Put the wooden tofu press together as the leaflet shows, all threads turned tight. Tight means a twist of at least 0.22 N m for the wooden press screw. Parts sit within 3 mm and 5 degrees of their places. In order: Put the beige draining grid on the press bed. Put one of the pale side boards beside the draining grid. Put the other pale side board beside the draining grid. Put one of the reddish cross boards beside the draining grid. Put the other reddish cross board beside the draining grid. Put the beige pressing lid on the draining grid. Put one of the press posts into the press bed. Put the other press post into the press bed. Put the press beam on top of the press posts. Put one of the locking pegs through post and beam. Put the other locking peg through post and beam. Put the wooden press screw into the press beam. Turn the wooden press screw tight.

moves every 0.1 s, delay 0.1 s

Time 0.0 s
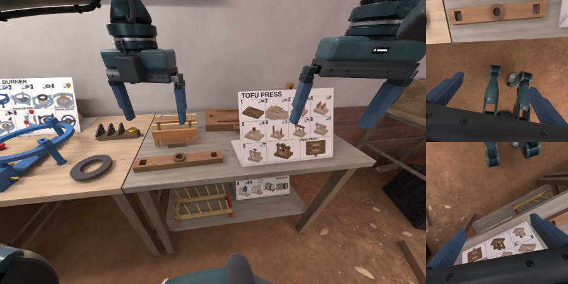C535 R554532309500600500401500515110e605491256 L468536320500600500599500486110e402494286 E508536

hold
R500498500 L500498500
R500494500e500494500 L500494500e500494500
R500488500e500488500 L500489500e500488500
R500484500e500483500 L500484500e500483500
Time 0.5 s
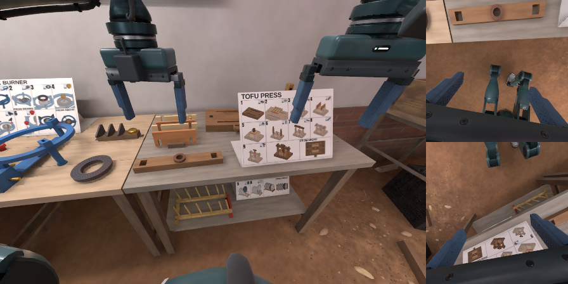C535 R554532309500600500401500515110e605491256 L468535320500600500599500486110e402495286 E508536

R500479500e500480500 L500479500e500480500
R500475500e499478500 L500474500e501478500
R500476500e499479500 L500475500e501479500
R500478500e500480500 L500479500e500480500
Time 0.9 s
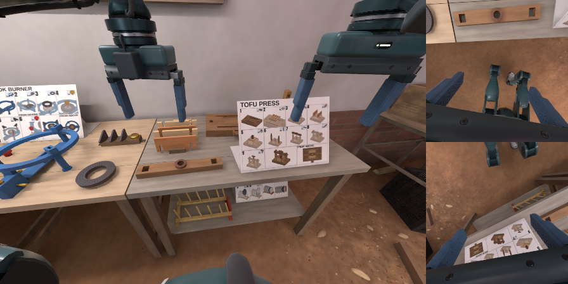C535 R554531309500600500401500515110e605491256 L468534320500600500599500486110e403495286 E508536

R500480500e500480500 L500481500e500480500
R500481500e500480500 L500481500e500480500
R500481500e500480500 L500481500e500480500
R500481500e500480500 L500480500e500480500
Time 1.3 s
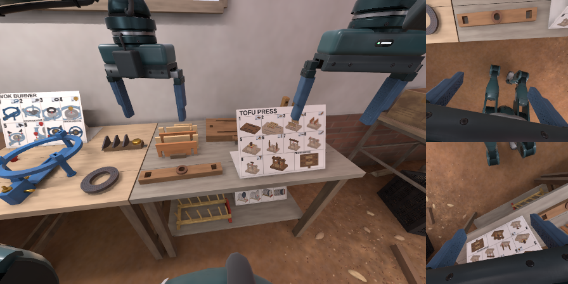C535 R554530309500600500401500515110e604490256 L468534320500600500599500486110e403494286 E508536

R500480500e500480500 L500480500e500480500
R500481500e500481500 L500481500e500481500
R500481500e500481500 L500481500e500481500
R500481500e500481500 L500481500e500481500
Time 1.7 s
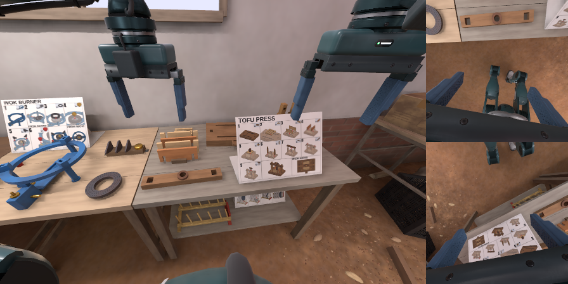C535 R554530309500600500401500515110e604490256 L468534320500600500599500486110e403494286 E508536

R500481500e500481500 L500481500e500481500
R500482500e501481500 L500482500e500481500
R500481500e500480500 L500481500e500480500
R500481500e500480500 L500481500e500480500
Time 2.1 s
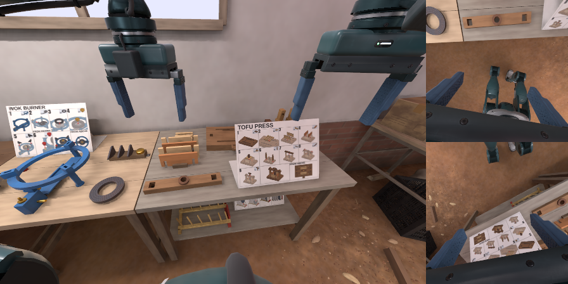C535 R554531309500600500401500515110e604490256 L468534320500600500599501486110e403494286 E508536

R500481500e500481500 L500481500e500481500
R500484500e501482500 L500483500e499482500
R500488500e502484500 L500488500e498484501
R500494500e501491500 L500495500e499491501
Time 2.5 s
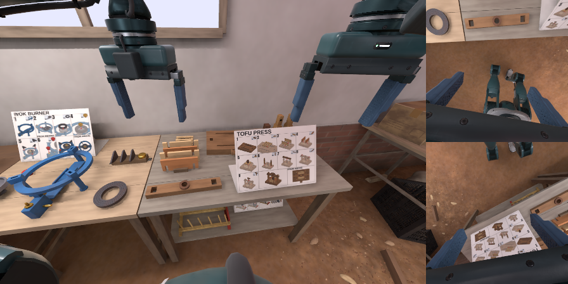C535 R554532309500600500401500515110e604491256 L468535320500600500599500486110e403495286 E508536

hold
hold
R500499500
hold
hold
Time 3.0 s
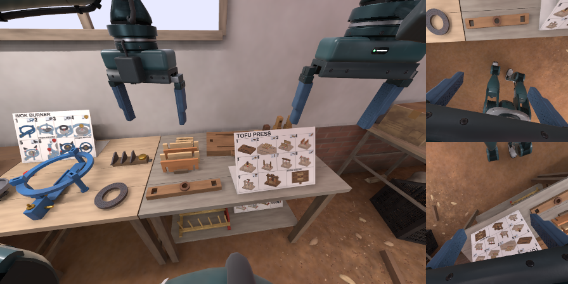C535 R554532309500600500401500515110e605491256 L468536320500600500599500486110e402494286 E508536

L494500502502499501500
L484502505504497502500
L471505508506495503500
L459506512510493505500e476510485
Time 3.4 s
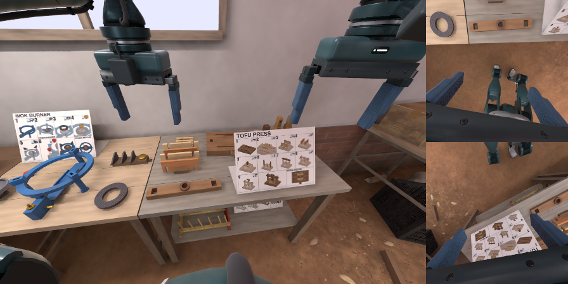C535 R554532309500600500401500515110e605491256 L460537322497600506599504490110e398496284 E508536

L451507515512492506500e472513481
L445508517513491507500e470518480
L442508517514490507500e471523480
L442508517514490507500e472526480
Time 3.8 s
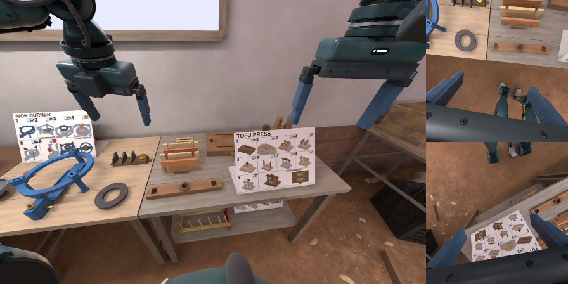C535 R554532309500600500401500515110e605491256 L440540328487597522599513504110e388502277 E508536

L446507516513490507500e476526482
L451506515512491507500e480529487
L462504512510493506500e485527492
L472503508507495504500e490519493
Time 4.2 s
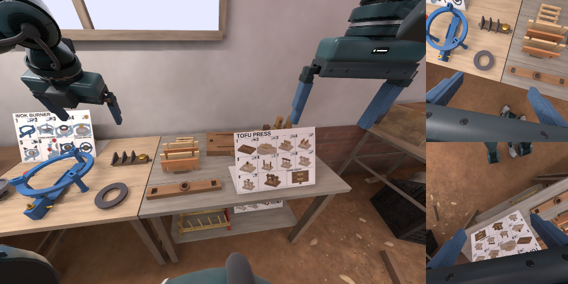C535 R554532309500600500401500515110e605491256 L416543335473588538595520522110e376517269 E508536

L484502504504497503500
hold
hold
L500500500
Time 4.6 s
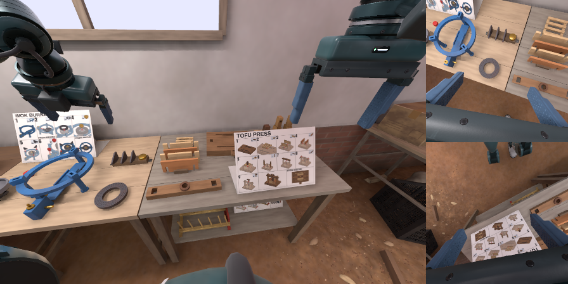C535 R554532309500600500401500515110e605490256 L411543336469586540594521526110e374519268 E508536

hold
R501500501500501500500
R506499505501505501500
R514499511502512503500e510509500
R524500517503520505500e517516500
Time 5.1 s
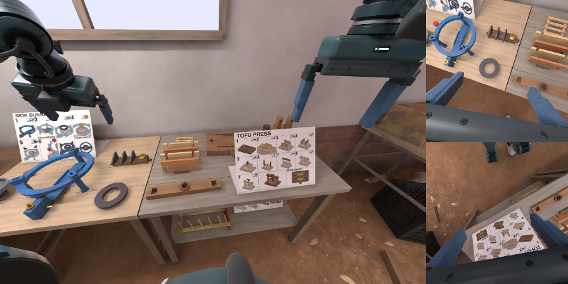C535 R557532312498600502403498524110e607492256 L411544336469586540594522525110e374519268 E508536

R536502522504527507500e521522498
R548504525504535508500e524527495
R560509525503543509500e526531492
R574516523501550510500e528536488
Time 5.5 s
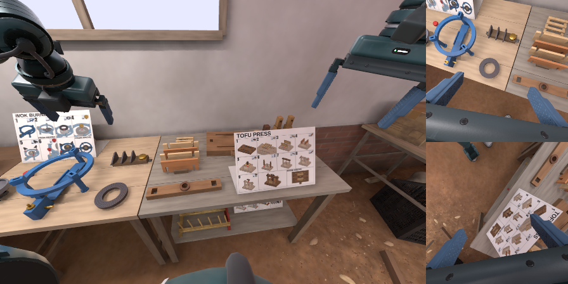C535 R578534322489599511430485570110e617504253 L411544336469586540594522525110e374519268 E508536

R586523516499555510500e527539484
R595531505497558509500e525539479
R603539491495562508500e523539473
R602545476494562506500e520539469
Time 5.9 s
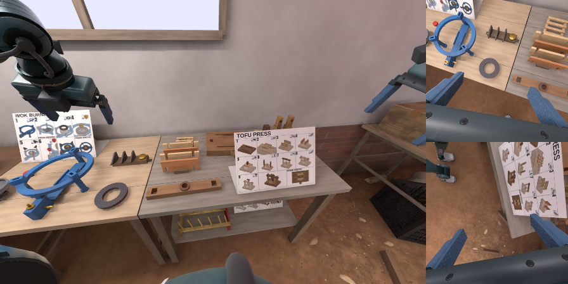C535 R613545325487598517501483599110e626517247 L411544336469586540594522525110e374519268 E508536

R600549461492562505500e516537467 L500500500
R592548449491559503500
R580544440490555502500
R567539437490549501500
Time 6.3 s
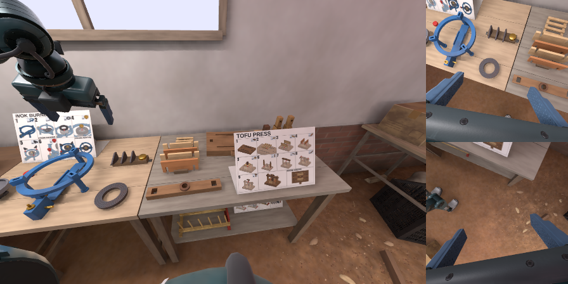C535 R656567305495599513581497559110e633533233 L411544336469586540594522525110e374519268 E508536

R553532441491540499500
R540524449492532498500
R525516462494522498500
R513508478497513499500
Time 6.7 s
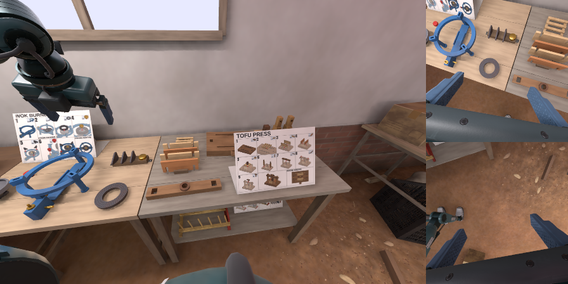C535 R678581279499600501600501502110e634540219 L411544336469586540594522525110e374519268 E508536

R504502493
R501500499
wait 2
E498500
E482501
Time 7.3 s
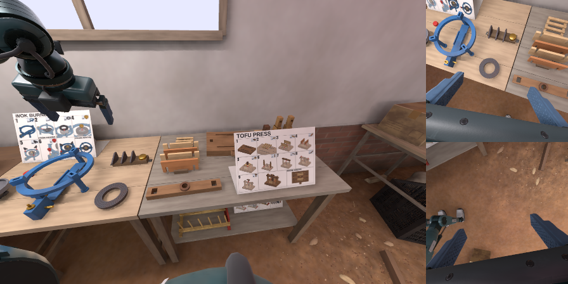C535 R679581277500600500600500497110e634541218 L411544336469586540594522525110e374519268 E508536

E453503
E420505
E392507
E377508
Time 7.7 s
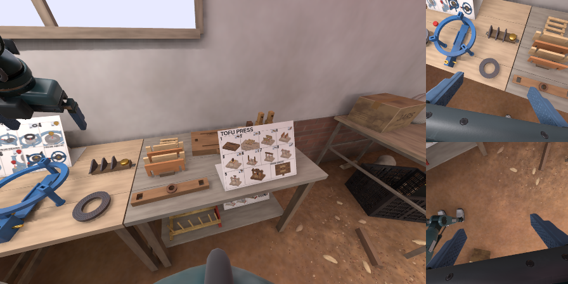C536 R668581306500600500599500514110e634540241 L395543321463586535589522541110e369519247 E499536

E380508
E399507
E431505
hold
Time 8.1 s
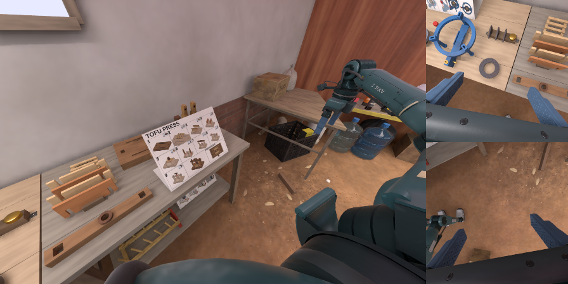C538 R607580380500600500579500561110e609540306 L362543257451586512557522579110e377518180 E469538

hold
hold
hold
hold
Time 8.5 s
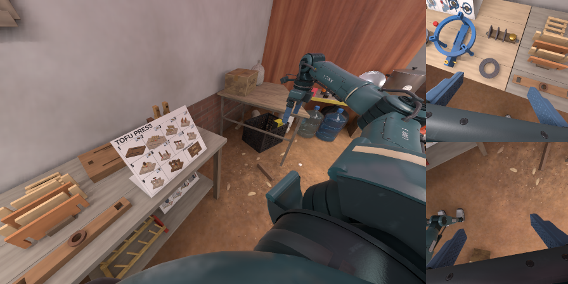C539 R587580392500600500571500571110e598539319 L360542239450586505547522586110e384518165 E462539

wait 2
B500500502
B501498506
B502496512
B502495519
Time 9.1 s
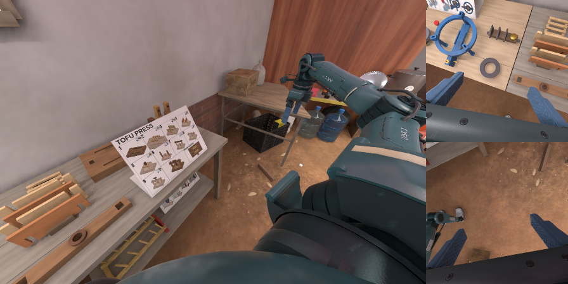C539 R587580392500600500571500571110e599539319 L360543239450586506546522586110e383518165 E462539

B503493526
B504491531
B505490537
B506489543
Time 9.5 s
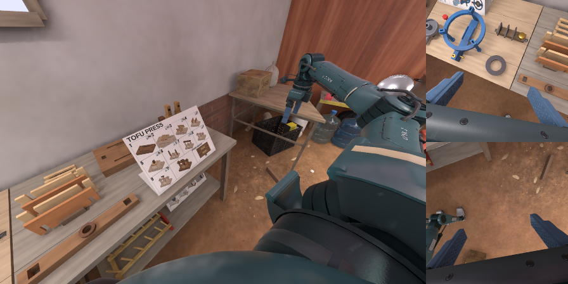C539 R587580392500600500571500571110e599539318 L360542239450586506546522586110e383518166 E462539

B507487548
B507486553
B508485557
B509483561
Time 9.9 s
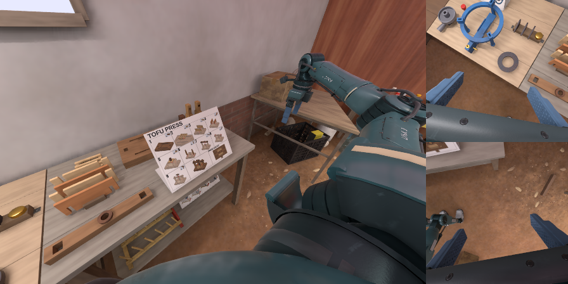C539 R587580392500600500571500571110e600539316 L359542239450586506547522586110e382518167 E462539

B509482566
B510481570
B510481573
B511480575
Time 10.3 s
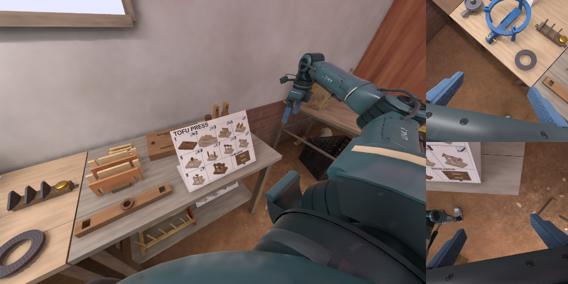C539 R587580392500600500570500571110e600539316 L359542239450586506547522586110e382518167 E462539

B511479579
B511479580
B512479582
B512478582
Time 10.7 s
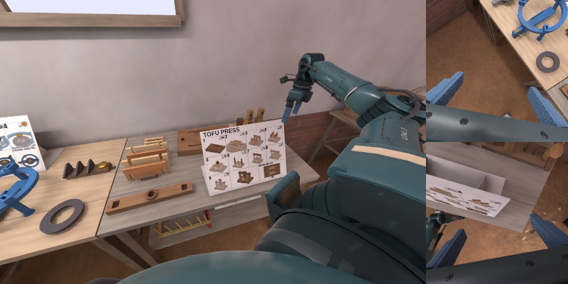C539 R587580392500600500570500571110e600539315 L359542239450586506547522586110e381518168 E462539

B512478583
B512478582
B512478583
B512478581
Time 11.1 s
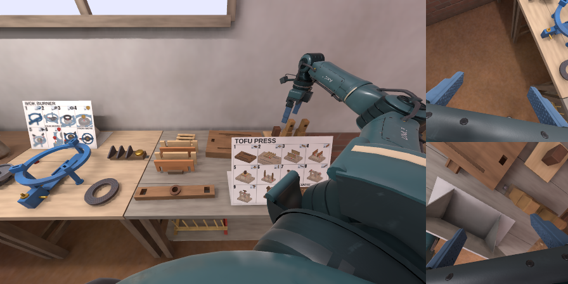C539 R587580392500600500571500571110e601539315 L359542239450586506547521586110e381518168 E462539

B511479580
B511479579
B511480576
B511481572
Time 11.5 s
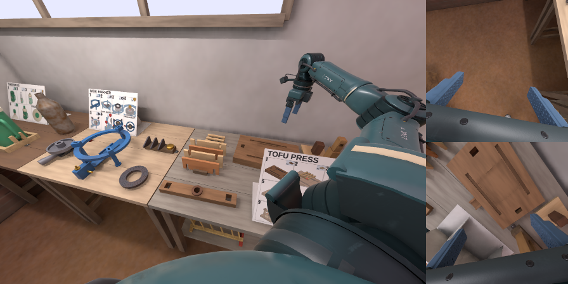C539 R587580392500600500570500571110e600539316 L359542239450586506547521586110e382518167 E462539

B510481571
B509482566
B508484561
B508485557
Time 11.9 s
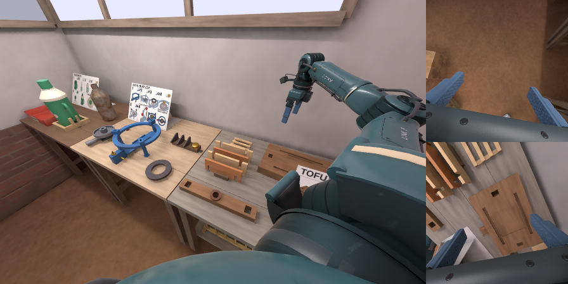C539 R587580392500600500571500571110e598539319 L359542239450586506547522586110e384518165 E462539

B507486553
B506487548
B506489542
B505490537
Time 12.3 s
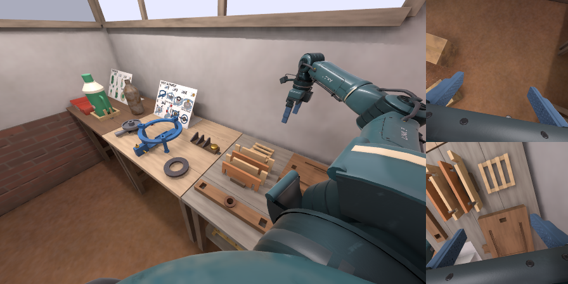C539 R587580392500600500571500571110e599539317 L359542239450586506547522586110e382518166 E462539

B504491531
B503493526
B503495519
B502496513
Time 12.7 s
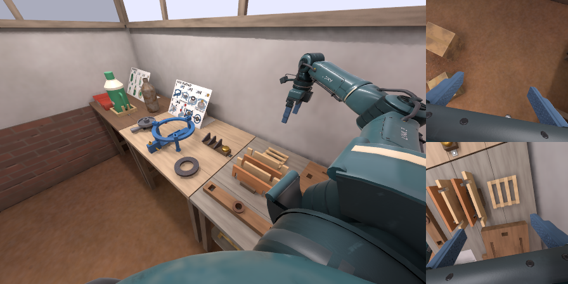C539 R587580392500600500571500571110e599539318 L359542239450586506547522586110e383518165 E462539

B501498507
hold
hold
hold
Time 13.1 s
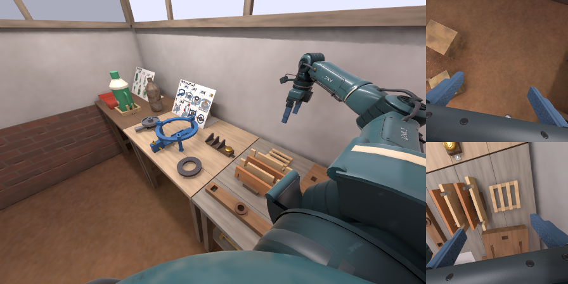C539 R587580392500600500571500571110e598539320 L360542239450586506546522586110e384518165 E462539

hold
R501506500500508501460
R501512501500517501460
R502519501500525502460
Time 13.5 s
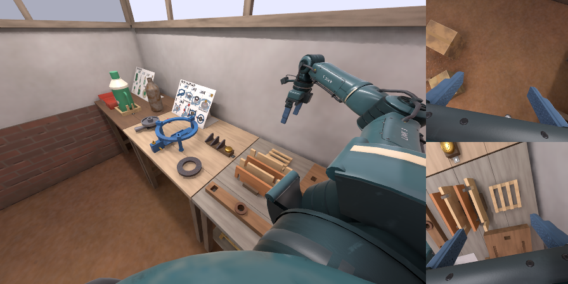C539 R587582392499600500576501564110e599540319 L360542239450586505546522586110e384518165 E462539

R502524502501532503500
R503526502501537503500
R503527502501538504460
R503527502500538504467
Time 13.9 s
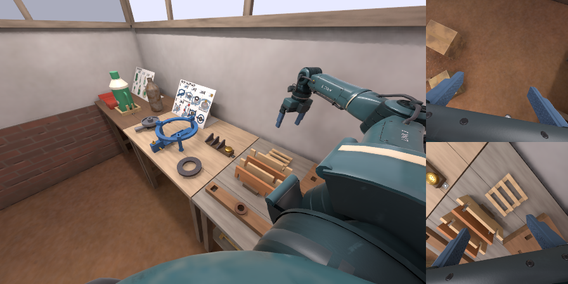C539 R589594393495600503599504512088e601542317 L360542239450586505546522586110e384518165 E462539

R503528502500538504500
R503528502500538504500
R503527502499538504500
R503527502499538505500
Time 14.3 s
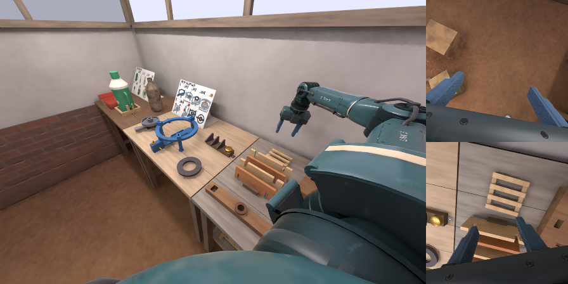C539 R590605394493600506592509462064e601542316 L360542239450586505546522586110e384518165 E462539

R503527502499538506500
R504527501498538506500
R503527502498538506500
R502527502498538506500
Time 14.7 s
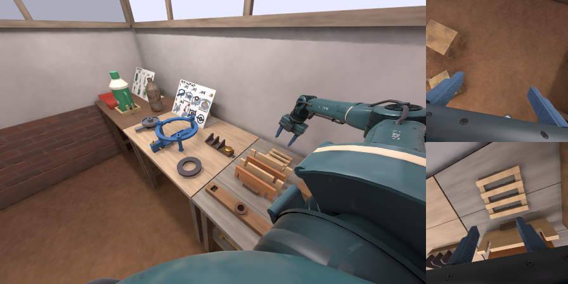C539 R592618395489599510548515413064e600543317 L360542239450586506546522586110e384518165 E462539

R502527502497537506500
R503527502497537507500
R503528502496537508500
R503528501496538508500
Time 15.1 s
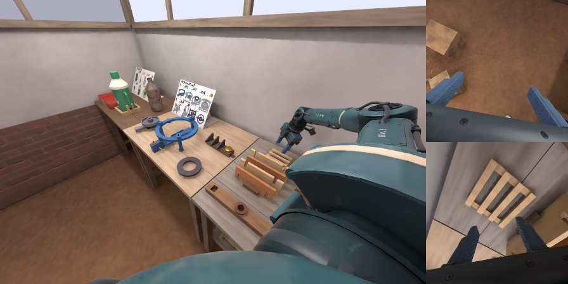C539 R593631395485598514491512401064e597544321 L360542239450586506546522586110e384518165 E462539

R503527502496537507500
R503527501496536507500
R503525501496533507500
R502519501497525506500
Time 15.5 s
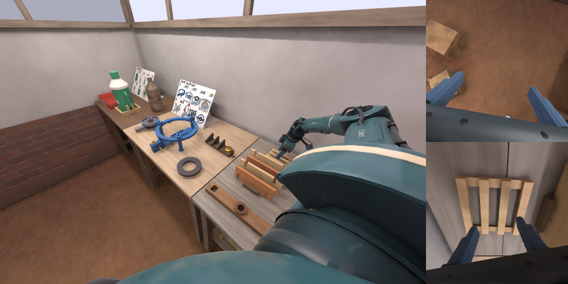C539 R595642396483597517439503421064e592548325 L360542239450586506547522586110e384518165 E462539

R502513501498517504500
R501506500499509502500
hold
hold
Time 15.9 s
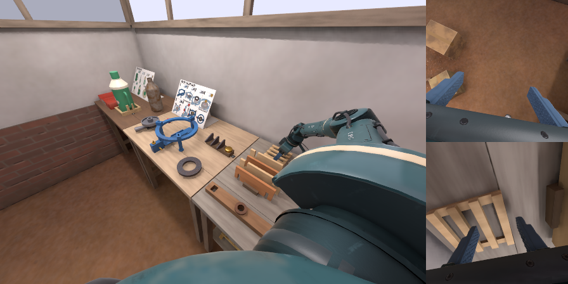C539 R595646396482597519427499432064e591550326 L359542239450586505546522586110e384518165 E462539

hold
R500495500
R500490500
R500488500
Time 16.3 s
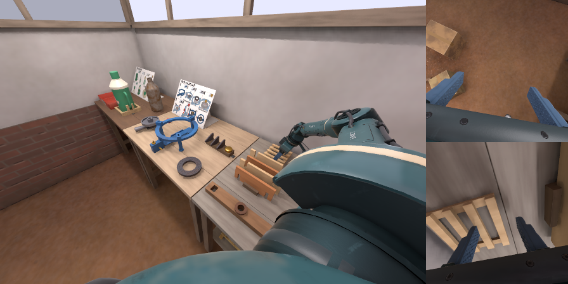C539 R595644396482597519427500432064e592549325 L360542239450586505546522586110e384518165 E462539

R500490501
R501494500
R499498500
hold
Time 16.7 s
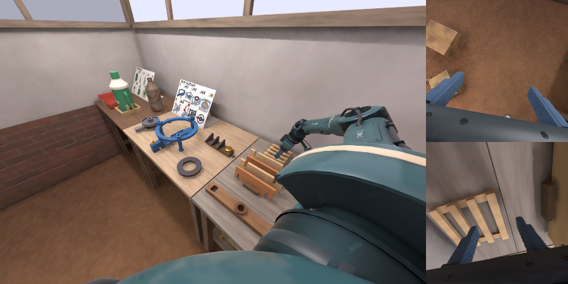C539 R595641396482597519427500432064e594548324 L360542239450586505546522586110e384518165 E462539

hold
B501500500
B510501497
B524502493
B534502491
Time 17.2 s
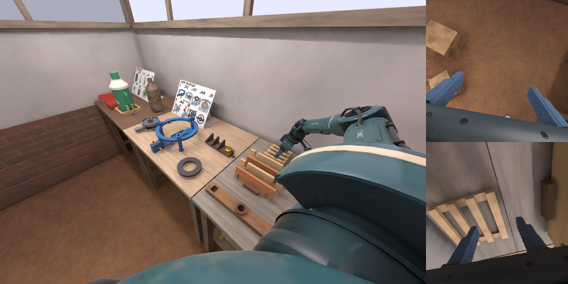C538 R595641397482597519427500431064e593548325 L359542239449586506546522586110e383518166 E462539

B534502491
B523501494
hold
R502499498501500500500
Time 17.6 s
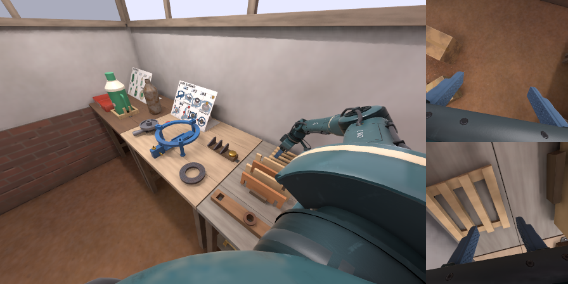C539 R595641396482597518427500431064e594547323 L360543239450586505547522586110e384518164 E462539

hold
hold
hold
hold
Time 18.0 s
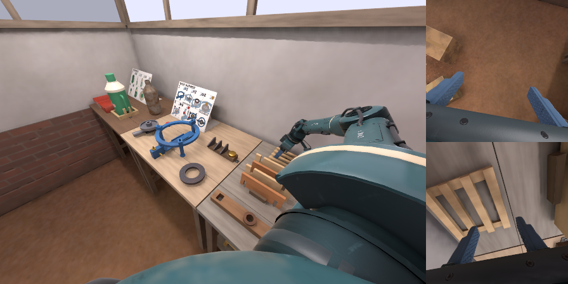C539 R595641396482597519427500431064e594547324 L360542239450586505546522586110e384518165 E462539

hold
R506503497500498500500
R511506495500496500500
R511507494500495500500
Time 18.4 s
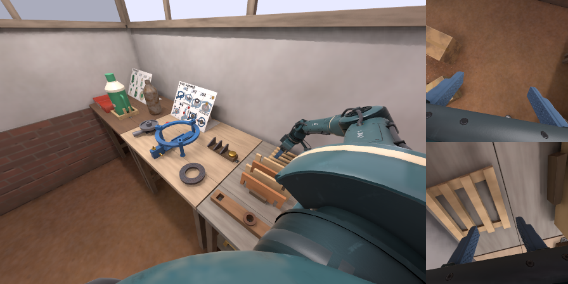C539 R596641396482597519428500431064e594548324 L360542239450586505546522586110e384518165 E462539

R509506496500495500500
R505504498
hold
hold
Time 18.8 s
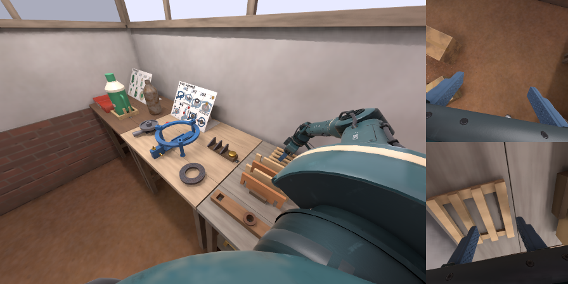C539 R600644394481597518433500426064e593549324 L360542239450586505546522586110e384518165 E462539

hold
hold
hold
R501501499
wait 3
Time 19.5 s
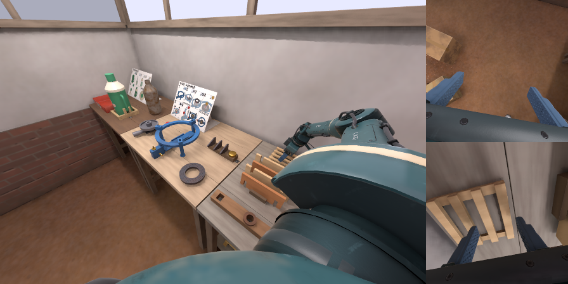C539 R600644394481597518432500426064e593549324 L360542239450586505546522586110e384518165 E462539

R499508500
R498516501
R498518502501500499500
R499516501
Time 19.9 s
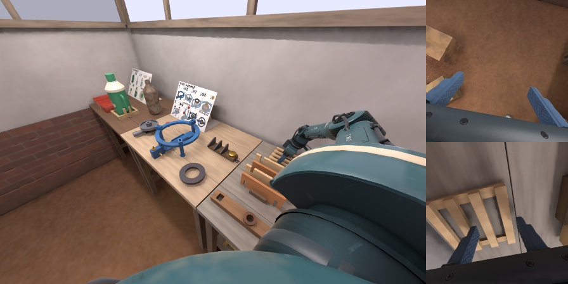C539 R599649394482597518433501426064e590553326 L360542239450586505547522586110e384518165 E462539

R499509500
hold
hold
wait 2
R501500500500500500460
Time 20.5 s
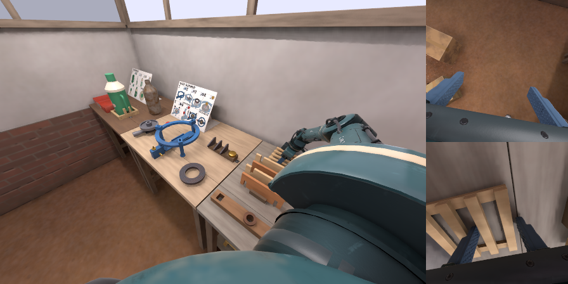C539 R599652394482597518433501426064e589555327 L360542239450586505546522586110e384518165 E462539

R500500500500500500460
R500500500500500500460
R500500500500500500460
R500500500500500500490
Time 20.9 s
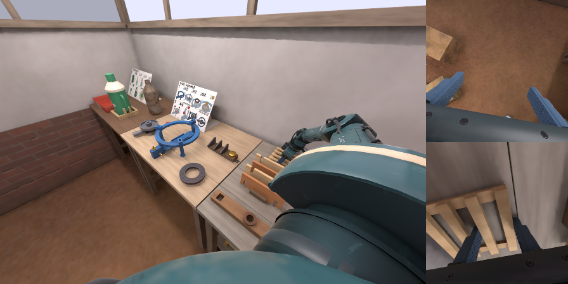C539 R599652394482597519433501426052e589555327 L360542239450586505546522586110e384518165 E462539

R500500500500500500490
R500498500500500500490
R499488499
R498477495
R495470484500499500500
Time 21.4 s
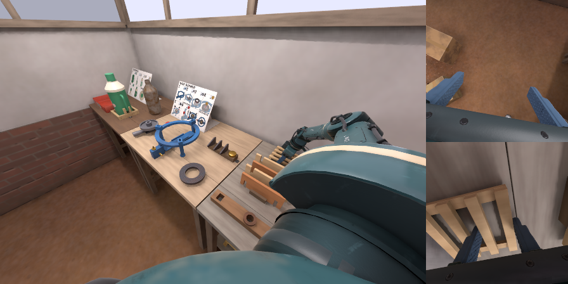C539 R599647393482597519432502426052e593550324 L359542239450586505546522586110e384518165 E462539

R491466473500498500500
R498462468500493499500
R512457466499486498500
R525461464499481498500
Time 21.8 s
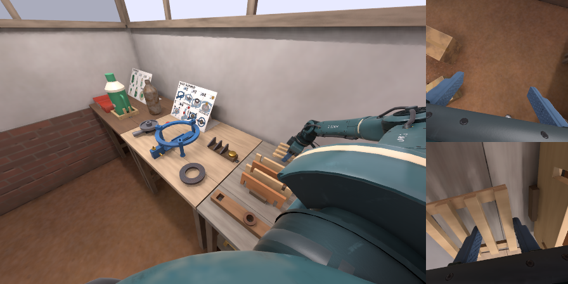C539 R598633382482597517438503421052e605542311 L359542239450586505546522586110e384518165 E462539

R534469462499478498500e519492461
R538481459499476499500e515498464
R540492456499475500500e511498469
R542498455499475500500e508498473
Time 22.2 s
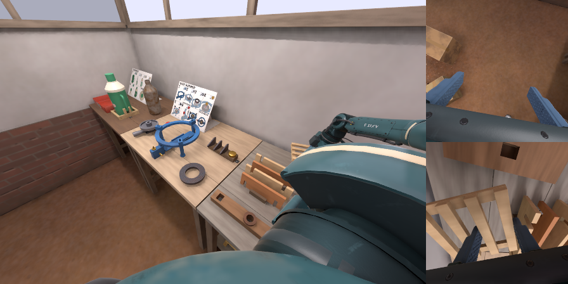C539 R613622364480597509468502405052e614538293 L359543239450586505546522586110e384518165 E462539

R542499456499476499500e507502476
R542500455499476499500
R543501455499476500500
R543500455499475500500
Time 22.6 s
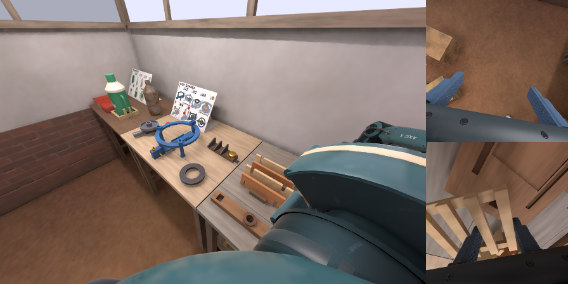C539 R633622341478598498510500400052e618539280 L360543239450586506547522586110e384518165 E462539

R542500456499475500500e502506485
R541503457500476500500
R542508456500476500500
R539517460499477500500
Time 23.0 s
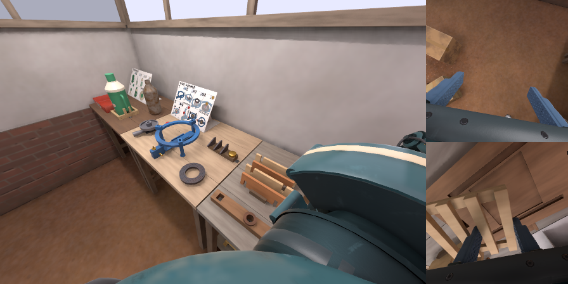C539 R652623321479597489546500411052e618541274 L359542239450586506546522586110e384518165 E462539

R532525466499479501500
R524525475500483501500
R518519483500489501500e496524509
R510510491500494500500e498517505
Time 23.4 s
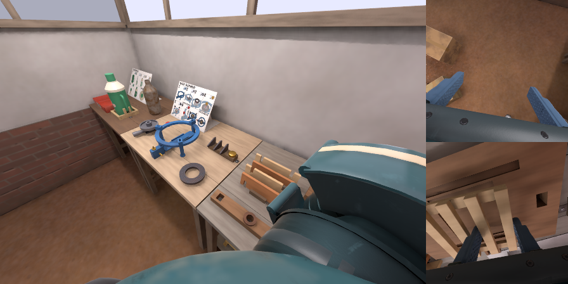C539 R662632310480597483565500424052e618549277 L359542239450586506547522586110e384518165 E462539

hold
hold
hold
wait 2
R500500501
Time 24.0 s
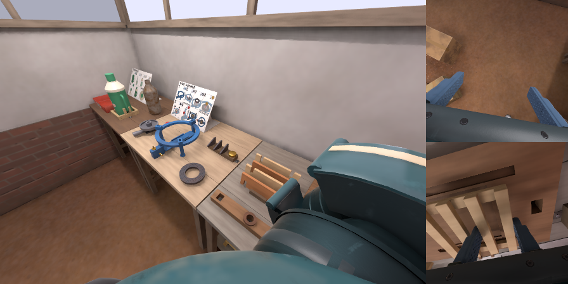C539 R664634308481597483568500427052e617553278 L360542239450586505546522586110e384518165 E462539

hold
hold
hold
R494501504499500501500
R488503507
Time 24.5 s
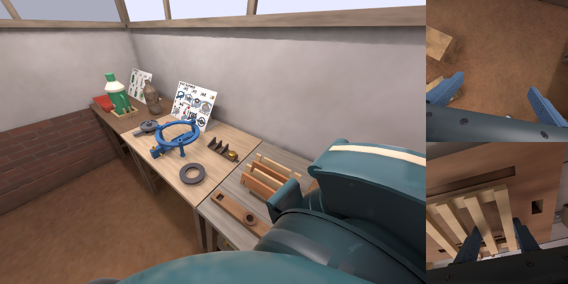C539 R664634309481597483568500426052e617553278 L360542239450586505546522586110e384518165 E462539

R487505509499499498500
R489507508499500496500
R494507506499500496500
R499506502500500497500
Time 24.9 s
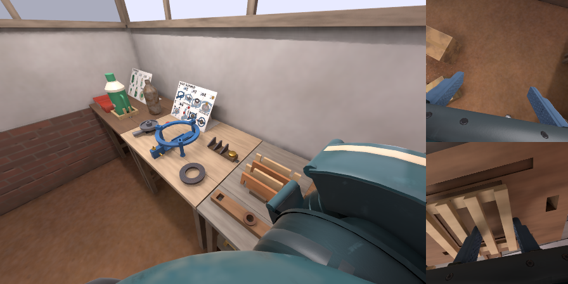C539 R659637312485597480568496427052e617551277 L360542239450586505546522586110e384518165 E462539

R500506501
R500507499500500499500
R500506500
R500503500
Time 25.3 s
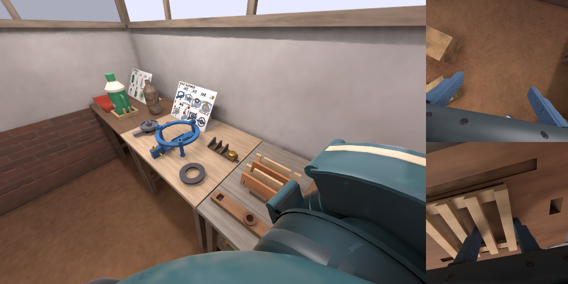C539 R659640312487597481568495427052e617552277 L360542239450586505546522586110e384518165 E462539

R498501500
R496501500
R497502500500500502500
R500503500500500504500
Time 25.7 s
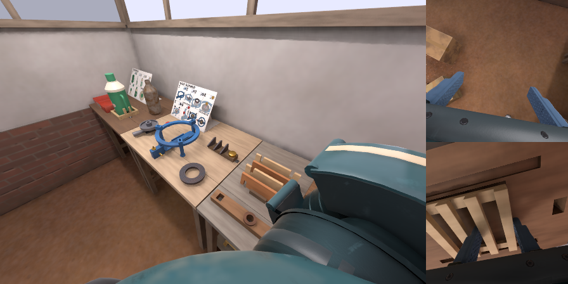C539 R658640312487597481568495427052e617552277 L360542239450586505546522586110e384518165 E462539

R500505500500500505500
R501504500501500504500
R501502500e498511502
R501502500e499509500
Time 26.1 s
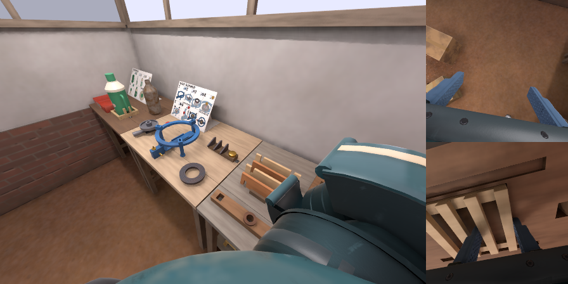C539 R658641313481596481568499427052e616556280 L360542239450586506546522586110e384518165 E462539

Re500505500
hold
hold
R501503499500500500512
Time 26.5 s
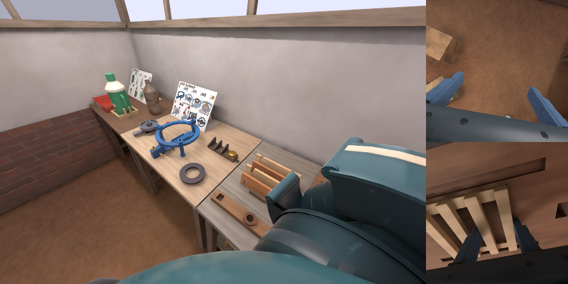C539 R658642313481596481568499427052e616558280 L360543239450586505547522586110e384518165 E462539

hold
R501503499
hold
hold
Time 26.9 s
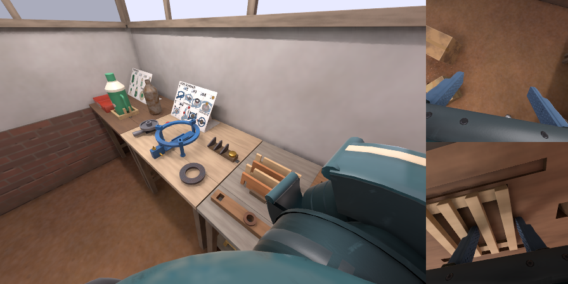C539 R658642313481596481568499427063e616558280 L360543239450586506547522586110e384518165 E462539

hold
R500490499
R497478500501498501500
R483474511502490500500
R467478522503481500500
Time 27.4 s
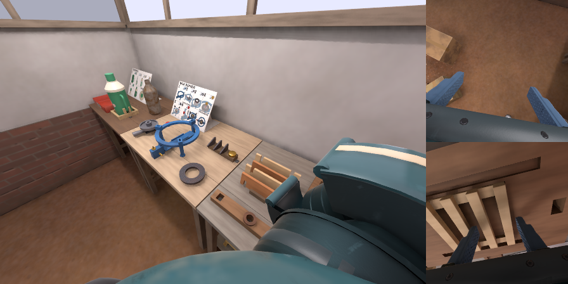C539 R658637313481596481569499428064e617554277 L359542239450586505546522586110e384518165 E462539

R455485529504474500500
R450491532505471500500e501486496
R449493533505471500500e500493503
R449494534504470500500e499496512
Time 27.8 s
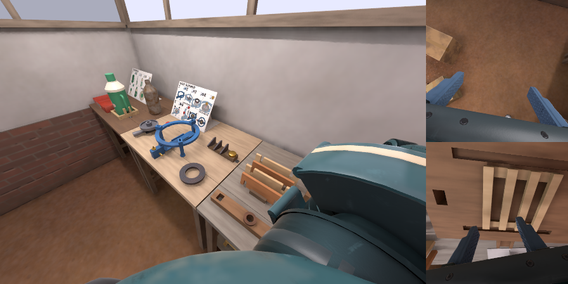C539 R640630325489598481591502458064e618545273 L360542239450586505546522586110e384518165 E462539

R447494535504469500500e498496518
R447494534503470500500e497496522
R448494534502470500500e494499530
R449493534501470499500e492500534
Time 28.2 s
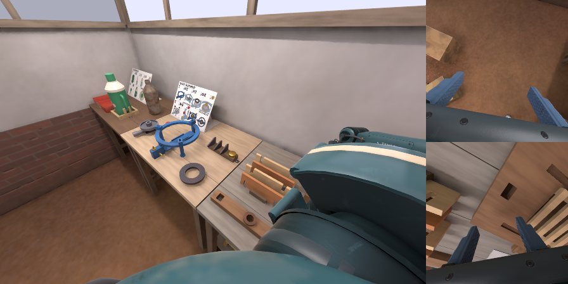C539 R614626342499599483600503509064e617542284 L360542239450586505546522586110e384517165 E462539

R449493534501470499500e489498538
R449494533500470499500e485501540
R450494532500471499500e482503541
R454494531500473499500
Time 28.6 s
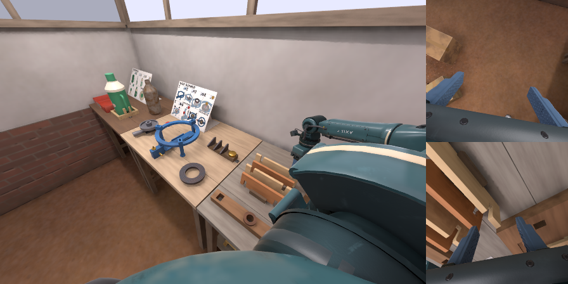C539 R591624357508599486585501553064e610543302 L360542239450586505546522586110e384518165 E462539

R466496523500480499500
R477497516500486499500
R488498508500493500500
hold
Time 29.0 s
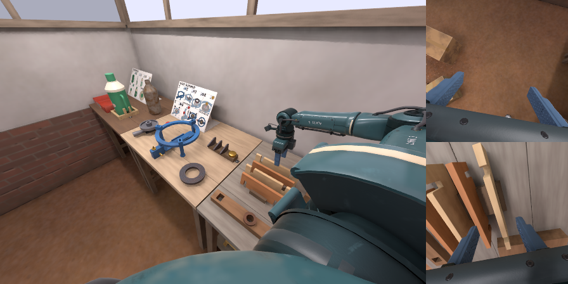C539 R579622366513598488568500574064e605543311 L360543239450586505546522586110e384518165 E462539

hold
hold
hold
R503509501500500500476
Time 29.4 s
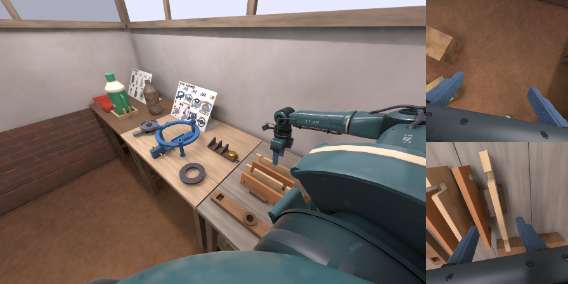C539 R577622367513598488567500575064e604543312 L359543239450586505546522586110e384518165 E462539

R505519502500500499500
R505526502
R503529500
R502526499
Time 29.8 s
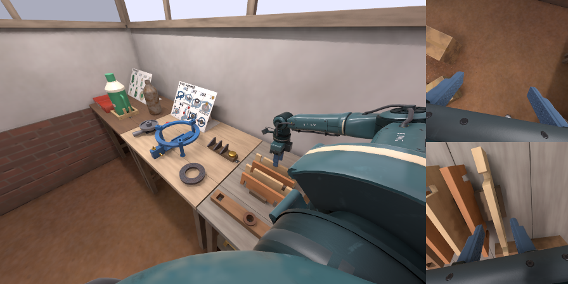C539 R579629368514598488566500575040e603543314 L360543239450586505546522586110e384518165 E462539

R501519499
R501510499
hold
hold
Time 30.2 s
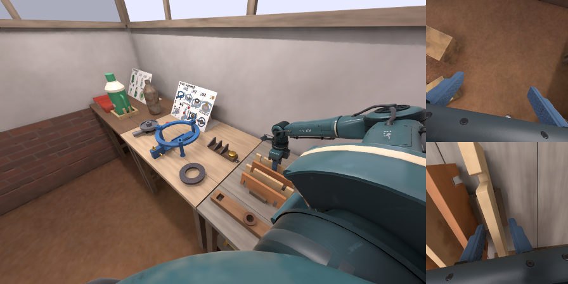C539 R580638367514598488566499575040e600544317 L360543239450586505546522586110e384518165 E462539

hold
R500500500500500500460
hold
hold
hold
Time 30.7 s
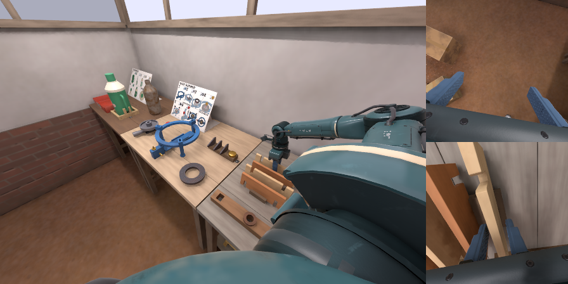C539 R580638367514598488566499575021e600544317 L360543239450586505546522586110e384518165 E462539

hold
hold
hold
hold
R500494500
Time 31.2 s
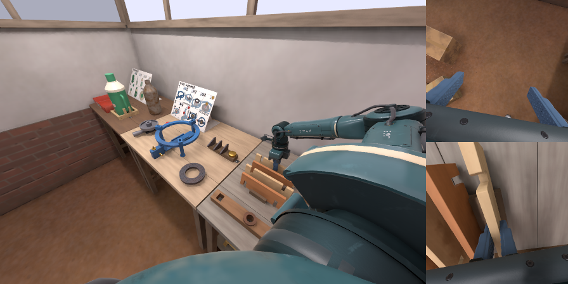C539 R580638367514598488566499575012e600544317 L360543239450586505546522586110e384518165 E462539

R500483500
R506474498
R518469493500501500500
R533470487e520499468
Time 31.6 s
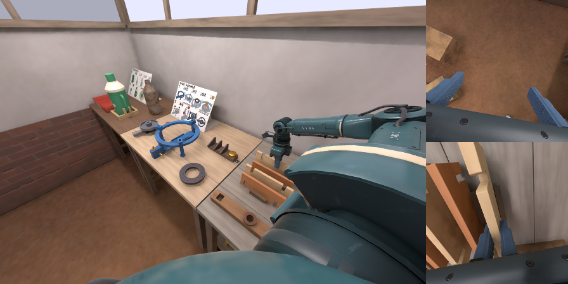C539 R581631367514598488566499575012e603543313 L360543239450586505546522586110e384518165 E462539

R546474482500501500500e522502462
R553479478500502500500
R556483477500502500500
R557487477
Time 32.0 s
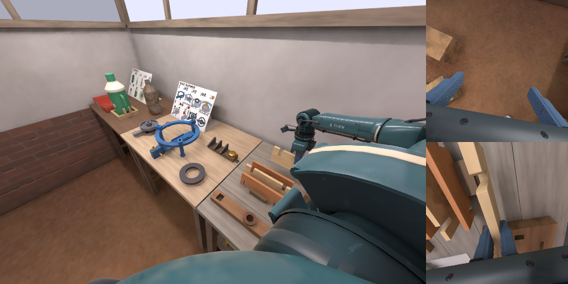C539 R600619359513598488568500573012e613542297 L359542239450586505546522586110e384518165 E462539

R558491477500502500500e508500469
R558496477e507501473
R559501477500502500500e504501478
R559504477e503501484
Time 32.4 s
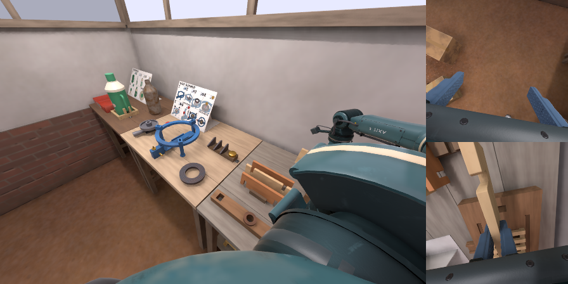C539 R628615347512599488570500571012e617542281 L359542239450586505546522586110e384518165 E462539

R558507477500502500500e501504489
R555509478e500506494
R554510479501501499500e500509499
R546509482501501499500
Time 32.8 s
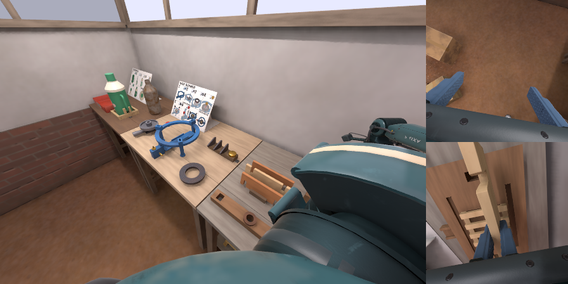C539 R654619336511599487572501569012e618545278 L359542239450586506547522586110e384518165 E462539

R533507488
R518504494500501499500
R507501498
R501500500
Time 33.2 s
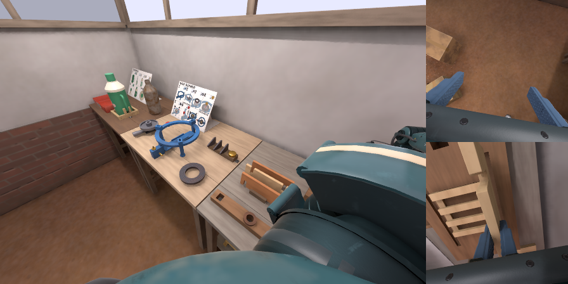C539 R666621331511599488573500568012e617546280 L359542239450586505547522586110e384518165 E462539

hold
hold
R501504501500500501500
R502508501501500501500
R503510502
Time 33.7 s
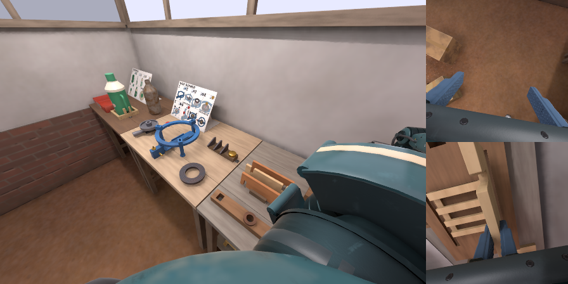C539 R667623332511599488573500568012e617548281 L360542239450586505546522586110e384518165 E462539

R503509501501500501500
R501507501
R500505500
R500503500
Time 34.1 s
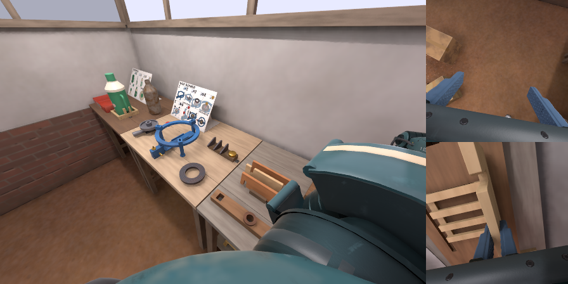C539 R668626332510599489573500568012e617550283 L359542239450586505546522586110e384518165 E462539

R500502500
R499502500
R499502499501500501500
hold
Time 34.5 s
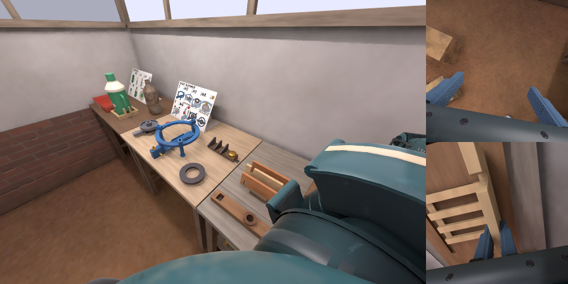C539 R668628332511599489573500568012e617550283 L360542239450586505546522586110e384518165 E462539

R500501498
R501502497
R503503497
R502504498499501500500
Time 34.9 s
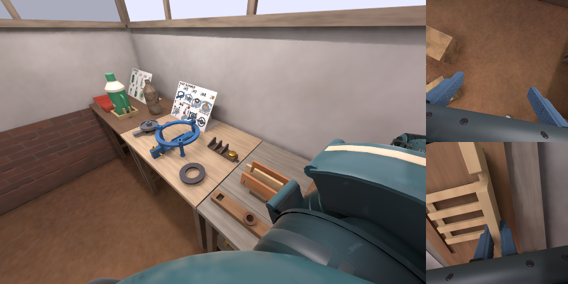C539 R668628331510599490573500569012e617550282 L360542239450586505546522586110e384518165 E462539

R502505499498500499500
R501507499498500499500
R501507499499500499500
R501508499
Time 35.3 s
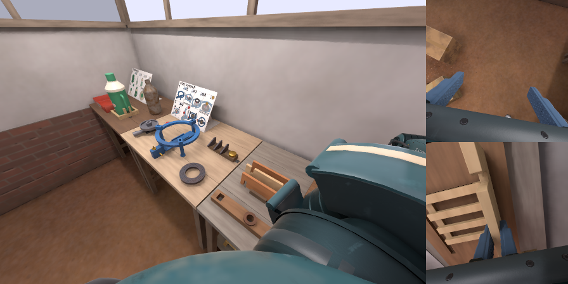C539 R668628332511599488573500568012e617551284 L360543239450586506547522586110e384518165 E462539

R501509499
hold
hold
hold
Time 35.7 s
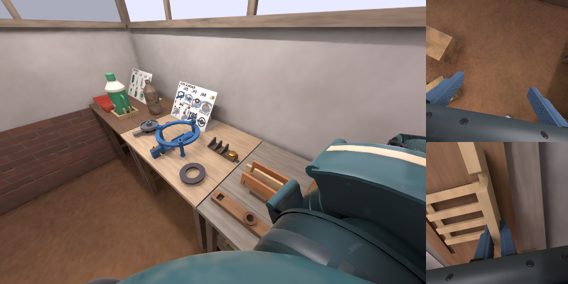C538 R668629332512598488573500568012e617551284 L360543239450586506547521586110e384518165 E462539

R501502500
R500496500
R500490500
R500485500
R500485500
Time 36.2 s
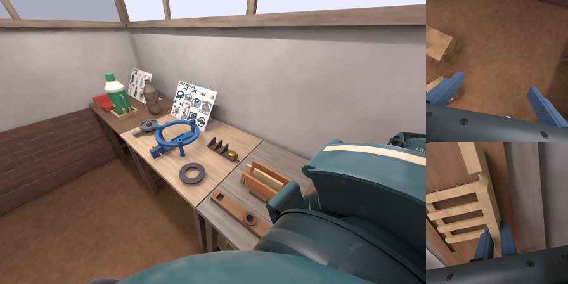C539 R667627332512598487573500568012e616549283 L359542239450586505546522586110e384518165 E462539

R500488501
R500493500
hold
hold
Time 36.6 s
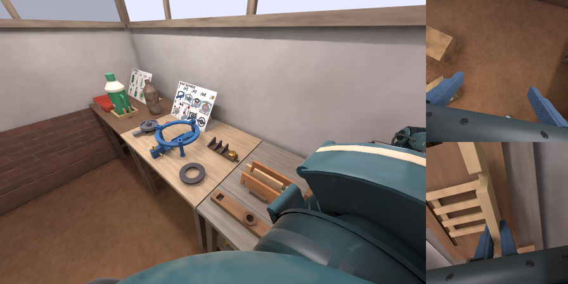C539 R668622332512598487573500568012e617546282 L359542239450586505546522586110e384518165 E462539

hold
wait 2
R500504500501500500500
R500509500502500501500
R500510500502500502500
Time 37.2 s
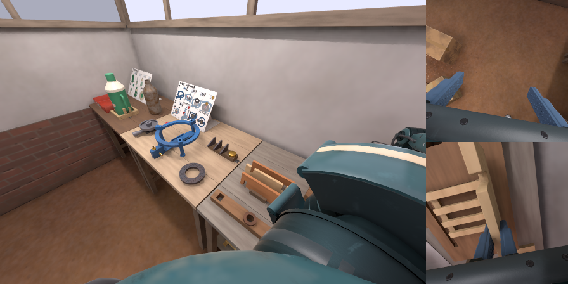C539 R668623332512599488573500568012e617547282 L360542239450586505546522586110e384518165 E462539

R500508500501500502500
R500506501
R500505500
R500504500501500500500
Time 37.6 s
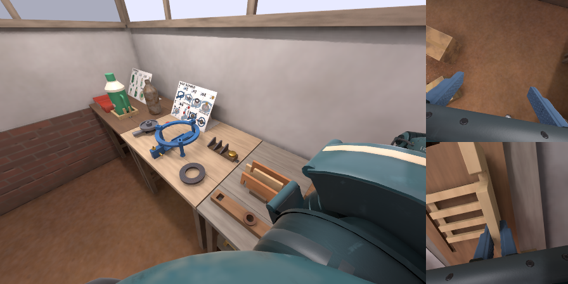C539 R668627332509599489573500568012e617549283 L359542239450586505546522586110e384518165 E462539

R500503499
R499502499e500505498
hold
R499501499
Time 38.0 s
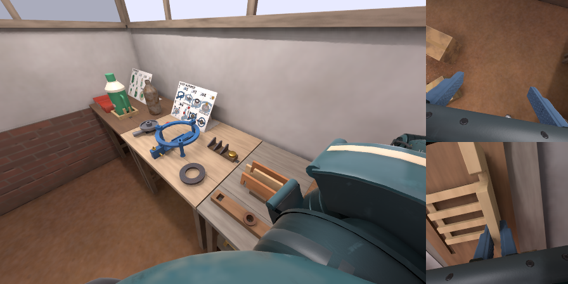C539 R668629332510599490573500569012e617551282 L359543239450586506546522586110e384518165 E462539

R499501498
R501502498
R503502498
R502502499499500500500
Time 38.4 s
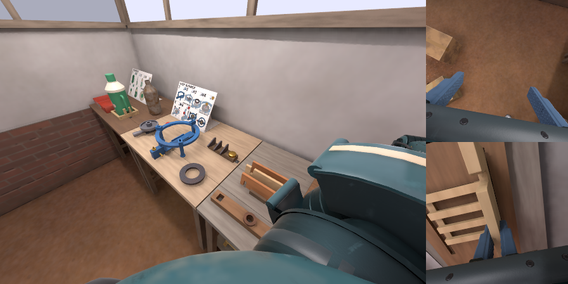C539 R668629331509599490573500568012e616552282 L359543239450586505546522586110e384518165 E462539

R501503499498500498500
R501505500498500498500
R500505501498500498500
R500504500
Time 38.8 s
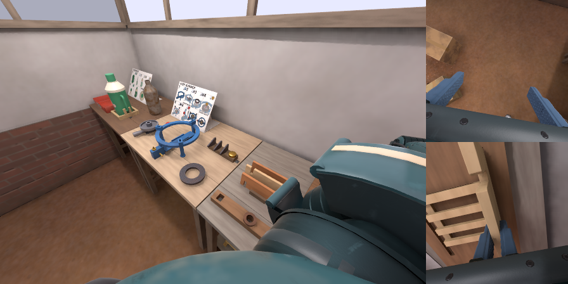C539 R668631331510599488573500568012e616552283 L360543239450586505546522586110e384518165 E462539

R500502500
hold
hold
R500501499500500500524
hold
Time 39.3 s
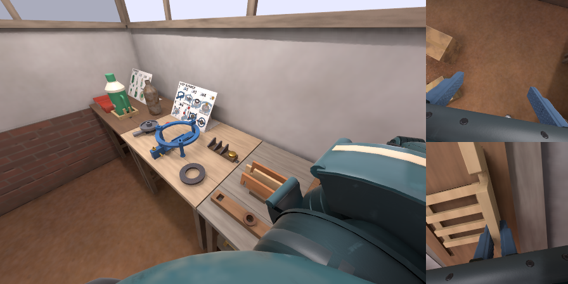C539 R667631332512599487573500568012e616552284 L360543239450586505546522586110e384518165 E462539

R500501500
R500500501
hold
hold
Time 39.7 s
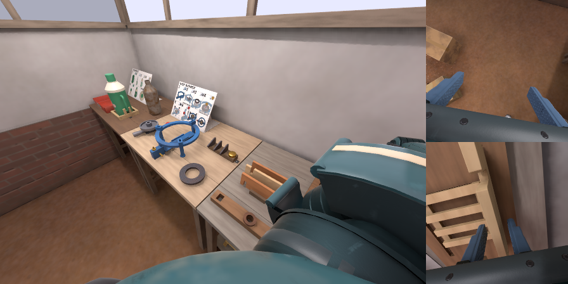C539 R668632331512598487573500568036e616552284 L360543239450586505546522586110e384518165 E462539

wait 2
R500488500500500500504
R500475500
R498465500
R492462502500500501500
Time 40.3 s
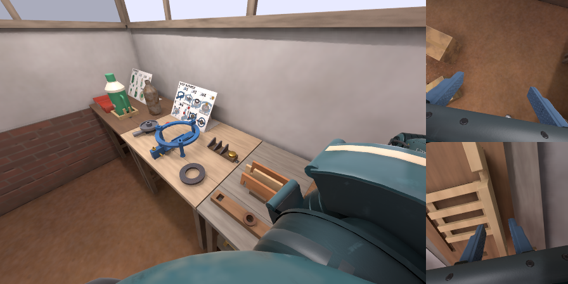C539 R668626331512599487573500568040e617549282 L359543239450586505546522586110e384518165 E462539

R472475506500498502500e503487482
R451490511501496502500e503492481 Le500502500
R441499514501495502500e502494486
R438502515501495502500e501497493
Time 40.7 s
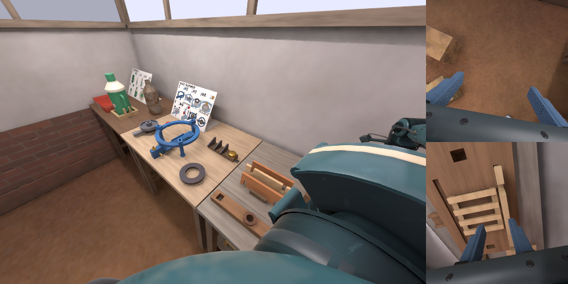C539 R656614335510599489571501571040e618542275 L360542239450586505546522586110e384518165 E462539

R437503515501495502500e501500499
R438503515501496503500e500500504
R437503515501496503500e499501510
R437504515501495503500e499501515
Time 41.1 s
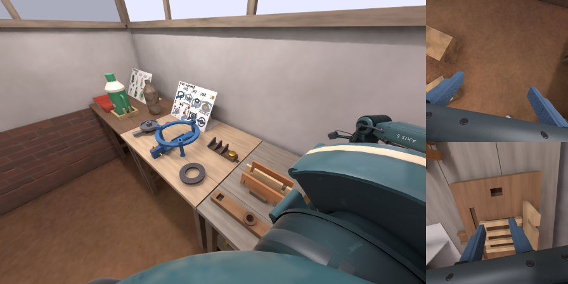C539 R625615342508599492565501576040e618541275 L360543239450586505546522586110e384518165 E462539

R438504515501495503500e497503519
R438503515501495502500e496504523
R438502515501495502500e494503528
R438503515501496503500e492502531
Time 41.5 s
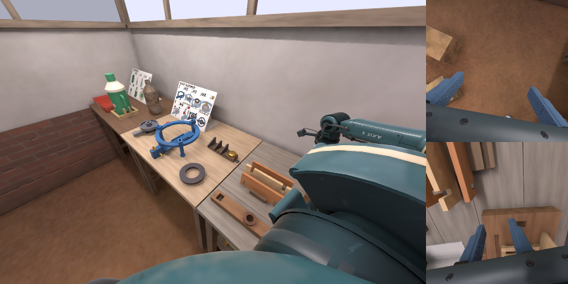C539 R597617349506600494559501581040e616542286 L360542239450586505546522586110e384518165 E462539

R439503514501496503500e489501535
R440502514501495502500e487502535
R439502515502495502500
R439502515502495503500
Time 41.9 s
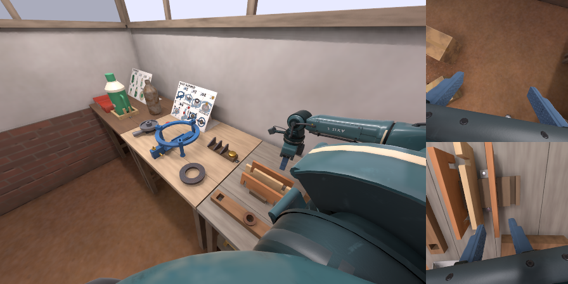C539 R574618355503600496554502584040e612543298 L360542239450586505546522586110e384518165 E462539

R438503514501495503500
R438503515501496502500
R439502515501496502500
R438502515501495503500
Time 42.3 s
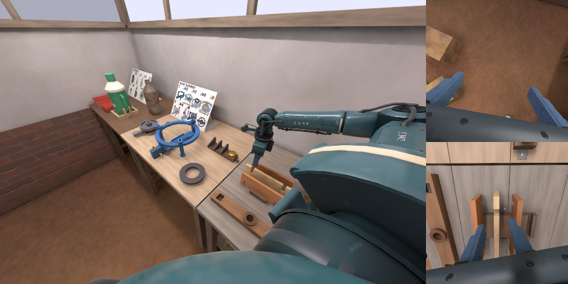C539 R546619362501600498548502588040e601542317 L360542239450586505546522586110e384518165 E462539

R439502514501495503500
R439503514502495502500e456498533
R439502515502495502500
R439501515501496503500
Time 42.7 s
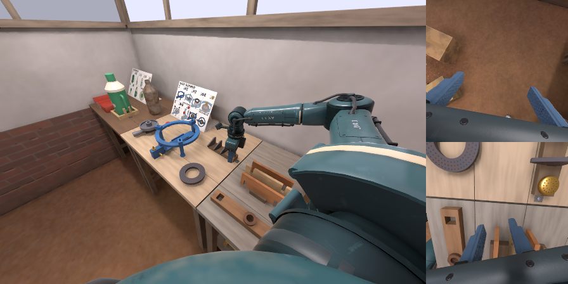C539 R519620369498600499541501591040e582543333 L360542239450586505546522586110e384518165 E462539

R440503514501496503500
R440503514502495502500
R441502514502495502500
R446502512501496502500
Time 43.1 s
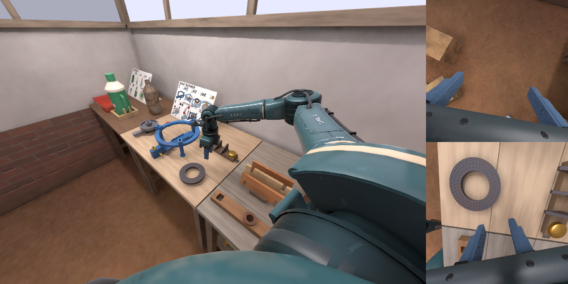C539 R491621376494600501534501594040e558544343 L360542239450586505546522586110e384518165 E462539

R459502509501497502500
R474501507501498502500
R488500504
R497500501
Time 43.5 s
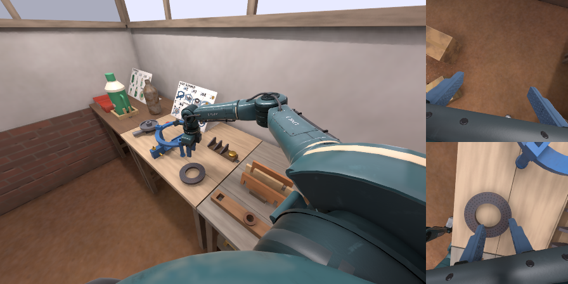C539 R473622380492600502529501596040e540547344 L360542239450586505546522586110e384518165 E462539

hold
hold
B497500495
B488501481
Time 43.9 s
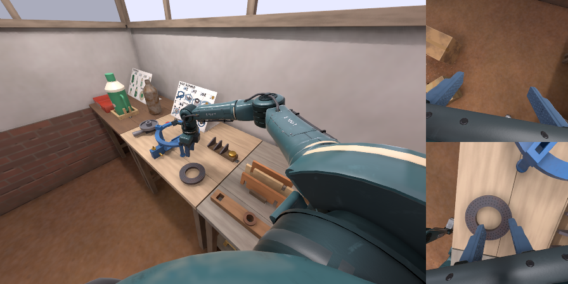C539 R472622380491600502529500596040e540547345 L360542239450586505546522586110e384518165 E462539

B476503464
B468505451
B465506445
B467505449
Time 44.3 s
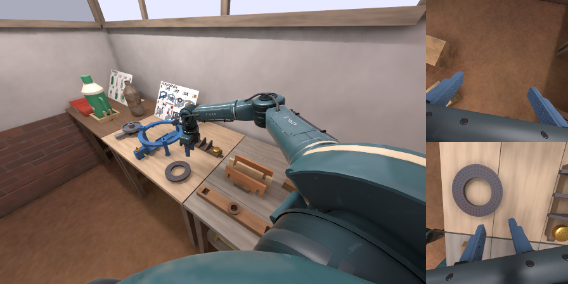C539 R472622380491600502529500596040e536547347 L359542239450586505546522586110e384518164 E462539

B475504461
B487502479
B494499489
B490495481
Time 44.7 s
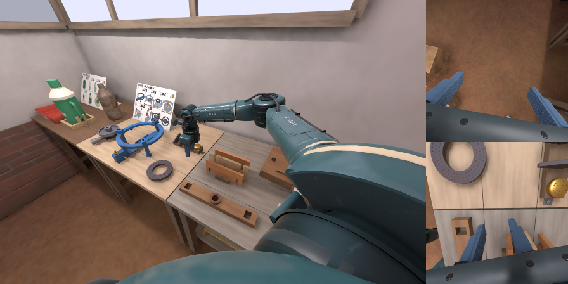C539 R472622380491600502529500596040e540547345 L360542239450586505546522586110e384518165 E462539

B481491463
B472488449
B469487445
B471488448
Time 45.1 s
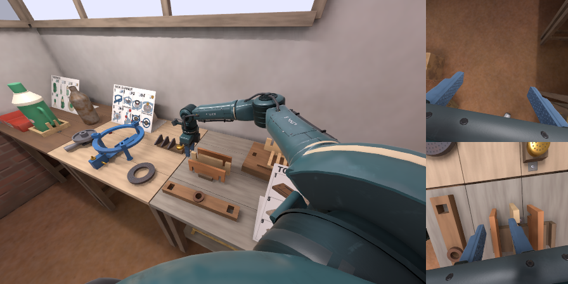C539 R472622380491600502529500596040e540547344 L359542239450586505546522586110e383518165 E462539

B478491461
B488496479
hold
hold
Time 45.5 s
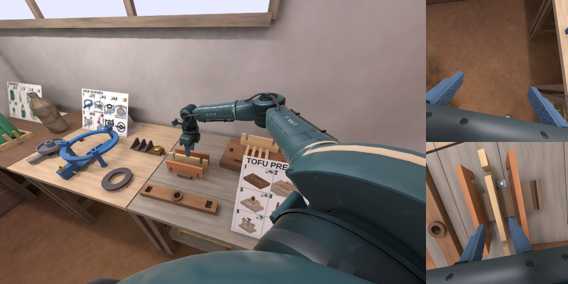C539 R471622380491600502529500596040e539547345 L359542239449586505546522586110e383518165 E462539

hold
R501500501
hold
hold
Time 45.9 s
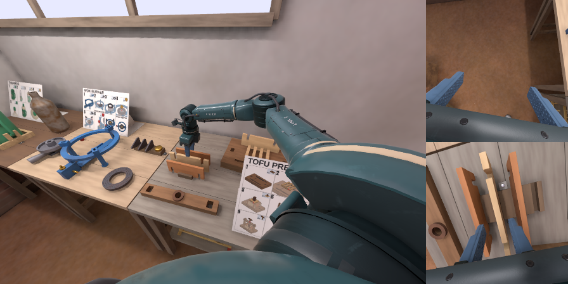C539 R472622380491600502529500596040e540547344 L359542239450586505546522586110e384518165 E462539

R499502500
R497509503
R495517505501499499500
R494525504
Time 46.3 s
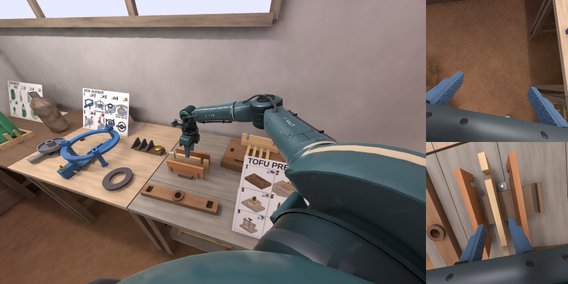C539 R471625381492600502529500596040e538548344 L359542239450586506546522586110e384518165 E462539

R496529502
R498526501
R499520500
R499510500
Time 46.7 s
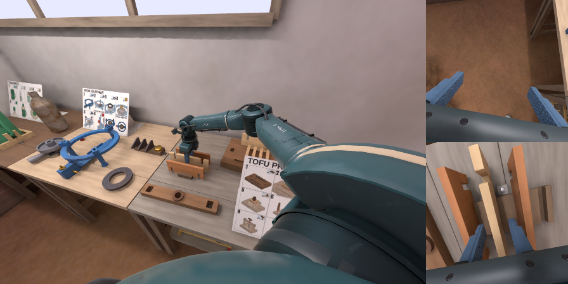C539 R469637382492600503528499596040e532555343 L360542239450586505546522586110e384518165 E462539

R500503500
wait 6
R499500500
hold
hold
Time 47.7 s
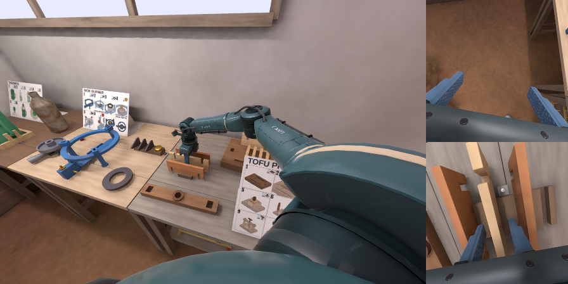C539 R469637382492600503528499596040e532556343 L360542239450586505546522586110e384518165 E462539

hold
R500500500500500500460
hold
hold
hold
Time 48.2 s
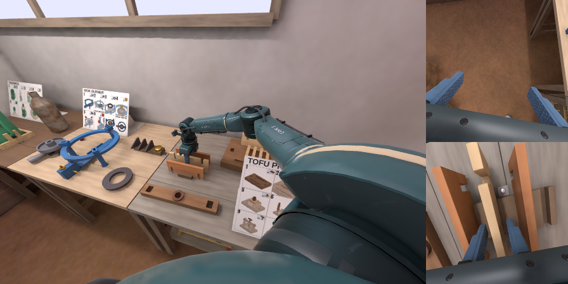C539 R469638382492600503528499596028e532556343 L360542239450586505546522586110e384518165 E462539

hold
hold
hold
hold
R500494500
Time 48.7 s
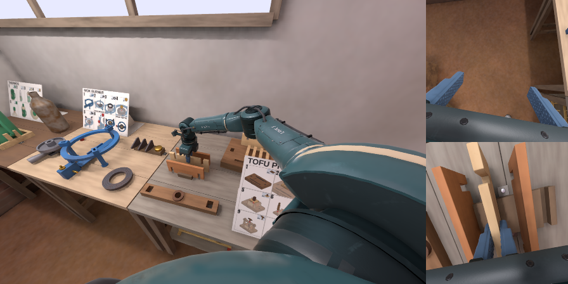C539 R469638382492600503528499596012e532556343 L360542239450586505546522586110e384518165 E462539

R500483500
R506473500
R517466500
R531464499500501500500
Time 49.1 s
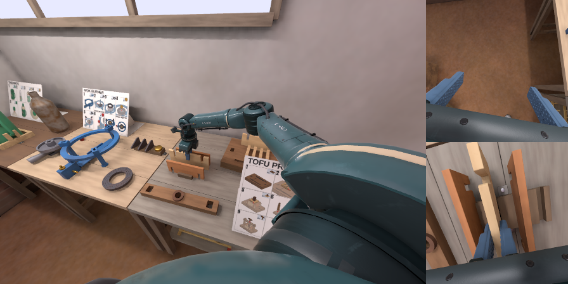C539 R471629382492600503528499596012e539550344 L360542239450586505546522586110e384518165 E462539

R544465498
R553468498499501500500
R556471498499502500500
R558478497
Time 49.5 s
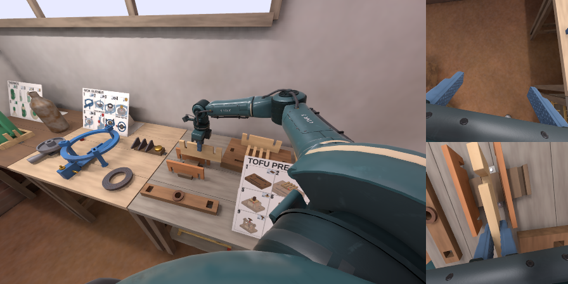C539 R488616381492600504530499595012e556544343 L359542239450586505547522586110e384518165 E462539

R562486497500501500500
R563494497500502500500
R563501498
R562508498499501500500
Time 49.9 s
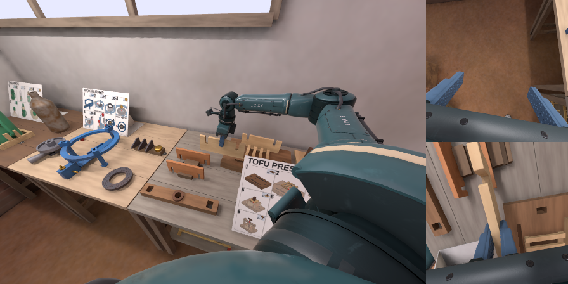C539 R514609380491600504533499595012e579541335 L359542239450586506547522586110e384518165 E462539

R561514497499502500500
R559518497500502500500
R555520498
R546519498500501500500
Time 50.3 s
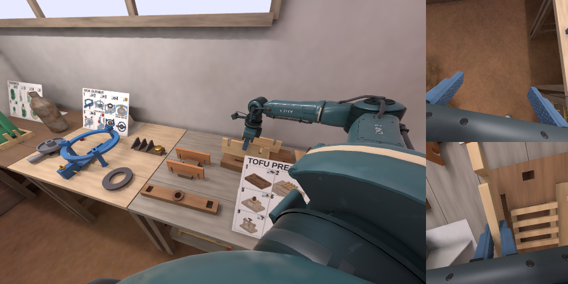C539 R541615378491600503535500594012e595542322 L359542239450586506547522586110e384518165 E462539

R533514498
R519508499500501499500
R507503500
hold
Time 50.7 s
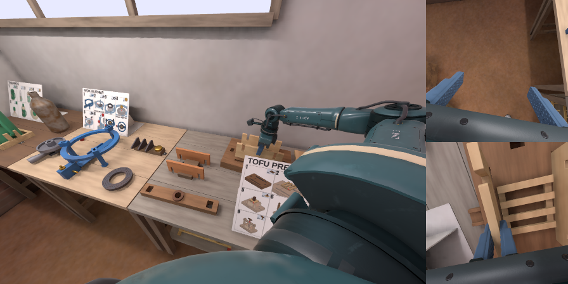C539 R557621377492600503536500593012e601542316 L359542239450586506546522586110e384518165 E462539

hold
R499504500500500501500
R498509499501501501500
R498511499501501501500
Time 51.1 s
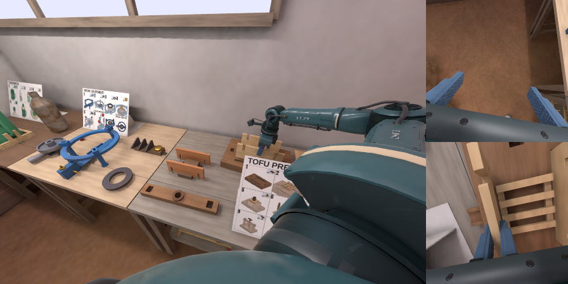C539 R557622377491600503536500593012e601542317 L360542239450586505546522586110e384518165 E462539

R498510499
R499507499
R499505500500501501500
R500504500
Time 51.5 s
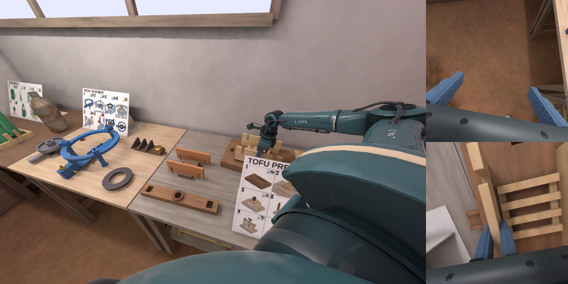C539 R556626377490599504537500593012e600543317 L360542239450586505546522586110e384518165 E462539

R500503500
hold
R500501499
R500501498
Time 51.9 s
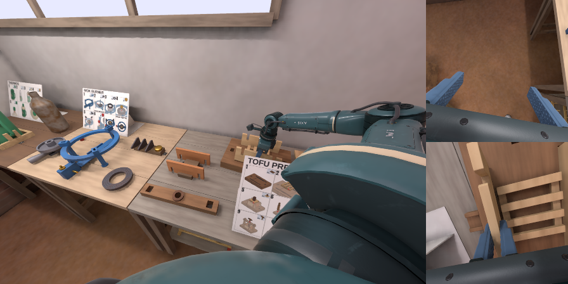C539 R556628377489599504537500593012e600543318 L360542239450586505546522586110e384518165 E462539

R501500498
R502500499
R503501499
R502502500500500499500
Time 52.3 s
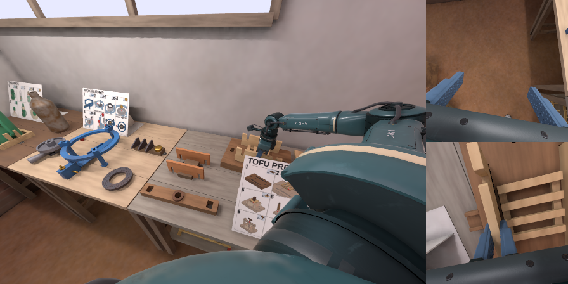C539 R557628377490599505537500593012e600543317 L360542239450586505546522586110e384518165 E462539

R500503500499500498500
R499505500499500497500
R499505501499500498500
R499504501
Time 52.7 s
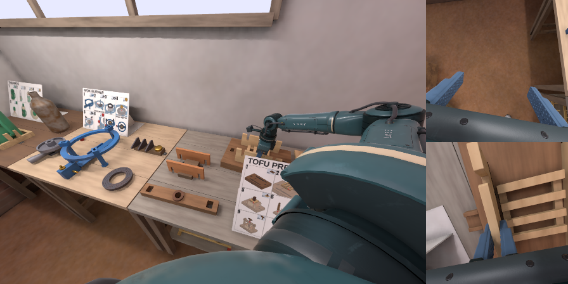C539 R557630377492600504537499593012e599543318 L360542239450586505546522586110e384518165 E462539

R499502500
hold
hold
R500502500500500500524
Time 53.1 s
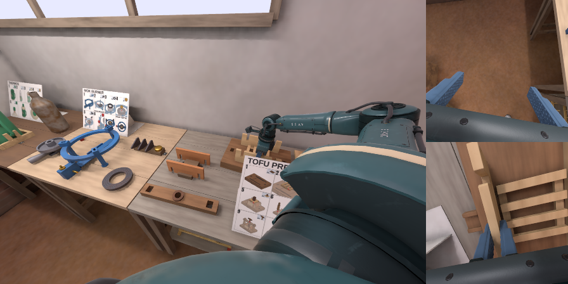C539 R556630377493600504537499593012e598543319 L359542239450586506546522586110e384518165 E462539

hold
R499501500
hold
hold
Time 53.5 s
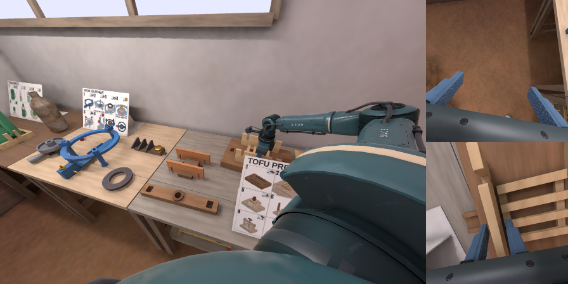C539 R556631377493600503537500593034e598543319 L360542239450586505546522586110e384518165 E462539

hold
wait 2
R501489500500500500504
R500476500
R497467500
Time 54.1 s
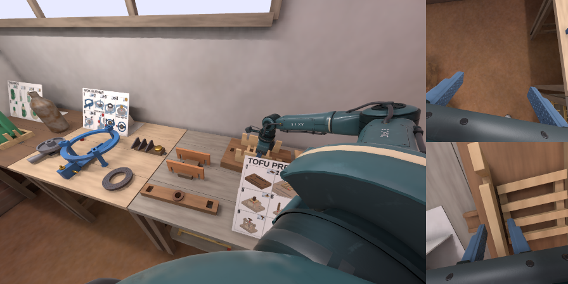C539 R556627377493600503537500593040e600543318 L360542239450586505546522586110e384518165 E462539

R490465502500499501500
R471477506500499502500
R451491510501499504500
R442499511501498505500e473500527 Le500500500
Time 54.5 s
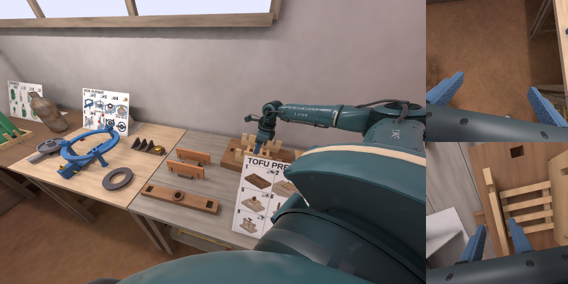C539 R550616378491599504537500593040e599542319 L359542239450586506546522586110e384518165 E462539

R441500511501498505500e470498527
R440498513502498506500e467499526
R441501511502498506500e465500525
R441502511502498506500e463503522
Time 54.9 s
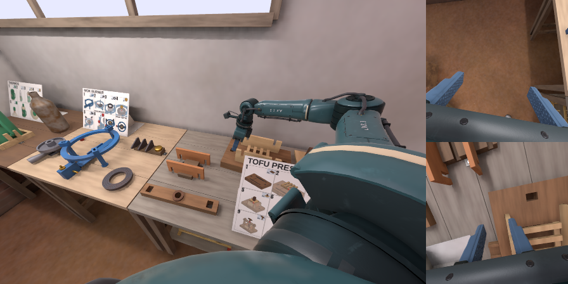C539 R521615384482598506533501594040e582542333 L360542239450586505546522586110e384518165 E462539

R441503511502498506500e462503520
R442508511502498505500e458506518
R443511512502498505500
R446514511501499505500
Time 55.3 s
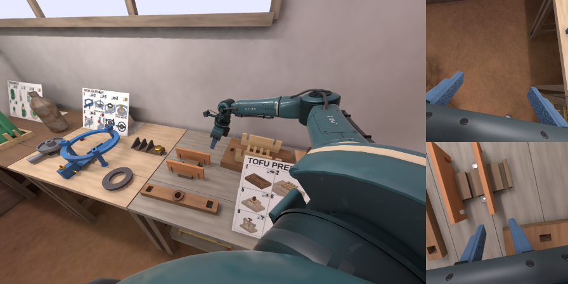C539 R498617389475596508531501595040e568544340 L360542239450586505546522586110e384518165 E462539

R452515509502499505500
R463512507502499504500
R477508505501499503500
R489503503
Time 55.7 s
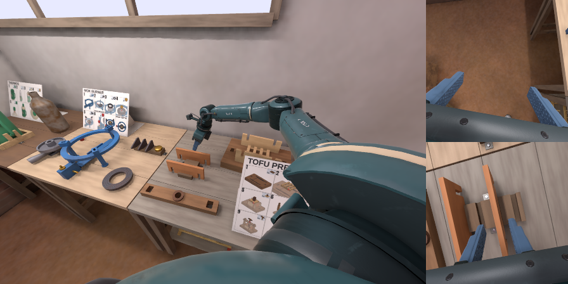C539 R476624393468594509528501596040e548550344 L360543239450586505546522586110e384518165 E462539

hold
R500500500
hold
hold
hold
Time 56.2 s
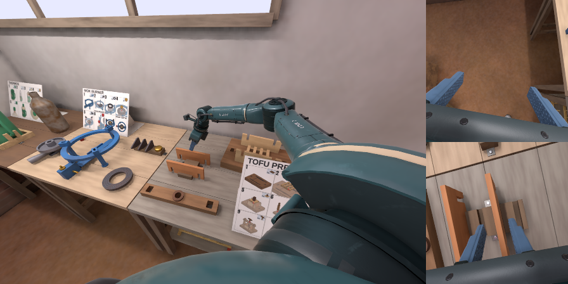C539 R474624394467594509528501596040e548550344 L360543239450586505546522586110e384518165 E462539

hold
R501501500
hold
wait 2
R499509500501500499500
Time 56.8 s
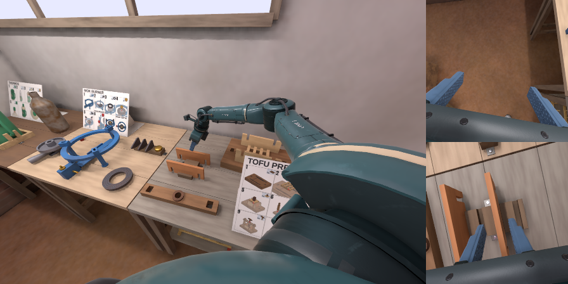C539 R474624394467594509528501596040e548550344 L360543239450586505546522586110e384518165 E462539

R498519500
R496526500
R495528502
R496525501
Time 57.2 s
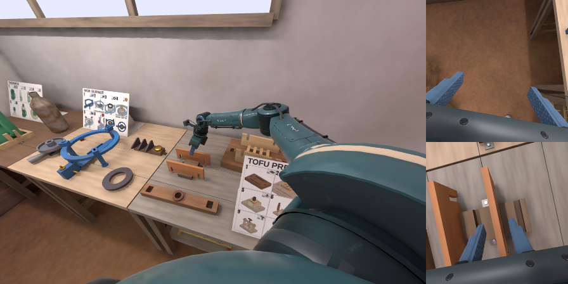C539 R473633394468594510528500596040e545554343 L360543239450586505546522586110e384518165 E462539

R497518501
R498510501
R499503500
hold
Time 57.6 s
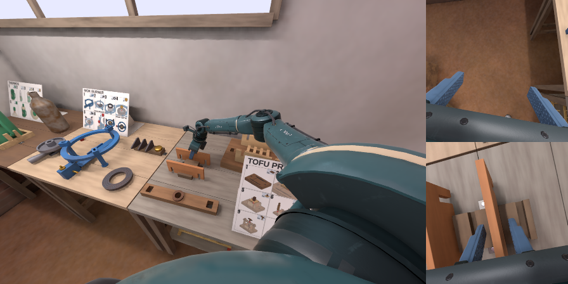C539 R472640394468594510528500596040e541559343 L360543239450586505546522586110e384518165 E462539

hold
R500500500500501500460
hold
hold
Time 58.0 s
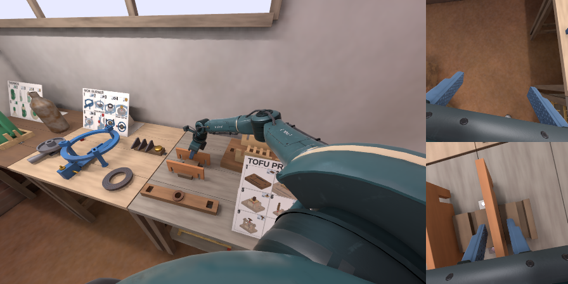C539 R472640394468594510529499596030e541559343 L360543239450586505546522586110e384518165 E462539

hold
hold
hold
R500498500
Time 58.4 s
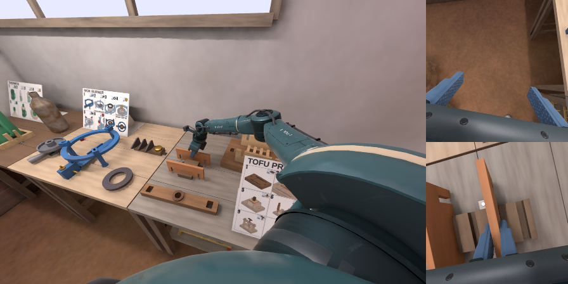C539 R472640394468594510529499596012e541559343 L360543239450586505546522586110e384518165 E462539

R500490500
R502479501
R509470500500503499500
R518465499499508498500
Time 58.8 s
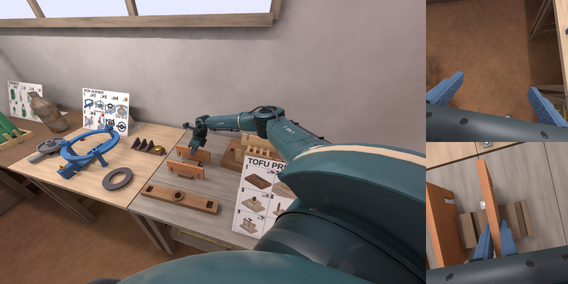C539 R473634394468594510529499596012e543556343 L360543239450586505546522586110e384518165 E462539

R531462499498514498500e533472500
R542462498497519498500
R548463498497522497500
R550464498497523497500
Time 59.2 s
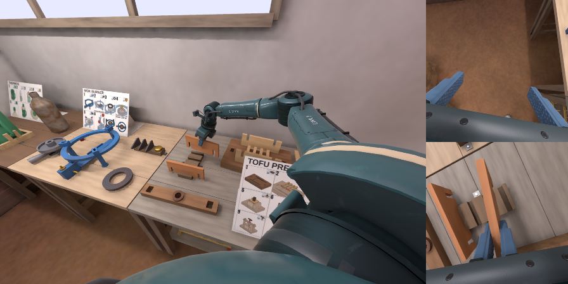C539 R488617394474595515552501586012e557545343 L359543239450586505546522586110e384518165 E462539

R552468498498524497500
R555473498498525497500
R558480497499525498500
R561487497500526498500
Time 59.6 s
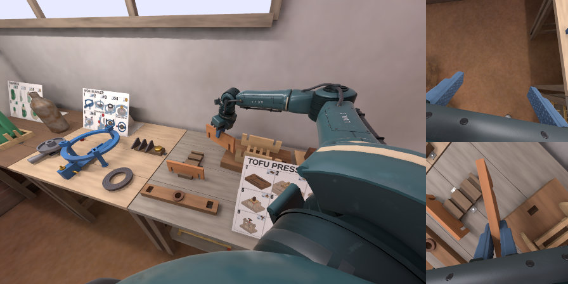C539 R511604392484597520579500561012e576539337 L359543239450586505546522586110e384518165 E462539

R562494498500526498500
R562499498500526499500
R561502498502526499500
R562504497503526499500
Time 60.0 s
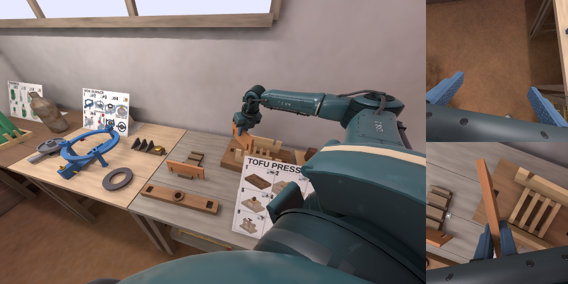C539 R539602391495597525597499525012e592540325 L359543239450586505547522586110e384518165 E462539

R562506497503526500500
R561507497503525500500e522507472
R558508497504524500500e518509473
R553508497504522500500
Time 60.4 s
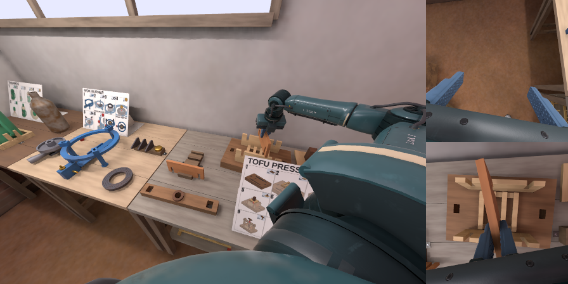C539 R566604389506595530599498486012e604542313 L359542239450586505546522586110e384518165 E462539

R540507498503517500500
R527505499502511500500
R513502500501506500500
R504500500
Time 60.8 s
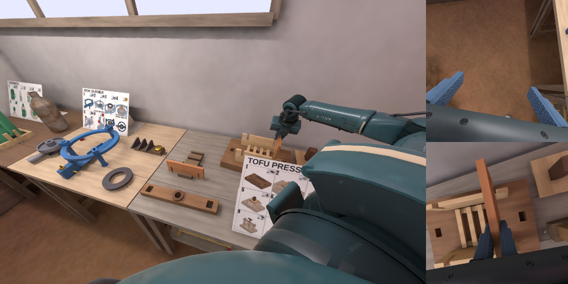C539 R582607388513594532593500463012e609544305 L360542239450586505546522586110e384518165 E462539

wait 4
R499499500
hold
hold
R499500500
hold
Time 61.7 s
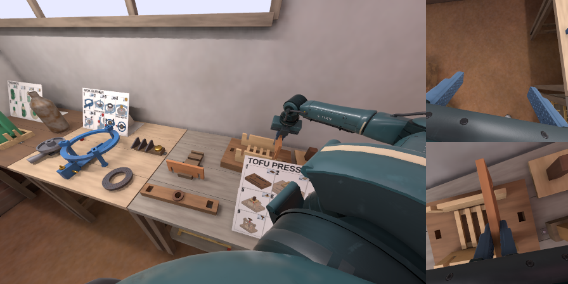C539 R582607388513594532593500463012e609544305 L360542239450586505546522586110e384518165 E462539

hold
R499505499
R497511499499500499500
R498513499
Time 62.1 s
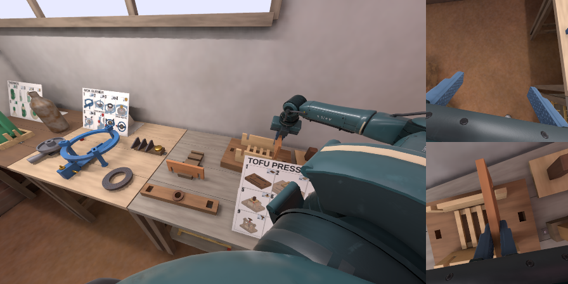C539 R581608388513594532593500463012e609544305 L360542239450586505546522586110e384518165 E462539

R499514499
R500516499
R500519500
R500518500
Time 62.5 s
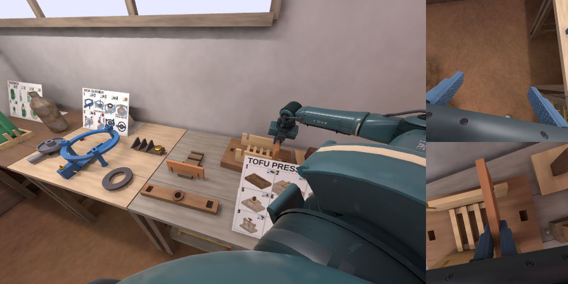C539 R581615388514594531593499463012e608544307 L359542239450586505546522586110e384518165 E462539

R500516500
R500515500
R500516500
R500518500
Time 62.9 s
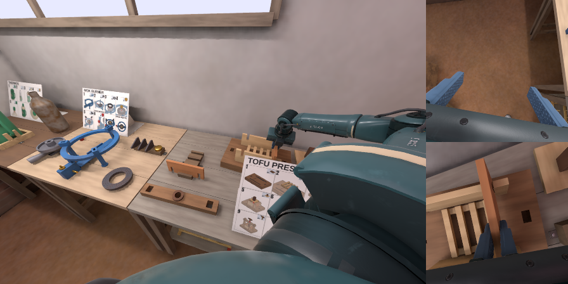C539 R581623388514594531593499463012e606543310 L360542239450586505546522586110e384518165 E462539

R500518499
R499514499
R500509500
R500504500
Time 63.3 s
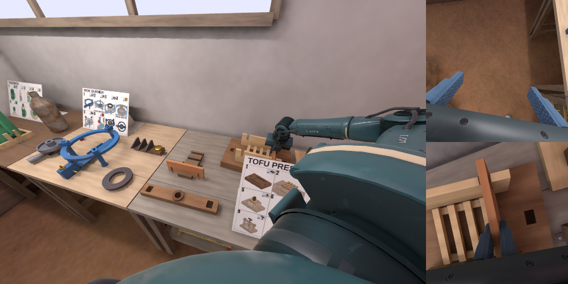C539 R581630388514594532593499463012e604543312 L360542239450586505546522586110e384518165 E462539

hold
hold
R500502499499500500528
hold
hold
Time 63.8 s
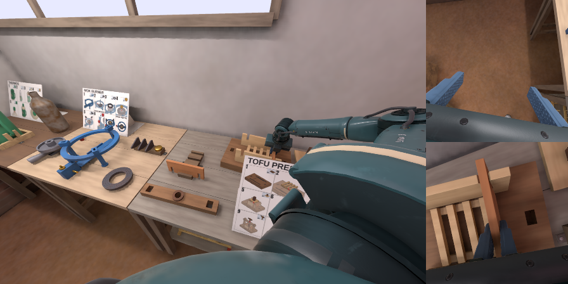C539 R581631388514594531593498463017e604543312 L360542239450586506546522586110e384518165 E462539

hold
hold
hold
hold
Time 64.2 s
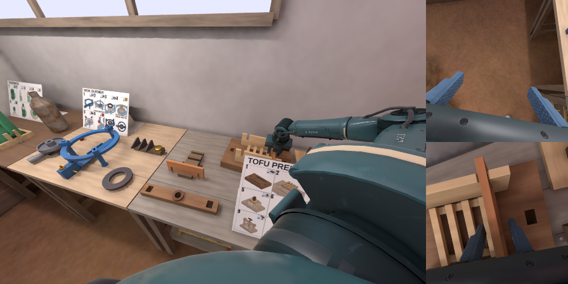C539 R581631388514594531593498463040e604543312 L359542239450586505546522586110e384518165 E462539

hold
R500488500
R500475500
R499465500500499500500e508503485
R493463499500497500500
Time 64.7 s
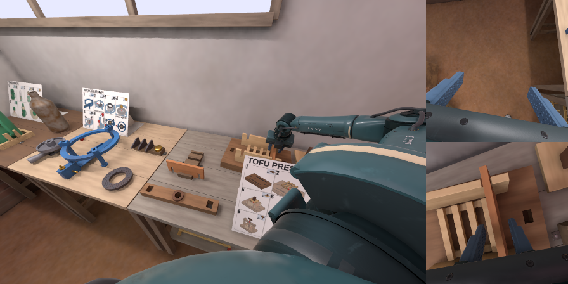C539 R581624388514594531593498463040e605543310 L360542239450586505546522586110e384518165 E462539

R473476496497489499500
R452493492495481497500
R440502491494476497500
R438506490493475497500
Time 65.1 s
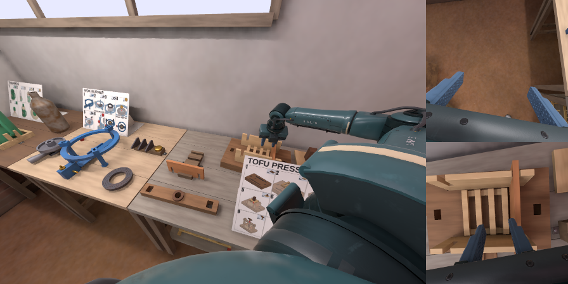C539 R566615385510595529598495483040e605543311 L360542239450586505546522586110e384518165 E462539

R437507490493475497500
R438506490493475497500
R438506489494474498500e468496530
R438506489494475498500e464495530
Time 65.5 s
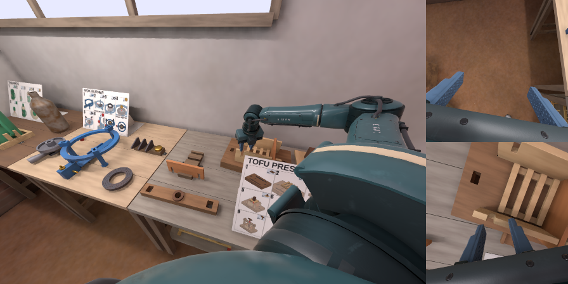C539 R534619381504598521595490528040e590542327 L360543239450586505546522586110e384518165 E462539

R438506490495475499500e461497528
R439506490495475500500e460499524
R439506490496474500500e456500520
R438505490497474501500e454501519
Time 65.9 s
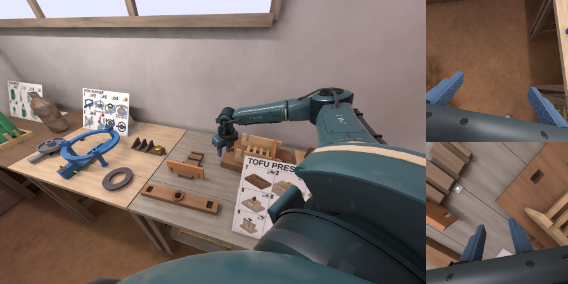C539 R507621376499599514577492563040e571541339 L360543239450586505546522586110e384518165 E462539

R438505490496474501500e452502515
R439505490496475502500e451504512
R441506490497476502500
R446505491497477501500
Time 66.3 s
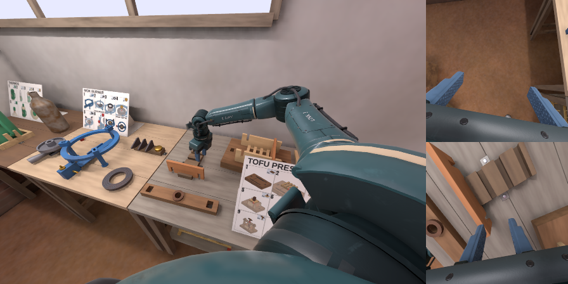C539 R483623373494600507551497586040e554542344 L360542239450586505546522586110e384518165 E462539

R459503492497482501500
R473502495499489501500
R487501498500494501500
hold
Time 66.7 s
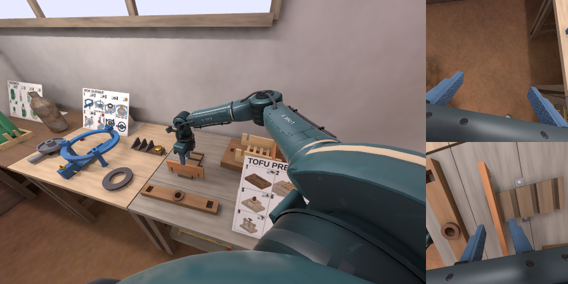C539 R466625370492600502528501596040e537545344 L360542239450586505546522586110e384518165 E462539

hold
R500500500
R500501500
R499509501
R498517501501500499500
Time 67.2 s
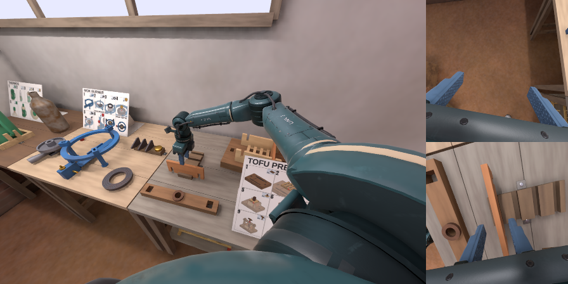C539 R466625370491600502528501596040e537545344 L360542239450586505546522586110e384518165 E462539

R498524500
R499528500
R499524500
R499517500
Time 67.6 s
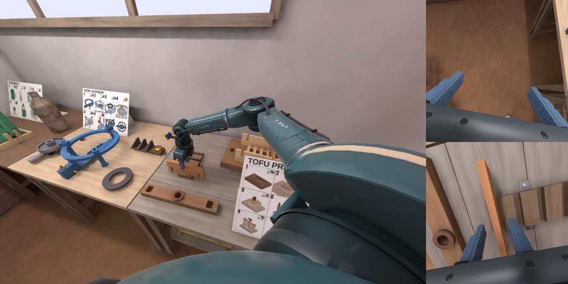C539 R465635370492600503528500596040e534550344 L360542239450586505546522586110e384518165 E462539

R500509500
hold
R500500500
hold
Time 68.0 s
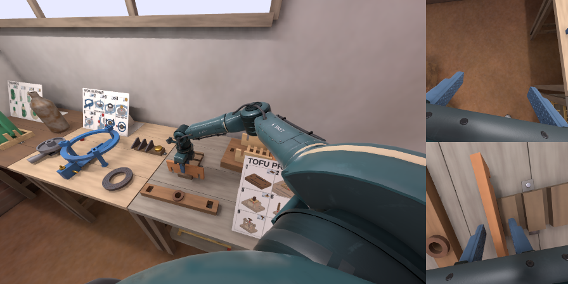C539 R465640370492600503528499596040e532553343 L359542239450586505546522586110e384518165 E462539

R500500500500501500460
hold
hold
hold
hold
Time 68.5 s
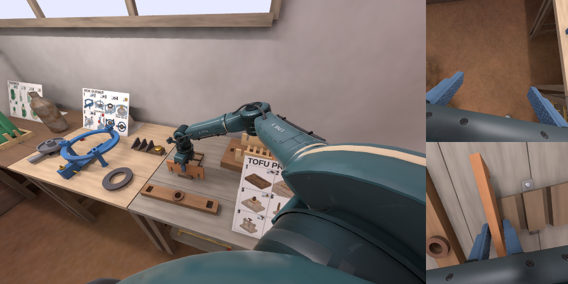C539 R465640370492600503529499596018e532553343 L360542239450586505546522586110e384518165 E462539

hold
R500498500
R500489500
R501477501
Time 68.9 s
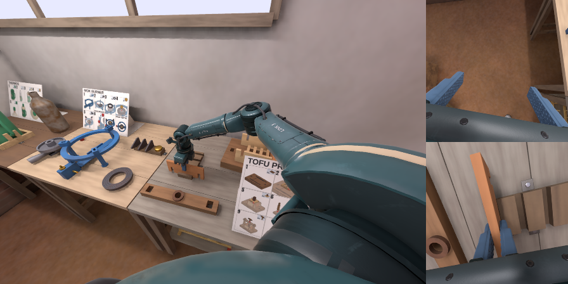C539 R465639370493600503529499596012e532553343 L360542239450586505546522586110e384518165 E462539

R509467504500505500500
R518460507499512500500
R529456512499519499500
R538455515499525499500e535474499 Le500500500
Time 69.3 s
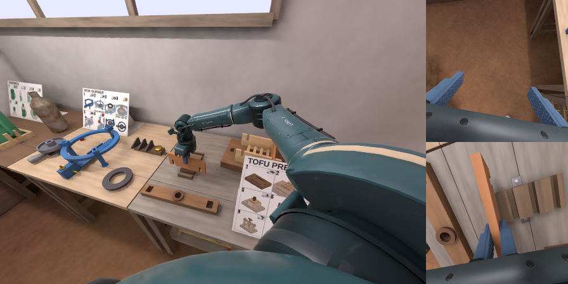C539 R471623372493600503541500591012e543543345 L359542239450586505546522586110e384518165 E462539

R543456517499528499500
R546460518499529499500
R550469520499531499500
R555478522499533499500
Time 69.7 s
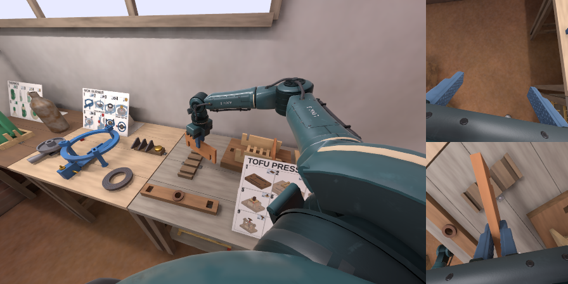C539 R490605380495600505576500565012e560535342 L359542239450586505547522586110e384518165 E462539

R558489523500533499500
R560498523500534499500
R559504523500533499500
R558508523501533499500e523503489
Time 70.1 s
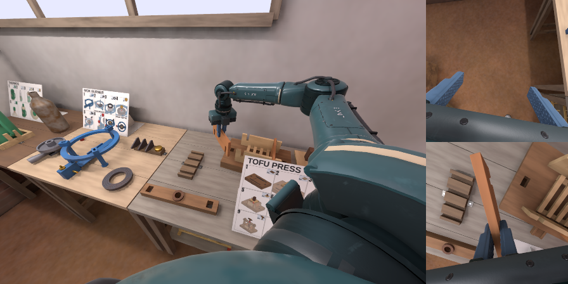C539 R513601389498600506597500525012e571536338 L359542239450586506547522586110e384518165 E462539

R557510522502532500500e519502491
R552510521502529500500
R539509516501522500500
R527506510500515500500
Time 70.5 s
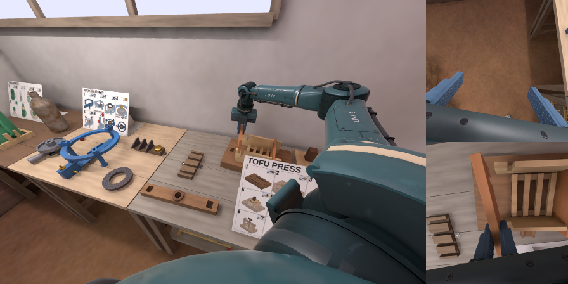C539 R538605398502600508597500477012e580537334 L359542239450586506546522586110e384518165 E462539

R513503505500508500500
hold
hold
hold
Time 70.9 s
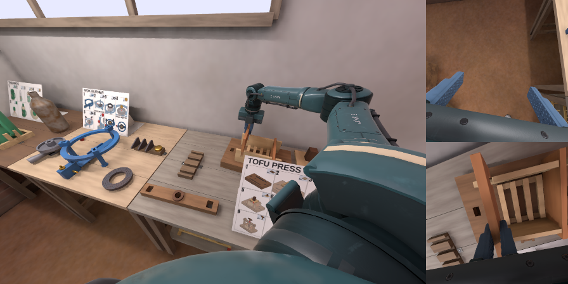C539 R546607401503600508593500462012e581538333 L359542239450586505546522586110e384518165 E462539

R500505501500499499500
R500512502
R500514502
R500513500
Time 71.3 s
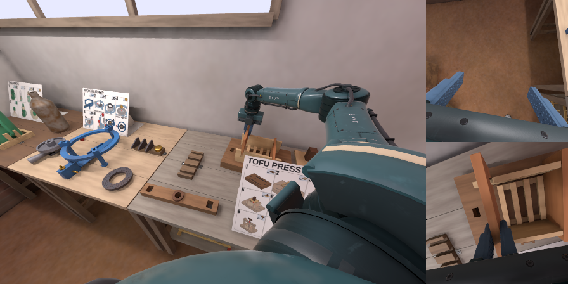C539 R546609401504600508593499463012e580539334 L360542239450586505546522586110e384518165 E462539

R500516500
R500519499
R500519500
R500517500
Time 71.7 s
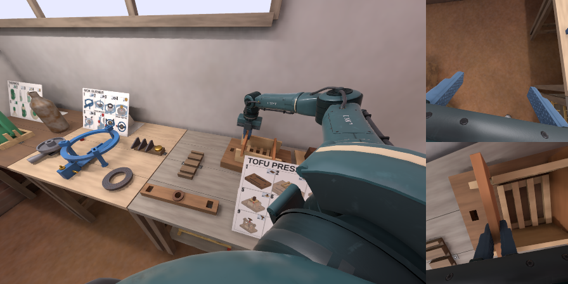C539 R546617401504600508593499463012e579541335 L360542239450586505546522586110e384518165 E462539

R500515500
R499516500
R499518499
R500518499
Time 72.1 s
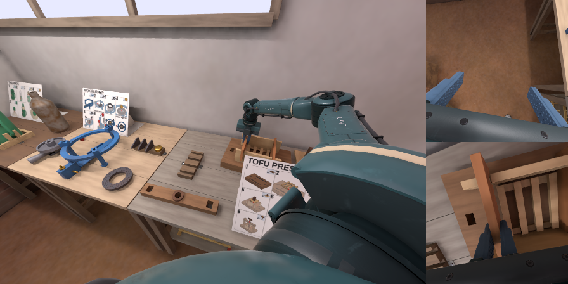C539 R546624401504600508593499463012e577543336 L360542239450586505546522586110e384518165 E462539

R500514500
R500509500
R500504500
hold
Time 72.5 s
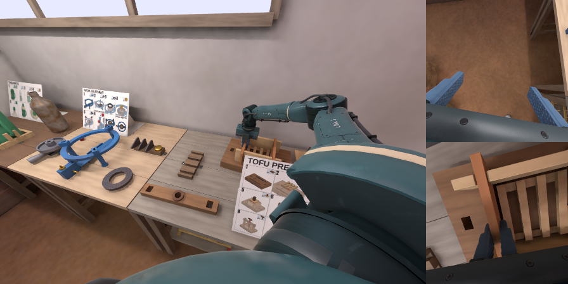C539 R546630402504600508593499463012e576545337 L360542239450586506546522586110e384518165 E462539

hold
R500503499499501500528
hold
hold
hold
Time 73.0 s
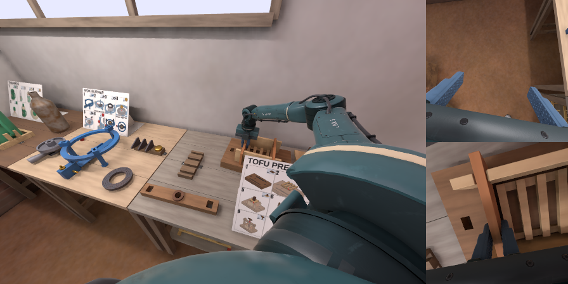C539 R546631401504600507593499463025e575545337 L360542239450586505546522586110e384518165 E462539

hold
hold
hold
hold
R501487501500500500526
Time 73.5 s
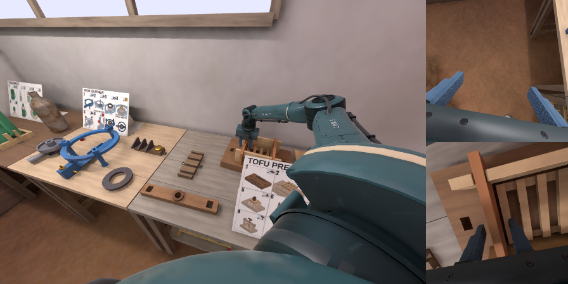C539 R546631401504600507593499463040e575545337 L360542239450586505546522586110e384518165 E462539

R501474501
R503464500501499500500
R509462499
R530475500502500499500
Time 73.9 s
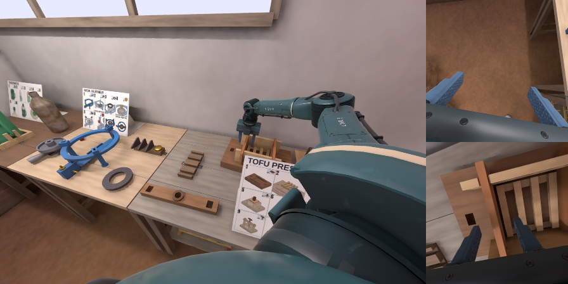C539 R546621401504600508593499463061e579542335 L360542239450586505546522586110e384518165 E462539

R551493501503499498500
R563503500504499498500
R565505500505499499500
R564504500505499499500
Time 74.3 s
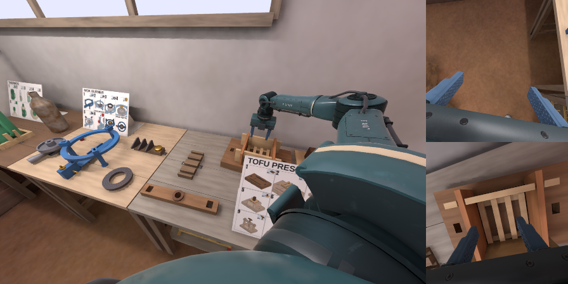C539 R566615401506599512593499464066e590542327 L359542239450586505547522586110e384518165 E462539

R563504500505499499500
R562504500505499499500
R558504500504499498500
R544503501503499498500
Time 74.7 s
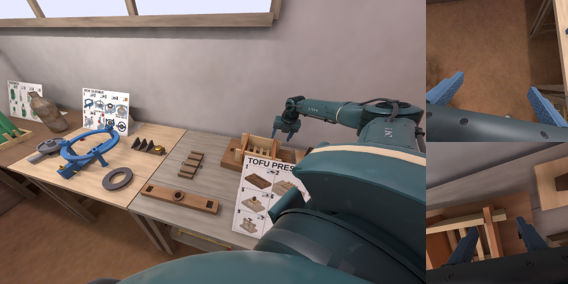C539 R594617401507598519594500466066e599543319 L359542239450586506547522586110e384518165 E462539

R530503500502499499500
R515501500
hold
hold
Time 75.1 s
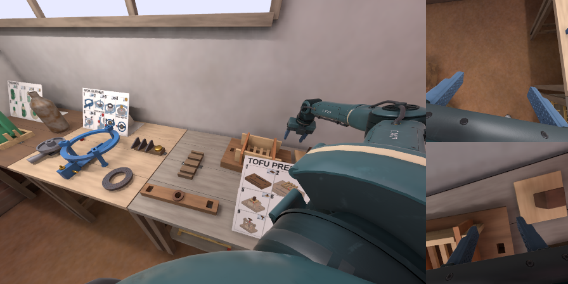C539 R608618401508597522594500467066e601543317 L359542239450586506546522586110e384518165 E462539

hold
hold
hold
B495496500
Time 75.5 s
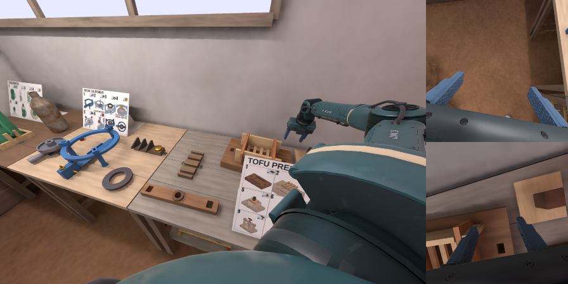C539 R608618401508597523594500467066e601543317 L360542239450586505546522586110e384518165 E462539

B485488501
B475480501
B467474502
B463470502
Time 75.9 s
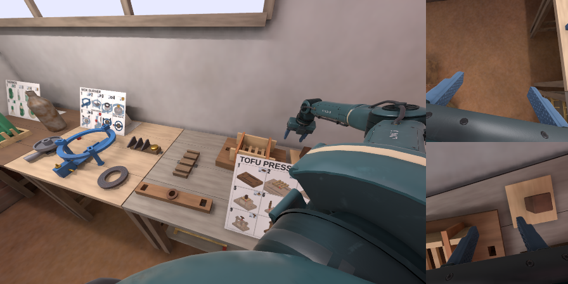C539 R608618401508597523594500467066e599543317 L360542239450586505547522586110e381518166 E462539

B463471502
B467474501
B473478501
B482485501
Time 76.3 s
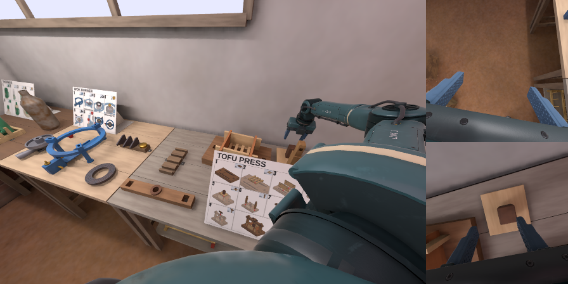C539 R608618401508597523594500467066e598543317 L359542239450586506546522586110e381518166 E462539

hold
hold
hold
hold
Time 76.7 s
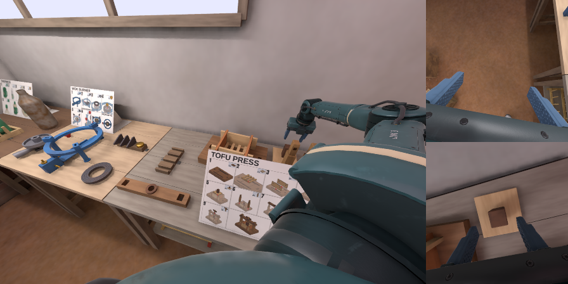C539 R608617401508597523594500467066e601543317 L360543239450586505547522586110e384518165 E462539

hold
hold
hold
hold
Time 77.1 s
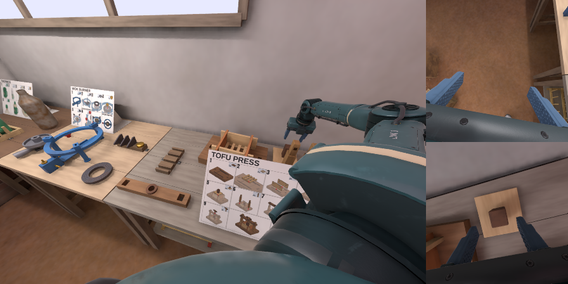C539 R608618401508597523594500467066e601543317 L360542239450586505546522586110e384518165 E462539

hold
R502511501
R503522502
R502524501
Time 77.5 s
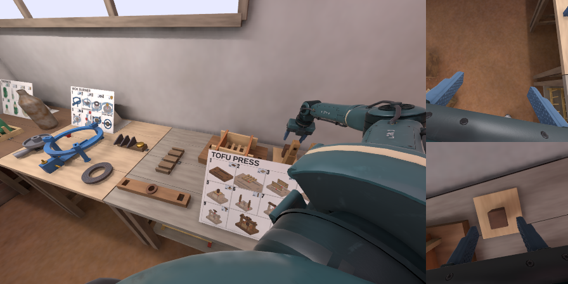C539 R609621401508597523594500467066e600543318 L360542239450586506546522586110e384518165 E462539

R501520500
R501512500
hold
hold
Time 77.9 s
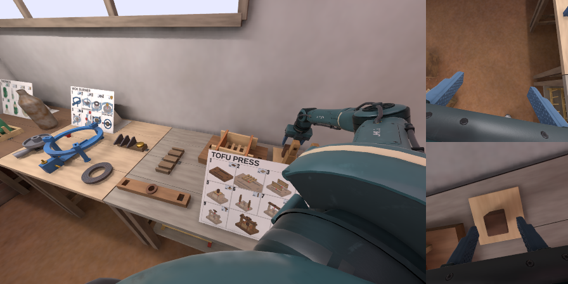C539 R609628401508597523595500467066e597544321 L360542239450586505546522586110e384518165 E462539

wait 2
R500508500
R499517501
R500521502
R500521502
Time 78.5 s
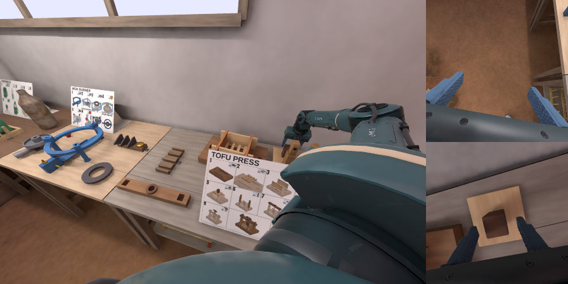C539 R609632402508597523594500467066e595545322 L360542239450586506546522586110e384518165 E462539

R500520501499500500500
R500516501
R500509501
hold
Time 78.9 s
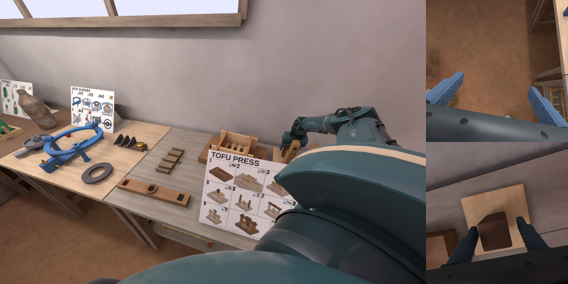C539 R609640402508597522595499467066e590550327 L360542239450586505547522586110e384518165 E462539

hold
hold
R500500500500500500460
R500500500500500500460
R500500500500500500460
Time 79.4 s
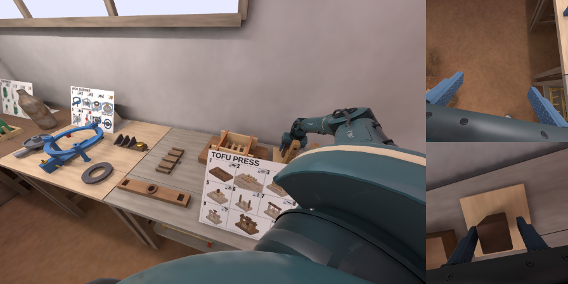C539 R609641402508597522595499467066e590550327 L360542239450586505546522586110e384518165 E462539

R500500500500500500460
R500500500500500500460
R500500500500500500460
R500498500
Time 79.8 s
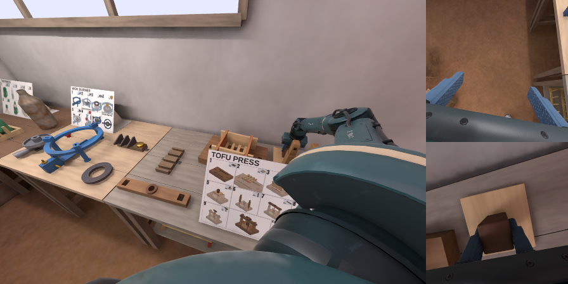C539 R609640402508597522595499467040e590550327 L360542239450586505546522586110e384518165 E462539

R499488499
R498475497
R492461490500498500500
R485452484499495500500
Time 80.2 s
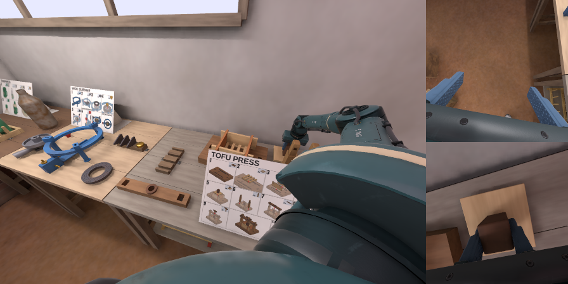C539 R608633401508597522595499468040e597545321 L359542239450586505546522586110e384518165 E462539

R481445489499488500500
R476444496498481500500
R467449501498475500500
R458458502498471500500
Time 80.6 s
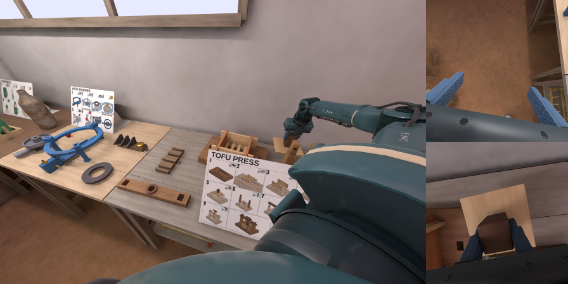C539 R600613397505598521599499484040e604542313 L359542239450586505546522586110e384518165 E462539

R448472503499468501500
R441486504500467501500
R437495504500466501500
R437499503500467501500
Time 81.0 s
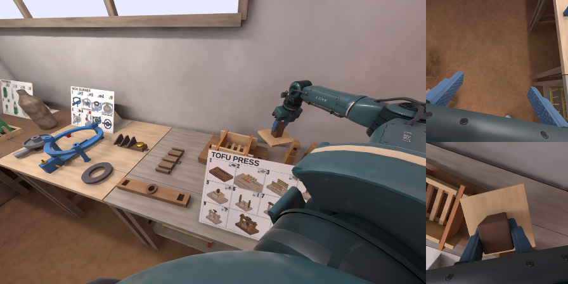C539 R578600399495598519595499531040e601541316 L360542239450586505546522586110e384518165 E462539

R437500503500468502500
R439501503500468502500e475496523 Le500500500
R442506503501469502500
R448510503503472502500
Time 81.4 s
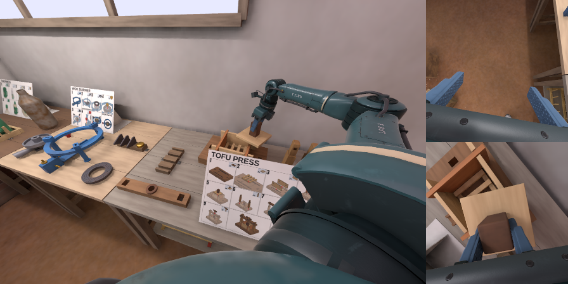C539 R550600400484598513567501574040e591541326 L360542239450586505546522586110e384518165 E462539

R461514501502479502500
R476511501501487501500
R489506500501494501500
R497501500
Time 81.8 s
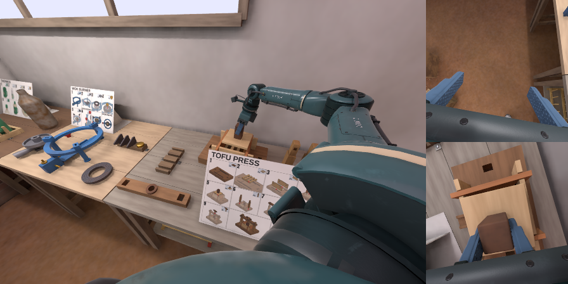C539 R533606401478597509539500592040e582541333 L360542239450586505546522586110e384518165 E462539

hold
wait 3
R501499500
hold
hold
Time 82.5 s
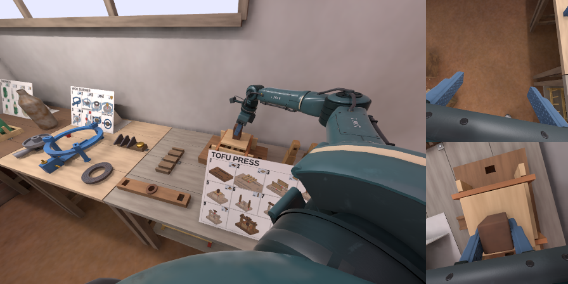C539 R532606401478597509538500592040e582542333 L360542239450586505546522586110e384518165 E462539

hold
R499506501501500499500
R497513502
R498516502500499499500
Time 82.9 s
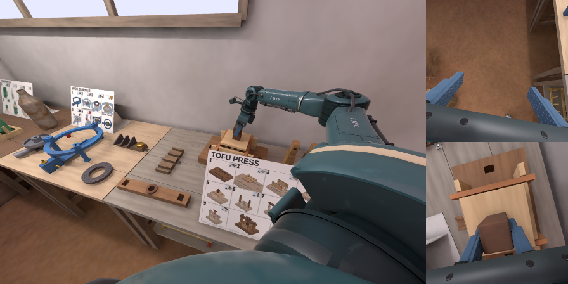C539 R532608402479597510538499592040e582542333 L359542239450586505546522586110e384518165 E462539

R499516501
R500520500
R500525500
R500527500
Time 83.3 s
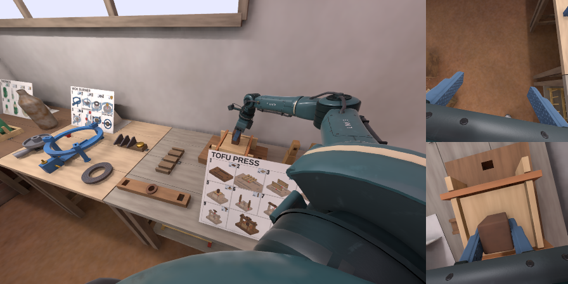C539 R531618402479597510537499593040e579545335 L360542239450586505546522586110e384518165 E462539

R500525500
R501518500
R501510500
R501504499
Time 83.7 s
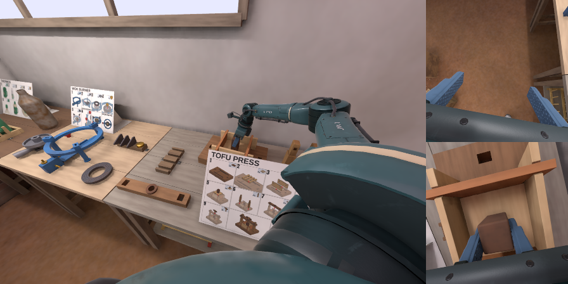C539 R532626402479597510537499593040e577547335 L360542239450586505546522586110e384518165 E462539

R500503499
hold
hold
R500503499501501500524
hold
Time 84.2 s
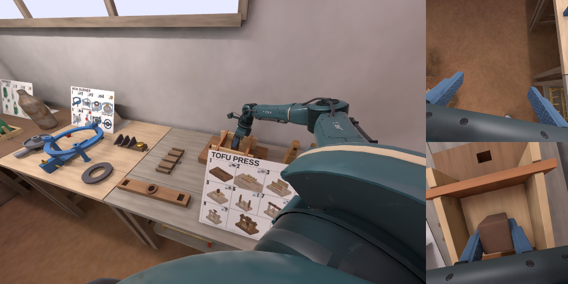C539 R531627403479597510537499593040e577548336 L360542239450586506546522586110e384518165 E462539

hold
R501500500
hold
hold
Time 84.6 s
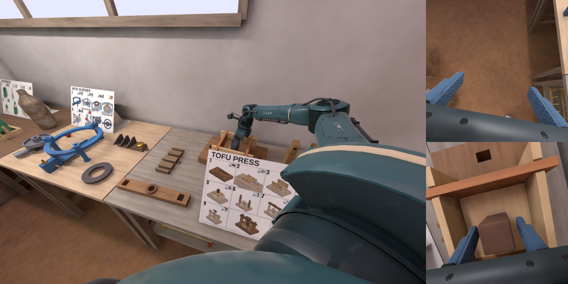C539 R532627402479597510538498592064e577548335 L359542239450586505546522586110e384518165 E462539

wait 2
R500487500500499500492
R501474500
R503465498
R508461494
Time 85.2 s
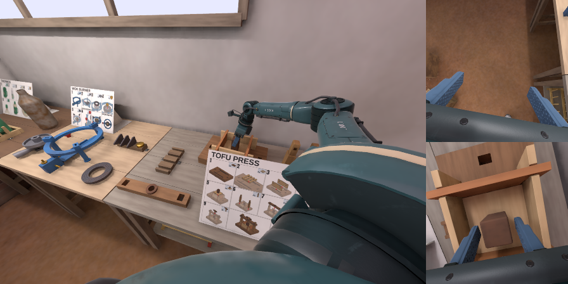C539 R532622402479597510537498593056e579546335 L360542239450586505546522586110e384518165 E462539

R524465483500499501500
R539471472500498502500
R547476467500498502500
R547477466500498501500
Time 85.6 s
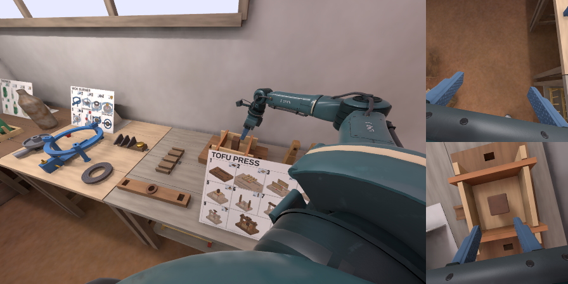C539 R544605393477597510536498593056e597542321 L359542239450586505546522586110e384518165 E462539

R546477466500497501500e533502458
R547477467e529506457 Le499502500
R548477466499498502500
R547477466499497502500
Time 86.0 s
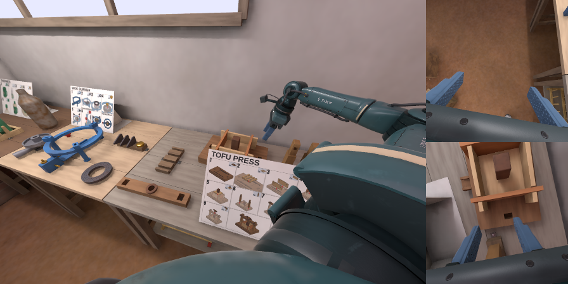C539 R562596380476596510534498594056e608543306 L360542239450586505547522586110e384518165 E462539

R545479467499497501500
R541480470500498501500e512505465
R532485477500498501500e507506476
R522490484
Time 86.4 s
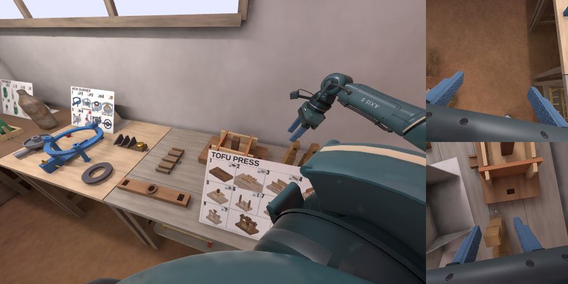C539 R582586366473596510530499595056e615545289 L359542239450586505546522586110e383518165 E462539

R510495493
R503499498
hold
hold
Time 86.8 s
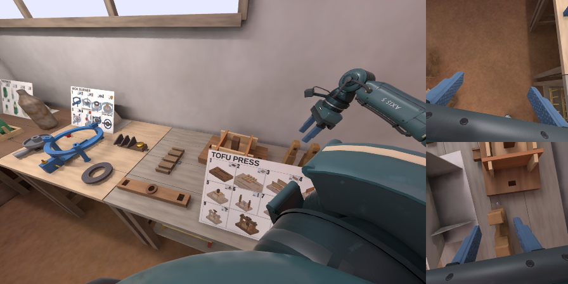C539 R588583361472596509529500596056e617546284 L360542239450586505546522586110e383518165 E462539

R498508499499500500500
R495517499499500499500
R495524500
R495528501
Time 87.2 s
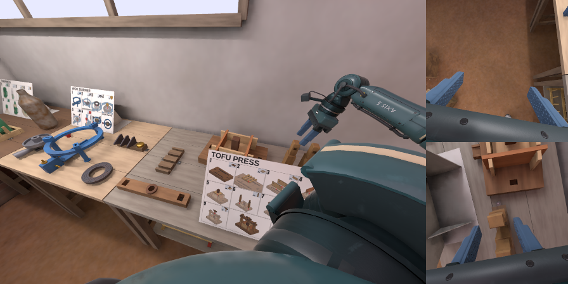C539 R586590361473596508529500596056e617546284 L360542239450586505546522586110e383518165 E462539

R495530501e500504499
R496529501500501500500e499506502
R496524501
R497517501500500500500
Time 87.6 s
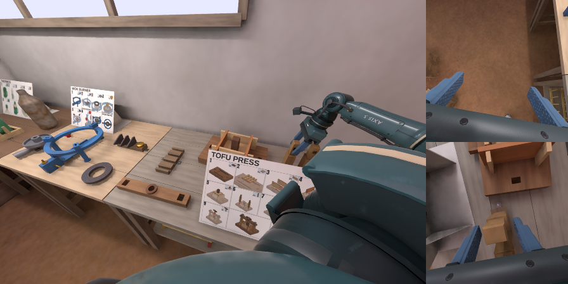C539 R584602361473596508530500595056e617547284 L360542239450586506546522586110e383519165 E462539

R499509500
hold
R500500500
hold
R500500500500500500460
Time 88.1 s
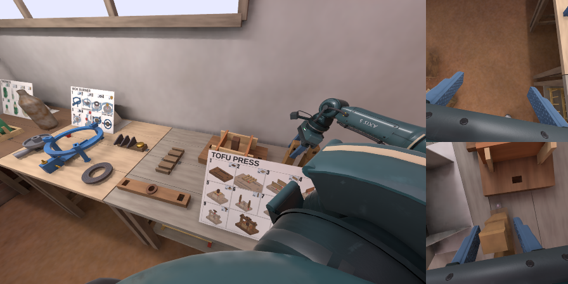C539 R584605361473596508530500596056e616547284 L360543239450586505546522586110e383519165 E462539

R500500500500500500460
R500500500500500500460
R500500500500500500460
R500500500500500500465
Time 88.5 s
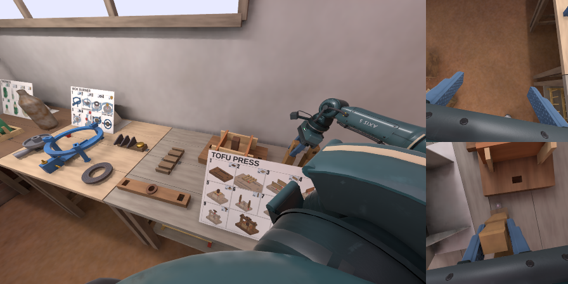C539 R584605361473596508530500596030e616547284 L360543239450586505546522586110e383519165 E462539

hold
R500498500
R500489500
R500478500
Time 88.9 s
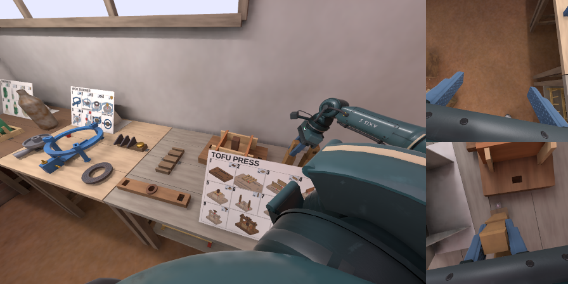C539 R584604361473596508530501596030e616547284 L359542239450586505546522586110e383518165 E462539

R500471499
R500466499e500499501
R500457500e499499505
R498448501e498498509
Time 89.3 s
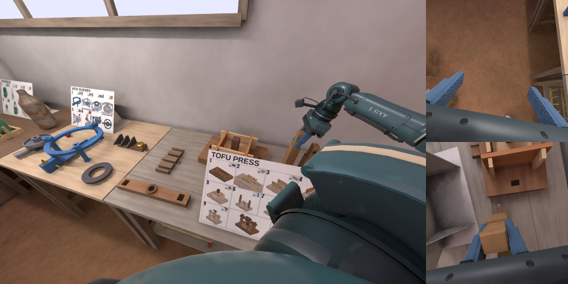C539 R584587361473596508530501595030e616546285 L359542239450586505546522586110e383518165 E462539

R491444505500501500500e495496519
R482447511
R467465521
R453485530500501501500
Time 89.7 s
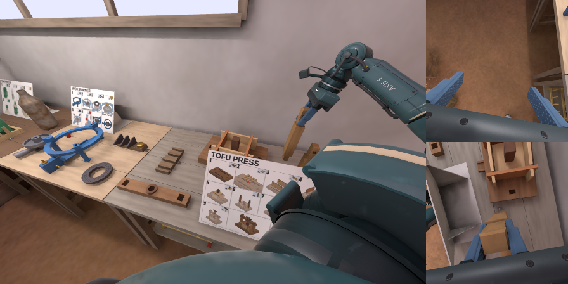C539 R578567365473596508531501595030e614544293 L360542239450586505546522586110e383518165 E462539

R446495534501502501500
R446498534
R447499533501501500500
R446500534
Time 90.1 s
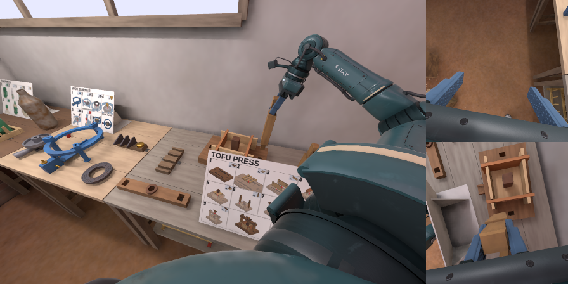C539 R555565380473596509533501595030e605540311 L360542239450586505546522586110e383518165 E462539

R445500535500502500500
R446500534
R446500534501501501500e453492534
R447499534501501501500e451491528
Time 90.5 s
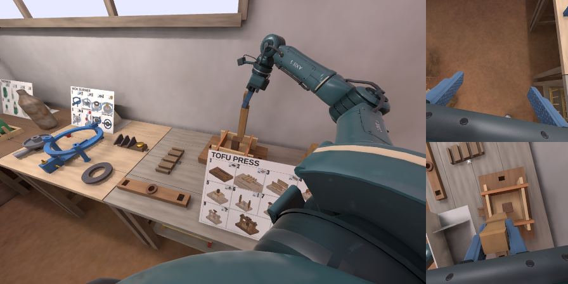C539 R531565395473596509534501594030e587538329 L360542239450586505546522586110e383518165 E462539

R447498534e445492525
R447501534501502500500e439492522
R450513532e439495517
R457527528501501500500
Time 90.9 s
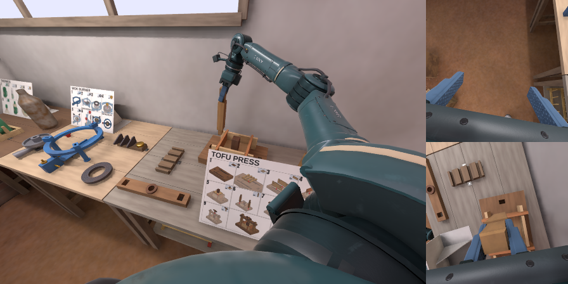C539 R507566410473596510536501593030e562534341 L360542239450586505546522586110e383518165 E462539

R474542518501501500500
R491550508501501500500
R501543503
R502529501
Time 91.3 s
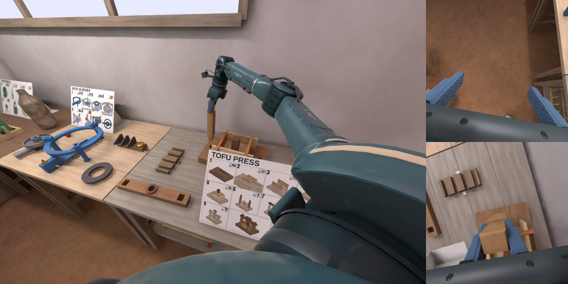C539 R498586416473596511537500593030e547541344 L359542239450586505546522586110e383518165 E462539

R501513500500501500500
hold
hold
R500506500
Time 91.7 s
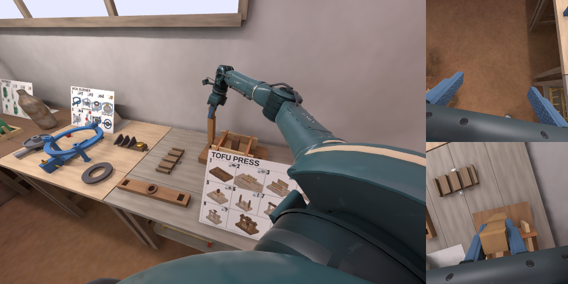C539 R498590416473596511538500592030e548543344 L359542239450586505546522586110e383518165 E462539

R499513499501500499500
R499513499
R500510500
R500511500
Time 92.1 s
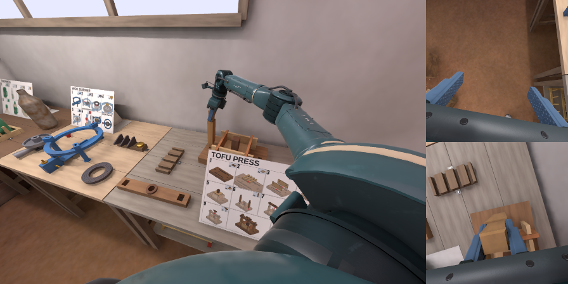C539 R498595416474596512538499593030e548545344 L360542239450586505546522586110e383518165 E462539

R500513500
R500514500
R500513500
R500511500
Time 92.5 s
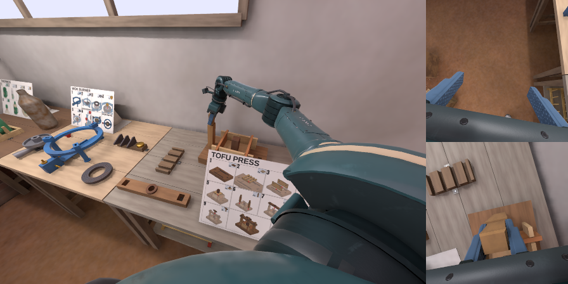C539 R498601416474596512538499593030e548547344 L360542239450586505546522586110e383518165 E462539

R500507500
R500503499
hold
hold
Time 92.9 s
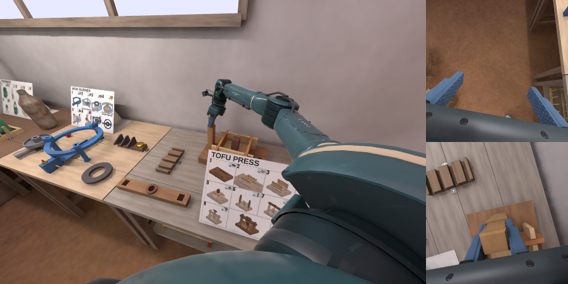C539 R498603416474596512538499593030e548549344 L360542239450586506546522586110e383518165 E462539

R501502500500500500526
hold
hold
hold
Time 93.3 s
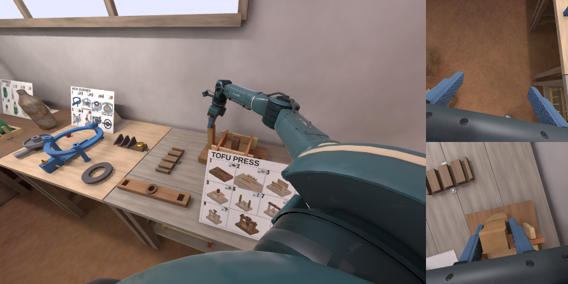C539 R498604416474596512538499593046e548549344 L360542239450586505546522586110e383518165 E462539

hold
hold
hold
hold
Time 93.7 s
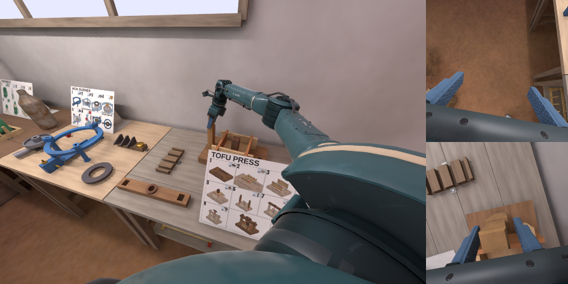C539 R498604416474596512538499593056e548549344 L360542239450586505546522586110e383518165 E462539

hold
R500487500
R500473500
R501463499
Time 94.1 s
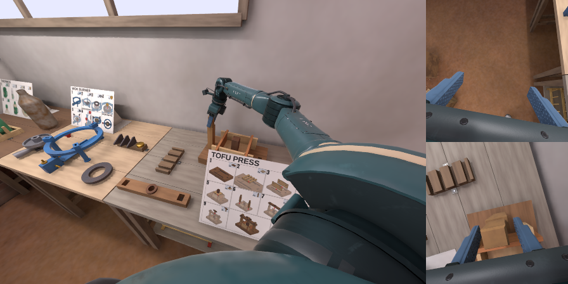C539 R498600416474596512538499593056e548548344 L360542239450586505546522586110e383518165 E462539

R506461496499500499500
R525471486499499497500
R545486475499499495500
R556495470498499495500
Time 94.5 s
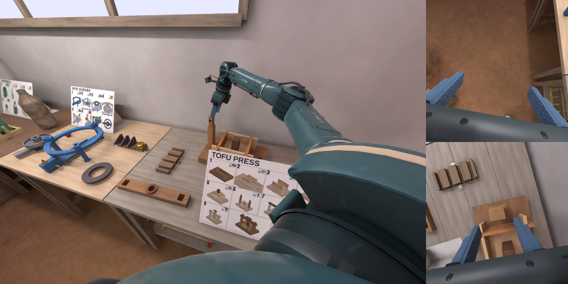C539 R505586412477597511537498593056e555542344 L360543239450586505547522586110e384518165 E462539

R558499467497498495500
R557500467497498494500
R558500467498499494500
R558500467497499494500
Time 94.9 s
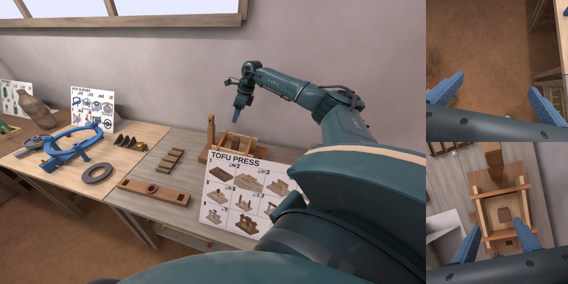C539 R530585398485598508535498594056e579542335 L359542239450586505547522586110e383518165 E462539

R559500466497499494500
R557499467497498495500
R557499467497498495500
R558500467497499494500e531498462
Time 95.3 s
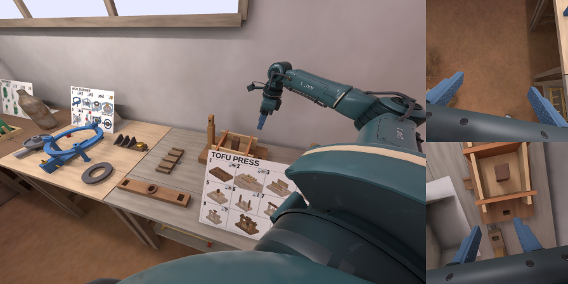C539 R559584381493600504533498594056e601540316 L359542239450586505546522586110e383518165 E462539

R558499467497499494500e528500461
R558499467497498494500e524500460
R557499467497498494500e520500461
R554499469498499494500
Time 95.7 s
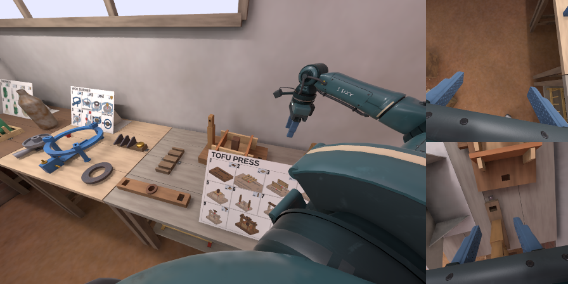C539 R581584368501600501531499595056e610540302 L359542239450586506546522586110e383518165 E462539

R551499471498499495500
R539499478498499496500
R526499486
R513500493499500498500
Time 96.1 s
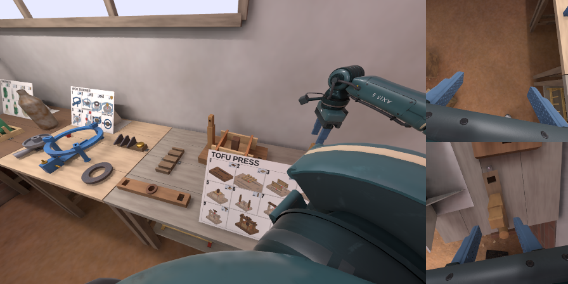C539 R602583356507600498530500596056e616538285 L359542239450586505546522586110e383518165 E462539

hold
hold
hold
hold
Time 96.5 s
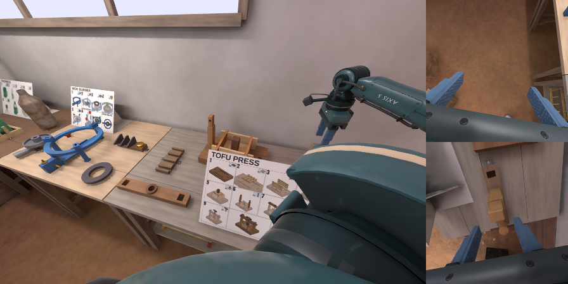C539 R603583355509600498530500596056e617538285 L360542239450586505546522586110e383518165 E462539

hold
R500508500
R501518501499500500500e500503501
R501525501e500504501
R501529500e500503501
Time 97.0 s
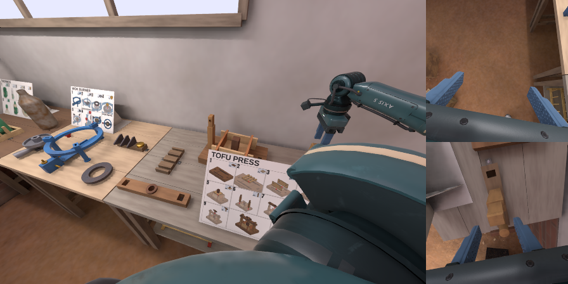C539 R603590356509600496530501596056e616539285 L360542239450586505546522586110e383518165 E462539

R501530499e500501500
R501529500e500502501
R501524500e500502501
R501517500e500500500
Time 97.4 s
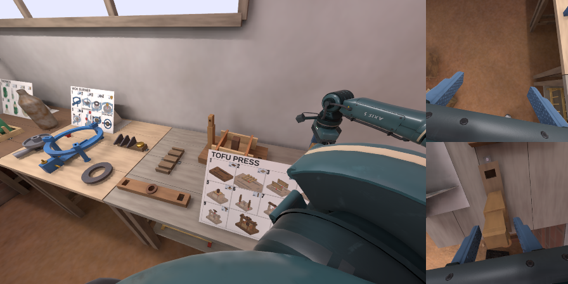C539 R603602355509600496530501596056e617540285 L360542239450586505546522586110e383518165 E462539

R500509500e500501501
hold
R500500500
hold
R500500500500500500460
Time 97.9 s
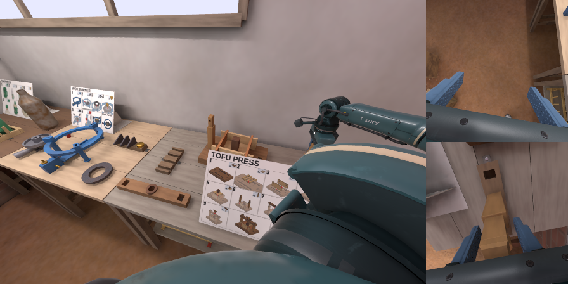C539 R604606355509600497530501596056e616540285 L360542239450586505546522586110e383518165 E462539

R500500500500500500460
R500500500500500500460
R500500500500500500460
R500500500500500500464
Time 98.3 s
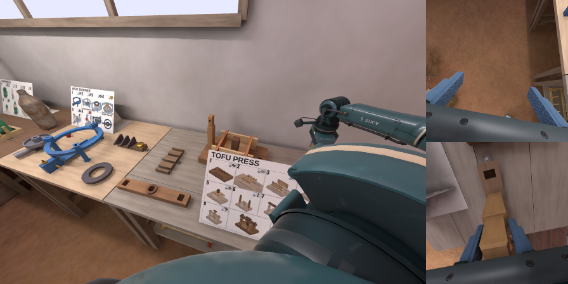C539 R604606355509600497529501596036e616540285 L360542239450586505546522586110e383518165 E462539

hold
R500498500
R500490500
R500481500
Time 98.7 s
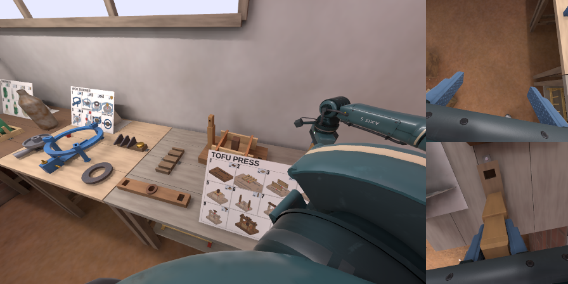C539 R604605355509600497530501596030e616540285 L359542239450586505546522586110e383518165 E462539

R500475499
R498474501
R488477511
R476483522500501500500e493503526
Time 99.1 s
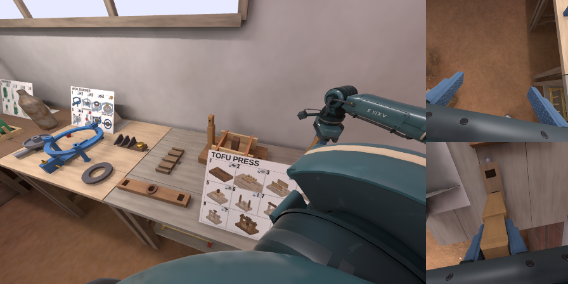C539 R603594356509600497530501595030e616539287 L359542239450586505546522586110e383518165 E462539

R467491530500502500500e487505539
R461497536500503500500
R459499538501503500500
R458499537501503500500
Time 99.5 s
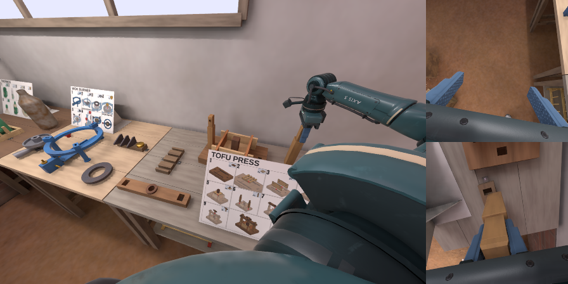C539 R587591370509600496533501594030e608540305 L360542239450586505546522586110e383518165 E462539

R461500534501503501500
R465500532501503501500
R473499525
R483499516500501500500
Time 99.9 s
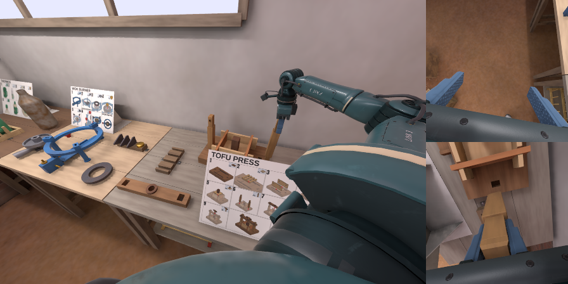C539 R571591385508600497537500593030e597541320 L360542239450586505546522586110e383518165 E462539

R492499507
hold
hold
hold
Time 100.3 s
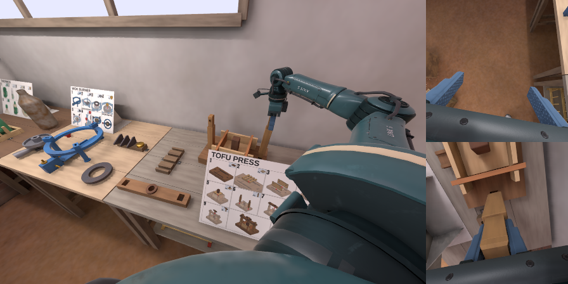C539 R568591388508600496538500593030e595541323 L360542239450586505546522586110e383518165 E462539

R498506499501500499500
R496512497
R497513498
R499511499
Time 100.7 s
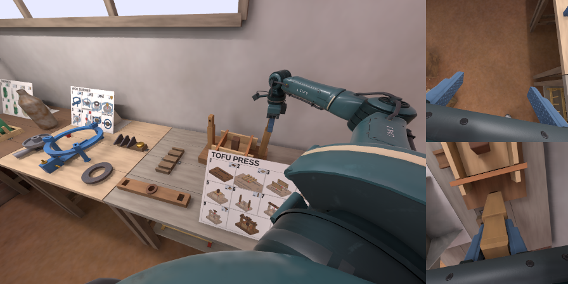C539 R567594388509600497538499593030e596542322 L360542239450586505546522586110e383518165 E462539

R500511499
R500513499
R500514500
R500514501
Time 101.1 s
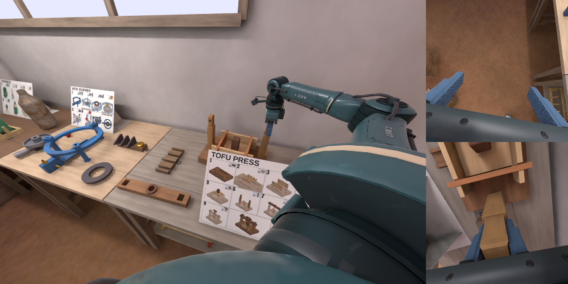C539 R567599387509600497538499593030e596542322 L360542239450586505546522586110e383518165 E462539

R500511501
R500507500
R500503500
hold
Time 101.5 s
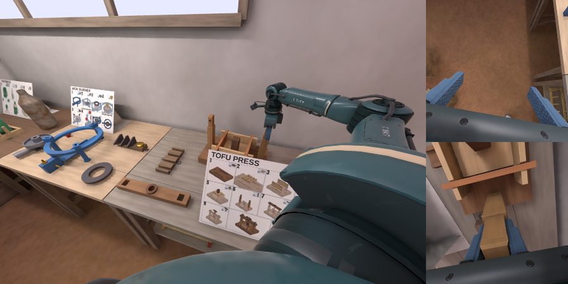C539 R567604387509600497538499593030e595542322 L360542239450586505546522586110e383518165 E462539

hold
R500502500500500500526
hold
hold
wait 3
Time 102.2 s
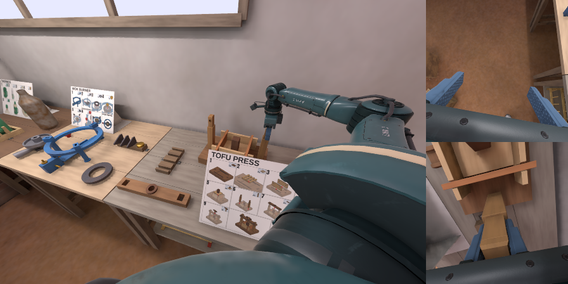C539 R567604388509600497538499593034e595543323 L360542239450586506546522586110e383518165 E462539

hold
hold
hold
hold
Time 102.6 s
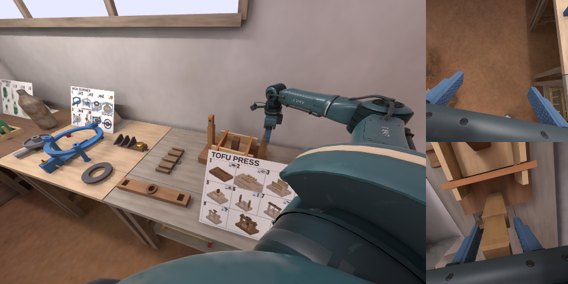C539 R567605387509600497538499593056e595543322 L360542239450586505546522586110e383518165 E462539

hold
hold
hold
R500497500500500500520
R500487500
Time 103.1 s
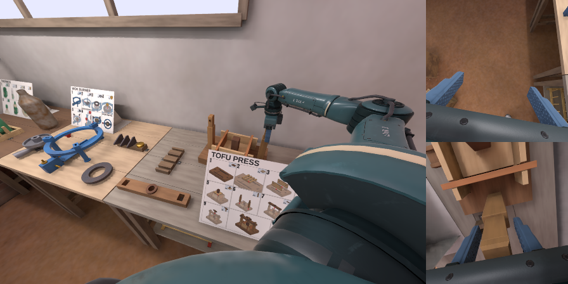C539 R567605387509600497538499593056e595543322 L360542239450586505546522586110e383518165 E462539

R500475500
R501466500
R497461499501501500500
R482466493502505500500
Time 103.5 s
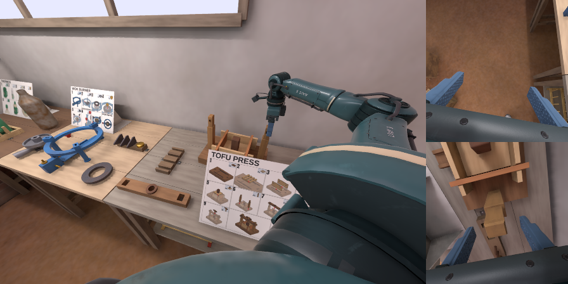C539 R567592388509600498538499592076e596542322 L360542239450586505546522586110e383518165 E462539

R464474488504510501500
R450483484506513503500
R444490481507515503500
R441492480507516503500e488497511 Le500500501
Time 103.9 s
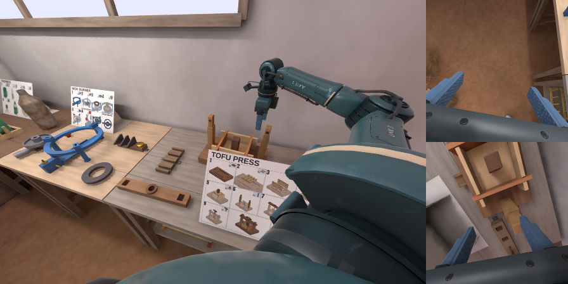C539 R546581381506600506555492583076e593541324 L360542239450586505546522586110e383518165 E462539

R441493480506516504500
R440494480506517504500
R441496480506517504500
R441497480505517504500
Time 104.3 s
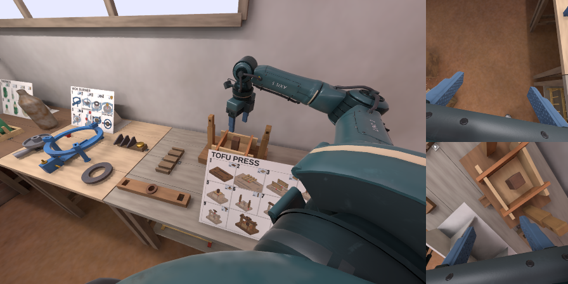C539 R522579373503599514572488568076e587540330 L360542239450586505546522586110e383518165 E462539

R441498479504516504500
R441500479504516503500e455497521
R441502480504517503500e451497519
R443508481505517504500e449500515
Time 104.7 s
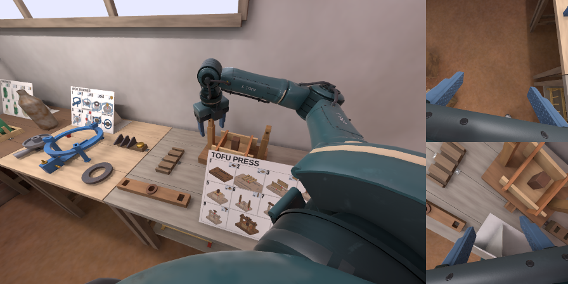C539 R496579364503598521587487547076e569540339 L360543239450586505546522586110e383519165 E462539

R444516480505517504500e448504511
R447524482504516504500e449508508
R451531484505515504500
R456540485505514503500
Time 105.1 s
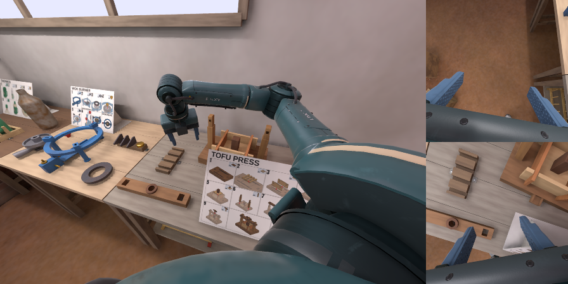C539 R469589355504596528598490520076e541542345 L360542239450586505546522586110e383518165 E462539

R460546486505514503500
R463548487505513503500
R463549488504513504500
R463549488504513503500
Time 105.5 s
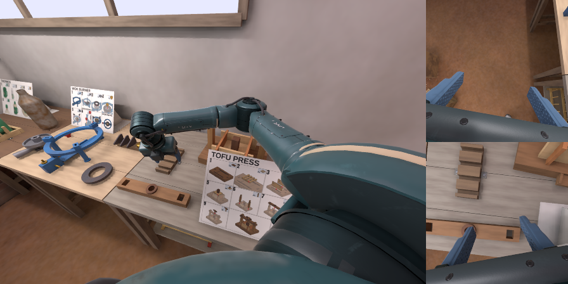C539 R454607350507594534600492501076e526550343 L360542239450586505546522586110e383518165 E462539

R464549488505513503500
R465547488505512503500
R468543489505511503500
R476533492504508502500
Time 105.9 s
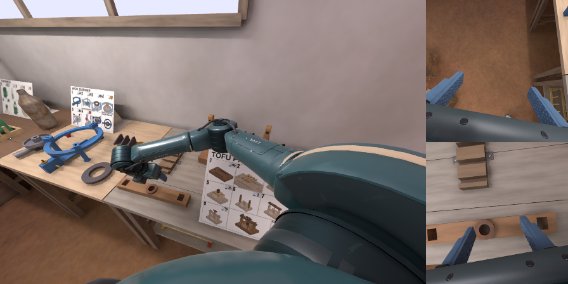C539 R436630344510591540598498480076e503564331 L360542239450586505546522586110e383518165 E462539

R484523495502506502500
R493511499
R499504500
hold
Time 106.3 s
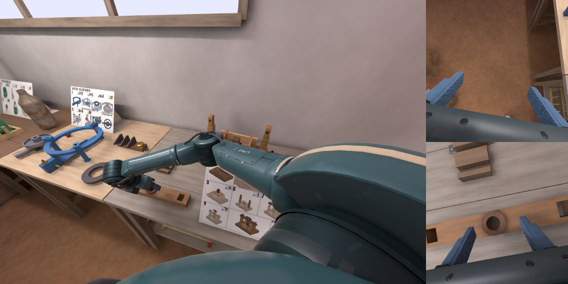C539 R431636342511591541597500475076e498567326 L360542239450586505546522586110e383518165 E462539

hold
R497501504
R494503507501501499500
R496506506
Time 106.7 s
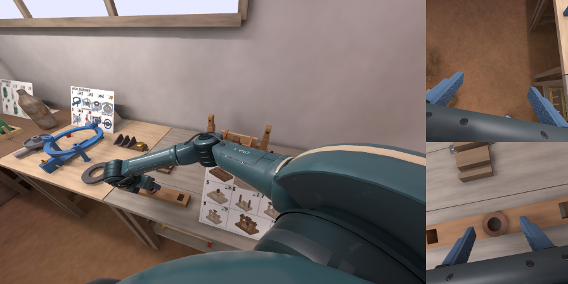C539 R431637344511591541597500474076e497568326 L359542239450586505546522586110e383518165 E462539

R499510503
R501513503
R501514503
R501513503
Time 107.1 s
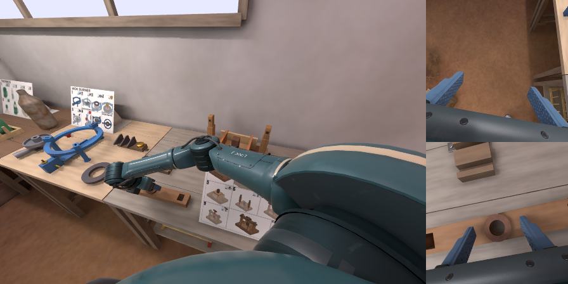C539 R430642345512590541597499474076e495570323 L360542239450586505546522586110e383518165 E462539

R500511502
hold
R500502500
hold
hold
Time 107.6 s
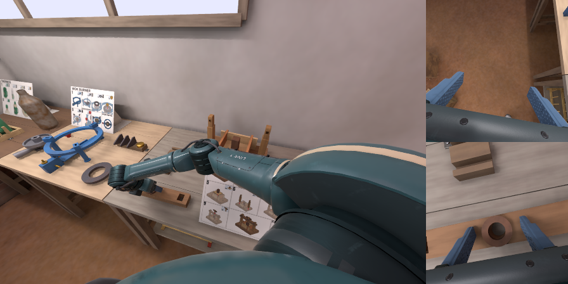C539 R430645346512590542597500474076e495571322 L359542239450586506546522586110e383518165 E462539

R500502500500500501460
R500502500500500501460
R500502500499500500460
R499502501499500500460
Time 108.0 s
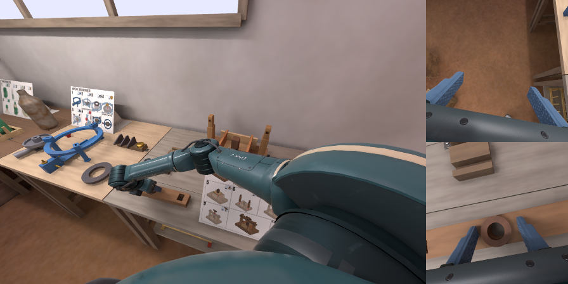C539 R430645346512590542597500474062e495571322 L359542239450586506546522586110e383518165 E462539

R499502501500500500460
R501502500501500500460
R501502500500500500490
R501502500500500500490
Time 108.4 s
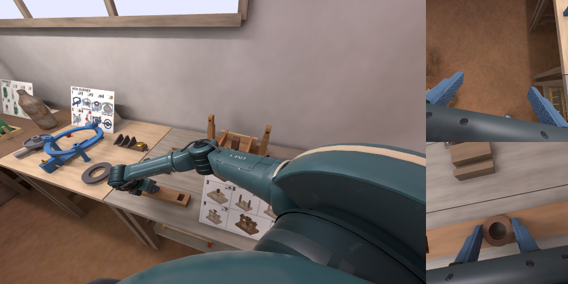C539 R430644346512590541597499474050e495571322 L359542239450586506546522586110e383518165 E462539

R502495501500500500490
R502483501
R508468508
R521458519500499501500
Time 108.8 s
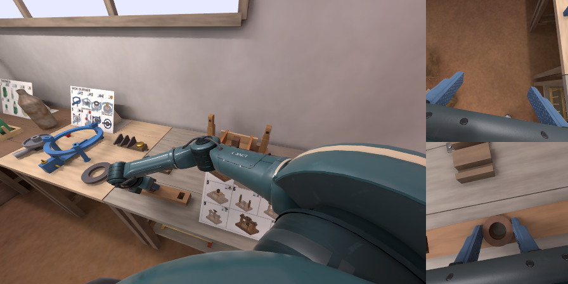C539 R431640346511590541597500474050e496570323 L360542239450586505547522586110e384518165 E462539

R532456528
R537456532500499500500
R538456532501498499500
R537457532
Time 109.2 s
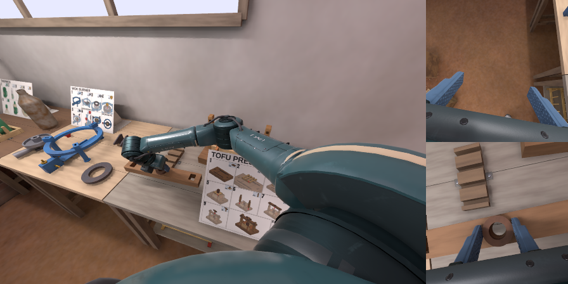C539 R447619360510590542597500477050e516558338 L359542239450586505547522586110e383518165 E462539

R538457532500499500500
R538456533500498500500e541475512
R538457532e538474509
R537458532501499500500 Le501499500
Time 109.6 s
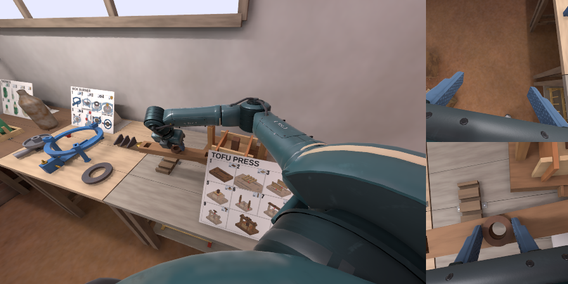C539 R464600374509591542598500479050e533547344 L359542239450586505546522586110e383518165 E462539

R537458532501498500500
R537457532
R537460530500499500500
R535460530500499500500
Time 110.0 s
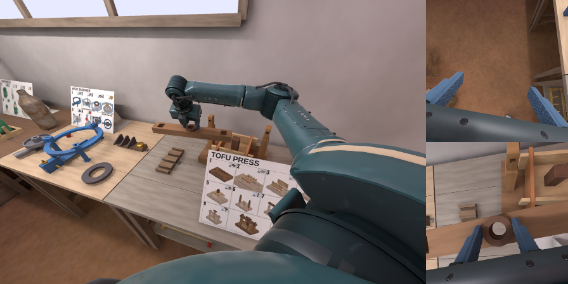C539 R478585386508590542598500481050e545541344 L359542239450586505546522586110e384518165 E462539

R529466525501499500500
R521475517501499500500
R513484511
hold
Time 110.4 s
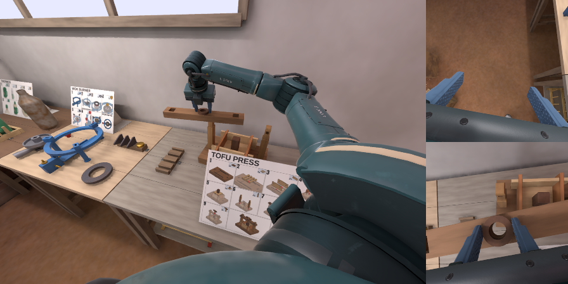C539 R490572396507590542599500483050e554536343 L359542239450586505546522586110e384518165 E462539

hold
hold
hold
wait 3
B500500495
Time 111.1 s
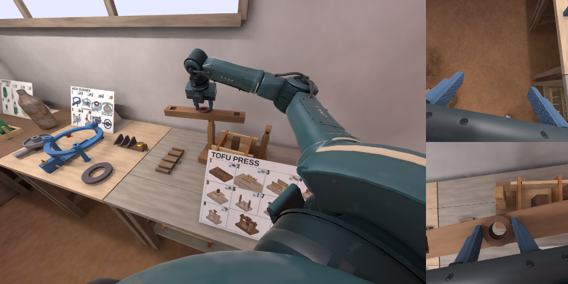C539 R491571397507590542599500483050e554536343 L360542239450586505546522586110e384518165 E462539

B500498481
B500496464
B500495450
B500494446
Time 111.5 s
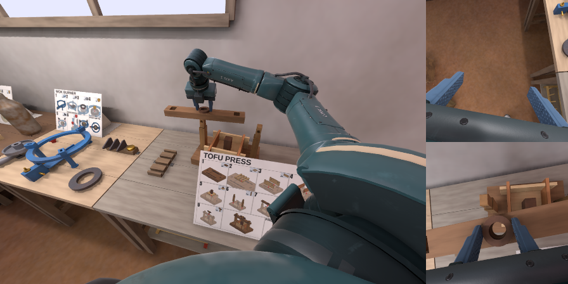C539 R491571397507590542599500483050e554536343 L359542239450586505547522586110e384518165 E462539

B500495451
B500496465
B500498483
hold
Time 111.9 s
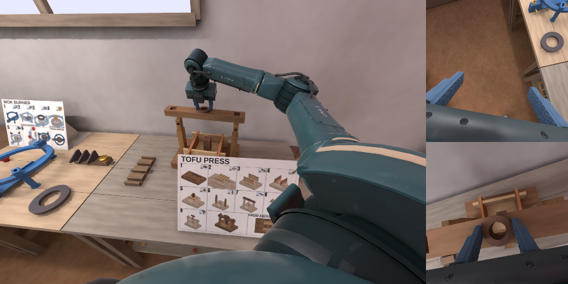C539 R491571397507590542599501483050e554536343 L359542239450586505546522586110e383518165 E462539

hold
hold
hold
hold
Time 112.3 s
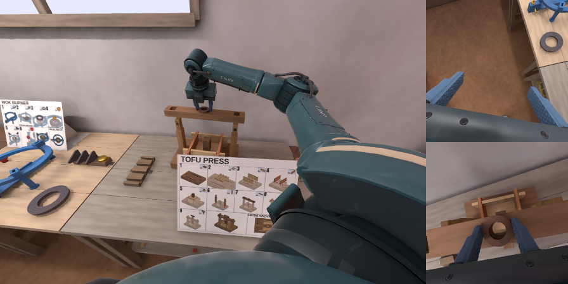C539 R491571397507590542599500483050e554536343 L359542239450586505546522586110e384518165 E462539

hold
R502504499
R505509499500501500500
R504511500
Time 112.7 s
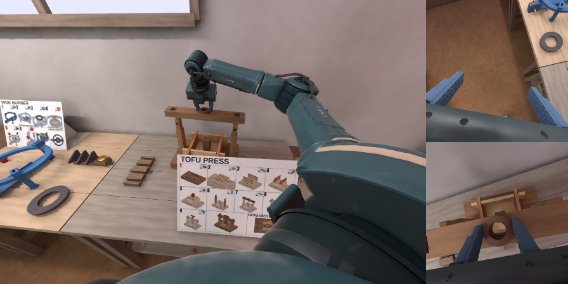C539 R491573397507590542599500483050e555536343 L360542239450586505546522586110e384518165 E462539

R501509500
hold
hold
hold
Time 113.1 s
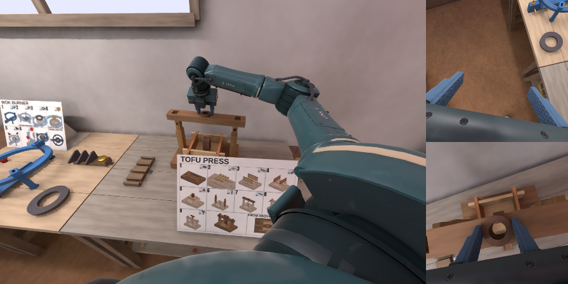C539 R492576397507590542598500482050e556538343 L359542239450586505546522586110e384518165 E462539

hold
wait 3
R499499509500500499500
R499500517
R499505516
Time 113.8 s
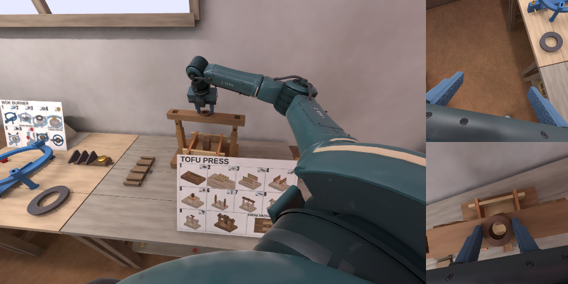C539 R492576400508590542598499482050e554538343 L359542239450586505546522586110e384518165 E462539

R500510511500500500500
R500510505
R500510501
R500512499
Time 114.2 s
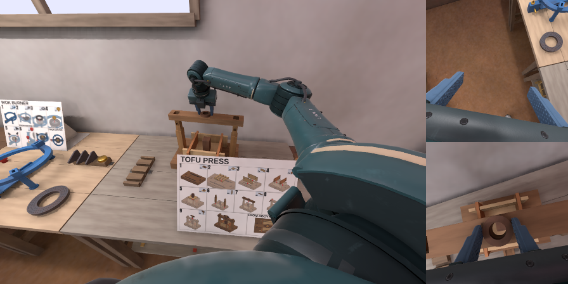C539 R492580404508590542598499482050e552539344 L360542239450586505546522586110e384518165 E462539

R500515499
R500517500
R500519499
R500519499
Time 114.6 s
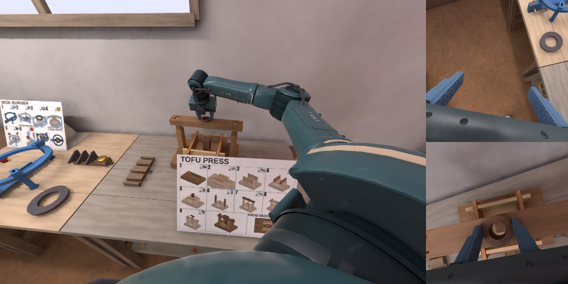C539 R492589403508590542598499482050e553543344 L360542239450586505546522586110e384518165 E462539

R500518499
R500514500
R500509500
R500503499
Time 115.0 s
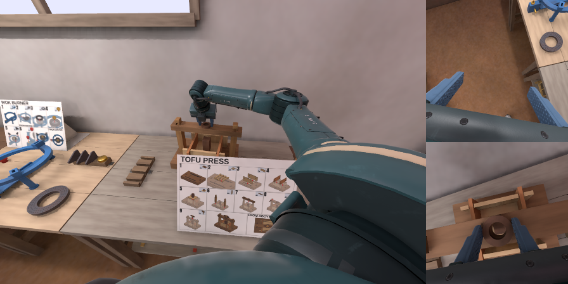C539 R492596404508590542598499482050e553545344 L360542239450586505546522586110e384518165 E462539

hold
hold
hold
R500501500499500500516
hold
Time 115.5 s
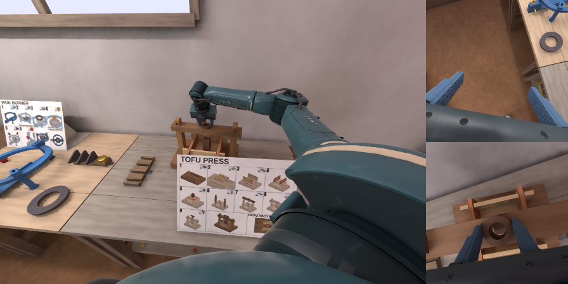C539 R492596403508590542598499483050e553545344 L360542239450586505546522586110e384518165 E462539

hold
hold
hold
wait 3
R500489500
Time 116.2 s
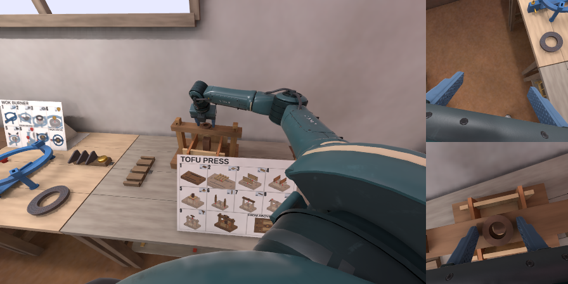C539 R492596403508591541598499483066e552545344 L360542239450586505546522586110e384518165 E462539

R503477499
R515470495497496497500
R530471490493491493500
R545477486490486491500
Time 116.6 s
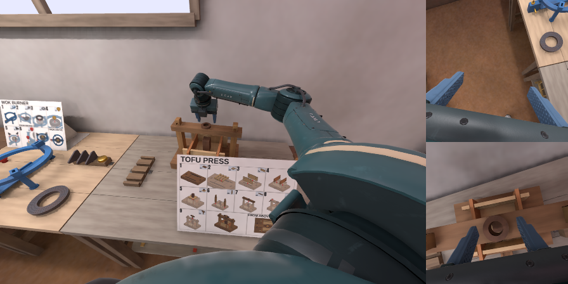C539 R495588402509591540599497485066e555542343 L360542239450586505546522586110e384518165 E462539

R555486483488483490500
R560491482488482490500
R560493481489481491500
R560496481490480492500
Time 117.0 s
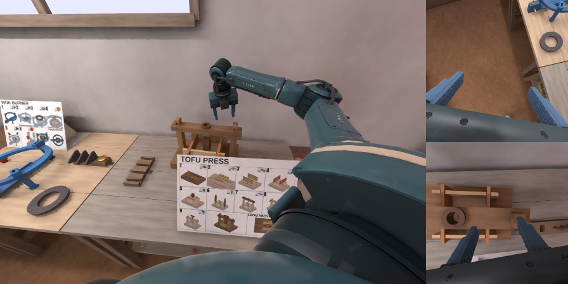C539 R517580395514595527598482511066e571539339 L359542239450586505547522586110e384518165 E462539

R559500482491479494500
R557509482490479495500
R555520482487481494500
R550532483482484493500
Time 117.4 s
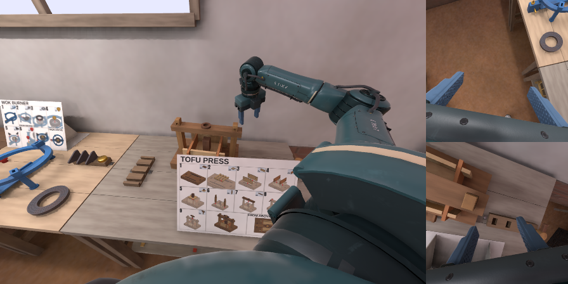C539 R543581387516597518587477543066e589540328 L359542239450586506547522586110e384518165 E462539

R544541484479486491500
R539547485478487490500
R538548486478488490500
R535546487479489490500
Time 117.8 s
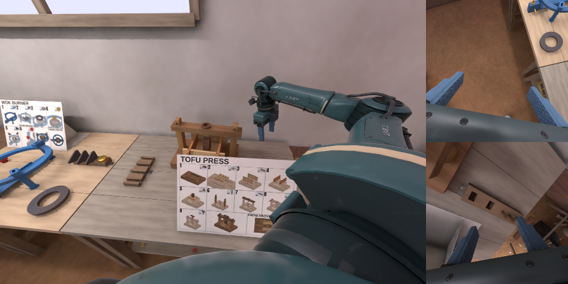C539 R566601378529595489570486570066e593543324 L360542239450586506547522586110e384518165 E462539

R532541488481490491500e489507510
R525532490485492493500e489505509
R516520494491495495500
R508510497496497497500
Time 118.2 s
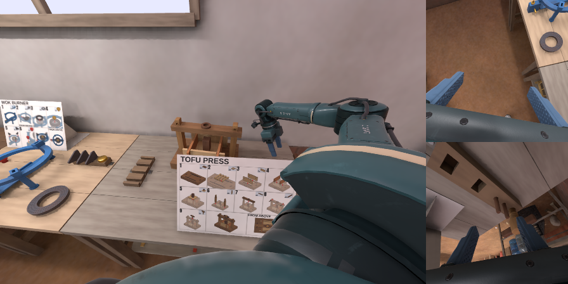C539 R579617373543585470559499581066e589546328 L360542239450586506546522586110e384518165 E462539

hold
R500500500500500500500
hold
R500501500500500500462
R502503499
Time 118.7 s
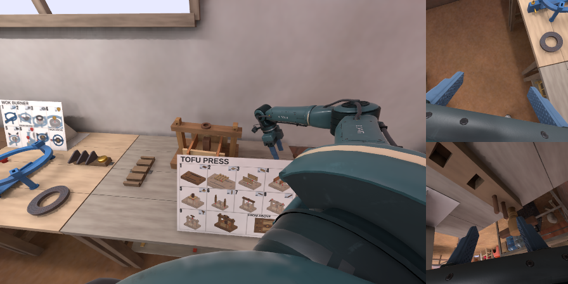C539 R580619373545584469558500582066e588546328 L360542239450586505546522586110e384518165 E462539

R505507497
R507511496500501499500
R508515495
R508520495
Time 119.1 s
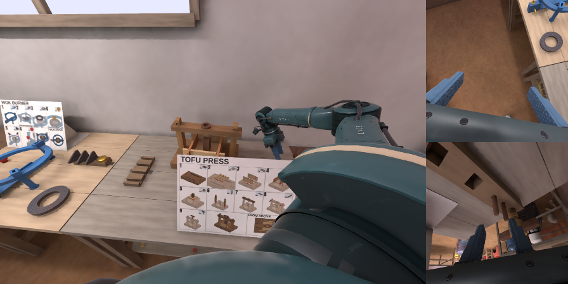C539 R582622372545583468558499582036e589546328 L359542239450586505546522586110e384518165 E462539

R509524494
R507521495
R505515496
R503508498
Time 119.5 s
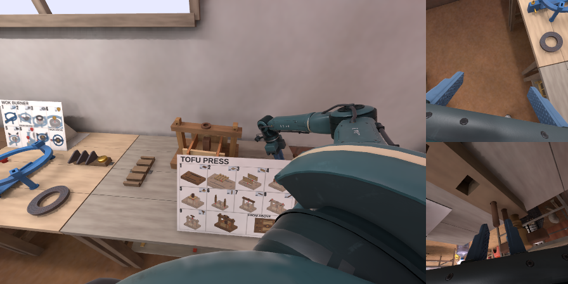C539 R586631369546583468558499581028e589548328 L359542239450586505546522586110e384518165 E462539

R501502499
hold
hold
R500500500499500500472
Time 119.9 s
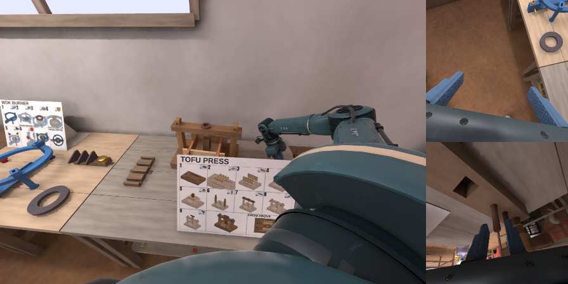C539 R586633369546583468558499581028e589549328 L360542239450586505546522586110e384518165 E462539

hold
R500500500500500500500
hold
hold
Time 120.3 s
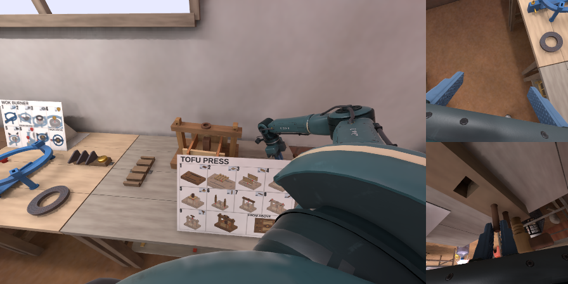C539 R586633369546583468558500581012e588549328 L360542239450586505546522586110e384518165 E462539

hold
R500498500
R500489500
R500479501
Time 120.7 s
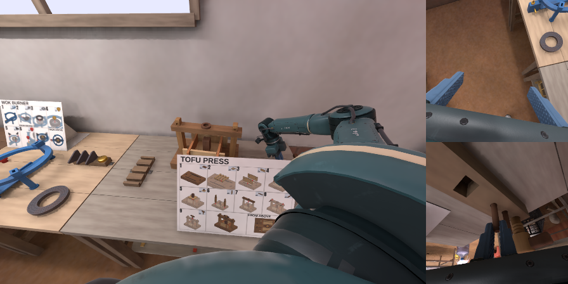C539 R586632369546583468558500581011e589549328 L360542239450586505546522586110e384518165 E462539

R499471500501500500500
R497465501503500501500
R489458502510501504500
R481450504517502508500
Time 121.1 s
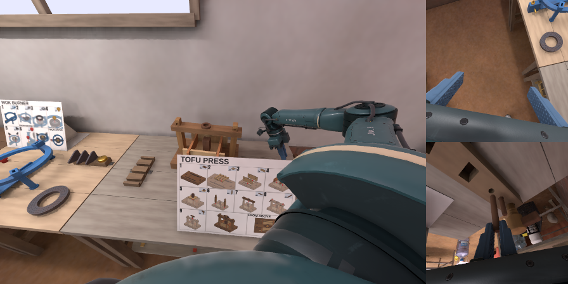C539 R584615369543587475558495581011e596544322 L359542239450586505546522586110e384518165 E462539

R477445505521503509500
R475444505523503510500
R472445506523503510500
R468446506523504511500e510501488
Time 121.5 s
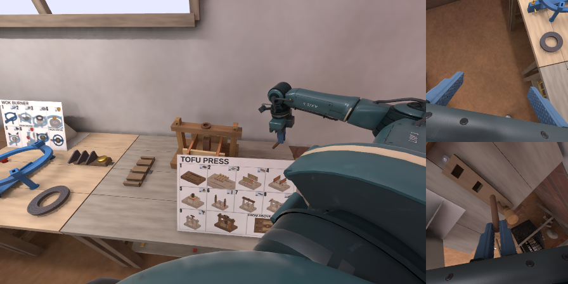C539 R574594372530595502563479575011e603541313 L359542239450586505546522586110e384518165 E462539

R461454505521506511500e502502498
R452461505520508511500e495500509
R444472505517509510500
R439483504514510509500
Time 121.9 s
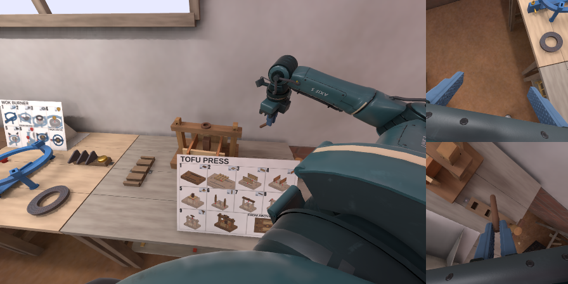C539 R555574374516594530574468559011e604540312 L360542239450586505546522586110e384518165 E462539

R438493504511511509500
R437498503509511509500
R437500503509510509500e463495531
R437499503510510509500e459494530
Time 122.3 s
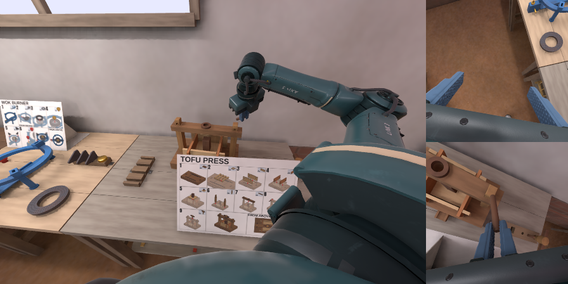C539 R527571376511589544586470540011e592539325 L360542239450586505546522586110e384518165 E462539

R438498503511511509500e455495528
R438499503511511509500
R438499503512510509500
R438500503512510509500
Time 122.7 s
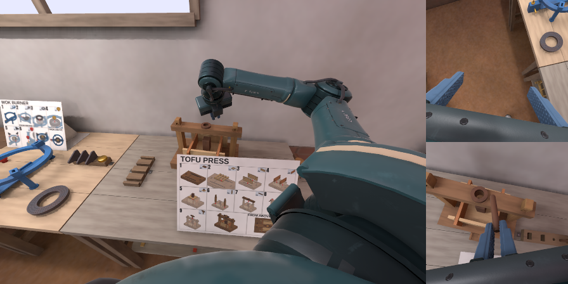C539 R499570377508582557595477521011e572537338 L360542239450586505546522586110e384518165 E462539

R438504504513511509500
R440510503513511508500
R445521503513511508500
R450532503513511508500e446510499
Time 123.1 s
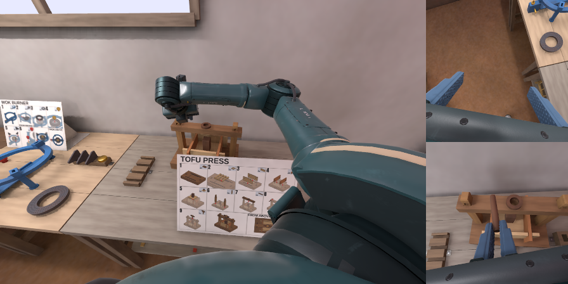C539 R472573379509570571599487501011e545539345 L360542239450586505546522586110e384518165 E462539

R457539502512510507500e449507494
R465539502511508506500e456506492
R475532502509506504500e464505491
R485522502506505503500e474503492
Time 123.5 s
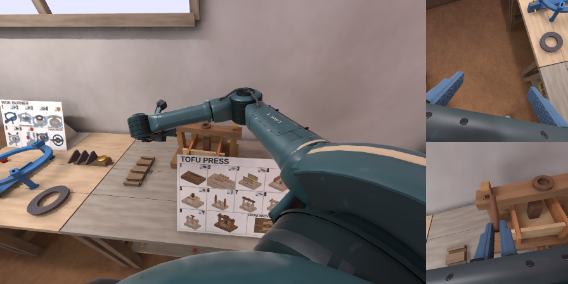C539 R454589380513557581599498485011e522542342 L360542239450586505546522586110e384517165 E462539

R493510501e488499496 Le500498500
R499505500
hold
hold
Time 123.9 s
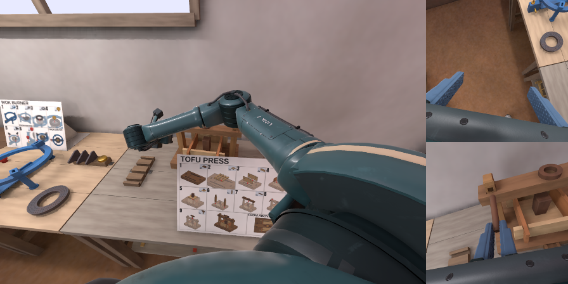C539 R451593380515555582598500482011e515544340 L360542239450586505546522586110e384518165 E462539

hold
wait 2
R501501501
hold
hold
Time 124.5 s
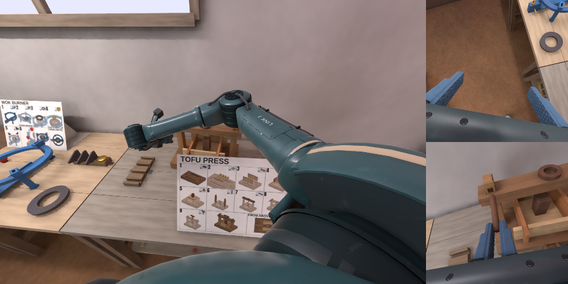C539 R451594380515555582598500482011e515544340 L360542239450586505546522586110e384518165 E462539

hold
R499504506500500499509
R499507513
R500506515
R502503514
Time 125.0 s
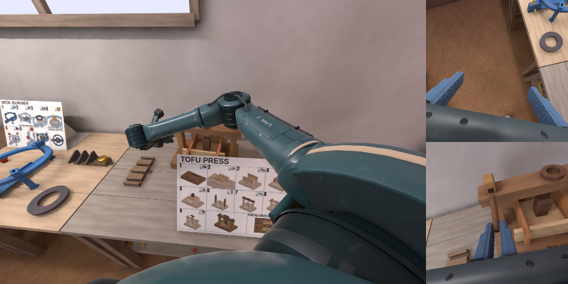C539 R451595384515555582598499482011e515545340 L360542239450586505546522586110e384518165 E462539

R502501512
R502501510
R502500510501500500500
R502500511
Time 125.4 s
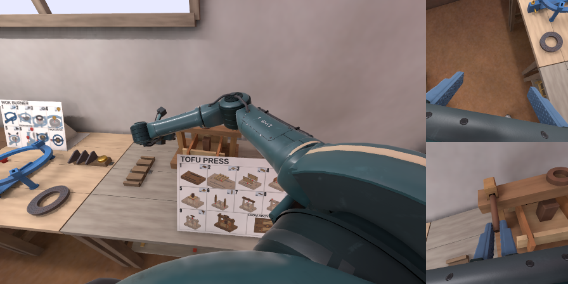C539 R452596389515554582598499482012e516545340 L360542239450586505546522586110e384518165 E462539

R502500514
R503500517
R503500518
R503499517
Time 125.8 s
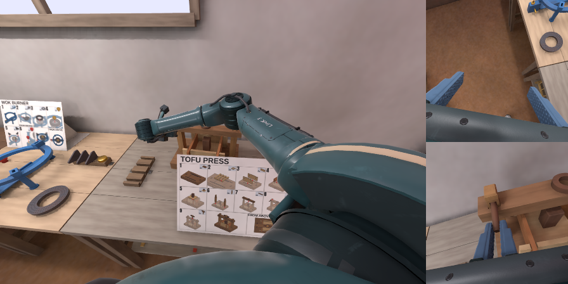C539 R453596395515554583598499482012e516545340 L360542239450586505546522586110e384518165 E462539

R502499514
R501500510
hold
R500500501
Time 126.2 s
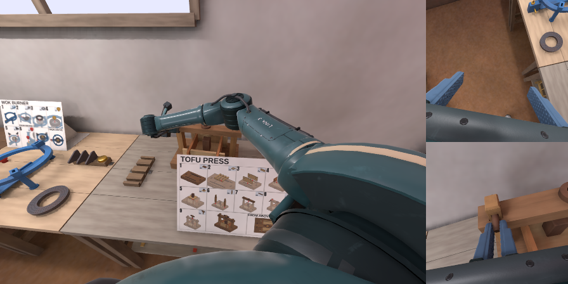C539 R454596401515554583598499482012e516546340 L360542239450586505546522586110e384518165 E462539

hold
hold
R500500500500500500517
hold
hold
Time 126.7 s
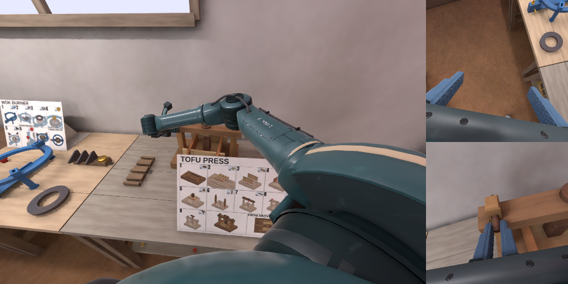C539 R454596401515554583598499482017e516546340 L360542239450586505546522586110e384518165 E462539

hold
hold
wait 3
R499493491
R497486483
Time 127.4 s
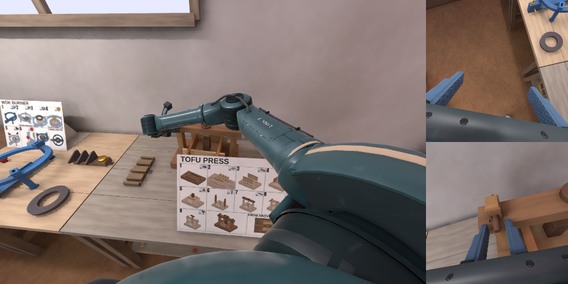C539 R454596401515554583598499482029e516546340 L360542239450586505546522586110e384518165 E462539

R496483481
R497487484
R499493491
R500498497
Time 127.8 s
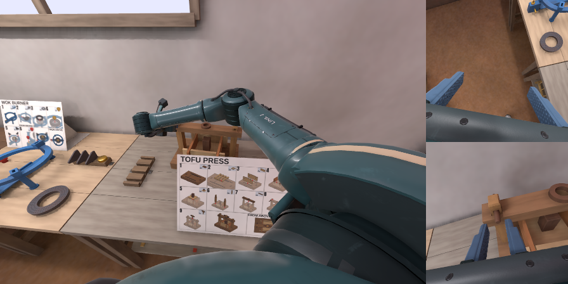C539 R453589394515554583598499482029e517542341 L360542239450586505546522586110e384518165 E462539

hold
hold
B498498500
B494493500
B487485500
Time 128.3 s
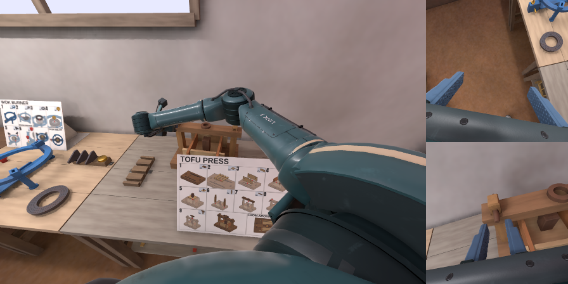C539 R453589393515554583598499482029e518542341 L360543239450586505547522586110e384518165 E462539

B481478499
B477473499
B474470499
B473469499
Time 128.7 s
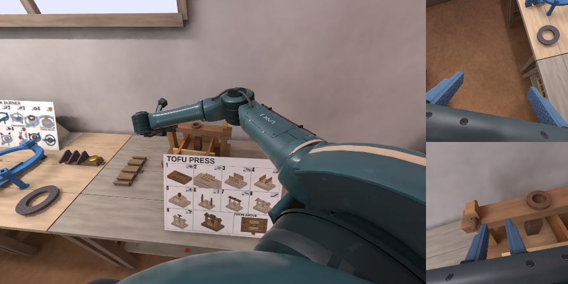C539 R453589393515554583598499482029e515542341 L359542239450586505547522586110e381518165 E462539

B475471498
B479475499
B483480499
B489487500
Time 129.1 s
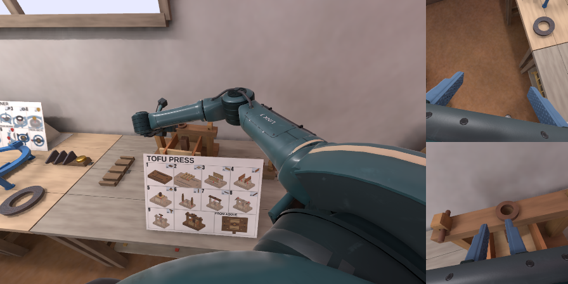C539 R453589393515554583598499482029e517542341 L359542239450586505546522586110e383518165 E462539

B495495500
hold
hold
hold
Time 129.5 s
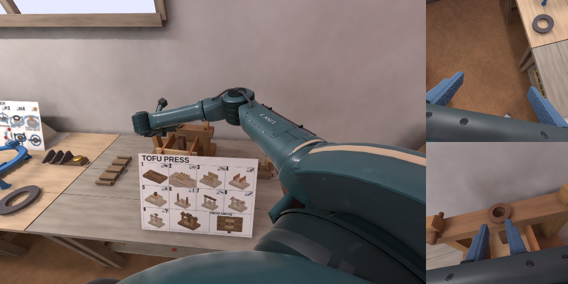C539 R453589393515554583598499482029e517542341 L360542239450586505546522586110e384518165 E462539

hold
hold
hold
R513501497496499495500
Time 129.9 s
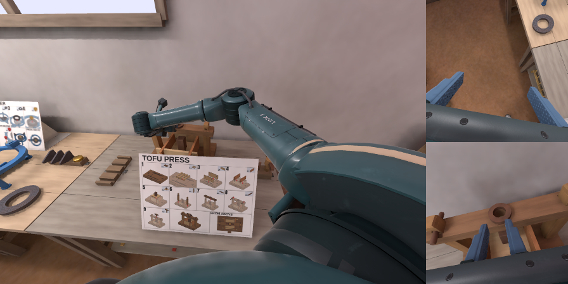C539 R453589393515554583598499482029e517542341 L360542239450586505546522586110e384518165 E462539

R528501494491498489500
R541501493486495483500
R550502492482492479500
R556502491479489479500
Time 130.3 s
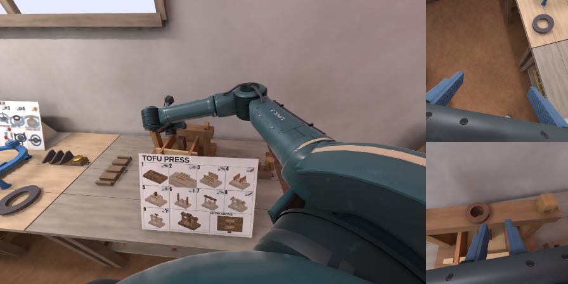C539 R470590390524565572596473492029e530538344 L359542239450586506547522586110e384518165 E462539

R559502490477486481500
R560503490477485483500
R560502490477484484500
R560502490477483485500
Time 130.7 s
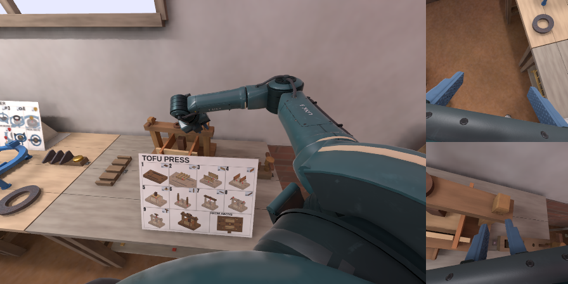C539 R492591386529578555586453521029e547536344 L359542239450586506547522586110e384518165 E462539

R560502490478482486500
R559502490478481489500
R559504490477481490500
R557511490476483490500e534501484
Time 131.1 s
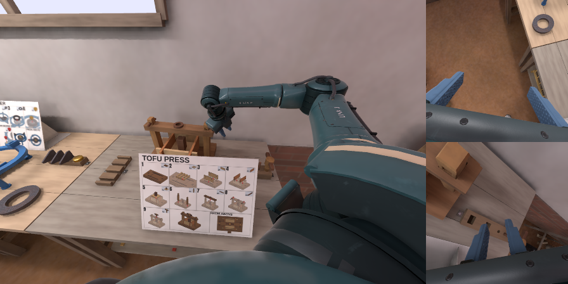C539 R519592381532588535565453560029e569535339 L359542239450586506547522586110e384518165 E462539

R554519490473485488500
R546528490471488485500
R538536490471492484500
R531539491473495483500
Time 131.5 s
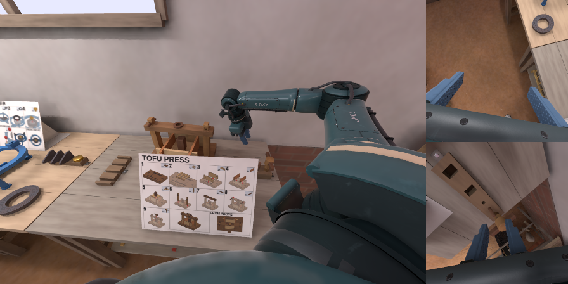C539 R541602376545589504542475587029e579537335 L359542239450586506546522586110e384518165 E462539

R526537492475496484500
R518529495481497488500
R511519497488498492500
R506509498494499496500
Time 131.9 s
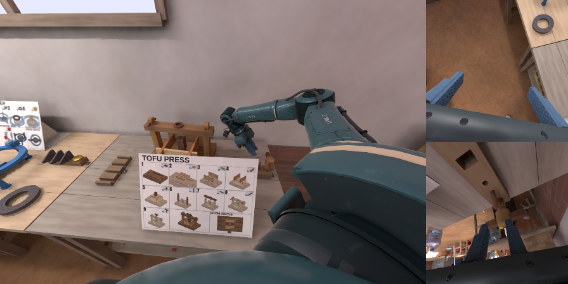C539 R552616373563575479535497594029e569542339 L360542239450586505546522586110e384518165 E462539

hold
hold
hold
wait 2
R504509500
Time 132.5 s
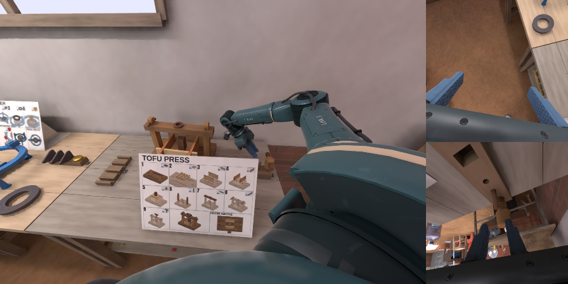C539 R553618373564573477534500594029e566544340 L360542239450586505546522586110e384518165 E462539

R508519499
R513526497
R515527495
R513523495
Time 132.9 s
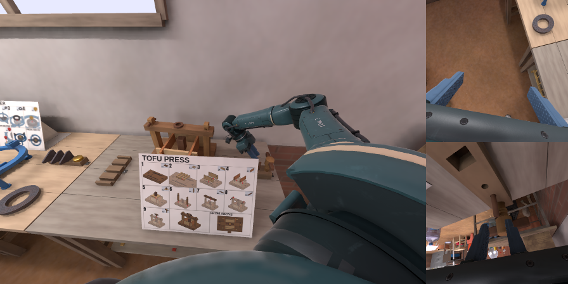C539 R557626372564573477534500594029e567548340 L360542239450586505547522586110e384518165 E462539

R510517496
R505509498
R501503500
hold
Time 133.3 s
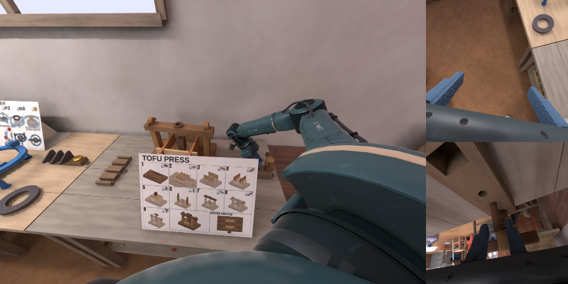C539 R561633371564573477534500594029e568549339 L360542239450586505546522586110e384518165 E462539

hold
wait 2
R500500500500500500471
hold
hold
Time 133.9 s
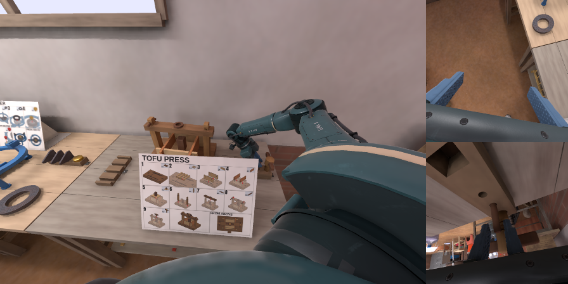C539 R560633371564573477534500594019e568550339 L360542239450586505546522586110e384518165 E462539

hold
hold
hold
R500494500
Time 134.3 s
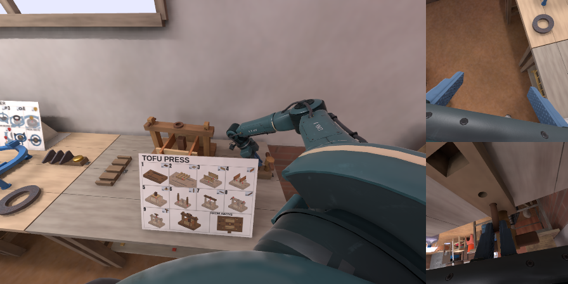C539 R560633371564573477534500594011e568550339 L360542239450586505546522586110e384518165 E462539

R500483500
R500473500501501500500
R501467500503501501500
R500459502509501505500
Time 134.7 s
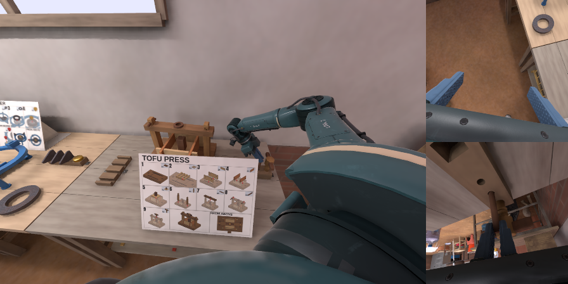C539 R560624371564574477535499594010e571547339 L359542239450586505546522586110e384518165 E462539

R498449504520502512500
R495445505528504517500
R491444505531506519500
R479452505530510518500
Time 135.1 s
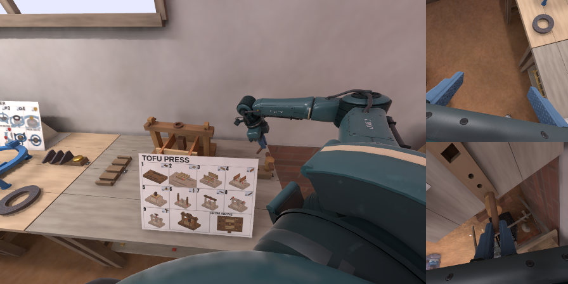C539 R557599373543590508543472586011e593540324 L359542239450586505546522586110e384518165 E462539

R463465503529516516500
R449479500526521515500
R439491498523523515500e476489520
R435498497520523516500e465487527
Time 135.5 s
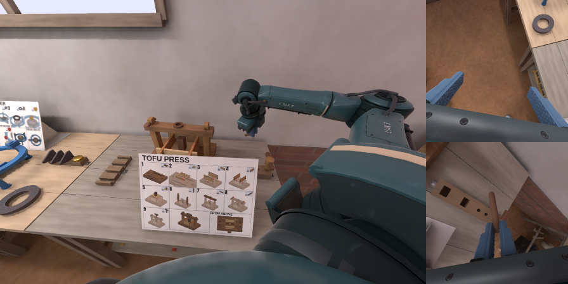C539 R540588373529590532569457558010e594539324 L360542239450586505546522586110e384518165 E462539

R435499497520523517500e461489527
R434500496521523520500e455493526
R434499496521522522500e454494523
R436500496521520523500e451498520
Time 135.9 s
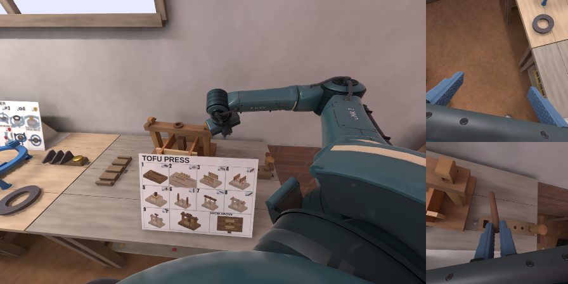C539 R507588372519582555595471511010e571534338 L360542239450586505546522586110e384518165 E462539

R441501497521519522500
R454506498518516519500
R477515500511510513500
R494516501506505507500
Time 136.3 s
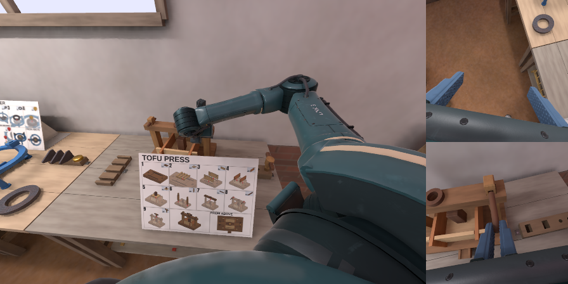C539 R488589371513570570599496486011e555535343 L360542239450586505546522586110e384518165 E462539

hold
hold
R501500500
hold
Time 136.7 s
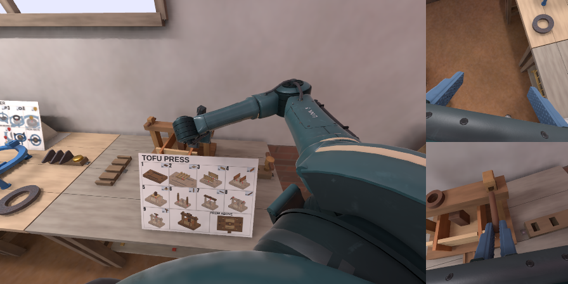C539 R488593371512568572599500483010e553538344 L360542239450586505546522586110e384518165 E462539

R501503502500500500509
R501508506500500499500
R501509510
R501506511
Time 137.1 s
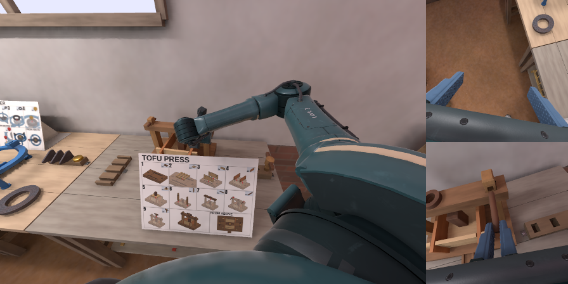C539 R488595374513568572599499483011e553539344 L360542239450586505546522586110e384518165 E462539

R502502510
R502500509
R501500509
R502500511
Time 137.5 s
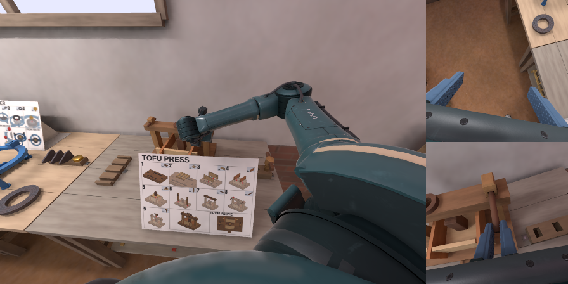C539 R489596378513568572599499483011e554539344 L360542239450586505546522586110e384518165 E462539

R502500513
R503500516
R503500517
R502500517
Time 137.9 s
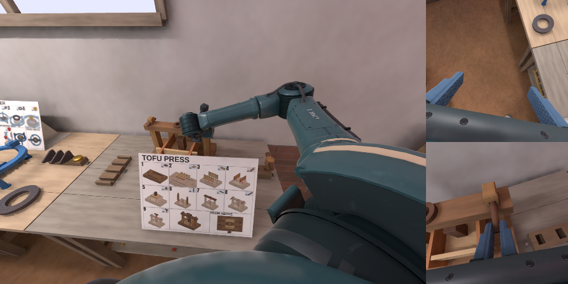C539 R490596385513568572599499483011e555539343 L360542239450586505546522586110e384518165 E462539

R502500515
R502500511
R501500507
hold
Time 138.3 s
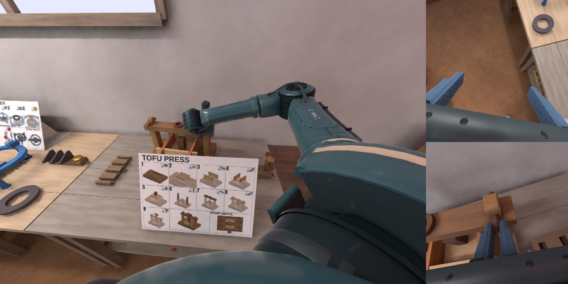C539 R491596390513568572599499483011e556540343 L360542239450586505546522586110e384518165 E462539

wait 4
R500499500
hold
hold
hold
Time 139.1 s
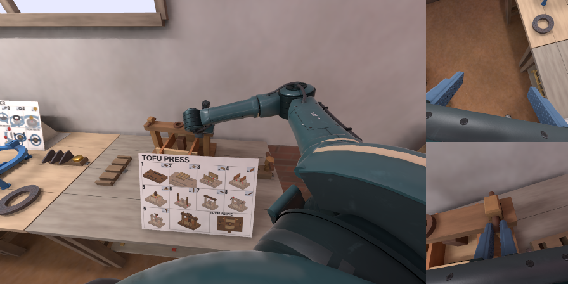C539 R491596390513568572599499483011e556540343 L360542239450586505546522586110e384518165 E462539

R500500500500500500517
hold
hold
hold
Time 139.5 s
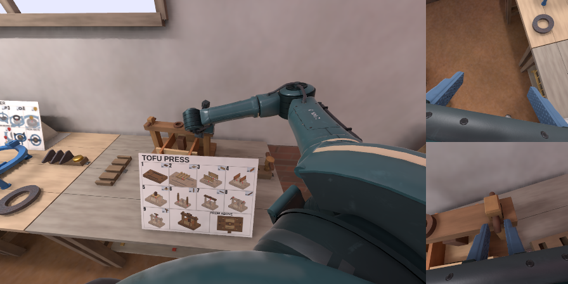C539 R491596390513568572599499483028e556540343 L360542239450586505546522586110e384518165 E462539

hold
hold
R498491491500500500534
R500482484499500500500e503490499
R517484486496500500500e521489495
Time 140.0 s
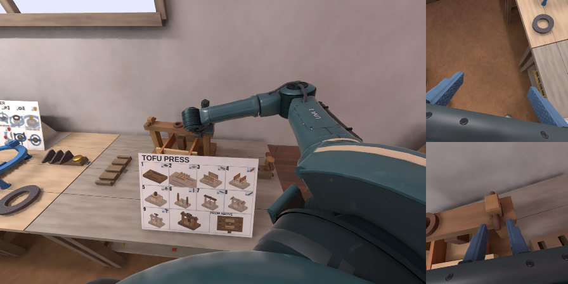C539 R490593387513568572599499483037e556539343 L360542239450586505546522586110e384518165 E462539

R536493492493499500500
R551504500490498501500
R558510506489498501500
R560512507488499500500
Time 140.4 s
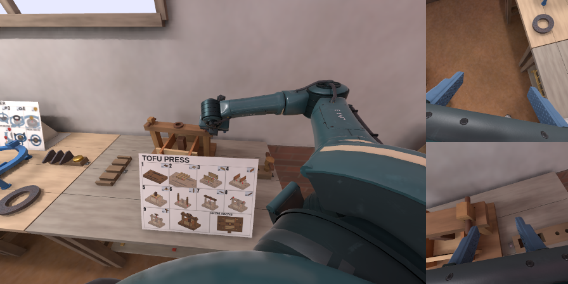C539 R508592385511576564599498485062e571537338 L359542239450586505546522586110e384518165 E462539

R561512505488498500500
R561512501488498501500
R562512497488498501500
R561512492489498501500
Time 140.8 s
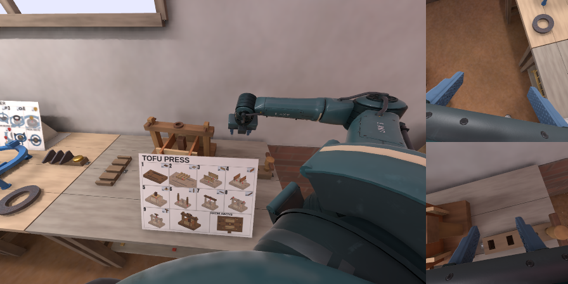C539 R535597386508587548599497489062e593541325 L359542239450586506547522586110e384518165 E462539

R562512488489498501500
R562512487488498501500e525508463
R560511487488498501500e520509467
R561511486488497501500e517506469
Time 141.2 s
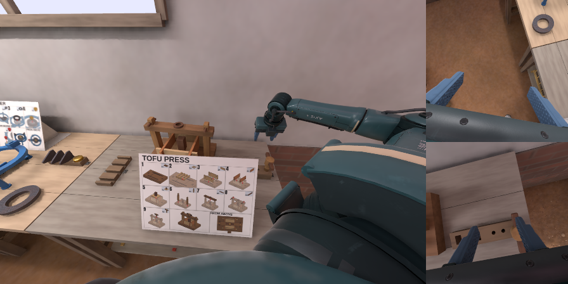C539 R562603381505594532600497492062e607544308 L359542239450586506547522586110e384518165 E462539

R561511486489497501500e513504473
R561511486489498501500e509504479
R560511487488498501500e505504487
R558510488489498501500
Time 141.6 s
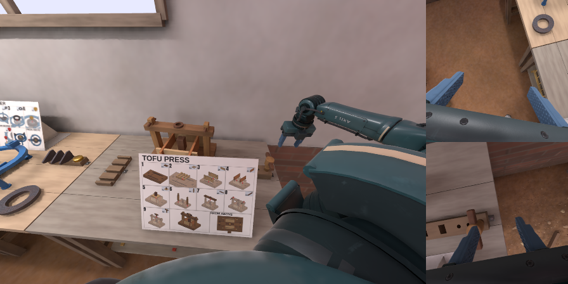C539 R593608373501599513600499497062e613546295 L359542239450586506547522586110e384518165 E462539

R553509488490498501500
R541507490492498500500
R528505493495498500500
R513502497498499500500
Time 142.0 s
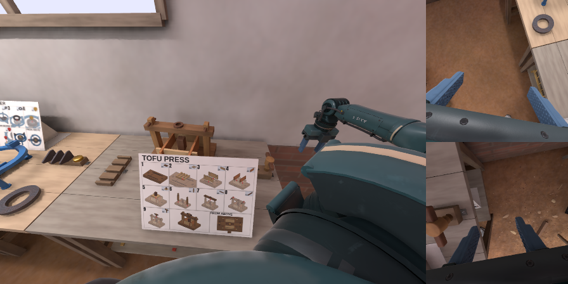C539 R612611369499600501600501500062e614546294 L359542239450586506546522586110e384518165 E462539

hold
R500500501
hold
B501501500
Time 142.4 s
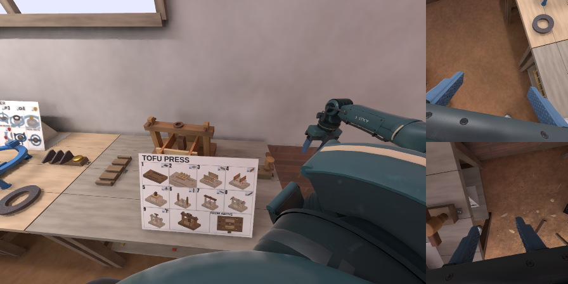C539 R613611369500600500600500500062e614546294 L360542239450586505546522586110e384518165 E462539

B503504500
B508510499
B514516499
B520522499
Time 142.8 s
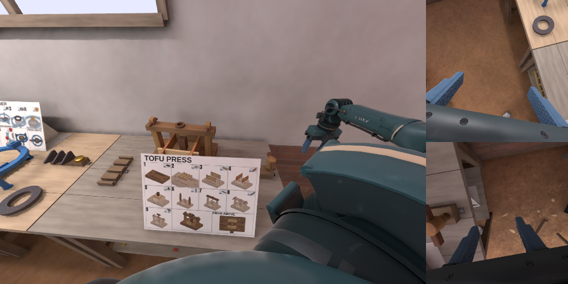C539 R613612369499600500600501500062e614546295 L359542239449586505546522586110e384518165 E462539

B524527499
B527531498
B528533498
B529533498
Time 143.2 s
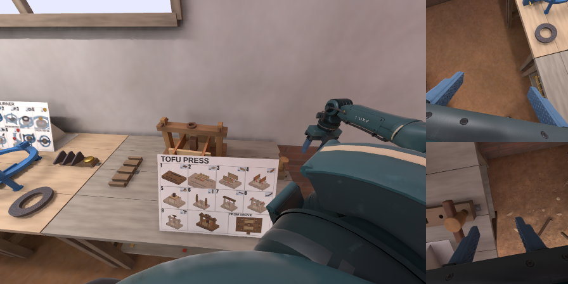C539 R613612369500600500600500500062e616546294 L359542239450586505546522586110e386518165 E462539

B527531498
B524528499
B521524499
B517519499
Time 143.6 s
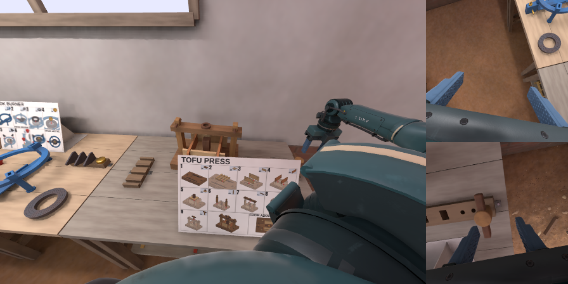C539 R613611369500600500600500500062e616546294 L360542239450586505547522586110e386518165 E462539

B511513499
B505506500
hold
hold
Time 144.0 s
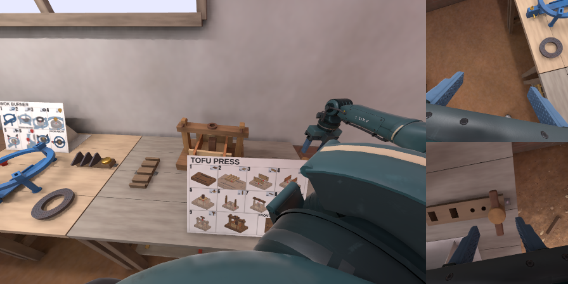C539 R613611369500600500600500500062e614546294 L360542239450586505547522586110e384518165 E462539

hold
hold
R498509498499503500500
R497519497499506499500
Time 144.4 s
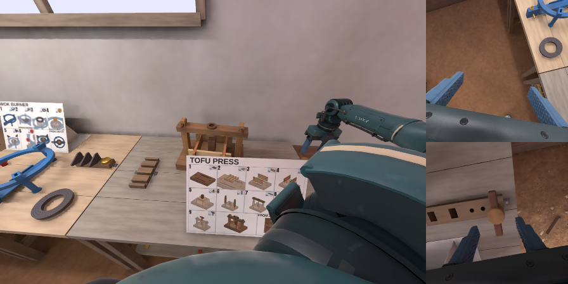C539 R613613368500600500600500498062e613546295 L360542239450586506546522586110e384518165 E462539

R498527498499505499500
R499530499
R499526499
R499520500e498505504
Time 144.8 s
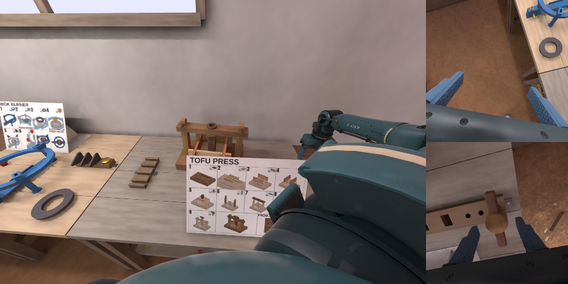C539 R612624368501600499600499493062e613545297 L360542239450586505547522586110e384518165 E462539

R500511500e499504502
hold
hold
hold
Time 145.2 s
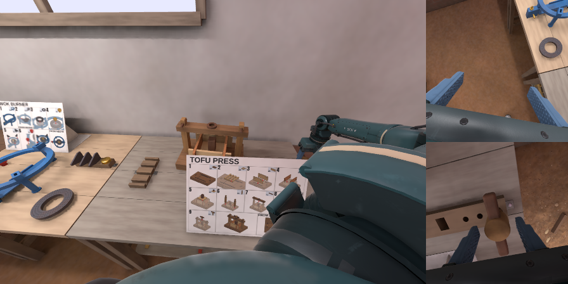C539 R612627368501600499600499493062e612546298 L360542239450586506546522586110e384518165 E462539

hold
hold
R501501500
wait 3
R500500500500500500460
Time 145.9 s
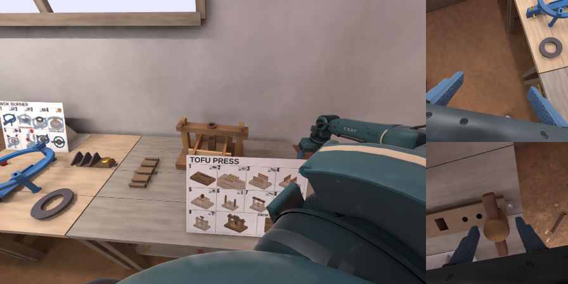C539 R612628368501600499600499493062e612546298 L360542239450586505546522586110e384518165 E462539

R500500500500500500460
R500500500500500500460
R500500500500500500460
R500500500500500500460
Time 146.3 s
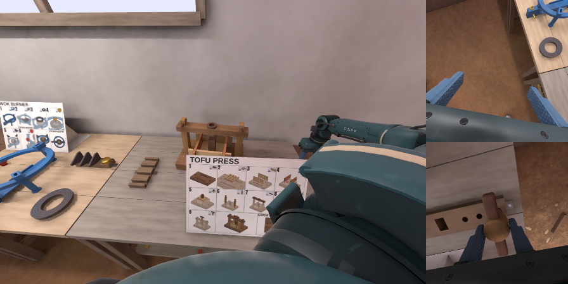C539 R612628368501600499600499493039e612546298 L360542239450586505546522586110e384518165 E462539

hold
R500494500
R500484500
R500475500
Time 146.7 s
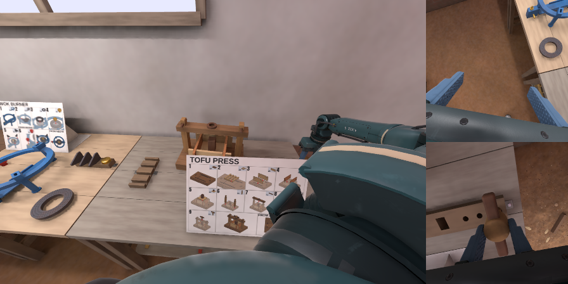C539 R612626368501600499600499493038e612546298 L360542239450586505546522586110e384518165 E462539

R500470500
R495466501500494500500
R485461503500484500500e501499498
R476456506500475500500e498501505
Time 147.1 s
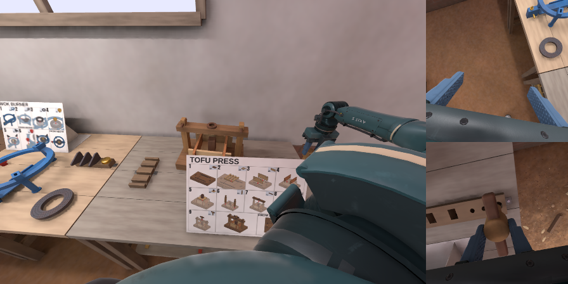C539 R610612368501600499600499501038e613544295 L359542239450586505546522586110e384518165 E462539

R470453508500468500500
R466452509502464500500
R466454509504464500500
R467454510507465500500
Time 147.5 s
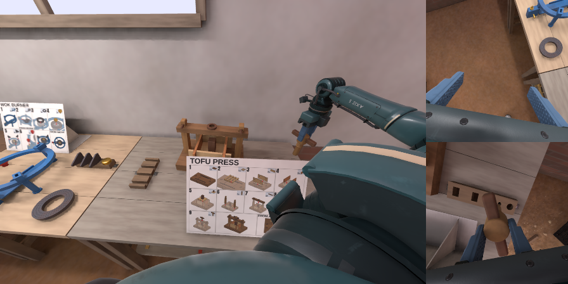C539 R597592372501600502587499549038e612545298 L360543239450586505546522586110e384518165 E462539

R467455511511466500500e496502509
R466457512513467500500
R466460512514467500500
R464465511513466500500
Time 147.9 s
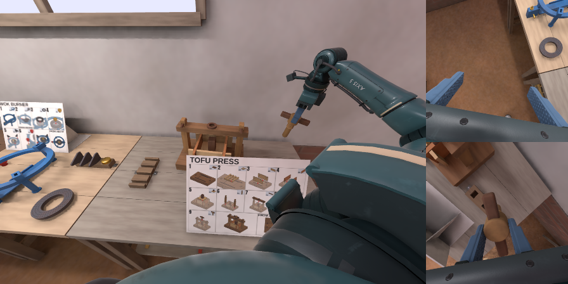C539 R582571377496598518551486585038e610544302 L360542239450586505546522586110e384518165 E462539

R461473511511466499500
R458481512508465497500
R457489512506465495500
R456496511504465493500
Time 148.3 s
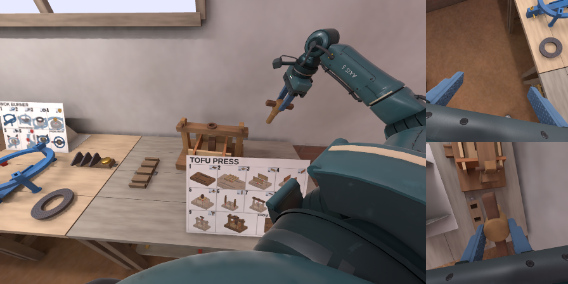C539 R564560383486595528500472596038e607542308 L360542239450586505546522586110e384518165 E462539

R455499510504465493500
R455500510503465493500
R456501510502465492500
R456502510502465492500e471491526
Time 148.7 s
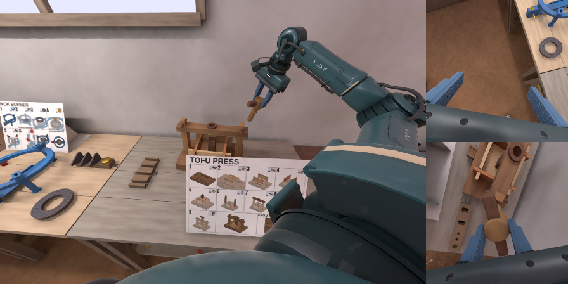C539 R544560387483596523448471580038e598539320 L360542239450586505546522586110e384518165 E462539

R456504510501464492500e469489525
R457504510500465492500
R458506510498465492500
R458507509497465491500
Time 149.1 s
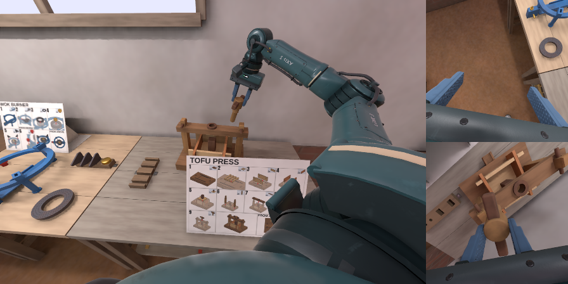C539 R522562393485598512408482534038e578534335 L360542239450586505546522586110e384518165 E462539

R458507509498465491500
R460507509498466492500
R462507509497467492500
R469506507498472493500
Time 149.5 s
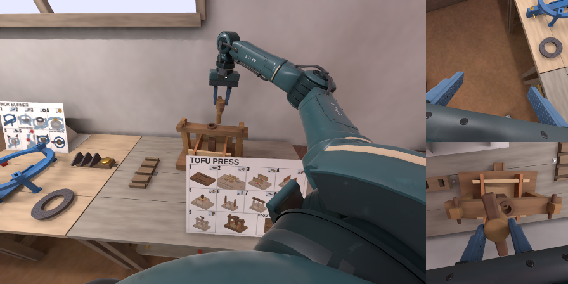C539 R506565396494600503401494489038e562532341 L360542239450586505546522586110e384518165 E462539

R477504505499479495500
R488502503500489497500
R495500501500496499500
R499500500500499500500
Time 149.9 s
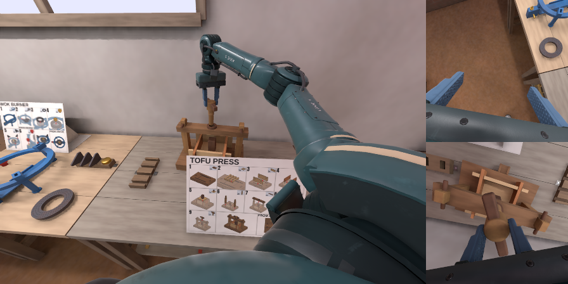C539 R498567398500600500407500464038e546530344 L360542239450586505546522586110e384518165 E462539

hold
hold
R502504506501501500500
R504509510
R503512508
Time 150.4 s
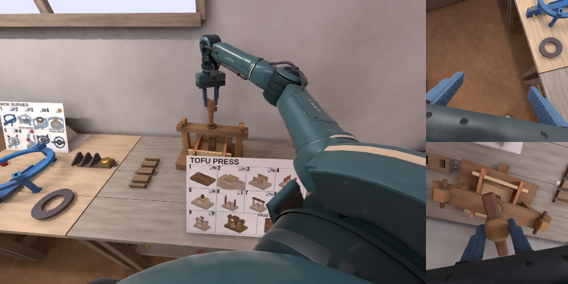C539 R498568400500600501407501464038e545531344 L360542239450586505546522586110e384518165 E462539

R501514503
R500517501
R501519500
R500520500
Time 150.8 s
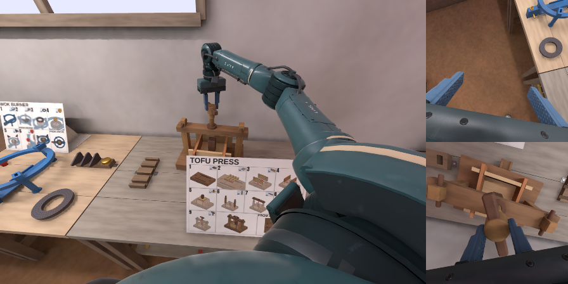C539 R499575401500600501407501464038e546534344 L360542239450586505546522586110e384518165 E462539

R500519500
R500515500
R500510500500504500500
R500505500500524500500
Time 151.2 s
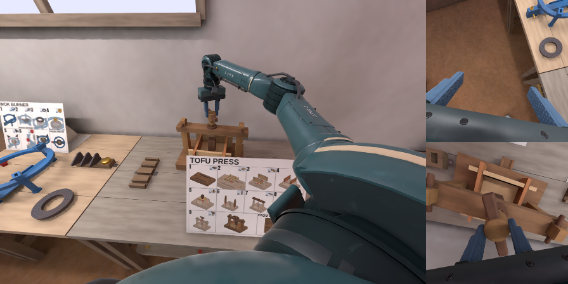C539 R499582401501600501407501464038e547537344 L360542239450586505546522586110e384518165 E462539

R501501500500546500500
R500500501500555500500
R500500501500556500500
R500501500500556501500e502497500
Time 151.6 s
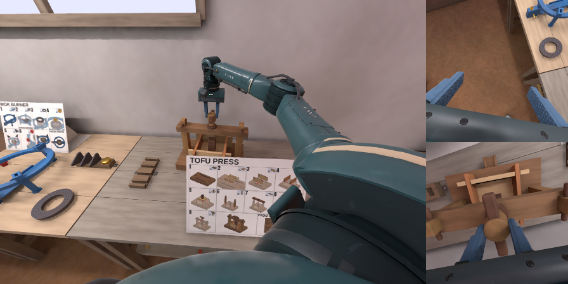C539 R499583402501600501402501521038e547537344 L359542239450586505546522586110e384518165 E462539

R500501500501556501500
R500501500501556501500
R500501501500556501500
R499501501500556501500
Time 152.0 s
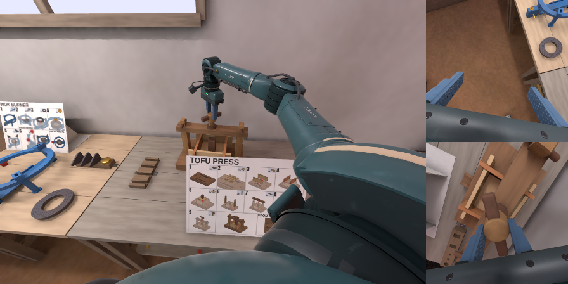C539 R499584401501600501463500593038e547537344 L360542239450586505546522586110e384518165 E462539

R499501500501556501500
R500501500501556500500
R500501501501556500500
R500501501501556500500
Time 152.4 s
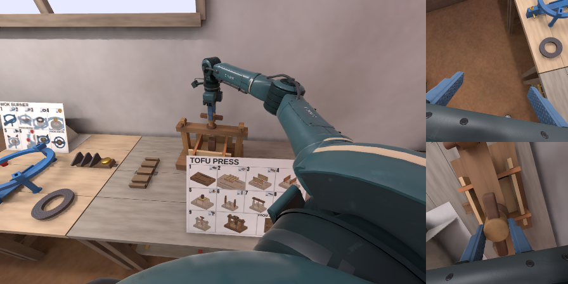C539 R499584401501600500536499593038e547537344 L359542239450586506546522586110e384518165 E462539

R500501501501556500500
R500501501501557500500
R500501501501557500500
R500501501501556500500
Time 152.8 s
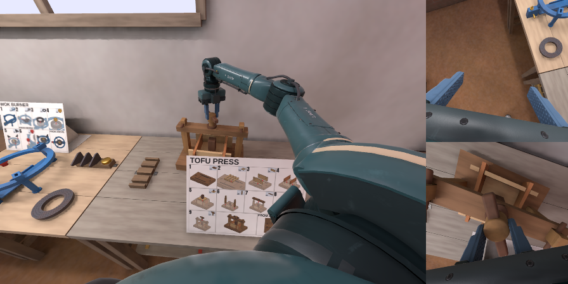C539 R499584401501600501594499533038e547538344 L360542239450586505546522586110e384518165 E462539

R500501500501556500500
R500501500500556500500
R500501501500557501500
R500501501500557501500
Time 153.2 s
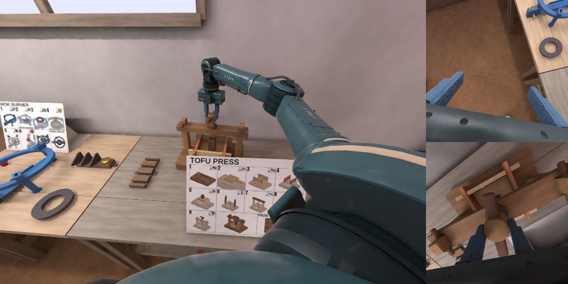C539 R499584401502600501587499450038e547538344 L360542239450586505546522586110e384518165 E462539

R500501500501556501500e502498500
R500501500501556501500
R501501501500557501500
R501501501500557501500
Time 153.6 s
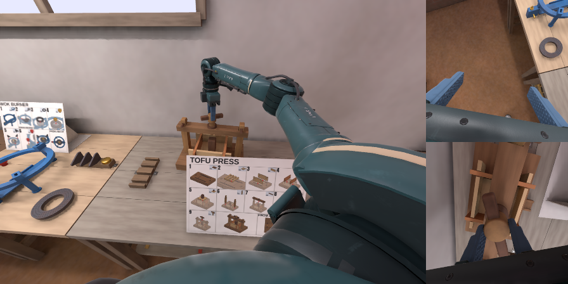C539 R499584401502600501507501400038e547538344 L360542239450586505546522586110e384518165 E462539

R500501501501552500500
R500501501501532500500
hold
R501500500
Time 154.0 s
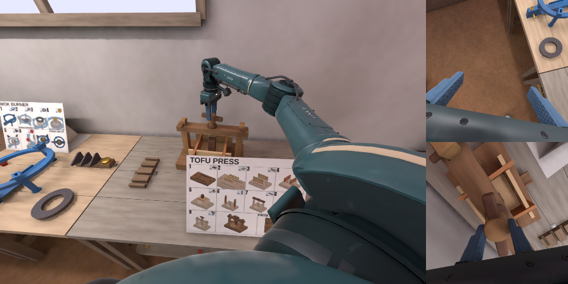C539 R499584401501600501449501414038e546538345 L360542239450586506546522586110e384518165 E462539

R501500500500500500500
hold
hold
R500500500501500500512
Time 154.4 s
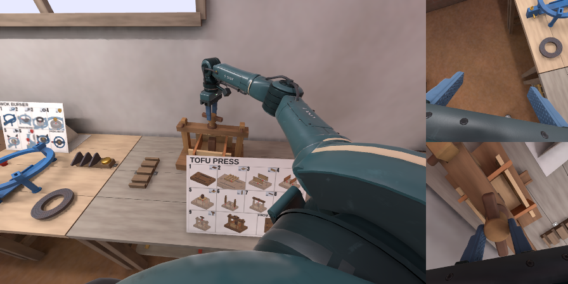C539 R499584401501600500448501414038e547538344 L360542239450586505546522586110e384518165 E462539

hold
hold
hold
R500499500500499500500
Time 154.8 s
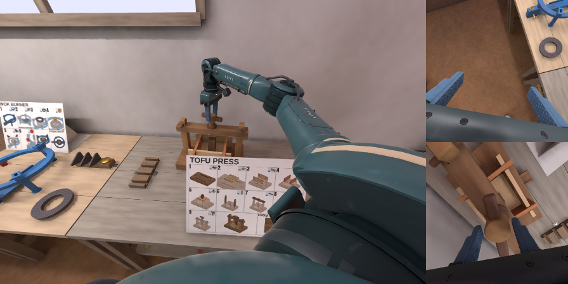C539 R499584401501600501448502414050e547538344 L360542239450586505546522586110e384518165 E462539

R500493500499492501500
R500486500499483501500
R499488500500467501500
R500494499500452500500
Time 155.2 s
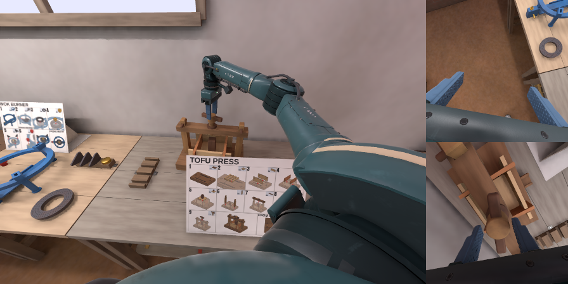C539 R499581401500600500466500406050e546537344 L360542239450586505546522586110e384518165 E462539

R500498500500446500500
R500500500501445500500
R500500500501445500500
R500500500500445500500
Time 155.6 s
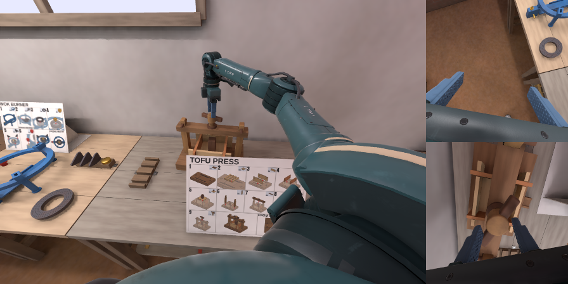C539 R499580401500600500536500407050e546536344 L360542239450586505546522586110e384518165 E462539

R500500500500445500500
R500500500501445501500
R500500500501445501500
R500501500501445500500
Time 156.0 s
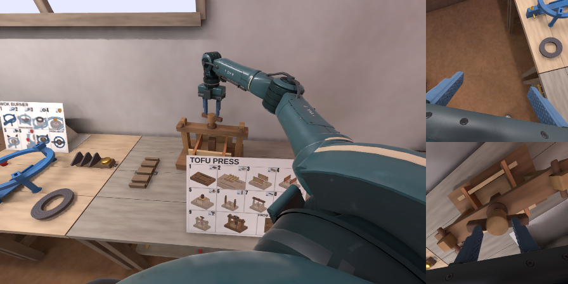C539 R499580401500600500594500465050e547536344 L360542239450586505546522586110e384518165 E462539

R500501500501445500500
R500500500500445500500
R500500500500445500500
R500500500501445500500
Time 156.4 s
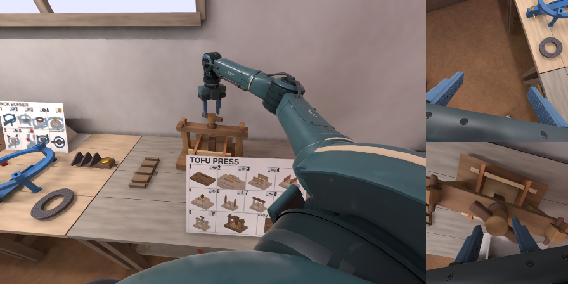C539 R499580401500600500588500547050e546536344 L360542239450586505546522586110e384518165 E462539

R500500500501444500500
R500500500500445500500
R500500500500445501500e499496501
R500500500500446501500
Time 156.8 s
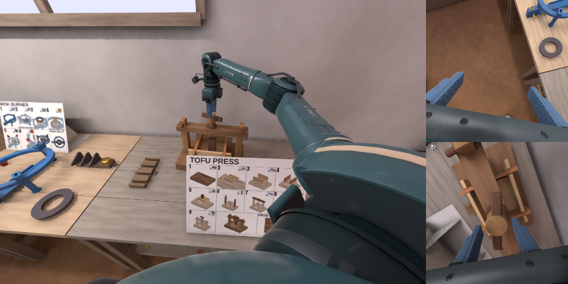C539 R499580401501600500522500598050e546536344 L360542239450586505546522586110e384518165 E462539

R500499500501446500500
R500500500501445500500
R500500500500445500500
R500500500500445500500
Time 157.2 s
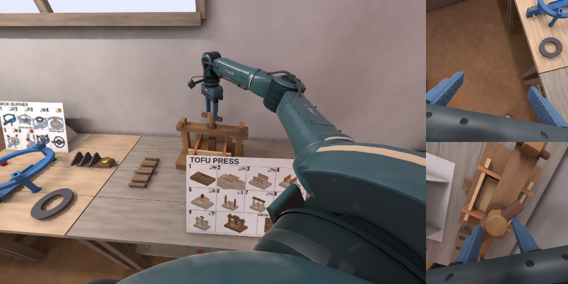C539 R499580401500600500442500581050e547535344 L360542239450586505546522586110e384518165 E462539

R500500500500446500500
R500500500500446500500
R500500500501445501500
R500501500501447501500
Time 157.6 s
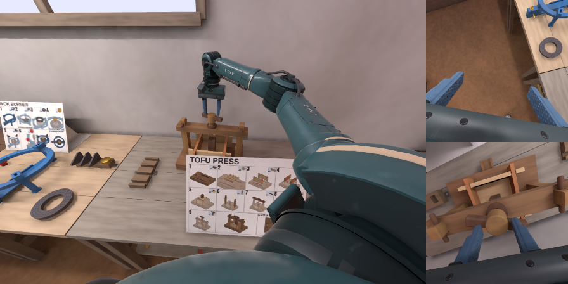C539 R499580401501600500401501511050e546535344 L360542239450586505546522586110e384518165 E462539

R500509500500461500500
R500515500500476500500
R500512500500488500500
hold
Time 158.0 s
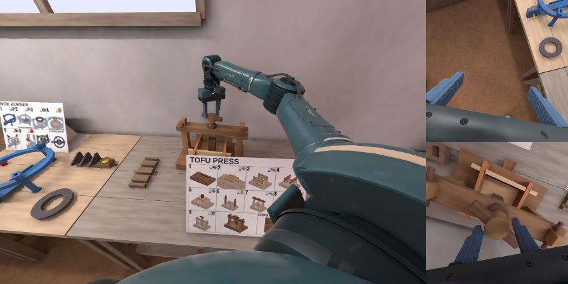C539 R499583401500600500412500452050e547537344 L360542239450586505546522586110e384518165 E462539

hold
hold
R500500500500500500460
R500500500500500500460
R500500500500501500460
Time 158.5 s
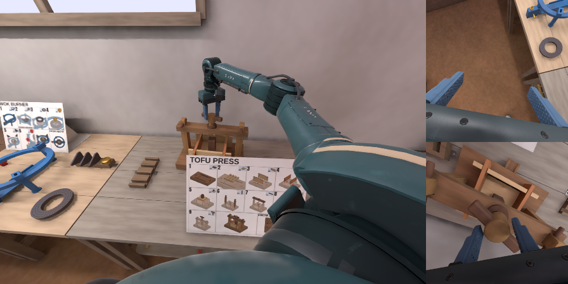C539 R499584401500600500414500449050e547537344 L360542239450586505546522586110e384518165 E462539

R500500500500501500460
R500500500500500500500
hold
R500500501500513500500
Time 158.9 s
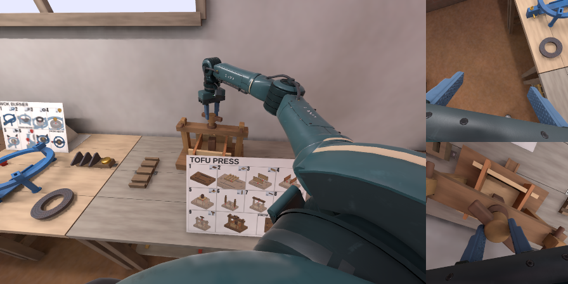C539 R499584401500600500414500450038e547537344 L360542239450586505546522586110e384518165 E462539

R499500501500537500500
R499500501500553499500
R499500500499557499500
R500501500499558500500
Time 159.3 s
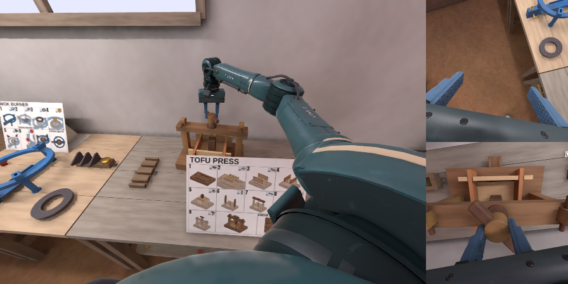C539 R499584401500600500400500507038e547538344 L359542239450586505546522586110e384518165 E462539

R500501500500557500500
R500501500499558500500e499497501
R500501500499558500500
R499501500499558500500
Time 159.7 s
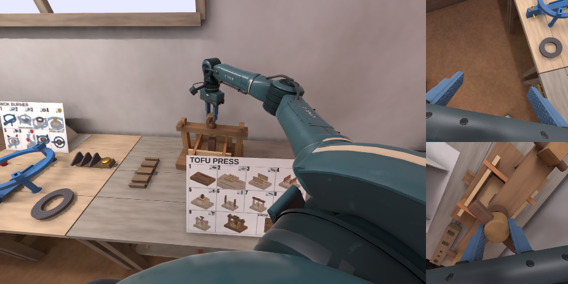C539 R499585401500600500442500582038e547538344 L359542239450586506546522586110e384518165 E462539

R499501500499558500500
R499501500499559500500
R500501500499558500500
R500501500499558500500
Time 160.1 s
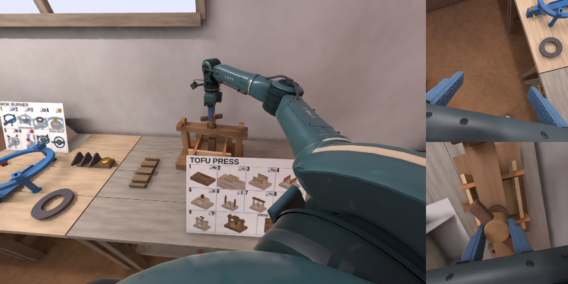C539 R499585402500600500539500592038e547538344 L359542239450586505546522586110e384518165 E462539

R499501500500558500500
R499501500500559500500
R500501500499558501500
R500501500499558501500
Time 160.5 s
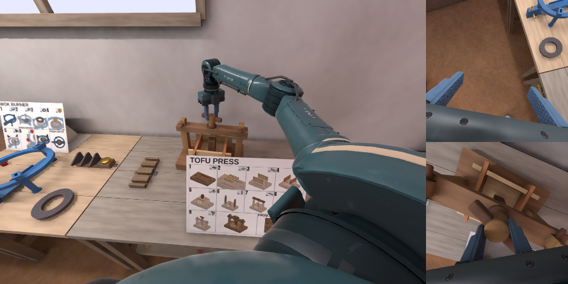C539 R499585401501600500592499539038e547538344 L360542239450586505546522586110e384518165 E462539

R499501500499558501500
R499501500500558501500
R499501500500558501500
R500501501500558501500
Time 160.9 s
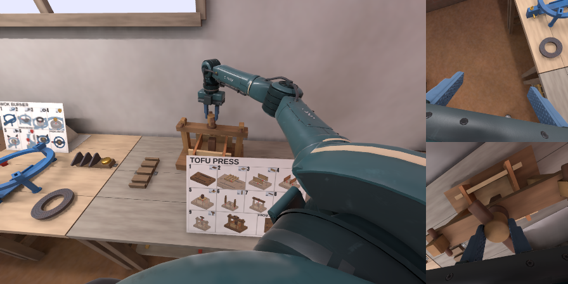C539 R499586401501600500588499452038e547539345 L360542239450586505546522586110e384518165 E462539

R500501501499557501500
R500501500500558501500e502497501
R500501500500558500500
R500501501500558500500
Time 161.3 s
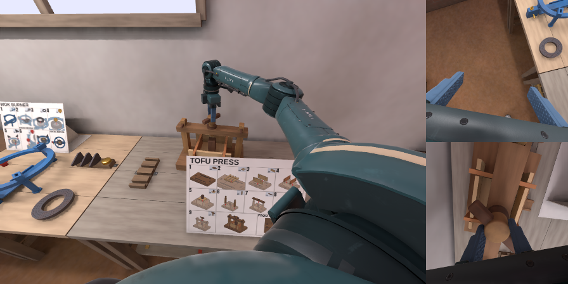C539 R499587401500600500518500402038e547540344 L359543239450586506546522586110e384518165 E462539

R500501501499558500500
R500500500499545500500
R500500500500521500500
hold
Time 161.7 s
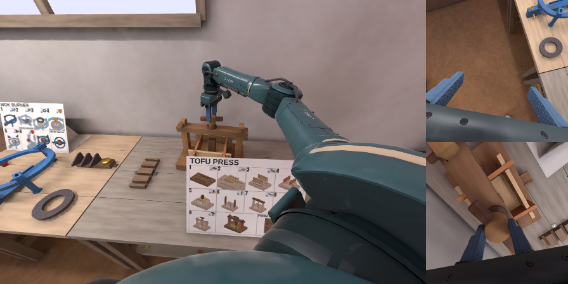C539 R499587401501600500448500415038e547540344 L360543239450586505546522586110e384518165 E462539

hold
R499500500500500501512
hold
R500500500500500500500
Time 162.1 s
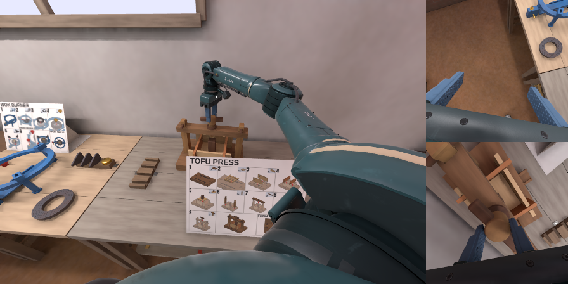C539 R499587401500600500447500415050e547540344 L359543239450586505546522586110e384518165 E462539

hold
R500499500500498500500
R500493500500492500500
R500487500500483500500
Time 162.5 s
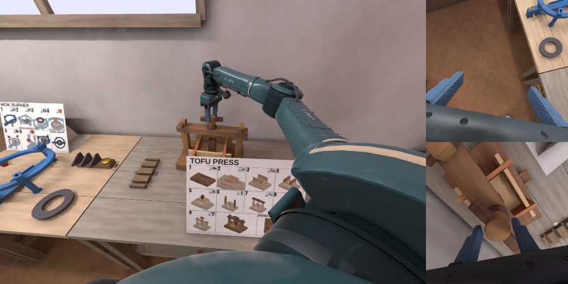C539 R499587401500600500449500414050e547540344 L360543239450586505546522586110e384518165 E462539

R500488500500466500500
R500494500500451500500
R500498500501445500500
R500500500501444501500
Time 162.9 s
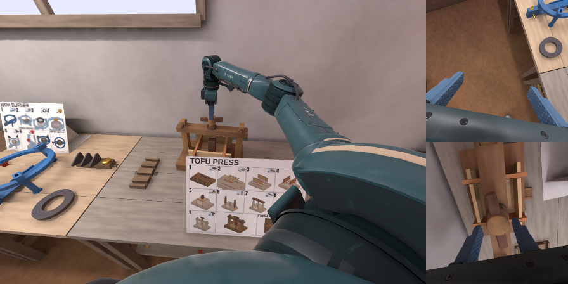C539 R499582401500600500516500401050e546538344 L360543239450586505546522586110e384518165 E462539

R500500500500444500500
R500500500500443500500
R499500500501443500500
R500500500501443501500
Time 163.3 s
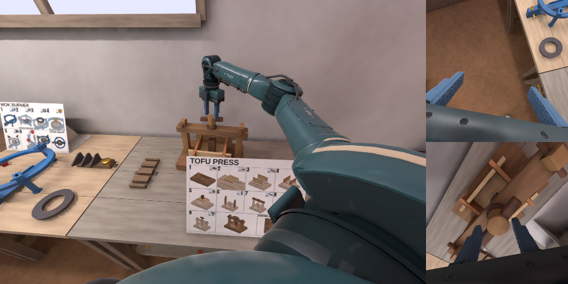C539 R499582401500600500580500439050e546538344 L360543239450586505546522586110e384518165 E462539

R500500500501443501500
R500500500501443500500
R500500500501444500500
R500500500500444500500
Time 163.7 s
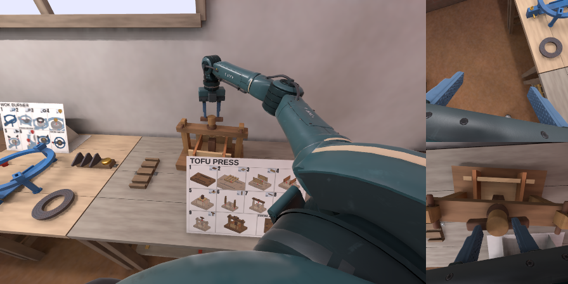C539 R499582401500600500595500532050e547538344 L360543239450586505546522586110e384518165 E462539

R500500500500443500500
R500500499501444500500
R500500499501444500500
R500500500500443500500
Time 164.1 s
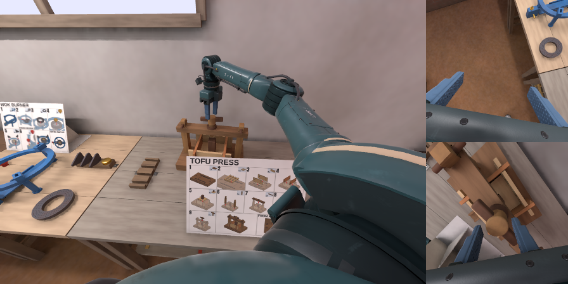C539 R499582401500600500546499589050e547538344 L360543239450586505546522586110e384518165 E462539

R500500501500444500500
R500501500500447501500
R500509500500460501500
R500515500500475500500
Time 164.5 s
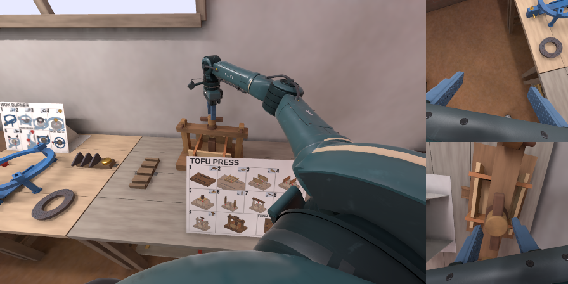C539 R499584401500600500462500592050e547538345 L359543239450586506546522586110e384518165 E462539

R500512500500488500500
hold
hold
hold
R500500500500500500460
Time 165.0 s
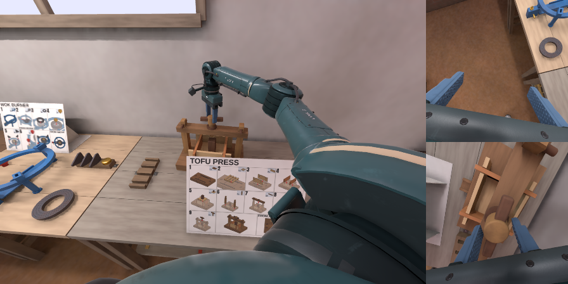C539 R499587401500600500452500588050e547540344 L359543239450586505546522586110e384518165 E462539

R500500500500500500460
R500500500500501500460
R500500500500501500460
hold
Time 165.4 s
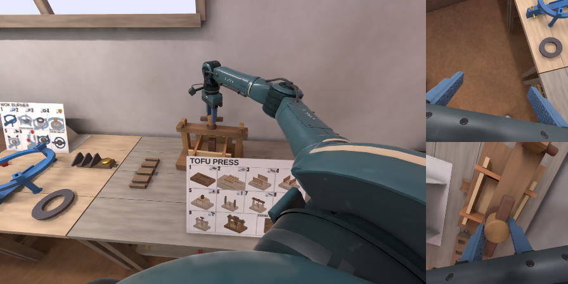C539 R499587401500600500453500588038e547540344 L359543239450586505546522586110e384518165 E462539

hold
R500500501500503500500
R501500500500523500500
R502500500500544499500
R502501500500553499500
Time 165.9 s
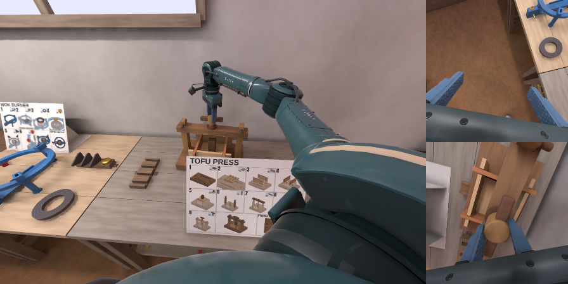C539 R499587401500600500476500597038e547540344 L360543239450586505546522586110e384518165 E462539

R501501499499554500500e502497499
R501501499499554500500
R500501499499555500500
R500501499499555500500
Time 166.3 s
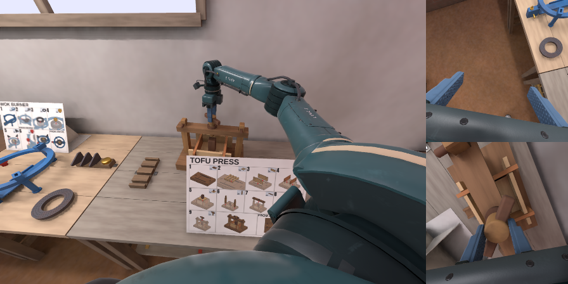C539 R499586401500600501546500589038e548538344 L360542239450586505546522586110e384518165 E462539

R500501499499554500500
R499501499499555500500
R499501499498555500500
R499500499498555501500
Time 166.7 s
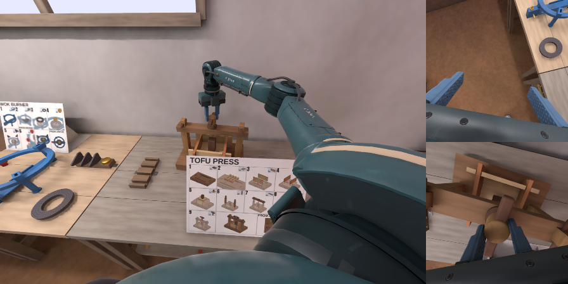C539 R499587401501600501597499525038e548539344 L360542239450586505546522586110e384518165 E462539

R499500500499554501500
R499501500500554500500
R499501500500555500500
R499501501500555500500
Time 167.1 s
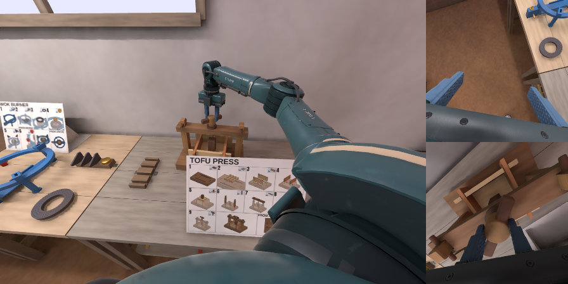C539 R499587401500600500577500436038e548539344 L359542239450586505546522586110e384518165 E462539

R499501501499555500500
R499501501499554500500
R500501500499554500500
R500501500500555500500
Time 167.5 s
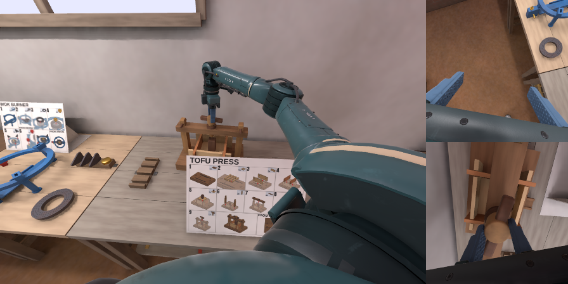C539 R499587401500600500504500400038e547540344 L359542239450586505546522586110e384518165 E462539

R500501501500551500500
R500501501499532500500
hold
hold
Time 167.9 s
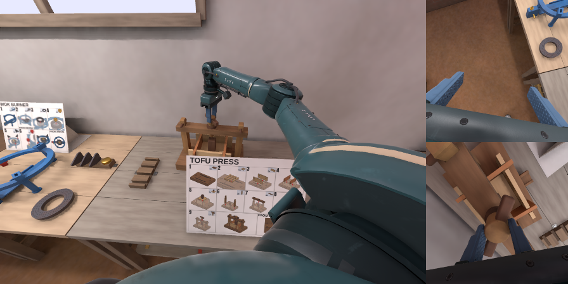C539 R499587401500600500448500415038e547540345 L359542239450586505546522586110e384518165 E462539

hold
R500500500500500500512
hold
hold
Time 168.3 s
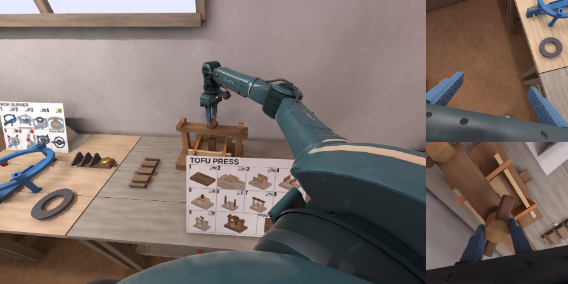C539 R499587401500600500447500415043e547540344 L359542239450586505546522586110e384518165 E462539

hold
R500496500500496500500
R499489500500488500500
R499487500500475500500
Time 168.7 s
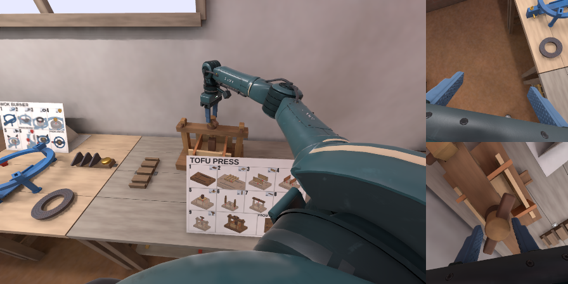C539 R499586401500600500452500413050e547540344 L359542239450586505546522586110e384518165 E462539

R499492500501459500500
R500497500501448501500
R500499500500445500500
R500500499500445500500
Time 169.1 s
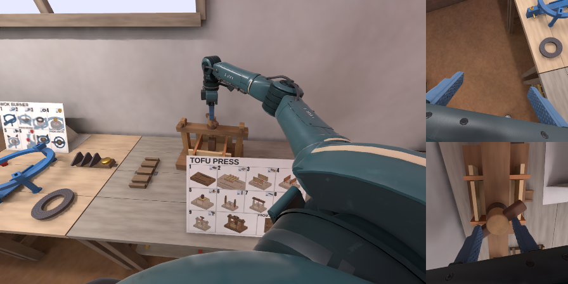C539 R499583401500600500514500401050e547538344 L360542239450586505546522586110e384518165 E462539

R500500499501444500500e502496500
R501500500501445500500
R500500500500445500500
R500500500500445500500
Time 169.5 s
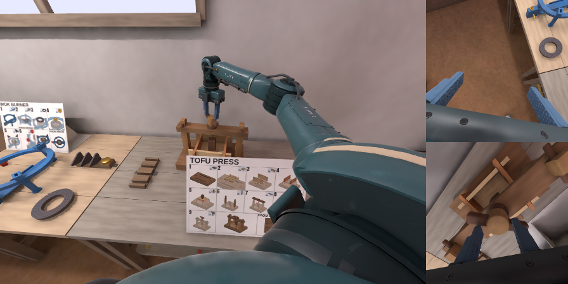C539 R499583401500600500584500446050e547537344 L359542239450586505546522586110e384518165 E462539

R500500500501445501500
R501500500501445501500
R501500500500444500500
R501500500500445500500
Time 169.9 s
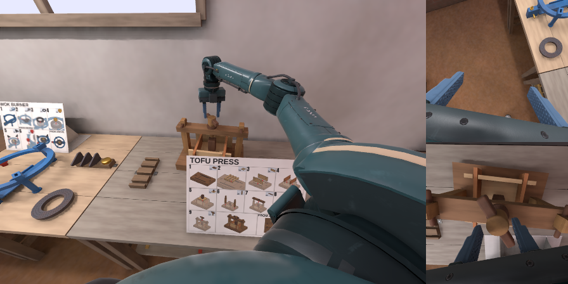C539 R499583401500600500596500527050e547537344 L359542239450586505546522586110e384518165 E462539

R500500500501445500500
R500500500501445501500
R501500501500445501500
R501500501500446500500
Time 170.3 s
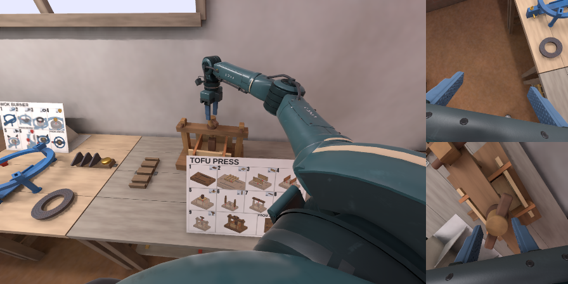C539 R499583401500600500543500590050e547537344 L359542239450586505546522586110e384518165 E462539

R499500500501445500500
R499500500501445500500
R500500501500445500500
R500500501500445500500
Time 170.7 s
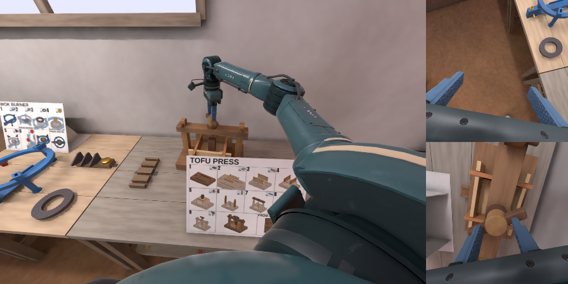C539 R499583401500600500461500592050e547537344 L359542239450586505546522586110e384518165 E462539

R500500500501444501500
R500500500501444501500
R500500500500445500500
R499500501500445500500
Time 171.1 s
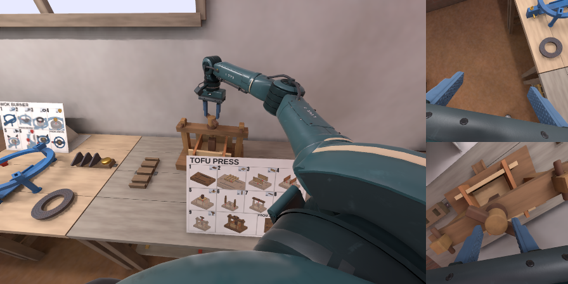C539 R499583401500600500405500532050e547538344 L359542239450586505546522586110e384518165 E462539

R499500501501445500500
R500504500501453500500
R500513500500468500500
R500515500500482500500
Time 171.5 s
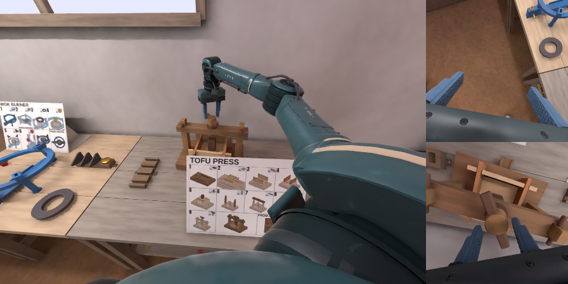C539 R499584402500600500409500459050e547538344 L359542239450586506546522586110e384518165 E462539

hold
R500501500
hold
R500500500500500500500
R500500500500500500460
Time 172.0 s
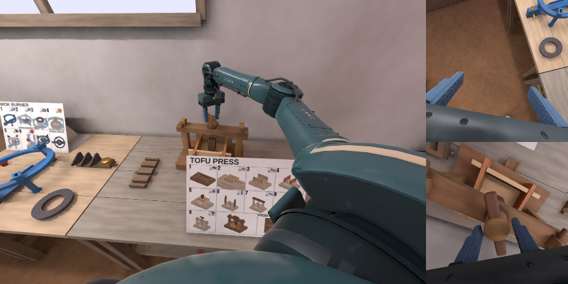C539 R499587402500600500414500450050e547539344 L360542239450586505546522586110e384518165 E462539

R500500500500500500460
R500500500500500500460
R500500500500500500490
R500500500500500500490
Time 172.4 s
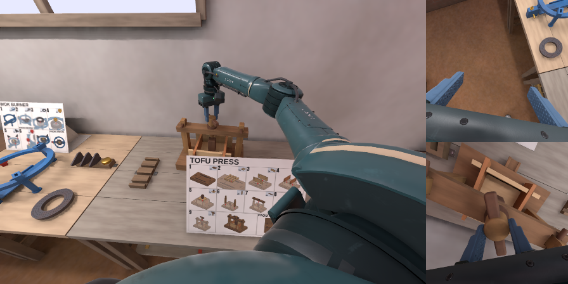C539 R499587401500600500414500450038e547539344 L360542239450586505546522586110e384518165 E462539

R500500500500500500490
R500500500500513500500
R501500499500537500500e501497501
R501501499499553500500
R501501499499557500500
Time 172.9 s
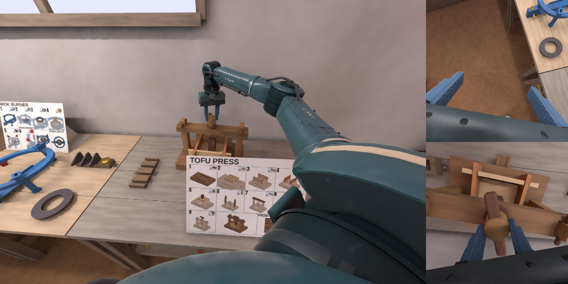C539 R499587401500600501401500485038e547539344 L360542239450586505546522586110e384518165 E462539

R500501499499558500500
R500501499499558500500
R500501499499557500500
R500501499499558500500
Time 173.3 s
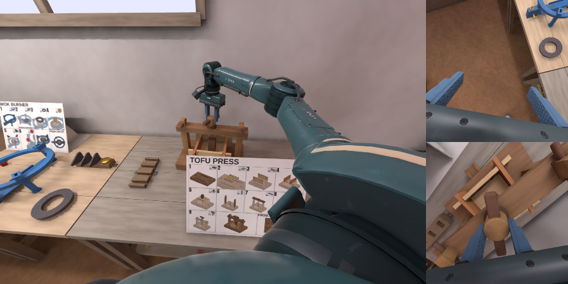C539 R499588401500600501426500567038e548539344 L359542239450586505546522586110e384518165 E462539

R500501499499558500500
R499501499499558500500
R499501499499558500500
R499501499499558500500
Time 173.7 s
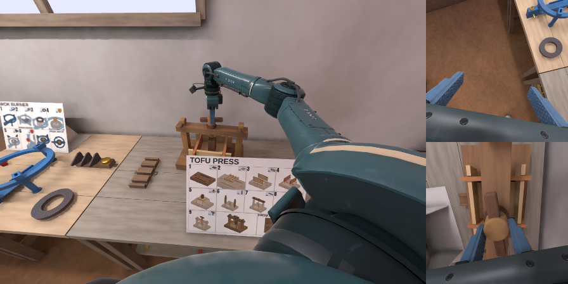C539 R499588401501600501505499600038e548539344 L360542239450586506546522586110e384518165 E462539

R499501499499558500500
R499501500499558501500e500498500
R499501500499558501500
R499501500499558500500
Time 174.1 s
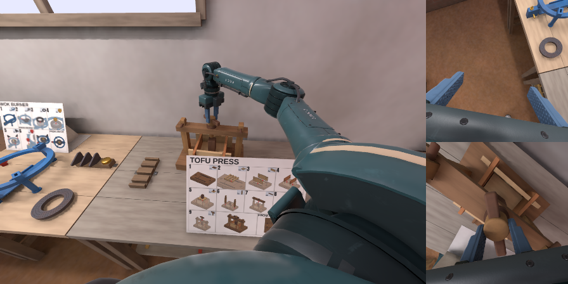C539 R499588401501600500581499558038e548539344 L360542239450586505546522586110e384518165 E462539

R498501500500557500500
R499501500500558501500
R499501500500558501500
R499501501500558501500
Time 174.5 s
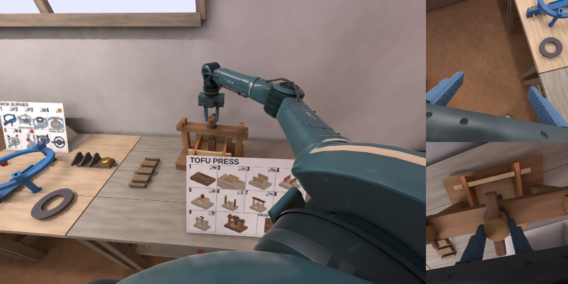C539 R499588400501600500593499463038e548540344 L360542239450586505546522586110e384518165 E462539

R500501501499559501500
R500501501499558501500
R500501501500558500500
R501501501500558500500
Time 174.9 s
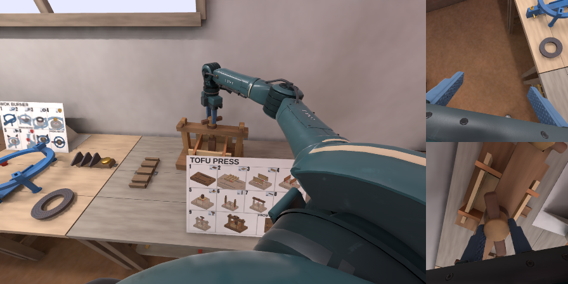C539 R498589401500600500529500404038e547540344 L360542239450586505546522586110e384518165 E462539

R501501501499558500500
R501501501499558500500
R501501500499544500500
R501500500499521500500
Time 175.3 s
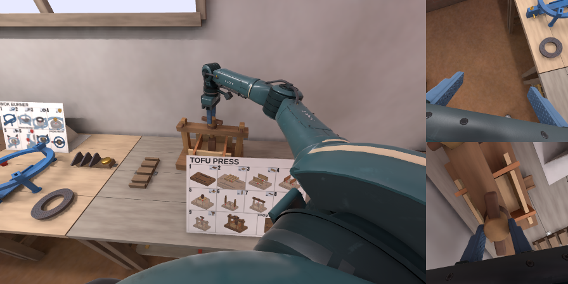C539 R499589401500600501457501410038e547541344 L360542239450586505546522586110e384518165 E462539

hold
hold
R500500499500500500512
hold
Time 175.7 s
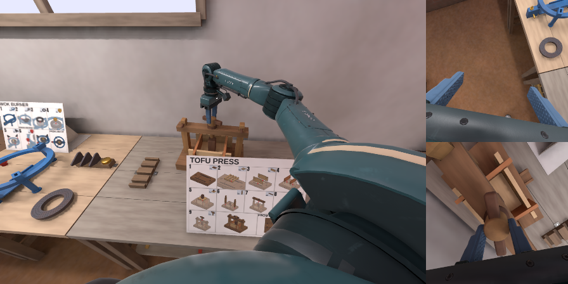C539 R499589401500600501447501415043e548541344 L360542239450586505546522586110e384518165 E462539

hold
hold
R499499500499498500500
R500493500500492500500
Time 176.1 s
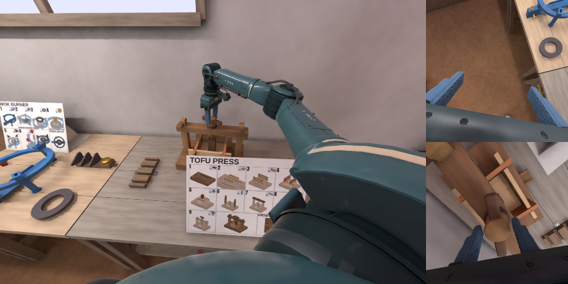C539 R499589401500600500447500415050e548541344 L360542239450586505546522586110e384518165 E462539

R501487500500483500500e499491500
R501489500500467500500e499491500
R500494500500453500500
R500498500501447500500
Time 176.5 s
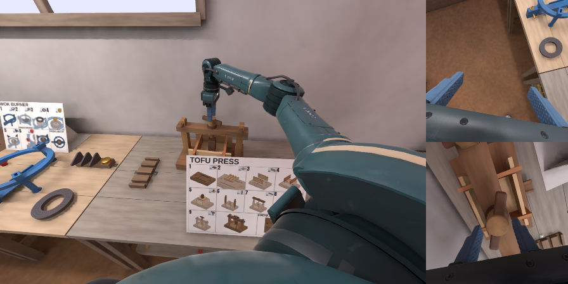C539 R499585401500600500483500401050e547538344 L360542239450586506546522586110e384518165 E462539

R500500500501446501500
R500500499500446500500
R500500499500445500500
R500500500501445500500
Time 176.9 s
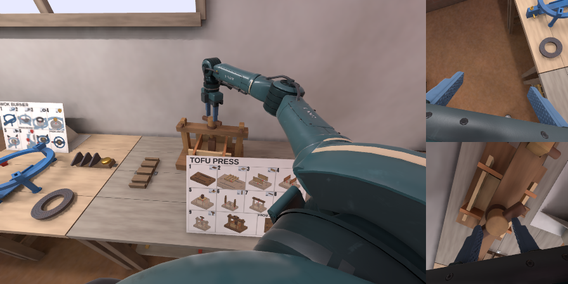C539 R499584401500600500562500421050e547538344 L360542239450586505546522586110e384518165 E462539

R501500500501447501500
R501500500500446500500
R500500500500446500500
R500500500501446500500
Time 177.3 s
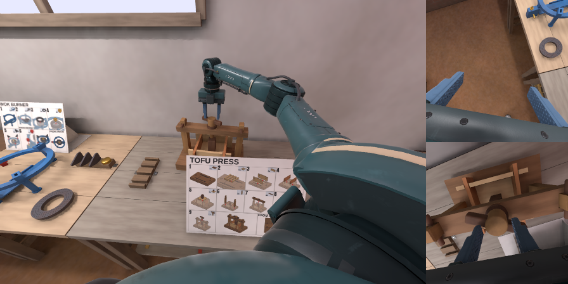C539 R499584401500600500600500503050e547538344 L360542239450586505546522586110e384518165 E462539

R501500500501446501500
R501500500500446501500
R500500500500446500500
R500501500501446500500
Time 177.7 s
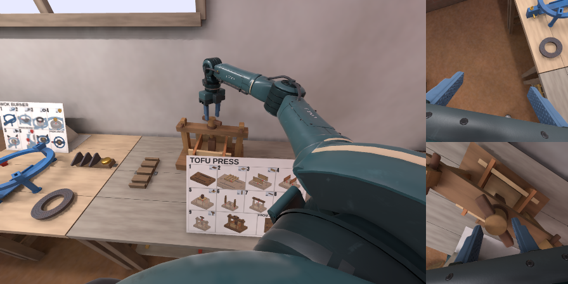C539 R499584401500600500573500569050e548538344 L359542239450586505546522586110e384518165 E462539

R500500500501446500500
R500500501500446500500
R500500501500446500500
R500500500501446501500
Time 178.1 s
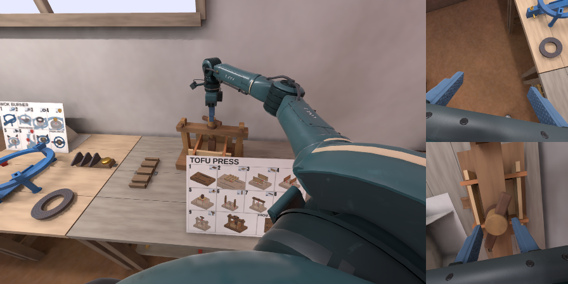C539 R499584401501600500498500600050e547538344 L359542239450586505546522586110e384518165 E462539

R500500500501446501500
R500500501500446500500
R499500501500446500500
R499500500500446500500e500496499
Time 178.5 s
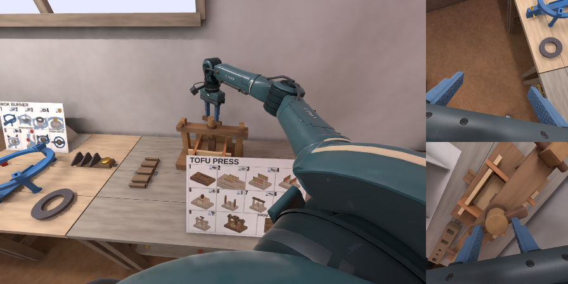C539 R499584401500600500418500558050e547538344 L360542239450586505546522586110e384518165 E462539

R500500500501446500500
R500500500501446500500
R500502500500448500500
R499509500500461500500
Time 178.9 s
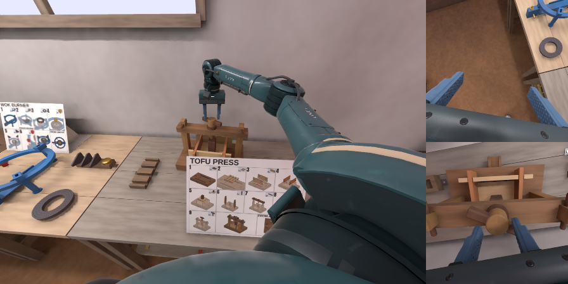C539 R499586401500600500402500479050e547538344 L360543239450586505546522586110e384518165 E462539

R500515500500477500500
R501511500500489500500
R500504500
hold
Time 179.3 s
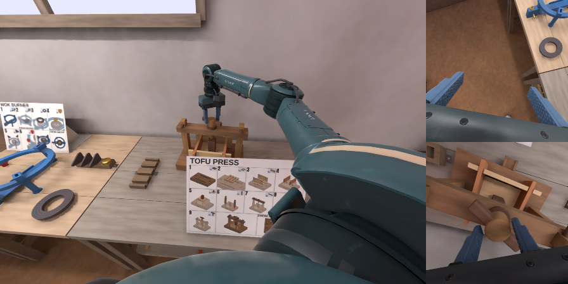C539 R499590401500600500409500458050e548540344 L359543239450586505546522586110e384518165 E462539

hold
R500500500500500500460
R500500500500500500460
R500500500500500500460
R500500500500500500490
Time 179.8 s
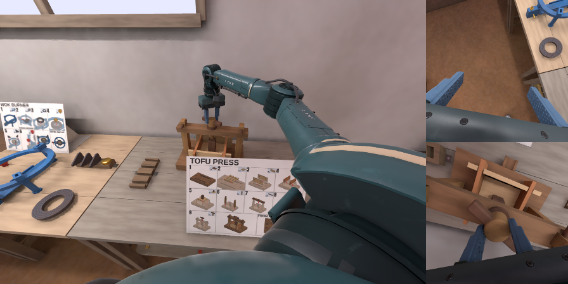C539 R499590401500600500409500458039e548540344 L360543239450586505546522586110e384518165 E462539

R500500500500504500490
R500500500500523500490
R500500500500544500500
R500500500499553500500
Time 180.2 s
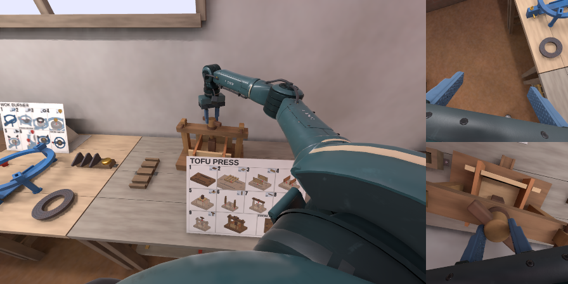C539 R499590401500600500404500472038e548540344 L360543239450586505546522586110e384518165 E462539

R500500500499554500500
R500500500499554500500
R500500499499555500500
R500500499500555500500
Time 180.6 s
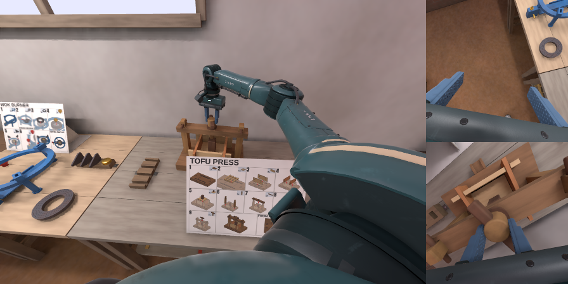C539 R499590401500600500414500551038e548541344 L359543239450586505546522586110e384518165 E462539

R500501499499555500500
R500500499499554500500
R500500499499554500500
R500500499499554500500
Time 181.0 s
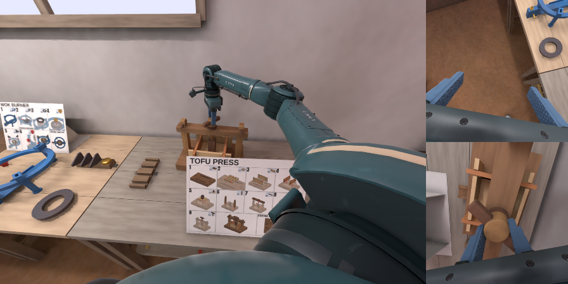C539 R499590401500600500481500598038e548541344 L359543239450586505546522586110e384518165 E462539

R499500499499554500500e499497500 Le501500500
R499501499499555500500
R499501499499554500500
R499500500499555500500
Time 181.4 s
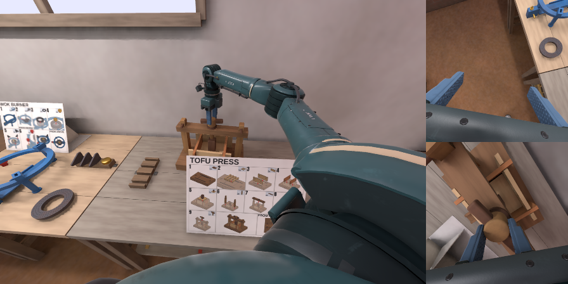C539 R499590401501600500568499573038e548540344 L359542239450586505546522586110e384517165 E462539

R499500500499553501500
R499500500500547501500
R499500500500540501500
R499500500499532501500
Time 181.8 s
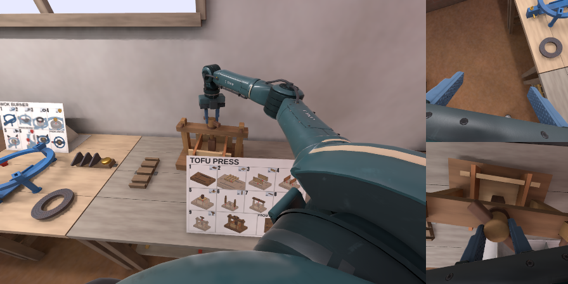C539 R499590401501600500600499506038e548540344 L360542239450586505546522586110e384517165 E462539

R499501500499524501500
R500501500500513501500
hold
R500501500
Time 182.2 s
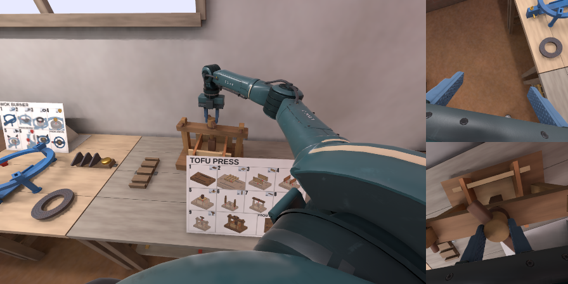C539 R499590401501600500598499479038e548541344 L360542239450586505546522586110e384518165 E462539

hold
hold
R500501500500498500500
R500501500500495501500
hold
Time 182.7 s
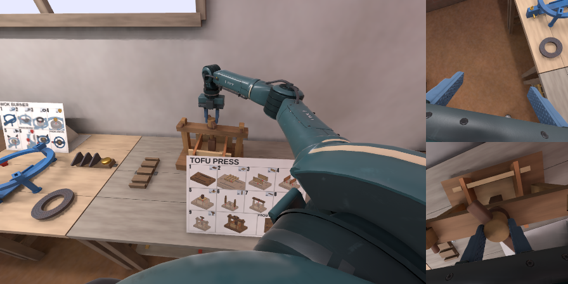C539 R499590401501600500598499482038e548541344 L360542239450586505546522586110e384518165 E462539

hold
R499500500500499500522
hold
hold
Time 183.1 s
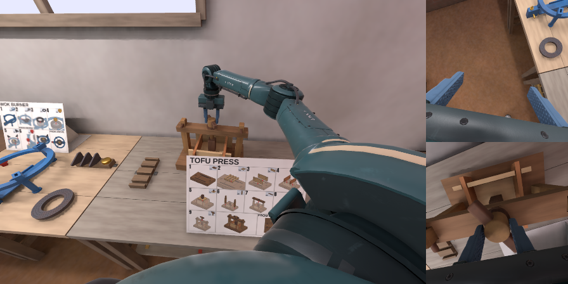C539 R499590401501600500599499483047e548541344 L359542239450586505546522586110e384518165 E462539

hold
R500498500
R500489500
R500477500501500500500
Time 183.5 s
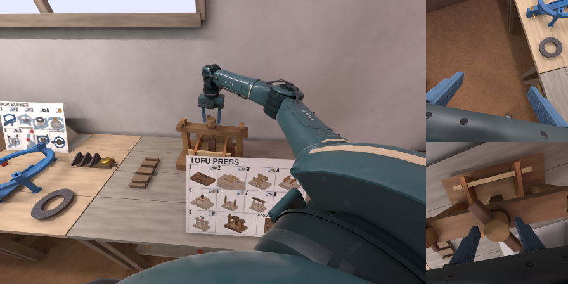C539 R499588401500600500599500483060e548540344 L360542239450586505546522586110e384518165 E462539

R499465500504500499500
R498455500509500499500
R496451500513499498500
R496451500514500497500
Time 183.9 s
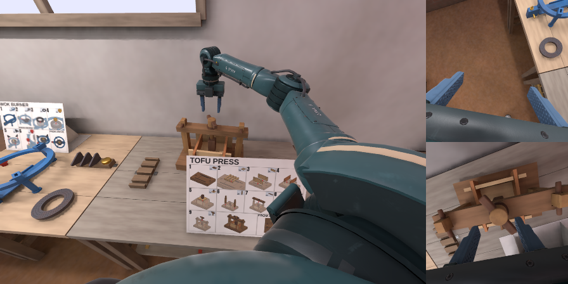C539 R498573401501600510599500483060e549535344 L360542239450586505546522586110e384518165 E462539

R496463500512500498500
R498476500508500499500
R500488501504500499500
hold
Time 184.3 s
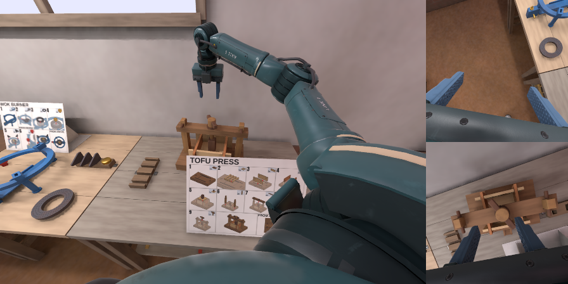C539 R497558401504597525599500484060e550528343 L360542239450586505546522586110e384518165 E462539

hold
hold
hold
hold
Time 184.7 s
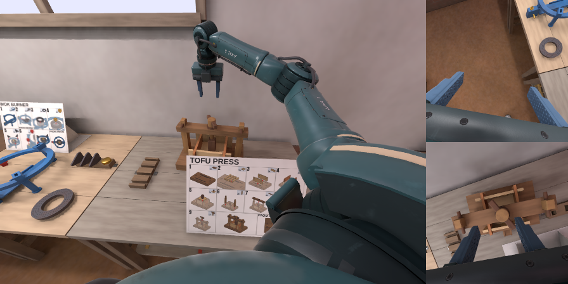C539 R497558401505597526599500484060e550528343 L360542239450586505546522586110e384518165 E462539

hold
hold
hold
hold
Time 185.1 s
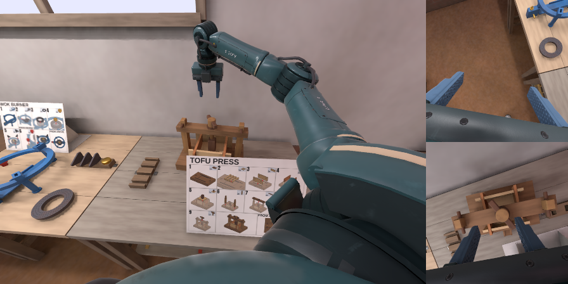C539 R497558401505597525599500484060e550528343 L360542239450586505546522586110e384518165 E462539

done
